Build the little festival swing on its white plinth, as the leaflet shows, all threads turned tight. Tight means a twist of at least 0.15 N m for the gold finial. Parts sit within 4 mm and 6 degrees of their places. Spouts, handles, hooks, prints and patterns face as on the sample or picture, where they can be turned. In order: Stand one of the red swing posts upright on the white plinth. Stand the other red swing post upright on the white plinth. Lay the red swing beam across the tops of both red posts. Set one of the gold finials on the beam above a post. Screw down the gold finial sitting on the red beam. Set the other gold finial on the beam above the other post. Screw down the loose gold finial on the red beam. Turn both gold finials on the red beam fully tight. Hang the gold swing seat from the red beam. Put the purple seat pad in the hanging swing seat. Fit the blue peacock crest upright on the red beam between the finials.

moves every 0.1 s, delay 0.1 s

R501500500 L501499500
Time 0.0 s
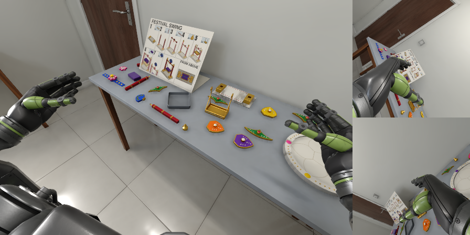C544 R573561314444487582583501556096t515488623i521606624m504606625r487607622l472604602e585625211 L433555335592486538538501408096t515512623i521394624m504394625r487393622l472396602e429629268 E523545

R501498500 L501497500
R501492500e500493500 L501492501e500493500
R501485501e499484500 L500485501e501484499
R501478501e500479500 L500478500e500479500
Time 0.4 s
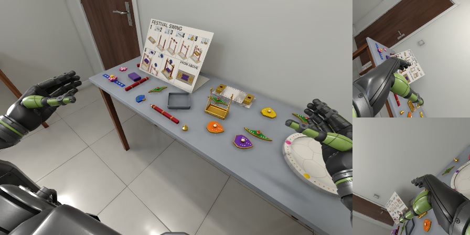C544 R573561314444487582583501556096t515488623i521606624m504606625r487607622l472604602e585626211 L434555335591485538538501408096t515512623i521394624m504394625r487393622l472396602e429630268 E523545

R500474501e502478504 L501474500e496477502
R500474500e502478504 L501474500e496477502
R501476500e501478502 L501476501e498478501
R501479500e500479500 L501478500e500479500
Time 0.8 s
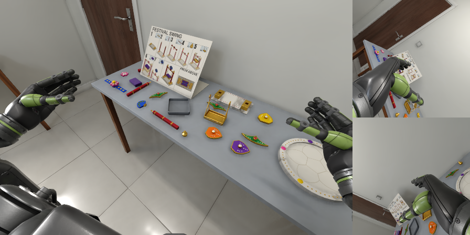C544 R573560315444487582583501556096t515488623i521606624m504606625r487607622l472604602e585626212 L433554335592486538538501408096t515512623i521394624m504394625r487393622l472396602e427629269 E523545

R501480500e500480499 L501479500e501480500
R501481500e499480498 L500480500e502480500
R501479500e500479500 L500479500e501479500
R500478500e500479500 L501479500e500479500
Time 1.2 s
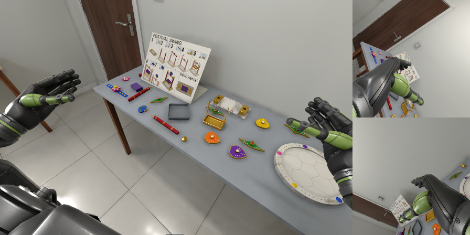C544 R573560315444487582583501556096t515488623i521606624m504606625r487607622l472604602e585626212 L433554335591486538538501408096t515512623i521394624m504394625r487393622l472396602e427629269 E523545

R500479500e500479500 L501479500e500479499
R501483500e498480496 L501482500e503481498
R501489500e496484493 L500488500e506485496
Le505493497
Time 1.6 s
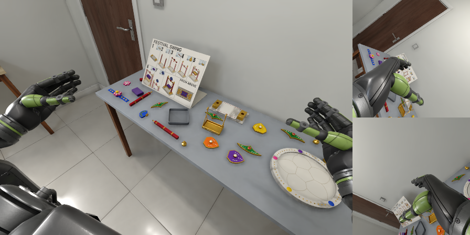C544 R573561314444487582583500556096t515488623i521606624m504606625r487607622l472604602e585625212 L433555335592486538538501408096t515512623i521394624m504394625r487393622l472396602e428629269 E523545

hold
hold
hold
hold
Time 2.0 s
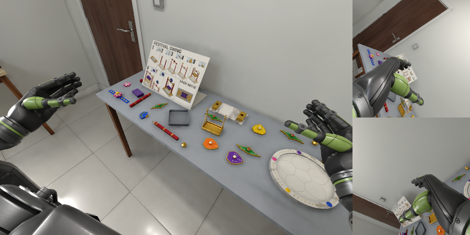C544 R573562315444487582583501556096t515488623i521606624m504606625r487607622l472604602e584625210 L433556335591485538538501408096t515512623i521394624m504394625r487393622l472396602e429629268 E523545

L501499500 E495500
E474502
E443505
E409508
E386511
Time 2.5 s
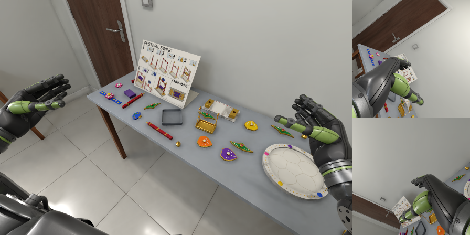C545 R565561321437487577577501564096t515488623i521606624m504606625r487607622l472604602e586625219 L424555329588486546546501411096t515512623i521394624m504394625r487393622l472396602e426629261 E518545

E379511
E389510
E417508
hold
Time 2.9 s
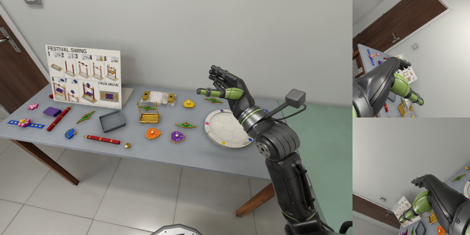C547 R514560342408487538538501592096t515488623i521606624m504606625r487607622l472604602e581624262 L386555283556486582582501443096t515512623i521394624m504394625r487393622l472396602e420628224 E490548

hold
hold
hold
hold
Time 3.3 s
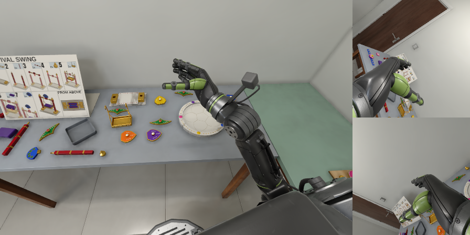C548 R496560344403487523523501597096t515488623i521606624m504606625r487607622l472604602e575623275 L379554265542486590591501458096t515512623i521394624m504394625r487393622l472396602e422627212 E480549

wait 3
Li501500500r500505501
Lm501500500r500528499l501515506
Li502500500m502500500r501560478l505546502
Lr502560452l507564478
Lr504537447l506549454
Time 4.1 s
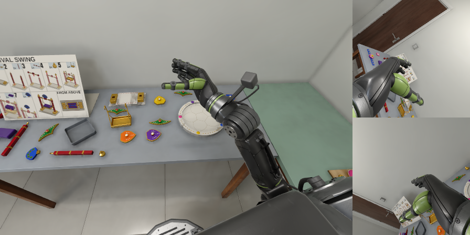C548 R496560344403487522522501597096t515488623i521606624m504606625r487607622l472604602e575623275 L379554264542486590591501458096t515512623i522395624m504394625r487410622l472404606e422627212 E480549

Ll503521458
Ll500501478
Lr500499497l500499493
Lr500499499l500499497 B501500500
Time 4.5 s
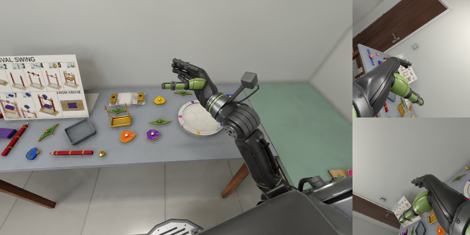C548 R496560344403487522522501597096t515488623i521606624m504606625r487607622l472604602e575623275 L379554264542486590591501458096t515512623i523394624m506394625r490460567l478462563e422627212 E480549

Ll501500497 B508499499
B518498499
B528498498
B537497498
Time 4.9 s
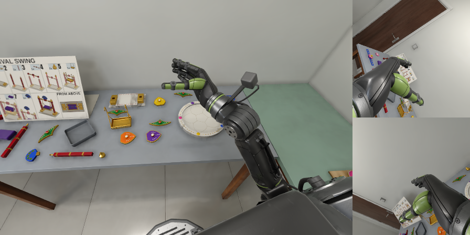C548 R496560344403487522522500597096t515488623i521606624m504606625r487607622l472604602e574624277 L379554265542485590591501458096t515512623i523394624m506394625r490459566l479461560e421627214 E480549

B546496497
B553495496
B558494495
B561494496
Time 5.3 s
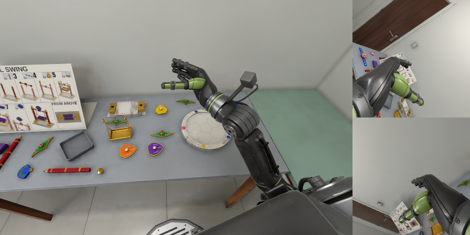C548 R496560344403487522522500597096t515488623i521606624m504606625r487607622l472604602e574623276 L379554265542485590591501458096t515512623i523394624m506394625r490459566l479461560e422627213 E480549

B562494496
B562495496
B561495495
B558495496
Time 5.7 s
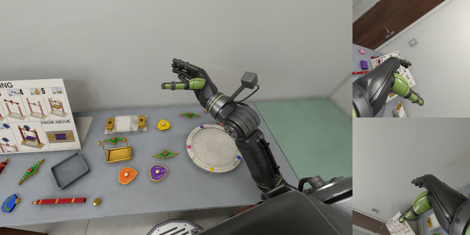C548 R496560344403487522522501597096t515488623i521606624m504606625r487607622l472604602e575623275 L379554264542486590591501458096t515512623i523394624m506394625r490459566l479461560e422627212 E480549

B552495496
B545496497
B537496497
B528497498
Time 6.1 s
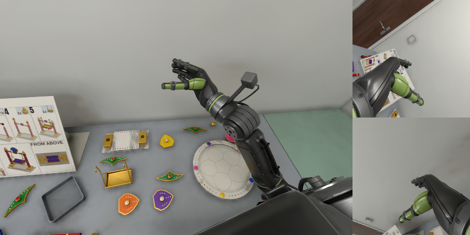C548 R496560343403487522522501597096t515488623i521606624m504606625r487607622l472604602e575623274 L379554264542486590591500458096t515512623i523394624m506394625r490459566l479461560e422627211 E480549

B518498499
hold
hold
hold
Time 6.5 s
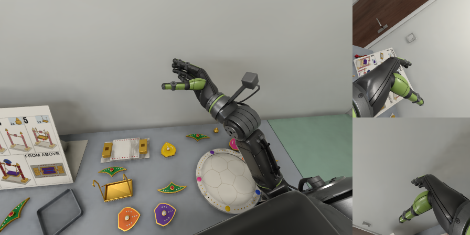C549 R496560343403487522522501597096t515488623i521606624m504606625r487607622l472604602e575623273 L379554264542486590591500458096t515512623i523394624m506394625r490459566l479461560e422627210 E480549

hold
hold
hold
hold
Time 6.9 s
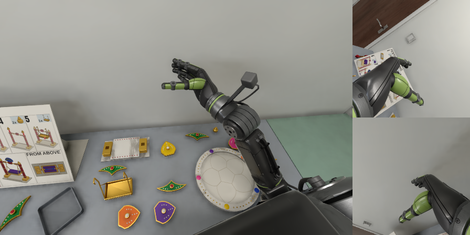C548 R496560344403487522522500597096t515488623i521606624m504606625r487607622l472604602e575623276 L379554264542485590591501458096t515512623i523394624m506394625r490459566l479461560e422627212 E480549

hold
hold
E501500
E515501
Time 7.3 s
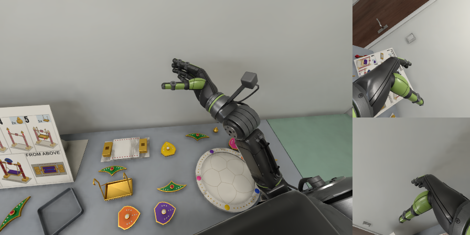C548 R496560344403487522522501597096t515488623i521606624m504606625r487607622l472604602e575623275 L379554264542486590591501458096t515512623i523394624m506394625r490459566l479461560e422627212 E480549

E542503
E576506
E607509
E627511
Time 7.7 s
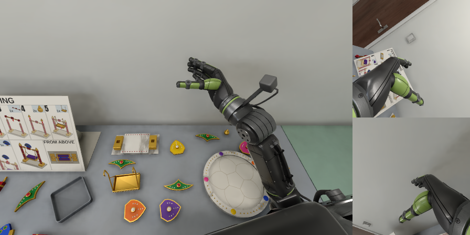C549 R512560343407487536536501593096t515488623i521606624m504606625r487607622l472604602e580623264 L385554281554486583584501446096t515512623i523394624m506394625r490459566l479461560e420627223 E488549

E633512
E622511
E597509
E561505
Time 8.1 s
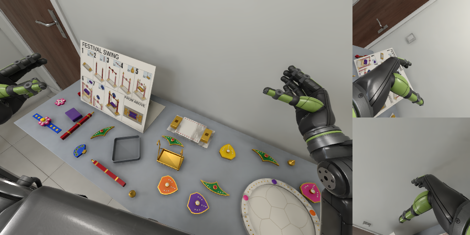C552 R568559320439487578579501561096t515488623i521606624m504606625r487607622l472604602e585622217 L427553333589486543544501410096t515512623i523394624m506394625r490459566l479461560e427626265 E519552

hold
hold
hold
hold
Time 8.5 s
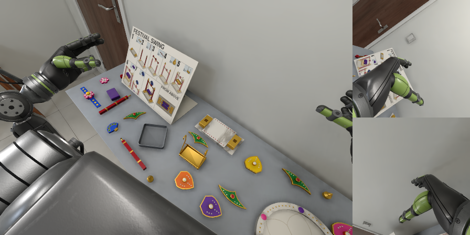C553 R584559305457487589590501544096t515488623i521606624m504606625r487607622l472604602e581622200 L449553346596486524524501403096t515512623i523394624m506394625r490459566l479461560e435626279 E531553

hold
hold
L498506506498499503500t500496501i501506501m500505500
L494514513496499507500t500488501i501515501m500512500
L491523520494498511500t500489501i500514501m500512500
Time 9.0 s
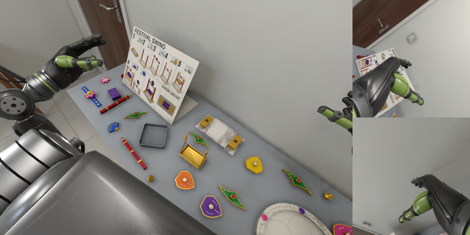C553 R585559304457487590590501543096t515488623i521606624m504606625r487607622l472604602e580622200 L449555348596489524524499403096t515510624i524398625m506396625r490459566l479461560e435626280 E531553

L490529524493497514500t500487500i500512500m500512500
L491530524492497515500t500488500i500511500m500512500
L492528522492497516500t500487500i500511500m500512500
L492527520491496516500t500486500i500511500m500512500
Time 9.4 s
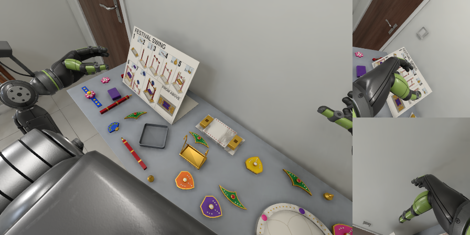C553 R585559304457487590590501543096t515488623i521606624m504606625r487607622l472604602e580622200 L446568358595511528528495404065t515494624i524415626m506412625r490459566l479461560e428624279 E531553

L493525518491496516500t500488500i500512500m500512500
L495523517491497516500t500490500i500512500m500512500
L495522516492497516500t500491500i500506500m500511500
L495521515492496517500t500492500i500505500m500505500e485491507
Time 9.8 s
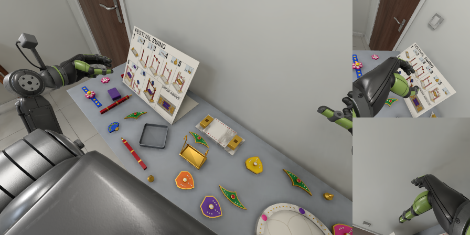C553 R585559304457487590590501543096t515488623i521606624m504606625r487607622l472604602e581622200 L442580366588537529534490407037t515480624i524430626m506427625r490459566l479461560e419620280 E531553

L496521515491496517500t500497500m500504500e486490508
L497520515491496516500i500501500m500501500
L497520514492497516500t500495499i500504499m500505499r500500499l500500499
L497520513492497516500t499500500i500501500m501500500l501500500
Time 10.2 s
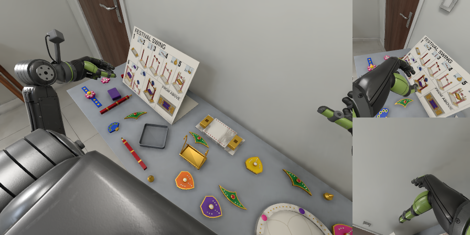C553 R585559304457487590590501543096t515488623i521606624m504606625r487607622l472604602e580622199 L440591373575561527542489410028t515475624i524432626m506432625r490459566l479461560e413615284 E531553

L498520513491497516500t500494499i500503499m500503499l500500499
L498520514491496516500t500501500i500498500m500499500l500500501
L498520514492496516500m500499500
L498521513492497516500r500500501
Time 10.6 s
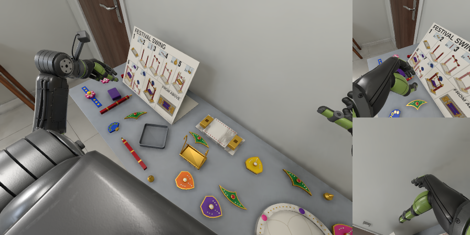C553 R585559304457487590590501543096t515488623i521606624m504606625r487607622l472604602e580622199 L438601378557580522549488414023t515472624i524434625m506434625r490460566l479461559e407609288 E531553

L498522513491497516500
L497522513491497516500
L498523514492497516500
L498525514492497516500
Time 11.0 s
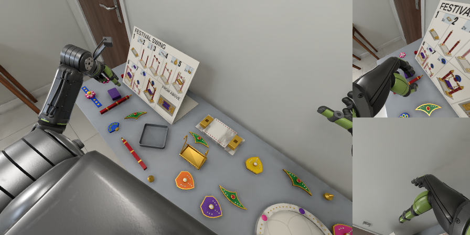C553 R585559304457487590590501543096t515488623i521606624m504606625r487607622l472604602e580622199 L435611384535593513555490417026t515474624i524432625m506433625r490460566l479461560e403603296 E531553

L498526514492496516500
L498529513492497516500
L497531513492497516500
L497531511492497515500
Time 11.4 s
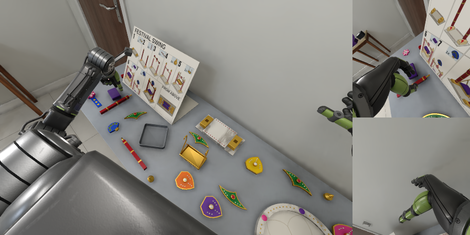C553 R585559304457487590590501543096t515488623i521606624m504606625r487607622l472604602e580622199 L433624390511599502561495421026t515474624i524432625m506433625r490460566l479461560e404597304 E531553

L499529509493497513500
L500523505495498510500
L500516501496499507500
L500508499498500504500
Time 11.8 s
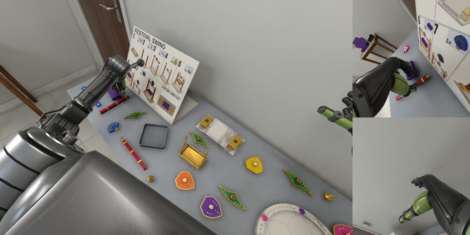C553 R585559304457487590590501543096t515488623i521606624m504606625r487607622l472604602e580622199 L431636393493600493565499424026t515474624i524432625m506433625r490460566l479461560e411598311 E531553

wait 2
L501498499
hold
L500500497
L499502495500499500500
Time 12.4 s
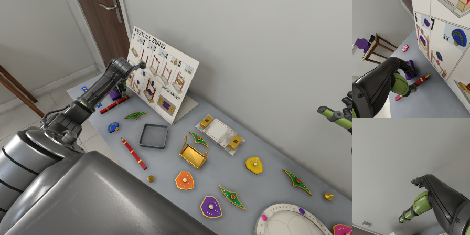C553 R585559304457487590590501543096t515488623i521606624m504606625r487607622l472604602e580622199 L431637393491599492565500424026t515474624i524432625m506433625r490460566l479461560e413598312 E531553

L499502495
L499502495
L499503495
L499503495
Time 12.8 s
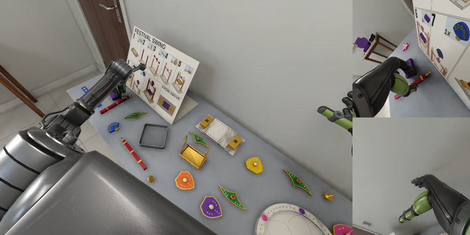C553 R585559304457487590590501543096t515488623i521606624m504606625r487607622l472604602e580622199 L431639392491599492565499424026t515474624i524432625m506433625r490460566l479461560e412599311 E531553

L500503497
L500504498
L500505499
L500504499
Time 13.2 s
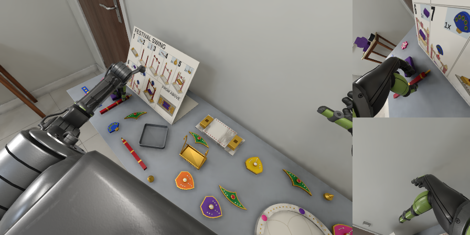C553 R585559304457487590590501543096t515488623i521606624m504606625r487607622l472604602e580622199 L431641391491599492565499424026t515474624i524432625m506433625r490460566l479461560e411600310 E531553

L500504499
L500504498
L500505498
L501498499
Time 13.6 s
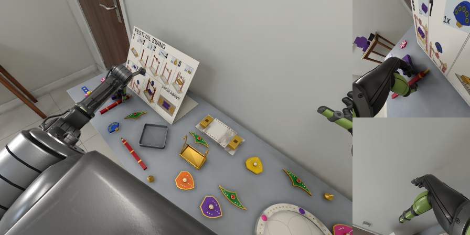C553 R585559304457487590590501543096t515488623i521606624m504606625r487607622l472604602e580622199 L430643391491599492565500424026t515474624i524432625m506433625r490460566l479461560e412600309 E531553

L501498499m500499501
hold
hold
hold
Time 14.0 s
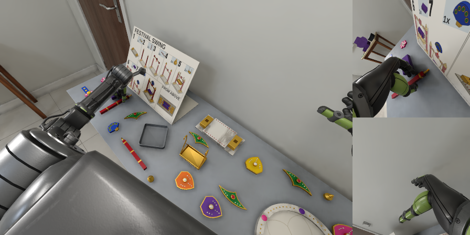C553 R585559304457487590590501543096t515488623i521606624m504606625r487607622l472604602e580622199 L430643391491599492565500424026t515474624i524432625m506433625r490460566l479461560e412600309 E531553

hold
Lt500496500i500504500m500505500
hold
Li500504500m500505500
L501500499t500497500i500504500m500505500
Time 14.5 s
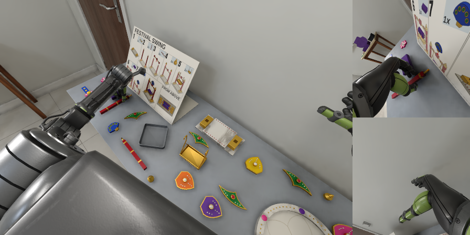C553 R585559304457487590590501543096t515488623i521606624m504606625r487607622l472604602e580622199 L430643391491599492565499424021t515471624i524435625m506436625r490460566l479461560e412600309 E531553

Lt500497500i500504500m500505500
Li500504500m500505500
L500499499t500497500i500505500m500505500
Lt500497500i500504500m500503500
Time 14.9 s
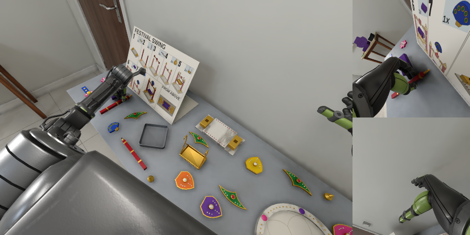C553 R585559304457487590590501543096t515488623i521606624m504606625r487607622l472604602e580622199 L430643391491599492565499424013t515468624i524439625m506441625r490460566l479461560e412600309 E531553

Lt500501500i500505500m500500499
Lt500498500i499501500m500502499l500500499
Lt500493498i499503499m500504498r500500498l500500498
Lt501491498m500505499r500500497l501500497
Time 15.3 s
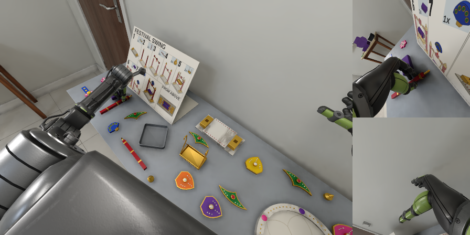C553 R585559304457487590590501543096t515488623i521606624m504606625r487607622l472604602e580622199 L430643391491599492565499424010t515468624i524443626m506444625r490460566l478461560e412600309 E531553

hold
Li500503499r500500497l501499497
Lr500500497
Li499503499m500504499
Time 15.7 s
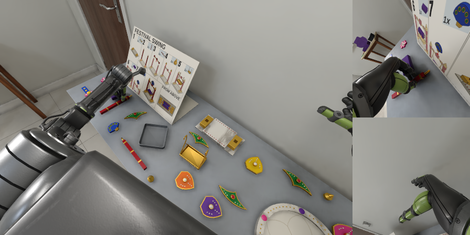C553 R585559304457487590590501543096t515488623i521606624m504606625r487607622l472604602e580622199 L430643391491599492565499424004t515464623i524444625m506446625r490460563l479461556e412600309 E531553

L501499499i499503499r500499498l500499499
Lt500496499
L500498499t500495499i500503499m499504498r500499498l500499498
L500497499t501493498i500503499r499499498
L500495499t501492497m499505497r499499497l500500498
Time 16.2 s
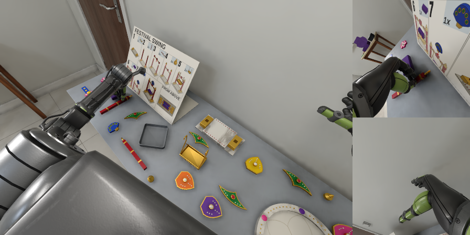C553 R585559304457487590590501543096t515488623i521606624m504606625r487607622l472604602e580622199 L430643391491599491565499424001t515462623i523446625m507447625r490459560l479459555e412600309 E531553

L501490499t501495499m500504498
L500486499t500496499i500502500m500504498l500500499
L500482499t500496499m500503499
L501481499t499501502i500501501m500500502r500502508l501502507
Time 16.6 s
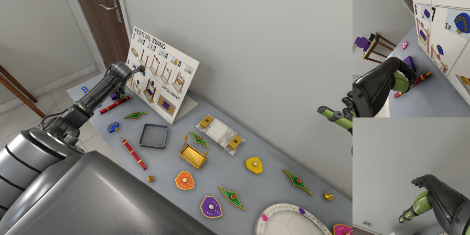C553 R585559304457487590590501543096t515488623i521606624m504606625r487607622l472604602e580622199 L430639391491599492565499424000t516458622i523447624m506450624r490458558l478459553e411599310 E531553

L501487499i500502501
Lt499500502
Lt499500500i500501500m500501500l500500502
Lt500498499m500501499
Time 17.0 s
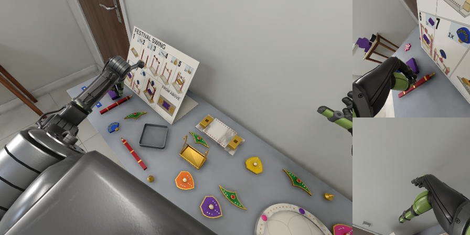C553 R585559304457487590590501543096t515488623i521606624m504606625r487607622l472604602e580622199 L430635391491599492565499424000t515460624i524448626m506449626r490460565l479461559e411598311 E531553

L501501500t500503500i501494501m500496500
L502502500t500510500i501489501m500488501
L501501500t500514501i500485500m500485501
Lt500512500m500487500
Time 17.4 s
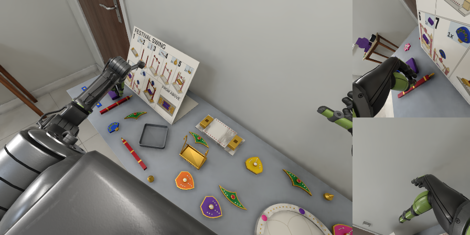C553 R585559304457487590590501543096t515488623i521606624m504606625r487607622l472604602e580622199 L431635391491599492565499424000t515460624i524446626m506448625r490460566l479461560e411598311 E531553

Lm500493499
hold
hold
hold
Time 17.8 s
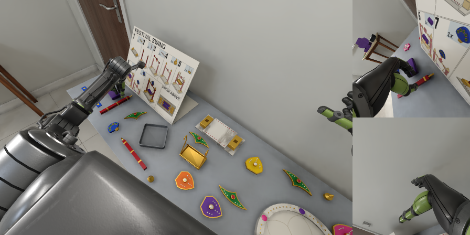C553 R585559304457487590590501543096t515488623i521606624m504606625r487607622l472604602e580622199 L431636391491599492565499424026t515474624i524433626m506433625r490460566l479461560e411598311 E531553

hold
hold
L501498498
L501497498
L501497498
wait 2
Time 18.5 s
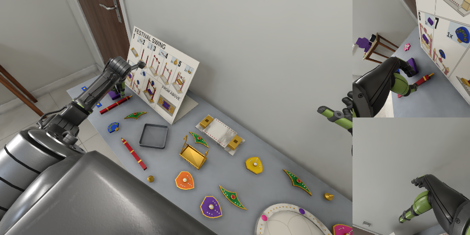C553 R585559304457487590590501543096t515488623i521606624m504606625r487607622l472604602e580622199 L431635391491599492565499424026t515474624i524433626m506433625r490460566l479461560e411598311 E531553

hold
L501501499
L501503498500501500500
L501504498
L501504498501501500500
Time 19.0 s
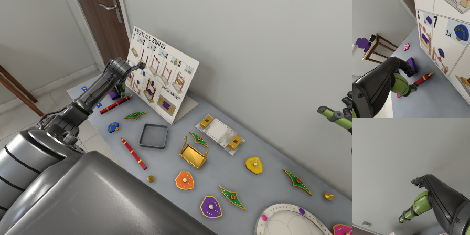C553 R585559304457487590590501543096t515488623i521606624m504606625r487607622l472604602e580622199 L431636391491599491565499424026t515474624i524433626m506433625r490460566l479461560e411598311 E531553

L501505498501501500500
L501504498500501500500
L501504498500501500500
L501504498500501500500
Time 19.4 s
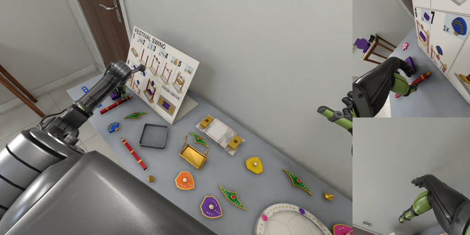C553 R585559304457487590590501543096t515488623i521606624m504606625r487607622l472604602e580622199 L431639390491599492564499423026t515474624i524433626m506433625r490460566l479461560e411599310 E531553

L500504498
L500504499
L500504499
L500504499
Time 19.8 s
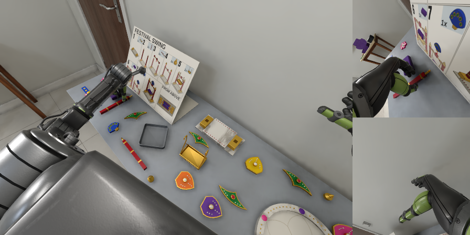C553 R585559304457487590590501543096t515488623i521606624m504606625r487607622l472604602e580622199 L431641390491599492563499423026t515474624i524433626m506433625r490460566l479461560e411600309 E531553

L500504498
L500505498
L500505499
L501498499
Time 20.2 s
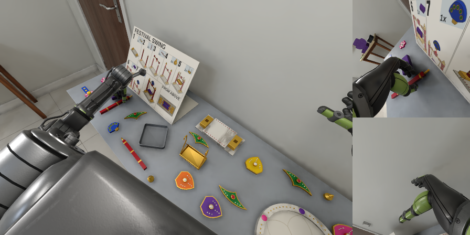C553 R585559304457487590590501543096t515488623i521606624m504606625r487607622l472604602e580622199 L431643390491599492563500422026t515474624i524433626m506433625r490460566l479461560e411601308 E531553

hold
hold
hold
hold
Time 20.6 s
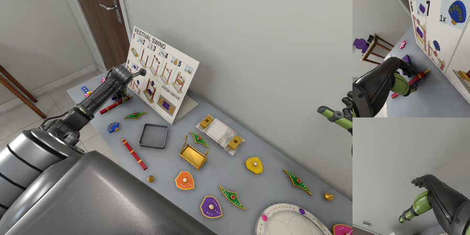C553 R585559304457487590590501543096t515488623i521606624m504606625r487607622l472604602e580622199 L431643390491599492563499423026t515474624i524433626m506433625r490460566l479461560e411601308 E531553

hold
Lt500494500i500506500m500505500
hold
L500499499t500494500i500506500m500505500
Lt500495500i500507500m500505500
Lt500496500i500506500m500505500
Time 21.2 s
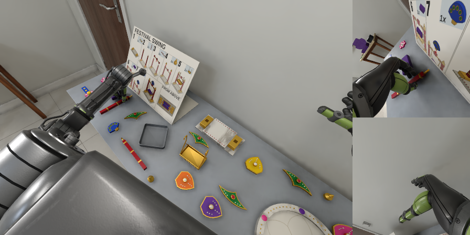C553 R585559304457487590590501543096t515488623i521606624m504606625r487607622l472604602e580622199 L431643390491599492563499422016t515468624i524438626m506438625r490460566l479461560e411601308 E531553

Lt500496500i500507500m500505500
L501499499t499500500i499502499m500505500
Li499501499m500505500
Lt500500499m500505500
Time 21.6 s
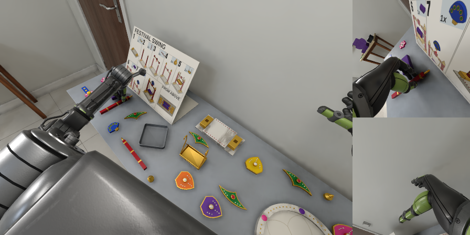C553 R585559304457487590590501543096t515488623i521606624m504606625r487607622l472604602e580622199 L431643390491599492563500423009t515467625i524442627m506443625r490460566l479461560e411601308 E531553

Lt501492498i500506499m500501499
Lt501488497i499508498m500502498r500500498l500499498
Lm500501498r500500497l501500497
Lt501491498m500502499l501500497
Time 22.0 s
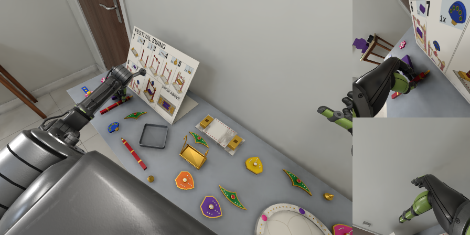C553 R585559304457487590590501543096t515488623i521606624m504606625r487607622l472604602e580622199 L431643390491599492563499423008t515467625i524444626m506445626r490460566l479461560e411601308 E531553

L500500499r500500497l501500498
Lr500499498l500499498
L501499499m500501499r500499498
L501498499
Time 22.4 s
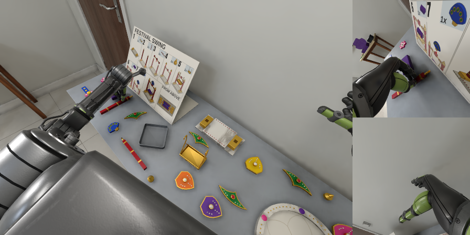C553 R585559304457487590590501543096t515488623i521606624m504606625r487607622l472604602e580622199 L431643390491599492563499423001t515462624i524446625m506446625r490459561l479460556e411601309 E531553

L501497499
L500496499m500501500
L500491499t500495498i500503499m500501500r500499499l500500499
L500486499r500499498
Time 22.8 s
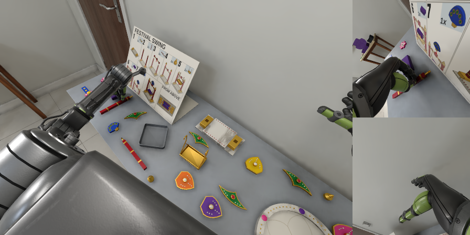C553 R585559304457487590590501543096t515488623i521606624m504606625r487607622l472604602e580622199 L431642390491599492563499423000t515459623i523449624m506447624r490459561l478460555e411600309 E531553

L500481499t501495498i499503499m500502499l500499498
L500480499t500501502i500501501m500502502r500501506l501501505
L501487499t500501502
L501496499500501500500t500499501m500502501r500501506
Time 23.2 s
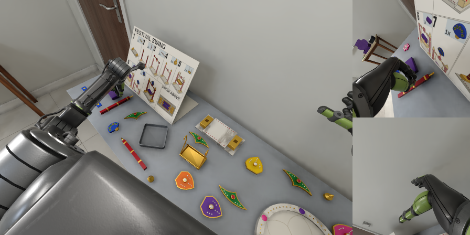C553 R585559304457487590590501543096t515488623i521606624m504606625r487607622l472604602e580622199 L431635390491599492563500423000t515459624i523449625m506448625r490459562l479460556e410599310 E531553

L501499499i500502499
Lt501492498i499504499m500504498r500500499l500500499
Lt501489496i499506498m499506497r500500498l500500498
L500501499t501493497i499502499m500502498
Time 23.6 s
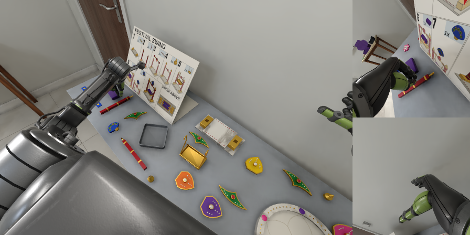C553 R585559304457487590590501543096t515488623i521606624m504606625r487607622l472604602e580622199 L431635390491599492563499422000t515458624i524449626m506450625r490460565l479461559e410598310 E531553

L501503498t500504499i500493500m500493499l501500500
L501505498500501500500t500514500i500485500m500488500r500500502l500500502
L501504499t500516501i500489500m500484501
L501504499i500488500
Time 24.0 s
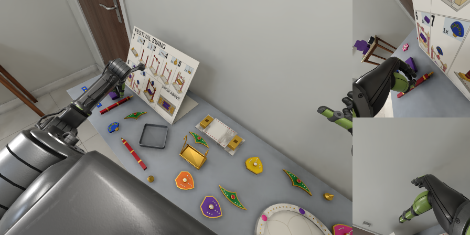C553 R585559304457487590590501543096t515488623i521606624m504606625r487607622l472604602e580622199 L431636390491599492562499422002t515461623i524444625m506445624r490460564l479461558e410599309 E531553

L501505498
L501505498500501500500
L501504499
L501504499
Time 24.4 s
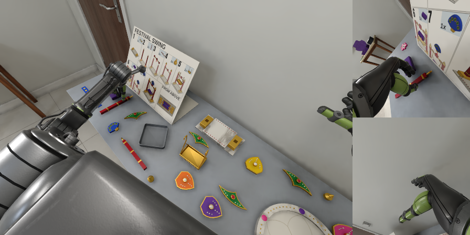C553 R585559304457487590590501543096t515488623i521606624m504606625r487607622l472604602e580622199 L431639390491599492561499421026t515474624i524433625m506433626r490460566l478461560e410600309 E531553

L501504499
L500504498
L500504499
L500504499
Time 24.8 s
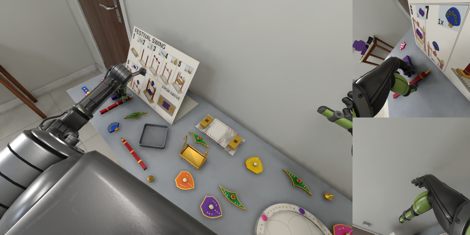C553 R585559304457487590590501543096t515488623i521606624m504606625r487607622l472604602e580622199 L432641389491599492561499421026t515474624i524432625m506433626r490460566l478461560e411600308 E531553

L500504499
L500504499
L501503499
L501503498
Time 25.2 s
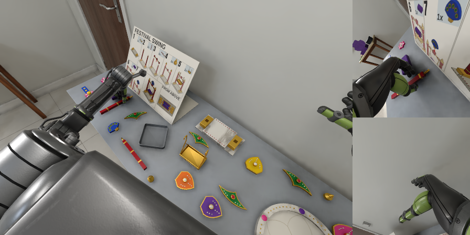C553 R585559304457487590590501543096t515488623i521606624m504606625r487607622l472604602e580622199 L431643390491599492561499421026t515474624i524432625m506433625r490460566l478461560e411601308 E531553

L500497499m500499500
L500495500
hold
hold
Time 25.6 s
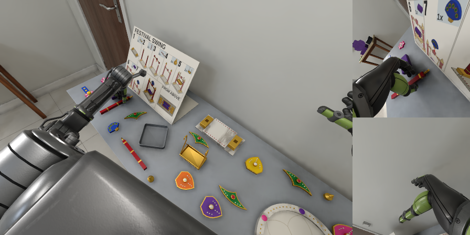C553 R585559304457487590590501543096t515488623i521606624m504606625r487607622l472604602e580622199 L431643390491599492561499421027t515474624i524432625m506433625r490460566l478461560e411601308 E531553

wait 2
L501499499
L501500499
hold
L500500499
hold
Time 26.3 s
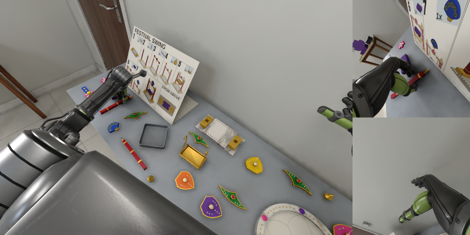C553 R585559304457487590590501543096t515488623i521606624m504606625r487607622l472604602e580622199 L432644390491599492561499421027t515474625i524432625m506433625r490460566l478461560e411601308 E531553

hold
hold
L501499498
L501500498500500501500
L501501498
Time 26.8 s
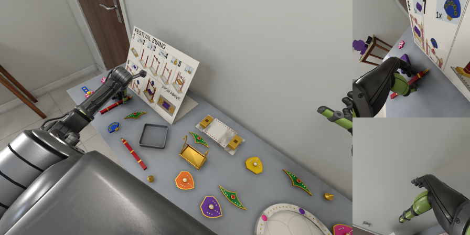C553 R585559304457487590590501543096t515488623i521606624m504606625r487607622l472604602e580622199 L432644389491599492561499421027t515474625i524432625m506433625r490460566l478461560e411601307 E531553

L500502499
L500502499
L500502499
L500499499
hold
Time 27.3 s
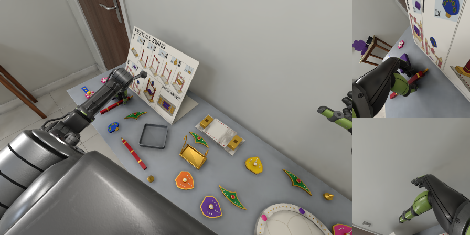C553 R585559304457487590590501543096t515488623i521606624m504606625r487607622l472604602e580622199 L431645390490599492561500421026t515474625i524433625m506433625r490460566l478461560e411602307 E531553

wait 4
Lt500498500i500500501m500501500
Lt500494500i500504500m500505500
L500499499500500499500i500505500
Lt500495500i500506500m500505500
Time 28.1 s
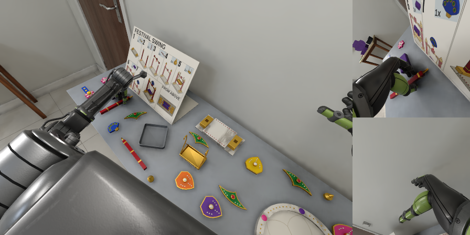C553 R585559304457487590590501543096t515488623i521606624m504606625r487607622l472604602e580622199 L431645389490599492561500421024t515472625i524434626m506434625r490460566l478461560e411602307 E531553

Lt500495500i500506500m500505500
Lt500495500i500506500m500505500
Lt500495500i500507500m500505500
Lt500498499i500502499m500501499
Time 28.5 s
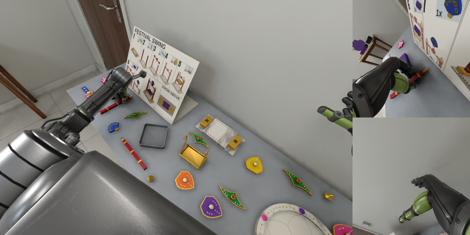C553 R585559304457487590590501543096t515488623i521606624m504606625r487607622l472604602e580622199 L431645389491599492561499421012t515467625i524440626m506440626r490460566l478461560e411602307 E531553

L501499498t500493497i499504498m500502498r500500499l501500499
L501498498t501488496i499505498m500504498r500500497l501500497
L501497499t501485496i499507498m500506498
L500495500t501487496r500500497
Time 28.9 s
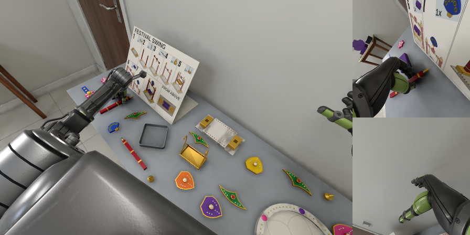C553 R585559304457487590590501543096t515488623i521606624m504606625r487607622l472604602e580622199 L432645389491599492561499421010t515466624i524441626m506441625r490460565l479461559e411602307 E531553

L500494500m499507497r500500497l501500497
L500490499
L501486499i498507497r500500497
L501482499t502487496r500500497l500500498
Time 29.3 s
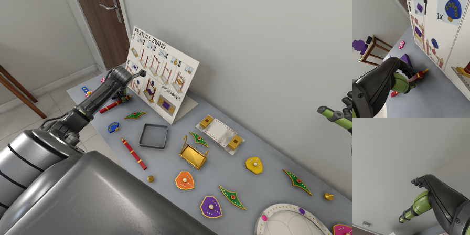C553 R585559304457487590590501543096t515488623i521606624m504606625r487607622l472604602e580622199 L431643389491599492561499421010t515465624i524441626m507441626r490460562l479461556e411601307 E531553

L500481499
L500486499
Lm500506497r500499498l500499498
hold
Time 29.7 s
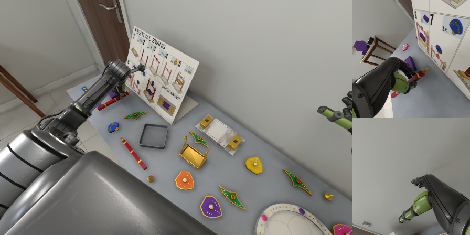C553 R585559304457487590590501543096t515488623i521606624m504606625r487607622l472604602e580622199 L431636389491599492561499421009t515465624i524441625m506441625r490460559l479461553e410599309 E531553

hold
L501487499r499499499l500499499
L503473498501501500500
L508460495502502497500
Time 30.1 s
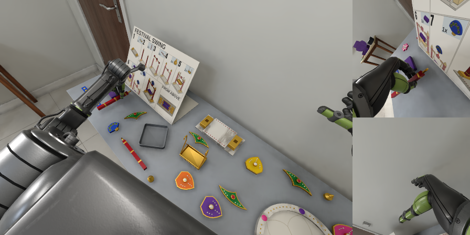C553 R585559304457487590590501543096t515488623i521606624m504606625r487607622l472604602e580622199 L432635389491599492561499421009t515465624i524441625m507441625r490459557l479460551e410599309 E531553

L514455492503503494500r500499499l500499500
L524457488504506490500
L532464483505508487500
L537474480506509485500e501508493
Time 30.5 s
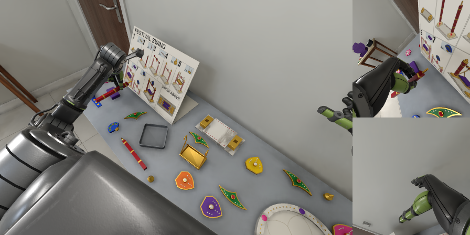C553 R585559304457487590590501543096t515488623i521606624m504606625r487607622l472604602e580622199 L438618386499600497557498418009t515465624i524441625m507441625r490458556l478458551e408596310 E531553

L539483480506510485500
L539490480505510485500
L539493480505510485500
L539496481505511485500
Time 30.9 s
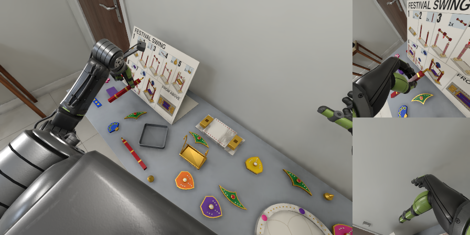C553 R585559304457487590590501543096t515488623i521606624m504606625r487607622l472604602e580622199 L453610379519598503545494411009t515465624i524441625m507441625r490458556l478458551e410601307 E531553

L538497481505512485500
L537498481505512486500
L536498482505512486500
L537498482504513486500e509513484
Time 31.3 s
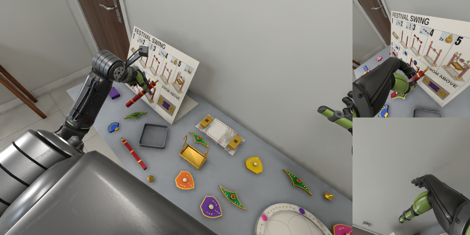C553 R585559304457487590590501543096t515488623i521606624m504606625r487607622l472604602e580622199 L470608371540591505528493404009t515465624i524441625m507441625r490458556l478458551e415609300 E531553

L537498483504513486500e509512485
L537498483503513487500
L537499483503513487500
L538498483502514487500
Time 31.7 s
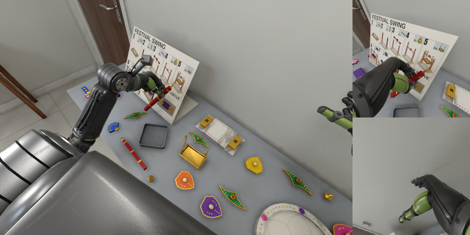C553 R585559304457487590590501543096t515488623i521606624m504606625r487607622l472604602e580622199 L488607362560580499505495400009t515465624i524441625m507441625r490458556l478458551e419615294 E531553

L538498483502514487500
L539497483501515488500
L539497483500515488500
L540496483499515488500
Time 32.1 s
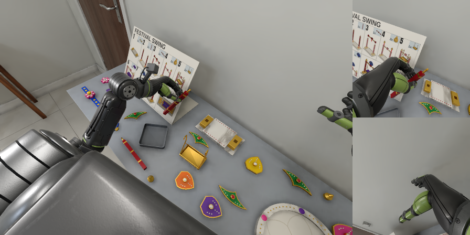C553 R585559304457487590590501543096t515488623i521606624m504606625r487607622l472604602e580622199 L505606354572568486483498402009t515465624i524441625m507441625r490458556l478458551e425619291 E531553

L541495483499514488500
L543494482498514488500
L544494481497515488500
L546495481496515489500
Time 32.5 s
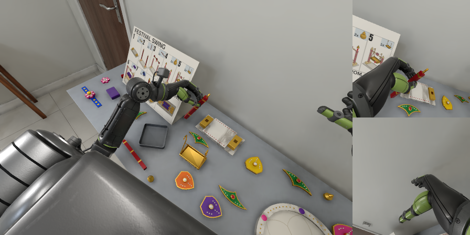C553 R585559304457487590590501543096t515488623i521606624m504606625r487607622l472604602e580622199 L523604346578554468462501408009t515465624i524441625m507441625r490458556l478458551e433622292 E531553

L547495481495514489500
L548495480493514489500e537504504
L548497479492514489500
L545501480492512490500e532501502
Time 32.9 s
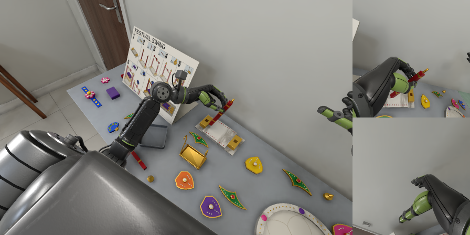C553 R585559304457487590590501543096t515488623i521606624m504606625r487607622l472604602e580622199 L541602338577540450444502417009t515465624i524441625m507441625r490458556l478458551e446623295 E531553

L538507483493510491500e519498505
L525513488494508493500e506497507
L513515494495505495500e499498506
L504511498e497499503
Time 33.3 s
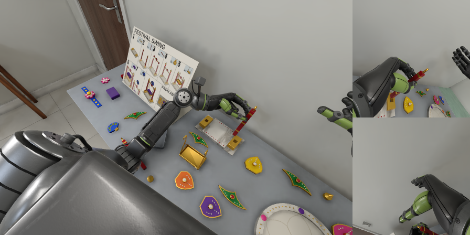C553 R585559304457487590590501543096t515488623i521606624m504606625r487607622l472604602e580622199 L560604328569521431429501429009t515465624i524441625m507441625r490458556l478458551e456623297 E531553

hold
hold
hold
hold
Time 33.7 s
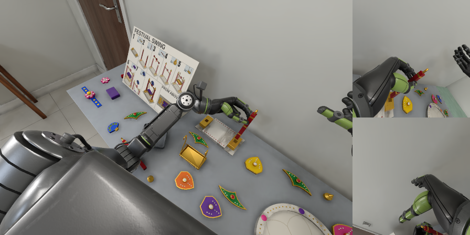C553 R585559304457487590590501543096t515488623i521606624m504606625r487607622l472604602e580622199 L561607328569518430428501430009t515465624i524441625m507441625r490458556l478458551e455623297 E531553

hold
L498499500
hold
L498499500
hold
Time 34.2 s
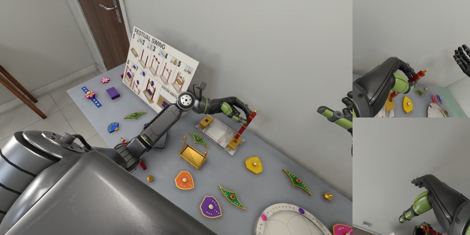C553 R585559304457487590590501543096t515488623i521606624m504606625r487607622l472604602e580622199 L561607328569518430428501430009t515465624i524441625m507441625r490458556l478458551e455623298 E531553

hold
hold
L497502497499501497500
L495505495499502496500
L496508495499502497500
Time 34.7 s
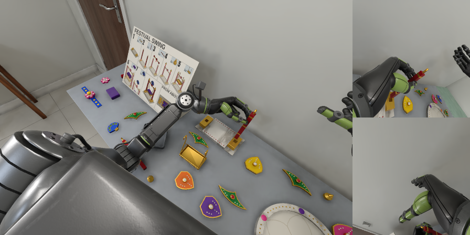C553 R585559304457487590590501543096t515488623i521606624m504606625r487607622l472604602e580622199 L560607328569517429428502431009t515465624i524441625m507441625r490458556l478458551e455623297 E531553

L498507497
L499504498
hold
hold
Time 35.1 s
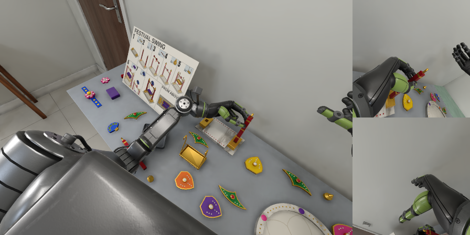C553 R585559304457487590590501543096t515488623i521606624m504606625r487607622l472604602e580622199 L559610326568514428427503432009t515465624i524441625m507441625r490458556l478458551e455624295 E531553

L499499500
hold
L499500500500501500500
L500500500499502500500
L500501500
L499502499
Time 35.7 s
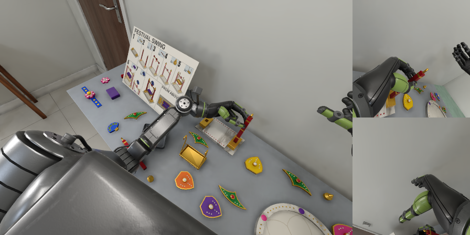C553 R585559304457487590590501543096t515488623i521606624m504606625r487607622l472604602e580622199 L559611326567514427426503433009t515465624i524441625m507441625r490458556l478458551e455624295 E531553

L499503499
L499503499t503487495i499506498r500499500
L499503499
L499504500
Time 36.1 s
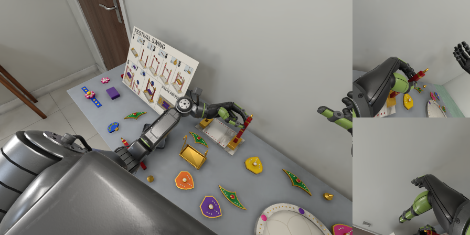C553 R585559304457487590590501543096t515488623i521606624m504606625r487607622l472604602e580622199 L560612327566514426426502433009t516465624i524441625m507441625r490458556l478458551e455624295 E531553

hold
hold
hold
L499503498501500501500t501482494i498510497m499509496
L500504498t501478492i498511496m499511495
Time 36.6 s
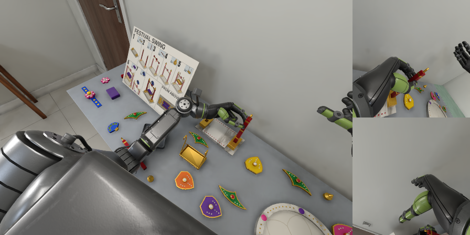C553 R585559304457487590590501543096t515488623i521606624m504606625r487607622l472604602e580622199 L560613327566514427426503433009t517465624i524441625m507441625r490457556l478458551e455624295 E531553

L500506498i498512496
L499507499e496500502
L499508499e493499504
L499508500e493498504
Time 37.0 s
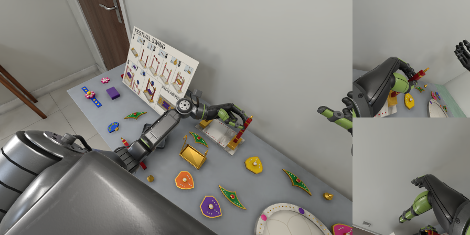C553 R585559304457487590590501543096t515488623i521606624m504606625r487607622l472604602e580622200 L560614327566514427426503433009t518464624i524441626m507441625r490457556l478458551e455624295 E531553

L499508500e496499502
L499508499e497500500
L500509499
L499509499t499479492
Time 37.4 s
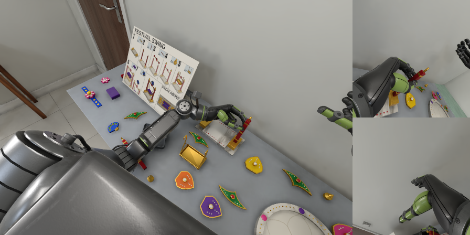C553 R585559304457487590590501543096t515488623i521606624m504606625r487607622l472604602e580622200 L560616326566514427426503433009t518464624i524441626m507441625r490457556l478458551e453623296 E531553

L499509499
L499509499
L500508499
L499509499
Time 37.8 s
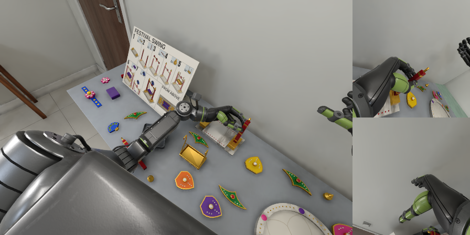C553 R585559304457487590590501543096t515488623i521606624m504606625r487607622l472604602e580622200 L560618327567514427426503433009t518464624i524441626m507441625r490457556l478458551e454624296 E531553

L499510499
Lt496480492
hold
hold
L500503499t494480492
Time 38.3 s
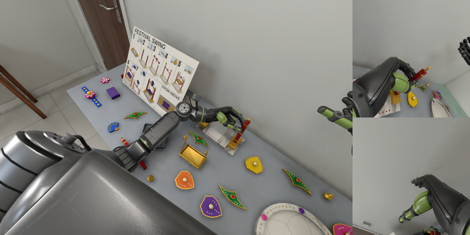C553 R585559304457487590590501543096t515488623i521606624m504606625r487607622l472604602e580622200 L560619327567514427426504433009t520464624i524441626m507441625r490457556l478458551e454624296 E531553

L500500499t496485494i498509497m499508496
L500500499501500501500t499495498i499503499m500503499
L500501499501500500500t501501500i500499500m500499500
Lt501503500i500496500m500496500
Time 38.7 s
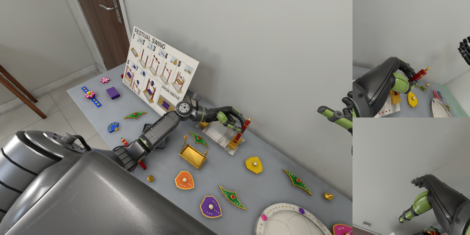C553 R585559304457487590590501543096t515488623i521606624m504606625r487607622l472604602e580622199 L560618327566515427426503433010t519466624i524441626m506441625r490457556l478458551e453623296 E531553

L498500500t500504500i500494500m500495500
L493496505t498511500i500489500m500489500r500501502l501502502
L487492512t497510500i500492500m500492500r500502506l500501503
L485491515t497507500r500501504l501502506
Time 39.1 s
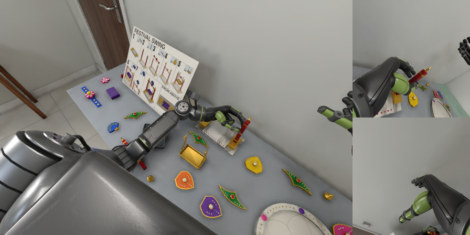C553 R585559304457487590590501543096t515488623i521606624m504606625r487607622l472604602e580622200 L558618328566515427426503433025t519473624i524432626m507433625r490458557l478459552e453623296 E531553

L487492513t497502500r500501503
L492495507r500502503l500501502
Lr500502504l500500502
hold
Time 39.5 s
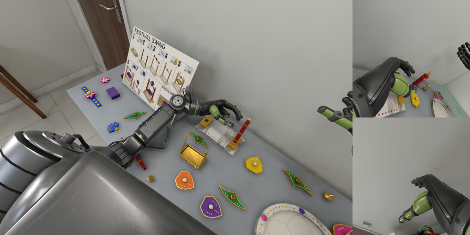C553 R585559304457487590590501543096t515488623i521606624m504606625r487607622l472604602e580622199 L554616333566515427426503433032t515477624i524429626m506430625r490460562l478461557e450622299 E531553

hold
Lr500499501l500500502
Lr500499501
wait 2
L493493504t500497500i499503500m500501500
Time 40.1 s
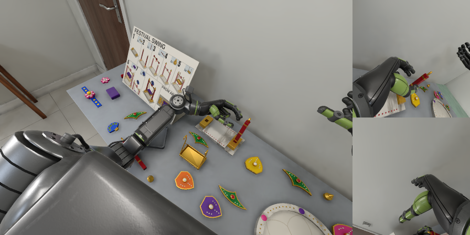C553 R585559304457487590590501543096t515488623i521606624m504606625r487607622l472604602e580622199 L554616333566515427426503433032t515477624i524429626m506430625r490460566l478461560e450622299 E531553

L484485508500500501500t500490498i499506499m500504499r500500498l501500498
L473477510502500506500t500496500i500503500m500502500r499500500l501500500
L464473507504500510500t501489498i500506499m500506499r500500498l501500498
L458471503505501512500t500499500i500501500m500501500r500500501l500500501
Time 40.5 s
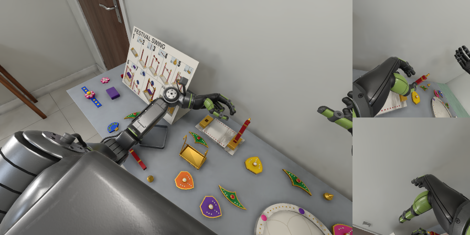C553 R585559304457487590590501543096t515488623i521606624m504606625r487607622l472604602e580622199 L546609336566520427426500433023t515471623i524434625m506432625r490460565l479461559e445620302 E531553

L455472499505502513500t500504501i500499500m500500501
L454473496506502514500
L454474494508502514500r500500501
L455476492509503514500
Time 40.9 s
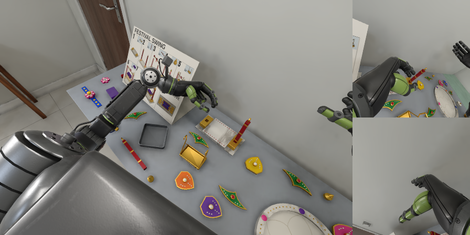C553 R585559304457487590590501543096t515488623i521606624m504606625r487607622l472604602e580622199 L526599336559539429426491433025t515473624i524433625m506433625r490460566l479461560e427610309 E531553

L455477492509503515500
L455479492510503515500
L456482492511504514500
L457485491511504513500
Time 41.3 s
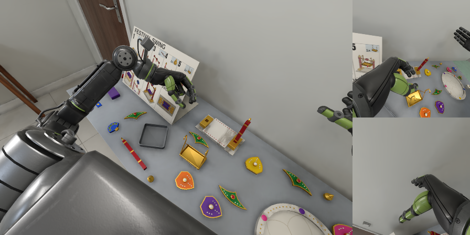C553 R585559304457487589590501543096t515488623i521606624m504606625r487607622l472604602e580622199 L506591334546561435426485434026t515474624i524433625m506433626r490460566l479461560e411596313 E531553

L456486491512504512500
L456489491513504512500
L455493491514505511500e482492482
L454497492515504510500e489508477
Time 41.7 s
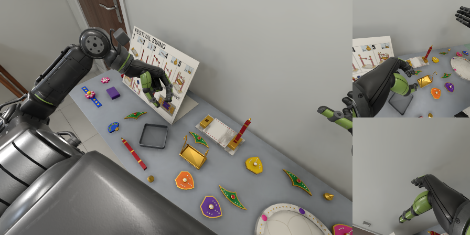C553 R585559304457487589590501543096t515488623i521606624m504606625r487607622l472604602e580622199 L489587332532577445426484434026t515474624i524433625m506433626r490460566l479461560e398584309 E531553

L454503492515504509500e494519473
L454511491515503509500
L455518491515502508500e497526459
L459527492513502507500e495522449
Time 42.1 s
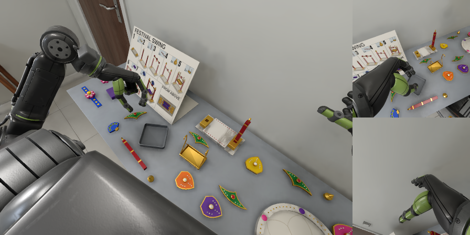C553 R585559304457487589590501543096t515488623i521606624m504606625r487607622l472604602e580622199 L466590329517592466425489434026t515474624i524433625m506433626r490460566l479461560e395591298 E531553

L464536493512502505500e494516440
L472543494510501504500e501518440
L478547495508500504500e510521445
L486549496507500503500e516519450
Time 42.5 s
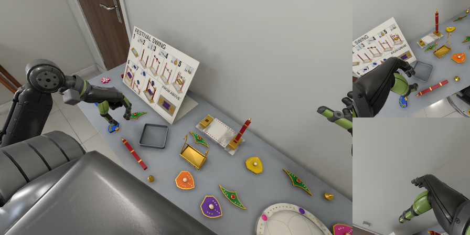C553 R585559304457487590590500543096t515488623i521606624m504606625r487607622l472604602e581622200 L452606328511598481425495434026t515474624i524433625m506433626r490460566l479461560e394600274 E531553

L491550496506500502500
L496547497504500502500
L498543497503500501500
L500534498503500501500
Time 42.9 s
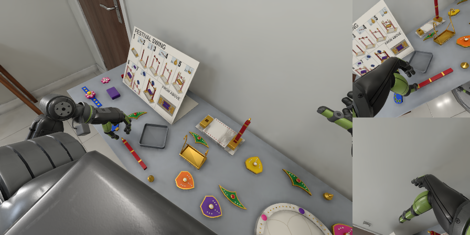C553 R585559304457487590590500543096t515488623i521606624m504606625r487607622l472604602e580622200 L449627326508599488424498435026t515474624i524433625m506433626r490460566l479461560e400607255 E531553

L501525498
L501513499
L501504500
hold
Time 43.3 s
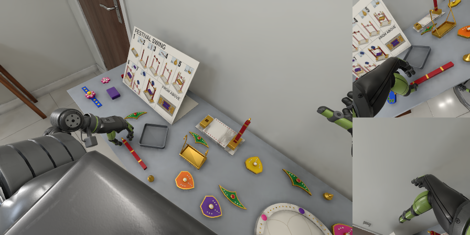C553 R585559304457487590590501543096t515488623i521606624m504606625r487607622l472604602e580622200 L449637326508599490424499435026t515474624i524433625m506433626r490460566l479461560e404609248 E531553

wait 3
L501499501
L502499502
hold
hold
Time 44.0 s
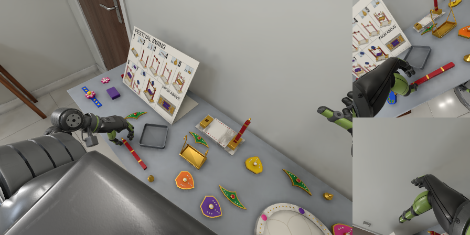C553 R585559304457487590590501543096t515488623i521606624m504606625r487607622l472604602e580622200 L449637326508599490425500434026t515474624i524433625m506433626r490460566l479461560e404609249 E531553

hold
L500500499
L500502499
L501504498
L501505498
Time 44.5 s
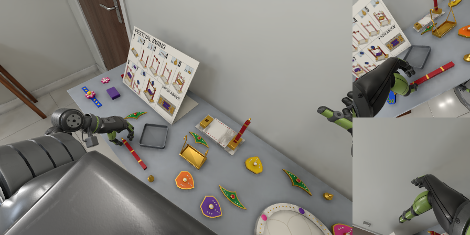C553 R585559304457487590590501543096t515488623i521606624m504606625r487607622l472604602e580622200 L449637326508599490424499434026t515474624i524433625m506433626r490460566l479461560e404609248 E531553

L500505498
L500505499
L501505499
L501506499
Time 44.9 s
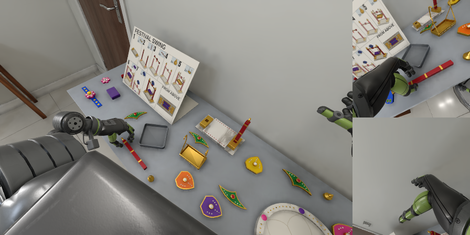C553 R585559304457487590590501543096t515488623i521606624m504606625r487607622l472604602e580622200 L449639325508599490424500434026t515474624i524433625m506433626r490460566l479461560e405609247 E531553

L500506500501500500500
L500505500
L501505500
L501505500
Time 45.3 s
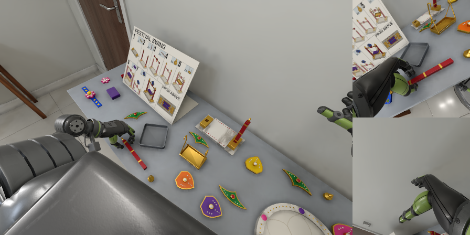C553 R585559304457487590590501543096t515488623i521606624m504606625r487607622l472604602e580622200 L449642325508599491424500435026t515474624i524433625m506433626r490460566l479461560e406610245 E531553

L501505500
L501504500
L501503500
L501502500
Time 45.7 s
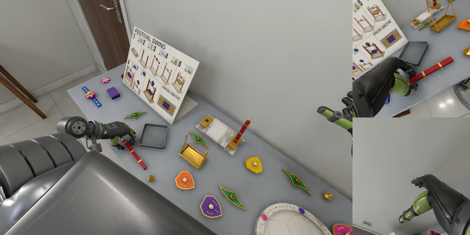C553 R585559304457487590590501543096t515488623i521606624m504606625r487607622l472604602e580622200 L449645325508599491424500435026t515474624i524433625m506433626r490460566l479461560e407610245 E531553

L500502500
L500502500
L501503500
L501503500
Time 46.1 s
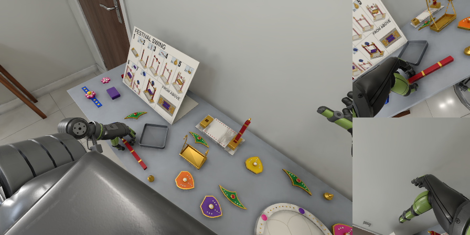C553 R585559304457487590590501543096t515488623i521606624m504606625r487607622l472604602e580622200 L449646325508599491424500435026t515474624i524433625m506433625r490460566l479461560e407610244 E531553

L500499500m500499500
Lm500498501
hold
hold
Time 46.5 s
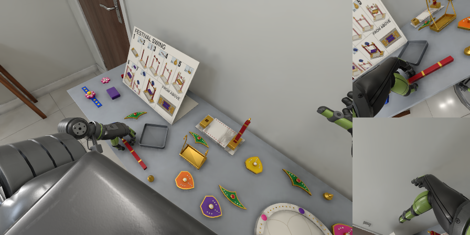C553 R585559304457487590590501543096t515488623i521606624m504606625r487607622l472604602e580622200 L449646325508599491424500435026t515474624i524433625m506433625r490460566l479461560e407610244 E531553

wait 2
L500500500499500500500t500494500i500505500m500505500
L500500501
Li500505500m500505500
Lt500495500i500505500m500505500
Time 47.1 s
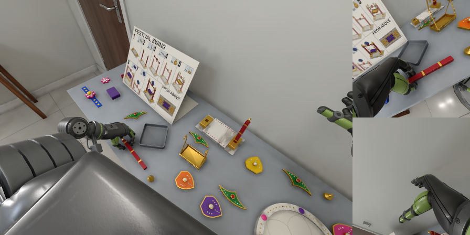C553 R585559304457487590590501543096t515488623i521606624m504606625r487607622l472604602e580622200 L449646325508599491424500435018t515469625i524437625m506437625r490460566l479461560e407610245 E531553

Lt500496500i500505500m500505500
L500499500t500495500i500505500m500505500
L500498500t499500500i500501500m500505500
L500498500t500494498i499503499m500502499
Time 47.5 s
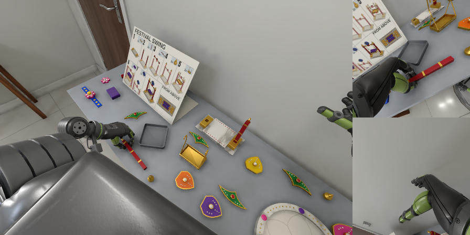C553 R585559304457487590590501543096t515488623i521606624m504606625r487607622l472604602e580622200 L449645325508599490424500435011t515467625i524441626m506441626r490460566l479461560e407610245 E531553

L501497500t501489496i499505498m500503498r500500497l500500498
L501495500t501484495i499506498m499504497l501500497
L501491500r500500497
L501487500i499507497m499506497r500500497l501499497
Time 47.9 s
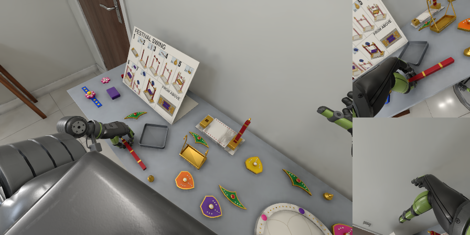C553 R585559304457487590590501543096t515488623i521606624m504606625r487607622l472604602e580622200 L449644325508599490424500434010t515465624i524441626m506441625r490460564l479461558e406610245 E531553

L501483500r500500497
L501482500l500500498
L501487501r500500497l500500498
hold
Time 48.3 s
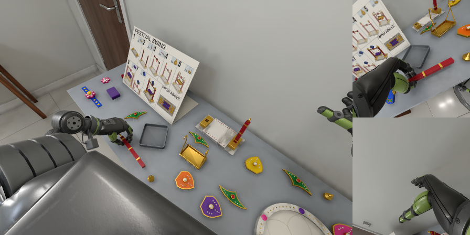C553 R585559304457487590590501543096t515488623i521606624m504606625r487607622l472604602e580622200 L449637325508599491424500434009t515465624i524441625m506441625r490460561l479460555e404609247 E531553

hold
L500500500t502487496r500499498l500499498
L501498501
L504491504500501500500
L508483507502502500500r499499499l500499499
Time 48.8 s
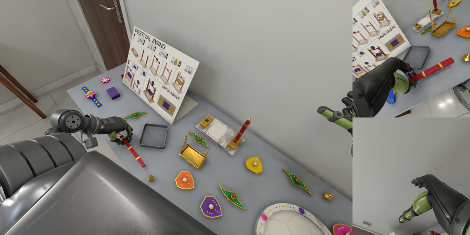C553 R585559304457487590590501543096t515488623i521606624m504606625r487607622l472604602e580622200 L449637325508599490424500434009t515465624i524441625m506441625r490459558l479459552e404608247 E531553

L513480510506505499500
L518481512510509497500
L523482514512512497500r500499499l500500499
L525484514513512497500
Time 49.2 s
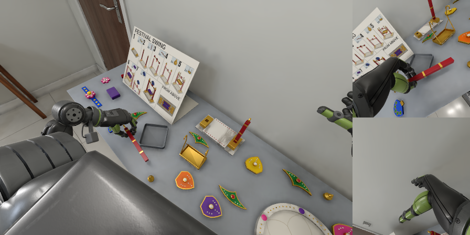C553 R585559304457487590590501543096t515488623i521606624m504606625r487607622l472604602e580622200 L454629329510600498420506441009t515465624i524441625m506441625r490459557l478458552e403609253 E531553

L526486513514511497500
L526488513514511496500e509509511
L525489511514511496500
L524490510514511496500
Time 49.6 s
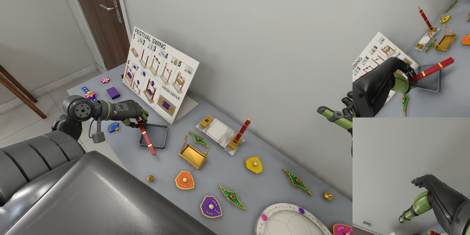C553 R585559304457487590590501543096t515488623i521606624m504606625r487607622l472604602e580622199 L466623336517597518411522461009t515465624i524441625m506441625r490458556l478458551e405612260 E531553

L523491509514511497500
L523492509514511497500
L523492508514510497500
L522492508514510496500
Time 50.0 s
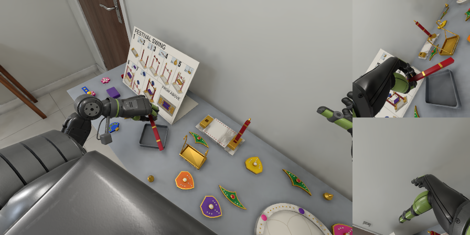C553 R585559304457487590590501543096t515488623i521606624m504606625r487607622l472604602e580622199 L475619340524592532408532479009t515465624i524441625m506441625r490458556l478458551e408614264 E531553

L521492507515510496500
L522492506515510497500
L522493506515510497500
L522493506515510497500
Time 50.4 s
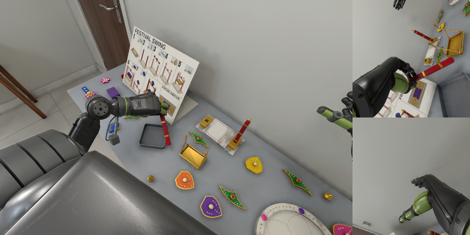C553 R585559304457487590590501543096t515488623i521606624m504606625r487607622l472604602e580622199 L487615344536580548408539504009t515465624i524441625m506441625r490458556l478458551e411616267 E531553

L522493506515510497500
L522492505515509497500
L523492505515509497500
L524492504515509498500
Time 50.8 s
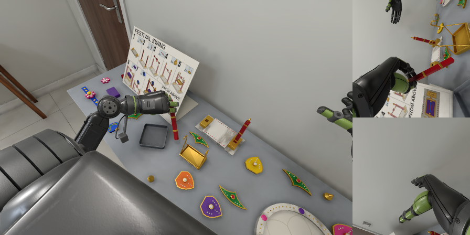C553 R585559304457487590590501543096t515488623i521606624m504606625r487607622l472604602e580622199 L496612347547566559412540526009t515465624i524441625m506441625r490458556l478458551e414618271 E531553

L524492504516509498500e513506511
L524492504516509498500e514507511
L525492504516508498500
L527491504516508499500
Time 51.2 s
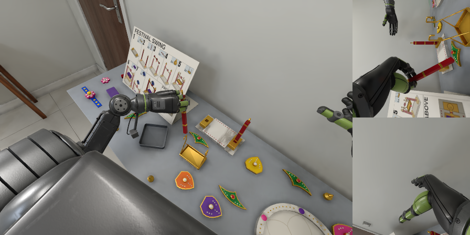C553 R585559304457487590590501543096t515488623i521606624m504606625r487607622l472604602e580622199 L507608349557549565418534546009t515465624i524441625m506441625r490458556l478458551e419620276 E531553

L529490502516508499500
L529491502516508500500
L531491501516507500500
L532491500516507501500
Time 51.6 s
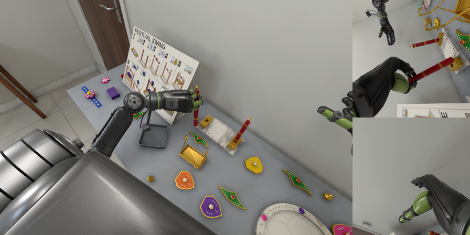C553 R585559304457487590590501543096t515488623i521606624m504606625r487607622l472604602e580622199 L518604350565535568424524561009t515465624i524441625m506441625r490458556l478458551e425622283 E531553

L531494498515506502500
L527499497514505502500
L518505497511504502500
L509508498507503502500
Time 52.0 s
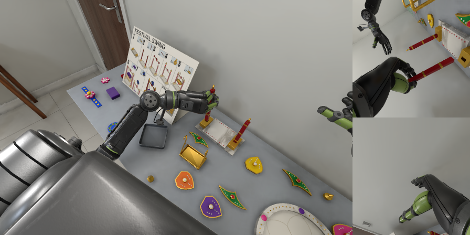C553 R585559304457487590590501543096t515488623i521606624m504606625r487607622l472604602e580622199 L532602349570520568430507571009t515465624i524441625m506441625r490458556l478458551e432623289 E531553

L503506499504502501500
hold
hold
L499499499
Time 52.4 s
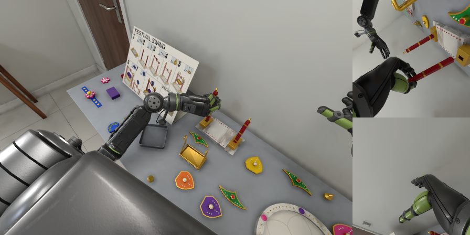C553 R585559304457487590590501543096t515488623i521606624m504606625r487607622l472604602e580622199 L534604349572516567432501573009t515465624i524441625m506441625r490458556l478458551e433623289 E531553

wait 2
L499499499
L498499499
Le502501498
hold
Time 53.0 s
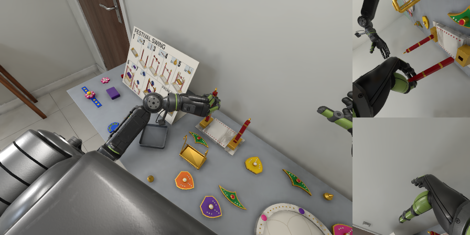C553 R585559304457487590590501543096t515488623i521606624m504606625r487607622l472604602e580622199 L534604349572517567432501573009t515465624i524441625m506441625r490458556l478458551e433623289 E531553

hold
hold
L500503502501499500500
L500507504501498500500
L500509503501498500500
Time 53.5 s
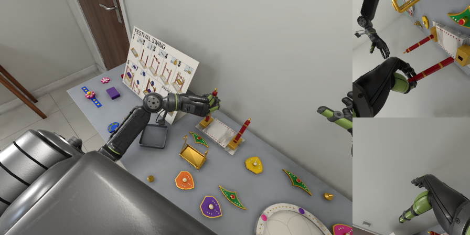C553 R585559304457487590590501543096t515488623i521606624m504606625r487607622l472604602e580622199 L534605349572516568431500573009t515465624i524441625m506441625r490458556l478458551e433623288 E531553

L500508501
L500505500
hold
hold
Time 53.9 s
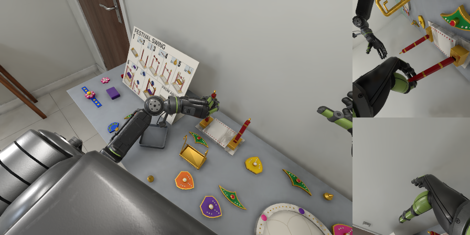C553 R585559304457487590590501543096t515488623i521606624m504606625r487607622l472604602e580622199 L534608350571516569430500572009t515465624i524441625m506441625r490458556l478458551e434624287 E531553

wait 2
L499499500501500500500
L499500500i498508498r500499500
L500502499
L500503499
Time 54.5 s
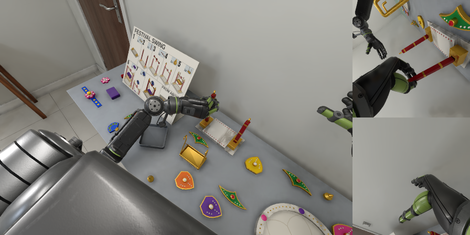C553 R585559304457487590590501543096t515488623i521606624m504606625r487607622l472604602e580622199 L534609350571515569430499572009t515465624i524441625m506441625r490457556l478458551e433624287 E531553

L500503499
L499503500
L499505500
hold
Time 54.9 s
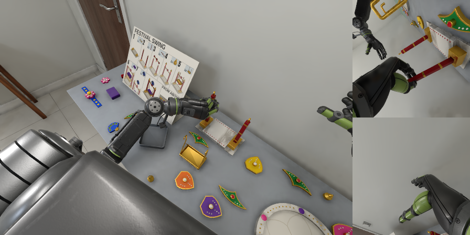C553 R585559304457487590590501543096t515488623i521606624m504606625r487607622l472604602e580622200 L534610351571515569430499572009t514465624i523441626m506441625r490457556l478458551e433624286 E531553

L500504500
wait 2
L500497500
L500493500t505486496
L500493500
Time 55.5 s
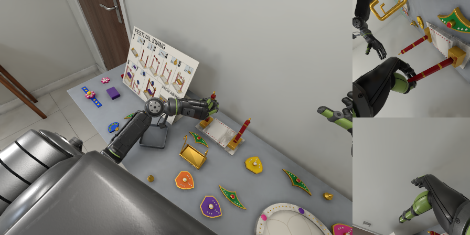C553 R585559304457487590590501543096t515488623i521606624m504606625r487607622l472604602e580622200 L534610350571515569430499572009t514465624i523441626m506441625r490457556l478458551e433624286 E531553

hold
hold
hold
L500499500500501502500
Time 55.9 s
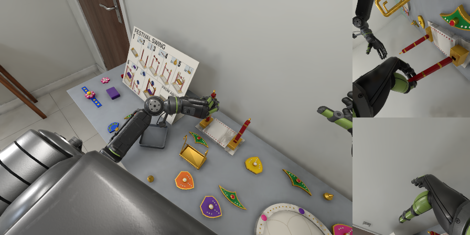C553 R585559304457487590590501543096t515488623i521606624m504606625r487607622l472604602e580622199 L534608350571515569430499572009t515465624i524441626m506441625r490457556l478458551e433624287 E531553

L500500500500501504500
L500502500
L499503499
L499503499
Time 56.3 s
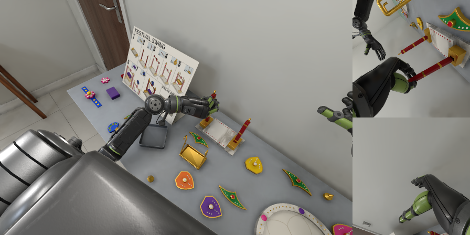C553 R585559304457487590590501543096t515488623i521606624m504606625r487607622l472604602e580622199 L534609350571518569431497572009t515465624i524441626m506441625r490457556l478458551e433623289 E531553

L500502499
L500503499
L500504499
hold
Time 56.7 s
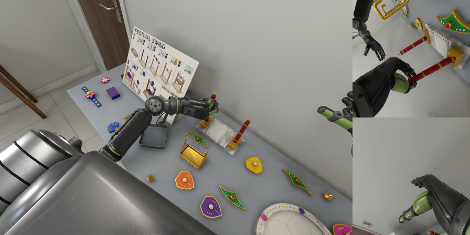C553 R585559304457487590590501543096t515488623i521606624m504606625r487607622l472604602e580622199 L534610350571517569431497572009t515465624i524441626m506441625r490457556l478458551e433623288 E531553

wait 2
L499502500t504480493i498512496m500508497
L498504501t505477491i498513495m500510496
L498506501499501500500i498514495
L499507500t505476491
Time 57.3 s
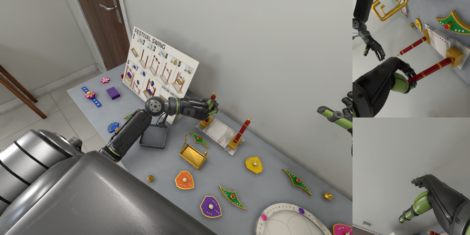C553 R585559304457487590590501543096t515488623i521606624m504606625r487607622l472604602e580622200 L534611350571517569431497572009t514465624i523441626m506442625r490457556l478458551e433623288 E531553

L500508500
L500508500
L499508500
L499508500
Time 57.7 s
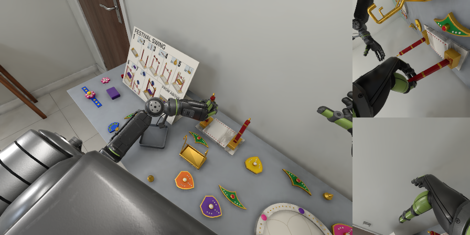C553 R585559304457487590590501543096t515488623i521606624m504606625r487607622l472604602e580622200 L534612351571517568431498573009t514465624i524442626m506442625r490457556l478458551e432623287 E531553

L500509500
L500509500
L499508500
L499508501t506476491
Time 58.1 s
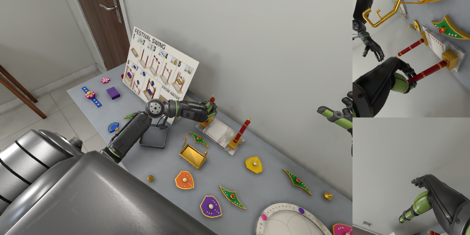C553 R585559304457487590590501543096t515488623i521606624m504606625r487607622l472604602e580622200 L534614350572517568431498573009t514465624i524442626m506442625r490457556l478458551e432624287 E531553

L499509501
L500509500
L499510500
Lt508476490i497514494
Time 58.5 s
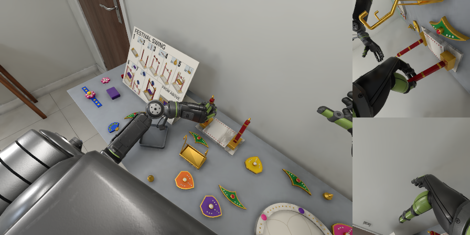C553 R585559304457487590590501543096t515488623i521606624m504606625r487607622l472604602e580622200 L534616351572516568431498573009t513465624i524442626m506442625r490457556l478458551e432624286 E531553

hold
hold
L500504501t510476491
L500501501t508482494i498510496m499507497
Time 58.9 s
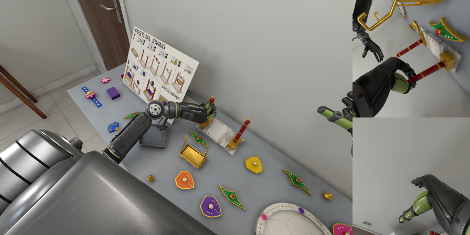C553 R585559304457487590590501543096t515488623i521606624m504606625r487607622l472604602e580622200 L534616351572516568431498573008t512465624i523442625m506442625r490457556l478458551e432624286 E531553

L499500501t502494498i500504499m500502499
L499501500500500501500t499501500i500499500m500499500
Lt499503500i500497500m500497500
L499500499t499505500i500495500m500495500
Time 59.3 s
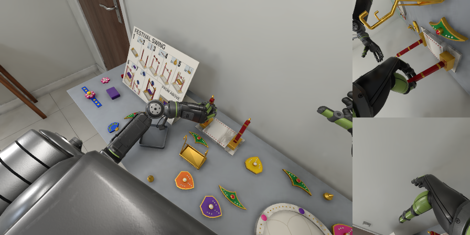C553 R585559304457487590590501543096t515488623i521606624m504606625r487607622l472604602e580622199 L534616350571517568432497573012t512467624i523441626m506441625r490457556l478458551e432624286 E531553

L493496494t501511500i500488500m500487500r500501502l501502504e497501492
L487493488t502509500i500490500m500490500r500502506l500501503e490500487
L486492485t503506500i500494500m500494500r500501504l501502506
L487492487t502501500r500501503
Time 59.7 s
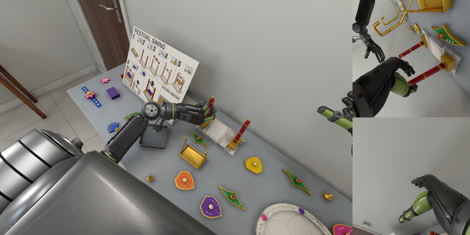C553 R585559304457487590590501543096t515488623i521606624m504606625r487607622l472604602e580622199 L530615347571518568431497573032t513477624i523430626m506429625r490459560l478460554e430624283 E531553

L492495492r500502504l500500502
Ll500500502
hold
Lr500500502
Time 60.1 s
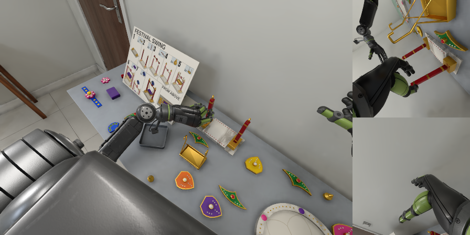C553 R585559304457487590590501543096t515488623i521606624m504606625r487607622l472604602e580622199 L527613344571518568431497573032t515477624i523430626m506430625r490461564l478460557e426623281 E531553

Ll500500502
Lr500499501
R499494503501500499500 L497498496r500499501
R498486511502499498500 L492495490l501500500
R495475517505498496500 L485493484
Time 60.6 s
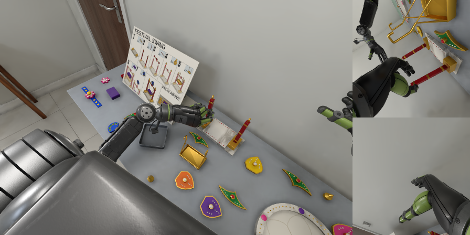C553 R585558305457487589590500543096t515488623i521606624m504606625r487607622l472604602e580622201 L527613344571518568431497573032t515477624i523430626m506430625r490460566l478461559e426623280 E531553

R491463518507497493500 L478491479499500500500
R488455516509497491500 L474490480497499501500
R487450513512496489500 L472491485494499502500
R487448510513496488500e522479534 L475493493494500503500
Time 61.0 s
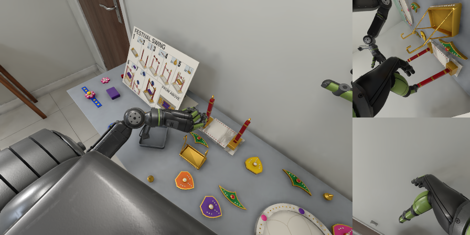C553 R582546311453484587588490546096t515488623i521606624m504606625r487607622l472604602e586619216 L520610337571519568431498573032t515477624i523430626m506430625r490460566l479460559e417620273 E531553

R486448507513495487500 L481495500494500503500
R486448505513496488500 L488497503496499502500
R486448504512496489500
R484447504510496491500
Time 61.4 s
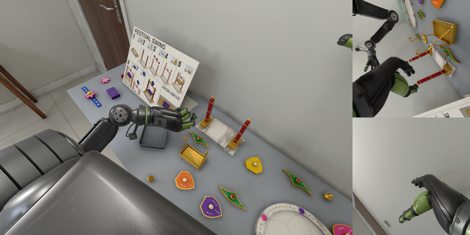C553 R575522316443477579580462547096t515488623i521606624m504606625r487607622l472604602e596609231 L510608335569528566430502572032t515477624i523430626m506430625r490460566l479460559e410616273 E531553

R483447503509497492500 L500499499500500500500
R482450503507498494500
R483454504504499496500e504464534
R485461504e501467529
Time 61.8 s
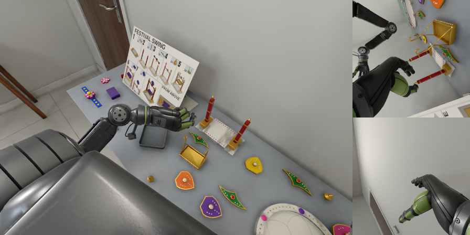C553 R567499318436475573572447544096t515488623i521606624m504606625r487607622l472604602e600594246 L509608335569528567430502572032t515477624i523430626m506430625r490460566l479460559e410616272 E531553

R487471504501500500500
R492482503
R497492500
R500498498
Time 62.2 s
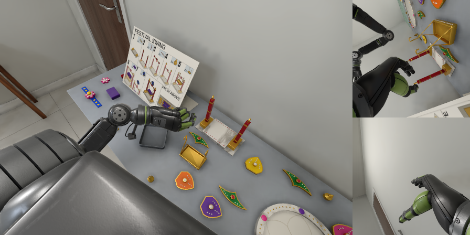C553 R562487320436475572571445544096t515488623i521606624m504606625r487607622l472604602e600583256 L509608335569528567430502572032t515477624i523430626m506430625r490460566l479460559e410616272 E531553

hold
hold
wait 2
R500498497
hold
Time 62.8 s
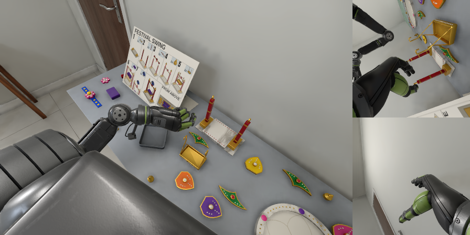C553 R562486320436474572571445544096t515488623i521606624m504606625r487607622l472604602e600583257 L509608335569528567430502572032t515477624i523430626m506430625r490460566l479460559e410616272 E531553

hold
hold
B500501500
B500506498
B501513496
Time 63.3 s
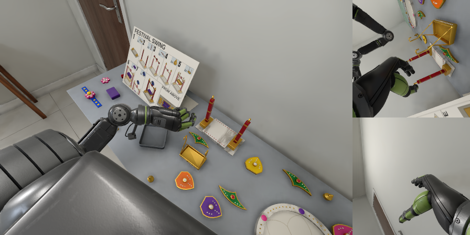C553 R562486320436474572571445544096t515488623i521606624m504606625r487607622l472604602e600583257 L509608335569528567430502572032t515477624i523430626m506430625r490460566l479460559e410616272 E531553

B501520494
B502526493
B502532492
B503537490
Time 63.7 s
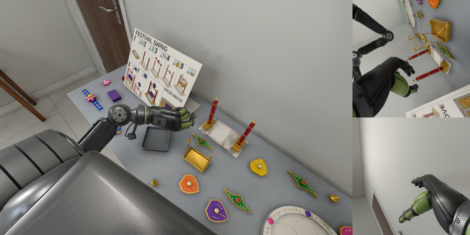C553 R562486320436474572571445544096t515488623i521606624m504606625r487607622l472604602e599583257 L509608336569528567430502572032t515477624i523430626m506430625r490460566l479460559e409616273 E531553

B503542488
B503547486
B503552485
R498499500 B504556484
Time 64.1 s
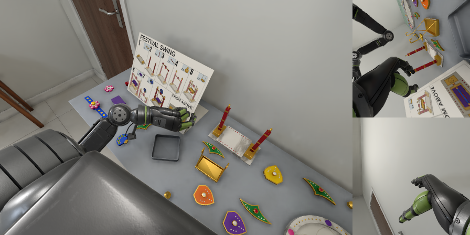C553 R562486320436474572571445544096t515488623i521606624m504606625r487607622l472604602e599583257 L509608335569529567430502572032t515477624i523430626m506430625r490460566l479460559e409616273 E531553

B504559484
B505561483
L500499500 B505563482
B505565482
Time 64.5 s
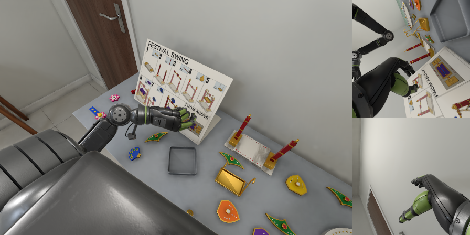C553 R562486320436474572571445544096t515488623i521606624m504606625r487607622l472604602e600583257 L509608335569528567430502572032t515477624i523430626m506430625r490460566l479460559e410616273 E531553

B505566482
B505565482
B505564482
B504562482
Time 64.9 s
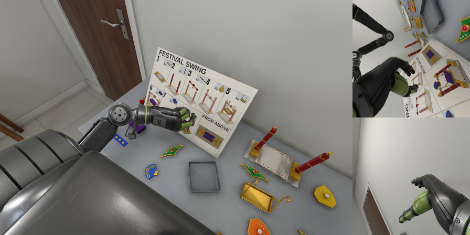C553 R562486320436474572571445544096t515488623i521606624m504606625r487607622l472604602e600583256 L510608335569528567430502572032t515477624i523430626m506430625r490460566l479460559e410616272 E531553

B504560483
B504558484
B504554485
B504550486
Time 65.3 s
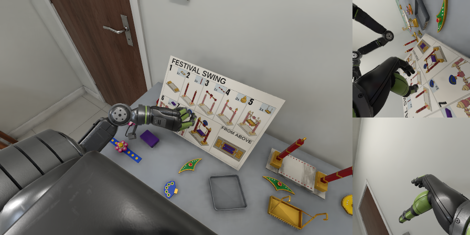C553 R562486320436474572571445544096t515488623i521606624m504606625r487607622l472604602e598583258 L510608335569528567430502572032t515477624i523430626m506430625r490460566l479460559e408616275 E532553

B503546487
B503541488
B502535490
B502529492
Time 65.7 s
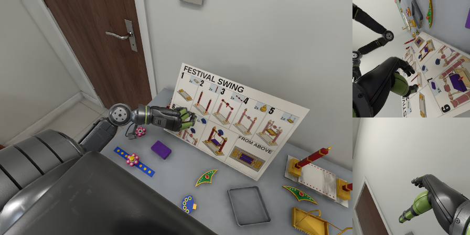C553 R562486320436474572571445544096t515488623i521606624m504606625r487607622l472604602e601583256 L510608335569528567430502572032t515477624i523430626m506430625r490460566l479460559e411616272 E532553

B501523494
B501516495
B501510497
hold
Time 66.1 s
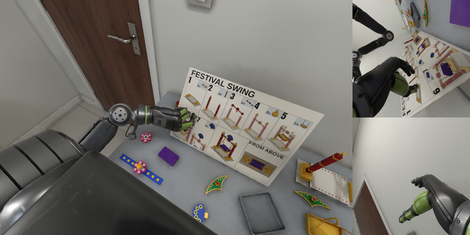C553 R562486319436474572571445544096t515488623i521606624m504606625r487607622l472604602e601583256 L510608335569528567430502572032t515477624i523430626m506430625r490460566l479460559e411616272 E532553

hold
hold
hold
hold
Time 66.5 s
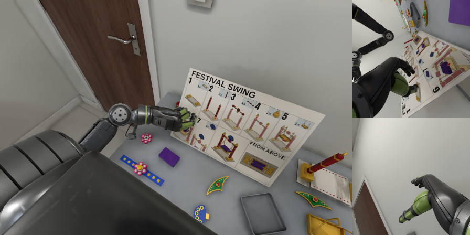C553 R562486319436474572571445544096t515488623i521606624m504606625r487607622l472604602e600583256 L510608335569528567430502572032t515477624i523430626m506430625r490460566l479460559e410616273 E531553

hold
hold
hold
L499499500
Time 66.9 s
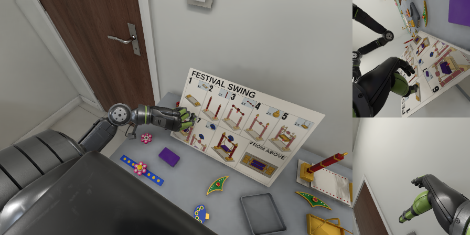C553 R562486320436474572571445544096t515488623i521606624m504606625r487607622l472604602e600583256 L509608335569528567430502572032t515477624i523430626m506430625r490460566l479460559e410616272 E531553

L494497504497500502500
L487495510492499504500
L483494517488499505500
L482493523486499506500
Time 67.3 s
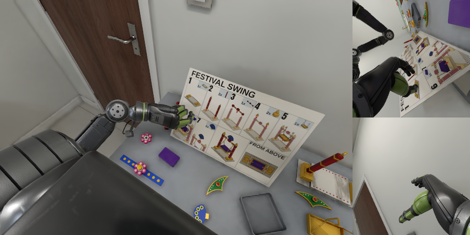C553 R562486320436474572571445544096t515488623i521606624m504606625r487607622l472604602e600583257 L507608338568534565430504571032t515477624i523430626m506430625r490460566l479460559e408614276 E531553

L483492525484499508500
L485491524483499508500
L488491523483499508500
L490491522484499509500
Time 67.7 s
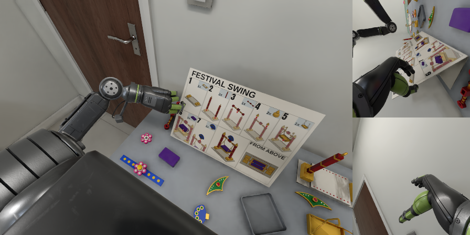C553 R562486320436474572571445544096t515488623i521606624m504606625r487607622l472604602e600583256 L499606348562556556428512568032t515477624i523430626m506430625r490460566l479460559e405606291 E531553

L491491521484499509500
L492492519483498508500
L492493518483498508500
L493493518484499509500
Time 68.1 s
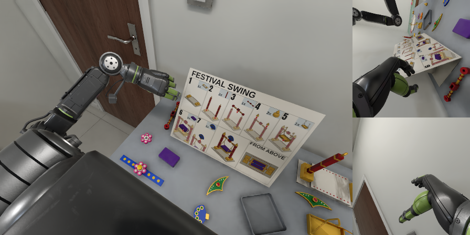C553 R562486320436474572571445544096t515488623i521606624m504606625r487607622l472604602e600583256 L495604357552575540424518563032t515477624i523430626m506430625r490460566l479460559e405596306 E531553

L494494517484500509500
L495496516483499508500
L496498516483499508500
L497500514484499509500
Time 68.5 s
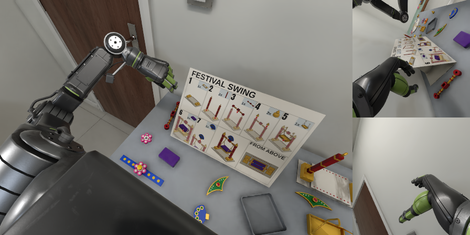C553 R562486319436474572571445544096t515488623i521606624m504606625r487607622l472604602e600583256 L491603364542588523421522557032t515477624i523430626m506430625r490460566l479460559e410589318 E531553

L498503513484499509500
L499508512484499509500
L501514509484500509500
L504522506484500509500
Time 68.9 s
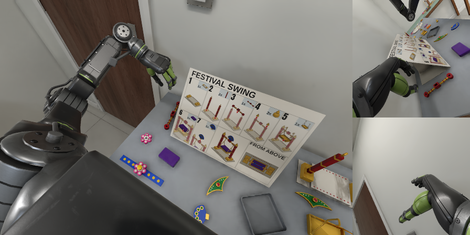C553 R562486319436474572571445544096t515488623i521606624m504606625r487607622l472604602e600583256 L489605370527596498416525549032t515477624i523430626m506430625r490460566l479460559e420586327 E531553

L508534503485499508500
L511544499486499508500
L513547494489499507500
L513543492492499505500
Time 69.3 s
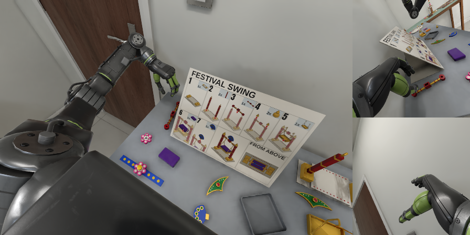C553 R562486319436474572571445544096t515488623i521606624m504606625r487607622l472604602e600583256 L491617371516596478413525543032t515477624i523430626m506430625r490460566l479460559e432588331 E531553

L511535492495499503500
L508525494498500502500
L504513496499500501500
hold
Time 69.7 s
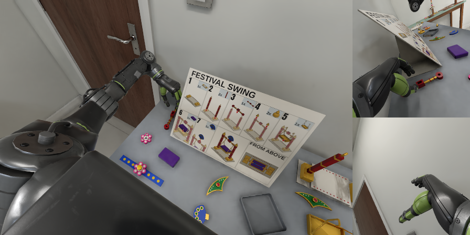C553 R562486319436474572571445544096t515488623i521606624m504606625r487607622l472604602e600583256 L495634369510594467411524539032t515477624i523430626m506430625r490460566l479460559e439592330 E531553

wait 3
L501498499
hold
L502498498
L501498498
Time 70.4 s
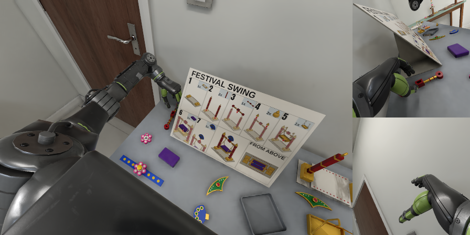C553 R561486319436474572571445544096t515488623i521606624m504606625r487607622l472604602e600583256 L496636368510594466411523539032t515477624i523430626m506430625r490460566l479460559e440592330 E531553

hold
hold
L497505495501496500500
L494512492501493500500
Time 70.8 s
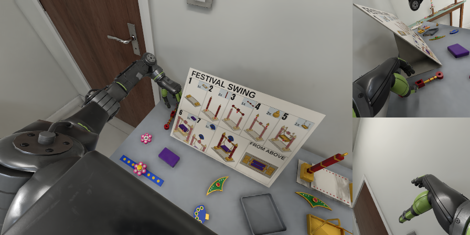C553 R562486319436474572571445544096t515488623i521606624m504606625r487607622l472604602e600583256 L496636368510594467411523539032t515477624i523430626m506430625r490460566l479460559e440592330 E532553

L495515492500494500500
L499513495
L501512496500499500500
L501511497
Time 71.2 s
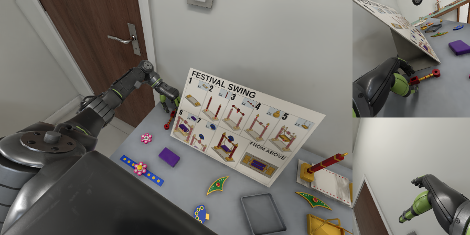C553 R561486319436474572571445544096t515488623i521606624m504606625r487607622l472604602e600583256 L495643366512594468408523533032t515477624i523430626m506430625r490460566l479460559e436596327 E532553

L501506497
hold
Lt500495500i500506500m500504500
hold
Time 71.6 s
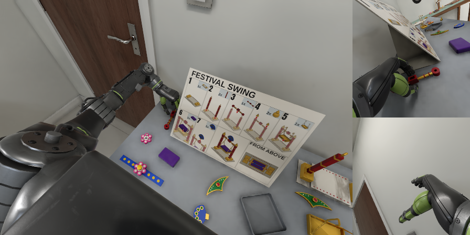C553 R562486319436474572571445544096t515488623i521606624m504606625r487607622l472604602e600583256 L495645366512594468408523532032t515476624i523430626m506430625r490460566l479460559e436597326 E531553

Li500506499m500505500
Lt500496500i500506499m500505500
Lt500496500i500506500
Li500504500m500505500
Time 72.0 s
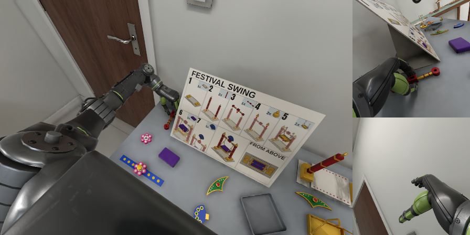C553 R562486319436474572571445544096t515488623i521606624m504606625r487607622l472604602e600583256 L495645365512594468408523532021t515471624i523437625m506435625r490460566l479460559e436597326 E531553

L500499499t500496500i500504500m500505500
Lt500501500i501500500m500505500
Lt499500500i500501500m500501500
Lt500495499i499503499m500501499r500500499
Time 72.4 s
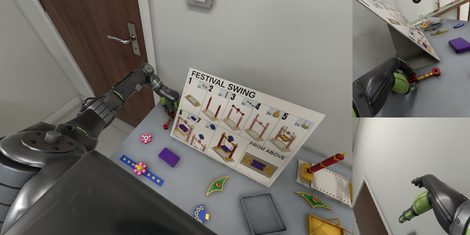C553 R562486319436474572571445544096t515488623i521606624m504606625r487607622l472604602e600583256 L495645365512594468408523532014t516469625i524440626m506440626r490460566l479460559e436597326 E531553

Lt500489497i499506498m500503498r500500497l500500498
Lt501486496i499507498m500505498
Lm499505498r500500497l501500497
Li499507498m499506498r500500497
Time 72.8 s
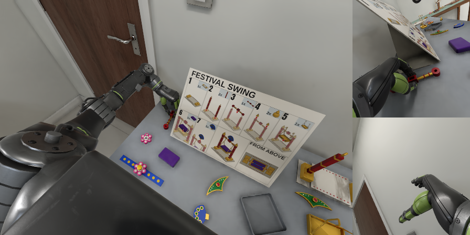C553 R562486319436474572571445544096t515488623i521606624m504606625r487607622l472604602e600583256 L495645365512594468408523532013t515467624i524440625m507440625r490460564l479460558e436597326 E531553

Lr500500497l501500498
L500497499r500500497l500500498
L500495499r500500497l500500498
L500493499
L500490498r500499497l500499498
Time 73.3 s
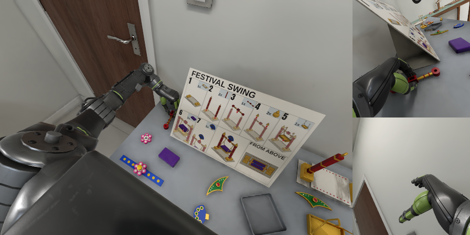C553 R562486319436474572571445544096t515488623i521606624m504606625r487607622l472604602e600583256 L495645365512594468408523532012t515468624i524441626m506440625r491460560l479460554e436597326 E531553

L500487498
L501484499
L501482499r499499499l500499498
L500484499
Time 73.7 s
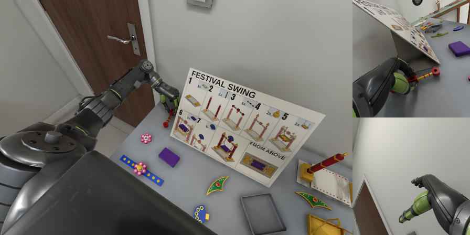C553 R562486319436474572571445544096t515488623i521606624m504606625r487607622l472604602e600583256 L495640365512594468408523532012t515468624i524441626m506440625r491459557l479459553e434596326 E531553

hold
Lr500499499
hold
hold
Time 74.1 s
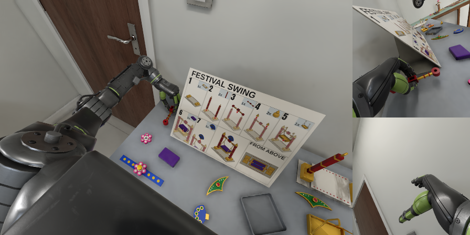C553 R562486319436474572571445544096t515488623i521606624m504606625r487607622l472604602e600583256 L495636365512594468408523532012t515468624i524441626m506440625r490458556l478459551e433595326 E531553

hold
L498486500
L495472502
L493459504
L492451504
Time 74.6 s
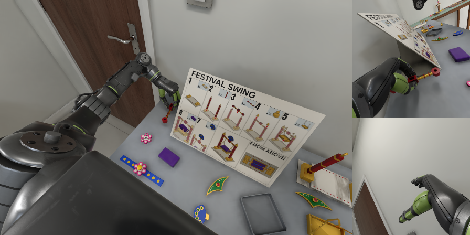C553 R562486319436474572571445544096t515488623i521606624m504606625r487607622l472604602e600583256 L494631366512594468408523532012t515468624i524441626m506440625r490458556l478459551e432594327 E531553

L492445504500498499500e490480509
L492444503500496500500
L494444501500495500500
L498443499500493500500
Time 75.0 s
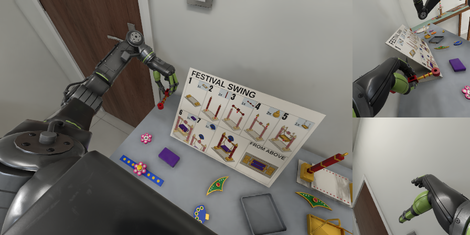C553 R562486319436474572571445544096t515488623i521606624m504606625r487607622l472604602e600582256 L491612368513594468408523530012t515468624i524441626m506440625r490458556l478459551e428586330 E531553

L503443497499490500500
L507445495499488501500
L513452491500485501500
L518460488500482501500
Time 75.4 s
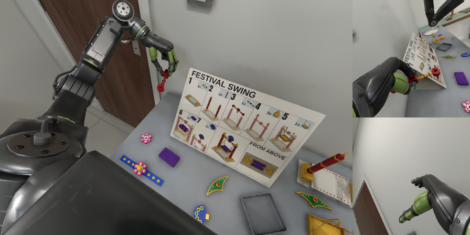C553 R562486319436474572571445544096t515488623i521606624m504606625r487607622l472604602e600582256 L492586368517594470404523516012t515468624i524441626m506440625r490458556l478459551e425579333 E531553

L521470486499481500500
L522478485499481500500
L522485485499482501500
L521490487499484501500
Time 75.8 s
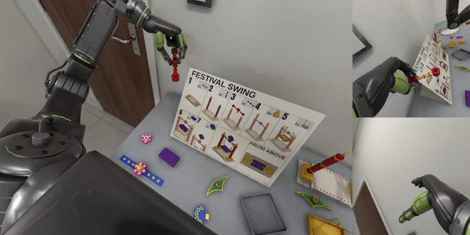C553 R562486319436474572571445544096t515488623i521606624m504606625r487607622l472604602e600582256 L499573364523594475403522493012t515468624i524441626m506440625r490458556l478459551e422576332 E531553

L517493489500487500500
L512495491500490500500
L506497494i498508497r500499500
hold
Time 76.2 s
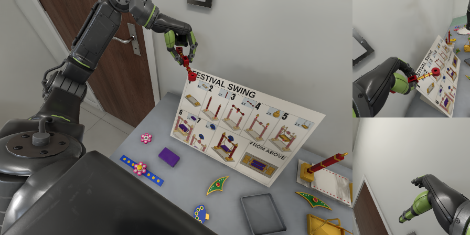C553 R562486319436474572571445544096t515488623i521606624m504606625r487607622l472604602e600582256 L507570359527594481407521471012t515468624i524441626m506440625r490458556l478459551e421576332 E531553

L501499499
hold
hold
hold
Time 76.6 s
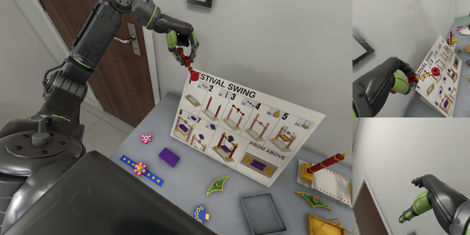C553 R562486319436474572571445544096t515488623i521606624m504606625r487607622l472604602e600582256 L508569359528594481407521469012t515468624i523441625m506441625r490457556l478459551e421576332 E531553

L500499498
hold
L500499498
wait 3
B500495500
B500488500
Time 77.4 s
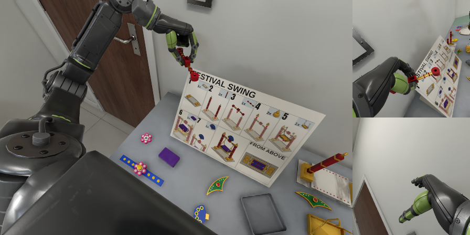C553 R562486319436474572571445544096t515488623i521606624m504606625r487607622l472604602e600582256 L508570358528594481407521469012t515468624i523441625m506441625r490457556l478459551e421576332 E531553

B500479500
B500470500
B500461501
B500454501
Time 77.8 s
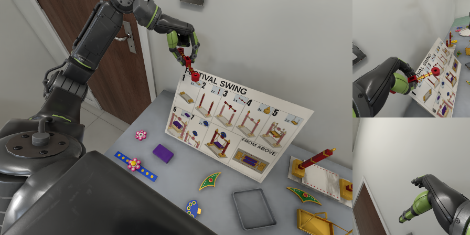C553 R562486319436475572571445544096t515488623i521606624m504606625r487607622l472604602e602583255 L509570358528594481407521469012t515468624i523441625m506441625r490457556l478459551e423576331 E532553

B500448501
Lt501487496i499506498m500505498 B500443501
B500439501
B499435501
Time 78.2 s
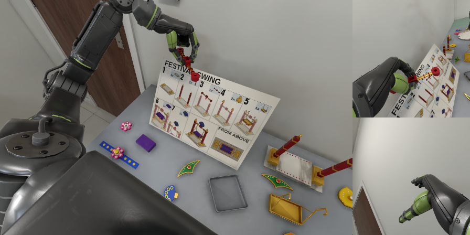C553 R562486319436474572571445544096t515488623i521606624m504606625r487607622l472604602e598583257 L508569358528594481407521469012t515468624i523441625m506441625r490457556l478459551e419576334 E532553

B499433501
B500432501
B500432501
B500433501
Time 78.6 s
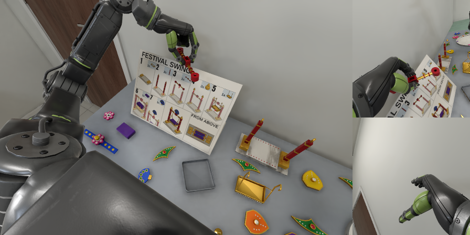C553 R562486319436474572571445544096t515488623i521606624m504606625r487607622l472604602e600583256 L508569358528594481407521469012t515468624i523441625m506441625r490457556l478459551e421576332 E531553

B500436501
B500439501
B499444501
B499450500
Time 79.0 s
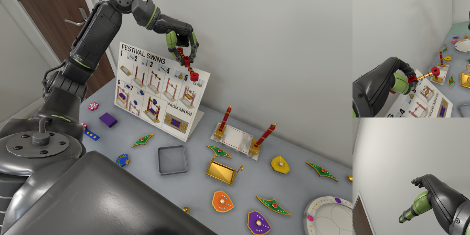C553 R562486319436474572571445544096t515488623i521606624m504606625r487607622l472604602e599582256 L508569358528594481407521469012t515468624i523441625m506441625r490457556l478459551e420576332 E531553

B500457500
B500464501
B500471501
B500480500
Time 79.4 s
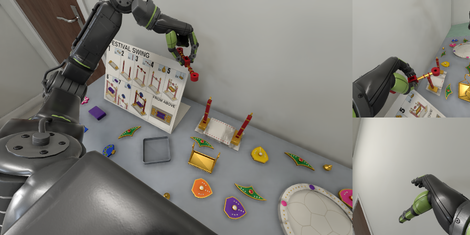C553 R562486319436474572571445544096t515488623i521606624m504606625r487607622l472604602e598582258 L508569359528594481407521469012t515468624i523441625m506441625r490457556l478459551e419576333 E531553

B500489500
hold
hold
hold
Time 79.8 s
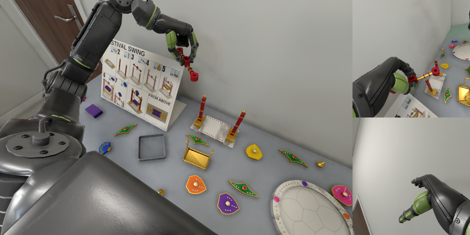C553 R561486319436474572571445544096t515488623i521606624m504606625r487607622l472604602e599582257 L508569359528594481407521469012t515468624i523441625m506441625r490457556l478459551e420576332 E531553

hold
hold
hold
hold
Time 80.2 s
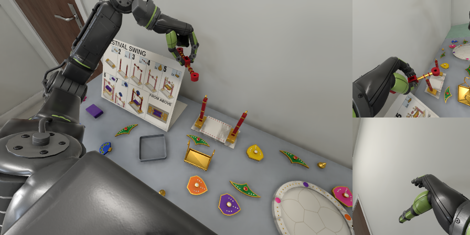C553 R562486319436474572571445544096t515488623i521606624m504606625r487607622l472604602e600582256 L508570358528594481407521469012t515468624i523441625m506441625r490457556l478459551e421576332 E532553

hold
hold
L505498496500496500500
R501499498 L511497492500492501500
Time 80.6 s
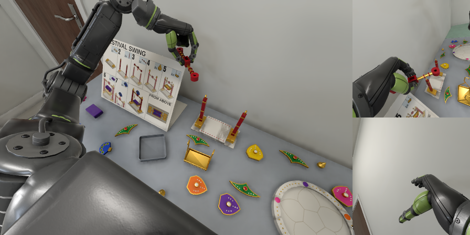C553 R562486319436474572571445544096t515488623i521606624m504606625r487607622l472604602e600582256 L508569358528594481408521468012t515468624i523441625m506441625r490457556l478459551e421576332 E531553

L517497488500489501500
L521498486500486501500
L524499485500484501500
L526500484500483500500
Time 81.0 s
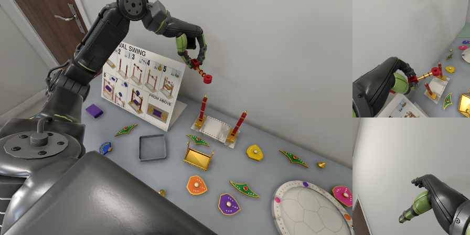C553 R562486319436474572571445544096t515488623i521606624m504606625r487607622l472604602e600582256 L516569354530595487415520452012t515468624i523441625m506441625r490457556l478459551e423576333 E531553

L527503483500482501500
L528506482500482501500
L530509482500482501500
L530514481499483501500
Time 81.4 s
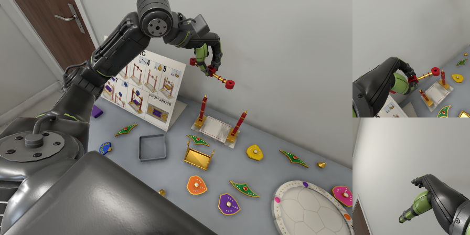C553 R562486319436474572571445544096t515488623i521606624m504606625r487607622l472604602e600582256 L527571347532595495430520432012t515468624i523441625m506441625r490457556l478459551e432576336 E531553

L530522481500483501500
L528530483500484501500
L521534487500487501500
L513535492500491501500
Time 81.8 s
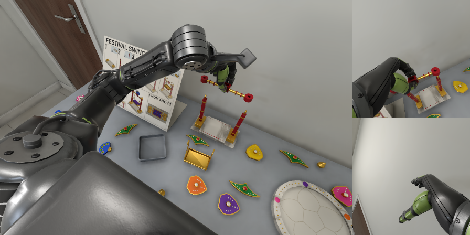C553 R562486319436474572571445544096t515488623i521606624m504606625r487607622l472604602e599582256 L539582341531595502448519417012t515468624i523441625m506441625r490457556l478459551e447581338 E531553

L505530496500494500500
L501522498500497500500
L500511499
L500503499
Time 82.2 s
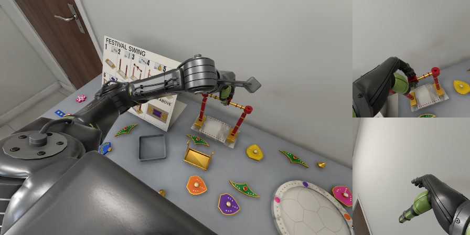C553 R562486319436474572571445544096t515488623i521606624m504606625r487607622l472604602e600582256 L542594339530595504454519413012t515468624i523441625m506441625r490457556l478459551e450588334 E531553

hold
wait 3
L499499500500499500500
hold
L499498500
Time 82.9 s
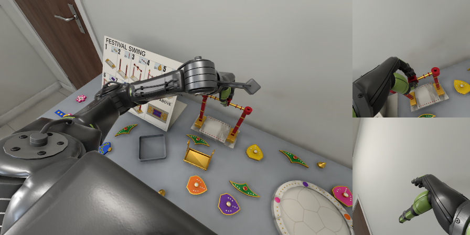C553 R562486319436474572571445544096t515488623i521606624m504606625r487607622l472604602e600582256 L542594339530595504454519413012t515468624i523441625m506441625r490457556l478459551e450589334 E531553

L499498499
hold
hold
L502501505500501500500
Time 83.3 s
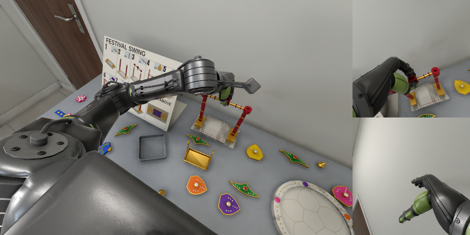C553 R562486319436474572571445544096t515488623i521606624m504606625r487607622l472604602e600582256 L542594339530595504455518413012t515468624i523441625m506441625r490457556l478459551e450589334 E531553

L505502510499502500500
L505505510
L503506507500501499500
L501505503
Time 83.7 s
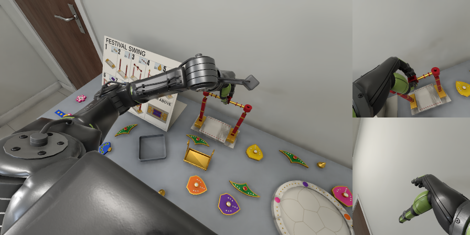C553 R562486319436474572571445544096t515488623i521606624m504606625r487607622l472604602e600582256 L543596343530595503453517413012t515468624i523441625m506441625r490457556l478459551e450589334 E531553

hold
hold
hold
L500498499
L499497500499500497500
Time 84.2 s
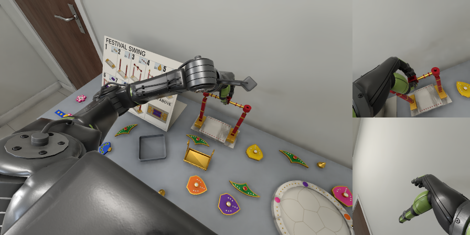C553 R562486319436474572571445544096t515488623i521606624m504606625r487607622l472604602e600582256 L544597344531595503453518414012t515468624i523441625m506441625r490457556l478459551e449590333 E531553

L498496500498500495500
L498499499
L499502499
L500503499500500499500
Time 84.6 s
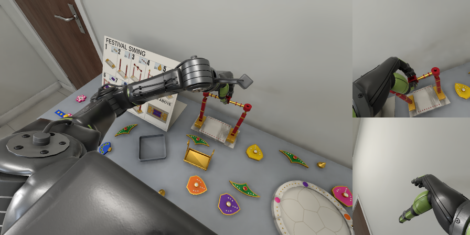C553 R562486319436474572571445544096t515488623i521606624m504606625r487607622l472604602e600582256 L543597344535594501453518413012t515468624i523441625m506441625r490457556l478459551e447591333 E531553

L500503499
hold
L501500498
L501501498501500502500
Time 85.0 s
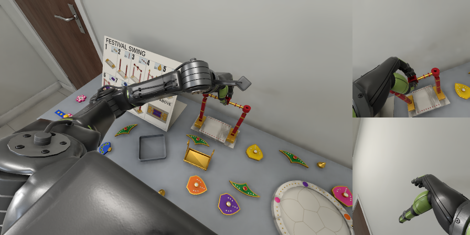C553 R562486319436474572571445544096t515488623i521606624m504606625r487607622l472604602e600582256 L543598344536593501454519413012t515468624i523441625m506441625r490457556l478459551e446591332 E531553

L501502498502500503500
L501502498502500503500
L501501498502500503500
L500502499
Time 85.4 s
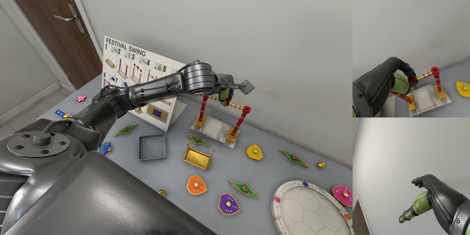C553 R562486319436474572571445544096t515488623i521606624m504606625r487607622l472604602e600582256 L544599344532595503453519414012t515468624i523441625m506441625r490457556l478459551e447591332 E531553

L500503499
L500504499
L500504499
L500504499
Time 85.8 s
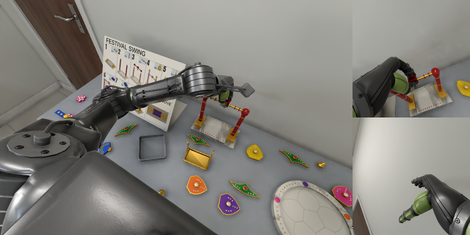C553 R562486319436474572571445544096t515488623i521606624m504606625r487607622l472604602e600582256 L544601344531595504453519414012t515468624i523441625m506441625r490457556l478459551e448592332 E531553

L500503499
hold
L500500499
hold
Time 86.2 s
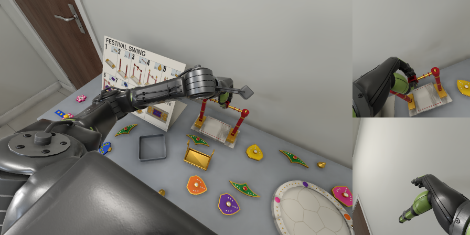C553 R562486319436474572571445544096t515488623i521606624m504606625r487607622l472604602e600582256 L544603343531595504453519414012t515468624i523441625m506441625r490457556l478459551e447593332 E531553

hold
Lt501490497i500504499m500504498
Lt500497499i500501499m500501499
Lt500501500i500499500m500499500
L500497499t500503500i500497500m500497500
L500488499t500505500i500495500m500495500
L500479499t500510500i500488500m500489500r500501502l500500503
L500476499t500508500i500490500r500502506l500501503
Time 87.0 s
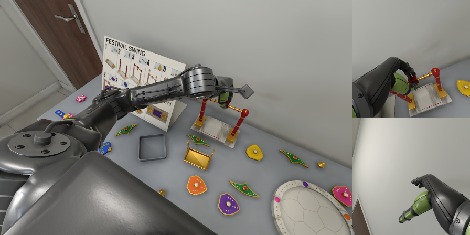C553 R562486319436474572571445544096t515488623i521606624m504606625r487607622l472604602e600582256 L544602344531595504453519414017t515470624i523439625m506439625r490457556l478459551e448592332 E531553

L500478499t500504500i500494500r500501504l501502506
L500486499r500501503l500501503
Lr500500502
Ll500500502
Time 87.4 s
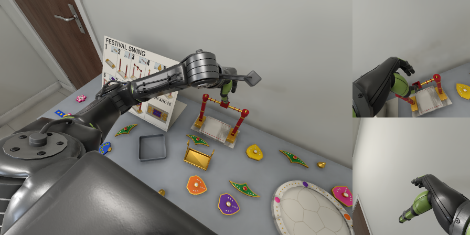C553 R562486319436474572571445544096t515488623i521606624m504606625r487607622l472604602e599582256 L544593344531595504453519414034t515478624i523429625m506429625r490459561l479460556e451588334 E531553

Lr500500502
L499497499r500500502
L499490498500502500500r500500502l500500502
L499483497501504500500r500500502e500489506
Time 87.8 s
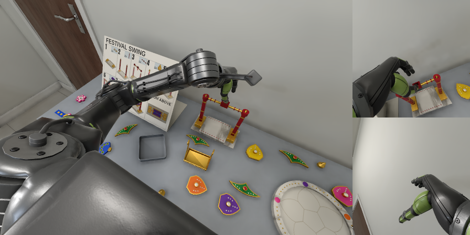C553 R562486319436474572571445544096t515488623i521606624m504606625r487607622l472604602e600582256 L544592344531595504453519414034t515478624i523429625m506428625r490459564l478460558e451588334 E531553

L497485494502509501500
L494492491502514502500r500501501l501501501
L492500488502517503500r500501501
L491506486502519503500
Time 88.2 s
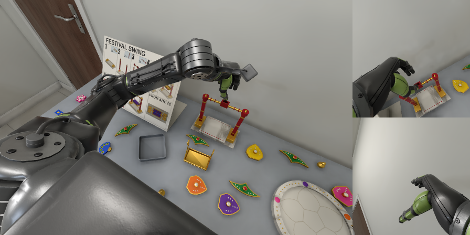C553 R562486319436474572571445544096t515488623i521606624m504606625r487607622l472604602e599582256 L542587341529596501439520423034t515478624i523429625m506428625r490460565l479461560e449584336 E531553

L491509485503519502500
L490510484503518502500
L490512483502518502500
L490512483502518502500
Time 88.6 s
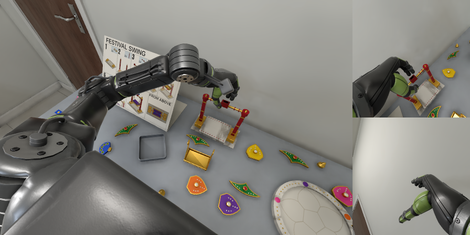C553 R562486319436474572571445544096t515488623i521606624m504606625r487607622l472604602e600582256 L538592334525597498420519443034t515478624i523429625m506428625r490460566l479461560e440585335 E531553

L490512484503517502500
L492511485503515502500
L493509488501512502500
L495506491501509501500
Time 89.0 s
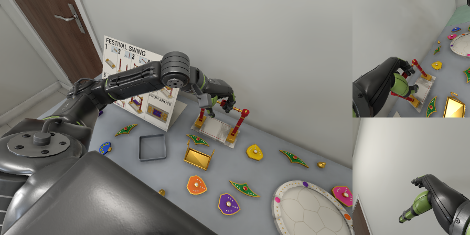C553 R562486319436474572571445544096t515488623i521606624m504606625r487607622l472604602e600582256 L534598328521598496408518465034t515478624i523429625m506428625r490460566l479461560e433585333 E531553

L497503495501505501500
hold
L500499499
hold
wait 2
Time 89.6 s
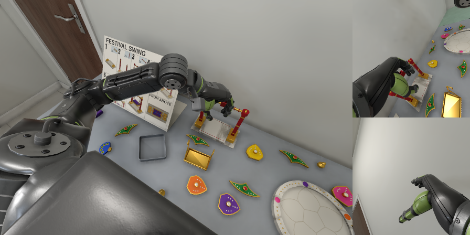C553 R562486319436474572571445544096t515488623i521606624m504606625r487607622l472604602e600582256 L533599327519598495406517471034t515478624i523429625m506428625r490460566l479461560e430585332 E531553

B496502500
R500499498 B485508500
B472516500
L495497496500500499500 B461523501
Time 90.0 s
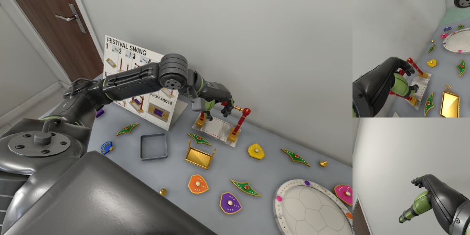C553 R562487319436474572571446544096t515488623i521606624m504606625r487607622l472604602e599582256 L532599326519598495406516471034t515478624i523429625m506428625r490460566l479461560e430584332 E531553

B458524501
B463521501
B475515500
hold
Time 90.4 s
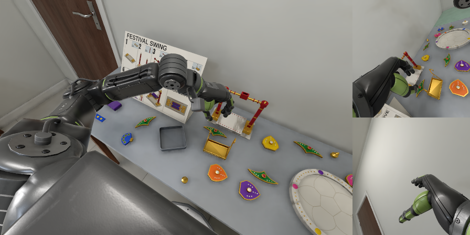C553 R561485319435474572571444543096t515488623i521606624m504606625r487607622l472604602e604582259 L534598327520598495406518471034t515478624i523429625m506428625r490460566l479461560e435585334 E532553

hold
hold
hold
hold
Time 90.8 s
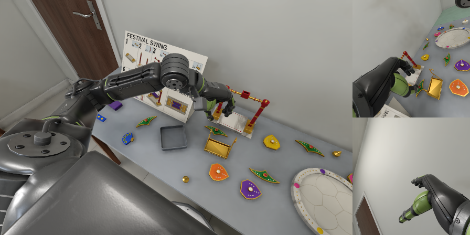C553 R563487320436474572572446544096t515488623i521606624m504606625r487607622l472604602e599583255 L533599326519598494406517471034t515478624i523429625m506428625r490460566l479461560e430585332 E531553

hold
hold
hold
hold
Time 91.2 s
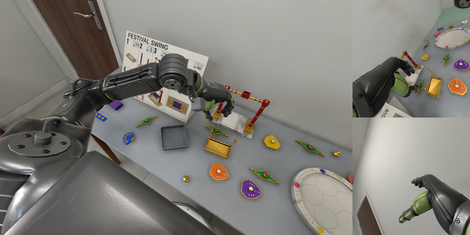C553 R562486319436474572571445544096t515488623i521606624m504606625r487607622l472604602e600582257 L533599327520598495406517471034t515478624i523429625m506428625r490460566l479461560e431585333 E532553

hold
L498502495501504500500
L494505490501508501500
L491509486502512502500
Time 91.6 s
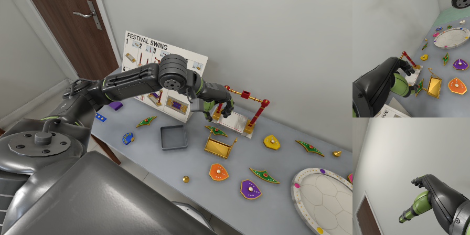C553 R562486319436474572571445544096t515488623i521606624m504606625r487607622l472604602e600582256 L532600325519598495405517475034t515478624i523429625m506428625r490460566l479461560e430585332 E531553

L490512483503515502500
L490514481503517502500
L489515480502518503500
L488516479502518503500
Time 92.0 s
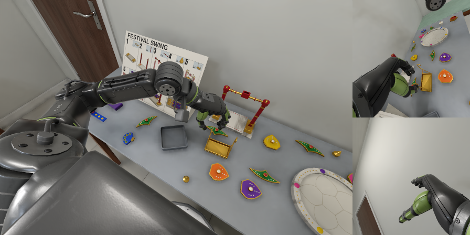C553 R562486319436474572571445544096t515488623i521606624m504606625r487607622l472604602e600582256 L528605320515599494401515494034t515478624i523429625m506428625r490460566l479461560e426584331 E531553

L487517478503518503500
L487517477503518502500
L487517476502518502500
L486519475502517503500
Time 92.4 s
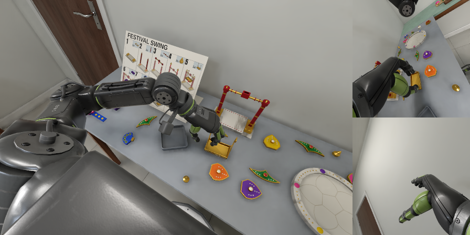C553 R562486319436474572571445544096t515488623i521606624m504606625r487607622l472604602e600582256 L522613310509599495404510525034t515478624i523429625m506428625r490460566l479461560e423585329 E531553

L485521474503517503500
R500499498 L484523473503518503500
L483525472502518503500
L485526474502516503500
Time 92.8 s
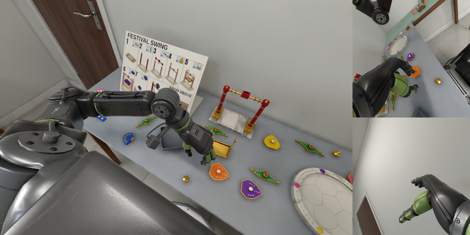C553 R562486319436474572571445544096t515488623i521606624m504606625r487607622l472604602e600582256 L515623299504600497413504549034t515478624i523429625m506428625r490460566l479461560e421587327 E531553

L487525478502514502500
L492520485502512502500
L496515493501508501500
L499508497501504501500
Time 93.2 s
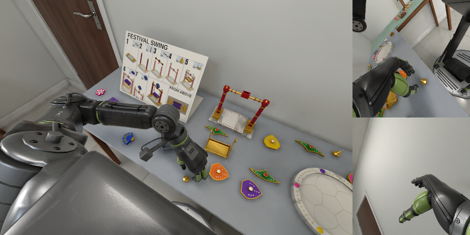C553 R562486319436474572571445544096t515488623i521606624m504606625r487607622l472604602e600582256 L510632292501600500424501565034t515478624i523429625m506428625r490460566l479461560e420590325 E531553

hold
hold
hold
L499500498
L498502498
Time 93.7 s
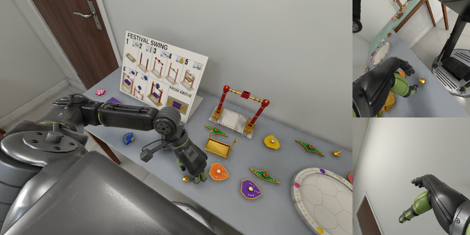C553 R562486319436474572571445544096t515488623i521606624m504606625r487607622l472604602e600582256 L510635291500600500426500567034t515478624i523429625m506428625r490460566l479461560e421591324 E531553

L498503497
L498503497
L498504496
L497504496
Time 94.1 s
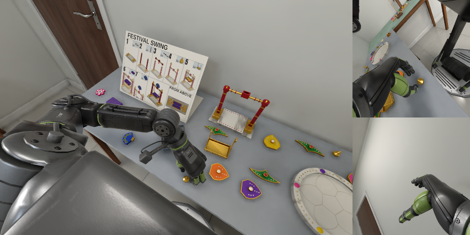C553 R562486319436474572571445544096t515488623i521606624m504606625r487607622l472604602e600582256 L509636290500600500426500567034t515478624i523429625m506428625r490460566l479461560e420591324 E531553

L497504497499500499500
L498504498
L499505499500500500500
L500505499
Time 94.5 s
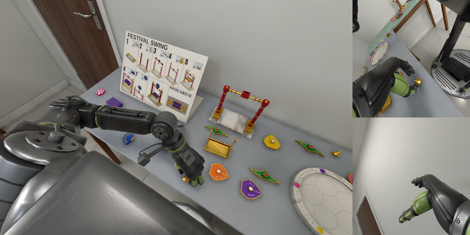C553 R562486319436474572571445544096t515488623i521606624m504606625r487607622l472604602e600582256 L508638289501600499426501567034t515478624i523429625m506428625r490460566l479461560e418591323 E531553

L501505499
L500505499
L500505498
L500505499
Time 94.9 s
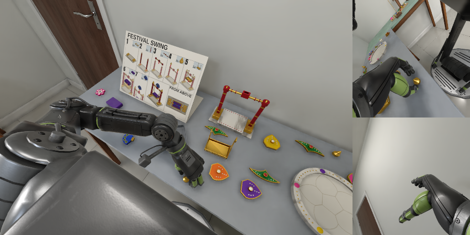C553 R562486319436474572571445544096t515488623i521606624m504606625r487607622l472604602e600582256 L508641289500600500426501567034t515478624i523429625m506428625r490460566l479461560e419592322 E531553

L500505499
L500505499
L500505499
L500504499
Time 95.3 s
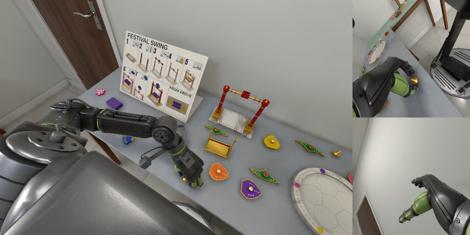C553 R562486319436474572571445544096t515488623i521606624m504606625r487607622l472604602e600582256 L508643289500600500426500567034t515478624i523429625m506428625r490460566l479461560e418593321 E531553

L500503499
L500502499
L500502499
L500502499
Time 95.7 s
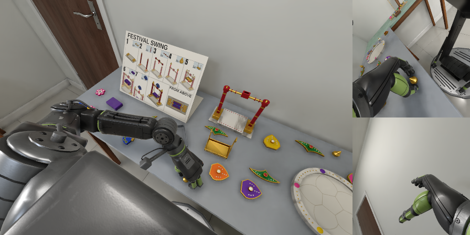C553 R562486319436474572571445544096t515488623i521606624m504606625r487607622l472604602e600582256 L508645289500600500426501567034t515478624i523429625m506428625r490460566l479461560e418594321 E531553

L500502499
L500502499
L500499499
hold
hold
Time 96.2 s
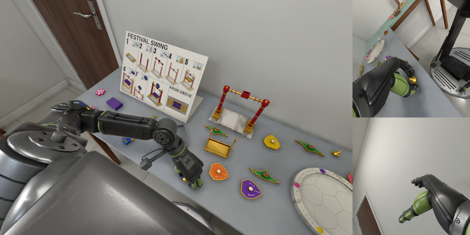C553 R562486319436474572571445544096t515488623i521606624m504606625r487607622l472604602e600582256 L508646289500600500426500567034t515478624i523429625m506428625r490460566l479461560e419594321 E531553

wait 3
Lt500495500i500504500m500504500
hold
L500500499t500495500i500504500m500504500
Lt500495500i500504500m500504500
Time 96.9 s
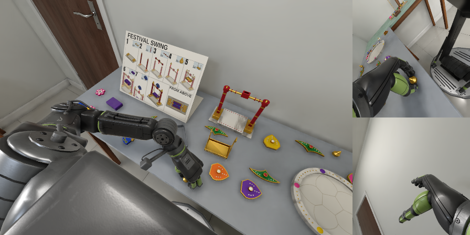C553 R562486319436474572571445544096t515488623i521606624m504606625r487607622l472604602e600582256 L508646289500600500426501567028t515475624i523432625m506431625r490460566l479461560e418594321 E531553

Li501504500m500504500
Lt500495500i500504500m500504500
Lt500495500i500505500m500505500
Lt500494499i500505500m500504500
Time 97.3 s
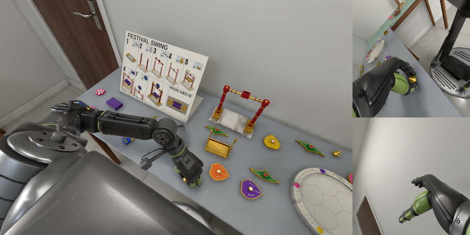C553 R562486319436474572571445544096t515488623i521606624m504606625r487607622l472604602e600582256 L508646289500600500426500567021t515472625i524436625m506436625r490460566l479461560e419594321 E531553

Lt500496499i500505500m500505500
Lt500494498i500501499m500501499
Lt501489497i499502498m500503498r500499498l500499498
Lt501484496i499504498m500504498r500500497l500500497
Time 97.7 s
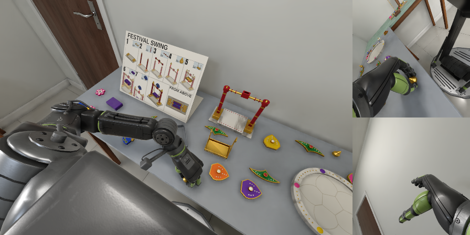C553 R562486319436474572571445544096t515488623i521606624m504606625r487607622l472604602e600582256 L508646289500600500426500567017t515471625i524440626m506439626r490460566l479461560e419594321 E531553

Lm500506498l501500497
Lt501487496i499506498r500500497l501500497
Lm500507497r500500497
L500499499l500500497
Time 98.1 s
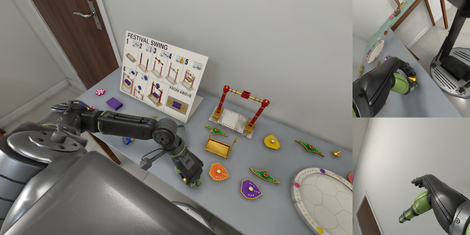C553 R562486319436474572571445544096t515488623i521606624m504606625r487607622l472604602e600582256 L508646289500600500426500567015t515468624i524439625m506438625r491460562l479461556e419594321 E531553

L500498499r500500497l500500498
hold
L500497499r499499497l500499498
L500496499
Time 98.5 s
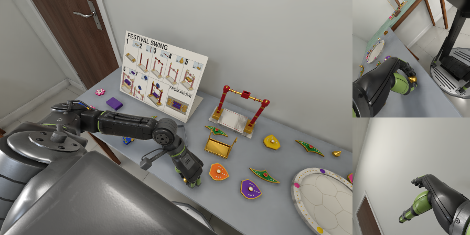C553 R562486319436474572571445544096t515488623i521606624m504606625r487607622l472604602e600582256 L508646289500600500426501567015t515469624i524439625m507438625r491460559l479461554e418594321 E531553

L500494499
L500490499r500499499l500499499
L500486499
L500483499
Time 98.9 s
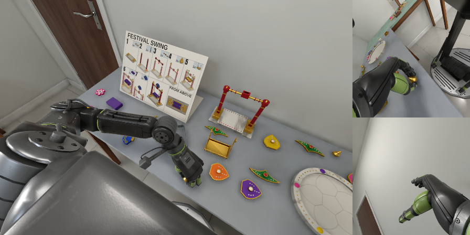C553 R562486319436474572571445544096t515488623i521606624m504606625r487607622l472604602e600582256 L508642289500600500426501567015t515469624i524439625m507438625r490459557l478459552e418593321 E531553

L500482499t502487497r500499499l500499499
L500488499
hold
hold
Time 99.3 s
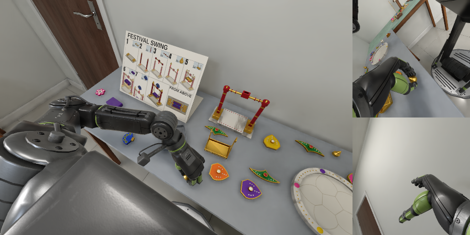C553 R562486319436474572571445544096t515488623i521606624m504606625r487607622l472604602e600582256 L508637289500600500426500567015t515469625i524439625m507438625r490458556l478458551e419591323 E531553

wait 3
L501500499
hold
hold
L500497499
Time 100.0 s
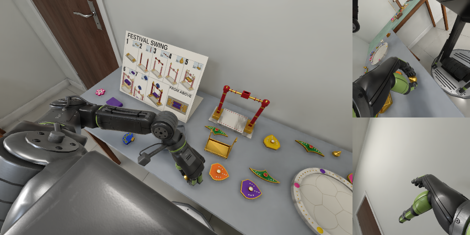C553 R562486319436474572571445544096t515488623i521606624m504606625r487607622l472604602e600582256 L508637289500600500426501567015t515469625i524439625m507438625r490458556l478458551e419591323 E531553

L502489503
L505479508500498500500
L510471516499492501500
L514467523498486502500
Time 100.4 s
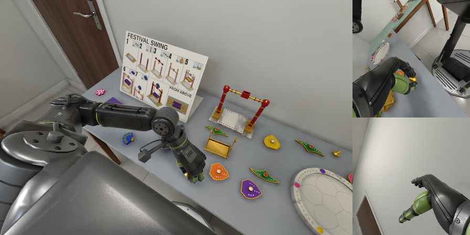C553 R562486319436474572571445544096t515488623i521606624m504606625r487607622l472604602e600582256 L509633291500600500425501566015t515469625i524439625m507438625r490458556l478458551e420590324 E531553

L516468528497482502500
L516471529497482502500
L516475528498482502500
L515477526499481502500
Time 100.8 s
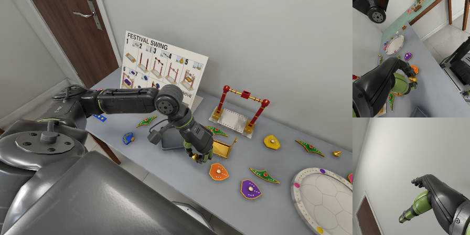C553 R562486319436474572571445544096t515488623i521606624m504606625r487607622l472604602e600582256 L515620303498600496412500547015t515469625i524439625m507438625r490458556l478458551e424586329 E531553

L514480525499481503500
L513482524499482503500
L513483523499482502500
L512484522500481502500
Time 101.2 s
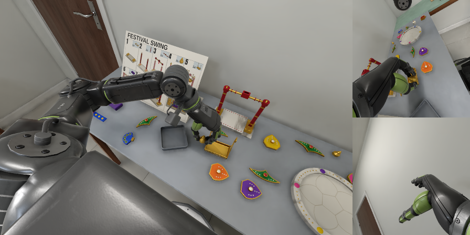C553 R562486319436474572571445544096t515488623i521606624m504606625r487607622l472604602e600582256 L522612314496600493402497521015t515469625i524439625m507438625r490458556l478458551e429583332 E531553

L512486521500481502500
L512486521500482502500
L511487520501482502500
L510487519501481503500
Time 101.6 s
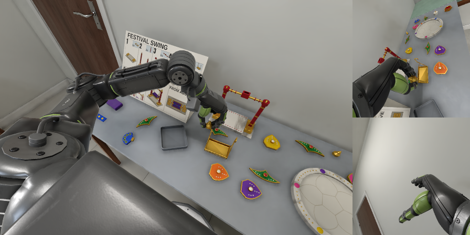C553 R562486319436474572571445544096t515488623i521606624m504606625r487607622l472604602e600582256 L527606323495599491400494493015t515469625i524439625m507438625r490458556l478458551e434581335 E531553

L511488519501481503500
L511488519501482502500
L511489518501482502500
L510489518502482502500
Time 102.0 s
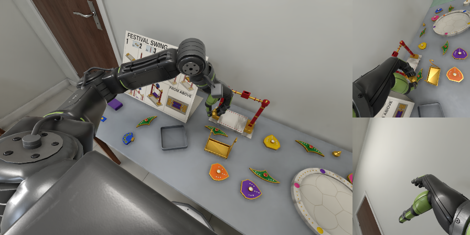C553 R562486319436474572571445544096t515488623i521606624m504606625r487607622l472604602e600582256 L531601331494599490405491468015t515469625i524439625m507438625r490458556l478458551e441579338 E531553

L510489519502481501500
L510490519502481501500
L510490519502482501500
L510491519503482501500
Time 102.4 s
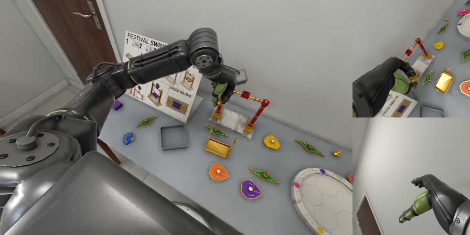C553 R562486319436474572571445544096t515488623i521606624m504606625r487607622l472604602e600582256 L537597341495599491420491440015t515469625i524439625m507438625r490458556l478458551e449576340 E531553

L511491519503481501500
L511491519502481501500i499505499m499507497r500499499
L511492519503482501500
L511494519503482500500
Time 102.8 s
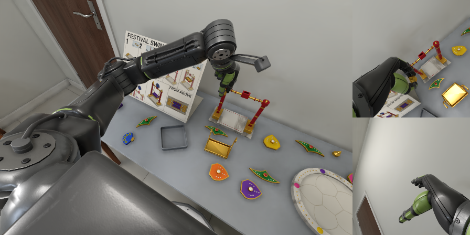C553 R562486319436474572571445544096t515488623i521606624m504606625r487607622l472604602e600582256 L541593350496600493440492420015t515469625i524439625m507438625r490458556l478458551e458573341 E531553

L510496519503482500500
L510497519503482499500
L509501516503483499500
L507505513503484499500
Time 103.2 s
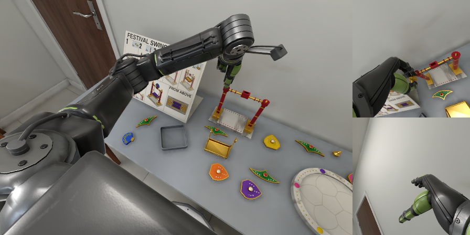C553 R562486319436474572571445544096t515488623i521606624m504606625r487607622l472604602e599582256 L546591358498600496460495408015t516468625i524438625m506438625r490457555l478458551e467571340 E531553

L504507508503488499500
L501507503502491499500
L500505500
hold
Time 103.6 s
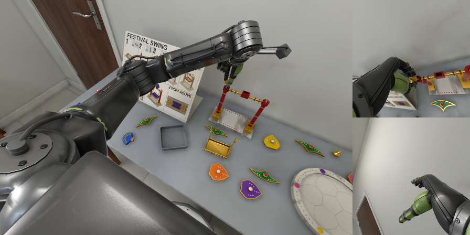C553 R561486319436474572571445544096t515488623i521606624m504606625r487607622l472604602e599582256 L549594363500600500482500402015t516468625i524438625m506438625r490457555l478458551e471572339 E531553

hold
hold
L501504501
L502509504501500501500
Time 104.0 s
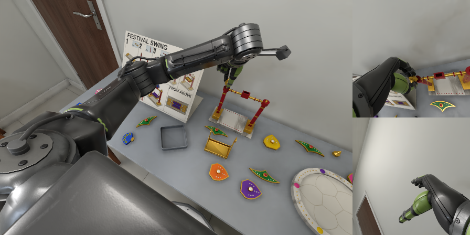C553 R561486319436474572571445544096t515488623i521606624m504606625r487607622l472604602e599582256 L549595363501600500483500402015t516468625i524438625m506438625r490457555l478458551e471572339 E531553

L501507503
hold
hold
hold
hold
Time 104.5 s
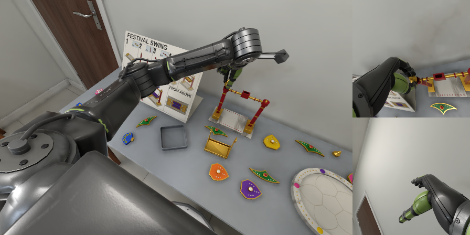C553 R562486319436474572571445544096t515488623i521606624m504606625r487607622l472604602e599582256 L549598365500600501483501402015t516468625i524438625m506438625r490457555l478458551e472573339 E531553

Lt500488496
L499498500
hold
L499498499
hold
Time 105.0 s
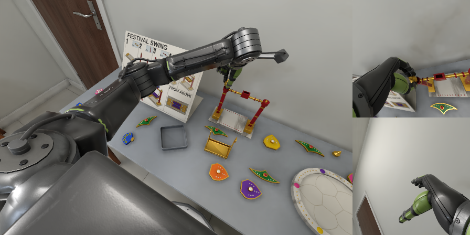C553 R562486319436474572571445544096t515488623i521606624m504606625r487607622l472604602e599582256 L549597365500600501483501402015t515468624i524439625m506438625r490457555l478458551e472573339 E531553

hold
L500500499500500499500
L500502499
L500502499
L500502499
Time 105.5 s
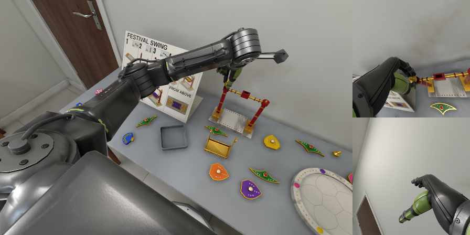C553 R562486319436474572571445544096t515488623i521606624m504606625r487607622l472604602e599582256 L549598365500600501483501402015t515468624i524439625m506438625r490457555l478458551e471574339 E531553

L499502499
L499502499
L499501499
hold
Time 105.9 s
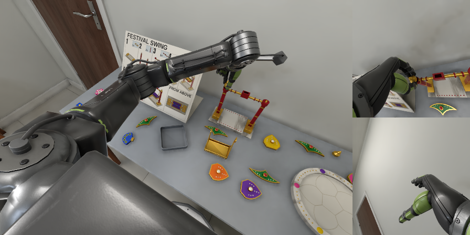C553 R562486319436474572571445544096t515488623i521606624m504606625r487607622l472604602e599582256 L550599365501600501483501402015t515469624i524439625m506438625r490457555l478458551e471574338 E531553

hold
L499501499500522500500e481498504
L499500499500545500500
L497500500501554499500
L498500500501555499500
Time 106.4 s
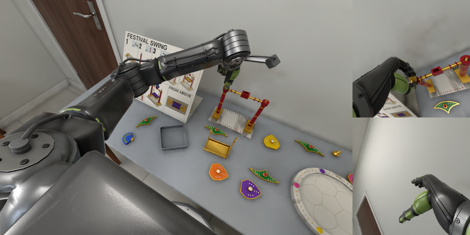C553 R562486319436474572571445544096t515488623i521606624m504606625r487607622l472604602e599582256 L549599365500600501453501412015t515469624i524439625m506438625r490457555l478458551e464574340 E531553

L499499499501554499500e480490504
L500499499500552499500e486478506
L500498500500549498500
L499498500501547498500
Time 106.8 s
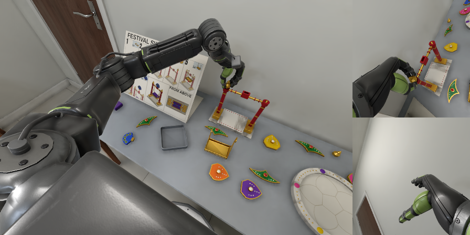C553 R562486319436474572571445544096t515488623i521606624m504606625r487607622l472604602e600582256 L549600364499600501404500471015t515469624i524439625m506438625r490457555l478458551e455569342 E531553

L500499499501547499500
L500499499501550499500
L501499499501549499500
L501499498501542499500
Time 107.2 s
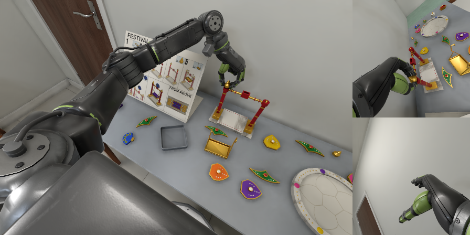C553 R562486319436474572571445544096t515488623i521606624m504606625r487607622l472604602e600582256 L549600365500600501409500540015t515469624i524439625m506438625r490457555l478458551e465567342 E531553

L500499498501536499500
L499500499501532500500
L499499498501520500500
L499499498
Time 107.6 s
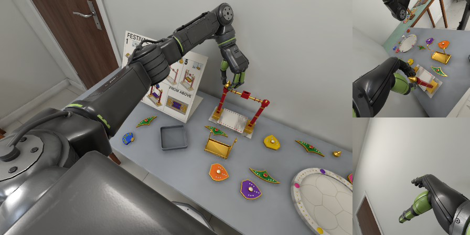C553 R561486319436474572571445544096t515488623i521606624m504606625r487607622l472604602e599582256 L549600365501600500444501583015t515469624i524439625m506438625r490457555l478458551e484559337 E531553

hold
hold
hold
hold
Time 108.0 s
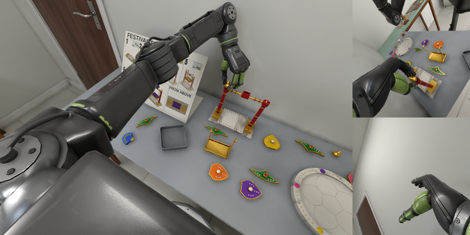C553 R561486319436474572571445544096t515488623i521606624m504606625r487607622l472604602e599582256 L549599365501600500450500586015t515469624i524439625m506438625r490457555l478458551e487558337 E531553

L499500498
hold
hold
L498500499500501500500t500491498m500505498
L497500499500499501500t500497499i500502499m500502499
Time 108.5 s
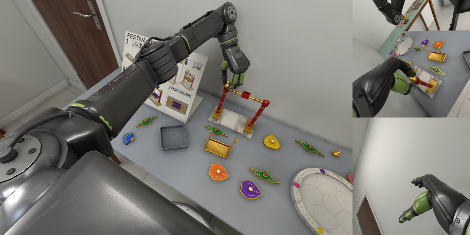C553 R561486319436474572571445544096t515488623i521606624m504606625r487607622l472604602e599582256 L549600365501600501449500586015t515469624i524439625m506438625r490457555l478458551e487558337 E531553

L498500499500487501500t500501500i500499500m500499500e480506508
L499499500500474501500t500503500i500496500m500497500
L498499499499467500500t500505500i500494500m500495500
L498498499499460500500t500506500i500493500m500493500r500502504l500502504
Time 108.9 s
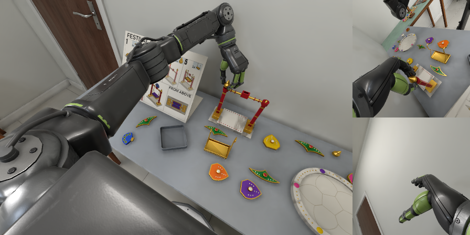C553 R562486319436474572571445544096t515488623i521606624m504606625r487607622l472604602e599582256 L549600365499600501434499575019t515471624i524437625m506437625r490457555l478458551e478560340 E531553

L499497500499453500500t500504500m500495500r500501503l500501503
L500497499500450500500r500502507l501502506
L500498498499451500500r500501504
L501498498499452500500l500500503
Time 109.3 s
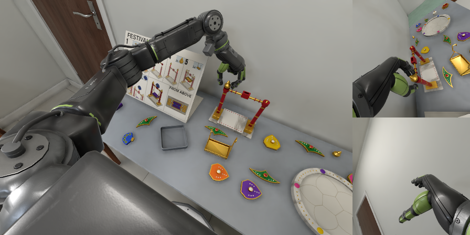C553 R561486319436474572571445544096t515488623i521606624m504606625r487607622l472604602e600582256 L549600365499600501402499520030t515476624i524431625m506431625r490459559l478460554e459566342 E531553

L501500498499452500500r500500502l500500502e492501500
L501499498499452500500r500500502l500500502
L500499499499450501500l501501502
L501499499500448501500r500500502
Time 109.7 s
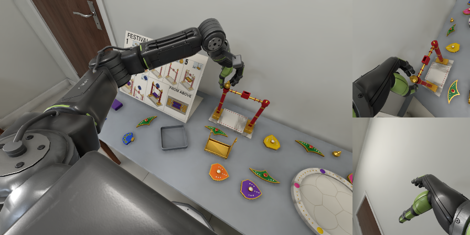C553 R562486319436474572571445544096t515488623i521606624m504606625r487607622l472604602e600582256 L549600365500600500413500451031t515476624i524431625m506430625r490460563l478460558e454567342 E531553

L501499499500447501500r500500502
L501499499500448501500t500495500i500504500m500504500
L501499499500465501500
Lt500495500i500504500
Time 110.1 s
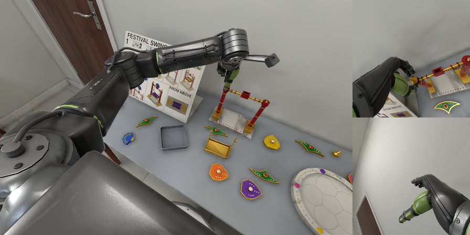C553 R562486319436474572571445544096t515488623i521606624m504606625r487607622l472604602e600582256 L549599365501600500462500408031t515476624i524431625m506430625r490460565l479461559e466567341 E531553

Lt500495500i500504500m500504500
L498498499500499500500t500496500i500504500m500504500
Lt500496500i500504500
L500499499500501500500t500500499i500499500m500504501
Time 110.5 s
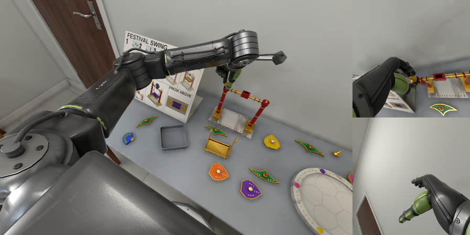C553 R561486319436474572571445544096t515488623i521606624m504606625r487607622l472604602e599582256 L549599365501600501483501401019t515470625i524436625m506436625r490460566l479461559e469567341 E531553

L500499499500501501500t500498499i500501500m501500500
L499499499500502501500t501493498i499503499m500501499r500500499
L499499499500520500500t501488497i499506499m500503498r500500497l500500497
L499499499500541499500t501491498i499504499l501500497
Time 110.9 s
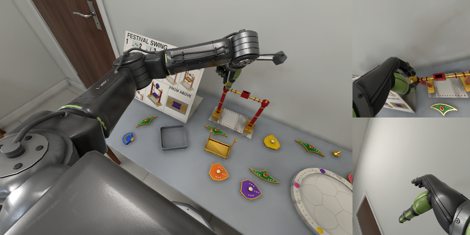C553 R562486319436474572571445544096t515488623i521606624m504606625r487607622l472604602e599582256 L549599365500600501482501402018t515470624i524436626m506437625r490460566l479461559e469567341 E531553

L498498500500552499500t500491498i499505499r500500497e463498504
L498498500500555499500t500490497i499506498r500500497l501499497
L499498500500552498500t500489497i499507498m500504498e478491502
L500498499501547498500t500488497i499508498m500505498r499500497e488483503
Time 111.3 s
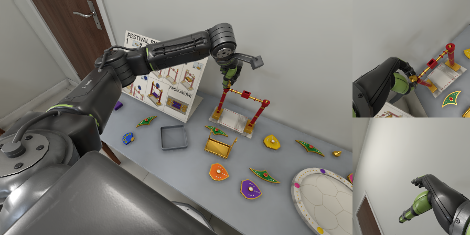C553 R562486319436474572571445544096t515488623i521606624m504606625r487607622l472604602e600582256 L549599365499600500423499436016t516468624i524436626m506438625r491460562l479461556e456566342 E531553

L500497499501544498500r499500497l500500498
L500497499500544498500l500500498e511496501
L500498499500545498500t500488496r500499497l500500498
L499498499501547499500
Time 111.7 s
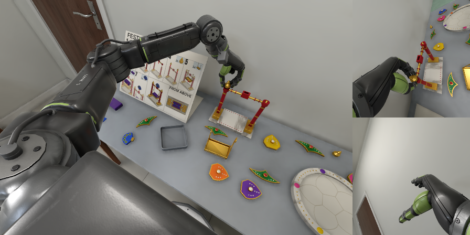C553 R562486319436474572571445544096t515488623i521606624m504606625r487607622l472604602e600582256 L549600365499600500400499498015t516468624i524437626m506438625r490460559l479460553e455562343 E531553

L500499498501550499500
L500499497501547499500r500499499l500499499
L500499497501540499500
L499500498501535499500t500490497i499507498m500504498
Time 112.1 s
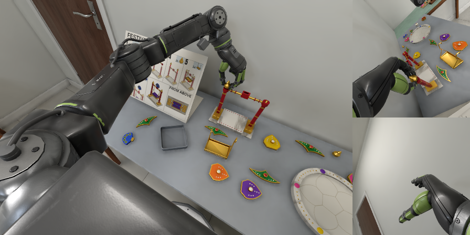C553 R561486319436474572571445544096t515488623i521606624m504606625r487607622l472604602e600582256 L549600365500600500417500556015t516468624i524437626m506438625r490459557l479460552e471561341 E532553

L499499498501526500500t500495499i500503499m500502499
L498499498501512500500t500501500i500499500m500499500l500501501
L498499499500495500500t500502500i500497500m500498500
L498499500500479501500t500504500i500496500m500496500
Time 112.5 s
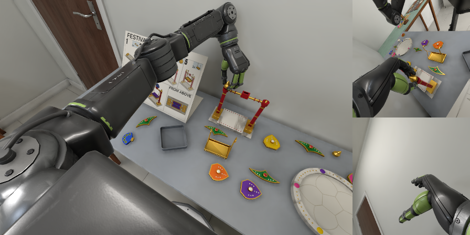C553 R561486319436474572571445544096t515488623i521606624m504606625r487607622l472604602e599582256 L549600365500600500450500587017t516468624i524436626m506438625r490458556l478459551e486556337 E531553

L498498500500470501500t500506500i500494500m500493500r500501502l501500502e457511512
L498498500500464500500t500506500i500496500m500495500r500501504l501501504
L499498499499457500500i500498500l501501503
L500498499499452500500r500501506
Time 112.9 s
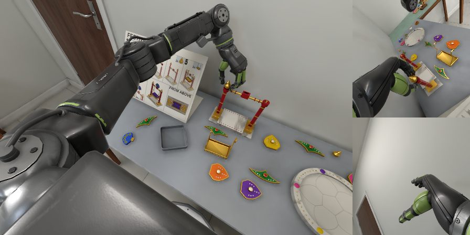C553 R561486319436474572571445544096t515488623i521606624m504606625r487607622l472604602e599582256 L549600365500600501425499566026t515473624i524431626m506432625r490459558l478460553e470561342 E531553

L500498499499452500500l500500502
L500498499500454500500r500500504
L501499498499456501500r500500502
L501499498499456500500r500500502l500500502
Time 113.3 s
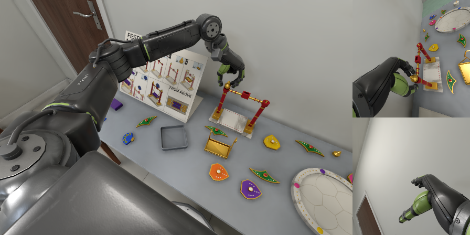C553 R561486319436474572571445544096t515488623i521606624m504606625r487607622l472604602e600582256 L549600365500600500400500504030t515476624i524430626m506431625r490460564l479461556e454562343 E531553

L501499499499455500500
L500499499499452501500
L501499499499449501500l501500501
L501499499500446501500
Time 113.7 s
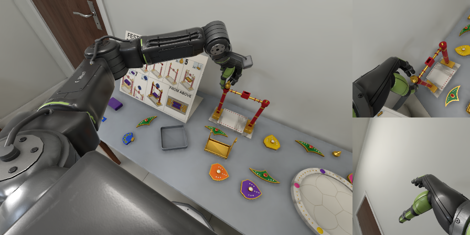C553 R562486319436474572571445544096t515488623i521606624m504606625r487607622l472604602e600582256 L549600365500600500425500434030t515476624i524430626m506431625r490460566l478461559e454560343 E531553

L501499499500449501500
L500499498500467501500
L499499498500487501500
hold
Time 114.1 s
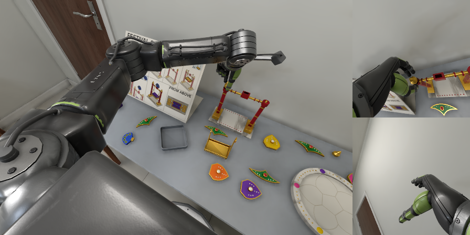C553 R562486319436474572571445544096t515488623i521606624m504606625r487607622l472604602e599582256 L549599365501600500481500402030t515476624i524430626m506431625r490460566l479461559e467560342 E531553

hold
L500500499t500495500i500507499m500504500
L500500499499501501500
Li500506500
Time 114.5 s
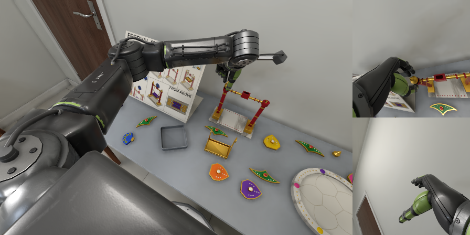C553 R561486319436474572571445544096t515488623i521606624m504606625r487607622l472604602e600582256 L549599365500600500483500401029t515475624i524431626m506432625r490460566l479461559e468560342 E531553

L500499499500500500500t500496500i500504500m500504500
Lt499496500i500504500m500504500
Li500506500m500504500
Lt500501500i499500500m500504501
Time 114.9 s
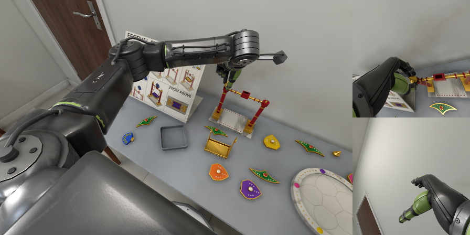C553 R562486319436474572571445544096t515488623i521606624m504606625r487607622l472604602e599582256 L549600365500600500483500401018t515471625i524437626m506437625r490460566l479461559e468560342 E531553

L499499499500504500500t500498499i499501499m500499500
L499499499500522499500t501492498i499503499m500501499r500500499
L499499499500542499500t501487497i499506499m500502498r500500497l500500498
L498498500500552499500m500504498e465499503
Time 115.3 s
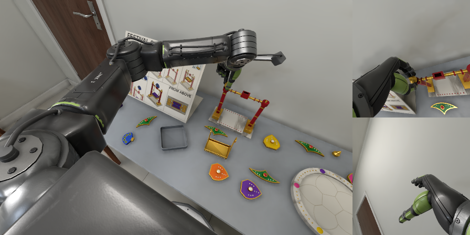C553 R562486319436474572571445544096t515488623i521606624m504606625r487607622l472604602e599582256 L549600365500600500470499405017t515470624i524438625m506438625r490460566l479461559e465560343 E531553

L498498500500553498500t500489497i499507498m500505498r500500497l501500497e469497501
L499498500501550498500t500488497i499508497m500506498r500500497
L500498499501546498500l501499497
L500498499500545498500t500488496r500500497
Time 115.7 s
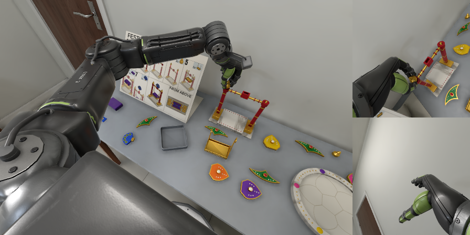C553 R562486319436474572571445544096t515488623i521606624m504606625r487607622l472604602e600582256 L549600365499600499417499444015t516469624i524439626m506438625r491460563l479461557e453560343 E531553

L500497499500544498500t500487496i499506498r500500497l500500498
L500498499501544498500l500500498
L499498498501547499500r499499497l500500498
L499499497501551499500
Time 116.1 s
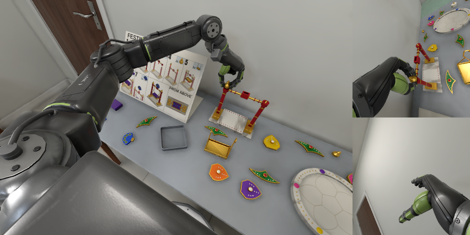C553 R562486319436474572571445544096t515488623i521606624m504606625r487607622l472604602e600583256 L549601365499600500401500514015t515468624i524439626m507439625r491460559l479461554e457563343 E531553

L500499497500547498500
L500499498500539499500i498507498r500499499l500499499e550484491
L499500498501534500500
L499499498502526499500t500494499i499504499m500503499
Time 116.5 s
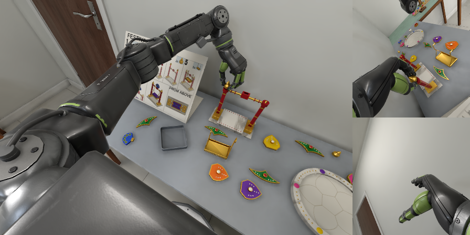C553 R561486319436474572571445544096t515488623i521606624m504606625r487607622l472604602e599583256 L549600365500600499426501568015t515468624i524439626m507439625r490460557l479460552e476560340 E531553

L499499498501513499500t500501500i501500500m500501500r500501500l500501501
L498499499500497501500t500502500i501498500m500498500
L498499500500481501500t500504500i500496500m500496500e471506510
L498499500500471501500t500506500i500491500m500492500r500500502l500500502
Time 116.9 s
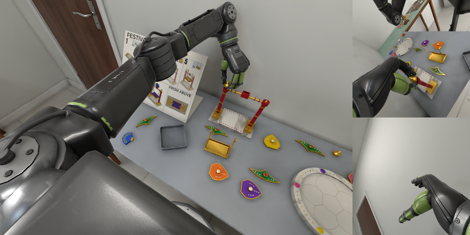C553 R561486319436474572571445544096t515488623i521606624m504606625r487607622l472604602e599582256 L549599365500600499447500585018t516470625i525438626m507438625r490460557l478460552e485556338 E531553

L498498500500467500500t500506500i499493500r500500504
L499498500500459500500t500503500i499496500m500496500r500501504l501501505
L500498500500452501500r500499505
L500498499499452501500l500500503
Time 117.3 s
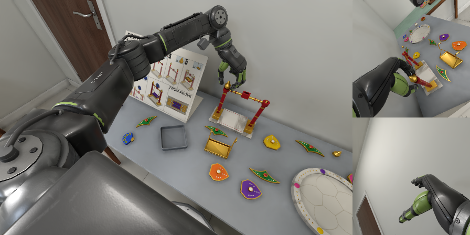C553 R561486319436474572571445544096t515488623i521606624m504606625r487607622l472604602e600582256 L549600365499600500413499549031t515476624i524430626m507431625r490460561l478460555e466560342 E531553

L500498498499454500500r500499503l500500503e471491502
L500498498500456500500r500500502l500500502
L501499498500457500500r500500502e494501500
L501499499499457500500e503510499
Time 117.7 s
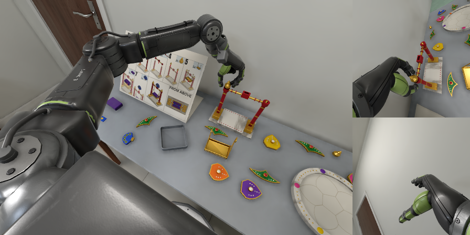C553 R562486319436474572571445544096t515488623i521606624m504606625r487607622l472604602e600582256 L549600365499600500401499483031t515476624i523431626m507431625r490460565l479461559e452557344 E531553

L500500499499455501500
L500499499500452501500
L501499499500449501500
L501500499500446501500t500498500i500503500m500501500
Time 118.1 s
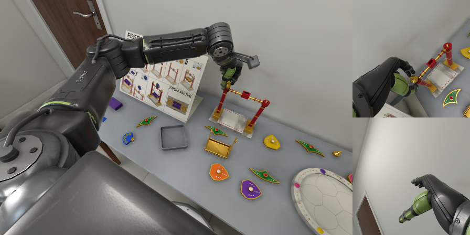C553 R562486319436474572571445544096t515488623i521606624m504606625r487607622l472604602e600582256 L549600365500600500433500426030t515476624i523431626m507431625r490459566l479461559e456559343 E531553

L501499499500459501500t500495500i500506500m500505500
L500498499500481501500t500495500i500506500
Lt499495500i500507500m500505500
L498499499500499501500t499495500i500507500m500505500
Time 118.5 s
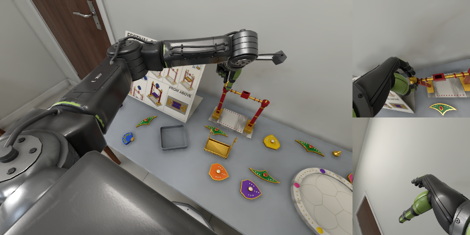C553 R562486319436474572571445544096t515488623i521606624m504606625r487607622l472604602e599582256 L549599365501600500482500402023t516472625i524435626m507434625r490459566l479461559e467559342 E531553

Li500507500m500505500
Lt500501500i500501499m500505500
Lt501495498i500504498m500501499
Lt501489497i499505498m500502498r500500499l500500499
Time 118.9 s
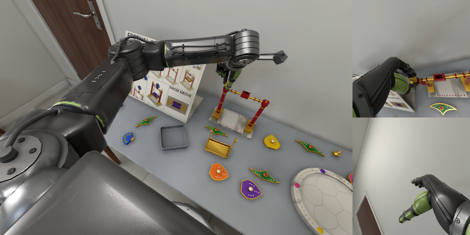C553 R561486319436474572571445544096t515488623i521606624m504606625r487607622l472604602e600582256 L549599365500600500483500401017t515472625i524440626m507439626r490459566l479461559e468559342 E531553

L500499499500514500500t501485496i499507498m499503498r500500497l501500497
L499499499500536499500t501488497i499506498e470497504
L498499499500550499500r500500497
L498498500500553499500t501489497i498507498m500504498r500500497l501500497
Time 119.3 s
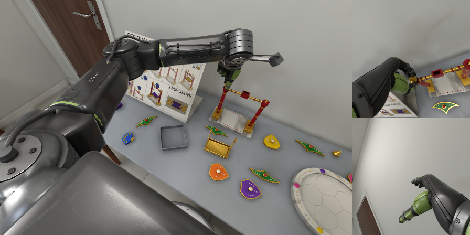C553 R562486319436474572571445544096t515488623i521606624m504606625r487607622l472604602e599582256 L549600365499600500460499408015t515470624i524440626m506439625r490460563l479461557e462559343 E531553

L499498500500551498500t501487496i498508498m500505498e476500500
L499498500500547498500t501486496r500500497
L499498500501545498500r499500497l500500498
L500498499500544498500
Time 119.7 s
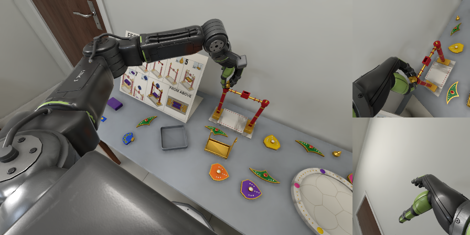C553 R562486319436474572571445544096t515488623i521606624m504606625r487607622l472604602e600582256 L549600365499600500408499460015t515469624i524440626m506439625r491460560l480461554e453559344 E531553

L500498499500544498500
L499498498501546499500i498509497r500499498l500499499
L499499498501550499500
L500499497501549499500
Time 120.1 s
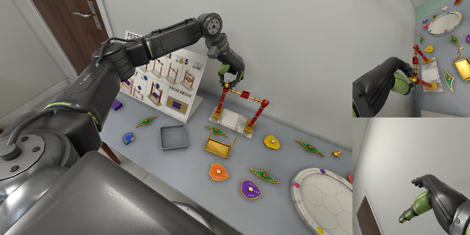C553 R562486319436474572571445544096t515488623i521606624m504606625r487607622l472604602e600582256 L549600365499600499403499524015t515469624i524440626m506439625r490460558l479461553e459562343 E531553

L500499497501542499500t500487496r500499499l500499499e549487492
L499500498501536499500
L499500499501530499500t500491498i499506498m500503499
L499500498500518500500t501497500i500502500m500501500
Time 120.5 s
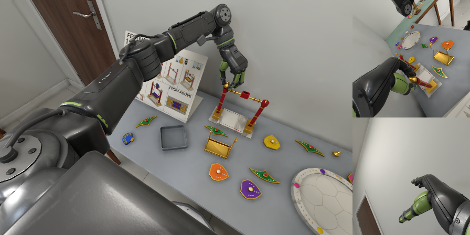C553 R561486319436474572571445544096t515488623i521606624m504606625r487607622l472604602e599582256 L549600365500600500437500577015t515469624i524440626m506439625r490459557l478459551e479558340 E531553

L499499498501504500500t501501500i500499500m500499500r500501500l500501501
L498499500501487501500t501503500i500496500m500497500
L497499500500474501500t500505500i500493500m500494500r500501501e461509514
L498498500500469500500t500507500i500489499m500492500r500501504l500500502
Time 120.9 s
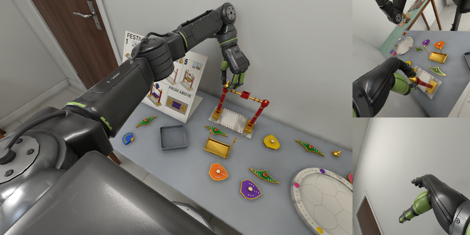C553 R561486319436474572571445544096t515488623i521606624m504606625r487607622l472604602e599582256 L549600365500600500447500585017t515471625i524439626m506438625r490459557l478460552e482557339 E531553

L499498499500463500500t500504500i500493499m500495500l501501505
L500498500500456501500t500501500i500497499r500500506
L500498500499453501500r500500505e459498504
L500498499499455500500i500501500r500499503l500500502
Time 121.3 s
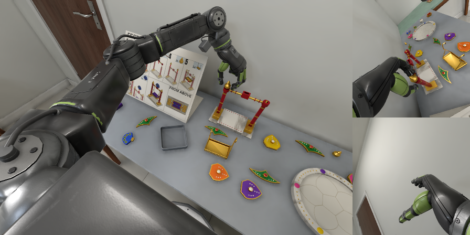C553 R561486319436474572571445544096t515488623i521606624m504606625r487607622l472604602e600582256 L549600365499600500412499548032t515477625i524430625m506431625r490460560l478461555e463560343 E531553

L500498498500457500500r500500502l500500502
L501499498500457500500r500500502
L501499498499458500500l500500502e498501500
L500499499499457500500e505509499
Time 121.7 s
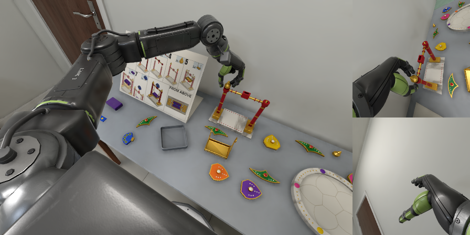C553 R561486319436474572571445544096t515488623i521606624m504606625r487607622l472604602e600582256 L549600365499600500403499477030t515476625i524430625m506431625r490460565l479461559e452556344 E531553

L500500499499453501500
L501499500500450501500
L501499499500448502500
L501499499500449502500
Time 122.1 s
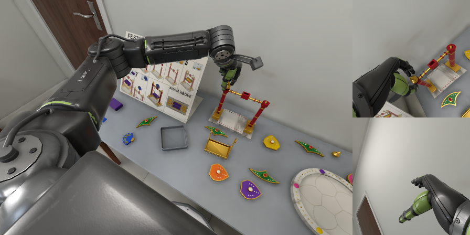C553 R562487319436474572571445544096t515488623i521606624m504606625r487607622l472604602e600583256 L549600365500600499439499421030t515476625i524431625m506431625r490460566l478461560e457559343 E531553

L500499499500467501500
hold
L498499499500498501500
hold
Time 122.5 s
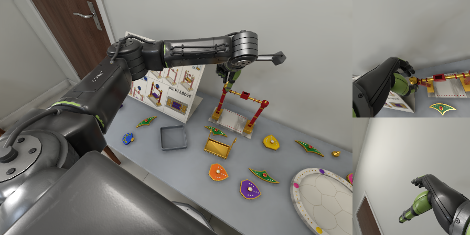C553 R562487319436474572571445544096t515488623i521606624m504606625r487607622l472604602e599583256 L549600365500600500482500402030t515476625i524431625m506431625r490460566l478461560e467559343 E531553

hold
L500499499500500500500
hold
Lt500494500i500504500m500505500
L500499498
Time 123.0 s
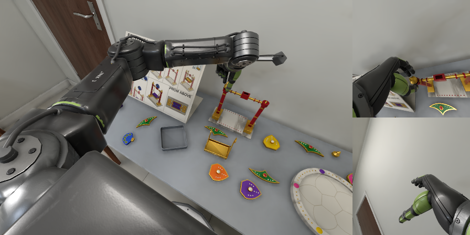C553 R561487319436474572571445544096t515488623i521606624m504606625r487607622l472604602e599583256 L549600365500600500483500401030t515476625i524431625m506431625r490460566l478461560e468559342 E531553

Lt500494500i500504500m500505500
Lt500495500i500504500m500505500
Lt500495500i500504500m500505500
Lt500500499i500504500m501500500
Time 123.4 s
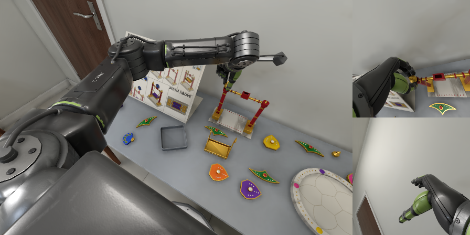C553 R561487319436474572571445544096t515488623i521606624m504606625r487607622l472604602e599583256 L550600365500600500483500401019t515470625i524435625m506436625r490460566l478461560e468559342 E531553

Lt500500499i500505500
Lt500494499i499501500m500503499
L499499499500512499500t501487497i499502499m500506498r500499498l501499498e491499502
L499499499500533499500r500500497
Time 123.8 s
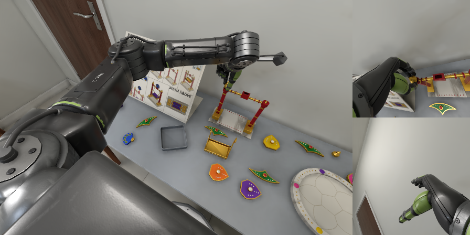C553 R562487319436474572571445544096t515488623i521606624m504606625r487607622l472604602e599583256 L550600365500600500481500402017t515470625i524438626m506437626r490460566l478461560e468559342 E532553

L498499500501548499500t501488497i499504499l501500497e462501503
L498498500501553498500t500488496i499505498m499507497r500500497l501500497
L499498500500551498500t499486496i499507498r500500497e476495501
L500498500500547498500l500500498
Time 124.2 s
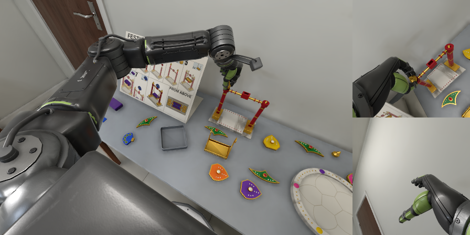C553 R561486319436474572571445544096t515488623i521606624m504606625r487607622l472604602e600583256 L549600365499600500430499429016t516468625i523437626m507437626r491460563l479461557e456559344 E531553

L500498499501544498500r500500497l500500498
L500498499501543498500l500500498
L500498499501543499500
L500498499501545499500r499499497l500499498
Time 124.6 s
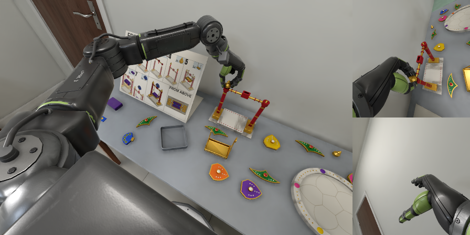C553 R562486319436474572571445544096t515488623i521606624m504606625r487607622l472604602e600582256 L549600365500600500400500496015t516468625i523437625m506437625r491460559l479460554e453559344 E531553

L500498498501548499500
L500499497501548498500
L500499497501543498500r500499499l500499499
L499500497501538499500e550485491
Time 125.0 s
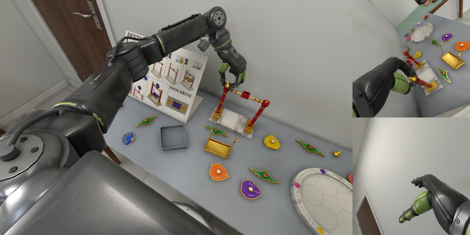C553 R561486319436474572571445544096t515488623i521606624m504606625r487607622l472604602e600582256 L549600365500600500420501560015t516468625i523437625m506437625r490459557l479459552e467561342 E531553

L499500497501534500500t499489497i499505499m500506498
L499499498501522500500t500496499i500502499m500502499
Lt500501500i500499500m500499500r500501500l500501501
L498500500501490501500t500503500i500497500m500497500
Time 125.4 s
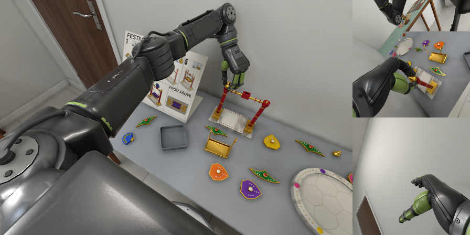C553 R561486319436474572571445544096t515488623i521606624m504606625r487607622l472604602e599582256 L549600364501600499448501586016t515468625i523437625m506437626r490459557l478459551e485555338 E532553

L498499500500474501500t500505500i500495500m500495500
L497498500500467501500t500508500i500493500m500493500r500501502l501501502e453510512
L498497500500462501500t500506500i500496500m500496500r500500505l501502503
L500498500500455501500t500503500r500500505l501501505e452502506
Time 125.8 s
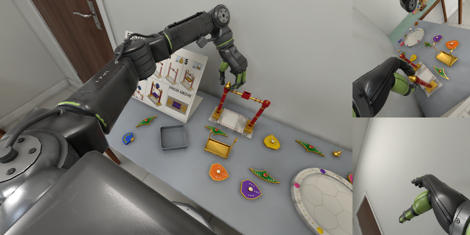C553 R561486319436474572571445544096t515488623i521606624m504606625r487607622l472604602e600582256 L549600365499600500421499562029t515475625i524431625m506431626r490460558l478460553e473558341 E531553

L501499499499452500500r500500503
L500498499499455500500r500500502l500500503
L500498499499457500500m501501500r500500502
L501498499500458500500l500500502
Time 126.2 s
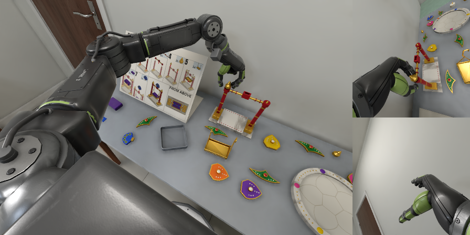C553 R561486319436474572571445544096t515488623i521606624m504606625r487607622l472604602e600582256 L549600365499600500400499499031t515476625i524430625m506430626r490460563l479461558e455558344 E531553

L501499498499458500500r500500502e497499500
L500499498499456501500r500500502e507513499
L500500499499452501500e518515499
L500500500500448501500
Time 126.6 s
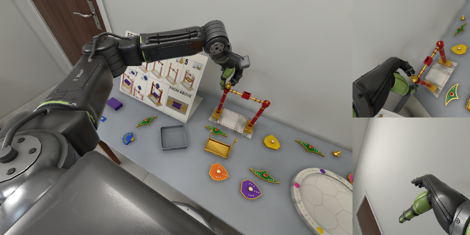C553 R562486319436474572571445544096t515488623i521606624m504606625r487607622l472604602e600582256 L549600365500600499415500447030t515476625i524431625m507431626r490460565l479461559e453558344 E531553

L501499499500446501500r500500501
L501499498500450501500t500494500i500505500m500506500
L500499498500470501500
Lt500494500i500505500m500506500
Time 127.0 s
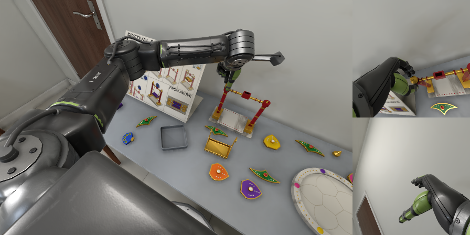C553 R562486319436474572571445544096t515488623i521606624m504606625r487607622l472604602e599582256 L550599365501600500479500402026t515474625i524433625m507433626r490460566l479461559e465560343 E532553

L498499500500498501500t500495500i500505500m500506500
Lt500495500i500505500m500506500
Lt500499500i500503500m500504500
Lt500494498m499502498
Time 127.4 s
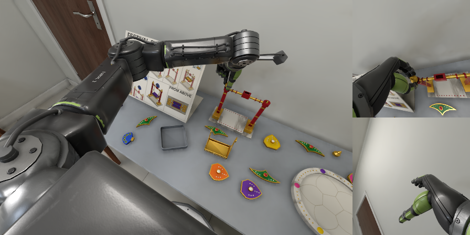C553 R561486319436474572571445544096t515488623i521606624m504606625r487607622l472604602e600582256 L550599365501600500483500401017t515470625i524437626m507439626r490460566l479461559e468560342 E531553

Lt501489496i499503498m499503497r500500498l500500498
L500499499500505500500t501485495i499504498m499504497r500500497l501500497
L499499499500524500500t501487496i499506498m500505498
L499499499500544499500i499508498r500500497l501499497e466498504
L498498500500554499500t500488497m500506498r500500497
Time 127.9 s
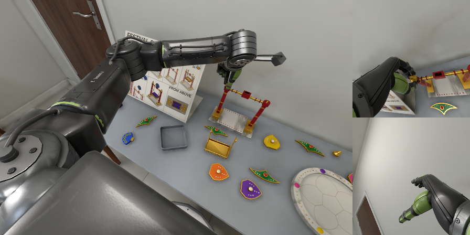C553 R562486319436474572571445544096t515488623i521606624m504606625r487607622l472604602e599582256 L550599365500600500476500403015t516468624i524436625m506440625r490460564l479461557e465560343 E531553

L498498500500554499500l500500498e472497501
L499498500501550498500m500505498r500500497l500500498
L500498499501546498500l500500498
L500498499500545498500
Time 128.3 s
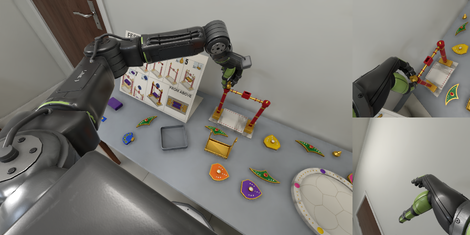C553 R562486319436474572571445544096t515488623i521606624m504606625r487607622l472604602e600582256 L549600365499600500416499446014t516468624i524437625m506440625r491460561l479460555e453559344 E532553

L500497499500544498500r499499498l500499498
L500498498501545498500
L499498497501548499500
L499499497501550499500r500499499l500499499
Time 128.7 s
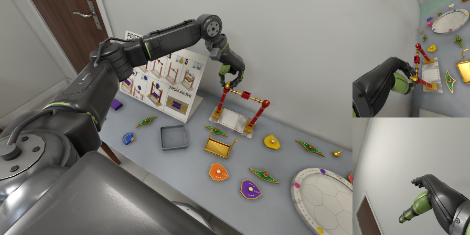C553 R562486319436474572571445544096t515488623i521606624m504606625r487607622l472604602e600582256 L549600365500600499400500508014t516468624i524437626m506440625r490460558l479460552e457562343 E531553

L500499497501545499500
L500500498501539499500e550484490
L499500498501535499500t500489497i499507498m500504499r500499499
L499499498501523499500t500496499i499503499m500501499
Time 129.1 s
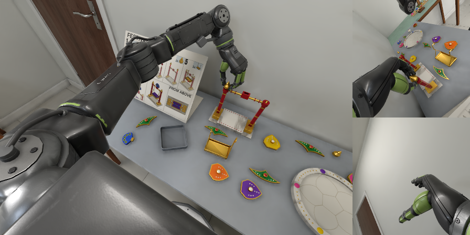C553 R561486319436474572571445544096t515488623i521606624m504606625r487607622l472604602e599582256 L549600364500600499433501574014t516468624i524437626m506440625r490459557l478458551e476559340 E531553

Lt500501500i500499500m500499500r500501500
L498499500501491501500t500503500i500497500m500497500r500501501
L498499500500476501500t500505500i500495500m500496500e465508512
L497498500499468501500t500507500i500493500m500491500r500500502l500501503
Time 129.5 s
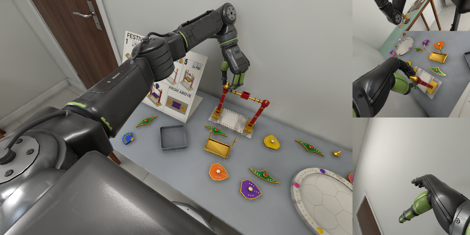C553 R561486319436474572571445544096t515488623i521606624m504606625r487607622l472604602e599582256 L549600365500600500445500583018t515470625i524435626m506439625r490459557l478458551e483557338 E531553

L498498500499462501500i500496500m500493500r500499504
L500498500500456500500t500503500i500499500r500500505l501502506
L500498499500453500500
L500499499499454500500l500500503e465494502
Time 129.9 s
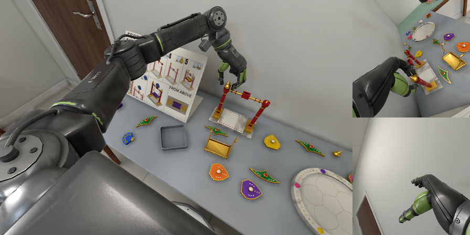C553 R561486319436474572571445544096t515488623i521606624m504606625r487607622l472604602e600582256 L549600365499600500413499550031t515476625i524430626m506431625r490459560l478459554e463560343 E531553

L501498499499456500500r500500502l500500502
L501498498499458501500r500500502l500500502e486493500
L501499498499458501500e497507499
L500500499499457501500r500500502
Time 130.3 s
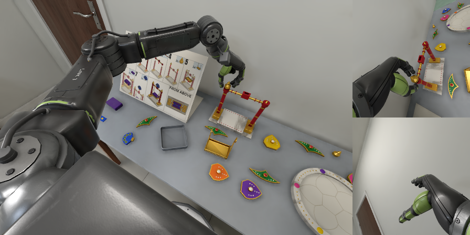C553 R561486319436474572571445544096t515488623i521606624m504606625r487607622l472604602e600582256 L549600365500600500402500478031t515476625i524431626m506430625r490459564l479460558e452557344 E531553

L500499499500454501500
L500499499500451501500
L501499499500448501500
L501499499500448501500
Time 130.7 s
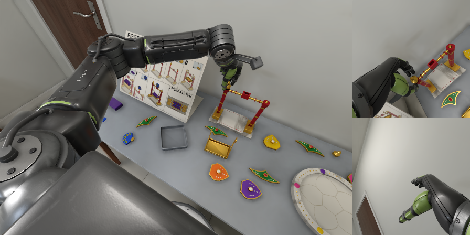C553 R562486319436474572571445544096t515488623i521606624m504606625r487607622l472604602e600582256 L549600365500600500430500428031t515476625i524431626m506430625r490459565l479460559e457559343 E531553

L501499499500465501500
L500499499500486501500
hold
hold
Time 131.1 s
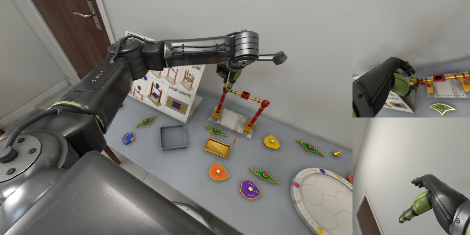C553 R562486319436474572571445544096t515488623i521606624m504606625r487607622l472604602e599582256 L549600365500600500483500401031t515476625i524431626m506430625r490459566l479460559e468559342 E531553

L498499498t500495500i500506500m500505500
L498500498t500494500
Li500506500m500505500
Lt500495500i500506500m500505500
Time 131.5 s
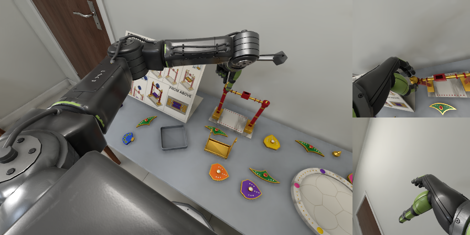C553 R561486319436474572571445544096t515488623i521606624m504606625r487607622l472604602e600582256 L549600365500600500483500401024t515473625i524435626m506434625r490459566l479460559e468559342 E531553

Lt500495500i500506500m500505500
Lt500501500i500501500m500505500
Lm500505500
L499499499500504500500t500497499i499502499m500501500
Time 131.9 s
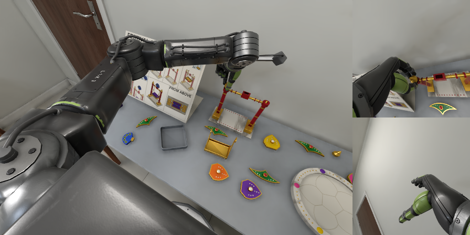C553 R562486319436474572571445544096t515488623i521606624m504606625r487607622l472604602e599582256 L549600365500600500483500401017t515471625i524438626m506439626r490459566l479460559e468559342 E531553

L499499499500522500500t500490498i499507499m500501499
L499499500500542499500t501485497i499508498m500502498r500500497l500500498e467498504
L498498500500552499500t500489497
L498498500500553498500t500488497i499508497m500504498l501500497e471498501
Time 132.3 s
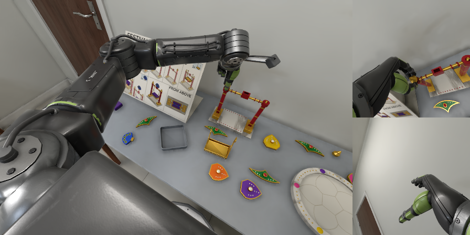C553 R562486319436474572571445544096t515488623i521606624m504606625r487607622l472604602e599582256 L549600365499600500453499412015t516470625i524439626m506440625r490459565l479460559e460558343 E531553

L499498500500550498500t500487496i498509497m500505498r500500497
L500498500501546498500t500486496l501499498
L500498499501544498500t501485496i498510497m500506498r500500497l500500498
L500497499500544498500r500500497l500500498
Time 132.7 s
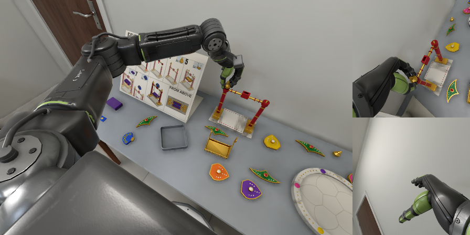C553 R562486319436474572571445544096t515488623i521606624m504606625r487607622l472604602e600582256 L549600365499600499409499458015t515469625i524439626m506440625r490459562l479460556e452559343 E531553

L499498498500544499500l500500498
L500498498501546499500r500499497l500499498e532502498
L500499498501549498500
L500499497501546498500
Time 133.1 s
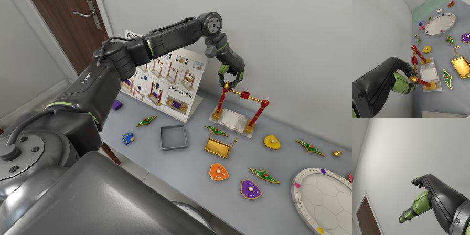C553 R561486319436474572571445544096t515488623i521606624m504606625r487607622l472604602e600582256 L549600365499600499405499530014t516469625i525439626m507440625r491459558l479460553e460561343 E531553

L499500497501541499500r499499499l500499498
L499500498501537500500t500487496e555483486
L499500498500527500500t500494499i499505499m500503499l500500499
L499499498501513500500t500501500i500499500m500499500r501501501l500501501
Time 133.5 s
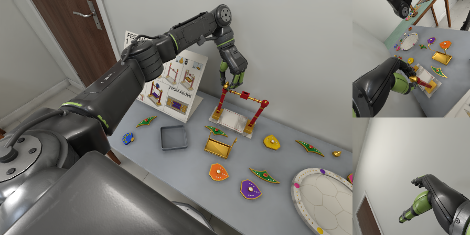C553 R561486319436474572571445544096t515488623i521606624m504606625r487607622l472604602e599582256 L548600364500600499440500580014t516469625i525439626m507440625r490458557l478459551e480557339 E531553

L498499499501494500500t500502500i500497500m500497500
L498499500500477501500t500504500i500495500m500495500e465509511
L497498500500468501500t500508499i500491499m500490499r500500502l500500502
L498498500500462500500t500506499i499493499m500492500r500502503
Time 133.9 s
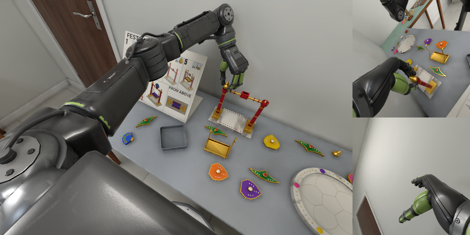C553 R561486319436474572571445544096t515488623i521606624m504606625r487607622l472604602e599582256 L548600365500600500442500581019t516471625i525437626m507438625r491459557l478459552e478557340 E531553

L500498500500456500500t499503499i499496499m500495500r499501506l501501505e451504507
L500498499499453500500i499500500l500501503
L500498499499454500500t500499500l500500503
L501498499499456500500r500500502l500500502
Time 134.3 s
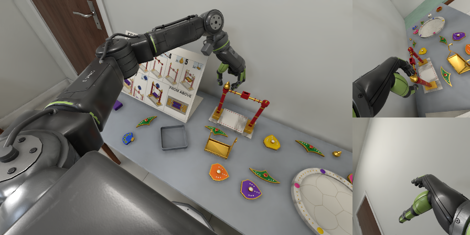C553 R561486319436474572571445544096t515488623i521606624m504606625r487607622l472604602e600582256 L549600365499600500404499527032t515477624i524430625m507430625r490460563l479460556e458559343 E531553

L501498498499458501500r500500502
L501499498499458501500r500500502e496498500
L500500499500457501500l501500501e505512499
L500500499500453501500e517515499
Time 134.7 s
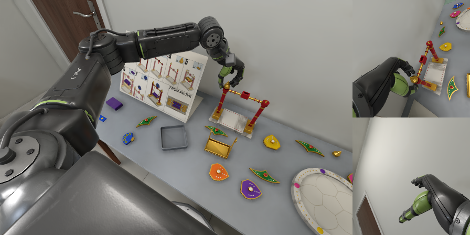C553 R562486319436474572571445544096t515488623i521606624m504606625r487607622l472604602e600582256 L549600365499600499406499465031t515476624i524430626m507430625r490460565l478460558e451556344 E531553

L500499500499449501500
L501499499499446501500l500501501
L501499499500448502500t500496500i500505500m500505500
L500499498501465502500i500506500
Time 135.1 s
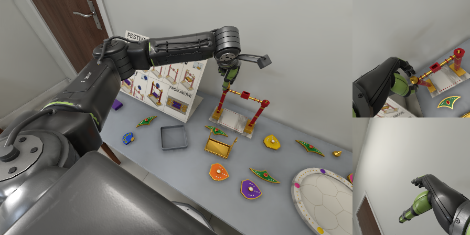C553 R562486319436474572571445544096t515488623i521606624m504606625r487607622l472604602e600582256 L549600365500600499445499416031t515476624i524430626m507430625r490460566l479460559e461560343 E531553

Li500506500m500505500
Lt500497500i500506500m500505500
Lt500497500i500506500m500505500
Lt500497500i500506500m500505500
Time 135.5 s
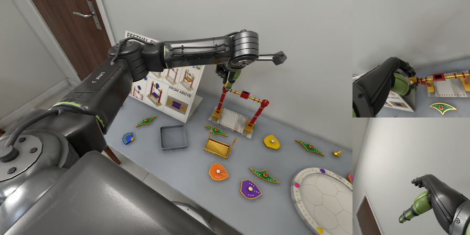C553 R562486319436474572571445544096t515488623i521606624m504606625r487607622l472604602e599582256 L549600365500600500483500401022t515472624i524436626m507435625r490460566l479461560e467560342 E531553

Lt499501500i500501499m500505500
Lt500498500i500503499m500501500
L500499499500502500500t500493498i499504498m499502498r500500499l500499499
L500499500500520499500t501488497i499505499m499502498r500500497l501500497
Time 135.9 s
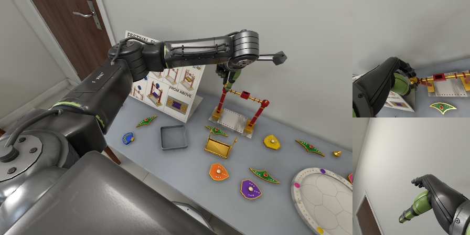C553 R561486319436474572571445544096t515488623i521606624m504606625r487607622l472604602e599582256 L549599365500600500483500401018t515473625i524440625m507440626r490460566l479461560e468560342 E531553

L499499500500541499500m500503498
L497499500500551499500i499506499m500504499r500500497l501499497e464499503
L498498499500553498500t500489497i499508498m500505498r500500497l501500497
L499498499500550498500t500488497m500506498e478497500
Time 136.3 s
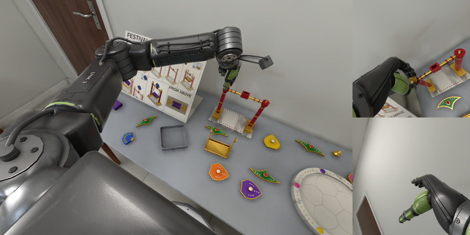C553 R561486319436474572571445544096t515488623i521606624m504606625r487607622l472604602e600582256 L549600365499600499439499421016t516471624i524440626m506440625r490460563l479461557e457560343 E531553

L499498500500547498500r500500497l500500498
L499498500501545498500t500487497m500505498r500500497l500500498
L499498499501544498500l500500498
L500498499500544499500
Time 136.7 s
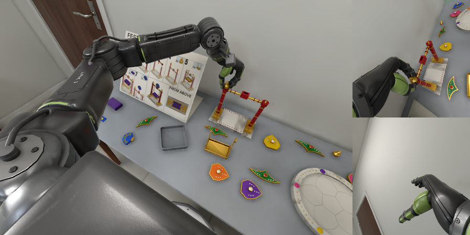C553 R562486319436474572571445544096t515488623i521606624m504606625r487607622l472604602e600582256 L549600365499600500402499480015t516471624i525441626m507440625r490460560l479461554e452561343 E531553

L500498499500547499500r500499498l500499499
L499499498501550498500
L499499497501547498500
L500500497501541499500e551485492
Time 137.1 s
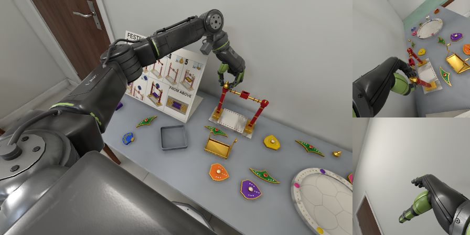C553 R562486319436474572571445544096t515488623i521606624m504606625r487607622l472604602e600582256 L548600365500600499412500547015t516470624i525441626m506440625r490460557l479460552e465562342 E531553

L500500498501537500500r500499499l500499499
L499499499501527500500t500494499i499503499m500502499r500499500
L499500498500513500500t500501500i500499500m500499500r500501500l500501500
L498500499501494500500t500502500i500497500m500498500r500501500l500501501
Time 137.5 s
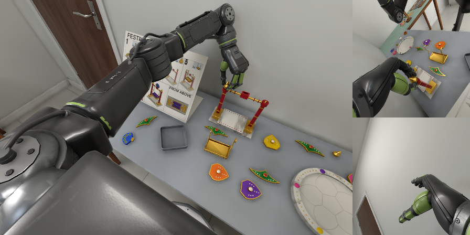C553 R561486319436474572571445544096t515488623i521606624m504606625r487607622l472604602e599582256 L548600364500600499447501585015t515470624i525441626m506440625r491459557l478459551e485556338 E532553

L497499500501477501500t500504500i500496500m500496500
L497498500500468501500t500507500i500489500m500491500r500500502l500500502e453510512
L498498500499462500500t500505500i499491500r500499505
L500498500499456500500t500501500i499494499m500495500r500500505l501501505
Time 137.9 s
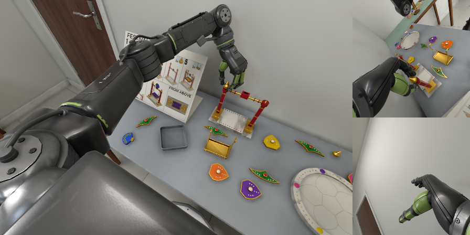C553 R561486319436474572571445544096t515488623i521606624m504606625r487607622l472604602e599582256 L548600364499600500428499569024t515475625i525436626m507435625r491460557l478460552e473559341 E531553

L500498500500453500500l501501503
L501498499500454500500r499500502
L501498498499456500500r499500502l500500502e475491501
L501498498499458501500i500501500
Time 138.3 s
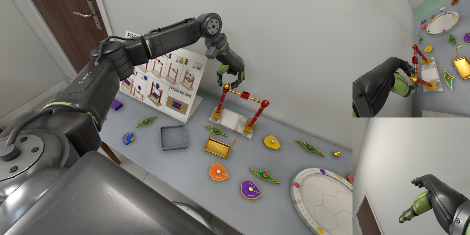C553 R561486319436474572571445544096t515488623i521606624m504606625r487607622l472604602e600582256 L549600365499600500401499510031t515476625i524430625m507430625r490460562l479461556e455560343 E531553

L500499499499458501500r500500502e497501500
L500500499499457501500r500500502l500500502e505511499
L500500499500454501500r500500502
L501498499500451501500
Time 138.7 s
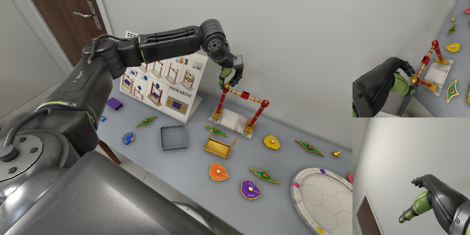C553 R562486319436474572571445544096t515488623i521606624m504606625r487607622l472604602e600582256 L549600365499600499413499450030t515476625i524431625m507430625r490460565l478461558e452560343 E531553

L501498499500448501500
L501499499500447501500
L500499499500463501500e532496497
L500499499500485501500
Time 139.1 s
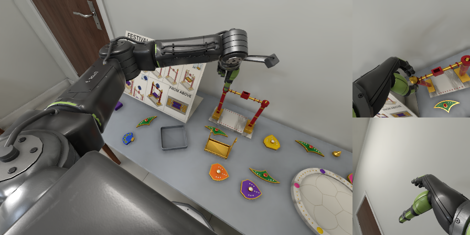C553 R562486319436474572571445544096t515488623i521606624m504606625r487607622l472604602e600582256 L549600365501600499470500405030t515476625i524431625m507430625r490460566l478461559e464560343 E531553

L498499499500497501500
hold
L499499499t500496500i500502500m500504500
Lt500495500i500504500m500505500
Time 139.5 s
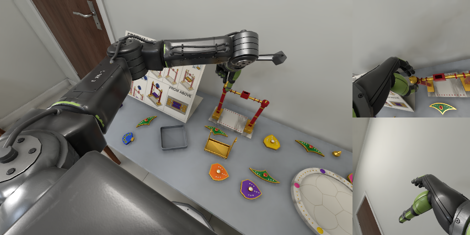C553 R562486319436474572571445544096t515488623i521606624m504606625r487607622l472604602e599582256 L549600365500600500483500401030t515476625i524431625m507430625r490460566l478461559e467559342 E531553

L500500499t500495500m500505500
L500500499t500495500i500504500m500505500
Lt500496500i500504500m500505500
Lt499496500i500504500m500505500
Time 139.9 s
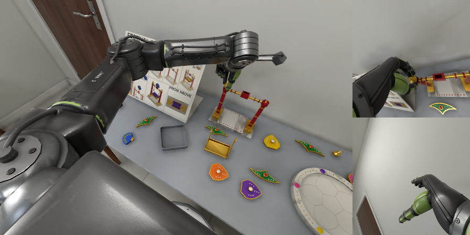C553 R561486319436474572571445544096t515488623i521606624m504606625r487607622l472604602e599582256 L549600365500600500483500401020t516471625i524435625m507436625r490460566l478461559e468559342 E531553

Lt499501499i500504500m500500499
Li500504500m500499499
L500499499500501501500t500494499i500501500m500503499
L499499499500518500500t501488498i500501499m500506499r500500498l501500499
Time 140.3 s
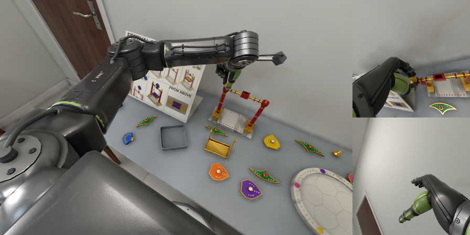C553 R562486319436474572571445544096t515488623i521606624m504606625r487607622l472604602e600582256 L549600365500600500483500401019t515472624i524439625m507437625r490460566l478461559e468559342 E531553

L499498499500539499500r500500497l501500497
L498498500500551499500i499503498
L498498500500553498500t499489497i499505499m499507498r500500497e467499501
L498498500500550498500t499488497i499506499m499508497r500500497l501499497e478494501
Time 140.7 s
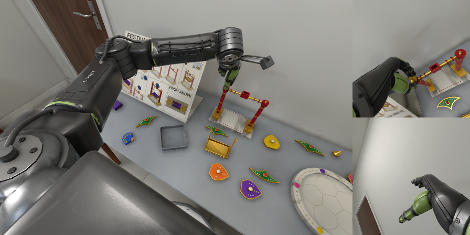C553 R562486319436474572571445544096t515488623i521606624m504606625r487607622l472604602e600582256 L549600365498600499440498420016t517469625i524438625m507438626r490460563l479461557e458560343 E531553

L499498500501547498500t499486496
L500498500501545498500i499506498r500500497
L500498500500544498500r500499497l500500498
L500498499500544498500l500500498
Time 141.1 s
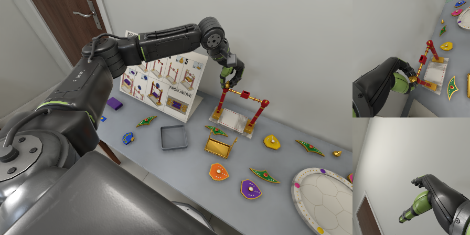C553 R562486319436474572571445544096t515488623i521606624m504606625r487607622l472604602e600582256 L549600365499600500405499470015t517469625i524438626m506438626r490460561l479460555e452559344 E531553

L499498498500547499500r500499498l500500498
L499499497501550499500
L500499497501548498500m500508496r500499498l500499499
L500500497500541499500e550487491
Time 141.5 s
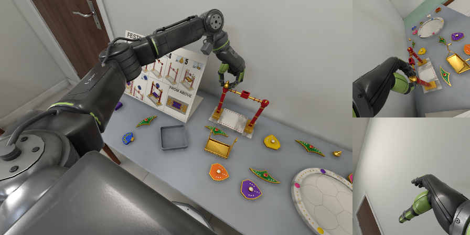C553 R561486319436474572571445544096t515488623i521606624m504606625r487607622l472604602e600582256 L548600365499600499407499536015t516469625i524438625m506438626r490459558l479460552e464561342 E531553

L500500498500536500500
L499500498501528499500t499492498i499503499m500504498
L499500498501515499500t500499500i500501500m500501500r500500501l500501500
L498499499501499501500t500502500i500498500m500498500
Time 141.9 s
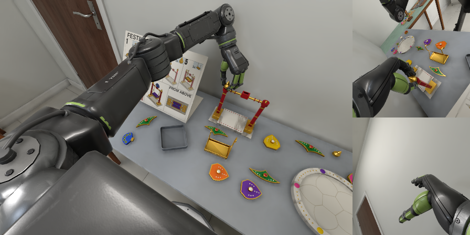C553 R561486319436474572571445544096t515488623i521606624m504606625r487607622l472604602e599582256 L549600364500600499446501584015t516469625i524438625m506438625r490458556l478459552e484556338 E531553

L498499500500482501500t500504500i500496500m500496500e474506509
L498499500500470501500t500507500i500492500m500492500r500501502l501500502
L498498500500464500500t499506499r500501504l501501503
L499498500500458500500i500497500m500496500e451507508
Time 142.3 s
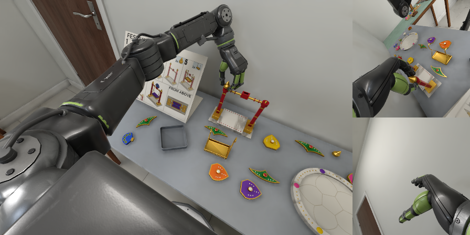C553 R561486319436474572571445544096t515488623i521606624m504606625r487607622l472604602e599582256 L548601365499600500430499572024t516473625i524434625m506434626r490459558l478460552e475558341 E531553

L499498500500453500500t499501500l500501505
L500498499500454500500m500501499r500500502
L501498498499456500500r500500502
L501498498499457501500t500499500r500500502l501500502
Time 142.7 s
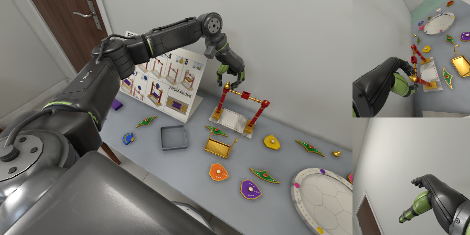C553 R561486319436474572571445544096t515488623i521606624m504606625r487607622l472604602e600582256 L549601365499600500401499515031t515477625i524431625m506430626r490460562l479461557e456559343 E531553

L500499499499458501500r500500502e493498500
L501499499500458500500r500500502l500500501e503504500
L500500499500455501500r500500502
L501498499500452501500
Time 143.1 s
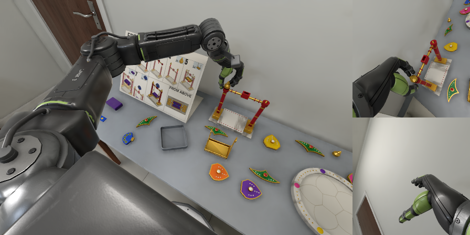C553 R562486319436474572571445544096t515488623i521606624m504606625r487607622l472604602e600582256 L549600365499600500411499455030t515476625i524431625m506431625r490460564l479461559e452558344 E531553

L501498499500449501500
L501499499500446501500
L500499499500457501500t500494499i500505500m500504500
L500499499500479501500
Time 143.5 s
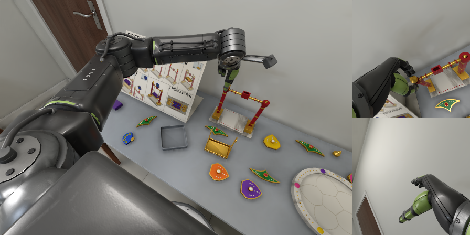C553 R562486319436474572571445544096t515488623i521606624m504606625r487607622l472604602e600582256 L549600365500600500465500406030t515476625i524431625m506431625r490460565l478461559e463558343 E531553

Lt500494500i500505500m500504500
L498499499500499501500i500505500m500504500
Lt499497500i500505500m500504500
Lt499502500i500501500m500504500
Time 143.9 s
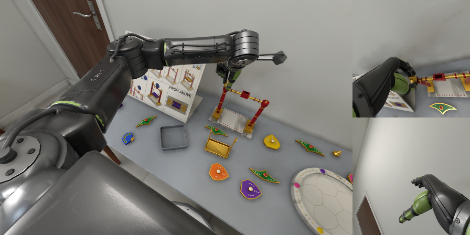C553 R561486319436474572571445544096t515488623i521606624m504606625r487607622l472604602e599582256 L549600365500600500483500401020t516470624i524436625m506435625r490460565l478461559e468558343 E531553

L500500499i500499500m500504501
Lt500498499i500502499m500499500
L500500499500512499500t501491498i499505499m500501499
L499499499500534499500t501487497i499507498m500502498r500500497l501499498
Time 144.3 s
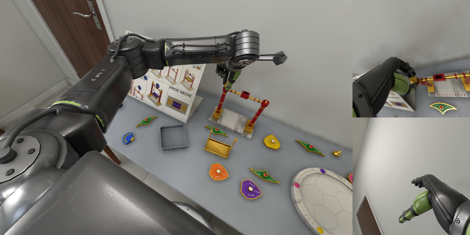C553 R562486319436474572571445544096t515488623i521606624m504606625r487607622l472604602e599582256 L549600365499600500483500401019t515472625i524437626m506439626r490460565l478461559e468558343 E531553

L498498500500549499500t501491498i499505499e462501503
L498498500500553499500t500491498i499506499m500503499l501499497
L499498500500551498500t500490497i499507498m500504498r500500497e476495501
L499497499500547498500t500488497m500505498l500500498
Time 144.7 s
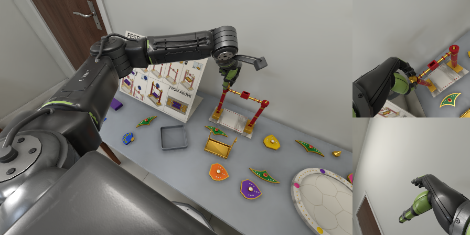C553 R561486319436474572571445544096t515488623i521606624m504606625r487607622l472604602e600582256 L549601365498600499429498429016t516469624i524438626m506438625r491460563l479460557e456559344 E531553

L499497499500545498500i499508497r499500497l500500498
L500497499500544498500r499500497l500500498
L500497499500544498500l500499498
L500498499501546498500t499488496r500499497l500499498
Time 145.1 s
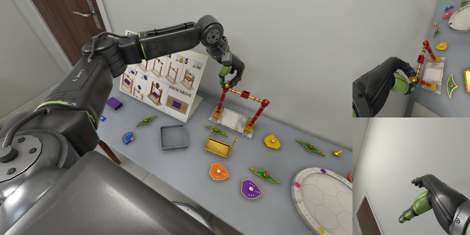C553 R562485319436474572571445544096t515488623i521606624m504606625r487607622l472604602e600582256 L549600365499600499401498489015t516469624i524439625m507439625r490460560l479460554e453559344 E531553

L500499498501548498500
L499499497501548499500i498507498l500499498e547496495
L499499497501543499500
L500500498501537499500r500499499
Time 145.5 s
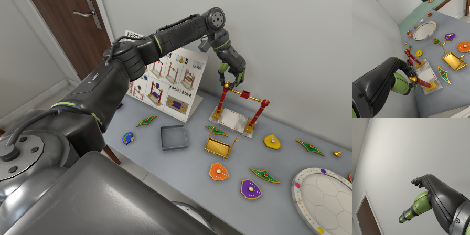C553 R561485319436474572571445544096t515488623i521606624m504606625r487607622l472604602e600582256 L549600365499600499412500547015t515469624i524439625m507439625r490459557l478459553e467560342 E531553

L500500498500532499500t500491498i499506499m500504499
L499499498500521500500t500497499i500502499m500501499
L498499498501506501500t500501500i500499500m500499500r500501501e513492496
L498499500501488501500t500503500i500497500m500497500l500500501
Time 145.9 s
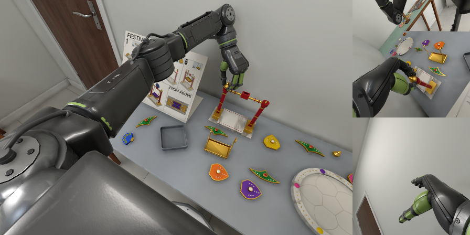C553 R561486319436474572571445544096t515488623i521606624m504606625r487607622l472604602e599582256 L549600364500600499449501586016t515469624i524439626m507438625r490458556l478458551e486556337 E531553

L497498500501473501500t500505500i500495500m500495500
L497498500500467500500t500507500i500492499m500493500r500500503l500500503
L499498500500461500500t500504500i500494499m500495500r500501503l501502505e453506509
L500498500500455501500i500497500r500499505l500501503
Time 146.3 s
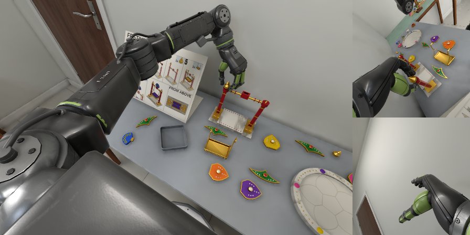C553 R561486319436474572571445544096t515488623i521606624m504606625r487607622l472604602e600582256 L548600364499600500425499566026t515474624i524434626m507433625r490459558l478459553e472559341 E531553

L500498499500453500500r500501505
L501498499500455500500l501501503
L501498499499457500500r500501503
L501498499499457500500r500500502
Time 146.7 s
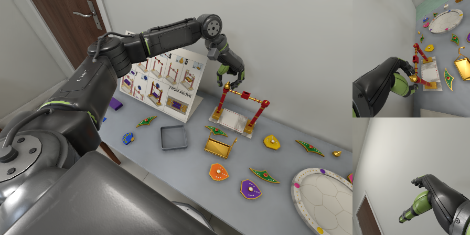C553 R561486319436474572571445544096t515488623i521606624m504606625r487607622l472604602e600582256 L549600365499600500400499506030t515476624i524430626m507431625r490460564l478460556e455558344 E531553

L500500498499457501500l500500502e499501500
L500499498500456501500l500500501e509514499
L501500499500452501500r500500501
L501500500500448501500
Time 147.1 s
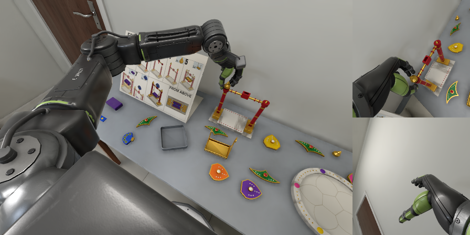C553 R562486319436474572571445544096t515488623i521606624m504606625r487607622l472604602e600582256 L549600365499600500416499446030t515476624i524430626m507431625r490460566l479461559e453558344 E531553

L500499499500446501500
L500499498500452501500
L500499498500471501500
hold
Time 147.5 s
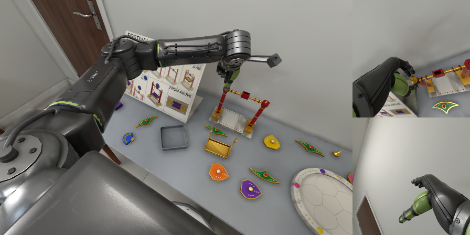C553 R562486319436474572571445544096t515488623i521606624m504606625r487607622l472604602e599582256 L549600365501600500475500403030t515476624i524430626m507431625r490460566l479461560e465559343 E531553

L498499500
hold
hold
hold
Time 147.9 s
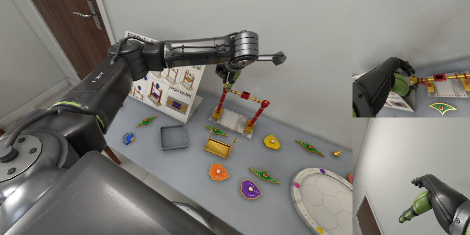C553 R561486319436474572571445544096t515488623i521606624m504606625r487607622l472604602e600582256 L549600365500600500484500401030t515476624i524430626m507431625r490460566l479461560e468559342 E531553

L501499499
hold
hold
hold
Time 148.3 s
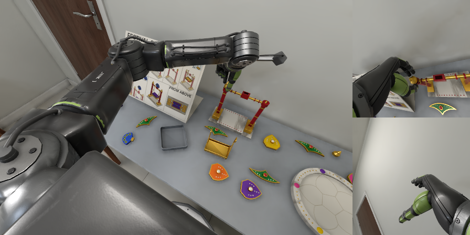C553 R562486319436474572571445544096t515488623i521606624m504606625r487607622l472604602e599582256 L549600365500600500483500401030t515476624i524430626m507431625r490460566l479461560e468559342 E531553

L499499498t500493500i500506500m500508500
L499499498500501500500t500490500m500510500
L499499498t500494500i500506500m500505500
L499499499500501500500t500497500i500506500m500504500
Lt500495498i499504499m499503498r500500499
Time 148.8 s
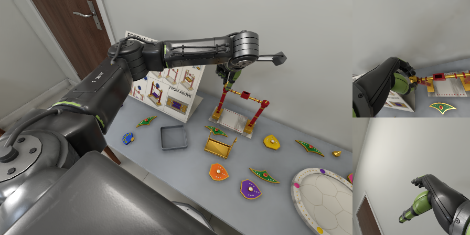C553 R562486319436474572571445544096t515488623i521606624m504606625r487607622l472604602e599582256 L549600365500600500483500402018t515470624i524436626m507437626r490460566l479461560e468559342 E531553

L500499499500501500500t501483494i498508497m499509496r500500497l500500498
Lt502477491i498509496m499511495l501500497
L499498499500501500500m500510496r500500497
Li498511497m500511496r500500497l501499497
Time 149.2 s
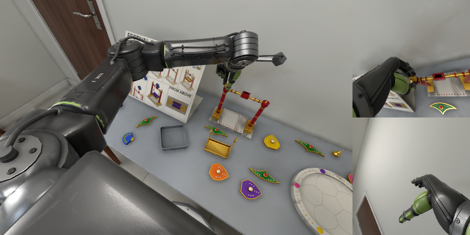C553 R562486319436474572571445544096t515488623i521606624m504606625r487607622l472604602e599582256 L549600365500600500481500402015t515468624i524438625m506439625r490460565l479461559e468559342 E531553

L499498499500503500500t502480493r500500497
L500498499500511500500i498511496r500500497l500500498
L499498499500520500500r500500497l500500498
L498498499500524499500
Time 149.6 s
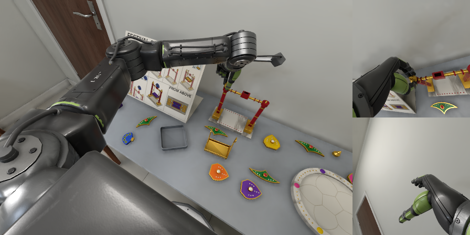C553 R561486319436474572571445544096t515488623i521606624m504606625r487607622l472604602e599582256 L549600365499600500477500403014t516468624i523438625m506439625r490460561l479460555e466560343 E531553

L499498499500525499500t501480493i499510497m499509496r500499497l500499498
L499498499500525499500
L500498499500525499500
L500498500500524499500t500481493r499499499l500499499
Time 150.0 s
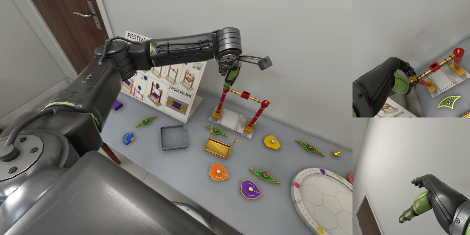C553 R561486319436474572571445544096t515488623i521606624m504606625r487607622l472604602e600582256 L549600364499600500441499419014t516468624i524438625m506440625r491460558l479460553e458560343 E531553

L499498500500524499500t500482494l500499499e488499500
L499498499500525499500i498509497r499499499
L499498499501525500500r500498499
L500498499501525500500t500482494
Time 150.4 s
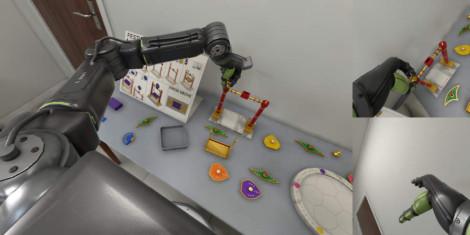C553 R562486319436474572571445544096t515488623i521606624m504606625r487607622l472604602e600582256 L549600365500600499416499446014t516468624i524438625m506440625r490459557l478458552e453561343 E531553

L499498499500525499500
L499498499500525499500
L499498499500525499500
L500498498500525500500
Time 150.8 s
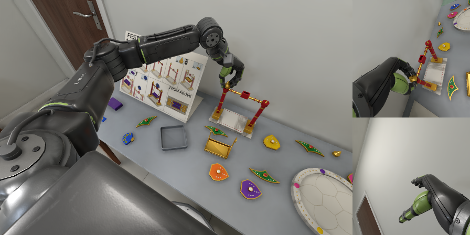C553 R562486319436474572571445544096t515488623i521606624m504606625r487607622l472604602e600582256 L549600365500600500403500475014t516468624i524438625m506440625r490457556l478458551e452562343 E531553

L500499498501525500500
L499499499501525499500t499483494m500508497
L499499499500524499500e517498500
L499499498500518500500
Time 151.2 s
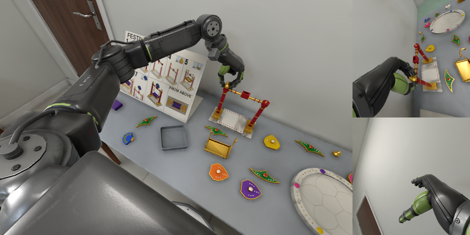C553 R561486319436474572571445544096t515488623i521606624m504606625r487607622l472604602e600582256 L549600365500600500401500517014t516468624i524438625m506439625r490457556l478458551e457563343 E531553

L500499498501512500500
L499499499500509500500
L499499498500498500500
hold
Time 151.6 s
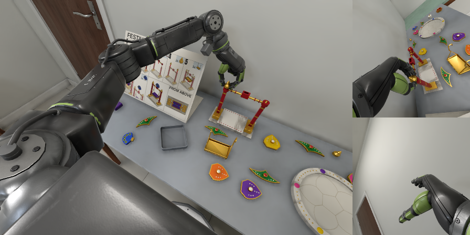C553 R561486319436474572571445544096t515488623i521606624m504606625r487607622l472604602e599582256 L549600364500600500407500536014t515468624i524438625m506439625r490457556l478458551e462562343 E531553

hold
Lm500510496
hold
Lt500487496i499507498m500507497
L500498499500501500500t500496499i500502499m500502499
Lt500501500i500499500m500499500
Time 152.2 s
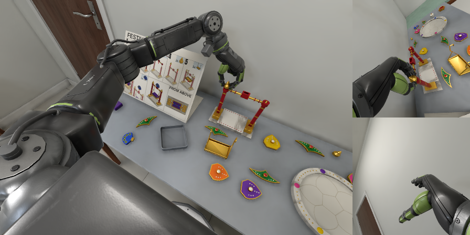C553 R561486319436474572571445544096t515488623i521606624m504606625r487607622l472604602e599582256 L549600364500600500405500532014t514468624i524438625m506439625r490457556l478458551e460563343 E531553

Lt500503500i500497500m500497500
L499497499t500505500i500495500m500495500
L499488499t500510500i500490500m500489500r500500503l500501501
L500478499i499492500m500491500r500501504l501502505
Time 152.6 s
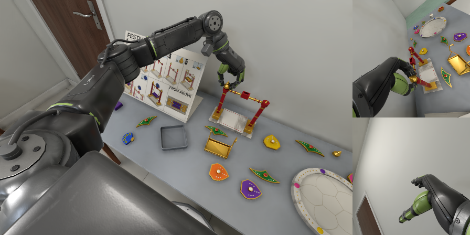C553 R561486319436474572571445544096t515488623i521606624m504606625r487607622l472604602e600582256 L549600364500600500406500533019t514470624i524436625m506436626r490457556l478458551e460563343 E531553

L500474498t501505500m500495500r500502507
L500477498l500501503
L500485499r500500503l500500502
Lr500500502l500500502
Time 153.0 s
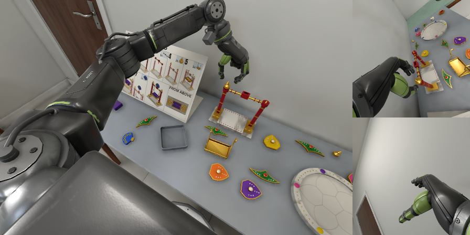C553 R561486319436474572571445544096t515488623i521606624m504606625r487607622l472604602e600582256 L549591364500600500406500533036t515479624i523427625m506428625r490459562l479460556e461558343 E531553

L499499499r500500502
Ll500500502
L499498498m500501500r500501502l500500502
L498491495500498500500t500495500i500502500m500503499r500501501l500500501
L496485490500496500500t500501500i501500500m500501500l501500501
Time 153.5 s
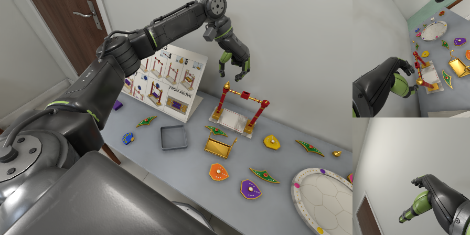C553 R561486319436474572571445544096t515488623i521606624m504606625r487607622l472604602e600582256 L549590364500600500406500533036t515478624i523427625m506428625r490459565l478461559e461558343 E531553

L491487481500491499500t500494499i500503499m500503499r500500499l501500500
L487493472500486498500t500502500i500501500m500499500r500500501e466500500
L485500467499483498500e464499499
L485504466499483498500t500503501i500499501r500500501e467501497
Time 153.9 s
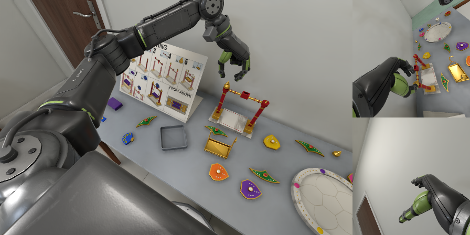C553 R561486319436474572571445544096t515488623i521606624m504606625r487607622l472604602e599582256 L545586357501600500402501520030t515475624i524430625m506430625r490460566l479461559e452557344 E531553

L487508469499482499500
L490509473499482499500
L492511477498482499500
L493511480498482498500
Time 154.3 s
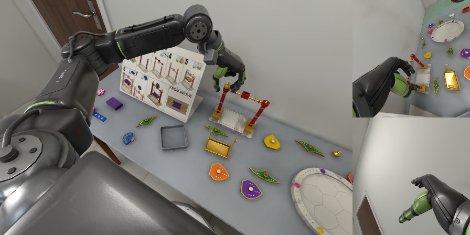C553 R562486319436474572571445544096t515488623i521606624m504606625r487607622l472604602e600582256 L540589345504600500400504494034t515478624i524429626m506429625r490460566l479461559e440557343 E531553

L494511483498482499500
L495511485498482499500
L497511487498482499500
L498511489498482500500
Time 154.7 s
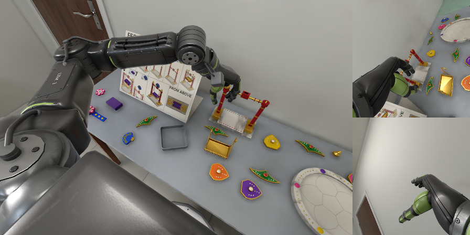C553 R562486319436474572571445544096t515488623i521606624m504606625r487607622l472604602e600582256 L537594338507600499406507468034t515478624i524429626m506429625r490460566l479461559e436559341 E531553

L499510491499483500500
L499509493499485500500
L500507495499488500500
L500504497499491500500
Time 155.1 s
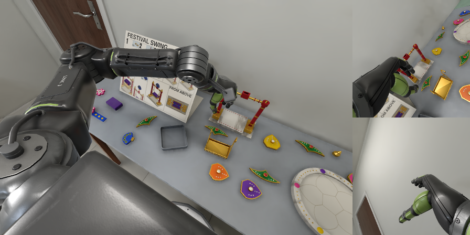C553 R562486319436474572571445544096t515488623i521606624m504606625r487607622l472604602e600582256 L536598334508600499415507448034t515478624i524429626m506429625r490460566l479461559e438562342 E531553

L500502498499495500500
L500500498500498500500
hold
hold
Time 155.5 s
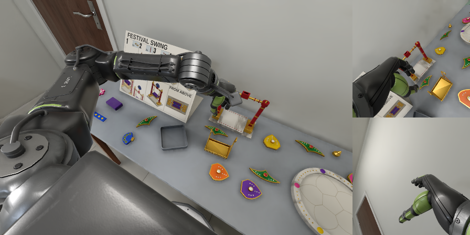C553 R562486319436474572571445544096t515488623i521606624m504606625r487607622l472604602e600582256 L536600333509600499422506438034t515478624i524429626m506429625r490460566l479461559e440564342 E531553

hold
B502494497
B506485492
B511474486
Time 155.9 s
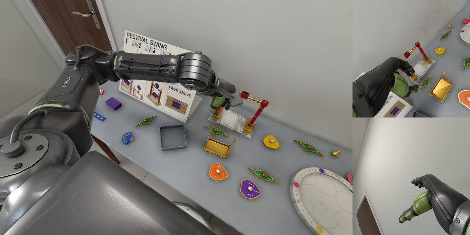C553 R562486319436475572571445544096t515488623i521606624m504606625r487607622l472604602e600582256 L537600333510600499422507438034t515478624i524429626m506429625r490460566l479461559e440564341 E532553

B515463480
B518454476
B521447472
B523442469
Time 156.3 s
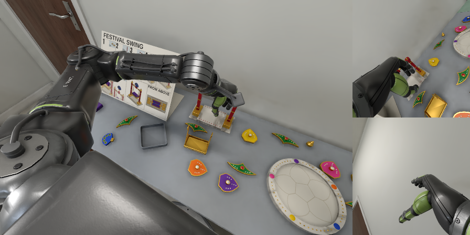C553 R563486319436474572571445544096t515488623i521606624m504606625r487607622l472604602e598582257 L538600333509600499422506438034t515478624i524429626m506429625r490460566l479461559e437564341 E532553

B523439468
B523438468
B523440468
B522443469
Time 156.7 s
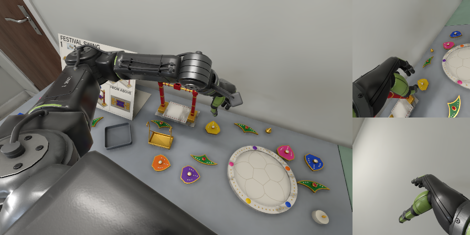C553 R562486319436474572571445544096t515488623i521606624m504606625r487607622l472604602e596582258 L536600333509600499422506438034t515478624i524429626m506429625r490460566l479461559e435564341 E531553

B520448472
L498499500 B518455476
B515464480
B511473486
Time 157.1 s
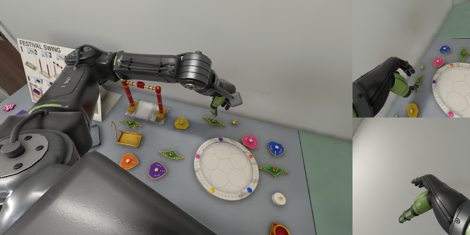C553 R561486319436474572571445544096t515488623i521606624m504606625r487607622l472604602e596582258 L536600333509600499422506438034t515478624i524429626m506429625r490460566l479461559e435564342 E531553

B506484492
hold
hold
hold
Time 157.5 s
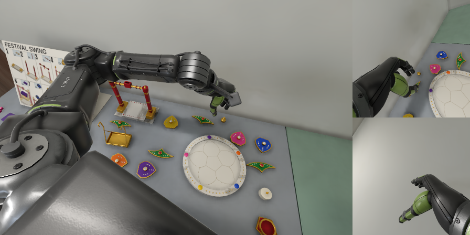C553 R561486319436474572571445544096t515488623i521606624m504606625r487607622l472604602e598582257 L536600334509600499422506438034t515478624i524429626m506429625r490460566l479461559e438564342 E531553

hold
hold
hold
hold
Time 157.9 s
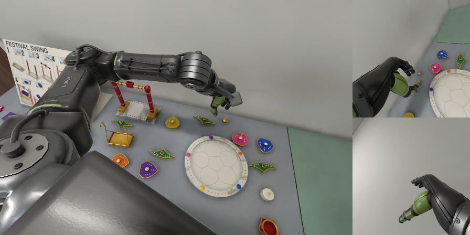C553 R562486319436474572571445544096t515488623i521606624m504606625r487607622l472604602e600582256 L537600334509600499422506438034t515478624i524429626m506429625r490460566l479461559e440564342 E532553

hold
hold
hold
L500502498500496500500
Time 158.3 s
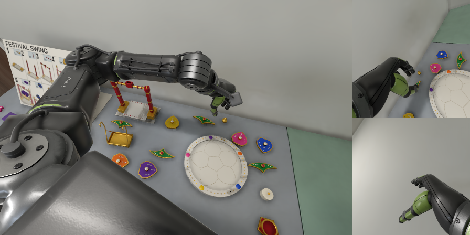C553 R562486319436474572571445544096t515488623i521606624m504606625r487607622l472604602e600582256 L537600333509600499422506438034t515478624i524429626m506429625r490460566l479461559e440564342 E531553

L501505498499491500500
L502508497499487500500
L502510498499484500500
L502511498498482501500
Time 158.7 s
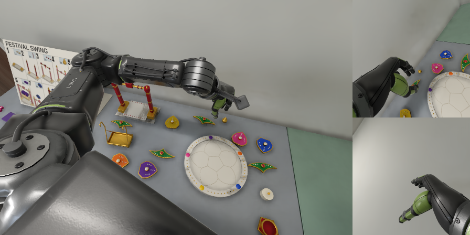C553 R562486319436474572571445544096t515488623i521606624m504606625r487607622l472604602e600582256 L537602333509600499429506429034t515478624i524429626m506429625r490460566l479461559e443565342 E531553

L503511500498481501500
L504511502499481501500
L505512503499481501500
L506512504498481501500
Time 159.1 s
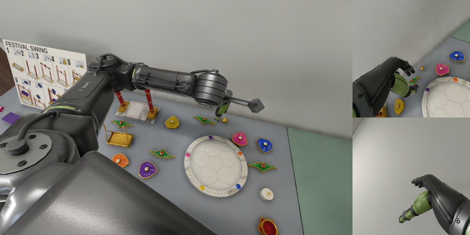C553 R562486319436474572571445544096t515488623i521606624m504606625r487607622l472604602e600582256 L538608334509600499454503411034t515478624i524429626m506429625r490460566l479461559e451570342 E531553

L506512505498481501500
L507512507499481502500e524506497
L508512508499481502500e523505497
L509511510499482501500
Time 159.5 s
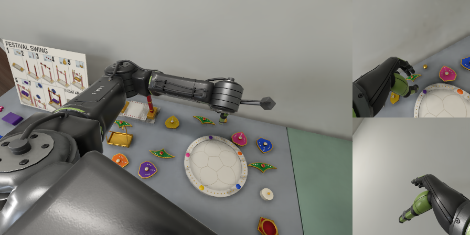C553 R562486319436474572571445544096t515488623i521606624m504606625r487607622l472604602e600582256 L541613337507600499481500402034t515478624i524429626m506429625r490460566l479461559e460574340 E531553

L509513511499482501500
L510513513499481502500
L511514514499481502500
L512515516500481502500
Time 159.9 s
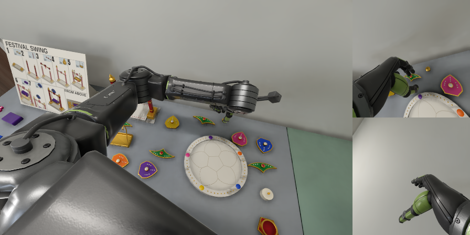C553 R562486319436474572571445544096t515488623i521606624m504606625r487607622l472604602e600582256 L545618342506600499506499400034t515478624i524429626m506429625r490460566l479461559e470577338 E531553

L513516518500481502500
L514517520500481502500
L514518520500482502500
L512518518500483502500
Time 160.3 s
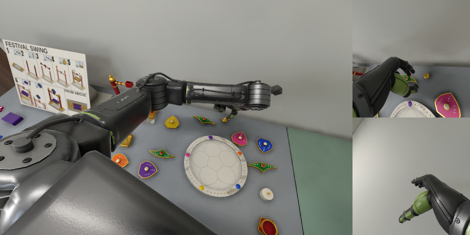C553 R562486319436474572571445544096t515488623i521606624m504606625r487607622l472604602e599582256 L552627351503600500537499407034t515478624i524429626m506429625r490460566l479461559e482580333 E531553

L509517514500484502500
L505514508500488501500
L501509503500491501500
L499504500
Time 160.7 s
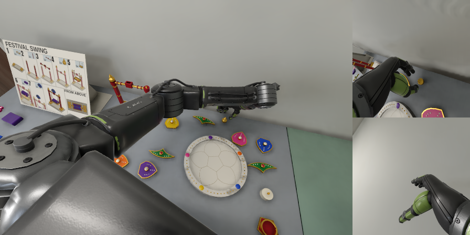C553 R561486319436474572571445544096t515488623i521606624m504606625r487607622l472604602e599582256 L555634356500600500555499417034t515478624i524429626m506429625r490460566l479461559e492581327 E531553

hold
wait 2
L499499500
hold
L499501500
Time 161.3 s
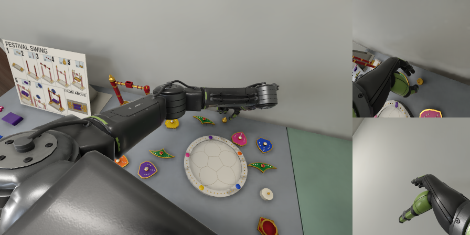C553 R561486319436474572571445544096t515488623i521606624m504606625r487607622l472604602e599582256 L555634357500600500558500418034t515478624i524429626m506429625r490460566l479461559e494581326 E531553

L499503500
L500505500501500500500
L500505501e503498499
L500504501
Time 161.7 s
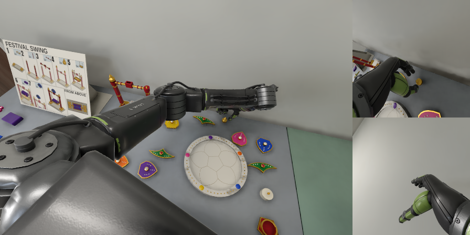C553 R562486319436474572571445544096t515488623i521606624m504606625r487607622l472604602e599582256 L556636357500600500557500418034t515478624i524429626m506429625r490460566l479461559e494582325 E531553

L499504501
L499505499
L499505499
L499504499
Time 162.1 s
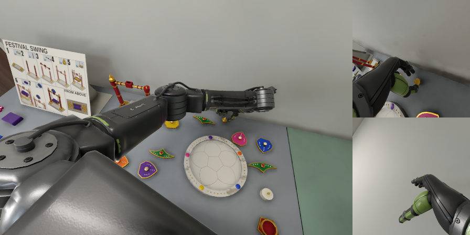C553 R562486319436474572571445544096t515488623i521606624m504606625r487607622l472604602e599582256 L556639357500600501557501418034t515478624i524429626m506429625r490460566l479461559e495582325 E531553

L499504499
L499505499
L499505499
L499505500
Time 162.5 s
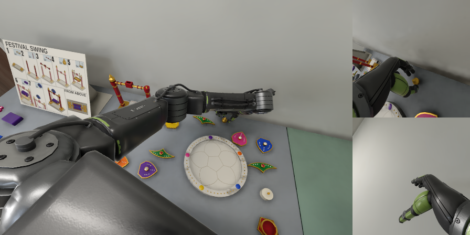C553 R562486319436474572571445544096t515488623i521606624m504606625r487607622l472604602e599582256 L556641357500600501557501418034t515478624i524429626m506429625r490460566l479461559e495583324 E531553

L499505500
L499504499
L499504499
L499503500500499499500
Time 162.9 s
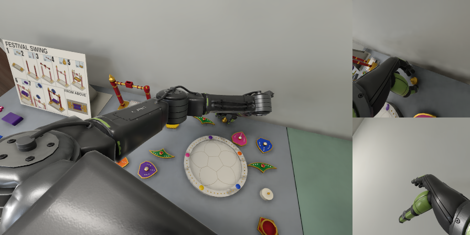C553 R562486319436474572571445544096t515488623i521606624m504606625r487607622l472604602e599582256 L556643357500600500557500418034t515478624i524429626m506429625r490460566l479461559e496584323 E531553

L499502500
L499502499500500500500
L499502499
L499499499500500500500
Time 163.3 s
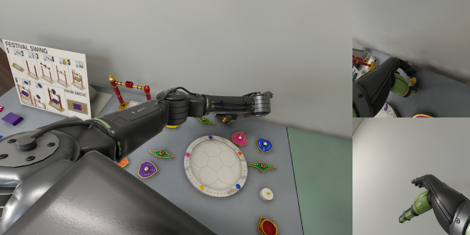C553 R561486319436474572571445544096t515488623i521606624m504606625r487607622l472604602e599582256 L556645358500600501558500419034t515478624i524429626m506429625r490460566l479461559e496584323 E531553

hold
hold
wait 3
Lt500494500i500506500m500504501
hold
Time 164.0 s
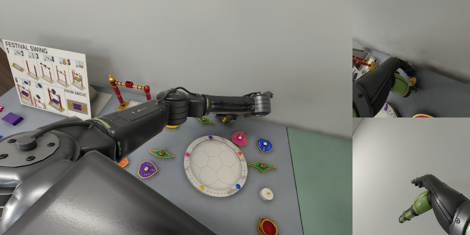C553 R562486319436474572571445544096t515488623i521606624m504606625r487607622l472604602e599582256 L556645357500600501558500419034t515478624i524429626m506429625r490460566l479461559e496584323 E531553

Li500507500m500505500
Lt500495500i500507500m500506500
Lt500496500i500506500m500506500
Lt500496500i500507500m500505500
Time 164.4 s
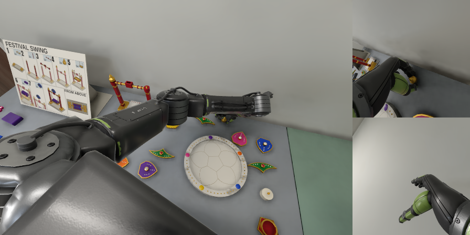C553 R562486319436474572571445544096t515488623i521606624m504606625r487607622l472604602e599582256 L556645357500600501558500419024t515472624i524434626m506433626r490460566l479461559e496584323 E531553

Lt499500500i500507500m500506500
Lt500496499i500503499m500502499r500500499
L499500499t501490497i499504498m500503498r500500498l500500499
Lt502484495i499504497m500504497r500500497l500500497
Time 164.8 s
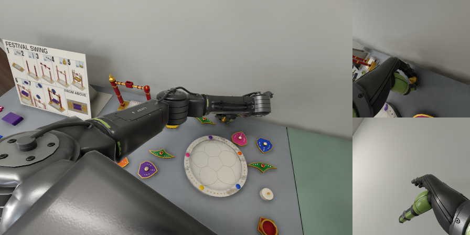C553 R562486319436474572571445544096t515488623i521606624m504606625r487607622l472604602e599582256 L556645357500600501558500419017t515472625i524441627m506439626r490460566l479461559e496584323 E531553

Li499505498r500500497
Li499507498m500507498r500500497
Lm500507497r500500497l501499498
Lt501488497r500500497l501499498
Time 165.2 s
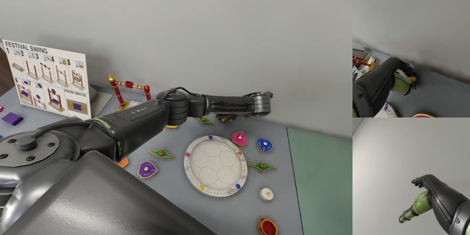C553 R562486319436474572571445544096t515488623i521606624m504606625r487607622l472604602e599582256 L556645357500600501558500419015t515469624i524440626m506438625r490460563l479461557e496584323 E531553

L499498500r500500497l500499498
L499497500
Lr500500497l500500498
L499496499
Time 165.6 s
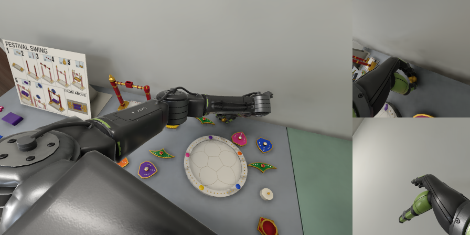C553 R562486319436474572571445544096t515488623i521606624m504606625r487607622l472604602e599582256 L556645357500600501558500419015t515469624i525440626m506439625r491460560l479459554e496584323 E531553

L499494499
L499490499t502487497m500506498r499499499l500499498
L499486499
L499482500
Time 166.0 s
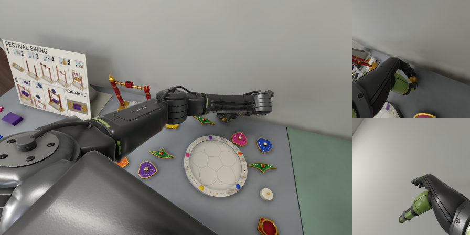C553 R562486319436474572571445544096t515488623i521606624m504606625r487607622l472604602e599582256 L556642357500600501558500419015t515469624i525440626m506439625r490460558l479459552e495584324 E531553

L499481500t502487496r500499499
L499488500
L499495499
Lr500498499
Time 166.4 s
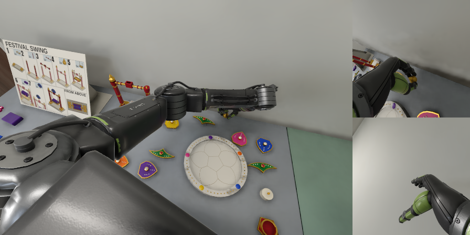C553 R561486319436474572571445544096t515488623i521606624m504606625r487607622l472604602e599582256 L556636357500600501558500419015t515469624i525440626m506438626r490459557l478458551e495582325 E531553

hold
hold
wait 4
L495488500500501499500
L490478501500501497500
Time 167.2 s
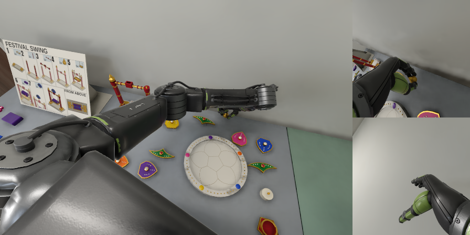C553 R562486319436474572571445544096t515488623i521606624m504606625r487607622l472604602e599582256 L556636357500600501558500419015t515469624i525440626m506438626r490457556l478458551e495581325 E531553

L478470503500502491500e462491524
L465468504500504486500e442490530
L454470505501505484500t503487496i498508497e428492527
L450473504501506484500e425495518
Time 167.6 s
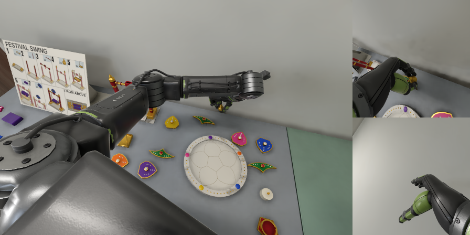C553 R562486319436474572571445544096t515488623i521606624m504606625r487607622l472604602e599582256 L546624359515599500554492416015t515469624i525440626m506438626r490457556l478458551e479578334 E531553

L448475503501506487500
L449476504502506490500
L450477504503507494500
L451478504503507498500
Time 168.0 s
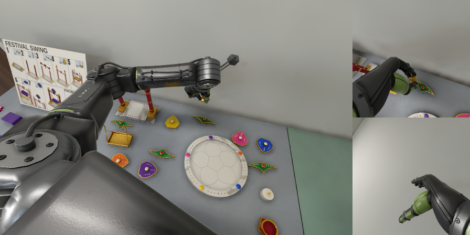C553 R562485319436474572571445544096t515488623i521606624m504606625r487607622l472604602e600582256 L528614360532595500545485412015t516469624i524440626m506438626r490457556l478458551e448576339 E531553

L452478504502507503500e452478493
L453477503502507507500
L453476503502506511500
L453477503502506513500
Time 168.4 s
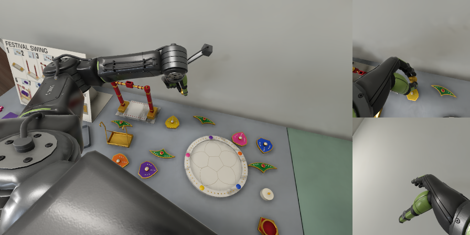C553 R562486319436474572571445544096t515488623i521606624m504606625r487607622l472604602e600582256 L507605362529596501536490407015t516469624i524440626m506438626r490457556l478458551e426568337 E531553

L454478503501505514500
L454479503501505514500
L456482503501504513500
L461487502500503511500
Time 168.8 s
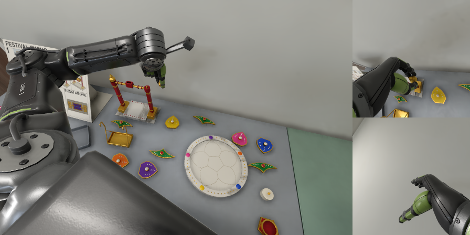C553 R562486319436474572571445544096t515488623i521606624m504606625r487607622l472604602e600582256 L483596365508600501529499404015t516469624i524440626m506438626r490457556l478458551e413560332 E531553

L471497502500501506500
L482505501
L492506499500500501500
hold
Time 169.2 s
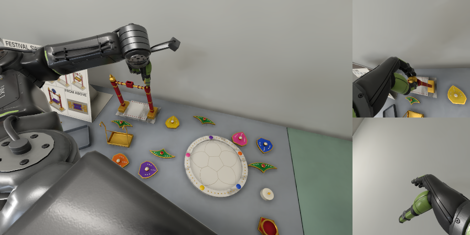C553 R562486319436474572571445544096t515488623i521606624m504606625r487607622l472604602e600582256 L472596366500600501527501404015t516469624i524440626m506438626r490457556l478458551e404557326 E531553

hold
hold
hold
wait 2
L501498499
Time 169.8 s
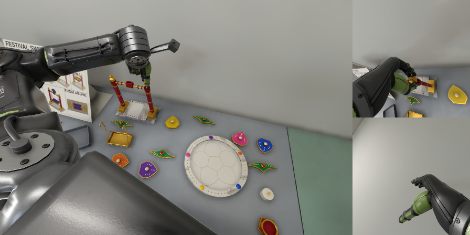C553 R562486319436474572571445544096t515488623i521606624m504606625r487607622l472604602e600582256 L472596366499600501527501404015t516469624i524440626m506438626r490457556l478458551e404557326 E531553

hold
hold
hold
L499502497502501499500
L498505495
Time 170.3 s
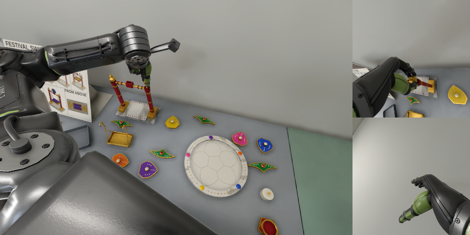C553 R562486319436474572571445544096t515488623i521606624m504606625r487607622l472604602e600582256 L472596366500600501527501404015t516469624i524440626m506438626r490457556l478458551e404557326 E531553

L498504496501501499500
hold
hold
hold
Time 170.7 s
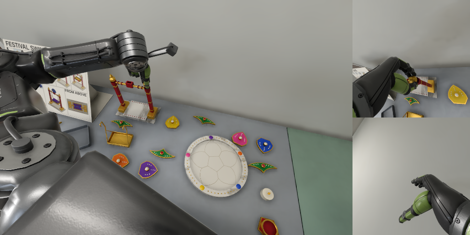C553 R562486319436474572571445544096t515488623i521606624m504606625r487607622l472604602e600582256 L471598365501600503526503403015t516469624i524440626m506438626r490457556l478458551e402557324 E531553

L501500498
hold
L500501498501500500500
L500502499t501487496i498507498
L500503499
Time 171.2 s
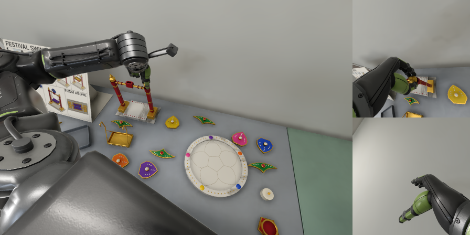C553 R562486319436474572571445544096t515488623i521606624m504606625r487607622l472604602e600582256 L471598365501600503526503403015t516469624i524440626m506438626r490457556l478458551e402557324 E531553

L500502499
hold
hold
L500500499500522501500
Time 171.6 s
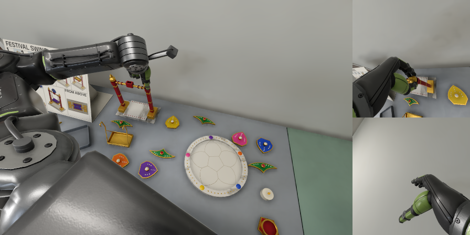C553 R562486319436474572571445544096t515488623i521606624m504606625r487607622l472604602e600582256 L471599366501600504526504403015t516469624i524440626m506438625r490457556l478458551e402557324 E531553

L500500499500544501500
L499500498501551501500
L500499498501550501500
L501499499501547501500
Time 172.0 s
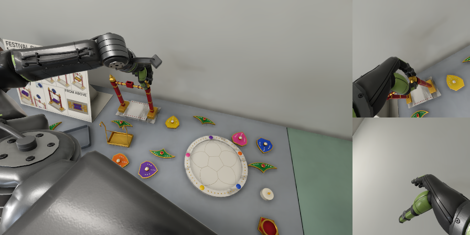C553 R562486319436474572571445544096t515488623i521606624m504606625r487607622l472604602e600582257 L471600365501600503468503405015t516469624i524440626m506439625r490457556l478458551e392552314 E531553

L501499499501543501500
L500499499502540500500
L500498499502539500500
L500498499501539500500t499487496
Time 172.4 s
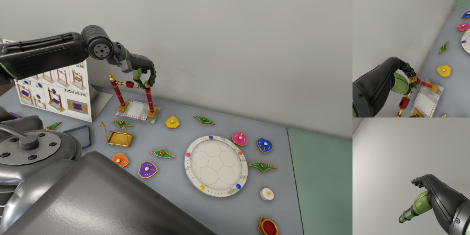C553 R562486320436474572571445544096t515488623i521606624m504606625r487607622l472604602e600582256 L471600365500600503423502437015t516469624i524440626m506439625r490457556l478458551e388548308 E531553

L501498499501541501500
L501498499502546501500
L501498499502550501500e521513528
L501498498501553501500
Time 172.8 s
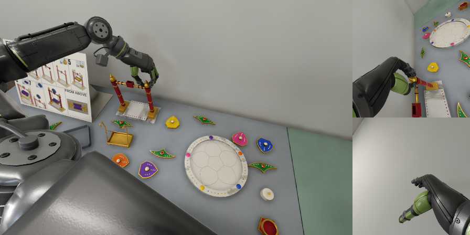C553 R562486319436474572571445544096t515488623i521606624m504606625r487607622l472604602e600582256 L471600365501600503400501502015t516469624i524440626m506438626r490457556l478458551e392552314 E531553

L501498498501551502500
L501498498501533501500
L501498498501513501500
hold
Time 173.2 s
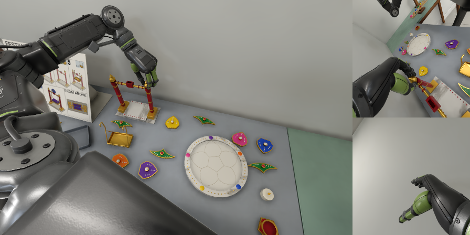C553 R562486319436474572571445544096t515488623i521606624m504606625r487607622l472604602e600582256 L471600365502600503418500557015t516469624i524440626m506438626r490457556l478458551e403557325 E531553

hold
hold
hold
L500499500498500500500t500490497i499506498m500505498
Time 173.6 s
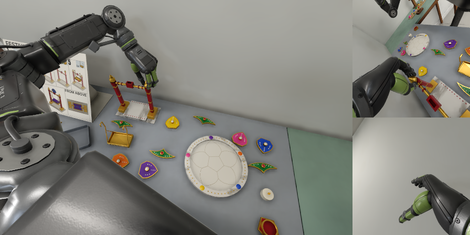C553 R562486319436474572571445544096t515488623i521606624m504606625r487607622l472604602e600582256 L471600365501600503418499557015t516469624i524440626m506438626r490457556l478458551e404557325 E531553

L500499500497497501500t500496499i500502499m500502499
L500499501497478501500t500501500i500499500m500499500
L500498500499457501500t500503500i500497500m500497500
L499498499500447500500t501504500i500494500m500495500
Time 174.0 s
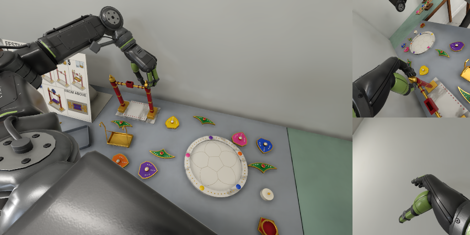C553 R562486319436474572571445544096t515488623i521606624m504606625r487607622l472604602e600582256 L471600366500600500408500538018t515471624i524439626m506437626r490457556l478458551e402557324 E531553

L500498499500447500500t501507500i500490500m500492500r500501502l501502502
L501498500500452500500t500504500i500493500m500495500r500502506l500502505
L501498500500457500500r500501505l500501504
L501499500500459499500r500501503l500501503
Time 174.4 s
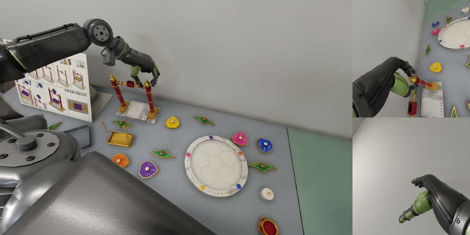C553 R562486319436474572571445544096t515488623i521606624m504606625r487607622l472604602e600582256 L471600366499600500406499466031t516476624i524430626m506430626r490459559l479460554e392551313 E532553

L501499499500459500500r500502503l500500502
L501499498499459500500r500502504
L500499499500457500500l500500502
L500499500500454500500
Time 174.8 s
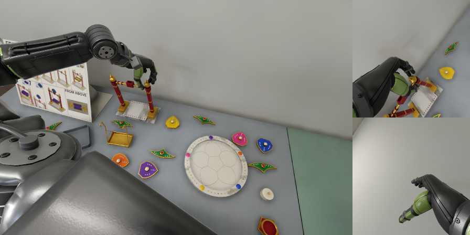C553 R562486319436474572571445544096t515488623i521606624m504606625r487607622l472604602e600582256 L471600366500600499442499419031t515476624i524430626m506430626r490461564l478460557e390549310 E531553

L501499500500452500500r500499501l501500502
L501499500499448500500t500499500i500501500r500499501e530516534
L501499499500452501500t500495500i500506500m500506500l501500502
L501497499500472501500
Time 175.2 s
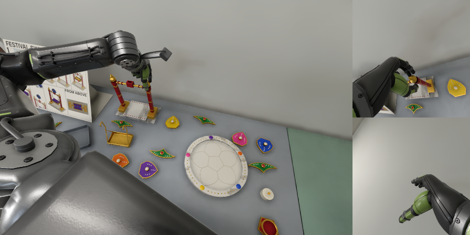C553 R562486319436474572571445544096t515488623i521606624m504606625r487607622l472604602e600582256 L472600367501600500510500401031t515476624i524431626m506430626r490460565l479461559e397555320 E531553

L500499498i500506499m500506499
Lt500496500i500507499m500506499
L499499498500500501500t499496500i500506500m500506500
Lt499501500
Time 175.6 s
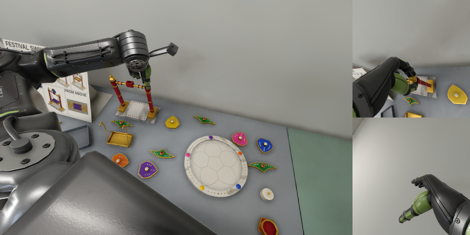C553 R562486319436474572571445544096t515488623i521606624m504606625r487607622l472604602e600582256 L471599367501600500526500403018t516472624i524439625m507438625r490460566l479461560e403557324 E531553

Lt500496499i499500500m500500499
Lt501491498i499501499m500502498r500500498l500500498
L501499499500506500500t501485496i499502498m499503497r500500497
L500499498500527500500i499505498m499505498l501500497
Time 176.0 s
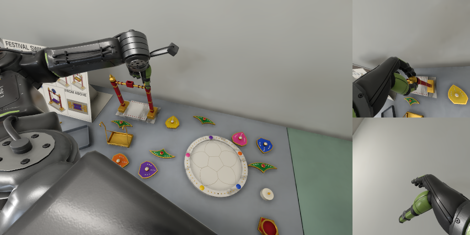C553 R562486319436474572571445544096t515488623i521606624m504606625r487607622l472604602e600582256 L471599367500600500525500403017t516471624i524439626m507438625r490460565l479461559e403557325 E531553

L499499498500545500500t501487497i499507498m499507498r500500497l501500497
L499498498501550499500m500507498r500500497
L499498498501549499500t499489497l500500498
L500498499501546499500r500500497l500500498
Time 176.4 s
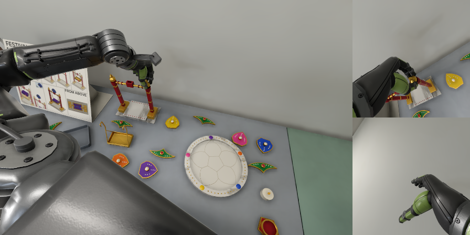C553 R562486319436474572571445544096t515488623i521606624m504606625r487607622l472604602e600582256 L471600366499600499473499404015t517469624i524439625m506439625r490460562l479461556e393552315 E531553

L501498500501543499500
L501497500501541499500t498488496r500499497l500499498
L500497499501540499500
L500498498501541499500
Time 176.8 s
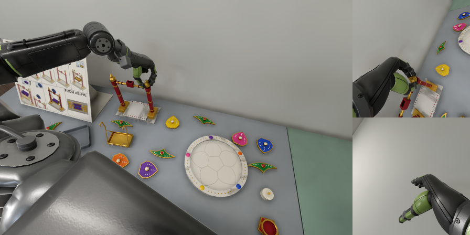C553 R562486319436474572571445544096t515488623i521606624m504606625r487607622l472604602e600582256 L471600366499600499416499446015t517469624i524439625m506439625r491460558l479460553e389549310 E531553

L500498498501544499500r499499498l500499498
L500498497501548499500
L501498497501552500500e526513530
L501498497501554500500t497488497r500498499l500499499
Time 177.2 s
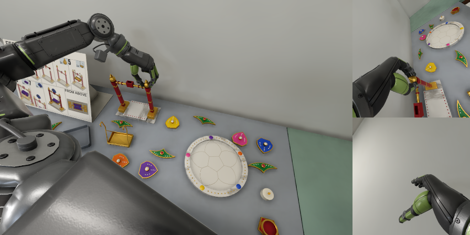C553 R562486319436474572571445544096t515488623i521606624m504606625r487607622l472604602e600582256 L471600366500600500400500509015t517469624i524439625m506439625r490459556l478459551e394553316 E531553

L501498498501545500500t499493499i499503499m500504499r500499500
L500499497500525500500t500499500i500501500m500501500r500500501l500500501
L500498498500498500500t501502500i500498500m500498500r500501501l500501501
L500498499500469501500t500503500i500496500m500496500r500501500
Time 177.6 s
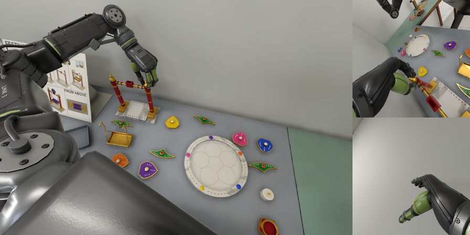C553 R562486319436474572571445544096t515488623i521606624m504606625r487607622l472604602e600582256 L471600365500600500418500557017t517471625i524439626m506439626r490458556l478458551e405557326 E531553

L499498499500451501500t500506499i500491499m500492499r500501501l500501501
L499498499500446500500t499505500i500492500m500492500r500501504l501502503
L501499500500449500500t499503500i500495500m500495500
L502499500500454500500t499500500m500499500r500499505l501501505
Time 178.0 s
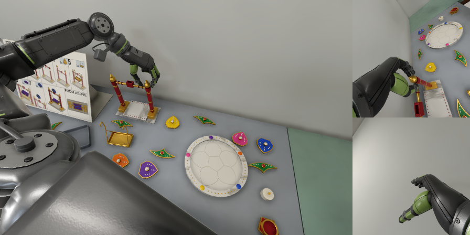C553 R562485319436474572571445544096t515488623i521606624m504606625r487607622l472604602e601582256 L471600366500600500400500492030t516476624i524431625m506431625r490460559l478460553e395553317 E531553

L502499500500458500500r500500505
L501499499500459500500l500500503
L500499498500459500500r500501503l500500502
L500499498499459500500l500500502
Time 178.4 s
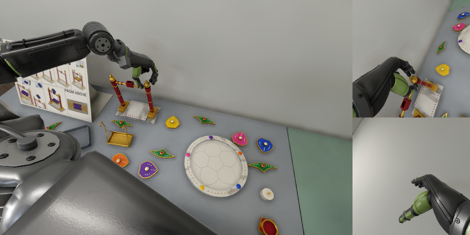C553 R562486319436474572571445544096t515488623i521606624m504606625r487607622l472604602e600582256 L471600366499600500424499435030t515476624i524430625m506431625r490460564l478461558e389549310 E531553

L501499499500456500500
L501499500500453500500r500500501
L501498500500450500500e525514530
L501498500500448500500
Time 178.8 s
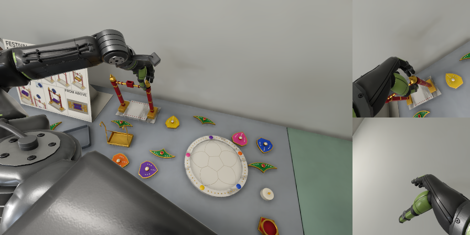C553 R562486319436474572571445544096t515488623i521606624m504606625r487607622l472604602e600582256 L471600366500600500471500404030t515476624i524430625m506431625r490460566l478461559e393552315 E531553

L501498500500460501500
L500499499500480501500
hold
hold
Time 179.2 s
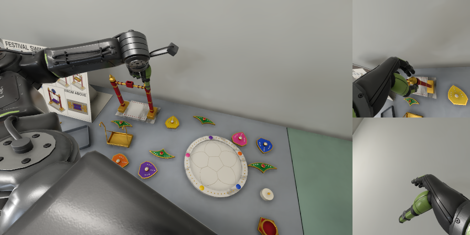C553 R562486319436474572571445544096t515488623i521606624m504606625r487607622l472604602e600582256 L471599367500600501526501403030t515476624i524430625m506431625r490460566l478461559e403557324 E531553

hold
hold
hold
L502500499
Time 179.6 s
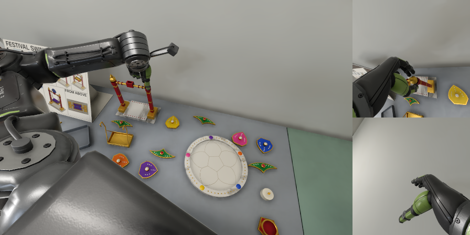C553 R562486319436474572571445544096t515488623i521606624m504606625r487607622l472604602e600582256 L471599367500600501526501403030t515476624i524430625m506431625r490460566l478461559e403557325 E531553

hold
hold
Li500501500m500501500
L499499498499501500500t500496500i500504500m500505500
L499499497
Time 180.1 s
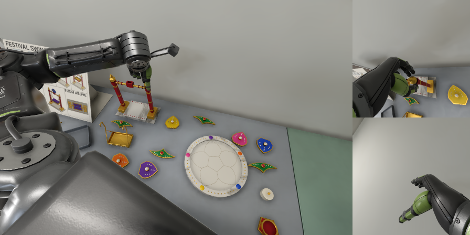C553 R562486319436474572571445544096t515488623i521606624m504606625r487607622l472604602e600582256 L472600367500600500526500403030t515476624i524431625m506431625r490460566l478461559e403558325 E531553

Lt500496500i500505500m500505500
Lt500496500i500505500m500505500
Lt500496500i500505500m500505500
Li500505500m500505500
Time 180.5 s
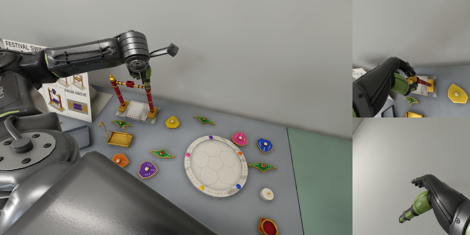C553 R562486319436474572571445544096t515488623i521606624m504606625r487607622l472604602e600582256 L471600366500600500525500403020t516471624i524436625m506437625r490460566l478461559e403557325 E531553

Lt499500500i500501500m500501500
L500499499500503500500t500495498i499502499m500502498r500500499
L500499499500522500500t501489497i499503499m500504498r500500497l501500497
L500498498501542499500t501486496i499505498m500505497
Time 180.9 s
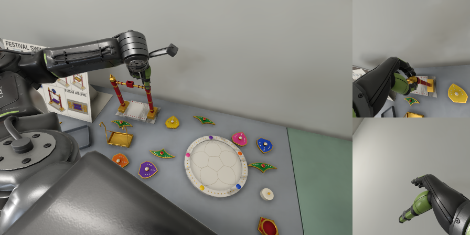C553 R562486319436474572571445544096t515488623i521606624m504606625r487607622l472604602e600582256 L471600366500600499520499402017t515470624i524438625m506439625r490460566l478461559e402557324 E532553

L499498498501550499500i499506498m500505498r500500497
L499498498501550499500i499507498m500506498r500500497l501500497
L500497499501547499500r500500497
L501497499501543499500r500500497
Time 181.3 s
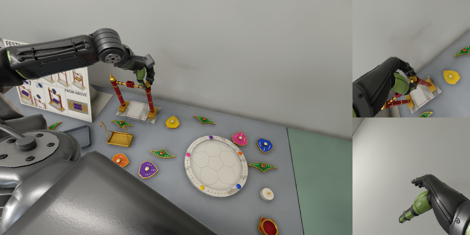C553 R562486319436474572571445544096t515488623i521606624m504606625r487607622l472604602e600582256 L471600366499600499451499413015t516469624i524438625m506440625r490460562l479461556e391551313 E531553

L501497499501541499500r500500497l500500498
L500497499501541498500
L500497499501541498500
L500497498501543499500t499488497r499499498l500499498
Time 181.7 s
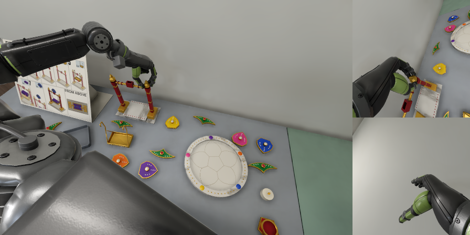C553 R562486319436474572571445544096t515488623i521606624m504606625r487607622l472604602e600582256 L471600366500600499410499456015t516469624i524438625m506440625r491460559l479461553e390550310 E531553

L501498497501547500500
L501498497501551499500e524513529
L501498497501554499500
L501498497501549499500t500492498i499504499m500504499r500499500l500499500
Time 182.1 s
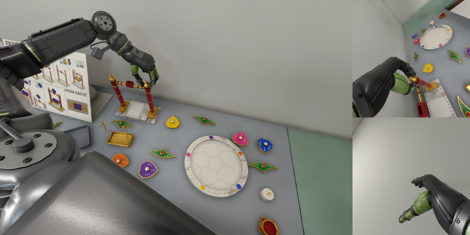C553 R562486319436474572571445544096t515488623i521606624m504606625r487607622l472604602e600582256 L471600365500600499401500516015t516469624i524439625m506440625r490460557l479460552e397554319 E531553

L501499497500529500500t500498500i500501500m500501500r500499500l500499500
L500498498500503501500t500502500i500498500m500498500r500501500l500501500
L499498499500474501500t500504500i500496500m500496500r500501500l500501500
L499499499500454501500t500506500i500493500m500492500r500501501l500501501
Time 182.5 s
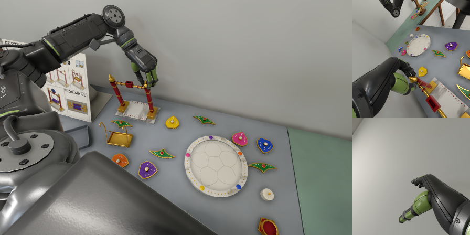C553 R562486319436474572571445544096t515488623i521606624m504606625r487607622l472604602e600582256 L471600365500600499416501555017t516470625i524438626m506439626r490459557l478459552e404557326 E531553

L499498499500447501500t499506500m500492500r500500503l501501502
L501498500500448500500t499503500m500495500r500500504l501501505
L502499500500452500500r500498505
L501499500500457500500r500499504
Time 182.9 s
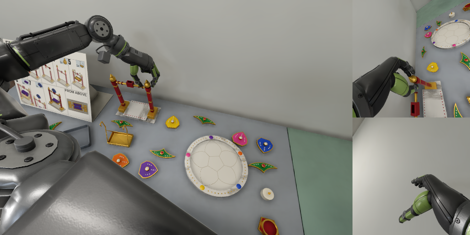C553 R562485319436474572571445544096t515488623i521606624m504606625r487607622l472604602e601582256 L471600366500600499402499478031t515476625i524431626m506431626r490460560l479461555e393552315 E531553

L501499499500459500500r500500504l500500502
L501499499500459500500l500500502
L500499498500459500500r500500502
L500499499499457500500l500500502
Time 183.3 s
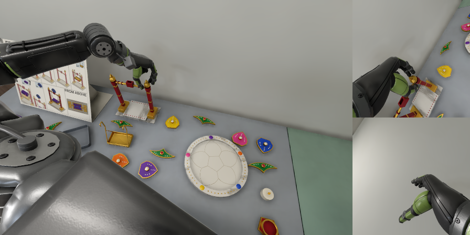C553 R562486319436474572571445544096t515488623i521606624m504606625r487607622l472604602e600582256 L471600366500600499433499426030t515476625i524431626m506431626r490460565l478461558e389549310 E531553

L501499500500454500500r500500501
L501499500500451501500e523514529
L501499500499448501500
L501498499500456501500t500494500i500506500m500506500
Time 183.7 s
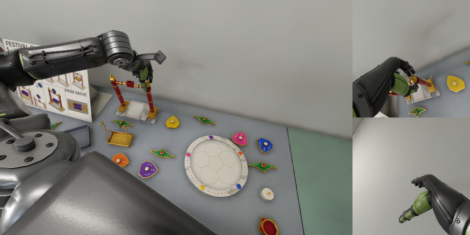C553 R562486319436474572571445544096t515488623i521606624m504606625r487607622l472604602e600582256 L471600366500600499495500400030t515476625i524431626m506431626r490460566l478461560e395553317 E531553

L501499499500477501500
L500499498500493501500i500507500m500506500
L499499498t500495500i500507500m500506500
Lt500496500i500507500m500506500
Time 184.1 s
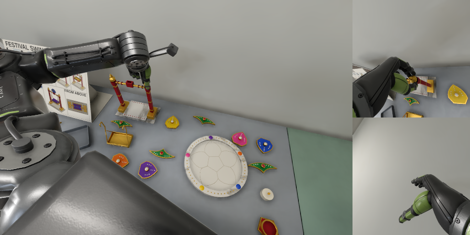C553 R562486319436474572571445544096t515488623i521606624m504606625r487607622l472604602e600582256 L471600366500600500525500403019t515471625i524437626m506436626r490460566l478461560e402557324 E531553

Lt500500499i500502499m500506499
Lt500494498i499503498m500502498
Lt501488497i499504498m500503498r500500498l501499498
L500499498500510500500t501487497r500500497
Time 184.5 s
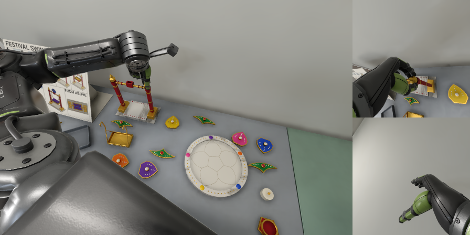C553 R562486319436474572571445544096t515488623i521606624m504606625r487607622l472604602e600582256 L471600367500600500525500403017t515471624i524440625m506440626r490460566l478461560e403557325 E531553

L500498498500531500500i499505499l501499497
L500498498500546499500t500490497m500504498r500500497
L499498498501550499500t500489497i499507498m500505498r500500497l500500498
L499498498501549499500t500488497l500500498
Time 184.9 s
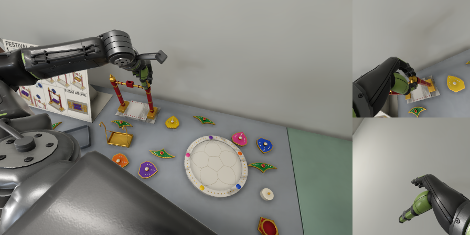C553 R562486319436474572571445544096t515488623i521606624m504606625r487607622l472604602e600582256 L471600366499600499487499401016t516470624i524439626m506439626r490460563l479460557e395554317 E531553

L500498499501545499500t501487496i499508497m500506497r500500497l500500498
L501497500501542499500l500499498
L501497500501541499500r500499497l500499498
L500497499501541498500i498507498l500499498
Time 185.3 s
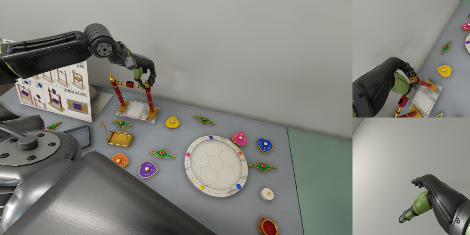C553 R562486319436474572571445544096t515488623i521606624m504606625r487607622l472604602e600582256 L471600366499600499423499436015t516469624i524440625m506439625r490460559l479459554e389549310 E531553

L500497498501541499500
L500497498501544499500r499499498l500499498
L501498497501549499500
L501498497501553499500e528512532
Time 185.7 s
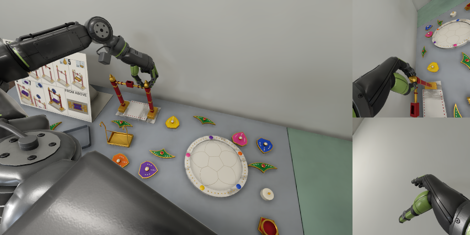C553 R562486319436474572571445544096t515488623i521606624m504606625r487607622l472604602e600582256 L471600366500600500400500494015t516469624i524439626m506439625r490459557l478458552e393552314 E531553

L501499497501555500500m500505498r500499499
L501498497501541500500t500494499i500504499m500503499
L501499497500520500500t500501500i500499500m500499500r500500501
L500498498500491501500t500502500i500497500m500498500r500501501
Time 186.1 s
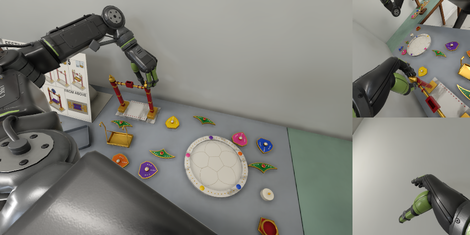C553 R562486319436474572571445544096t515488623i521606624m504606625r487607622l472604602e600582256 L471600365500600500417501556016t516470624i524439626m506439625r490458556l478458551e404557325 E531553

L499498499500464501500t500504500i500495500m500495500
L499498499500450501500t500506500i500491500m500492500r500500502l500501501
L500498500500447500500t500505500i500493500m500494500r500502503l501502505
L501499500500449500500t500502500i500496500r500501506l500501503
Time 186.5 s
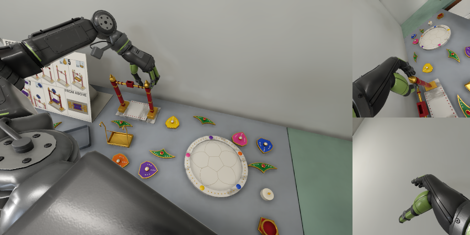C553 R562486319436474572571445544096t515488623i521606624m504606625r487607622l472604602e600582256 L471600365499600500400499508028t516475625i524432626m506433625r490459558l478459552e397554319 E531553

L501499500499454500500r500501504l501502505
L501499499500458500500r500500503l500501504
L501499499500459500500r500500502
L501499498500460500500r500500502
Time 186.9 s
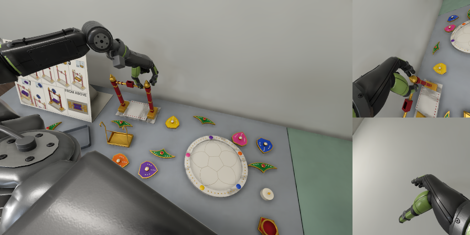C553 R562486319436474572571445544096t515488623i521606624m504606625r487607622l472604602e600582256 L471600366499600500417499444030t516476625i524430626m506431625r490460563l478461557e390550310 E531553

L500499499499459500500r500500502l501500502
L501499500500456500500r500500502
L501499500500453501500
L501499500500449501500e526514532
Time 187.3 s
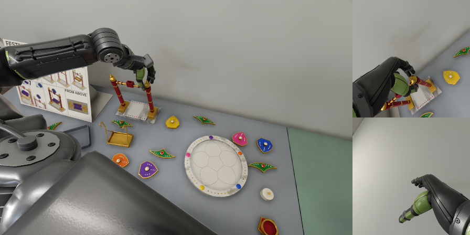C553 R562486319436474572571445544096t515488623i521606624m504606625r487607622l472604602e600582256 L471600366500600499465499406030t516476625i524430626m506431625r490460565l479461560e391551312 E531553

L501499500500448501500t499500500
L501498499500463501500
L500499498500484501500
hold
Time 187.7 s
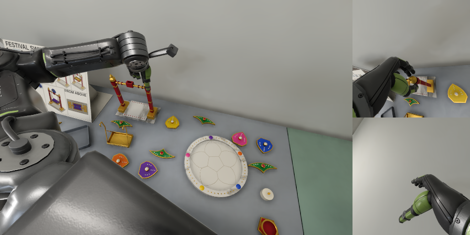C553 R562486319436474572571445544096t515488623i521606624m504606625r487607622l472604602e600582256 L471600366500600500525500403030t515476625i524430626m506431625r490460566l479461560e402556324 E531553

hold
hold
hold
L502499499t500494500i500506500m500505500
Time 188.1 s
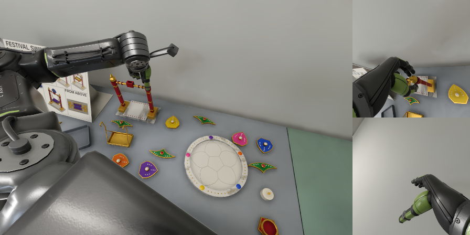C553 R562486319436474572571445544096t515488623i521606624m504606625r487607622l472604602e600582256 L471600367500600500526500403030t515476625i524430626m506431625r490460566l479461560e403557325 E531553

L502499500499501499500
Li500507500m500505500
L500499499500500500500t500495500i500507500m500505500
Lt500496500i500507500m500505500
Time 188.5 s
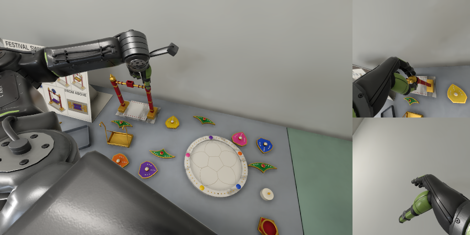C553 R562486319436474572571445544096t515488623i521606624m504606625r487607622l472604602e600582256 L472600367500600499525499403020t515471625i524437626m506436625r490460566l479461560e403557325 E531553

Lt500500499i499503500m500505500
Lt501494498i499503499m500502499l500500499
L501499498500503500500t501488497i499504498m500503498r500499498l500500498
L500499498500522500500t502483495i499506497m500504497r500500497l500500497
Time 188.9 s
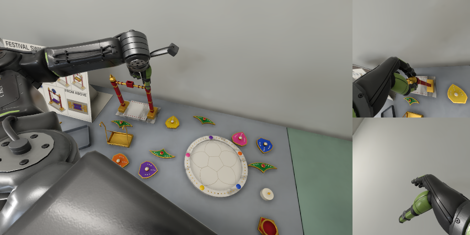C553 R562486319436474572571445544096t515488623i521606624m504606625r487607622l472604602e600582256 L472600367500600499525499403017t515471624i524440626m506438626r490460566l479461559e403557325 E531553

L500499499501542499500t501485496
L499498498501550499500i499507498m500506498r500500497l501499497
L499498497501550499500r500500497
L500498498501547499500l501499498
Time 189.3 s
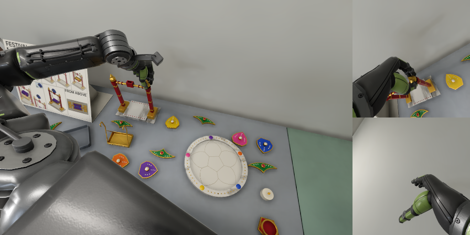C553 R562486319436474572571445544096t515488623i521606624m504606625r487607622l472604602e600582256 L472600366499600499467498406015t516468624i524440626m506437625r490460562l479460556e394552316 E531553

L500497500501543499500m499507497r500500497l500500498
L501497500501541498500
L501497499501541498500r500499497l500500498
L500497498501541499500
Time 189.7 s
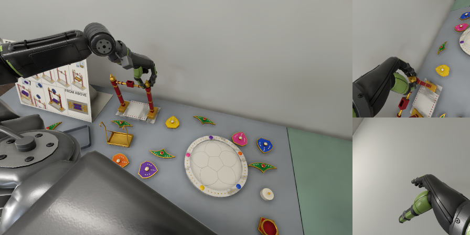C553 R562486319436474572571445544096t515488623i521606624m504606625r487607622l472604602e600582256 L472600366500600499417499444015t516468624i525440626m506438625r490460559l479460554e390550310 E531553

L500497498501543499500i498507498l500499498
L500498498501547499500
L501498497501551499500t499487496r499499499
L501498497501554499500e531512532
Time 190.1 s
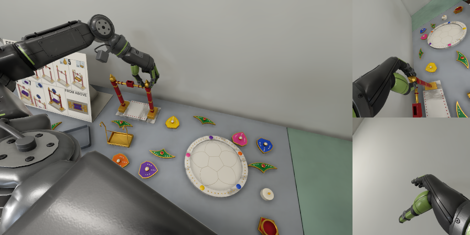C553 R562486319436474572571445544096t515488623i521606624m504606625r487607622l472604602e600582256 L471600366500600499400500506015t516468624i524440626m506438625r490459557l478459552e394553316 E531553

L501498497501549499500t499492498i499504499m500504499r500499499
L501498497501529500500t500498500i500501500m500501500r501500500
L501498497500504500500t500501500i500498500m500498500r501501501
L500498498500475501500t500503500i500496500m500496500
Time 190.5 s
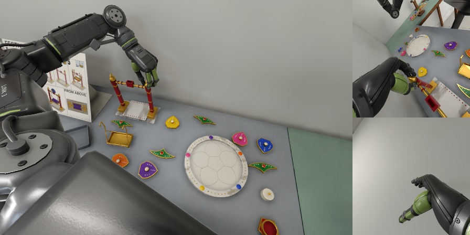C553 R562486319436474572571445544096t515488623i521606624m504606625r487607622l472604602e600582256 L471600365501600499418501557016t515470625i524440626m505437626r491458557l478459552e405557326 E531553

L500499499500454501500t500506499i500491499m500493499r500501501l500500501
L499499499500447501500t500507500i500491500r499501502l500500503
L500498500499448501500t500504500i500494500r499499505l500501503
L501498500499452500500m501499500r499500505l501503504
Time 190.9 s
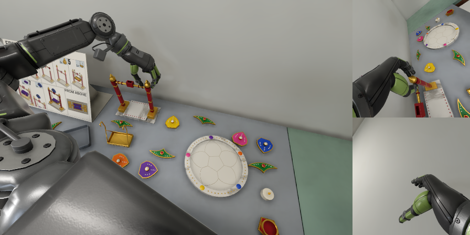C553 R562485319436474572571445544096t515488623i521606624m504606625r487607622l472604602e601582256 L471600366500600499400500496030t515476624i524431626m505431625r490460559l478459553e395553318 E531553

L501499500500457500500t500499500r500500503l501502503
L501499499500459500500r500500502l501501503
L501499499500459500500i500501500r500500502
L501499499499459501500r500500502l500500502
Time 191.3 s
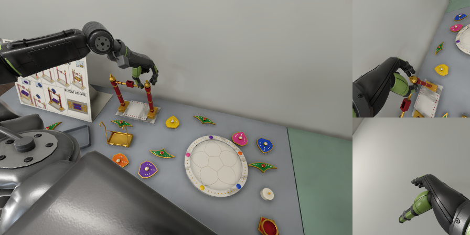C553 R562486319436474572571445544096t515488623i521606624m504606625r487607622l472604602e600582256 L472600366500600499418499443031t515476624i524430626m506430625r490460563l479461557e389550310 E531553

L500499499499457501500r500500502
L501499499500454500500r500500502l500500502
L501499499500451501500
L501499500499448501500e532515535
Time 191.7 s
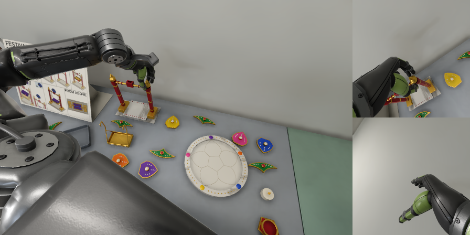C553 R562486319436474572571445544096t515488623i521606624m504606625r487607622l472604602e600582256 L472600366501600499476499403030t515476624i524431626m506430625r490460566l479461559e392552314 E531553

L501499500500456501500t500495500i500507499m500504500
L500498499500477501500
L500499498500493501500m500504500
Lt500496500i499504500m500504500
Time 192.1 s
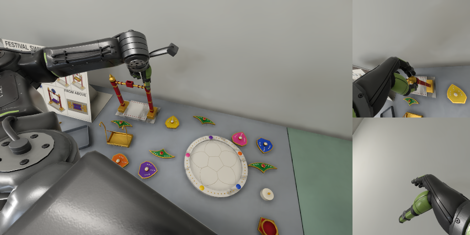C553 R562486319436474572571445544096t515488623i521606624m504606625r487607622l472604602e600582256 L472600367501600500524499403023t515472624i524436625m506433625r490460566l479461560e402557324 E531553

L500499498t500496500i500504500m500504500
Lt499499500m500504500
Lt500501500i500499500m500505500
Lt500495499i499501500m500501500
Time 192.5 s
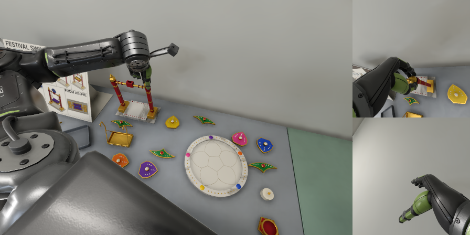C553 R562486319436474572571445544096t515488623i521606624m504606625r487607622l472604602e600582256 L472600367500600500525500403017t515471625i524440625m506437625r490460566l479461560e403557325 E531553

L500499499500510500500t501489497i499503499m500502499r500500497l500499498
L500499499500531500500m500501499l501500497
L499499498500546499500t500493498r500500497
L499498497501550499500t500493498m500503498r500500497l501499497
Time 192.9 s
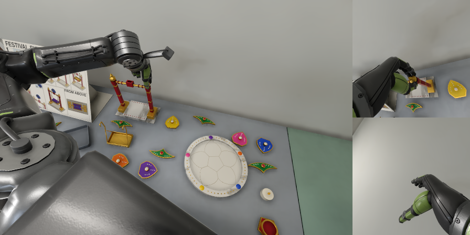C553 R562486319436474572571445544096t515488623i521606624m504606625r487607622l472604602e600582256 L472600367500600499496499400016t516469624i524439625m507437625r490460564l479461558e399555321 E531553

L500498498501549499500t499492498i499505498m500504498r500500497l501500497
L500498499501545499500t500490497
L501498500501542498500t500489497i499506498m499504498r500500497l500500498
L501497499501541498500t500488496m499505498l500500498
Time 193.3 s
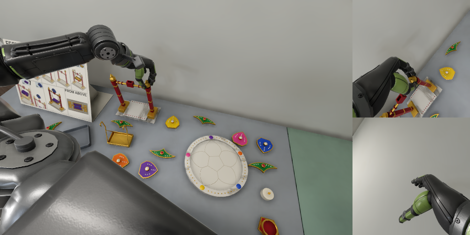C553 R562486319436474572571445544096t515488623i521606624m504606625r487607622l472604602e600582256 L472600366499600499433499425015t516469624i524439625m507437625r490460561l479461555e390550311 E531553

L500497498501541499500r500499497
L500497498501541499500l500499498
L501497498501545499500t499489497r500499498
L501498498501549499500
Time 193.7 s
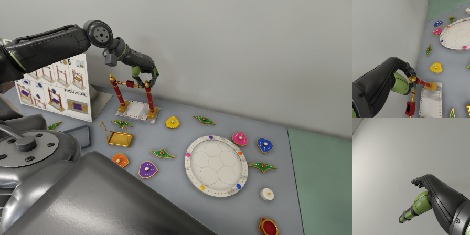C553 R562486319436474572571445544096t515488623i521606624m504606625r487607622l472604602e600582256 L471600366500600499403499477015t516468624i524439625m506438625r490459558l479460552e391551312 E531553

L501498497501553499500e528512531
L501498497501554499500r499499499l500499499
L501498497501541499500t500495498i499503499m500502499r500499500
L501498497500520500500t500501500i500499500m500499500r500500501l500500501
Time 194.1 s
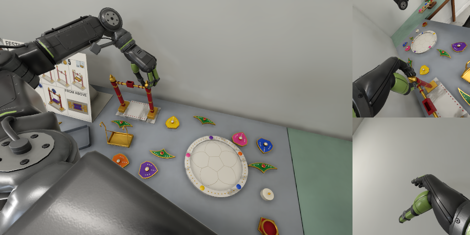C553 R562486319436474572571445544096t515488623i521606624m504606625r487607622l472604602e600582256 L471601366501600499413501550015t516468624i524440625m506438625r490458557l478459551e402556324 E532553

L500498497500492501500t500502500i500497500m500497500r500501501l500501501
L500498499500465502500t500504500i500495500m500495500
L499498499500450501500t500505500i500493500m500494500r500500502l500500502
L500498499499447500500t499505500i500494500r500502503l500500502
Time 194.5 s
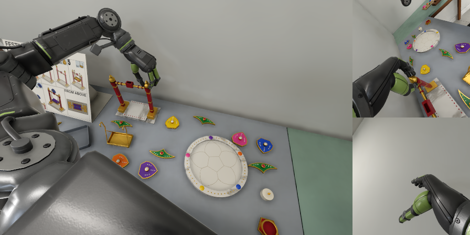C553 R562486319436474572571445544096t515488623i521606624m504606625r487607622l472604602e600582256 L471600366499600499404500528022t516472624i524436625m506434625r490459558l478460552e401556323 E531553

L501498500499449500500t499503500r500501506l501501505
L501499500500454500500l500500503
L501499499500458500500l500500503
L501499499499460500500r500500502l500500502
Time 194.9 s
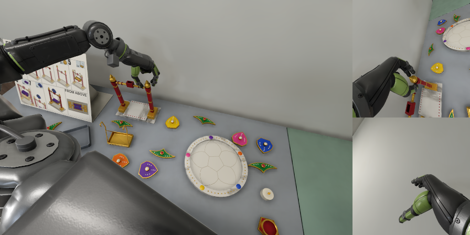C553 R562486319436474572571445544096t515488623i521606624m504606625r487607622l472604602e600582256 L472600366500600499407500464030t515476624i524431625m506431625r490460563l478460556e391551312 E531553

L501499499499460501500r500500502
L500499499499458501500
L501499499500455500500l501500501
L501499500500453500500
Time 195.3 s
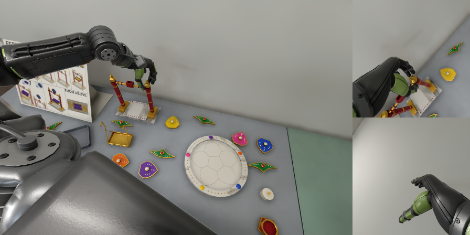C553 R562486319436474572571445544096t515488623i521606624m504606625r487607622l472604602e600582256 L472600366500600499450499413030t515476624i524431625m506431625r490460565l478460558e390550311 E531553

L501499500500450501500e526515531
L501499500500448501500r500500501l500501501
L501498499500463501500
L500499498499484501500
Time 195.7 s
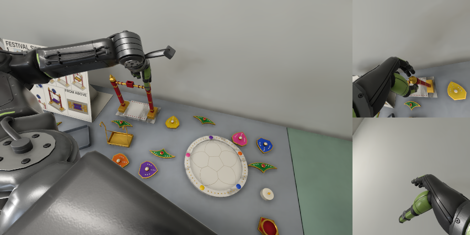C553 R562486319436474572571445544096t515488623i521606624m504606625r487607622l472604602e600582256 L472600367501600500512500401030t515476624i524431625m506431625r490460566l479460559e400556322 E531553

hold
L499498498500500501500
hold
L501499499t500497500i500502500m501502500
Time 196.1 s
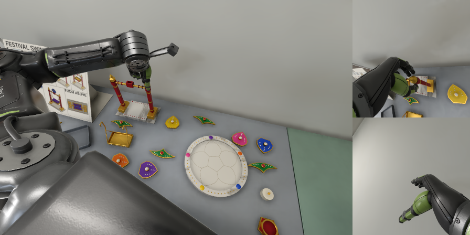C553 R562486319436474572571445544096t515488623i521606624m504606625r487607622l472604602e600582256 L472600367500600500526500403030t515476624i524431625m506431625r490460566l479461560e403557325 E531553

Lt500496500i500504500m501504500
L500500499500501500500t500496500
L500500499t500496500i500504500m500504500
Lt500497500i500504500m500504500
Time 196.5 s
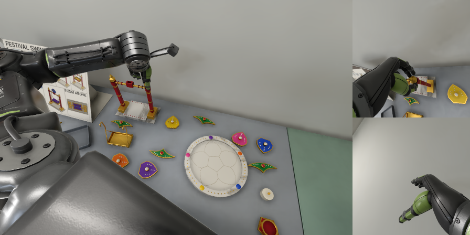C553 R562486319436474572571445544096t515488623i521606624m504606625r487607622l472604602e600582256 L471600367500600500525500403023t515472624i524435625m507434625r490460566l479461560e403557325 E531553

Lt500497500i500504500
Lt500497500i500504500m500504500
Lt500501500i500504500m500501500
L500498499500501500500t500496499i499501500r500499499
L500499499501518500500t501491498i499502499m500502499r500500498l500499498
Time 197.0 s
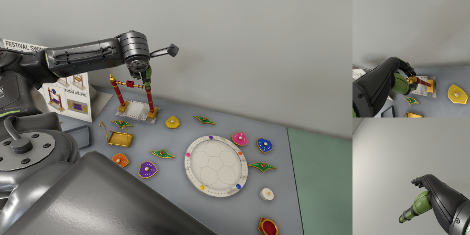C553 R562486319436474572571445544096t515488623i521606624m504606625r487607622l472604602e600582256 L472600367500600500525500403018t515471625i524439625m506438625r490460566l479461560e403557325 E531553

L500499498501539500500t501486496i499504498m500504498r500500497l501500497
L499498497501549500500r500500497l501499497
L500498498500550499500i499507498m499506498r500500497l501499497
L500498499500547499500r500500497
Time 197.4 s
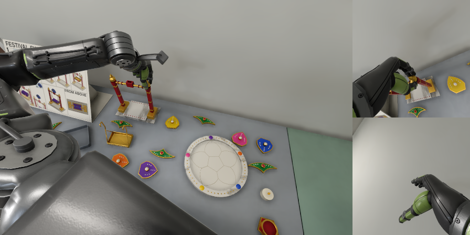C553 R562486319436474572571445544096t515488623i521606624m504606625r487607622l472604602e600582256 L471600366499600499479499402016t516468624i524438625m507438625r490460564l479461557e394553316 E531553

L501497499501544499500r500500497l500500498
L501497499501542499500t500489497r500500497l500500498
L501497499501541498500
L500497498501540499500r500499497l500499498
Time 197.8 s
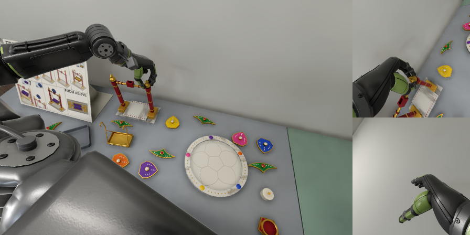C553 R562486319436474572571445544096t515488623i521606624m504606625r487607622l472604602e600582256 L472601366499600499423498436015t516469624i524439625m506439625r490460560l479460554e390550310 E531553

L500497498501542499500
L501498497501547499500
L501498497501551499500r499499499l500499498
L501498497501553500500e531512533
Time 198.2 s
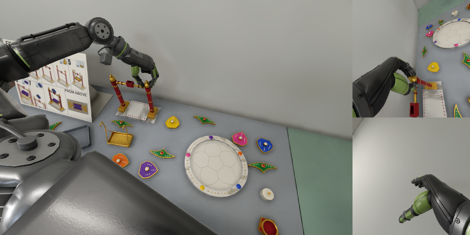C553 R562486319436474572571445544096t515488623i521606624m504606625r487607622l472604602e600582256 L471601366500600500400500493015t516469624i524439625m506439625r490459558l479459552e394553316 E531553

L501498497500551500500t499491498i499504499m500504499r500499499
L501498497500534500500t500497500i500501500m500501500r501500500l500500501
L501498497500510500500t500501500i500499500m500499500
L499498498500480501500t500503500i500497500m500497500r500501501
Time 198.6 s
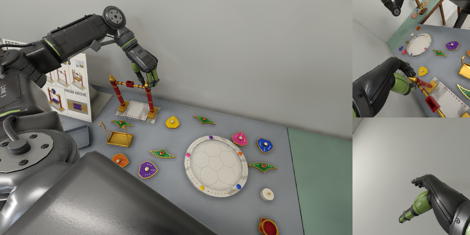C553 R562486319436474572571445544096t515488623i521606624m504606625r487607622l472604602e600582256 L471600365500600499417501556016t516470624i524438625m506439625r490458557l478458551e405557326 E531553

L499498499500457501500t500504500i500495500m500495500l500501501
L499498499500447501500t500505500i500493500m500493500r499500503l501502503
L500499499500447501500t500503500i500495500r500501504l500501502
L501499500500451500500m501497500l501502503
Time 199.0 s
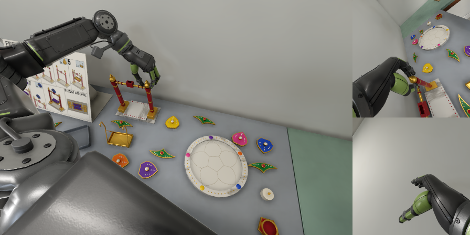C553 R562486319436474572571445544096t515488623i521606624m504606625r487607622l472604602e600582256 L471600366499600500401499510025t516474625i524434625m506434625r490459558l478459553e396554318 E531553

L502499500500456500500r500499504l501502503
L501499499500459500500r500499504l501502503
L500499499500460500500l500500502
L500499498500460500500l500500502
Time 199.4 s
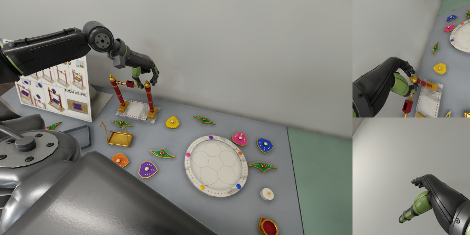C553 R562486319436474572571445544096t515488623i521606624m504606625r487607622l472604602e600582256 L471600366499600500416499446030t516475624i524431625m506431625r490459563l479462557e390550311 E531553

L501499499500457500500r500501502
L501499500500454500500l500500501
L501499500500452500500l500499501
L501499500499448501500e530517534
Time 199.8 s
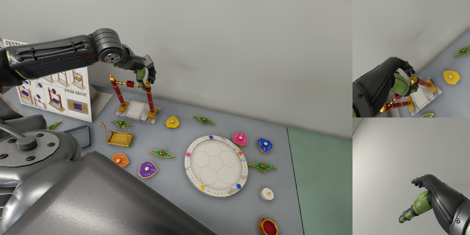C553 R562486319436474572571445544096t515488623i521606624m504606625r487607622l472604602e600582256 L472600367500600500464500407030t515475624i524431625m507431625r491460566l479462559e392551314 E531553

L501499499500452501500t500495500i500505500m500505500
L501498499500472501500
Lt499495500i500505500m500505500
Lt499495500i500505500m500505500
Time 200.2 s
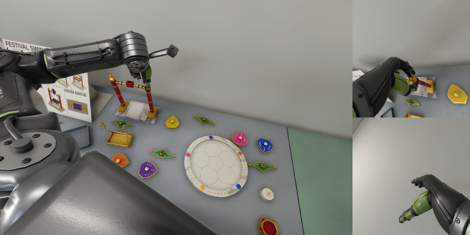C553 R562486319436474572571445544096t515488623i521606624m504606625r487607622l472604602e600582256 L472600367500600500524500403023t516472625i524434625m507434625r491460566l479461559e402557324 E531553

Li500505500m500505500
Lt500501500i500505500m500501500
Lt500497499i500501499m500501499
Lt501491497i499502499m500503498r500500499l500500499
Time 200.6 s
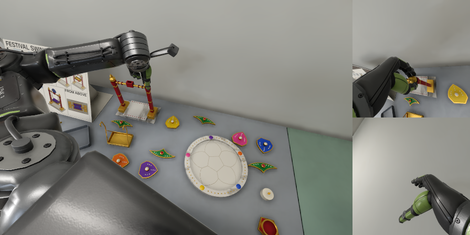C553 R562486319436474572571445544096t515488623i521606624m504606625r487607622l472604602e600582256 L472600367500600500525500403018t515471625i524439626m507438626r491460566l479461559e403557325 E531553

L500499499500506500500t501487496i499502498m500504498r500500497l501500497
L500499499501526500500t501489497i499504499
L500498498501544500500m499505499r500500497
L499498497501550499500i499505499m499506498r500500497l500500498
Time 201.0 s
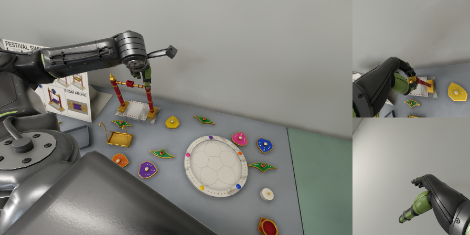C553 R562486319436474572571445544096t515488623i521606624m504606625r487607622l472604602e600582256 L472600367500600500509500400016t516469624i523438625m507437625r491460564l479461557e399556322 E531553

L499498498500549499500t499489497i499506498l500500498
L500498499500546499500t499487497i499506498m500506498r500500497l500500498
L501497500501543499500t498487496r499500497l501499498
L501497499501542498500l500499498
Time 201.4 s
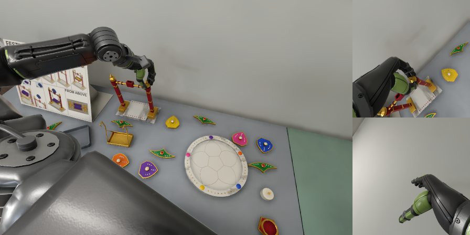C553 R562486319436474572571445544096t515488623i521606624m504606625r487607622l472604602e600582256 L472601366499600499442498419015t517469624i523439625m506438625r491460561l479461555e390550311 E532553

L500497499501541498500r500499497l500499498
L500497498501541499500
L501498498501543500500
L501498498501548499500m500507497r499499499l500499499
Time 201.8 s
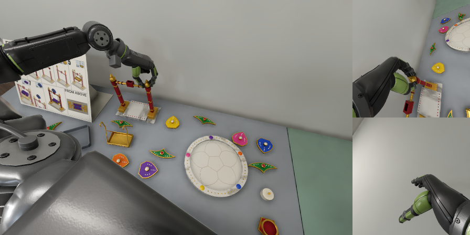C553 R562486319436474572571445544096t515488623i521606624m504606625r487607622l472604602e600582256 L471601366499600499406499467015t516468624i523439625m506438626r490460558l479460552e391551312 E531553

L501498497501552499500e526514529
L501498497501555499500
L501498497500545500500t499493498i500503499m500504498
L501498497500524500500t500499500i500501500m500501500r501500500l500501500
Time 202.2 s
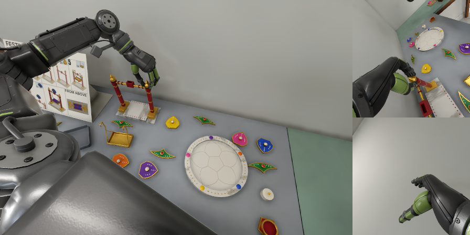C553 R562486319436474572571445544096t515488623i521606624m504606625r487607622l472604602e600582256 L471601366500600500408500539015t516469624i523439625m506438625r490459557l478459552e401557323 E531553

L500498497500498501500t500502500i500498500m500498500
L500498498500470501500t500504500i500496500m500495500
L500498499500452501500t499506500i500493500m500492500r500501502l501500502
L499498500500446501500t499505500i500494500m500494500r500501504l500500503
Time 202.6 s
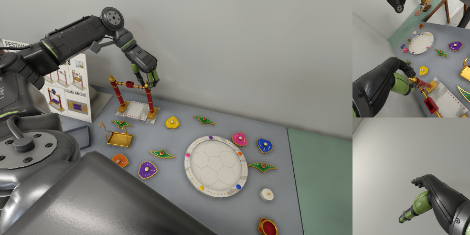C553 R562486319436474572571445544096t515488623i521606624m504606625r487607622l472604602e600582256 L471601365500600500409500541020t516472625i524437625m506436625r491459557l478460552e401557323 E531553

L500499500500448500500t499503500l500501503
L501499500500454500500r499500506l500501505
L501499499500458500500
L501499499500459500500r500500504l501500504
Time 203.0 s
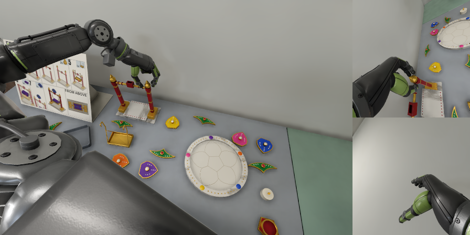C553 R562486319436474572571445544096t515488623i521606624m504606625r487607622l472604602e600582256 L471601366499600500405499468030t515476624i524431625m506430625r491460561l478460555e391551312 E531553

L501499499500459500500r500500502
L501499499500459500500
L501499499500456500500r500500501
L501499500500453500500
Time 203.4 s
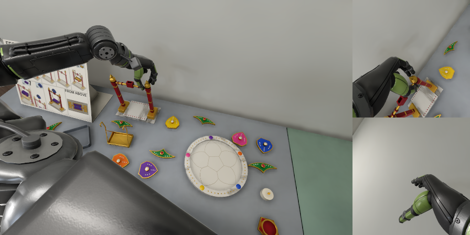C553 R562486319436474572571445544096t515488623i521606624m504606625r487607622l472604602e600582256 L472601366499600500434499425031t515476624i524431625m506430625r490460565l479461559e390550311 E531553

L501499500500450500500e524515529
L500499500499448501500
L500498499500460501500
L501499498500480501500
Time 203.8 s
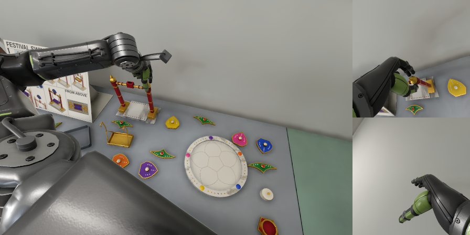C553 R562486319436474572571445544096t515488623i521606624m504606625r487607622l472604602e600583256 L472601367501600500498500400031t515476624i524431625m506430625r490460566l479460559e399556321 E531553

L500498498
hold
hold
hold
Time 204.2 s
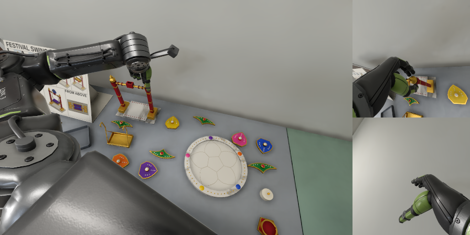C553 R562486319436474572571445544096t515488623i521606624m504606625r487607622l472604602e600583256 L472601367500600500526500403031t515476624i524431625m506430625r490460566l479460559e403559325 E531553

L501500499t500495500i500504500m500505500
hold
L500500499t500495500i500504500m500505500
Lt500495500i500504500m500505500
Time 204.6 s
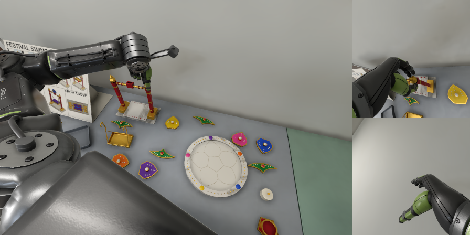C553 R562486319436474572571445544096t515488623i521606624m504606625r487607622l472604602e600583256 L472601367500600500525500403027t515474624i524433625m506432626r490460566l479460559e403559325 E531553

Lt500496500i500504500m500505500
L500498498500501500500t500496500i500504500m500505500
Lt500499500i500501500m500501500
L500499499500503500500t500494498i500502499m500502498r500500499
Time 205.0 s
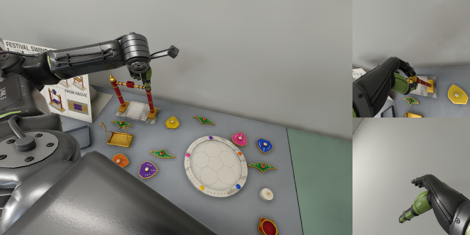C553 R562486319436474572571445544096t515488623i521606624m504606625r487607622l472604602e600583256 L472601367500600500525500403017t515470625i524437625m506438626r490460566l479460559e403559325 E531553

L500499499500522500500t501489497i499504499m500504498r500500497l500500498
L500499498500542500500t501486495i499506498m500506497
L500498498501550499500t501488496r500500497l501500497
L500498498501550499500t500488496i499507498m500507497r500500497
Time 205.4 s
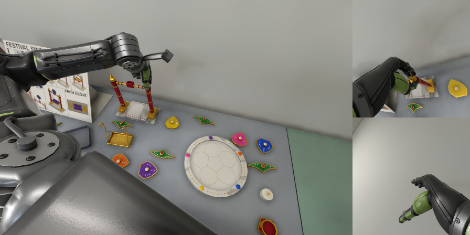C553 R562487319436474572571445544096t515488623i521606624m504606625r487607622l472604602e600583256 L471601367499600499494499400015t516468624i524438625m506439625r490460564l479460558e396555319 E531553

L501497498500547499500r500500497l501499498
L501497499500543499500i499506498m500506498r500500497l500500498
L501497500501541498500
L501497499501541498500r500500497l500500498
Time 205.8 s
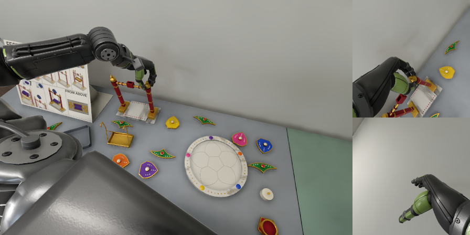C553 R562486319436474572571445544096t515488623i521606624m504606625r487607622l472604602e600583256 L471602366499600499432498427015t516468624i524438625m506439625r490460561l479460555e390550311 E531553

L500497498501541499500
L501497497501543499500
L501497497501547499500t499488497r500499498l500499498
L501498497501551499500e524514529
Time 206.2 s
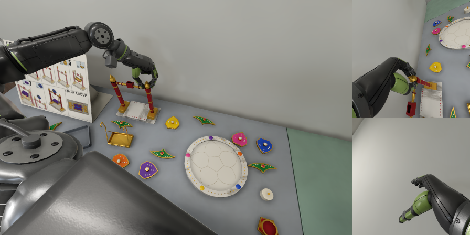C553 R562486319436474572571445544096t515488623i521606624m504606625r487607622l472604602e600583256 L471602366499600499402499479015t516468624i524438625m506439625r491460558l479460553e392552314 E531553

L501498497501554499500
L501497497501549500500t499492498i499504499m500504499
L501498497500529500500t500498500i500501500m500501500r500500501l500500501
L501498497500504501500t500501500i500498500m500498500
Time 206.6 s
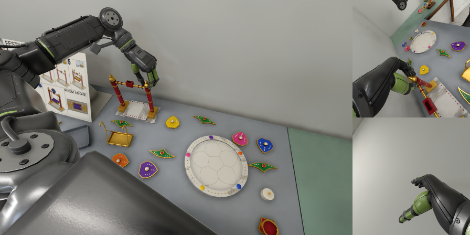C553 R562485319436474572571445544096t515488623i521606624m504606625r487607622l472604602e600582256 L471601366500600500414500551015t516469624i524438625m506439625r491459557l479459552e404557325 E531553

L500498498500475501500t500503500i500496500m500496500
L499498499500454501500t500506499i500493500m500492499r500500501l500501501
L499498499500447501500t500506499i500493500m500493500r500501504l501501504
L500499500500448501500t500504500i500497500l500500503
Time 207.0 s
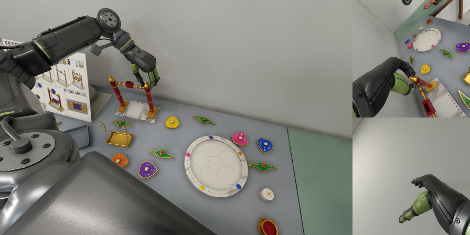C553 R562485319436474572571445544096t515488623i521606624m504606625r487607622l472604602e600582256 L471600366499600500403500526022t516472625i524434625m506435625r491459558l478459553e398555321 E531553

L501499500500452500500i500499500r500501504l500500503
L501499500500457499500l500500503
L501499499500459500500r500500502l500500502
L500499498499459500500r500500502l500500502
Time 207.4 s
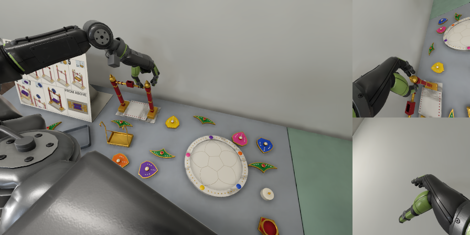C553 R562486319436474572571445544096t515488623i521606624m504606625r487607622l472604602e600582256 L471600366499600500410499456031t516476624i524431625m506430625r491461562l478460557e390550311 E531553

L501499498499459500500
L500499499500457501500t499500500r499499503l501501502
L501499500500454501500
L501499500500451500500
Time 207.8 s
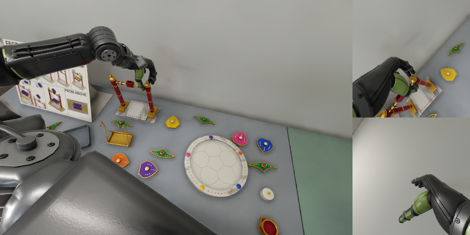C553 R562486319436474572571445544096t515488623i521606624m504606625r487607622l472604602e600582256 L471600366499600499451499413031t515476625i524431625m506430625r491460564l478460559e391550312 E531553

L501499500500448500500e530516533
L501499499500456501500t500494500i500504500m500505500
L501498499500476501500
Li500505500m500505500
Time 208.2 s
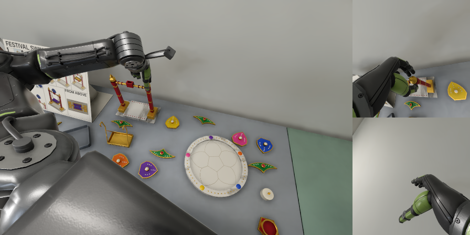C553 R562486319436474572571445544096t515488623i521606624m504606625r487607622l472604602e600582256 L472600367501600500519500402029t515475625i524431625m506431626r490460566l479461560e401557323 E531553

Lt500495500i500505500m500505500
Lt500496500m500505500
Lt500500499i500505500m500506500
Lt500500499i500505500m500500499
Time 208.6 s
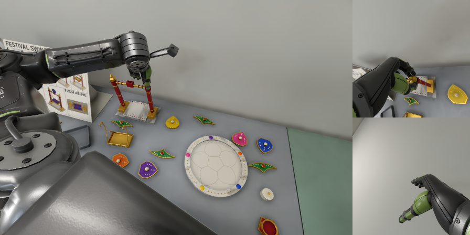C553 R562486319436474572571445544096t515488623i521606624m504606625r487607622l472604602e600582256 L472600367500600500525500403018t515470625i524437625m506437626r490460566l479461560e403558325 E531553

Li500505500
L500499499500510500500t500497500i499500500m500503499
L500499498500531500500t501492499i499502499m500506499r500500499l500500499
L499498498500546500500t501491498r500500497l500500497
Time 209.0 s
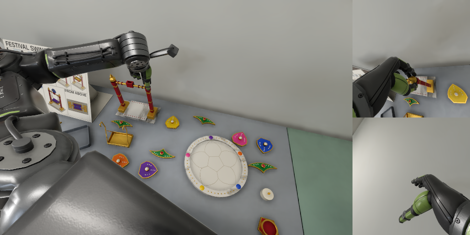C553 R562486319436474572571445544096t515488623i521606624m504606625r487607622l472604602e600582256 L472600367500600499520499402018t515472624i524440626m506438625r490460566l479461560e402557324 E531553

L499498498501550499500t500490497i499504498
L500498498501549499500t499489497i499505498m500505498r500500497
L500498499501545499500t498489497m500506497r500500497l501499498
L500498500501542499500t498488496i499506498m500507497l501499498
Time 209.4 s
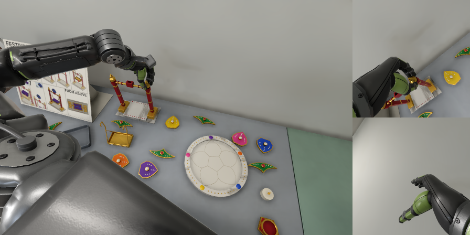C553 R562486319436474572571445544096t515488623i521606624m504606625r487607622l472604602e600582256 L472601366499600499452498412016t517470624i524440625m506439626r490460563l479461557e391551313 E531553

L500497500501541498500t498487496r500500497l501499498
L500497499501541498500r500500497l500500498
L500497498501541499500l500500498
L500498498501544500500t498488497r500499497l500500498
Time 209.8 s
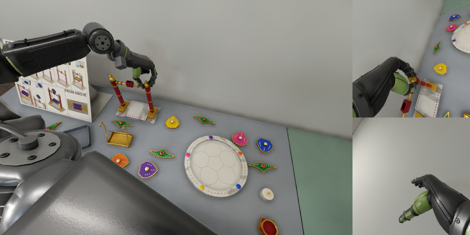C553 R562486319436474572571445544096t515488623i521606624m504606625r487607622l472604602e600582256 L471601366499600499414499449015t516470624i524440625m506439626r490460561l479460555e390550311 E531553

L501498498501549499500t498491498i500503499m500506498l500499498
L501498497500553499500r500499498l500499498e527513530
L501499497500555499500
L501498497501541500500t499495499i499502500m500503499
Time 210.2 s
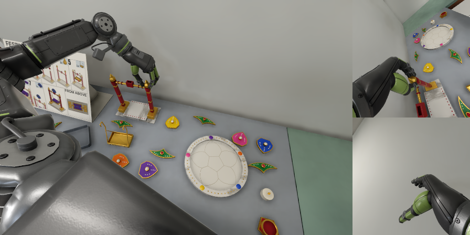C553 R562486319436474572571445544096t515488623i521606624m504606625r487607622l472604602e600582256 L471601366500600499403500524016t515470624i524440625m507439626r490459557l478459552e398555320 E531553

L501499497501520500500t500500499i499500500m500500499r500500501l500501501
L500499498500491501500t500502500i500497500m500498500
L499498499500464501500t500504500i500495500m500496500
L499498500500450501500t500506500i500491500m500491500r500500502l500500502
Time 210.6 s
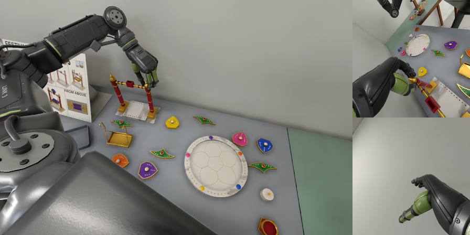C553 R562486319436474572571445544096t515488623i521606624m504606625r487607622l472604602e600582256 L471601365500600500414500552018t515472624i523440625m507438626r490459558l478459552e404557325 E531553

L500498500500447500500t500504500m500493499r500502503l501502503
L501498500500449500500t500501500r500501506l501501505
L501498500500454500500
L501499499500458500500m499500500l500500503
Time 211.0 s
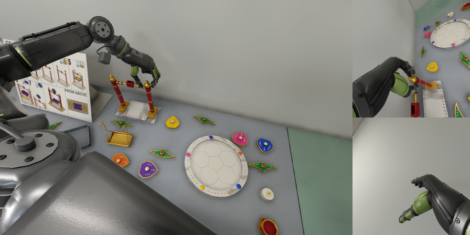C553 R562486319436474572571445544096t515488623i521606624m504606625r487607622l472604602e601582256 L471601366499600500402499480031t515477624i524431625m507430625r490461561l479461555e392552314 E531553

L501499499500460500500r500500502l500500502
L501499498500460500500r500500502
L501499499499458500500
L501499500500455500500
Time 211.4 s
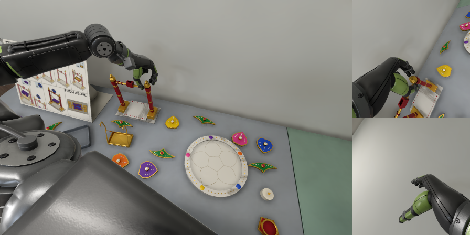C553 R562486319436474572571445544096t515488623i521606624m504606625r487607622l472604602e600582256 L471601366499600499431499428030t515476624i524431625m506430625r490460565l478461559e389549310 E531553

L501499500500453501500
L501499500500450501500e526514531
L501499500500448501500l500500501
L500498499500463501500
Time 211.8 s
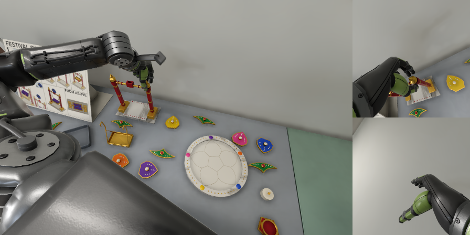C553 R562486319436474572571445544096t515488623i521606624m504606625r487607622l472604602e600582256 L472601367500600499493499400030t515476624i523431625m506430625r490460566l478461559e396554319 E531553

L500499498500484501500
hold
hold
hold
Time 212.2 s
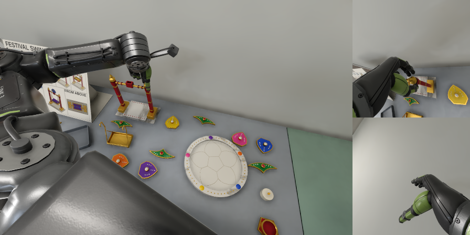C553 R562486319436474572571445544096t515488623i521606624m504606625r487607622l472604602e600582256 L471600367500600500526500403030t515476624i523431625m506430625r490460566l478461560e403557325 E531553

hold
L501499498t500495500i500509500m500509500
L501499498500501500500i500510500m500510500
Lt499495500i500505500m500505500
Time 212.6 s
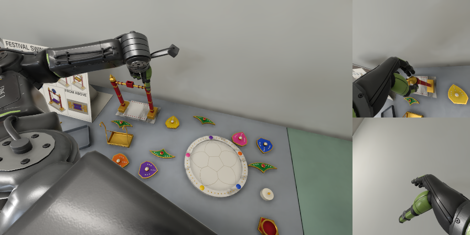C553 R562486319436474572571445544096t515488623i521606624m504606625r487607622l472604602e600582256 L472600367500600500526500403028t516475624i524432625m506432625r490460566l478461560e403557325 E531553

L500499498500501500500t499495500i500503500m500504500
L500499498500501500500t500494498i500502499m500503499l501500499
L501499498500501500500t502482494i499509497m500510496r500499498l501500498
L501499499500501500500t503471488i498514495m500515493r500500497l501500497
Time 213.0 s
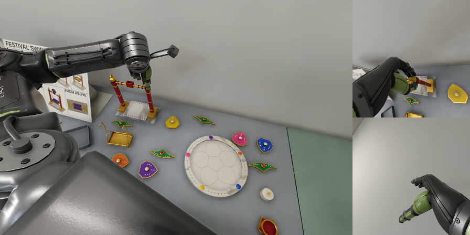C553 R562486319436474572571445544096t515488623i521606624m504606625r487607622l472604602e600582256 L472600367500600500524500403017t515471625i524439625m506438626r490460566l478461560e403557325 E531553

L501498499500501500500t503470487i497515494m499516492
L500498498500501500500t503470487i497515494m499517492r500500497l501500497
L500498498500503500500t502477491i498511496m499514494r500500497
L500498498500511500500t501480493i498510497m500512495l500500498
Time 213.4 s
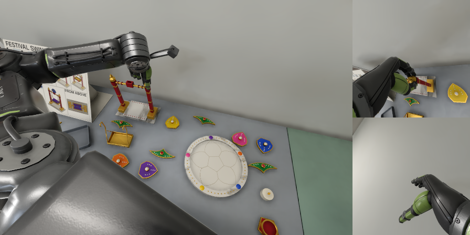C553 R562486319436474572571445544096t515488623i521606624m504606625r487607622l472604602e600582256 L472601366500600499523500403013t516468624i524441625m506439625r490460563l479461557e403557324 E531553

L500498499501520499500t501481493r500500497l500500498
L500498499501524499500t501482494i498509497m500511495l500500498
L500498498500525500500t500484495m500510496r500499497l500499498
L500498498500525500500i499509497m500509496l500499498
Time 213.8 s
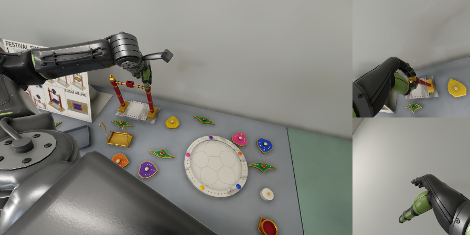C553 R562486319436474572571445544096t515488623i521606624m504606625r487607622l472604602e600582256 L472601366500600500498500400014t517468624i523440625m506439625r491460559l479461554e397555319 E531553

L500498499501525499500t499484495
L500497499501524499500t499483494r499499499l500499499
L500497499500524500500
L500498499500525500500t499482494m500509496r499499499l500499499
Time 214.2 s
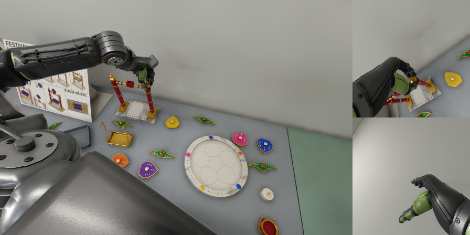C553 R562486319436474572571445544096t515488623i521606624m504606625r487607622l472604602e600582256 L472601366500600500462500408014t517469624i524441625m506440625r491459557l479460552e391551313 E531553

L500498499501525499500t500479493i498510497m500510496r500499499l500499499
L500497499501525499500t500479492i498510496m500511495
L500497498500525500500t500478492r500498499
L500498498500525500500t499479493
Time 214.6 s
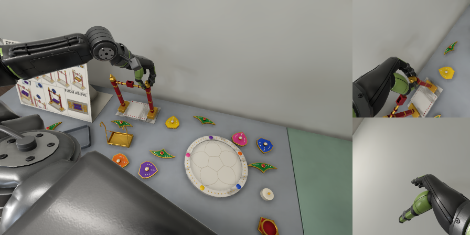C553 R562486319436474572571445544096t515488623i521606624m504606625r487607622l472604602e600582256 L472601366500600500431500428014t517469624i524441625m506439625r490458556l478458551e389549310 E531553

L501498498501525500500
L501498498501525500500
L500498498500525500500
L500498498500525500500
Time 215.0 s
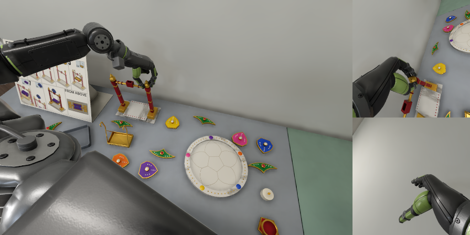C553 R562486319436474572571445544096t515488623i521606624m504606625r487607622l472604602e600582256 L471601366500600500410499457014t516469624i524441625m506440625r490457556l478458551e390550311 E531553

L500498498501525499500
L501498498501525499500t500481493i498509497m500510495
L501498498500525500500
L501498498500525500500
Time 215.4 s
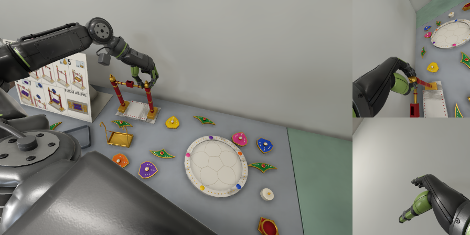C553 R562486319436474572571445544096t515488623i521606624m504606625r487607622l472604602e600582256 L471601366500600500400500492014t516469624i524441625m506440625r490457556l478458551e393552315 E531553

L500498498501524500500
L500498498501519500500
L501498498500512500500t499479493m499511495
L501498498500509500500e507501507
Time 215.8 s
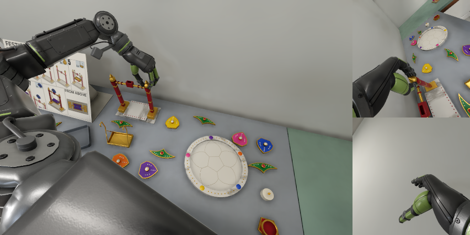C553 R562486319436474572571445544096t515488623i521606624m504606625r487607622l472604602e600582256 L471601365500600500403500526014t516469624i524441625m506440625r490457556l478458551e398556320 E531553

L500498498501497500500
hold
hold
hold
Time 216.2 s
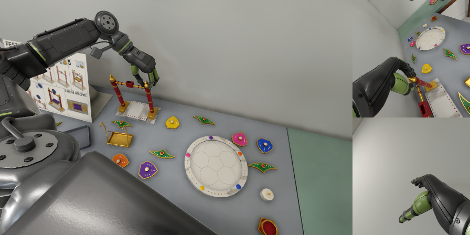C553 R562486319436474572571445544096t515488623i521606624m504606625r487607622l472604602e600583256 L471601365500600500404500527014t515469624i524441625m506439625r490457556l478458551e398555320 E531553

hold
Lt500489497i499505499m500506498
L500498499500497500500t501500500i500501500m500501500
L500498499499481500500t500502500i500498500m500498500
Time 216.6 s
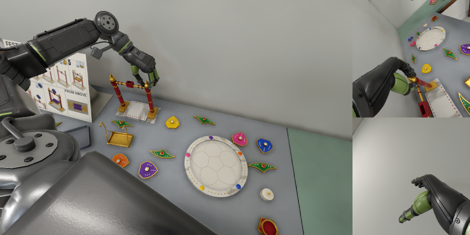C553 R562486319436474572571445544096t515488623i521606624m504606625r487607622l472604602e600583256 L471601365500600500404500527014t515469624i524441625m506439625r490457556l478458551e398555320 E531553

L500499499499463500500t500504500i500496500m500496500
L500499499500455500500t500506500i500490500m500492500r500501502l500501501
L500498499500456500500t500505500m500492499r500504504l501503503
L501498499500458500500t500502500r500501505l500501504
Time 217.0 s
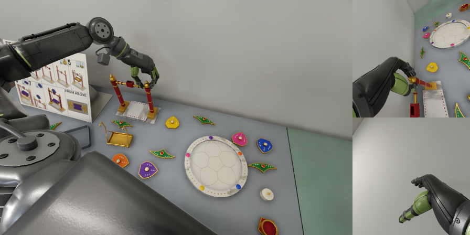C553 R562486319436474572571445544096t515488623i521606624m504606625r487607622l472604602e600583256 L471601366500600500402500482023t515473624i524437625m506435626r490457556l478458551e392552313 E531553

L501499499499460500500m500499500r500501503l500501503
L501499499499460500500r500499505l500499504
L501499499499459500500l501501504
L501499499500458500500l501501504
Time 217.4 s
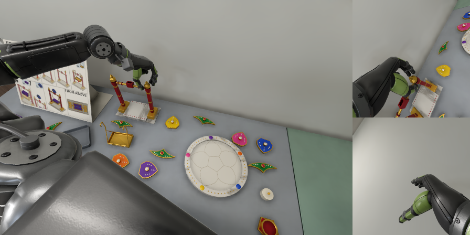C553 R562486319436474572571445544096t515488623i521606624m504606625r487607622l472604602e600583256 L471601366500600499429499430031t515476624i524431625m506430625r490459561l478460555e389549310 E531553

L501499500500456500500r500500502
L501499500500454501500
L501499500499452501500r500501501
L501498499499456501500r500501501
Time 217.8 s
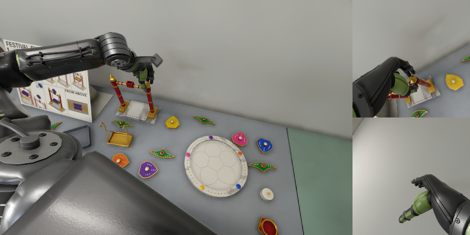C553 R562486319436474572571445544096t515488623i521606624m504606625r487607622l472604602e600583256 L472601366501600500477500403030t515476624i524431625m506431626r490459565l479461559e395554317 E531553

L501498499500473501500
hold
hold
hold
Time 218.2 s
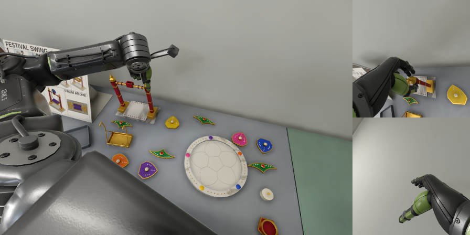C553 R562486319436474572571445544096t515488623i521606624m504606625r487607622l472604602e600582256 L472601366501600500526500404030t515476624i524431625m506431626r490460566l479461559e403560325 E531553

hold
Lt500499500i500501500m501502500
L501498498500501500500t500495500i500505500m501505500
Lm500506500
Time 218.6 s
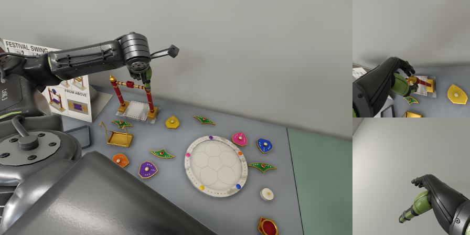C553 R562486319436474572571445544096t515488623i521606624m504606625r487607622l472604602e600583256 L472601366500600500526500404030t515475624i524431625m506431626r490460566l479461559e404560325 E531553

L500498498500502500500t500496500i500505500m500506500
Lt500496500i500505500m500506500
Lt500496500i500505500m500506500
L500500498500501500500t500501500i500505500m500501499
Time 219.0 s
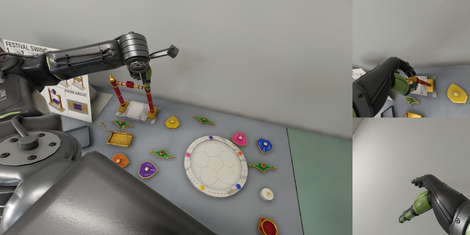C553 R562486319436474572571445544096t515488623i521606624m504606625r487607622l472604602e600583256 L472600366500600500524500403019t515471624i524437625m506437626r490460566l479461559e403559324 E531553

Li499506500
L501500498500501500500t500491498i499503499m500505498
L501500499500501500500t502477493i498507497m499511496r500500498l500499498
L500500499500501500500t503472490i498508496m499513495r500500497l501500497
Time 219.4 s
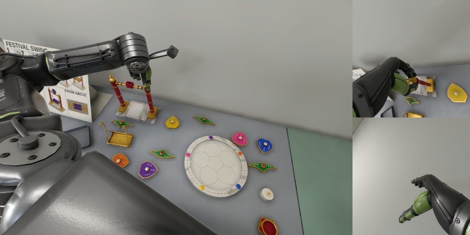C553 R562486319436474572571445544096t515488623i521606624m504606625r487607622l472604602e600583256 L472601366500600500523500403017t515472625i524442626m506439625r490460566l479461559e403559324 E531553

L500500499500501500500t502475491i498509496
L500499498500501500500m500514494r500500497l501499498
Li498510496r500500497l501500498
Ll500500498
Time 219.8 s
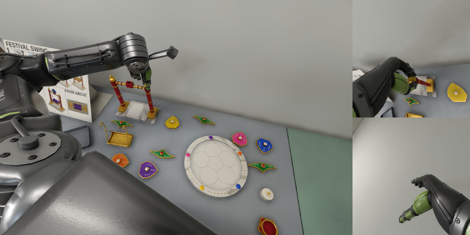C553 R562486319436474572571445544096t515488623i521606624m504606625r487607622l472604602e600583256 L472601366500600500522500402013t516468624i523441625m506439626r490460563l479461557e402559324 E531553

Li499509497r500500497l500500498
Ll500500498
Lt500476491r500499497l500499498
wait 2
L500499499r499499498l500499499
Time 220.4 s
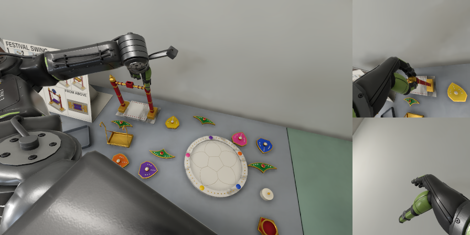C553 R562486319436474572571445544096t515488623i521606624m504606625r487607622l472604602e600583256 L472601366500600500521500402013t516469624i524442625m507439625r490459558l479460553e402559324 E531553

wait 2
L500499498500504500500
L500499498500507500500r500498499l500499499
L499499498500508500500
L499499499500508500500
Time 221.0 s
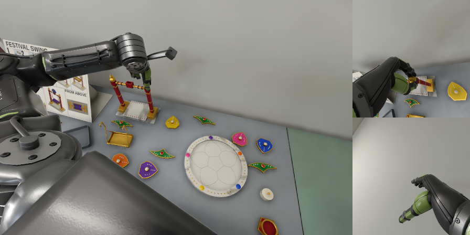C553 R562486319436474572571445544096t515488623i521606624m504606625r487607622l472604602e600583256 L472601366500600500516500401013t516469624i524442625m507439625r490458556l478459551e401558323 E531553

L500499499500508500500
L500499499501508500500t500473489i498510496m498515493
L500499499501508500500t501470487i497511495m498517492
L500499499500508499500t501468486i497513495m498518492
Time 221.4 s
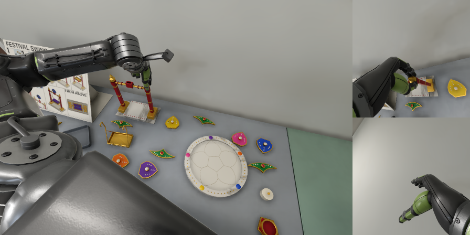C553 R562486319436474572571445544096t515488623i521606624m504606625r487607622l472604602e600583256 L471601366500600500505500400013t516468624i524442625m507439625r490457555l478458551e398557320 E531553

L499499499500508499500
L499499499500509500500
L499499498500509500500t500469486
L499499499500507500500
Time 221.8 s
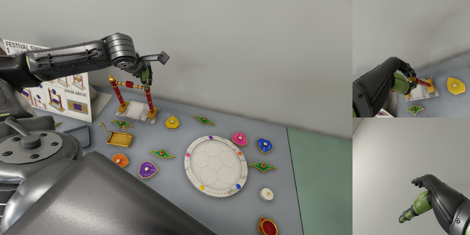C553 R562486319436474572571445544096t515488623i521606624m504606625r487607622l472604602e600583256 L471601366500600500494500400011t517467624i524442625m503440625r490457555l478458551e395555318 E531553

L499499499500504500500
hold
Lt497470486m502518491
hold
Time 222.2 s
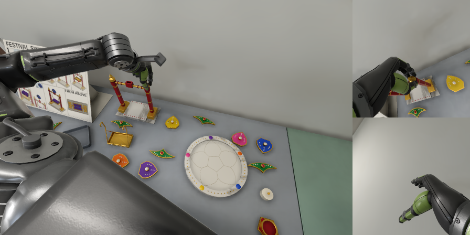C553 R562486319436474572571445544096t515488623i521606624m504606625r487607622l472604602e600583256 L471601366500600500485500401011t518467624i524442625m503440625r490457555l478458551e394554317 E531553

L499499499500501500500
L500499499500503500500
L501499499500505500500
L500499499500507500500t496469486
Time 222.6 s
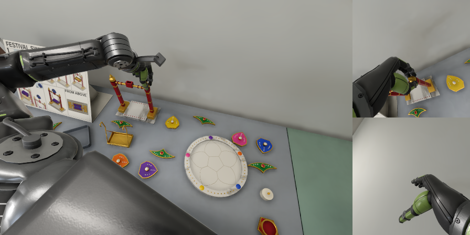C553 R562486319436474572571445544096t515488623i521606624m504606625r487607622l472604602e600583256 L471601366500600500484500401012t518467624i524442625m505440626r490457555l478458551e394554316 E531553

L500498499500507500500
L500498498500507500500
L500499498500507500500t495470486
hold
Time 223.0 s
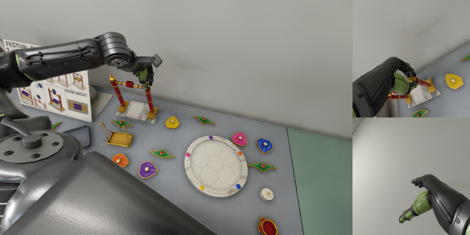C553 R562486319436474572571445544096t515488623i521606624m504606625r487607622l472604602e600582256 L472601366500600500473500404012t518467624i524442625m505439626r490457555l478458551e393553315 E531553

hold
L500499499500504499500
L500499499500507499500t494470486
L500499498500508500500
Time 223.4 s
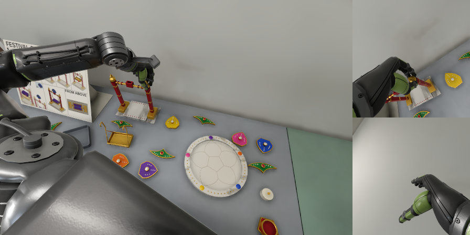C553 R562486319436474572571445544096t515488623i521606624m504606625r487607622l472604602e600583256 L472601366500600500470500405012t518467624i524442625m505439626r490457555l478458551e392552314 E531553

L500499499500508500500
L500499499500508500500
L500499499500507500500
L499499499500507500500
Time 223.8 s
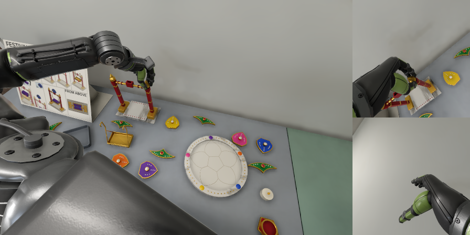C553 R562486319436474572571445544096t515488623i521606624m504606625r487607622l472604602e600583256 L472601366500600500457500410012t515467624i524443625m505438626r490457555l478458551e391551312 E531553

L499498499500507500500
L499498499500505500500
hold
L500499499
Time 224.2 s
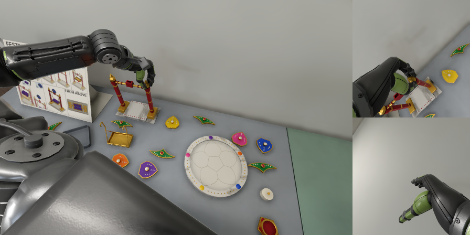C553 R562486319436474572571445544096t515488623i521606624m504606625r487607622l472604602e600583256 L471601366500600500450500414012t514467624i524443625m505438626r490457555l478458551e390550311 E531553

hold
hold
L500499498500503500500
L501499498500507500500
L501499499500508500500
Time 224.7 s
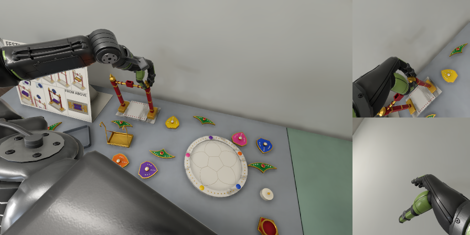C553 R562486319436474572571445544096t515488623i521606624m504606625r487607622l472604602e600583256 L472601366500600500447500415012t514467624i524443625m505438626r490457555l478458551e390550311 E531553

L500499499500508500500
L500499499500508500500
L500498499500508500500
L500499499500508500500
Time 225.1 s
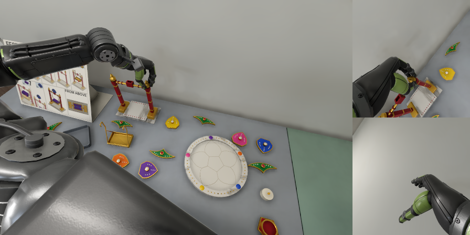C553 R562486319436474572571445544096t515488623i521606624m504606625r487607622l472604602e600583256 L472601366500600500437500422012t514467624i524443625m505438626r490457555l478458551e389549310 E531553

L500499498500508500500
L500499498500508500500
L500498499500508500500
hold
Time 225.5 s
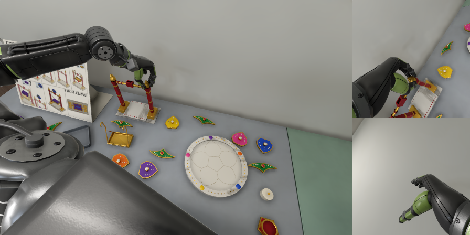C553 R562486319436474572571445544096t515488623i521606624m504606625r487607622l472604602e600583256 L472601366500600500429500430012t515467624i524443625m505438626r490457555l478458551e389549310 E531553

hold
hold
L500499498500504500500
L500499498500507500500
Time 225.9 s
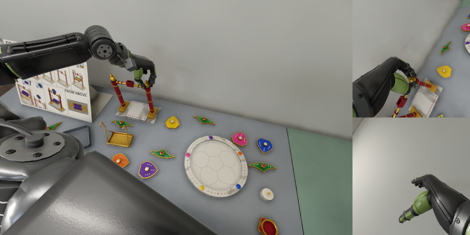C553 R562486319436474572571445544096t515488623i521606624m504606625r487607622l472604602e600583256 L472601366500600500427500432012t515467624i524443625m505438626r490457555l478458551e389549310 E531553

L501499498500508500500
L501499498500507500500t495470487m501520490
L501498498500505500500
L501498498i497515494m499518491
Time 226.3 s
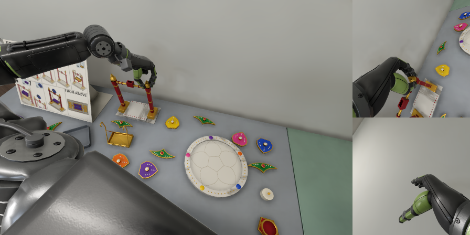C553 R562486319436474572571445544096t515488623i521606624m504606625r487607622l472604602e600583256 L472601366500600500421500439013t514468624i524441625m508439626r490457555l478458551e389549310 E531553

Lt498468486i496514494m495515493
hold
Lt504469487m499519491
hold
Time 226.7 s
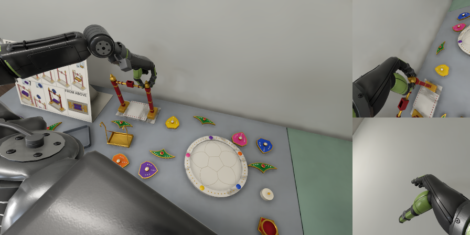C553 R562486319436474572571445544096t515488623i521606624m504606625r487607622l472604602e600583256 L472601366500600500420500440012t509468624i523442625m505439626r490457555l478458551e389549310 E531553

hold
Lt506469486m501519490
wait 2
Lt506468486m497517492
Lt502482495i499507498m498509497
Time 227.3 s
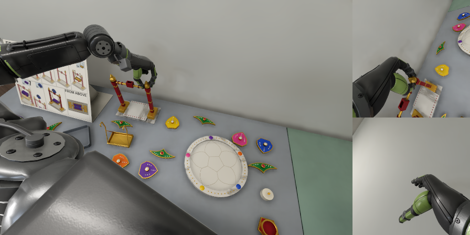C553 R562486319436474572571445544096t515488623i521606624m504606625r487607622l472604602e600583256 L472601366500600500420500440013t510469624i523443625m509440625r490457555l478458551e389549310 E531553

L500498498500501500500t499500500i499500500m499500500
Lt500502500i500498500m501498500
L500498499500500500500t500504500i500496500m501496500
L501492499t501509500i500489500m501489499r500501502l500501501
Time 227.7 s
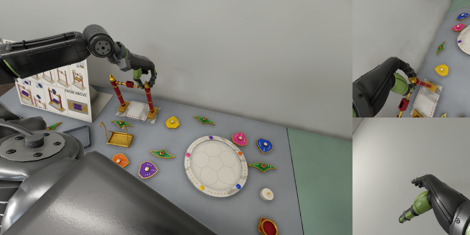C553 R562486319436474572571445544096t515488623i521606624m504606625r487607622l472604602e600583256 L472601365500600500419500441017t510471624i523441625m507438626r490457555l478458551e389549309 E531553

L501482499t503510500i500486500m500487499r500504504l501503503
L500476498t504506500m499492499r500501505l501502506
L500475498t503501500i500495500m499498500r500501503l501501504
L500481498t502499500r500500506l500500503
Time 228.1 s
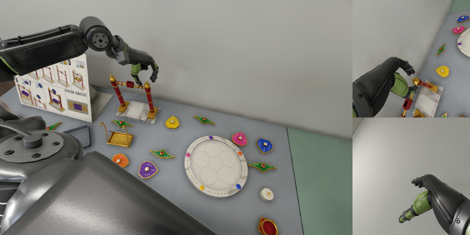C553 R562486319436474572571445544096t515488623i521606624m504606625r487607622l472604602e600583256 L472595366500600500420500440038t513480624i523428625m508426625r490460559l478460554e389549310 E531553

L500490499t501499500i500501500m499501500l500500502
L500497499m499501500r500501505
Lr500500502l500500502
Lr500500501
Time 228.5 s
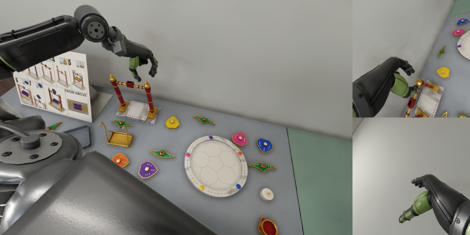C553 R562486319436474572571445544096t515488623i521606624m504606625r487607622l472604602e600583256 L472590366500600500420500440037t514479624i523427625m506427625r490460565l478460557e389549310 E531553

L501493499500499500500
L501484502500498501500l501500501
L501479508500494502500
L499482515499489503500
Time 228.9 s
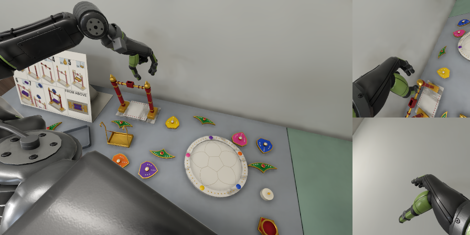C553 R562486319436474572571445544096t515488623i521606624m504606625r487607622l472604602e600583256 L472589366500600499420500440037t514479624i523428625m506428625r490460566l478460558e390549311 E531553

L496489518499485504500l500501501
L492496518499483504500
L488499515500482504500
L484501511500482503500
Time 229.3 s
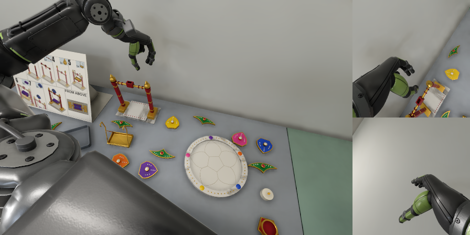C553 R562486319436474572571445544096t515488623i521606624m504606625r487607622l472604602e600583256 L470583373495600498432496427037t515479624i523428625m506428625r490460566l479461559e394552316 E531553

L481501507501482503500
L479502505501482502500
L477502503501482501500
L474501502502481500500
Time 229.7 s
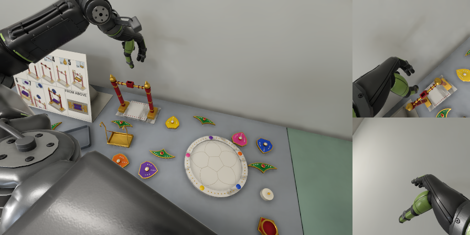C553 R562486319436474572571445544096t515488623i521606624m504606625r487607622l472604602e600583256 L462584378492600497458494410037t515479624i523428625m506428625r490460566l478461560e394552316 E531553

L470501500502481500500
L466501497502482499500
L464503494502483498500e483489475
L463506492502485497500e484489471
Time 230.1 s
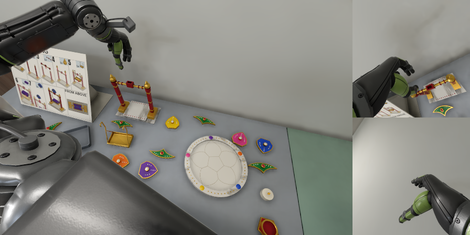C553 R562486319436474572571445544096t515488623i521606624m504606625r487607622l472604602e600583256 L449585379494600497484496401037t515479624i523428625m506428625r490460566l478461560e388548309 E531553

L469509493502487497500e487492475
L480513494501490497500e492494483
L491512496500494498500e496496491
Le499497497
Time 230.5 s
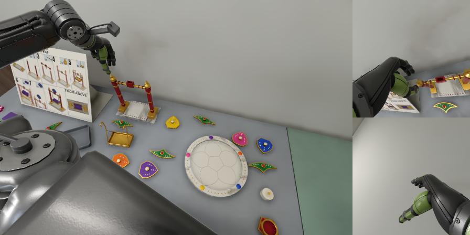C553 R562486319436474572571445544096t515488623i521606624m504606625r487607622l472604602e601583256 L436589377499600499504499400037t515479624i523428625m506428625r490460566l478461560e383544299 E531553

L500499499
hold
hold
L500505498502500500500t501497500i500501500m500501500
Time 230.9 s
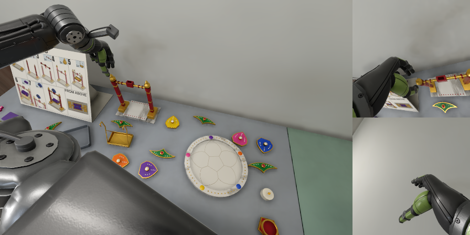C553 R562486319436474572571445544096t515488623i521606624m504606625r487607622l472604602e600582256 L435591377500600498506498400037t515479624i523428625m506428625r490460566l478461560e383543298 E531553

L500511497t501487497i500506499m500506498r500500498l501499498
L500513497t501495500i500502500m500502500r500500499l501500500
L501513498t501485497i500507499m500507498r500500498l500499498
L501513498t500506502i500498501m500498502r500500501l500500501
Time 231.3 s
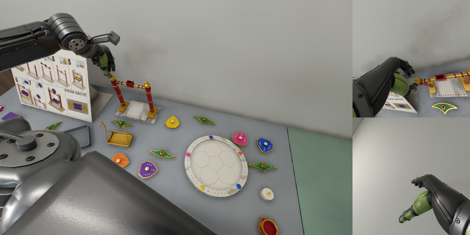C553 R562486319436474572571445544096t515488623i521606624m504606625r487607622l472604602e600582256 L435594376500600500506500400027t515473623i523431625m506431624r490460565l479461559e383542297 E531553

L501512498m500498501
L500506499
Lr500500501
hold
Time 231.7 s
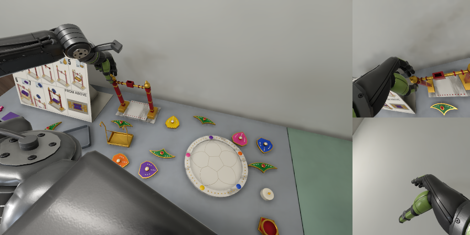C553 R562486319436474572571445544096t515488623i521606624m504606625r487607622l472604602e600582256 L435600376500600500506500400031t515476625i523430625m506430625r490460566l479461559e383542297 E531553

hold
L501499497t500493500i500505500m500505500
L501499496501501500500
Li500506500m500505500
L500498498500501500500t500494500i500506500m500505500
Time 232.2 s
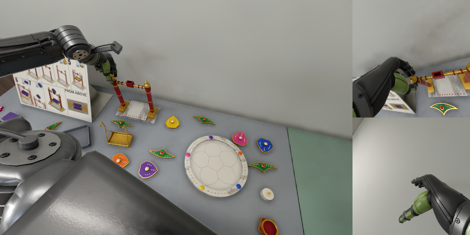C553 R562486319436474572571445544096t515488623i521606624m504606625r487607622l472604602e600582256 L436600376500600501505501400022t515471625i523434626m506434625r490460566l479461560e382542297 E531553

L500499499t500495500i500506500m500505500
L501499499500501500500t500499500i500506500m500505500
Lt500492497i500504498m500503498
L500500499500501500500t502478492i499509496m500508496r500500497l500500498
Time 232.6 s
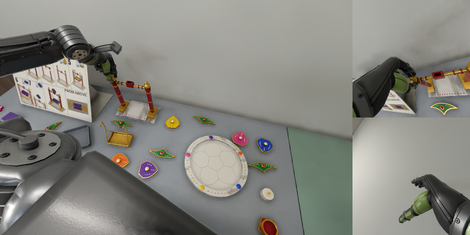C553 R562486319436474572571445544096t515488623i521606624m504606625r487607622l472604602e600582256 L436600376500600500504500400018t515470625i524438626m506438626r490460566l479461560e382542297 E531553

Lt504466485i498513494m499512493
L500499498500501500500t504466485i497516494m499515493r500500497l501500497
L500499498r500500497l501499497
L500499499500501500500t503469486r500500497
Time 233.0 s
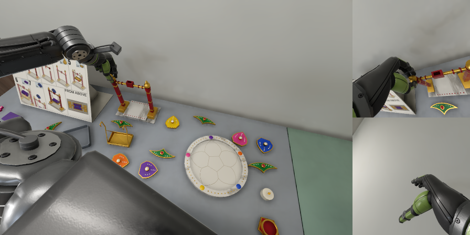C553 R562486319436474572571445544096t515488623i521606624m504606625r487607622l472604602e600582256 L436601376500600500502500400014t516466624i524438625m505438625r490460563l479461557e382542296 E531553

L500499499r500500497l500500498
Lr500500497l500500498
hold
Lr500499497l500499498
L500499499500501500500
L500499499501504500500
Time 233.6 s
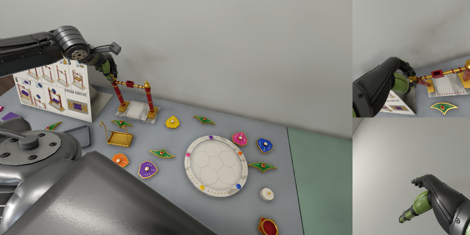C553 R562486319436474572571445544096t515488623i521606624m504606625r487607622l472604602e600582256 L436601376500600500502500400014t516466624i524438625m505438625r490460559l479460553e382542296 E531553

L500499498501506500500t502469486i497517494r500499499l500499498
L500499498500508500500
L500499499500508500500
L500498499500508500500t500476490i498512495m500512495r499499499
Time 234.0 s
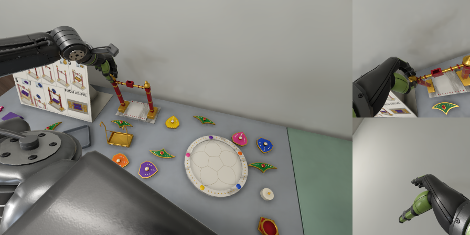C553 R562486319436474572571445544096t515488623i521606624m504606625r487607622l472604602e600582256 L436601376500600501495501400013t516466624i524438625m505438625r490459557l478459552e382541295 E531553

L500498499500508501500t500478492i498511496m500511496
L500498499500508500500r499499499
L500498499500508500500r500499499
L500499499500509500500
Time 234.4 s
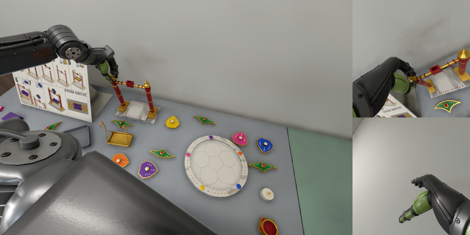C553 R562486319436474572571445544096t515488623i521606624m504606625r487607622l472604602e600582256 L436601376500600500483500401014t516467624i524438625m505437625r490458556l478458551e381540294 E531553

L500499499500509500500
L500499498500508500500
L500499498501507500500
L500498499501505500500
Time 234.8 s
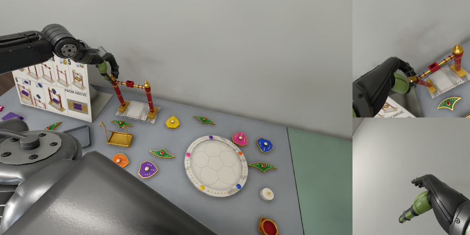C553 R562486319436474572571445544096t515488623i521606624m504606625r487607622l472604602e600582256 L435601376500600500471500404014t516467624i524439625m505438625r490457556l478458551e381540293 E531553

Lt499478491
hold
hold
L500498499500503500500
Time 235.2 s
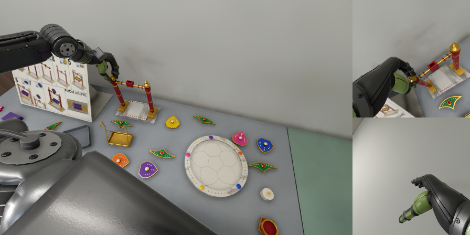C553 R562486319436474572571445544096t515488623i521606624m504606625r487607622l472604602e600582256 L435601376500600501465501406014t516467624i524438625m505437625r490457556l478458551e381539293 E531553

L501498499500506500500
L501498499500508500500
L500498499501508500500
L500498498501508500500
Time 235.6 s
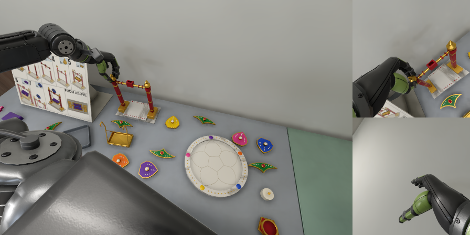C553 R562486319436474572571445544096t515488623i521606624m504606625r487607622l472604602e600582256 L436601376500600500457500410014t516467624i524438625m505437625r490457556l478458551e381540293 E531553

L500498498500508500500
L500498499500508500500
L501498499500508500500t498478492m501511495
L501498499500508500500
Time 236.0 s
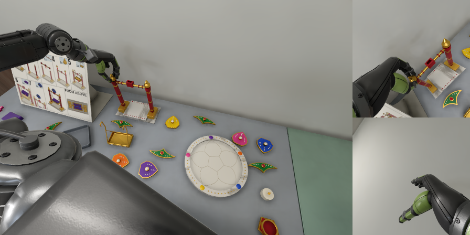C553 R562486319436474572571445544096t515488623i521606624m504606625r487607622l472604602e600582256 L435601376500600501447500415014t516466624i524438625m505437625r490457556l478458551e381540293 E531553

L500498499500507500500t498477491i498512496m500512495
L500498498500505500500t499473489i498514495m500513494
L501498498t499470487i497515495m499515493
Lt500469486i497516494m500516492
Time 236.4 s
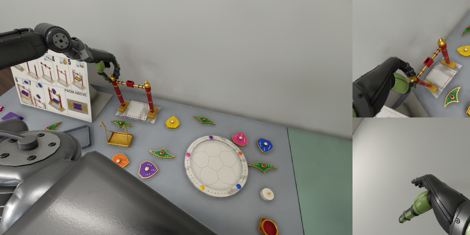C553 R562486319436474572571445544096t515488623i521606624m504606625r487607622l472604602e600582256 L435601376500600500440500420014t516467624i524439625m506437625r490457556l478458551e381540293 E531553

hold
hold
L500498499501503500500
L500498499501506500500
L500498498500507500500
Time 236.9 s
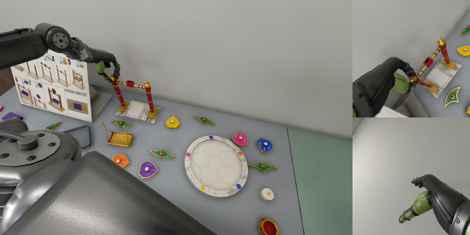C553 R562486319436474572571445544096t515488623i521606624m504606625r487607622l472604602e600582256 L436601376500600501438500421014t516467624i523439625m507437625r490457556l478458551e381541293 E531553

L501498498500508500500
L501498499500508500500
L500498499500508500500
L500498499500508500500
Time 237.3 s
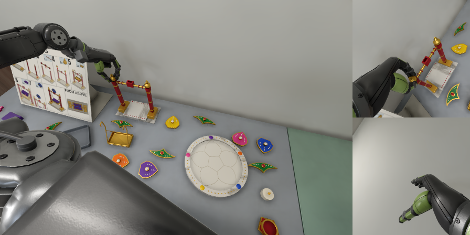C553 R562486319436474572571445544096t515488623i521606624m504606625r487607622l472604602e601582256 L436601376500600501431500428013t516467624i523439625m507437625r490457556l478458551e382542294 E531553

L501498499501507500500
L501498499501507500500
L500498498500507500500
L500498498500505500500
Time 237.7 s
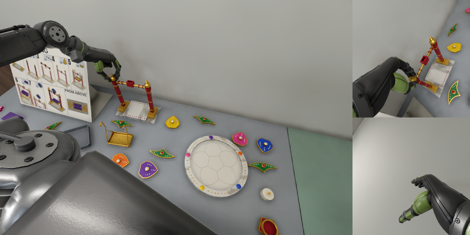C553 R562486319436474572571445544096t515488623i521606624m504606625r487607622l472604602e601582256 L436601376500600501424501435013t516467624i523439625m507437625r490457556l478458551e382543295 E531553

hold
hold
L501498499500503500500
L501498499500505500500
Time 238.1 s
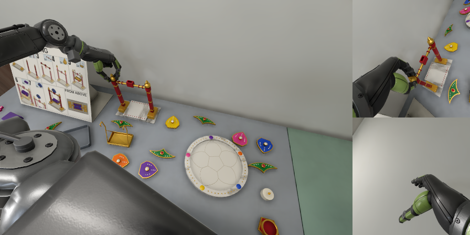C553 R562486319436474572571445544096t515488623i521606624m504606625r487607622l472604602e601582256 L435601376500600501420500440013t516467624i523439625m507437625r490457556l478458551e382543296 E531553

L500498499500506500500
L500498498500507500500
L501498498500507500500
L501498499501506500500
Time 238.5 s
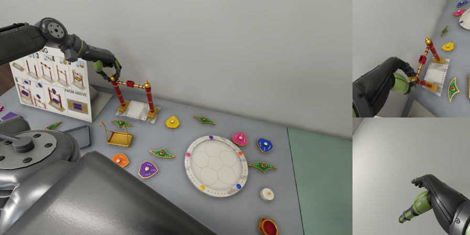C553 R562486319436474572571445544096t515488623i521606624m504606625r487607622l472604602e601582256 L435601376500600500416500445013t517467624i523439625m507438625r490457556l478458551e383544297 E531553

L501498499501504500500
Lt498469486
hold
hold
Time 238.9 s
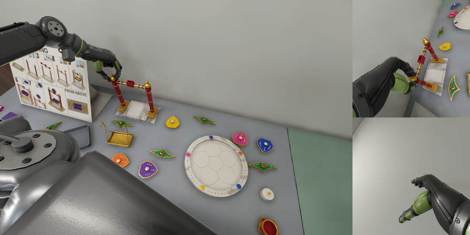C553 R562486319436474572571445544096t515488623i521606624m504606625r487607622l472604602e601582256 L436601376500600501413500451013t517467624i523439625m507438625r490457556l478458551e383544298 E531553

L500498498500502500500
L500498498500504500500
L500498499500505500500
L500498499500505500500
Lt497469486i498515494
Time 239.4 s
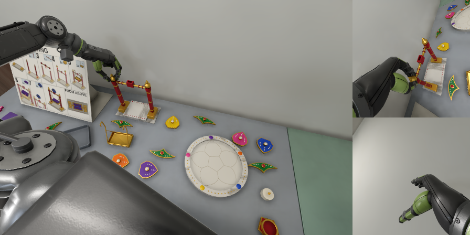C553 R562486319436474572571445544096t515488623i521606624m504606625r487607622l472604602e601582256 L435601376500600500411500455013t517467624i523439625m507438625r490457556l478458551e383545299 E531553

hold
hold
L501498498501504500500
L501498499501506500500
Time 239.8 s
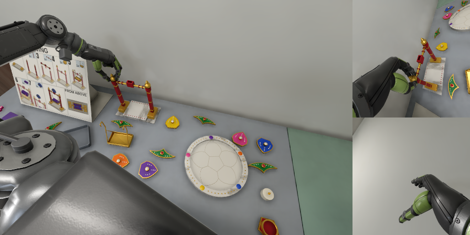C553 R562486319436474572571445544096t515488623i521606624m504606625r487607622l472604602e601582256 L435601376500600500410500457013t517467624i524439625m507438625r490457556l478458551e384545299 E531553

L501499499500507500500
L501499499500507500500
hold
L501498498
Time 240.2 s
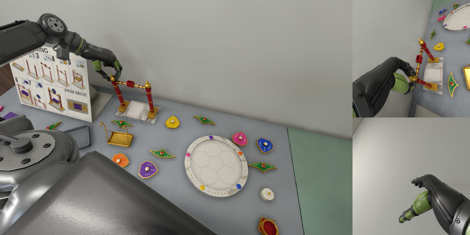C553 R562486319436474572571445544096t515488623i521606624m504606625r487607622l472604602e601582256 L435601376500600500406500465013t516466624i525438625m507439625r490457556l478458551e384546301 E531553

hold
hold
L500499498500504500500
L500498498500507500500
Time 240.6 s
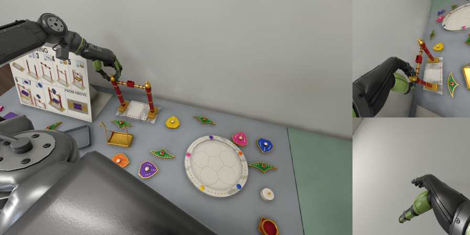C553 R562486319436474572571445544096t515488623i521606624m504606625r487607622l472604602e601582256 L435601376500600500406500466013t516466624i525438625m507439625r490457556l478458551e384546301 E531553

L501498499500506500500
hold
Li497516494m499514494
hold
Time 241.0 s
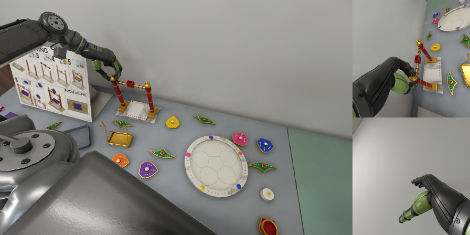C553 R562486319436474572571445544096t515488623i521606624m504606625r487607622l472604602e601582256 L435601376500600500404500472013t516466624i525439625m507439625r490457556l478458551e385546302 E531553

hold
L500499498501504500500
L500499499501506500500
L500498499500505501500
hold
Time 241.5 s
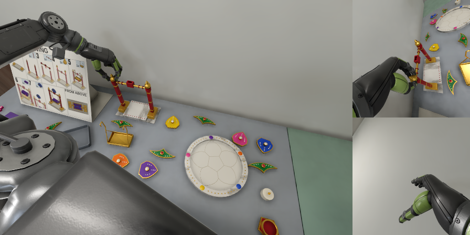C553 R562486319436474572571445544096t515488623i521606624m504606625r487607622l472604602e601582256 L435601376500600501403501477013t516466624i525439625m507439625r490457556l478458551e385547303 E531553

L500498498500501500500
hold
hold
L501499499500504500500
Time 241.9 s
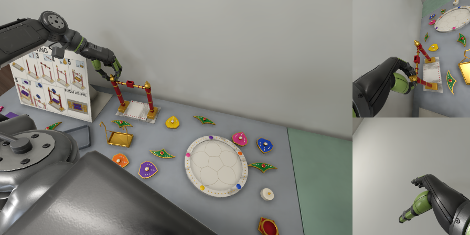C553 R562486319436474572571445544096t515488623i521606624m504606625r487607622l472604602e601582256 L435601376500600500402500478013t516466624i525438625m507439625r490457556l478458551e386547303 E531553

L501499499500507500500
hold
hold
hold
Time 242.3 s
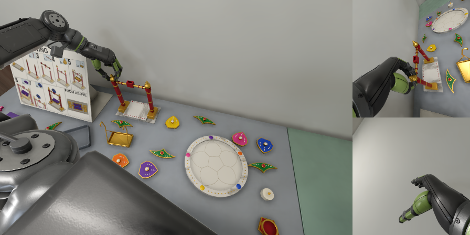C553 R562486319436474572571445544096t515488623i521606624m504606625r487607622l472604602e601582256 L435601376500600500401500483013t517467624i525439625m507439625r490457556l478458551e386547305 E531553

hold
L500498498500505500500
L500498498500508500500
hold
hold
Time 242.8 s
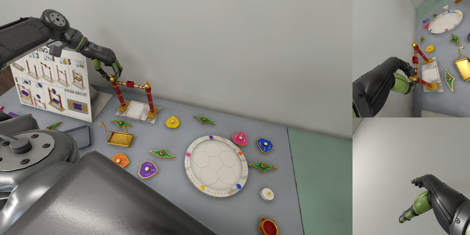C553 R562486319436474572571445544096t515488623i521606624m504606625r487607622l472604602e601582256 L435601376501600500401501490013t517467624i525438625m507440625r490457556l478458551e387548306 E531553

hold
L500498499501501501500t498476490i497513495m499509495
Lt499492498i499504499m500503499
Lt500501500i500499500m500499500
L500497498t499503500i500497500m500497500
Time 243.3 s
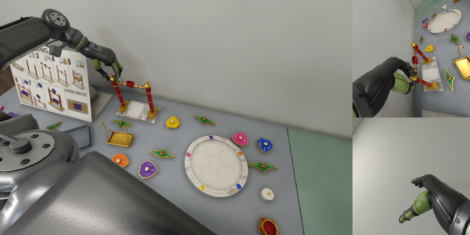C553 R562486319436474572571445544096t515488623i521606624m504606625r487607622l472604602e601582256 L435601376500600501400500490013t518467624i525438625m507439625r490457556l478458551e387548306 E531553

L501488498t498505500i500496500m500495500
L501478498t497512500i500489500m500488500r500502504l500501504
L500474498i499491500r500501504l500501503
L500476498t498506500i499495500m500494501r500502507l501502506
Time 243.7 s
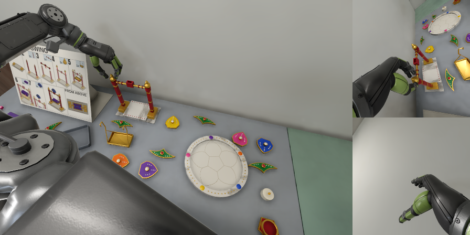C553 R562486319436474572571445544096t515488623i521606624m504606625r487607622l472604602e601582256 L435596376500600501400500491025t517473625i525432626m507434625r490458556l478459551e387548306 E531553

L500485498l500501503
Li499501500r500500504l500500503
Lr500500502l500500502
L501499499r500500502
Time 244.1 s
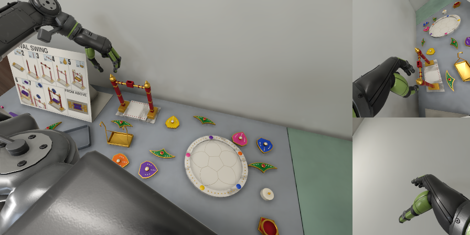C553 R562486319436474572571445544096t515488623i521606624m504606625r487607622l472604602e600582256 L435590376500600501400500490037t515479625i524427625m507427626r490459563l478460557e387548306 E531553

Lr500500502
Lr500500502l501500501
L502493500
L506484502499499500500
L515480504498495500500l500501501
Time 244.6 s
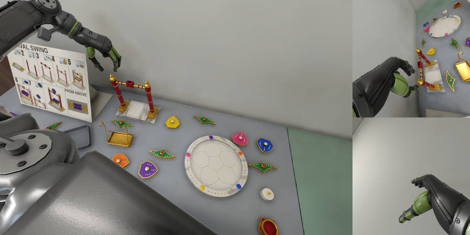C553 R562486319436474572571445544096t515488623i521606624m504606625r487607622l472604602e601582256 L436588376500600501400500490037t515479625i524427625m507428626r490459566l479460559e388548307 E531553

L528482505497489501500
L536487504497485502500
L537494500497483503500
L533500496498482503500
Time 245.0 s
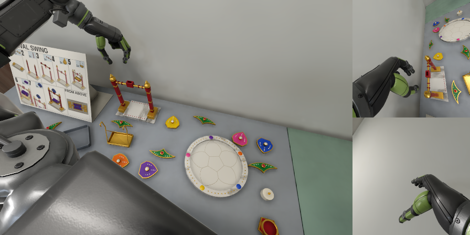C553 R562486319436474572571445544096t515488623i521606624m504606625r487607622l472604602e601582256 L446582378498600497403498476037t515479625i524427625m507428626r490459566l478461560e391549312 E531553

L529501494499482502500
L527502491499482501500
L525502489500482500500
L523502487501482500500
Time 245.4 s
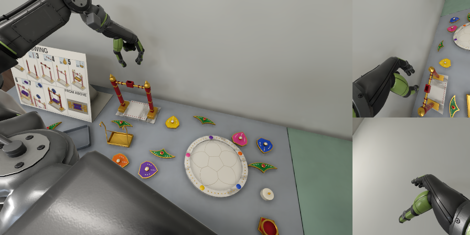C553 R562486319436474572571445544096t515488623i521606624m504606625r487607622l472604602e600582256 L458583376496600494413494452037t515479625i524427625m507428626r490459566l478461560e392550313 E531553

L522503484501481500500
L521505483501482499500
L518507482502484499500
L513511484502487499500
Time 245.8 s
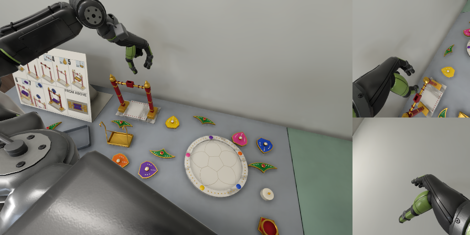C553 R562486319436474572571445544096t515488623i521606624m504606625r487607622l472604602e600582256 L469586370498600496431496428037t515479625i524427625m507428626r490459566l478461560e391550313 E531553

L507514489502490498500
L503512494501494499500
L501505497
hold
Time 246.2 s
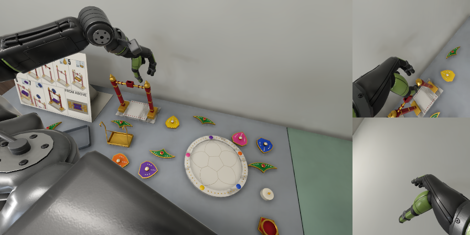C553 R562486319436474572571445544096t515488623i521606624m504606625r487607622l472604602e600582256 L472591366500600498440499420037t515479625i524427625m507428626r490459566l478461560e390549311 E531553

L501499498
hold
L500502498501500500500t500496499i500502499m499503499
L500508497502500500500t500491498i500504499m499505498r500500498l501499498
L500512497t500496499i500502500m500502499r500501500l501500500
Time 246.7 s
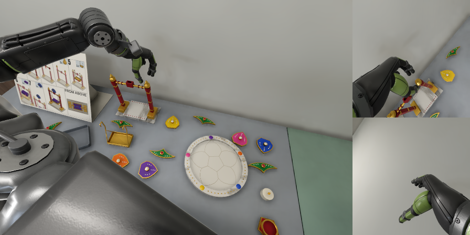C553 R562486319436474572571445544096t515488623i521606624m504606625r487607622l472604602e600582256 L472591366500600498440499420037t515479625i524427625m507428626r490459566l478461560e390549311 E531553

L499514498t501492499i500503500m500503499r500500498l500499498
L499514499t500504501i500499501m500498501r500500501l500500501
L500513499501500500500
L501509498m500498501
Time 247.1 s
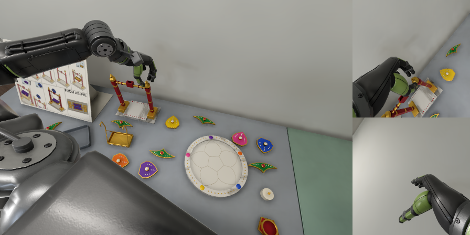C553 R562486319436474572571445544096t515488623i521606624m504606625r487607622l472604602e600582256 L472598366500600499440500420025t516471623i524431625m506432624r490460565l479461558e389549310 E531553

L501503498
hold
L500499499
hold
Lt500495500i500506500m500505500
L499499498
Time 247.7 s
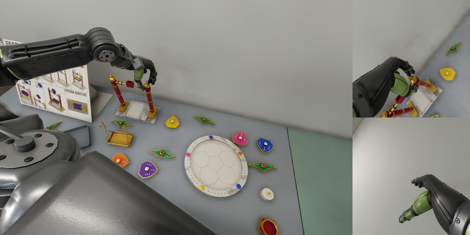C553 R562486319436474572571445544096t515488623i521606624m504606625r487607622l472604602e600582256 L472600366500600500440500420032t515477624i524430626m506430625r490459566l479461559e389549310 E531553

Lt500495500i500506500m500505500
L499499498500501500500t500496500i500506500m500505500
L500499499t500496500i500506500m500505500
L500499499500501500500i500507500m500505500
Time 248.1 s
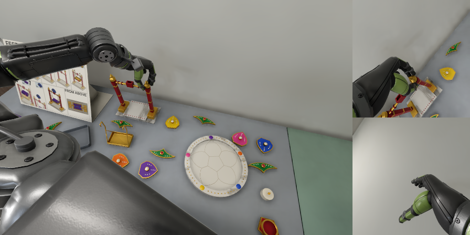C553 R562486319436474572571445544096t515488623i521606624m504606625r487607622l472604602e600582256 L471601365500600500439500421021t515471624i524436626m506435625r490459566l479461559e389549309 E531553

Lt500501500i500501499m500503500
L500500499500501501500t501488496i499507497m500505497r500500499l500500499
Lt502475491i498513495m500510495r500500497l500500497
L500500499500501500500t503466485i497518493m499514492l501500497
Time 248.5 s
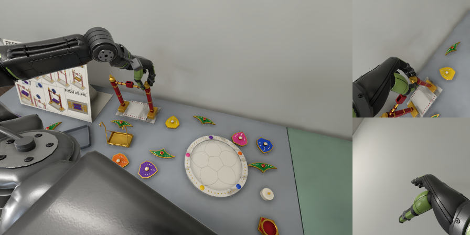C553 R562486319436474572571445544096t515488623i521606624m504606625r487607622l472604602e600582256 L471601366500600500438500421017t515471624i524439626m506439626r490459566l479461559e389549310 E531553

Lt503468486m499514493r500500497
L500499498500501500500r500500497l501499498
Li495518493l501500498
L500499498500501500500r500500497l500500498
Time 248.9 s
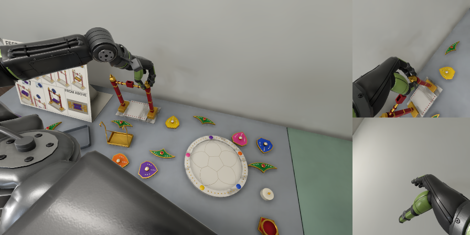C553 R562486319436474572571445544096t515488623i521606624m504606625r487607622l472604602e600582256 L471601366500600500437500422013t516468623i526440625m506439624r490460562l479461556e389549310 E531553

Lt502470487r500500497l500500498
hold
Lr500499497l500499498
L501499499500502500500
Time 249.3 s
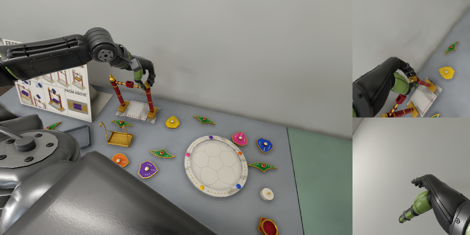C553 R562486319436474572571445544096t515488623i521606624m504606625r487607622l472604602e600582256 L471601365500600500437500422014t516468624i524439626m506440624r490460559l479460553e389549309 E531553

L501499499500505500500
L501499499500507500500m500514494r499499499l500499499
L500499499500507500500
L500499499500507500500
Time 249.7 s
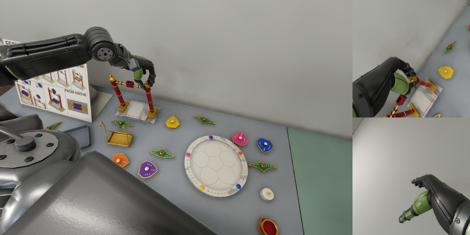C553 R562486319436474572571445544096t515488623i521606624m504606625r487607622l472604602e600582256 L471601366500600500432500426014t517468624i523439626m506439624r490459557l479459552e389549309 E531553

L500499499500507500500t500470487r500499499l500499499
L500499499501507500500
L500499498501507500500
L500499498500506500500
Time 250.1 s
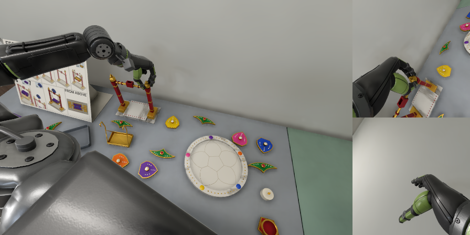C553 R562486319436474572571445544096t515488623i521606624m504606625r487607622l472604602e600582256 L471601366500600500425500434014t517468624i523439626m506440625r490458556l478458551e389549309 E531553

hold
L501499499
Lt498476491i498516494m500509496r500499499
Lt498479493i498515495m500508497
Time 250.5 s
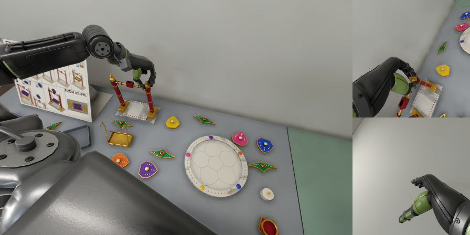C553 R562486319436474572571445544096t515488623i521606624m504606625r487607622l472604602e600582256 L471601366500600500422500438014t517468624i524439626m506440625r490458556l478458551e389549309 E531553

L501499498500501500500r500499500
L501499498500504500500t498475490i497515494m499510496
L501499499500507500500t499471488i496516493m499511495
L501499499500508500500t500468486i496518493m499512494
L500499499500507500500
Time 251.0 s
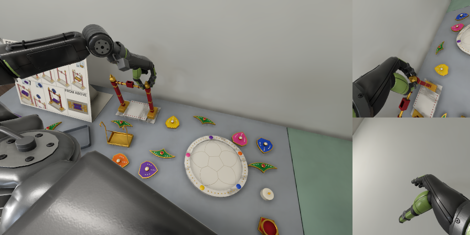C553 R562486319436474572571445544096t515488623i521606624m504606625r487607622l472604602e600582256 L471601366500600500418500443013t516468624i524440625m505441625r490457556l478458551e389549309 E531553

L500499498500507500500t499469486
L500499498501507500500i497519492
L501499499501507500500
L501498499500506500500
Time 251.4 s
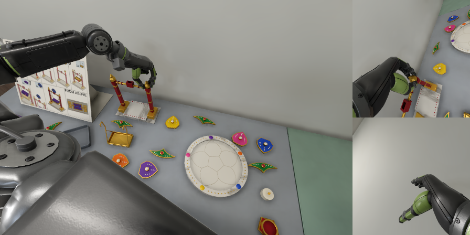C553 R562486319436474572571445544096t515488623i521606624m504606625r487607622l472604602e600582256 L471601366500600500413500450012t517467624i524439626m505441624r490457556l478458551e389549310 E531553

hold
Lt497471487
hold
hold
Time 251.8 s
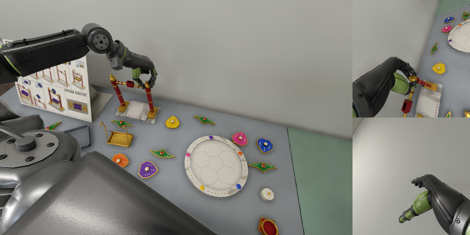C553 R562486319436474572571445544096t515488623i521606624m504606625r487607622l472604602e600582256 L471601366501600500411500455012t517467624i525440626m505441624r490457556l478458551e390550310 E531553

L500498498500503500500
L500498499500506500500
L500498499500507501500
L501498498501507500500t496471487
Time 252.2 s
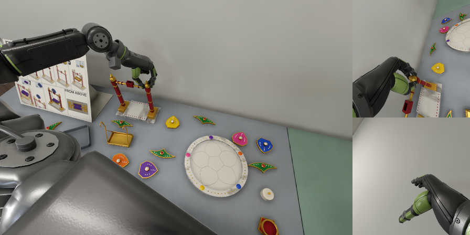C553 R562486319436474572571445544096t515488623i521606624m504606625r487607622l472604602e600582256 L471601366500600499409500459012t517467624i525440626m505441624r490457556l478458551e390550310 E531553

L501498499501507500500
L500498498500507500500
L501498498500507500500
L501498499500507500500
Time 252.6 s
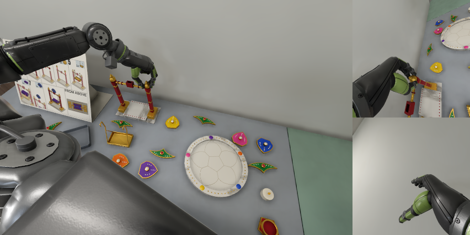C553 R562486319436474572571445544096t515488623i521606624m504606625r487607622l472604602e600582256 L471601366500600500405500468012t517467624i525440626m505441624r490457556l478458551e390550311 E531553

Lt495471487
hold
hold
L500498498500504500500
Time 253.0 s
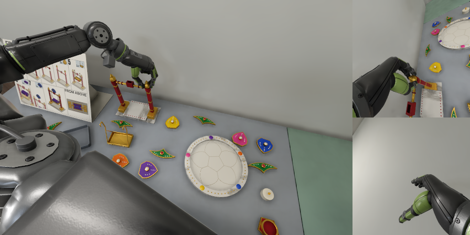C553 R562486319436474572571445544096t515488623i521606624m504606625r487607622l472604602e600582256 L471601366500600500404500473012t517467624i525440626m505441624r490457556l478458551e391551312 E531553

L500498498500507500500
L501498499501506500500t494471487i496519492m501511495
hold
hold
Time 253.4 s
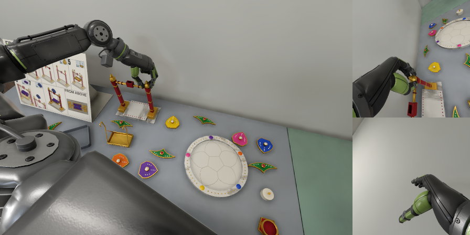C553 R562486319436474572571445544096t515488623i521606624m504606625r487607622l472604602e600582256 L471601366500600500402500479012t517467624i525440626m505441624r490457556l478458551e391551313 E531553

L500498498
Lt497478491i497515494m500508496
Lt498492498i499505499m500503499
Lt500501500i500499500m500499500
Lt500503500i500497500m500497500
L500497498t499504500i500495500m500494500
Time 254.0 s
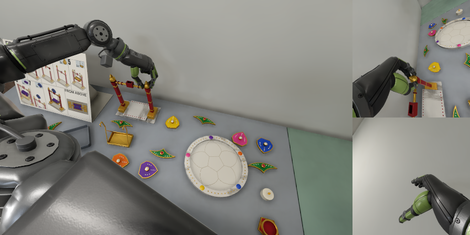C553 R562486319436474572571445544096t515488623i521606624m504606625r487607622l472604602e600582256 L471601366500600500402500479015t518469624i525438626m505440625r490457556l478458551e391551313 E531553

L500488498t498511500i499488499m500487500r500502503l500502503
L500478498i499490499m501488500r500501503l500501503
L501474499t498506500i499494499m501493500r500502506l501502506
L501477499r500501503l501501503
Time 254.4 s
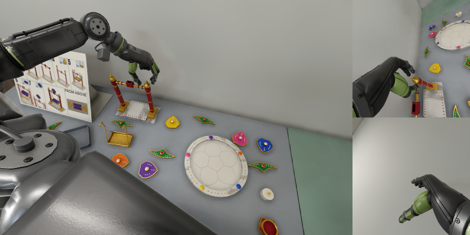C553 R562486319436474572571445544096t515488623i521606624m504606625r487607622l472604602e600582256 L471596366500600500402500480034t516478624i524428625m505429625r490458558l478459553e391551313 E531553

L501486499
L500495498r500502503l500500502
Ll500500503
Lr500501503l500500502
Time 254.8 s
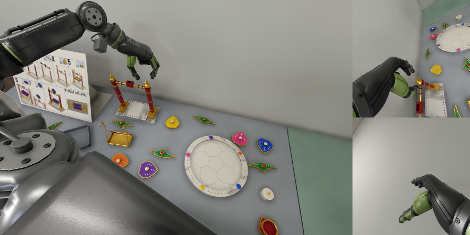C553 R562486319436474572571445544096t515488623i521606624m504606625r487607622l472604602e600582256 L471591366500600500402500480037t515479624i524427625m506427625r490459562l478460556e392551313 E531553

Lm500500501l500500501
Lt500503501i499496502m500504499l501501501
Lt500513502i497485502m499516488
Lt500524501i495477501m499528467r500500501
Lt500527499i493474498m500524457
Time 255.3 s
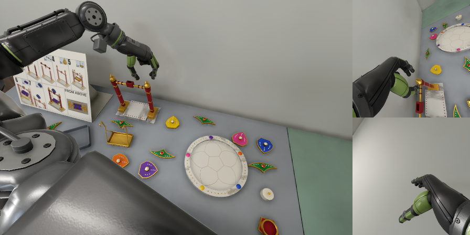C553 R562486319436474572571445544096t515488623i521606624m504606625r487607622l472604602e600582256 L471591366500600500402500480039t515481625i523425626m506429624r490460565l479461559e392550313 E531553

Lt500522497i494481496m501512463r500499501
Li496490497
hold
Lm500500498
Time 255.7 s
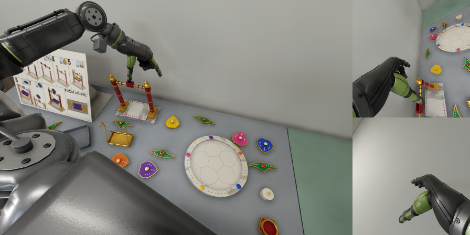C553 R562486319436474572571445544096t515488623i521606624m504606625r487607622l472604602e600582256 L471591366500600500402500480068t515509624i516397624m506456579r490460566l479461559e392550313 E531553

hold
L501497499t500493502i500512502
L502491498t500488502i500518502
L503486498500499501500t500489501i500516501
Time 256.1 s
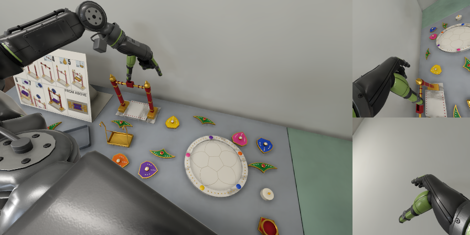C553 R562486319436474572571445544096t515488623i521606624m504606625r487607622l472604602e600582256 L471590366500600500402500480070t515512623i515397624m506456575r490460566l479461559e392551313 E531553

L505488497501497502500t500489500i500512500
L506492496503495503500t500491500i500511500
L506494496503495503500t500489500i500512500
L504496497503496502500t500489500i500512500
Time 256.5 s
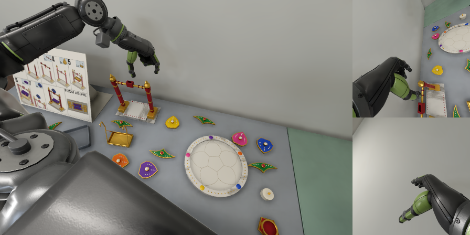C553 R562486319436474572571445544096t515488623i521606624m504606625r487607622l472604602e600582256 L473586365497600503403498474043t515496625i515418626m506456575r490460566l479461559e393551314 E531553

L503498498t500490500i500512500
Lt500491500i500505500
Lt500491500i500505500
Lt500490500
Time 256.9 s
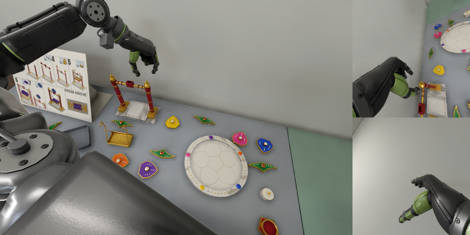C553 R562486319436474572571445544096t515488623i521606624m504606625r487607622l472604602e600582256 L474586365496600505404497472026t515484625i515430626m506456575r490460566l479461559e393551315 E531553

Lt500498499i500506499m500500499
Lt500499500i499502500
Lt500494499i500506499
Lt501481496i502515496m500500498r500500498l500499498 B498500504
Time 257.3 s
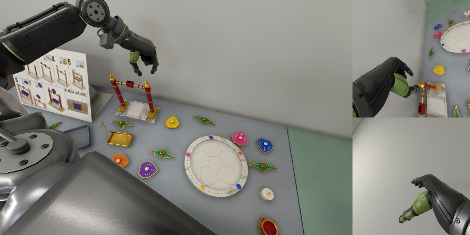C553 R562486319436474572571445544096t515488623i521606624m504606625r487607622l472604602e600582256 L474586365496600505404497472019t515479624i515434625m506456574r490460566l479461559e393551315 E531553

Lt501495499i501504499m500500501r499500500l500499500 B492500515
Lt500502501i499494501m500500501r500500501l500500501 B485500530
B477499544
B471498556
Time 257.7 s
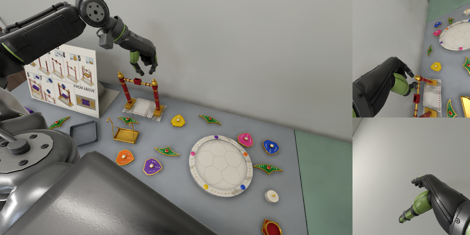C553 R562486319436474572571445544096t515488623i521606624m504606625r487607622l472604602e599582255 L473586364495600504404497472007t516470623i516439624m506456574r490460565l479460559e391550313 E531553

Lt500501500 B466498565
B463498571
B462498573
B463497572
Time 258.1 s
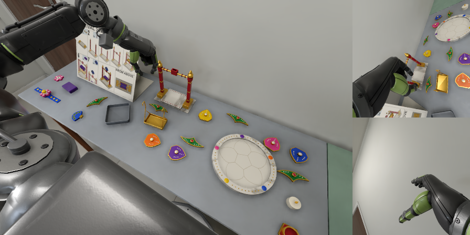C553 R562485319436474572571445544096t515488623i521606624m504606625r487607622l472604602e603582255 L474585365496600505404497472014t515474624i515433625m506456574r490460566l479461560e396550319 E531553

B466497568
B469498561
B474499551
B481499538
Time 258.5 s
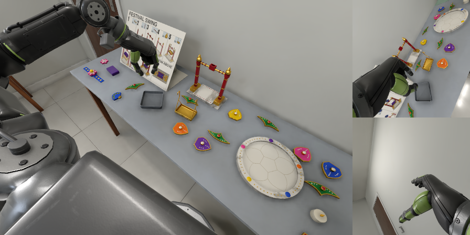C553 R562486319436474572571445544096t515488623i521606624m504606625r487607622l472604602e602582256 L474585365496600505404497472014t515474624i515433625m506456574r490460566l479461560e396551319 E532553

B488500523
L502500501 B495500509
hold
hold
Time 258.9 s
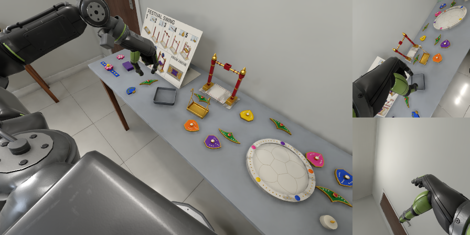C553 R562485319436474572571445544096t515488623i521606624m504606625r487607622l472604602e601582257 L474585365496600505404498472014t515474624i515433625m506456574r490460566l479461560e394551316 E532553

hold
hold
hold
hold
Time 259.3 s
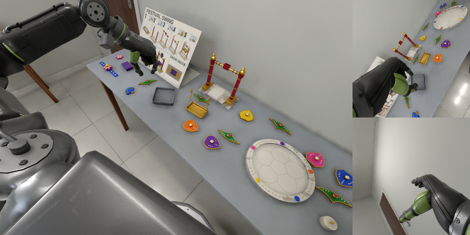C553 R562486319436474572571445544096t515488623i521606624m504606625r487607622l472604602e600582256 L474586365496600505404497472014t515474624i515433625m506456574r490460566l479461560e393551314 E531553

hold
hold
L505498497502497502500
L509498495504493503500
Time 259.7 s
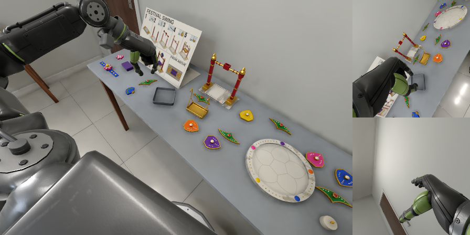C553 R562486319436474572571445544096t515488623i521606624m504606625r487607622l472604602e600582256 L474586365495600505404497471014t515474624i515433625m506456574r490460566l479461560e393551315 E531553

R500499497 L514500493507490504500
L517502492509488505500
L520505491510486505500
L521507492511485504500
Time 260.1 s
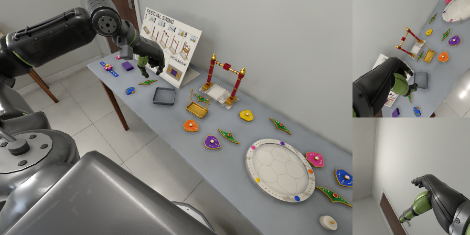C553 R562486319436474572571445544096t515488623i521606624m504606625r487607622l472604602e600582256 L480586363488598515410495457014t515474624i515433625m506456574r490460566l479461560e395551317 E531553

L521509492512485503500
L520509492512485502500
L519510492512485500500
L519511492512485498500
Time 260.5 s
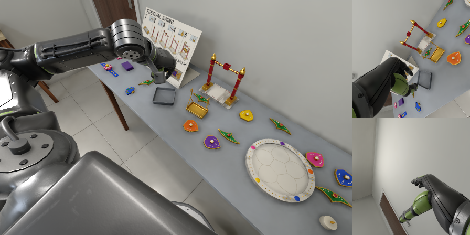C553 R562486319436474572571445544096t515488623i521606624m504606625r487607622l472604602e600582256 L488590360480594528422502438014t515474624i515433625m506456574r490460566l479461560e402556324 E531553

L519511492512485497500
L519511493512486496500
L518511493512486495500
L517512493512486494500
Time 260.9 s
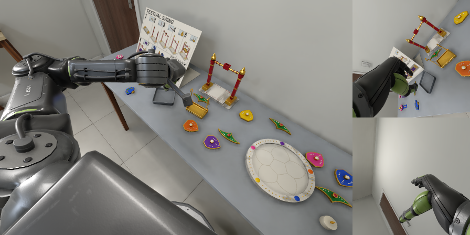C553 R562486319436474572571445544096t515488623i521606624m504606625r487607622l472604602e600582256 L495594358479590538435516425014t515474624i515433625m506456574r490460566l479461560e414563332 E531553

L517512493511487492500
L517512494510487491500
L516512494510487490500
L515512494509488490500
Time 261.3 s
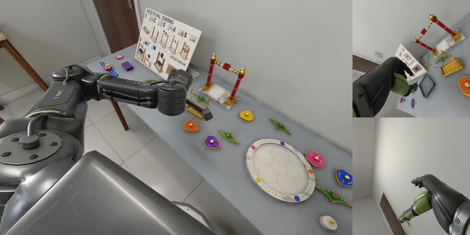C553 R561486319436474572571445544096t515488623i521606624m504606625r487607622l472604602e600582256 L503600356481585549457538418014t515474624i515433625m506456574r490460566l479461560e427574336 E531553

L514511495507489490500
L513509496506491490500e520538487
L511509496505491490500e517556472
L510512496505489489500e518555468
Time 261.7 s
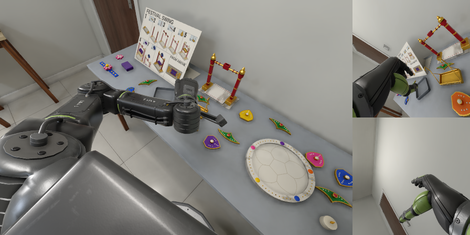C553 R561486319436474572571445544096t515488623i521606624m504606625r487607622l472604602e600582256 L509604354486583554475550417014t515474624i515433625m506456574r490460566l479461560e438586334 E531553

L511512496505488487500e519541472
L513512496505488486500e519531476
L513512496504488486500e519526477
L513512497503489486500e519527473
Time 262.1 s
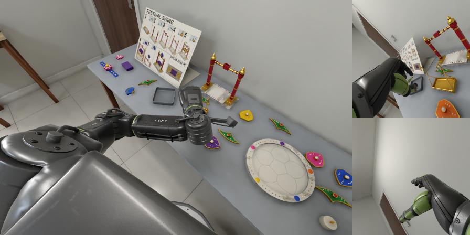C553 R561486319436474572571445544096t515488623i521606624m504606625r487607622l472604602e600582257 L514610353493582557499557418014t515474624i515433625m506456574r490460566l479461560e446605321 E531553

L512512497503489486500e519528468
L511513497502489485500e520526465
L511513497501489485500e521523464
L511513498500488485500e523520464
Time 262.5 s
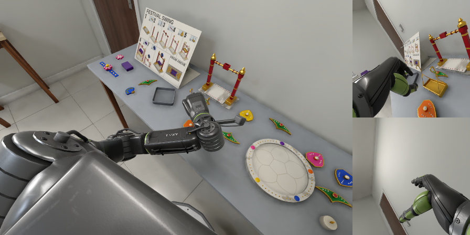C553 R562486319436474572571445544096t515488623i521606624m504606625r487607622l472604602e600582256 L520615352501581559525557422014t515474624i515433625m506456574r490460566l479461560e454617308 E531553

L511514498499488485500e522513472
L510514498499489485500
L510514500498489485500
L509514501497489485500
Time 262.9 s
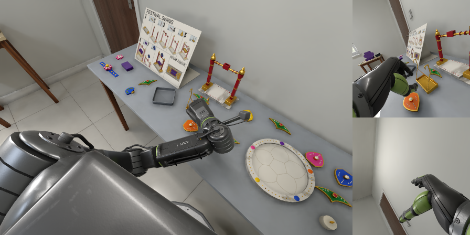C553 R562486319436474572571445544096t515488623i521606624m504606625r487607622l472604602e599582257 L526622352510580559553546429014t515474624i515433625m506456574r490460566l479461560e462623296 E531553

L508515501497489486500
L506516502496489486500
L505515504496489486500
L503514506496490487500
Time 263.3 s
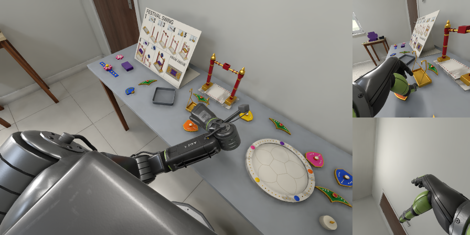C553 R562486319436474572571445544096t515488623i521606624m504606625r487607622l472604602e599582257 L529628353517581557570531436014t515474624i515433625m506456574r490460566l479461560e469624290 E531553

L500513507496492489500
L496512509497495493500e499499503
L495509509499498497500e494499509
L496504506e495499508
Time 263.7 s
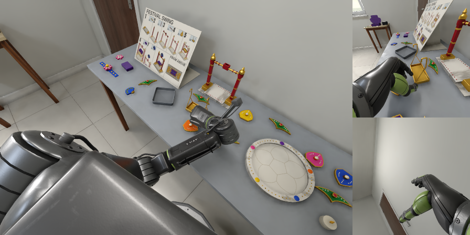C553 R562486319436474572571445544096t515488623i521606624m504606625r487607622l472604602e599582257 L530634356523581554581515443014t515474624i515433625m506456574r490460566l479461560e472624288 E531553

hold
hold
hold
hold
L500501501
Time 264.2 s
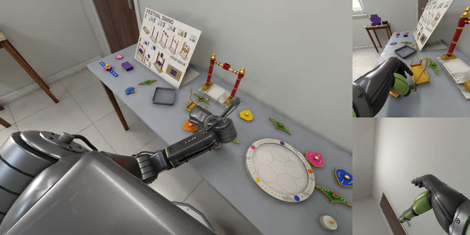C553 R562486319436474572571445544096t515488623i521606624m504606625r487607622l472604602e599582257 L529635358523581555581515444014t515474624i515433625m506456574r490460566l479461560e471624290 E531553

L501503502
L501504502500499499500
L501504502
L501504502
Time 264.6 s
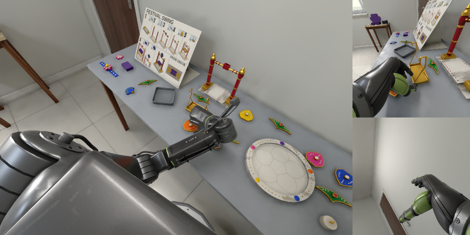C553 R562486319436474572571445544096t515488623i521606624m504606625r487607622l472604602e600582257 L530637358523581555582514444014t515474624i515433625m506456574r490460566l479461560e471623290 E531553

L501504502
L501504502
L501503502
L501503502
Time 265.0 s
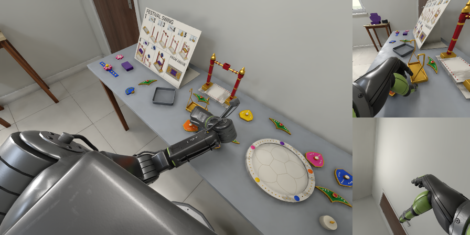C553 R562486319436474572571445544096t515488623i521606624m504606625r487607622l472604602e600582257 L531639359523580555582514444014t515474624i515433625m506456574r490460566l479461560e472623290 E531553

L501504502
L501504502
L501503502
L501503501
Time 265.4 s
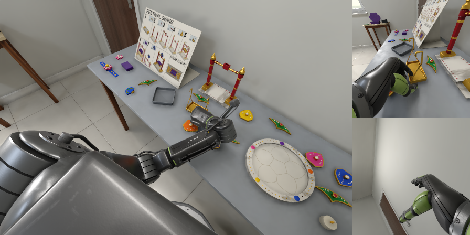C553 R562486319436474572571445544096t515488623i521606624m504606625r487607622l472604602e599582257 L532641361523580555582514444014t515474624i515433625m506456574r490460566l479461560e472623290 E531553

L501502501499500500500
L501501501
L501502501
L500502500
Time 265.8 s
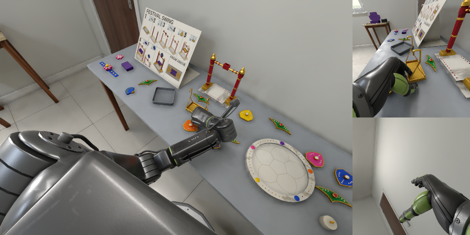C553 R562486319436474572571445544096t515488623i521606624m504606625r487607622l472604602e599582257 L532643362523581554582514444014t515474624i515433625m506456574r490460566l479461560e473623291 E531553

L499502500
L499502499
L499499499
hold
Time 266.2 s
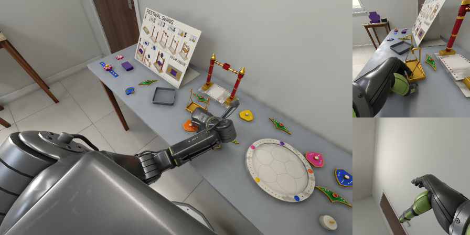C553 R562486319436474572571445544096t515488623i521606624m504606625r487607622l472604602e600582257 L532643362523581554582514444014t516473624i515433625m506456574r490460566l479461560e473623291 E531553

hold
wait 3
Lt499497500i500503500
Lt499496500i500505500
hold
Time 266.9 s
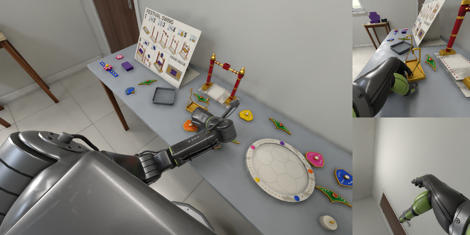C553 R562486319436474572571445544096t515488623i521606624m504606625r487607622l472604602e599582257 L532643362523581554582514444012t515472624i515434625m506456574r490460566l479461560e473623291 E531553

Lt500496500i501505500
Lt500497500i501505500
Lt500497500i500505500
Lt500496500i500505500
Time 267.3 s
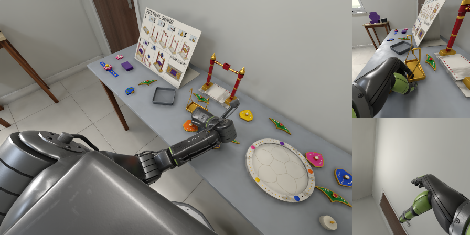C553 R562486319436474572571445544096t515488623i521606624m504606625r487607622l472604602e599582257 L532643362523581554582514444006t515468624i516439626m506456574r490460566l479461560e473623290 E531553

Lt500496500i500505500
Lt500496500i501506500
Lt500496500i501506499
Lt500496500i501506499
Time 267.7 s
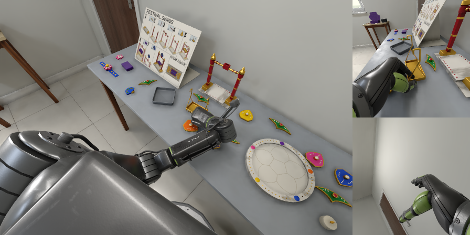C553 R562486319436474572571445544096t515488623i521606624m504606625r487607622l472604602e600582257 L532643362523581554582514444000t515464624i516444626m506456574r490460566l479461560e473623291 E531553

Lt500498500i500502499
Lt500496498i501506498m500500499r500500499l500500499
Lt501491497i502512496m500500497r500500497l500500498
Lt501487495i503516494l501500497
Lm500500497r500500497
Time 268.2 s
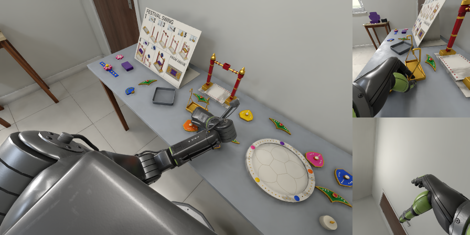C553 R562486319436474572571445544096t515488623i521606624m504606625r487607622l472604602e600582257 L532643362523581554582514444000t515462624i517447626m506456572r490460565l479461559e473623291 E531553

L500499500t501490497i502511496m500500497r500500497l501499497
Lt500494498i500506498m500500497
L499498500m500500497r500500497l500500498
L499497500m500500497r500500497l500500498
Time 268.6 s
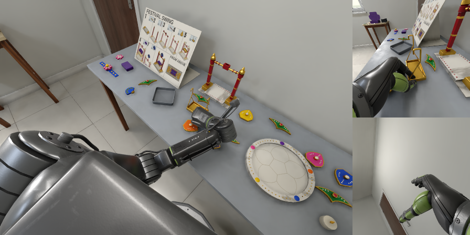C553 R562486319436474572571445544096t515488623i521606624m504606625r487607622l472604602e599582257 L533643362523581554582514444000t515462624i517447626m506456569r491460561l479460555e473623291 E531553

L499497499t501494498m500500497
L499496499
L500495499r499499499l500499499
L500491500
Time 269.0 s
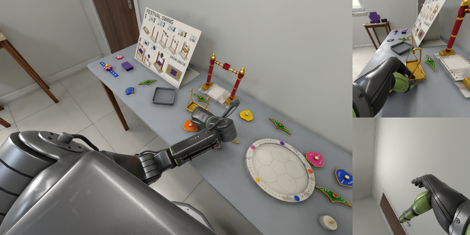C553 R562486319436474572571445544096t515488623i521606624m504606625r487607622l472604602e599582257 L532642362523581554582514444000t515462624i517447626m506456566r491460559l479460554e473623291 E531553

L499487500
L499483500
L499481500
L500486499t500493498i501508497r500499499
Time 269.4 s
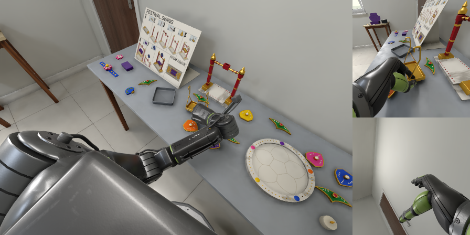C553 R562486319436474572571445544096t515488623i521606624m504606625r487607622l472604602e599582257 L532637362523581554582514444000t516462624i517447626m506456566r490459558l478459553e474622291 E531553

L499494499t500491498i501509497m500499499
Lt501490497i502510496m500499498l500499499
L499499500t501488496i502512496r500499498
Lt501487496i502514495l500499498
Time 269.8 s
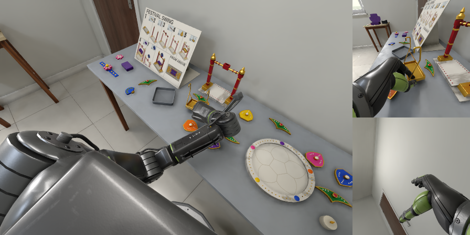C553 R562486319436474572571445544096t515488623i521606624m504606625r487607622l472604602e599582257 L532634362523581554582514444000t516462624i516447626m506455565r490458558l478459553e475622292 E531553

Lt501486495i502515494m500500499
Lr500499499
L499499500
hold
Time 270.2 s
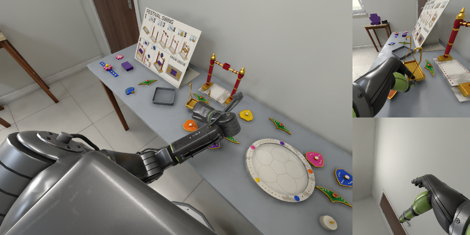C553 R562486319436474572571445544096t515488623i521606624m504606625r487607622l472604602e599582257 L532634362523581554582514444000t516462624i516448626m506455563r490457556l478458551e475622292 E531553

hold
L499499500
hold
L500495501
L502485504
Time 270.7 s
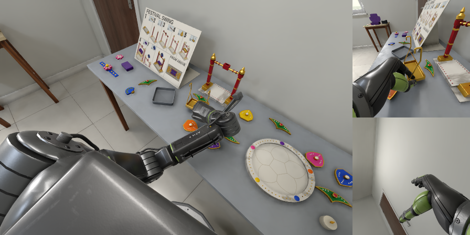C553 R562486319436474572571445544096t515488623i521606624m504606625r487607622l472604602e599582257 L532635362523581554582514444000t516462624i516448626m506455563r490457556l478458551e475622292 E531553

L509481511500502501500
L521489523497506504500e518484522
L530499530495509506500e519477532
L533504531495510506500e520473532
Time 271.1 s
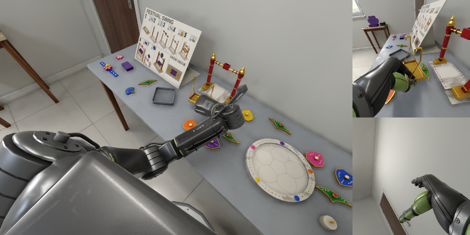C553 R562486319436474572571445544096t515488623i521606624m504606625r487607622l472604602e600582257 L537630367523583552579515441000t516462624i516448626m506455563r490457556l478458551e480618297 E531553

L530506527496509505500e518474527
L523507520497507503500e514477521
L514506512e510483514
L506502505e505491507
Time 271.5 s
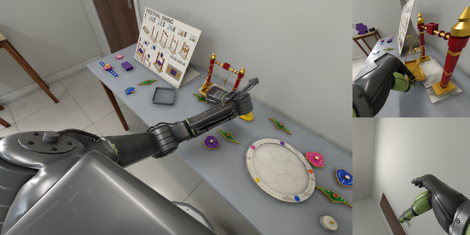C553 R561486319436474572571445544096t515488623i521606624m504606625r487607622l472604602e599582256 L550633379521587544570517431000t515462624i516448626m506455563r490457556l478458551e487607309 E531553

Lt501487495i502512495
Lt500492497i501508497
Lt500494498i501506498l500500501
L501498500m500500501r500500501
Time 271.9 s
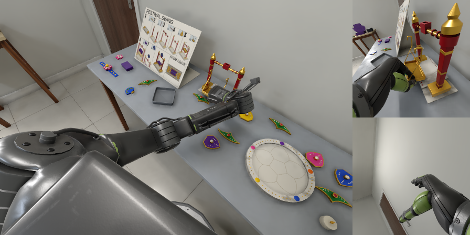C553 R561486319436474572571445544096t515488623i521606624m504606625r487607622l472604602e599582256 L552634380522587544570517430000t515462624i516447626m506455563r490457556l478458551e488605310 E531553

L507494503501499499500t501494498l501501501e508490506
L512492506501498499500m500500502r500501502l501501501e514482510
L514493509499498501500e519476511
L514496510498499503500e522472509
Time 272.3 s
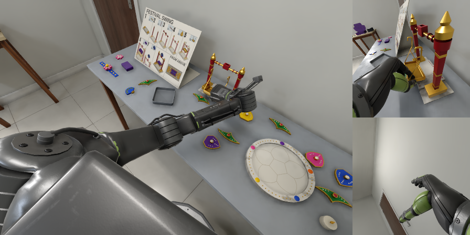C553 R561486319436474572571445544096t515488623i521606624m504606625r487607622l472604602e599582256 L555632382522587545571517431000t515462624i516447626m506455564r490457557l478459552e491602312 E531553

L513496511497499503500t501492498i502509497e524469507
L511493510497500503500t501491497i502510496m500500499r500499499e523469506
L507486507498500502500t501489497i502511496l500499499e515475506
L503481504500500500500t501488496i502512496m500500498r500499498e505484508
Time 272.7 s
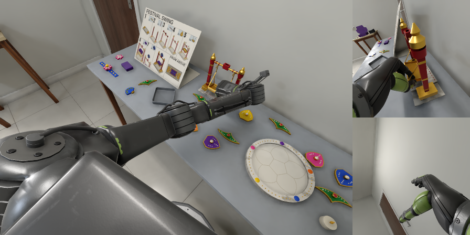C553 R561486319436474572571445544096t515488623i521606624m504606625r487607622l472604602e599582256 L560631386517589541571518432000t515462624i517447626m506455565r490458558l478459552e500589315 E531553

L500481501502500498500t501492497i501508497e496492509
L498485500504500495500t500495498i500507497r499500500e488500510
L496492498507500492500t500494498m500500501l500501501e482507510
L495500496508500492500t501493498i501507498e481510507
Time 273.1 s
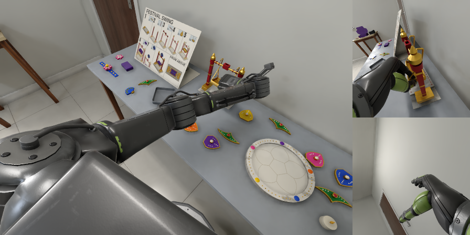C553 R561486319436474572571445544096t515488623i521606624m504606625r487607622l472604602e599582256 L562624388520588544571518432000t515462624i517447626m506455563r490457556l478458551e499586320 E531553

L496501497505500495500t501491497i501509497
Lt501490497i502511496l501500500
Lt501489496i502512495m500500499r500500499l501499499
Lt501487496i502513495
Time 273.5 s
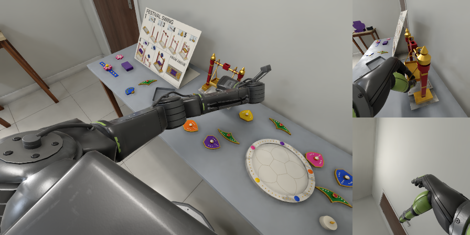C553 R561486319436474572571445544096t515488623i521606624m504606625r487607622l472604602e599582256 L561624387527583550573517433000t515462624i516447626m506455564r489457557l478459552e494589321 E531553

Lt502486495i503514495
Lm500500499
hold
L499501500503500499500
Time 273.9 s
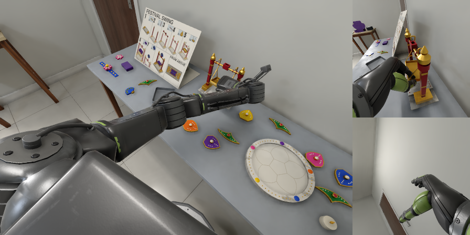C553 R561486319436474572571445544096t515488623i521606624m504606625r487607622l472604602e599582256 L561624387526583549573517433000t515461624i518447626m506455563r490457556l478458551e494589322 E531553

L500505500507499498500
L500508500508498498500
L501508501506499497500
L501505501503500497500
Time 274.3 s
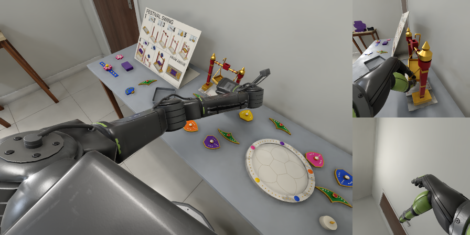C553 R561486319436474572571445544096t515488623i521606624m504606625r487607622l472604602e599582256 L561626387528579555574519435000t515461624i520448626m506455563r490457556l478458551e494590320 E531553

hold
hold
Lt503486495i500515494
hold
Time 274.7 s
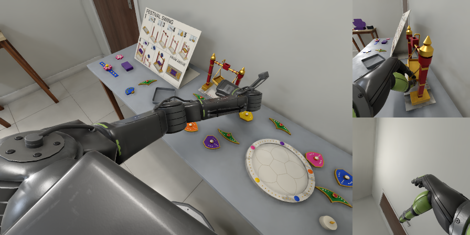C553 R561486319436474572571445544096t515488623i521606624m504606625r487607622l472604602e599582256 L562628388530576558574519436000t515461624i520448626m506455563r490457556l478458551e494591319 E531553

hold
L498498500
hold
hold
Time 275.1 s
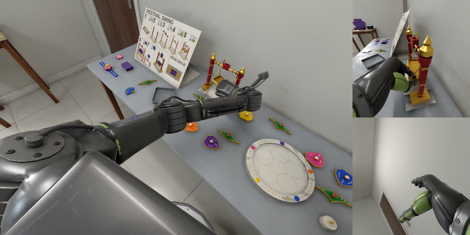C553 R561486319436474572571445544096t515488623i521606624m504606625r487607622l472604602e599582256 L562628388530576558574519436000t517462624i521448626m506455563r490457556l478458551e494591320 E531553

hold
L499495499t503486495
L499492499
L499491499501500500500
L499492499
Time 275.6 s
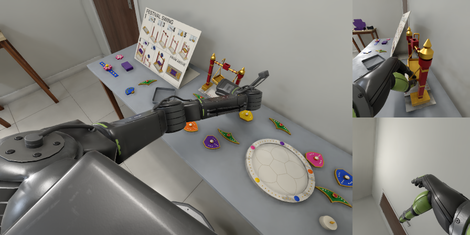C553 R561486319436474572571445544096t515488623i521606624m504606625r487607622l472604602e599582256 L562626388530576558574519436000t517462624i521448626m506455563r490457556l478458551e494591320 E531553

L499494499
Lt504485495
hold
hold
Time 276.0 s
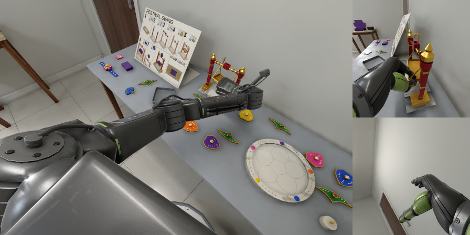C553 R561486319436474572571445544096t515488623i521606624m504606625r487607622l472604602e599582256 L561625388529576558574520436000t517462624i521448626m506455563r490457556l478458551e493591320 E531553

L499494498498498499500
L499493497495495499500
L499493496492493499500e512486501
L499495496491492498500e513483502
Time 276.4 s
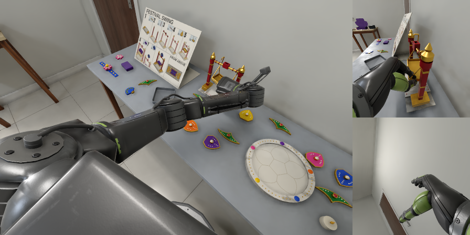C553 R561486319436474572571445544096t515488623i521606624m504606625r487607622l472604602e599582256 L561624388529577557576518437000t517462624i521448626m506455563r490457556l478458551e495589320 E531553

L498497497493492497500e511485501
L499499497495494497500t505486494
L498499498497497498500
hold
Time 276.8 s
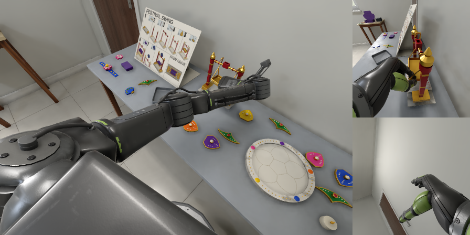C553 R561486319436474572571445544096t515488623i521606624m504606625r487607622l472604602e599582256 L561624387525583550583508445000t517461624i521448626m506455563r490457556l478458551e499584320 E531553

L498500499
hold
hold
L497501499500501500500
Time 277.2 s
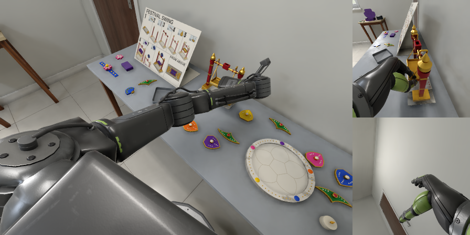C553 R561486319436474572571445544096t515488623i521606624m504606625r487607622l472604602e599582256 L561624387525583550584507446000t518462624i521449626m506455563r490457556l478458551e499584321 E531553

L495504499500502500500
L496506500501502499500
L498506501502501498500
L500506501503500498500t501490497i497510496
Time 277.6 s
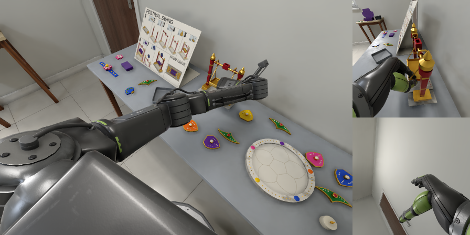C553 R561486319436474572571445544096t515488623i521606624m504606625r487607622l472604602e599582256 L560626387527583549583506444000t518462624i521449626m506455563r490457556l478458551e497586321 E531553

L501505501503500498500t500494498i497506497
L501503500m500500501r500500501
Lt502493498i500505498m500500502l500501501
Lt503491498i501507498
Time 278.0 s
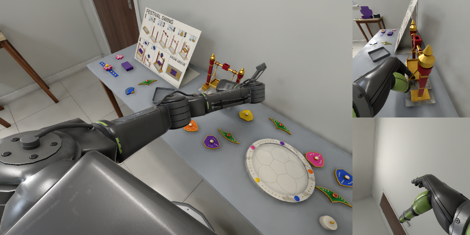C553 R561486319436474572571445544096t515488623i521606624m504606625r487607622l472604602e599582256 L561628388529580552583506444000t516463624i517448626m506455563r490457556l478458551e497587320 E531553

L499500499500500500500t503490497i501508497m501500500
Lt504488496i502511496m500500499r500500499l500500499
L499500499501502499500t504487495i502512495
L499500499502504498500t503490496i501510496
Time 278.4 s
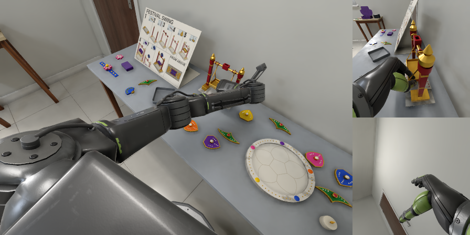C553 R561486319436474572571445544096t515488623i521606624m504606625r487607622l472604602e599582257 L561628388529580552583506444000t516462624i517448626m507455564r490457557l478459552e497587320 E531553

L498500499502504498500t501497499i500503499l500500501
Lt500502500i500499500m500500501r500500501
Lt500503500i500496500
L499498499t500505500i499494500
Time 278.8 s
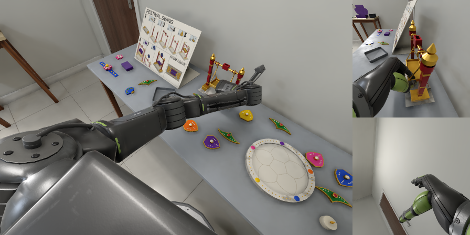C553 R561486319436474572571445544096t515488623i521606624m504606625r487607622l472604602e599582256 L561628388533578553580506440000t515463624i517448626m506455563r490458557l478459552e494589321 E531553

L495493495t500510500i498487499m500501504r500500502l501502502
L490486490t500506500i498486499m500500504r500503504l501501503e487501508
L486482487i499492500m500499505r500502506
L485480486i500498500m500501505r500501505l501502503
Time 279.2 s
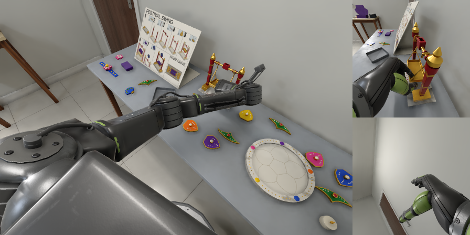C553 R561486319436474572571445544096t515488623i521606624m504606625r487607622l472604602e599582256 L559626385533578552580506440010t515471624i516437625m506456567r490458559l478460554e490590323 E531553

L486483487i500502501m500501505r500500504l501502503
L489486490m500501504l501501503
L494491494r500500502
Lm500500502
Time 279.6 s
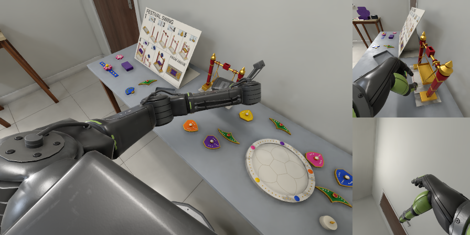C553 R561486319436474572571445544096t515488623i521606624m504606625r487607622l472604602e600582256 L554620381534578552580506440011t515471624i516434625m506457572r490460564l479462557e484591326 E531553

Ll500500501
hold
Ll500499501
hold
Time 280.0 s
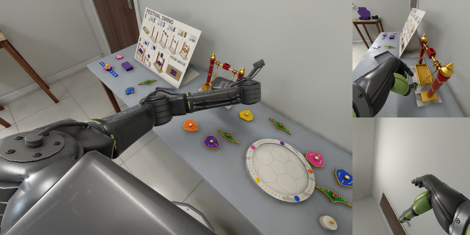C553 R561486319436474572571445544096t515488623i521606624m504606625r487607622l472604602e599582256 L553618380533578552580506440010t515471624i515435626m506457574r490460566l479462559e483591326 E531553

hold
hold
hold
hold
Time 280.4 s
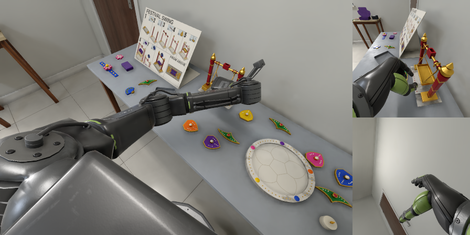C553 R561486319436474572571445544096t515488623i521606624m504606625r487607622l472604602e599582256 L553618380533578552580506440010t515471624i515435626m506457574r490460566l479461559e483591326 E531553

hold
L490494498t500511501i500489500
L480490498t500523501i500477500
L468491503499501501500t500533500i500467500
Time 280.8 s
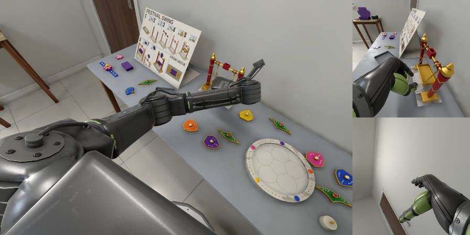C553 R561486319436474572571445544096t515488623i521606624m504606625r487607622l472604602e599582256 L552617380533578553580506440013t515473624i515434626m506457575r490460566l479461559e482591327 E531553

L459494509498503501500i500477500e459500512
L454498515498505501500t500516499i500486499e451499512
L453500518498506501500e449498509
L453503519497507501500e449497506
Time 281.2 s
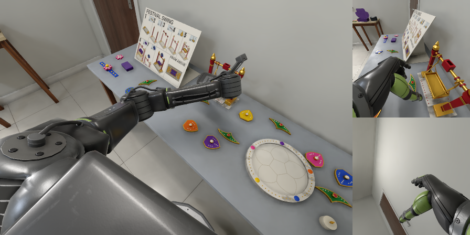C553 R561486319436474572571445544096t515488623i521606624m504606625r487607622l472604602e599582256 L539615382534580550578505438058t515503625i515403626m506457575r490460566l479461559e465592331 E531553

L454503520497508501500e450494503
L454504520497508502500e451492500
L454504520497507502500e454489498
L454504520497507501500
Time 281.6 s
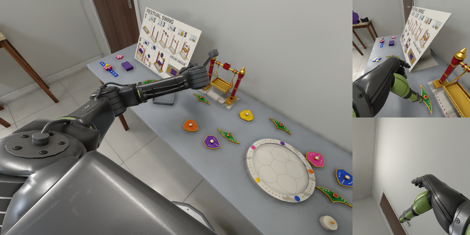C553 R561485319436474572571445544096t515488623i521606624m504606625r487607622l472604602e600582256 L517617392537583541570504429064t515507624i515400625m506457575r490460566l479461559e444589333 E531553

L455504520497507501500
L459504518497506501500
L464503516498505501500
L471502512499503501500
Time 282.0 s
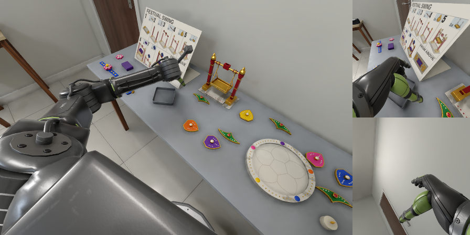C553 R561485319436474572571445544096t515488623i521606624m504606625r487607622l472604602e600582256 L498620401540586533562502422064t515507624i515400625m506457575r490460566l479461559e426584330 E531553

L479501509500502501500
L489500504500501500500e493494499
hold
hold
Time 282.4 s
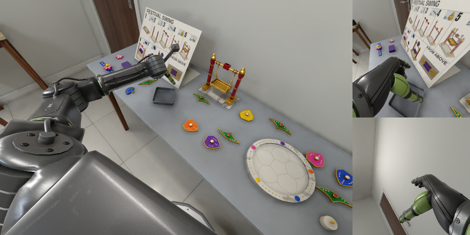C553 R562486319436474572571445544096t515488623i521606624m504606625r487607622l472604602e600582256 L489622405540587531559501420064t515507624i515400625m506457575r490460566l479461559e419581329 E531553

hold
hold
hold
L502499498
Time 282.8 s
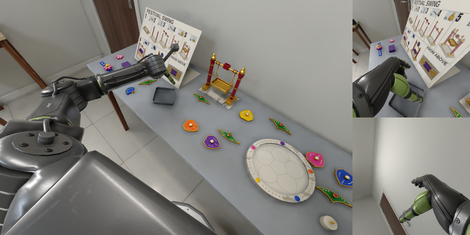C553 R562486319436474572571445544096t515488623i521606624m504606625r487607622l472604602e600582256 L489622405540586531559501420064t515507624i515400625m506457575r490460566l479461559e419581329 E531553

L502499497
hold
hold
hold
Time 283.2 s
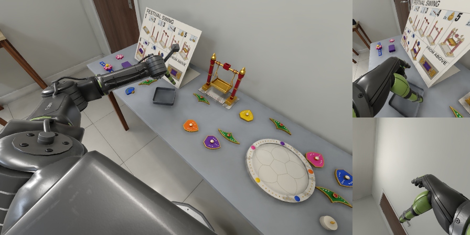C553 R562486319436474572571445544096t515488623i521606624m504606625r487607622l472604602e600582256 L489622405540586531560501420064t515507624i515400625m506457575r490460566l479461559e419581329 E531553

hold
B502502500
B510510501
B522521502
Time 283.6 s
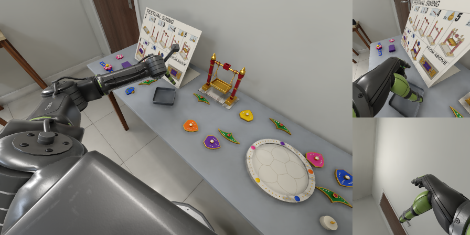C553 R562486319436474572571445544096t515488623i521606624m504606625r487607622l472604602e600582257 L489622405540586531559501420064t515507624i515400625m506457575r490460566l479461559e419581329 E531553

B532531503
B536536503
L498503505499500500500 B535535503
B529529502
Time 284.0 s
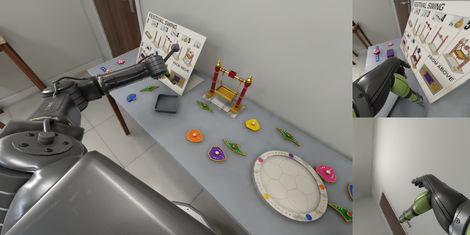C552 R562485320436474572571445544096t515488623i521606624m504606625r487607622l472604602e599582261 L489621406540586531560502420064t515507624i515400625m506457575r490460566l479461559e418581333 E531553

B519518501
L502493491
hold
hold
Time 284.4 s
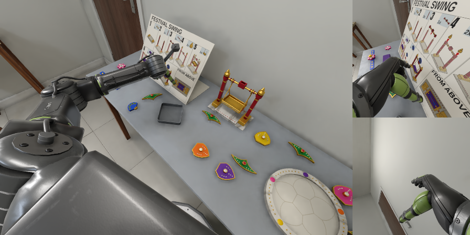C553 R562486318436475572571445544096t515488623i521606624m504606625r487607622l472604602e601582253 L490622403540587530559500420064t515507624i515400625m506457575r490460566l479461559e420581326 E532553

hold
hold
hold
hold
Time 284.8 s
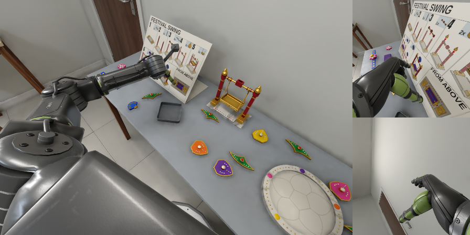C553 R562485319436474572571445544096t515488623i521606624m504606625r487607622l472604602e600582258 L489621405540586531560501420064t515507624i515400625m506457575r490460566l479461559e419581330 E531553

hold
hold
hold
L490500504500501500500
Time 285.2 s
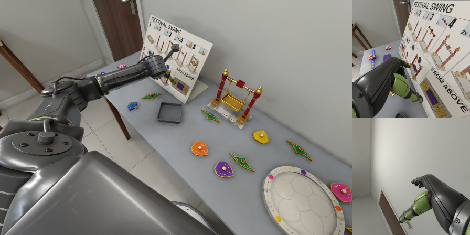C553 R562486319436474572571445544096t515488623i521606624m504606625r487607622l472604602e600582256 L489622404540586531559501420064t515507624i515400625m506457575r490460566l479461559e419581329 E531553

L479502509499502500500
L468503513499502500500
L462503515499502501500
L456503517500502501500
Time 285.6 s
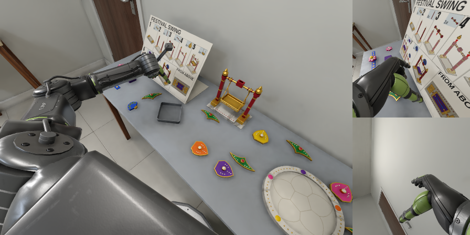C553 R561486319436474572571445544096t515488623i521606624m504606625r487607622l472604602e600582256 L481623408540587529558500418064t515507624i515400625m506457575r490460566l479461559e415579327 E531553

L454503518500502500500
L453504518
L454504518e489489495
L454504517e491490496
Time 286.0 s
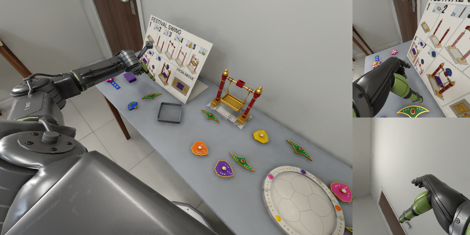C553 R562486319436474572571445544096t515488623i521606624m504606625r487607622l472604602e600582256 L462626417540588526555500417064t515507624i515400625m506457575r490460566l479461559e407574324 E531553

L453504517501500500500e494493498
L453506516
L454506516
L459508514
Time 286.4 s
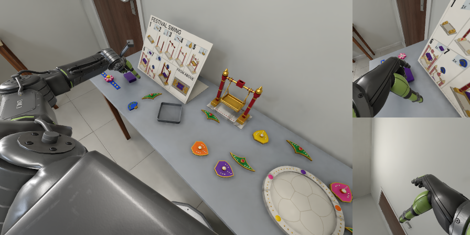C553 R562486319436474572571445544096t515488623i521606624m504606625r487607622l472604602e600582256 L442629425541587526555500417064t515507624i515400625m506457575r490460566l479461559e404571322 E531553

L465509512
L476511509
L487512505
L495508501
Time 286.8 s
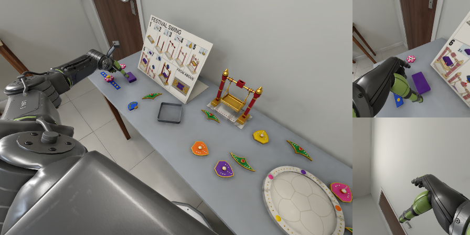C553 R562486319436474572571445544096t515488623i521606624m504606625r487607622l472604602e600582256 L427633431541587526555499417064t515507624i515400625m506457575r490460566l479461559e407573324 E531553

L499502499501499501500
hold
hold
L505505497500499500500
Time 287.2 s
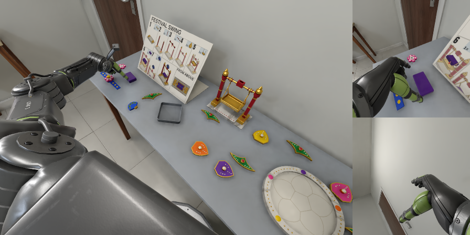C553 R562486319436474572571445544096t515488623i521606624m504606625r487607622l472604602e600582256 L425636432540588527556500417064t515507624i515400625m506457575r490460566l479461559e408575324 E531553

L509512496500497499500
L509515497
L506513499500499500500
L504512500
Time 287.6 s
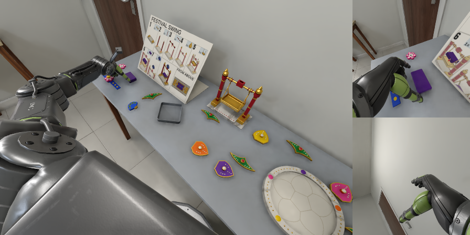C553 R562486319436474572571445544096t515488623i521606624m504606625r487607622l472604602e600582256 L428639431540587528558500418064t515507624i515400625m506457575r490460566l479461559e410577324 E531553

L502509500
L501504499
L501500499
hold
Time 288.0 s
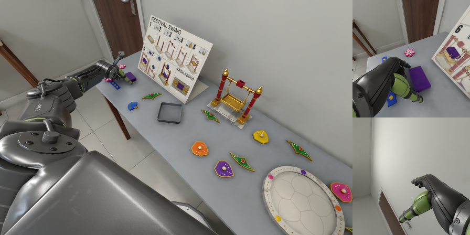C553 R562486319436474572571445544096t515488623i521606624m504606625r487607622l472604602e600582256 L429645432540587528558500418064t515507624i515400625m506457575r490460566l479461559e413579325 E531553

Lt500495500i500505500
hold
hold
Lt500496500i500504500
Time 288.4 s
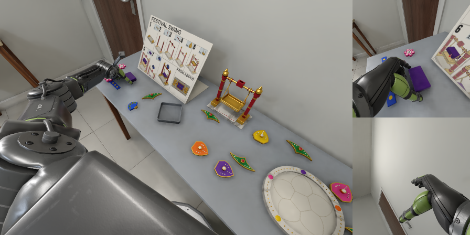C553 R562486319436474572571445544096t515488623i521606624m504606625r487607622l472604602e600582256 L429645432540587528558500418058t515503625i515405626m506457575r490460566l479461559e413580326 E531553

Lt500495500i500504500
Li500504500
L500498498t500496500i500504500
Li500503500m500500499
Lt500492501i500508501m500500497r500500498l500500498
Lt500487501i500512501r500500497
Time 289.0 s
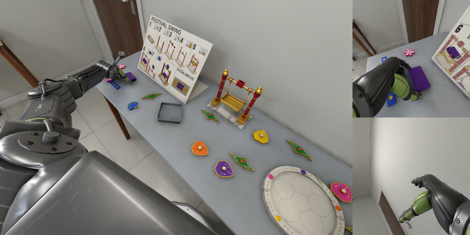C553 R562486319436474572571445544096t515488623i521606624m504606625r487607622l472604602e600582256 L429645432540587528558500419051t515499624i515409625m506457574r490460566l479461559e413580325 E531553

Lm500500497l501500497
Li500513500m500500497r500500497
Li501513500m500500497r500500497l501499498
L500496499m500500497l501499498
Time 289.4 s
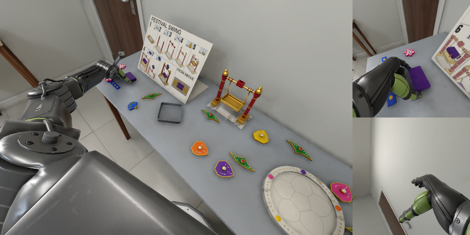C553 R562486319436474572571445544096t515488623i521606624m504606625r487607622l472604602e600582256 L429645432540587528558500418050t515498625i515410626m506456570r490460562l479461556e413580325 E531553

L501494499t500487500i501512500m500500497r500500497l500500498
L501492498m500500497l500500498
L501490498
L500487498m500500497r500499497l500499498
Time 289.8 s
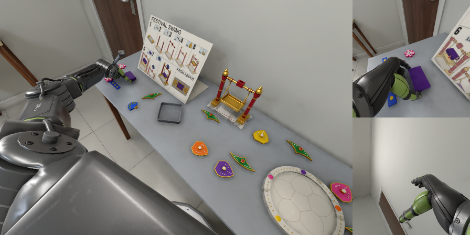C553 R562486319436474572571445544096t515488623i521606624m504606625r487607622l472604602e600582256 L429643432540587528558500419050t515498625i515410625m507456566r490460559l479460554e412579325 E531553

L500484499
L501482499
L501484498t501488500m500499498r500499499l500499499
hold
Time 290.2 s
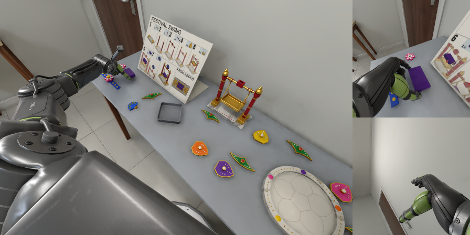C553 R562486319436474572571445544096t515488623i521606624m504606625r487607622l472604602e600582256 L429637432540587528558500419050t515498625i515410625m507456564r490459557l478459552e410576325 E531553

hold
Lr499499499l500500499
hold
L503493497
L506484495
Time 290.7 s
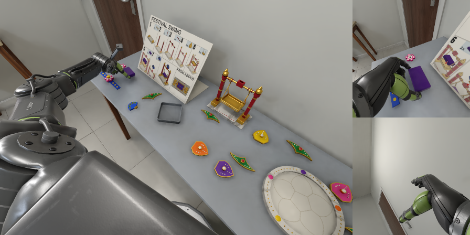C553 R562486319436474572571445544096t515488623i521606624m504606625r487607622l472604602e600582256 L429636432540587528558500419050t515498624i515410625m507455563r490458556l478458551e409575324 E531553

L514477488499497500500
L526475479497492501500
L534478473497488502500e493489498
L539482470497486502500
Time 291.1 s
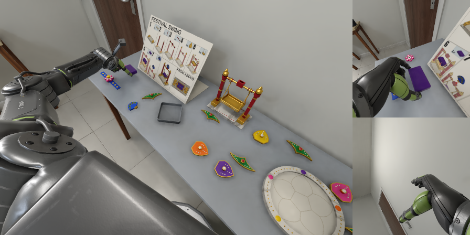C553 R562486319436474572571445544096t515488623i521606624m504606625r487607622l472604602e601582256 L435629427538588529562499422050t515498624i515410625m507455563r490458556l478458551e405572323 E531553

L542485468496486502500
L543488467496487502500
L543490467496488502500
L543492467496488502500
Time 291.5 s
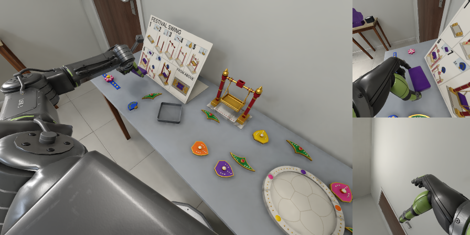C553 R562486319436474572571445544096t515488623i521606624m504606625r487607622l472604602e600582256 L449623416530590532576498435050t515498624i515410625m507455563r490458556l478458551e407571324 E531553

L544492467497489502500
L545493467497490502500
L545494467497492501500e533513514
L545496467497493501500e535511513
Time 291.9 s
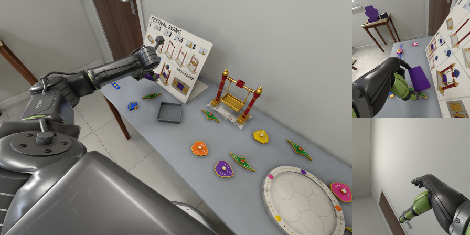C553 R562486319436474572571445544096t515488623i521606624m504606625r487607622l472604602e600582256 L469619400521592533587499450050t515498624i515410625m507455563r490458556l478458551e417578329 E531553

L544496468497495501500
L544496468498497501500
L545496468e534497513
L546496469e531475519
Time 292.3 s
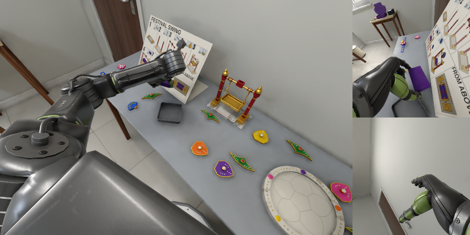C553 R562486319436474572571445544096t515488623i521606624m504606625r487607622l472604602e600582256 L487618387517593532590498457050t515498624i515410625m507455563r490458556l478458551e432583333 E531553

L544496470500502500500e531468519
L543496470500504500500e533475514
L543497470500506499500e535482510
L544498471500508499500e537488506
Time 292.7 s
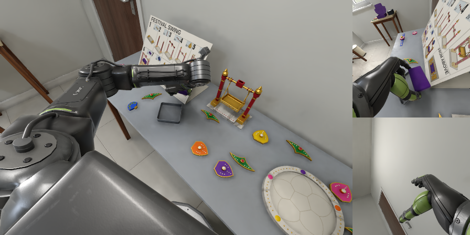C553 R561486319436474572571445544096t515488623i521606624m504606625r487607622l472604602e600582256 L504617375518593532590499456050t515498624i515410625m507455563r490458556l478458551e445573340 E531553

L545499472500509499500e538494502
L546499473501510499500e538499499
L546500476502511499500e537503496
L546501478502512498500e536503494
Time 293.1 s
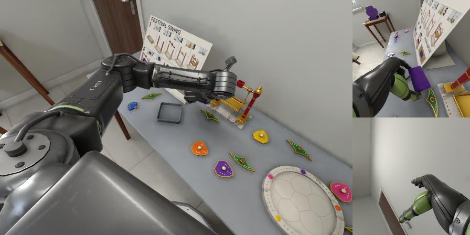C553 R561486319436474572571445544096t515488623i521606624m504606625r487607622l472604602e600582256 L525616362523592531583498444050t515498624i515410625m507455563r490458556l478458551e461569341 E531553

L545502483502512498500e534501493
L542503490502512498500e530500493
L535504498502510498500
L525504504
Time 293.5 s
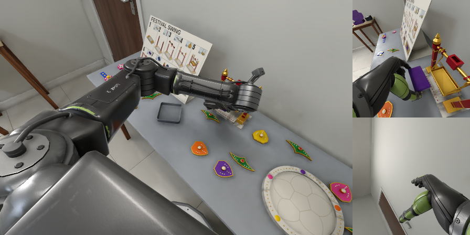C553 R561486319436474572571445544096t515488623i521606624m504606625r487607622l472604602e599582256 L545618355530591529572499430050t515498624i515410625m507455563r490458556l478458551e475570339 E531553

L515503506500502499500
hold
hold
hold
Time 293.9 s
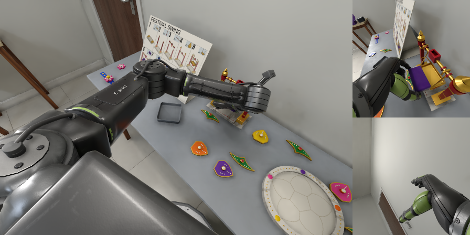C553 R561486319436474572571445544096t515488623i521606624m504606625r487607622l472604602e599582256 L553619356532591528568498427050t515498624i515410625m507455563r490458556l478458551e480570337 E531553

hold
L499499500
L498499501
hold
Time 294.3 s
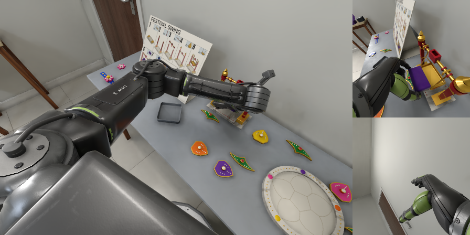C553 R561486319436474572571445544096t515488623i521606624m504606625r487607622l472604602e599582256 L552619357532590528568498427050t515498624i515410625m507455563r490458556l478458551e480570337 E531553

hold
hold
L502502506498500504500
L505504513495500508500
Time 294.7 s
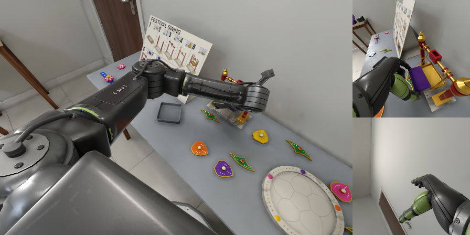C553 R561486319436474572571445544096t515488623i521606624m504606625r487607622l472604602e599582256 L552619357532591528568498427050t515498624i515410625m507455563r490458556l478458551e480570337 E531553

L509504515494500507500
L512503513495500505500
L510504509497500503500
L506505505498500502500
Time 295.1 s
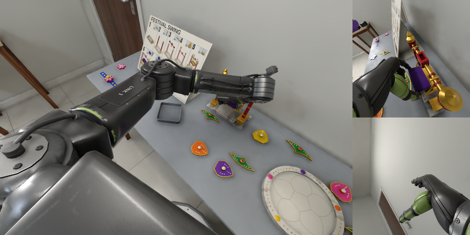C553 R561486319436474572571445544096t515488623i521606624m504606625r487607622l472604602e599582256 L556622363522595521568500427050t515498624i515410625m507455563r490458556l478458551e486569335 E531553

L502507503498500502500
L500507501498500502500t501490501i501509501r500499500
Lt500497500i500503500r500499500
L499500499t500501500i500499500r500501500
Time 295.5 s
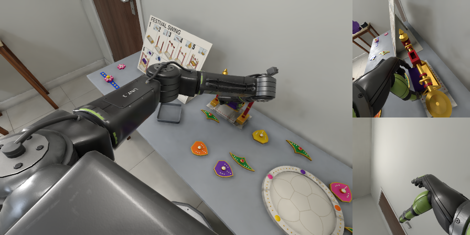C553 R561486319436474572571445544096t515488623i521606624m504606625r487607622l472604602e599582256 L557625365519597518568500427051t515498624i516410626m507455563r490457556l478458551e490570333 E531553

Lt500503500i500497500r500501500
Lt500505500i500495500
L495499496t500508500i500492500m500501505r500501504l501501504
L491498492t500505500i500494500m500502507l500501503
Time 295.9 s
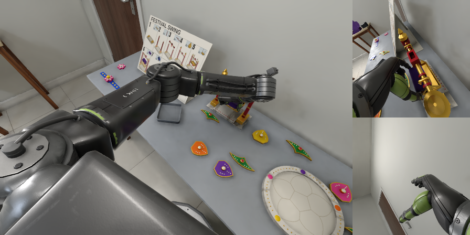C553 R561486319436474572571445544096t515488623i521606624m504606625r487607622l472604602e599582256 L557625364519597518568500427055t515501624i515406625m507455563r490458556l478458551e490570333 E531553

L489498490t500502500i500497500m500501509r500501507l501502506e492498505
L490498491t500493500i500507500m500500508r500501507l501502506
L494498494t500488500i500512500
L498499497500501500500t500488500i500511500
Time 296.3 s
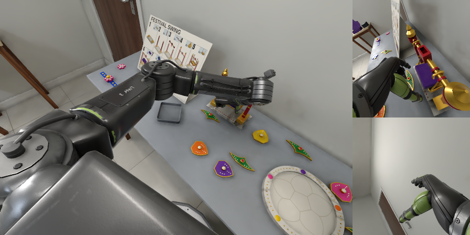C553 R561485319436474572571445544096t515488623i521606624m504606625r487607622l472604602e599582256 L553625361519596518568500427057t515503625i515405626m507457573r490460564l479461558e486570335 E531553

Lt500489500i500511500
L499499500500500500500t500498500i500502500
L499499500500499500500t500494500i500507500m500500498r500500499l500499499
Lt500497500i500503500m499500500r500500501l500500501
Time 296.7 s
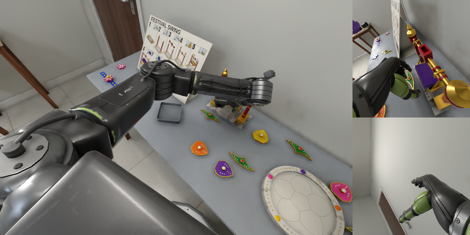C553 R561485319436474572571445544096t515488623i521606624m504606625r487607622l472604602e599582256 L553625361519596518568500427041t515492625i515416626m507457574r490460566l479461559e486570335 E531553

Ll500500501
Lt499500500i500501500m500500501r500500501l500500501
Lt500495499i500506499m500500499r500500499l500500499
Lt500499500i500503500m501500500r500500499l500500499
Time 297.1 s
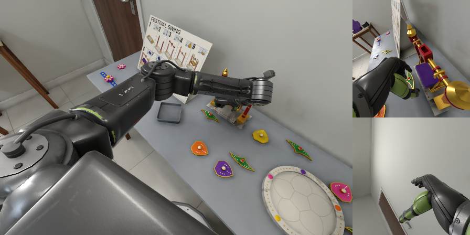C553 R561485319436474572571445544096t515488623i521606624m504606625r487607622l472604602e599582256 L553625361519596518569500427036t515489625i515419626m506457574r490460566l478461560e486570335 E531553

L502500502t501500500i500499500
L504500504t500502500m500500501l501500501
L505500505r500500501
L505500506
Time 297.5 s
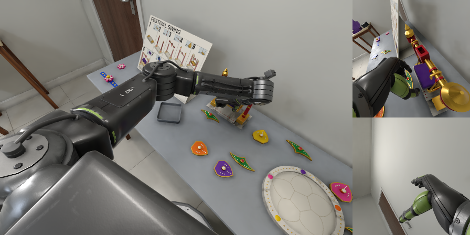C553 R561485319436474572571445544096t515488623i521606624m504606625r487607622l472604602e599582256 L555625362519596518568500427035t515488624i515419626m506457574r490460566l479461559e487570334 E531553

L505500506
L505499505
L505498505
L506499505
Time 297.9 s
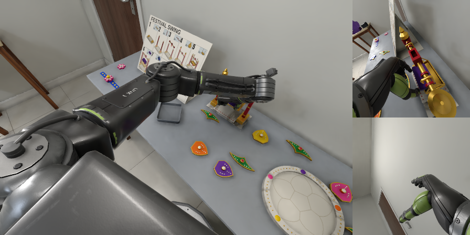C553 R561486319436474572571445544096t515488623i521606624m504606625r487607622l472604602e599582256 L557625365519596518568500427035t515488624i515419626m506457574r490460566l479461560e490570333 E531553

L506499505
L505499505
L501498502
L497498498
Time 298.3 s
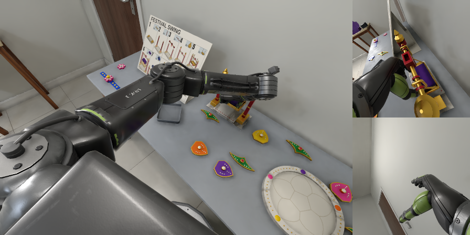C553 R561485319436474572571445544096t515488623i521606624m504606625r487607622l472604602e599582256 L560625367519596518569500427035t515488624i515419626m506457574r490460566l479461560e493569331 E531553

L495499496
L495499496
L496499496
L496498497
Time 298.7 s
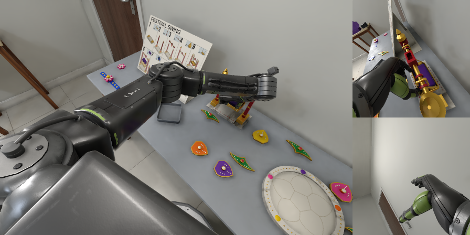C553 R561485319436474572571445544096t515488623i521606624m504606625r487607622l472604602e599582256 L559625366519596518568500427035t515488624i515419626m506457574r490460566l479461560e492570332 E531553

L496498496
L495498495
L491494491
L486490487
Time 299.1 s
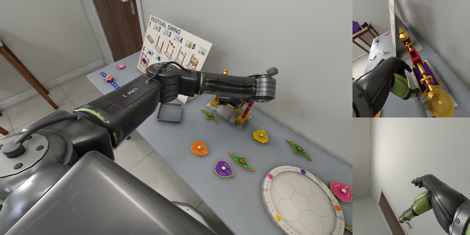C553 R561486319436474572571445544096t515488623i521606624m504606625r487607622l472604602e599582256 L557625364519596518568500427035t515488624i515419626m506457574r490460566l479461560e490570333 E531553

L484488486e488496507
L486489487e489495506
L491492492
hold
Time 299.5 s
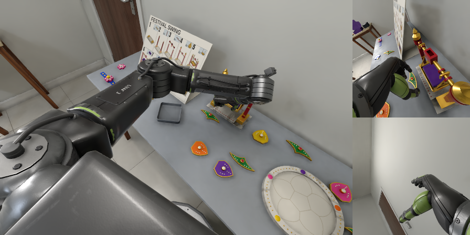C553 R561486319436474572571445544096t515488623i521606624m504606625r487607622l472604602e599582256 L552621359520596518568500427035t515488624i515419626m506457574r490460566l479461560e484569336 E531553

L500499499
hold
hold
L499499499
L495497497500501500500t500507500i500492500
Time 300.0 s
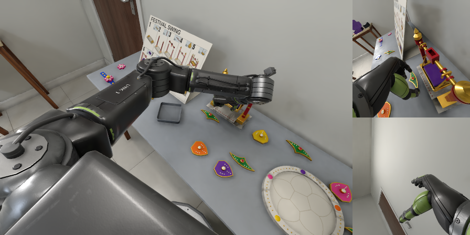C553 R561486319436474572571445544096t515488623i521606624m504606625r487607622l472604602e599582256 L551621358519596518569500427035t515488624i515419626m506457574r490460566l479461560e484569336 E531553

L488493495499502501500
L481491497497506502500
L477492502495511503500
L475494507494515504500
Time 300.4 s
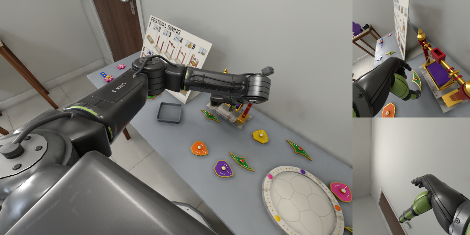C553 R561486319436474572571445544096t515488623i521606624m504606625r487607622l472604602e599582256 L548619357519597517567500426044t515494624i515412626m506457574r490460566l479461560e479568338 E531553

L474495511494517504500
L474496513494518503500e464490508
L474498513494518503500e463490506
L475499513494518502500e464490504
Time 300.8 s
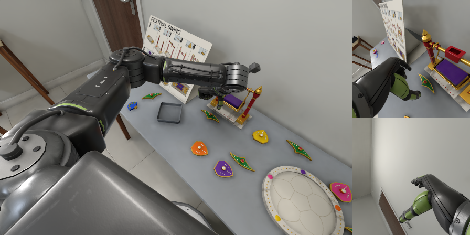C553 R561486319436474572571445544096t515488623i521606624m504606625r487607622l472604602e600582256 L536617361515599502545496411046t515495624i515411626m506457574r490460566l479461560e464564342 E531553

L476499512494518501500
L476499512495518501500
L477499512496518500500
L477500510496518499500
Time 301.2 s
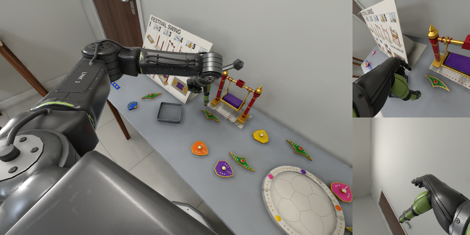C553 R561485319436474572571445544096t515488623i521606624m504606625r487607622l472604602e600582256 L527617366511599491524489403046t515495624i515411626m506457574r490460566l479461560e448561343 E531553

L477501510496519499500
L478500509497519499500
L479500509497519498500
L479501508498519497500
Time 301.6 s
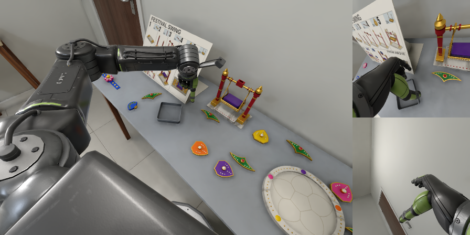C553 R561485319436474572571445544096t515488623i521606624m504606625r487607622l472604602e600582256 L516618371507598482493482402046t515495624i515411626m506457574r490460566l479461560e434560341 E531553

L478501508498518497500
L478501507499518497500e477496491
L479501506499519497500
L479501505500519496500
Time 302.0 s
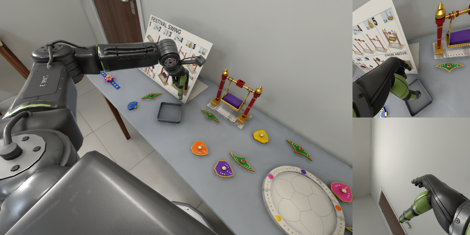C553 R561485319436474572571445544096t515488623i521606624m504606625r487607622l472604602e600582256 L506619374505597476466479408046t515495624i515411626m506457574r490460566l479461560e423559337 E531553

L479501505500519496500
L478501505501519496500
L479501504502518496500
L479502503502518496500
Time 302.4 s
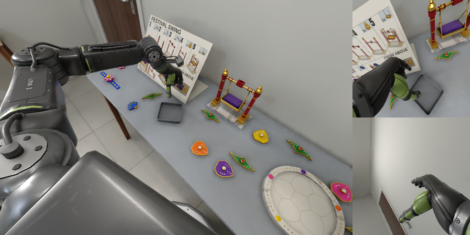C553 R562485319436474572571445544096t515488623i521606624m504606625r487607622l472604602e600582256 L497620377503597474440481422046t515495624i515411626m506457574r490460566l479461560e415559333 E531553

L478502503502519495500
L478502503503519495500
L478502502504518496500
L478502502505518496500
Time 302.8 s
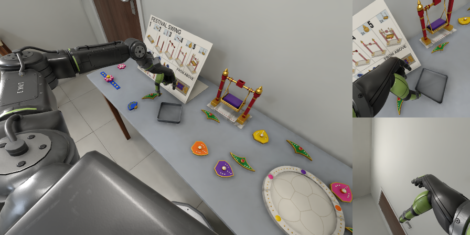C553 R562485319436474572571445544096t515488623i521606624m504606625r487607622l472604602e600582256 L489621379503597476423487438046t515495624i515411626m506457574r490460566l479461560e409559329 E531553

L478502501505519496500
L478503500505519496500
L478503500506518496500
L478503499507518496500
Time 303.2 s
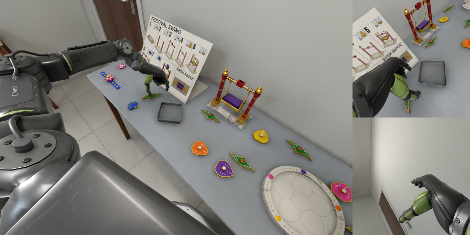C553 R562485319436474572571445544096t515488623i521606624m504606625r487607622l472604602e600582256 L478623380504598481407497464046t515495624i515411626m506457574r490460566l479461560e406560327 E531553

L477503499507518496500
L477504499507518497500
L477504498508517497500e497498498
L476505497509517498500
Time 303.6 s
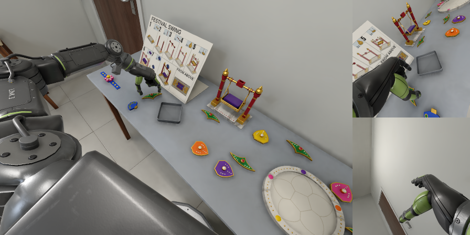C553 R562485319436474572571445544096t515488623i521606624m504606625r487607622l472604602e600582256 L470625381506599488401504486046t515495624i515411626m506457574r490460566l479461560e404561325 E531553

L476505497509517498500
L476506496509517498500
L476507496510517499500
L477508496511516499500
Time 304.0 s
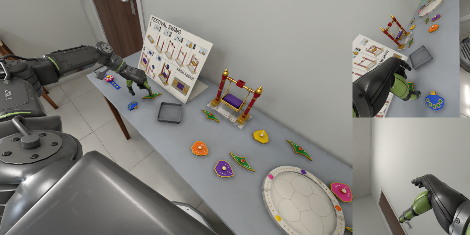C553 R562486319436474572571445544096t515488623i521606624m504606625r487607622l472604602e600582256 L459628381508600499401508512046t515495624i515411626m506457574r490460566l479461560e402561323 E531553

L478509495511516499500
L480510495510515500500
L484511496510514500500
L490510497509512500500
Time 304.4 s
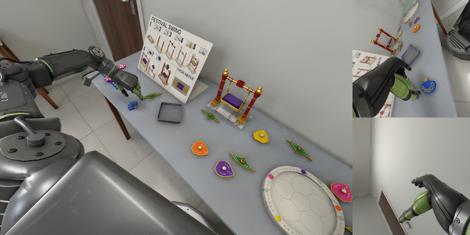C553 R562486319436474572571445544096t515488623i521606624m504606625r487607622l472604602e600582256 L450632380511599512407506537046t515495624i515411626m506457574r490460566l479461560e399561321 E531553

L495508497507509501500
L499505498504505501500
L500502499502502500500
hold
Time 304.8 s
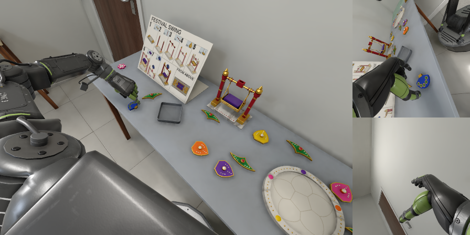C553 R562486319436474572571445544096t515488623i521606624m504606625r487607622l472604602e600582256 L446636379514597521414501552046t515495624i515411626m506457574r490460566l479461560e399561320 E531553

hold
hold
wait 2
L502497498
hold
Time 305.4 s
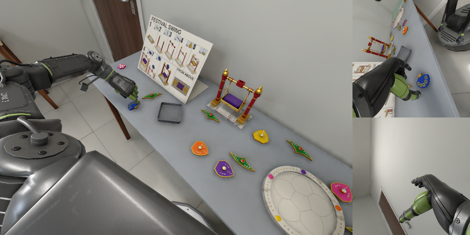C553 R562486319436474572571445544096t515488623i521606624m504606625r487607622l472604602e600582256 L446637380514597521415501553046t515495624i515411626m506457574r490460566l479461560e399562320 E531553

hold
hold
L500500498t500496500i500501500
L499502498t500492500i500506500m500500499r500500498l500500499
L498503497500499501500t500497500i500501500m500500499r500500499
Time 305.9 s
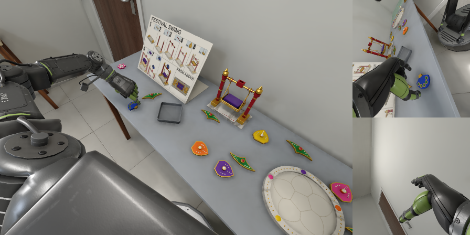C553 R562486319436474572571445544096t515488623i521606624m504606625r487607622l472604602e600582256 L446637379514597522415501552046t515494624i515411626m506457574r490460566l479461560e399561320 E531553

L497504497t500494500i500506500
L497504497t500501500i500501500m500500501r500500501
L498504498501499500500m500500501
L498504498
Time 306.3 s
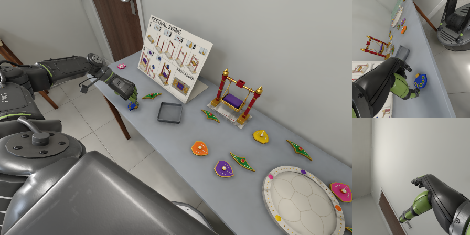C553 R562486319436474572571445544096t515488623i521606624m504606625r487607622l472604602e600582256 L445639379513597522414500552037t515488624i515417626m506457574r490460566l479461559e399562320 E531553

L498503497
L499503498
L500504499
L501505499
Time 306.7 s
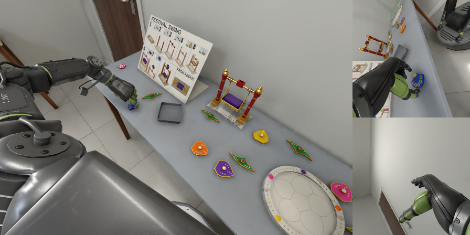C553 R562486319436474572571445544096t515488623i521606624m504606625r487607622l472604602e600582256 L444641378513597522414500551039t515490624i515416626m506457575r490460566l479461559e398562319 E531553

L501505499
L501504500
L501504500
L501504499
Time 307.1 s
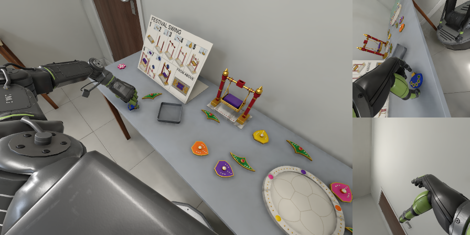C553 R562486319436474572571445544096t515488623i521606624m504606625r487607622l472604602e600582256 L444644379513597522414500551039t515490624i515416626m506457575r490460566l479461559e399564320 E531553

L500503499
L500502500500499500500
L500501500
L501501499
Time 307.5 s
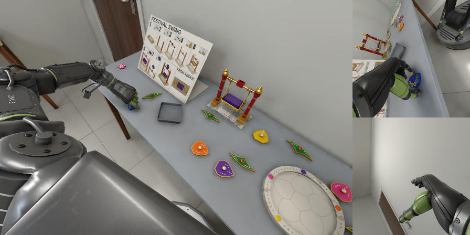C553 R562486319436474572571445544096t515488623i521606624m504606625r487607622l472604602e600582256 L444646379513597522414500550039t515490624i515416626m506457575r490460566l479461559e400565320 E531553

L501502498
L501503498
L500499499
Li500499500
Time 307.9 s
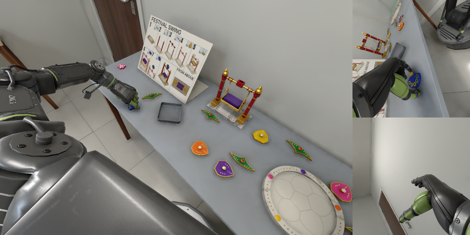C553 R562485319436474572571445544096t515488623i521606624m504606625r487607622l472604602e600582257 L444646379513597523414500550039t514491624i515416625m506457575r490460566l479461559e400565321 E531553

hold
hold
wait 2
L501499499500501500500t500495500i500505500
L501500499
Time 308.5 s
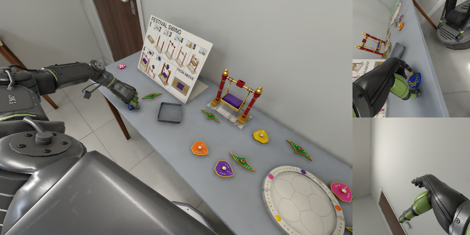C553 R562486319436474572571445544096t515488623i521606624m504606625r487607622l472604602e600582256 L444646379513597522414500550040t515491624i515416625m506457575r490460566l479461559e400565321 E531553

hold
Lt500496500i500505500
Lt501496500i500505500
Li500505500
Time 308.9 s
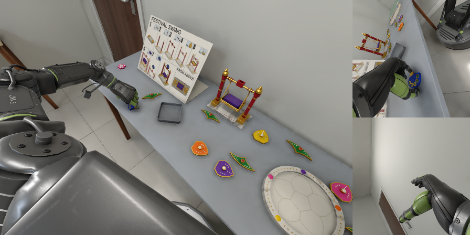C553 R562486319436474572571445544096t515488623i521606624m504606625r487607622l472604602e600582256 L445646379513597522414500551034t514487624i515420626m506457575r490460566l479461559e400565321 E531553

Lt501496500i500505500
Lt501496500i501506500
Li501502500
Li501504499m500500499r500500499
L500501498500499501500m500500497r500500498l500499498
Li500505500r500500497
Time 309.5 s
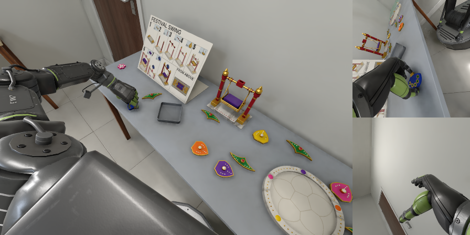C553 R562486319436474572571445544096t515488623i521606624m504606625r487607622l472604602e600582256 L445646379513597522414500551031t514485624i515423626m506457574r490460566l479461559e400565321 E531553

L500500498t501496500m500500497
hold
L500500499m500500498r500499498l500500498
hold
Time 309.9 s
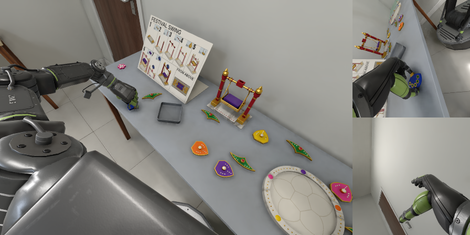C553 R562486319436474572571445544096t515488623i521606624m504606625r487607622l472604602e600582256 L445646379512597522414500550030t515485624i515424626m506457571r490460563l479460557e400565321 E531553

L500499499
L500498499
hold
L500497499
L500494499
L500492499
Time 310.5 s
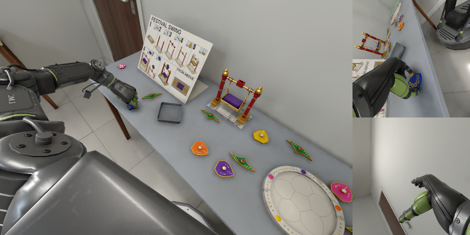C553 R562486319436474572571445544096t515488623i521606624m504606625r487607622l472604602e600582256 L444646379512597522414499550030t515485624i515424626m506457570r490459562l478460555e400565320 E531553

L500488499
L501485499
L501483499
L500485498
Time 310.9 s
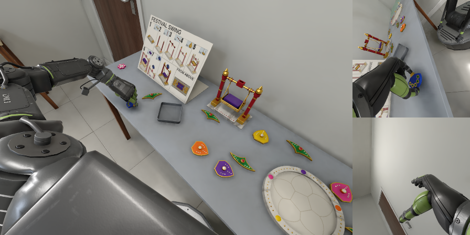C553 R562485319436474572571445544096t515488623i521606624m504606625r487607622l472604602e600582256 L445641379512597522414499550030t515485624i515424626m506457570r490459562l478460555e399563320 E531553

L500490498
hold
hold
hold
L503487497
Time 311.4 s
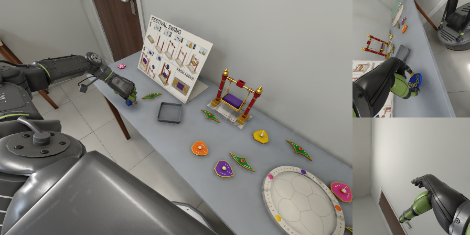C553 R562486319436474572571445544096t515488623i521606624m504606625r487607622l472604602e600582256 L444638379512597522414499550030t515485624i515424626m506457570r490459562l478460555e398561319 E531553

L507475495
L512463493
L517457491t499496499i501504499m500500499
L523454491500497499500
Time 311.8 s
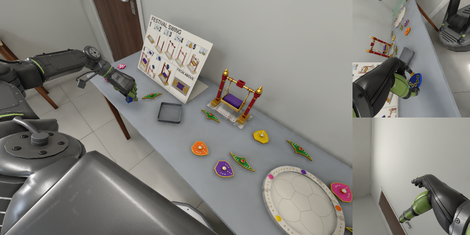C553 R562485319436474572571445544096t515488623i521606624m504606625r487607622l472604602e600582256 L447629378512597523414499550030t515485624i515424626m506457570r490459562l478460555e396558317 E531553

L528455491500495499500
L534460491500494500500
L540465491500492500500
L545471492500490499500
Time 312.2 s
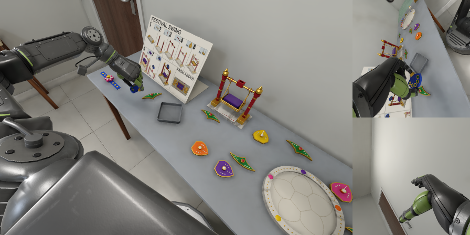C553 R562486319436474572571445544096t515488623i521606624m504606625r487607622l472604602e600582256 L457612375511596524411499546030t514485624i515424625m506457569r490459562l478460555e393554315 E531553

L548476493500489499500
L551482494500488499500
L552486494500486499500e519506519
L552488495500485499500e521504520
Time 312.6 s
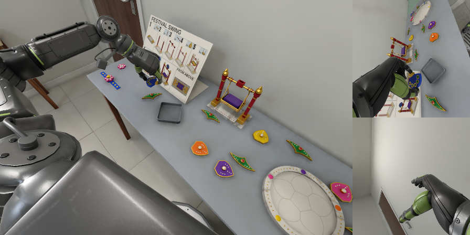C553 R562486319436474572571445544096t515488623i521606624m504606625r487607622l472604602e600582256 L479601372507596526405499530030t514485624i515424625m506457569r490459562l478460555e398556320 E531553

L553489495500484499500
L553490496500482499500t501496500
L553490496500482499500
L552490497500482499500
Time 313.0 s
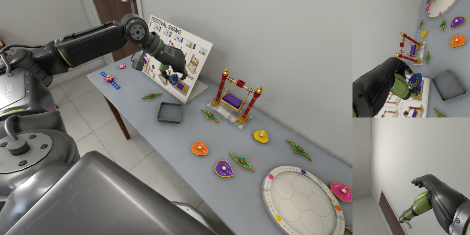C553 R562486319436474572571445544096t515488623i521606624m504606625r487607622l472604602e600582256 L499597370503596527400500510030t514485624i515424625m506457569r490459562l478460555e409558329 E531553

L551490497500481500500
L550489497501481500500
L551488497501481499500
L551487498501481499500
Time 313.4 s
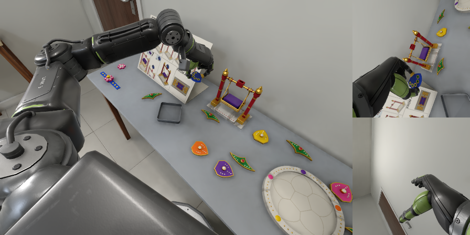C553 R562486319436474572571445544096t515488623i521606624m504606625r487607622l472604602e600582256 L523592370495596528402501479030t515486624i515424625m506457569r490459562l478460555e429559339 E531553

L551487498500482500500
L552487498500482500500
L551488497501482499500e563489501
L547494496501484499500e558491496
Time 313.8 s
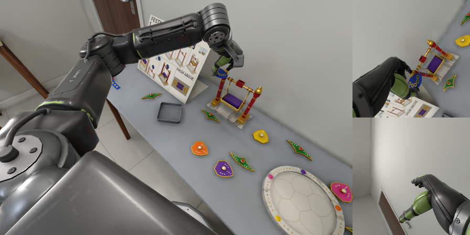C553 R561486319436474572571445544096t515488623i521606624m504606625r487607622l472604602e600582256 L545587369488596526412502453030t515486624i515424625m506457569r490459562l478460555e454558344 E531553

L540501497501486500500e552496492
L527510497501489500500e534500493
L514515497501492499500e519505495
L504511499
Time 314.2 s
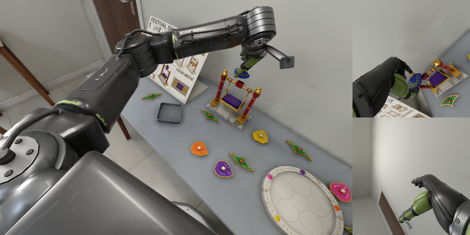C553 R561485319436474572571445544096t515488623i521606624m504606625r487607622l472604602e599582256 L562587368484596524423503436030t515486624i515424625m506457569r490459562l478460555e475555341 E531553

hold
hold
hold
hold
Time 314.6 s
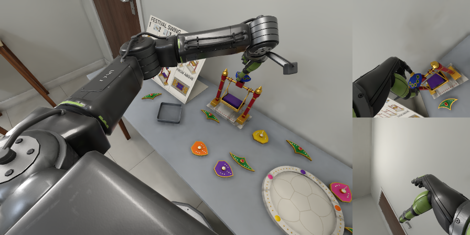C553 R561486319436474572571445544096t515488623i521606624m504606625r487607622l472604602e599582256 L563590368484596524426504433030t515486624i515424625m506457569r490459562l478460555e477557340 E531553

hold
L498499499
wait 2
L499499499
hold
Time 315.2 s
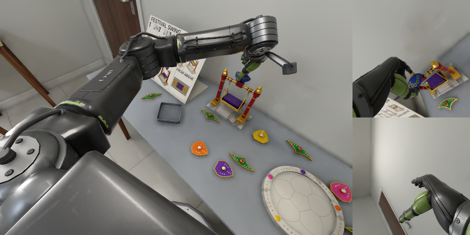C553 R561486319436474572571445544096t515488623i521606624m504606625r487607622l472604602e599582256 L563590368484596524426504433030t515486624i515424625m506457569r490459562l478460555e476557341 E531553

hold
L501505502499499501500
L503510505498498501500
L504513505499498501500
L503512503499498500500
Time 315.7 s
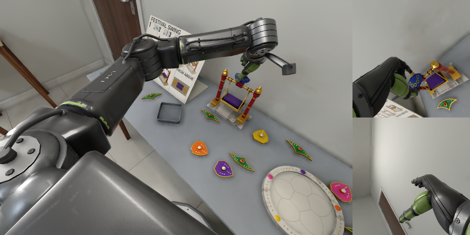C553 R561486319436474572571445544096t515488623i521606624m504606625r487607622l472604602e599582256 L564593370482596522427502432030t515486624i515424625m506457569r490459562l478460555e478558340 E531553

L501508501t502495500i500503500
hold
hold
hold
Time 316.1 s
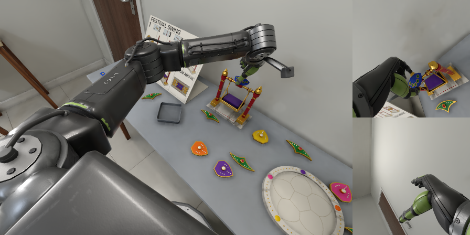C553 R561486319436474572571445544096t515488623i521606624m504606625r487607622l472604602e599582256 L564597370482596521428502431030t516485624i515423626m506457569r490459562l478460555e479559339 E531553

L499500499501502500500t499497500i500505500
L498501499502504501500
L498502499
L499501499
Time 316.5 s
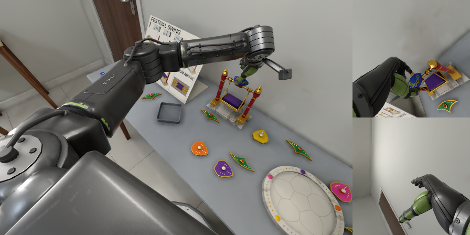C553 R561486319436474572571445544096t515488623i521606624m504606625r487607622l472604602e599582256 L564597370482595524425502433030t515485625i515424626m506457569r490459562l478460555e478560340 E531553

hold
hold
hold
Li501503499
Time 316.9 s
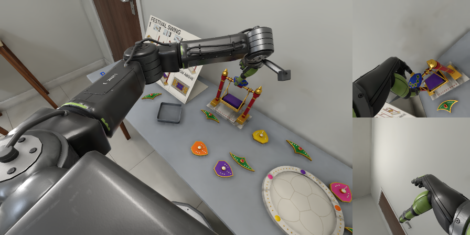C553 R561486319436474572571445544096t515488623i521606624m504606625r487607622l472604602e599582256 L564598370482595524425502434030t515486625i515424626m506457569r490459562l478460555e478560340 E531553

Lt500499500i500501500
Lt500501500i500499500
Lt500503500i500497500
L500493499t500505500i500495500
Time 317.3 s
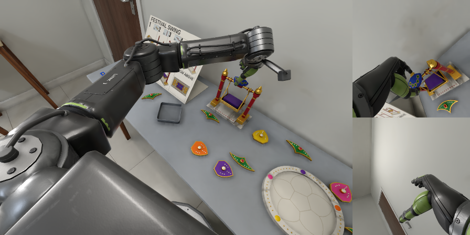C553 R561486319436474572571445544096t515488623i521606624m504606625r487607622l472604602e599582256 L564598370482595524425502434032t515486625i515423626m506457569r490459562l478460555e478560340 E531553

L500487499t500513500i500485500m500500502r500500502l500500502
L499484499t500509500i500487500m500500504l501501502
L498486499i500492500m500500504l501501503
L499491499i500499499m500500503r500500502l500500502
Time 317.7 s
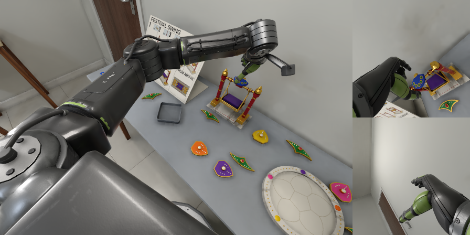C553 R561486319436474572571445544096t515488623i521606624m504606625r487607622l472604602e599582256 L564593370482595524425502433049t515497625i515410626m506457571r490459563l479461557e478558340 E531553

Lm500500502r500500502l500500502
hold
hold
L497491499501500498500t500495500i500507500
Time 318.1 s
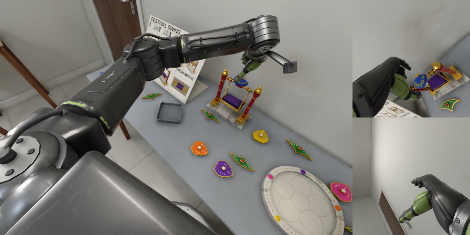C553 R561486319436474572571445544096t515488623i521606624m504606625r487607622l472604602e599582256 L564592370482595524425502433049t515497625i515410625m506457574r490459565l479461559e479557340 E531553

L495484499502501496500t500489500i501513500
L492484498505502492500t500489500i501513500
L490489497508502488500t500490500i500512500
L487496496510502485500t500490500i500512500
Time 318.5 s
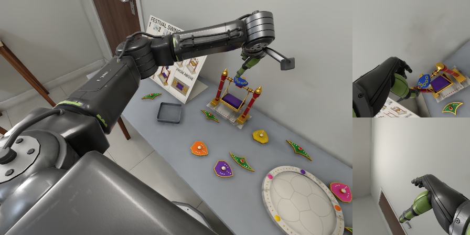C553 R561486319436474572571445544096t515488623i521606624m504606625r487607622l472604602e599582256 L563587370491595529425512435033t515487625i515422625m506457574r490459566l479461559e474557341 E531553

L487501495511502484500t500491500i500510500e466516503
L488503495510502484500t500491500i500504500e467516501
L489504495510501484500t500500499i500501500
L489506495510501484500t500498499i500504499m500500498r500500499l500500499
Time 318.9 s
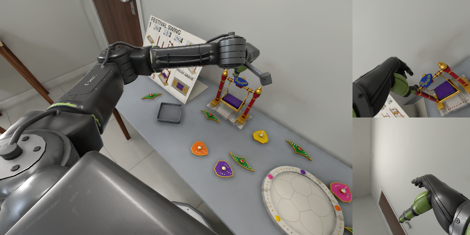C553 R561486319436474572571445544096t515488623i521606624m504606625r487607622l472604602e600582256 L559587369514589543429539442018t515477625i515432625m506457574r490459566l479461559e460563343 E531553

L490507494511501485500t500499500i500501500m500500501r500500501l501500500
L491507494511501485500t500495500i500503500m500500499r500500499l500500499
L492507494511500484500i500501500m500500498r500500498l500499498
L492508494511500484500i499500500m500500501r500500501l500500501
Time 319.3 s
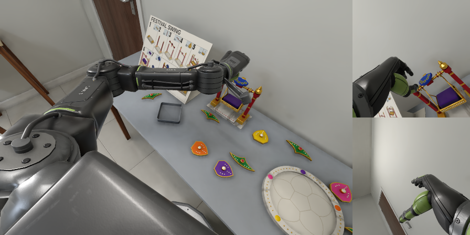C553 R561486319436474572571445544096t515488623i521606624m504606625r487607622l472604602e600582256 L555589367535576555440563451015t515475624i516434625m506457573r490459565l479461559e449574340 E531553

L493508494511500485500t500497499i500503499m500500501r500500501l500500501e486526488
L494508494511499485500t500501500i500499500m500500502e490525487
L494509493511498485500t500498500i500503500m500499499r500500499l500500499e493527485
L495509492512498485500m500499498r500500498l501499498e496527484
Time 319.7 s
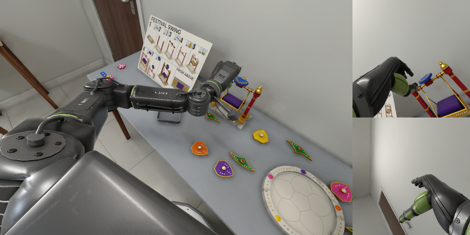C553 R561486319436474572571445544096t515488623i521606624m504606625r487607622l472604602e600582256 L553592364550557565457582461012t515473624i516435625m506457574r490459566l478461559e442585335 E531553

L496509492512498485500m500500497r500500497l501500497e500526484
L497508491513497485500t500501500i500498500m500500502r500500501l500500501e504524485
L497508491513496486500m500500502
L499509490514496487500l500500502
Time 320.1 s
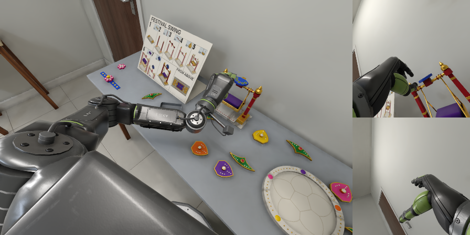C553 R561486319436474572571445544096t515488623i521606624m504606625r487607622l472604602e600582256 L552596361558533574478595476011t515472624i515436625m506457573r490460564l479461558e442596328 E531553

L500509490514495488500m500500501
L503508490514494490500
L505508492513494492500
L507507497510495494500
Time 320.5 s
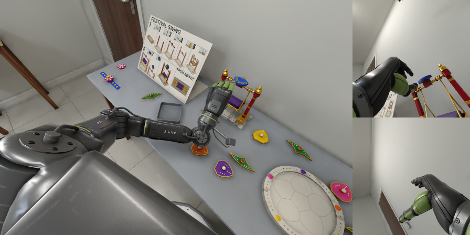C553 R562486319436474572571445544096t515488623i521606624m504606625r487607622l472604602e600582257 L552599358556507583496600494013t515473624i515434625m506456574r490459566l479461559e448604323 E531553

L506506501507497497500
L504503501504498499500
hold
hold
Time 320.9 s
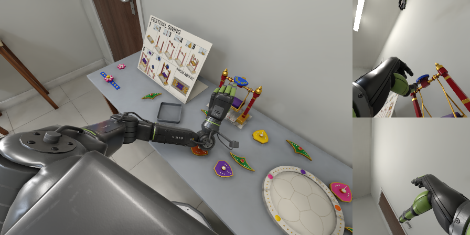C553 R561486319436474572571445544096t515488623i521606624m504606625r487607622l472604602e600582256 L555601358553497585501600503013t515473624i515434625m507457574r490459566l479461559e455607320 E531553

hold
L504497504500502500500
L509495509500503500500
L510495511500503500500
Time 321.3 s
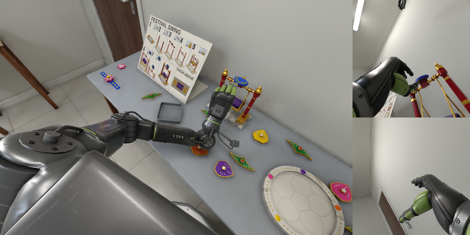C553 R561486319436474572571445544096t515488623i521606624m504606625r487607622l472604602e600582257 L556600359554497584501600503013t515473624i515434625m507457574r490459566l479461559e456607320 E531553

L508497511
L507498509
L505498507t500496500i500504500
L502499504
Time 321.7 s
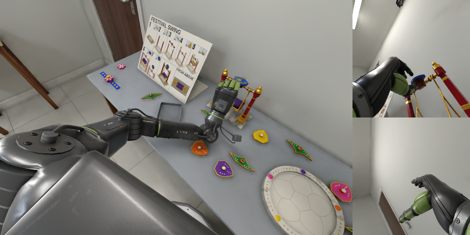C553 R561486319436474572571445544096t515488623i521606624m504606625r487607622l472604602e600582256 L560600364556497583501600503013t515473624i515434625m507457574r490459566l479461559e459605322 E531553

hold
Lt500497500i500504500
Lt500497500i500504500
Li500504500
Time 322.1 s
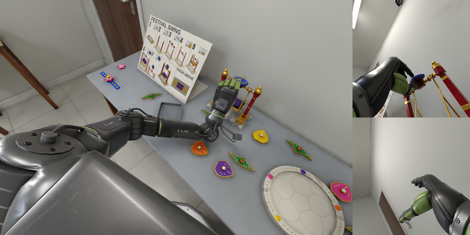C553 R561486319436474572571445544096t515488623i521606624m504606625r487607622l472604602e600582256 L560600365556497583501600503007t515469624i516438625m507457574r490459566l479461559e460605322 E531553

Lt500497500i501504500
Lt500497500i501504500
L500498499i500504500
L500497499t499497500i500504500
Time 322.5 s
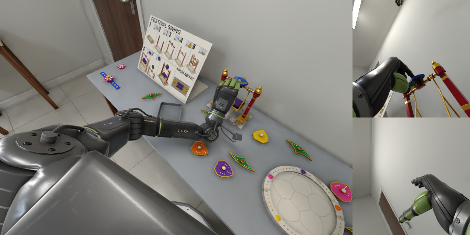C553 R561486319436474572571445544096t515488623i521606624m504606625r487607622l472604602e600582256 L560600365556497583501600503000t516465624i516443625m506457574r490459566l479461559e460605322 E531553

L500495499t500499500i500502499
L499494499t501492498i502508497m500500498r500500499l500500499
L499493499t502486495i503514494m500500497r500500497l500500497
Lt502484494i503515494l501500497
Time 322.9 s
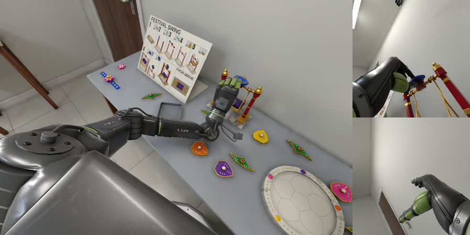C553 R561486319436474572571445544096t515488623i521606624m504606625r487607622l472604602e600582256 L560598364556497583500600503000t515464624i517445625m506456573r490459565l479461559e460605322 E531553

Lt502484494i502516494m500500497r500500497
Lm500500497r500500497l501499498
Lm500500497l501499498
L499498499i503516493m500500497r500500497l500500498
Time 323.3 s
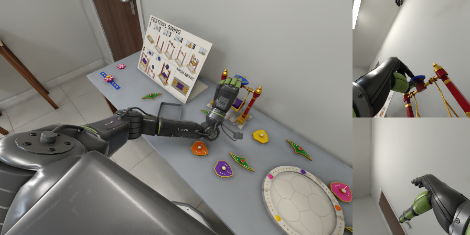C553 R561486319436474572571445544096t515488623i521606624m504606625r487607622l472604602e600582256 L560597364556497583501600503000t515463624i516446625m507456569r490459561l479460555e459605322 E531553

L499494499496501504500m500500497r500500497l500500498e493494506
L499491499491501508500
L499489498488502511500m500500497r500499497l500499498
L498489497487502512500
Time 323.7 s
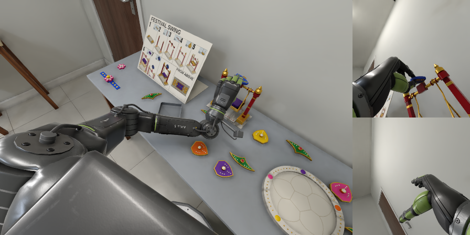C553 R561486319436474572571445544096t515488623i521606624m504606625r487607622l472604602e599582256 L560596365556506583495600497000t515463624i519446625m507456566r490460559l479460553e456603324 E531553

L498488498487502512500
L499488498488502512500t503485494m500499498r499499499l500499499
L500488498488502512500
L500489498487502512500e496482513
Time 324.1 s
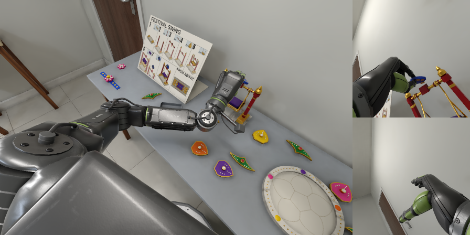C553 R561486319436474572571445544096t515488623i521606624m504606625r487607622l472604602e600582256 L560592364554534577474594477000t515463624i519446625m507456564r490458557l478459551e450599327 E531553

L500490499486503512500t504485495r500499499
L501491501486503512500
L502492502486503511500
L502493504486502510500
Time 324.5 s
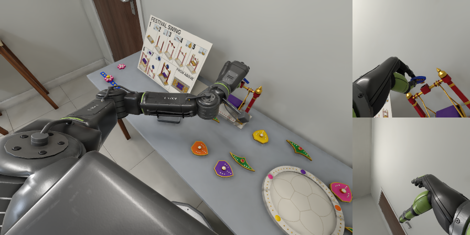C553 R561486319436474572571445544096t515488623i521606624m504606625r487607622l472604602e600582256 L560590364548558566457581461000t516463624i519446625m507455563r490457556l478458551e449591333 E531553

L503493504486502510500
L503493504485503511500
L503493503485503511500t504484494
L502493503486503510500e508474510
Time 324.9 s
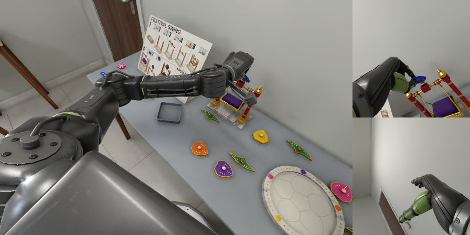C553 R561486319436474572571445544096t515488623i521606624m504606625r487607622l472604602e600582256 L561588366539577551443563447000t516463624i519446625m507455563r490457556l478458551e452582338 E531553

L503494503487503509500e508475509
L502495503489502508500
L501496500493501505500
L500497499
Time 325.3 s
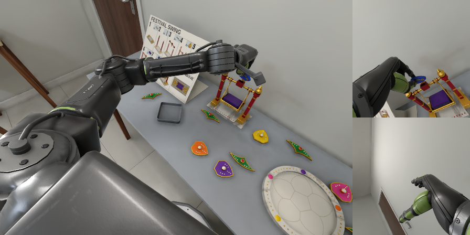C553 R561485319436474572571445544096t515488623i521606624m504606625r487607622l472604602e600582256 L561587367530588536435547440000t516463624i519446625m507455563r490457556l478458551e455572341 E531553

Lt505484494
hold
L499500499500499499500
L498501500500494496500
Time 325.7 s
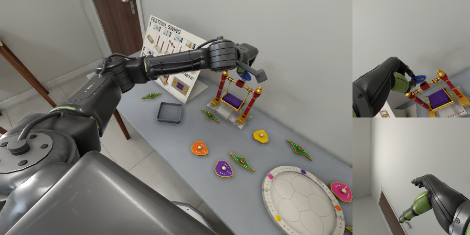C553 R561485319436474572571445544096t515488623i521606624m504606625r487607622l472604602e600582256 L561586367529589534434545439000t517463624i519446625m507455563r490457556l478458551e456571341 E531553

L497502500500489493500
L497503500500487492500
L497503501499487493500
L498501500500492495500
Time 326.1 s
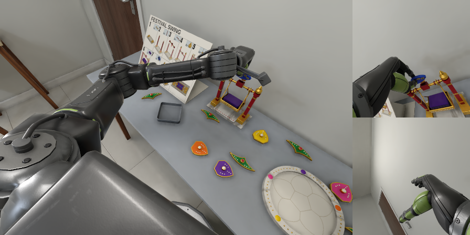C553 R561485319436474572571445544096t515488623i521606624m504606625r487607622l472604602e600582256 L560588368532587538449550430000t517463624i519446625m507455563r490457556l478458551e457575340 E531553

L499500499500497498500
hold
hold
L500499499502503502500
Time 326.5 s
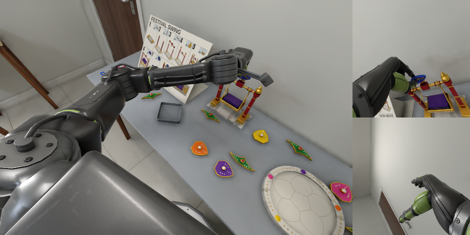C553 R561485319436474572571445544096t515488623i521606624m504606625r487607622l472604602e600582256 L560588368533586540454551427000t517463624i519446625m507455563r490457556l478458551e458577339 E531553

L500499499503506503500
L500499500503506504500
L500500499502506503500
L500502499501504502500
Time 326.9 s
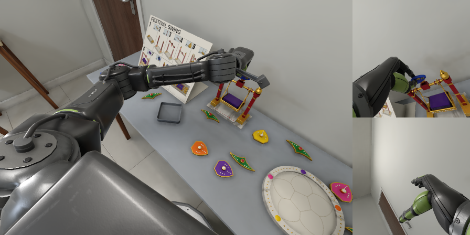C553 R561485319436474572571445544096t515488623i521606624m504606625r487607622l472604602e600582256 L560588368531586540447551433000t517463624i519446625m507455563r490457556l478458551e457576340 E531553

L499503499
L497502499
L495501499500500501500
L500499500498499507500
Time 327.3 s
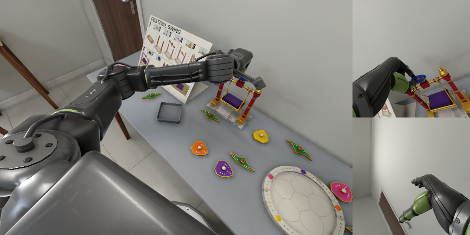C553 R561485319436474572571445544096t515488623i521606624m504606625r487607622l472604602e600582256 L559590368531586540444551434000t517463624i519446625m507455563r490457556l478458551e455576340 E531553

L506497501495498514500
L510496501494498517500
L510497501494498517500
L509498500495499516500
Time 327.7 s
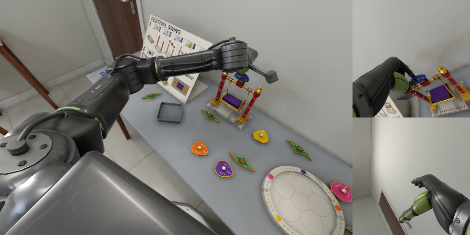C553 R561485319436474572571445544096t515488623i521606624m504606625r487607622l472604602e600582256 L561590369512593535438535430000t518463624i519446625m507455563r490457556l478458551e463571341 E531553

L508498500495499515500e529479499
L507499500496499513500t504484494e526484497
L506499500497500510500e522490496
L504500500e513496497
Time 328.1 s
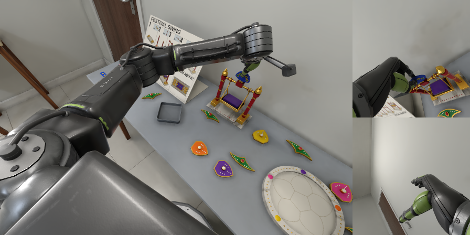C553 R561485319436474572571445544096t515488623i521606624m504606625r487607622l472604602e599582256 L564590370492595529434516427000t518463624i519446625m507455563r490457556l478458551e475563340 E531553

Le505499499
L499499499500500500500
hold
hold
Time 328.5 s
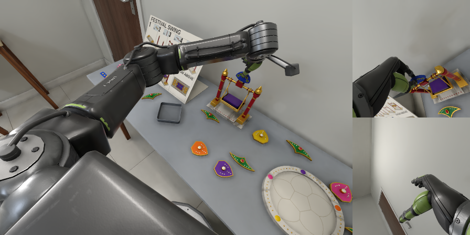C553 R561486319436474572571445544096t515488623i521606624m504606625r487607622l472604602e599582256 L564590370489595528433513427000t518463624i519446625m507455563r490457556l478458551e478562339 E531553

hold
Lt505482493i501517492
L499499500498500498500t506473488i503526487
L498499502496499497500t506471486i502528484
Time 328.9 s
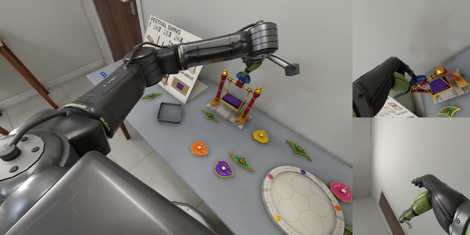C553 R561486319436474572571445544096t515488623i521606624m504606625r487607622l472604602e599582256 L564590370489595528433514427000t519463624i523447625m507455563r490457556l478458551e478562339 E531553

L498501502496499497500t504471486i499529483
L498502501i504528485
L499503500i506527486
L499503499
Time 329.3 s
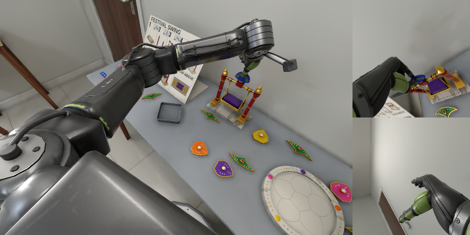C553 R561486319436474572571445544096t515488623i521606624m504606625r487607622l472604602e599582256 L564591371492597523434512426000t517463624i517446625m507455563r490457556l478458551e476563340 E531553

L499504499
L499505500
L499505500
L499507499
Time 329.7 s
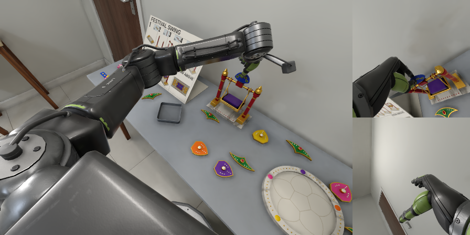C553 R561486319436474572571445544096t515488623i521606624m504606625r487607622l472604602e600582257 L564592371492597524434513426000t517462623i516446625m507455563r490457556l478458551e476564340 E531553

hold
hold
L499506500499500501500t504483493i503518492
Lt501497499i501503499
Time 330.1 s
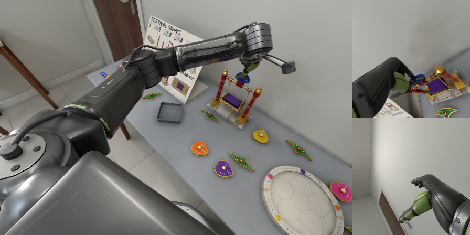C553 R562486319436474572571445544096t515488623i521606624m504606625r487607622l472604602e600582257 L565592371493597524434513426000t516462623i516446625m507455563r490457556l478458551e477564340 E531553

Lt500502500i499498500
L499504498t499504500i495497499
L499494499t499508500i497493499m500500502r500501501l500501501
L499484498t499517500i497483499m500501505r500503503l500501504
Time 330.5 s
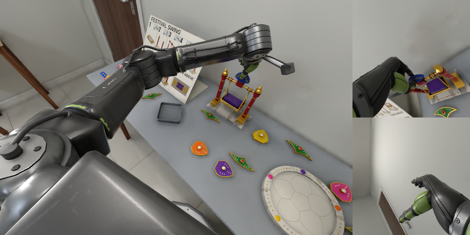C553 R562486319436474572571445544096t515488623i521606624m504606625r487607622l472604602e599582256 L564593371491597523434512426001t516465623i517443625m507455563r490457556l478458551e476565339 E531553

L499477498t499514501i498485500m500501504r500502506l500501503
L499475498t499508501i499491500m500501507r500501504l501501506
L500478499m500500506r500500503l501501504
L500482499m500500506r500500502l501501504
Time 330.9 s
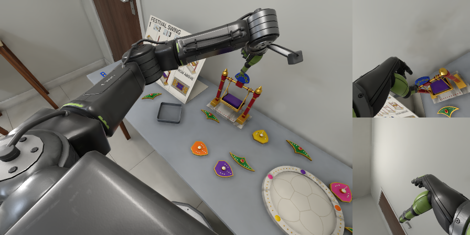C553 R561486319436474572571445544096t515488623i521606624m504606625r487607622l472604602e599582256 L564584371492597523434512426022t515479624i515428625m507457569r490460561l478460556e477561340 E531553

L500489500m500500502r500500502
Lm500500502r500500502
L499499499r500500502l500500501
Lr500500502
L499498499t500507500i500494500r500500502
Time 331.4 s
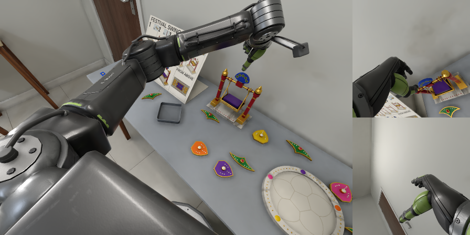C553 R561486319436474572571445544096t515488623i521606624m504606625r487607622l472604602e599582256 L564581371492597523434512426021t515478624i515428625m507457574r490460564l479461559e478559340 E531553

L499491499t500517500i500483500
L499482499e503489500
L499475499e504485500
L499472499e504482500
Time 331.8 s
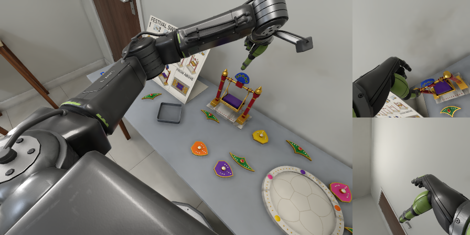C553 R561486319436474572571445544096t515488623i521606624m504606625r487607622l472604602e599582256 L564577371492597523434512426044t515493625i515412625m507457574r490460566l479461559e478557340 E531553

L499471498
L500471499t500501500
L500475499
L499481499
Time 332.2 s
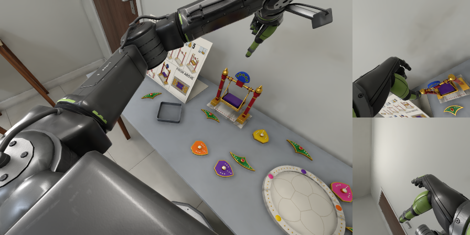C553 R561485319436474572571445544096t515488623i521606624m504606625r487607622l472604602e600581257 L564565371491597523434512426047t515496624i515411625m507457574r490460566l479461559e480548340 E531553

L499490499
hold
hold
hold
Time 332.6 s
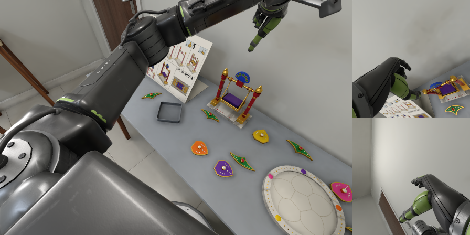C553 R561485319436474572571445544096t515488623i521606624m504606625r487607622l472604602e600581257 L564560371491597523434512426047t515496624i515411625m507457574r490460566l479461559e481546339 E531553

hold
hold
hold
hold
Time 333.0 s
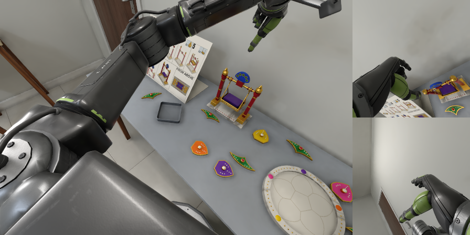C553 R561485319436474572571445544096t515488623i521606624m504606625r487607622l472604602e600581257 L564560371491597523434512426047t515496624i515411625m507457574r490460566l479461559e481546339 E531553

hold
hold
hold
hold
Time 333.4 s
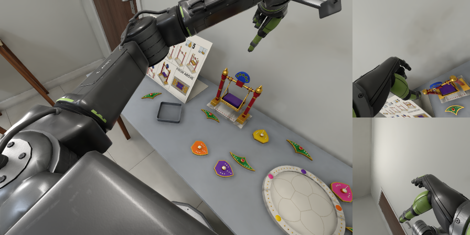C553 R561485319436474572571445544096t515488623i521606624m504606625r487607622l472604602e600581257 L564560371491597523434512426047t515496624i515411625m507457574r490460566l479461559e481546339 E531553

done
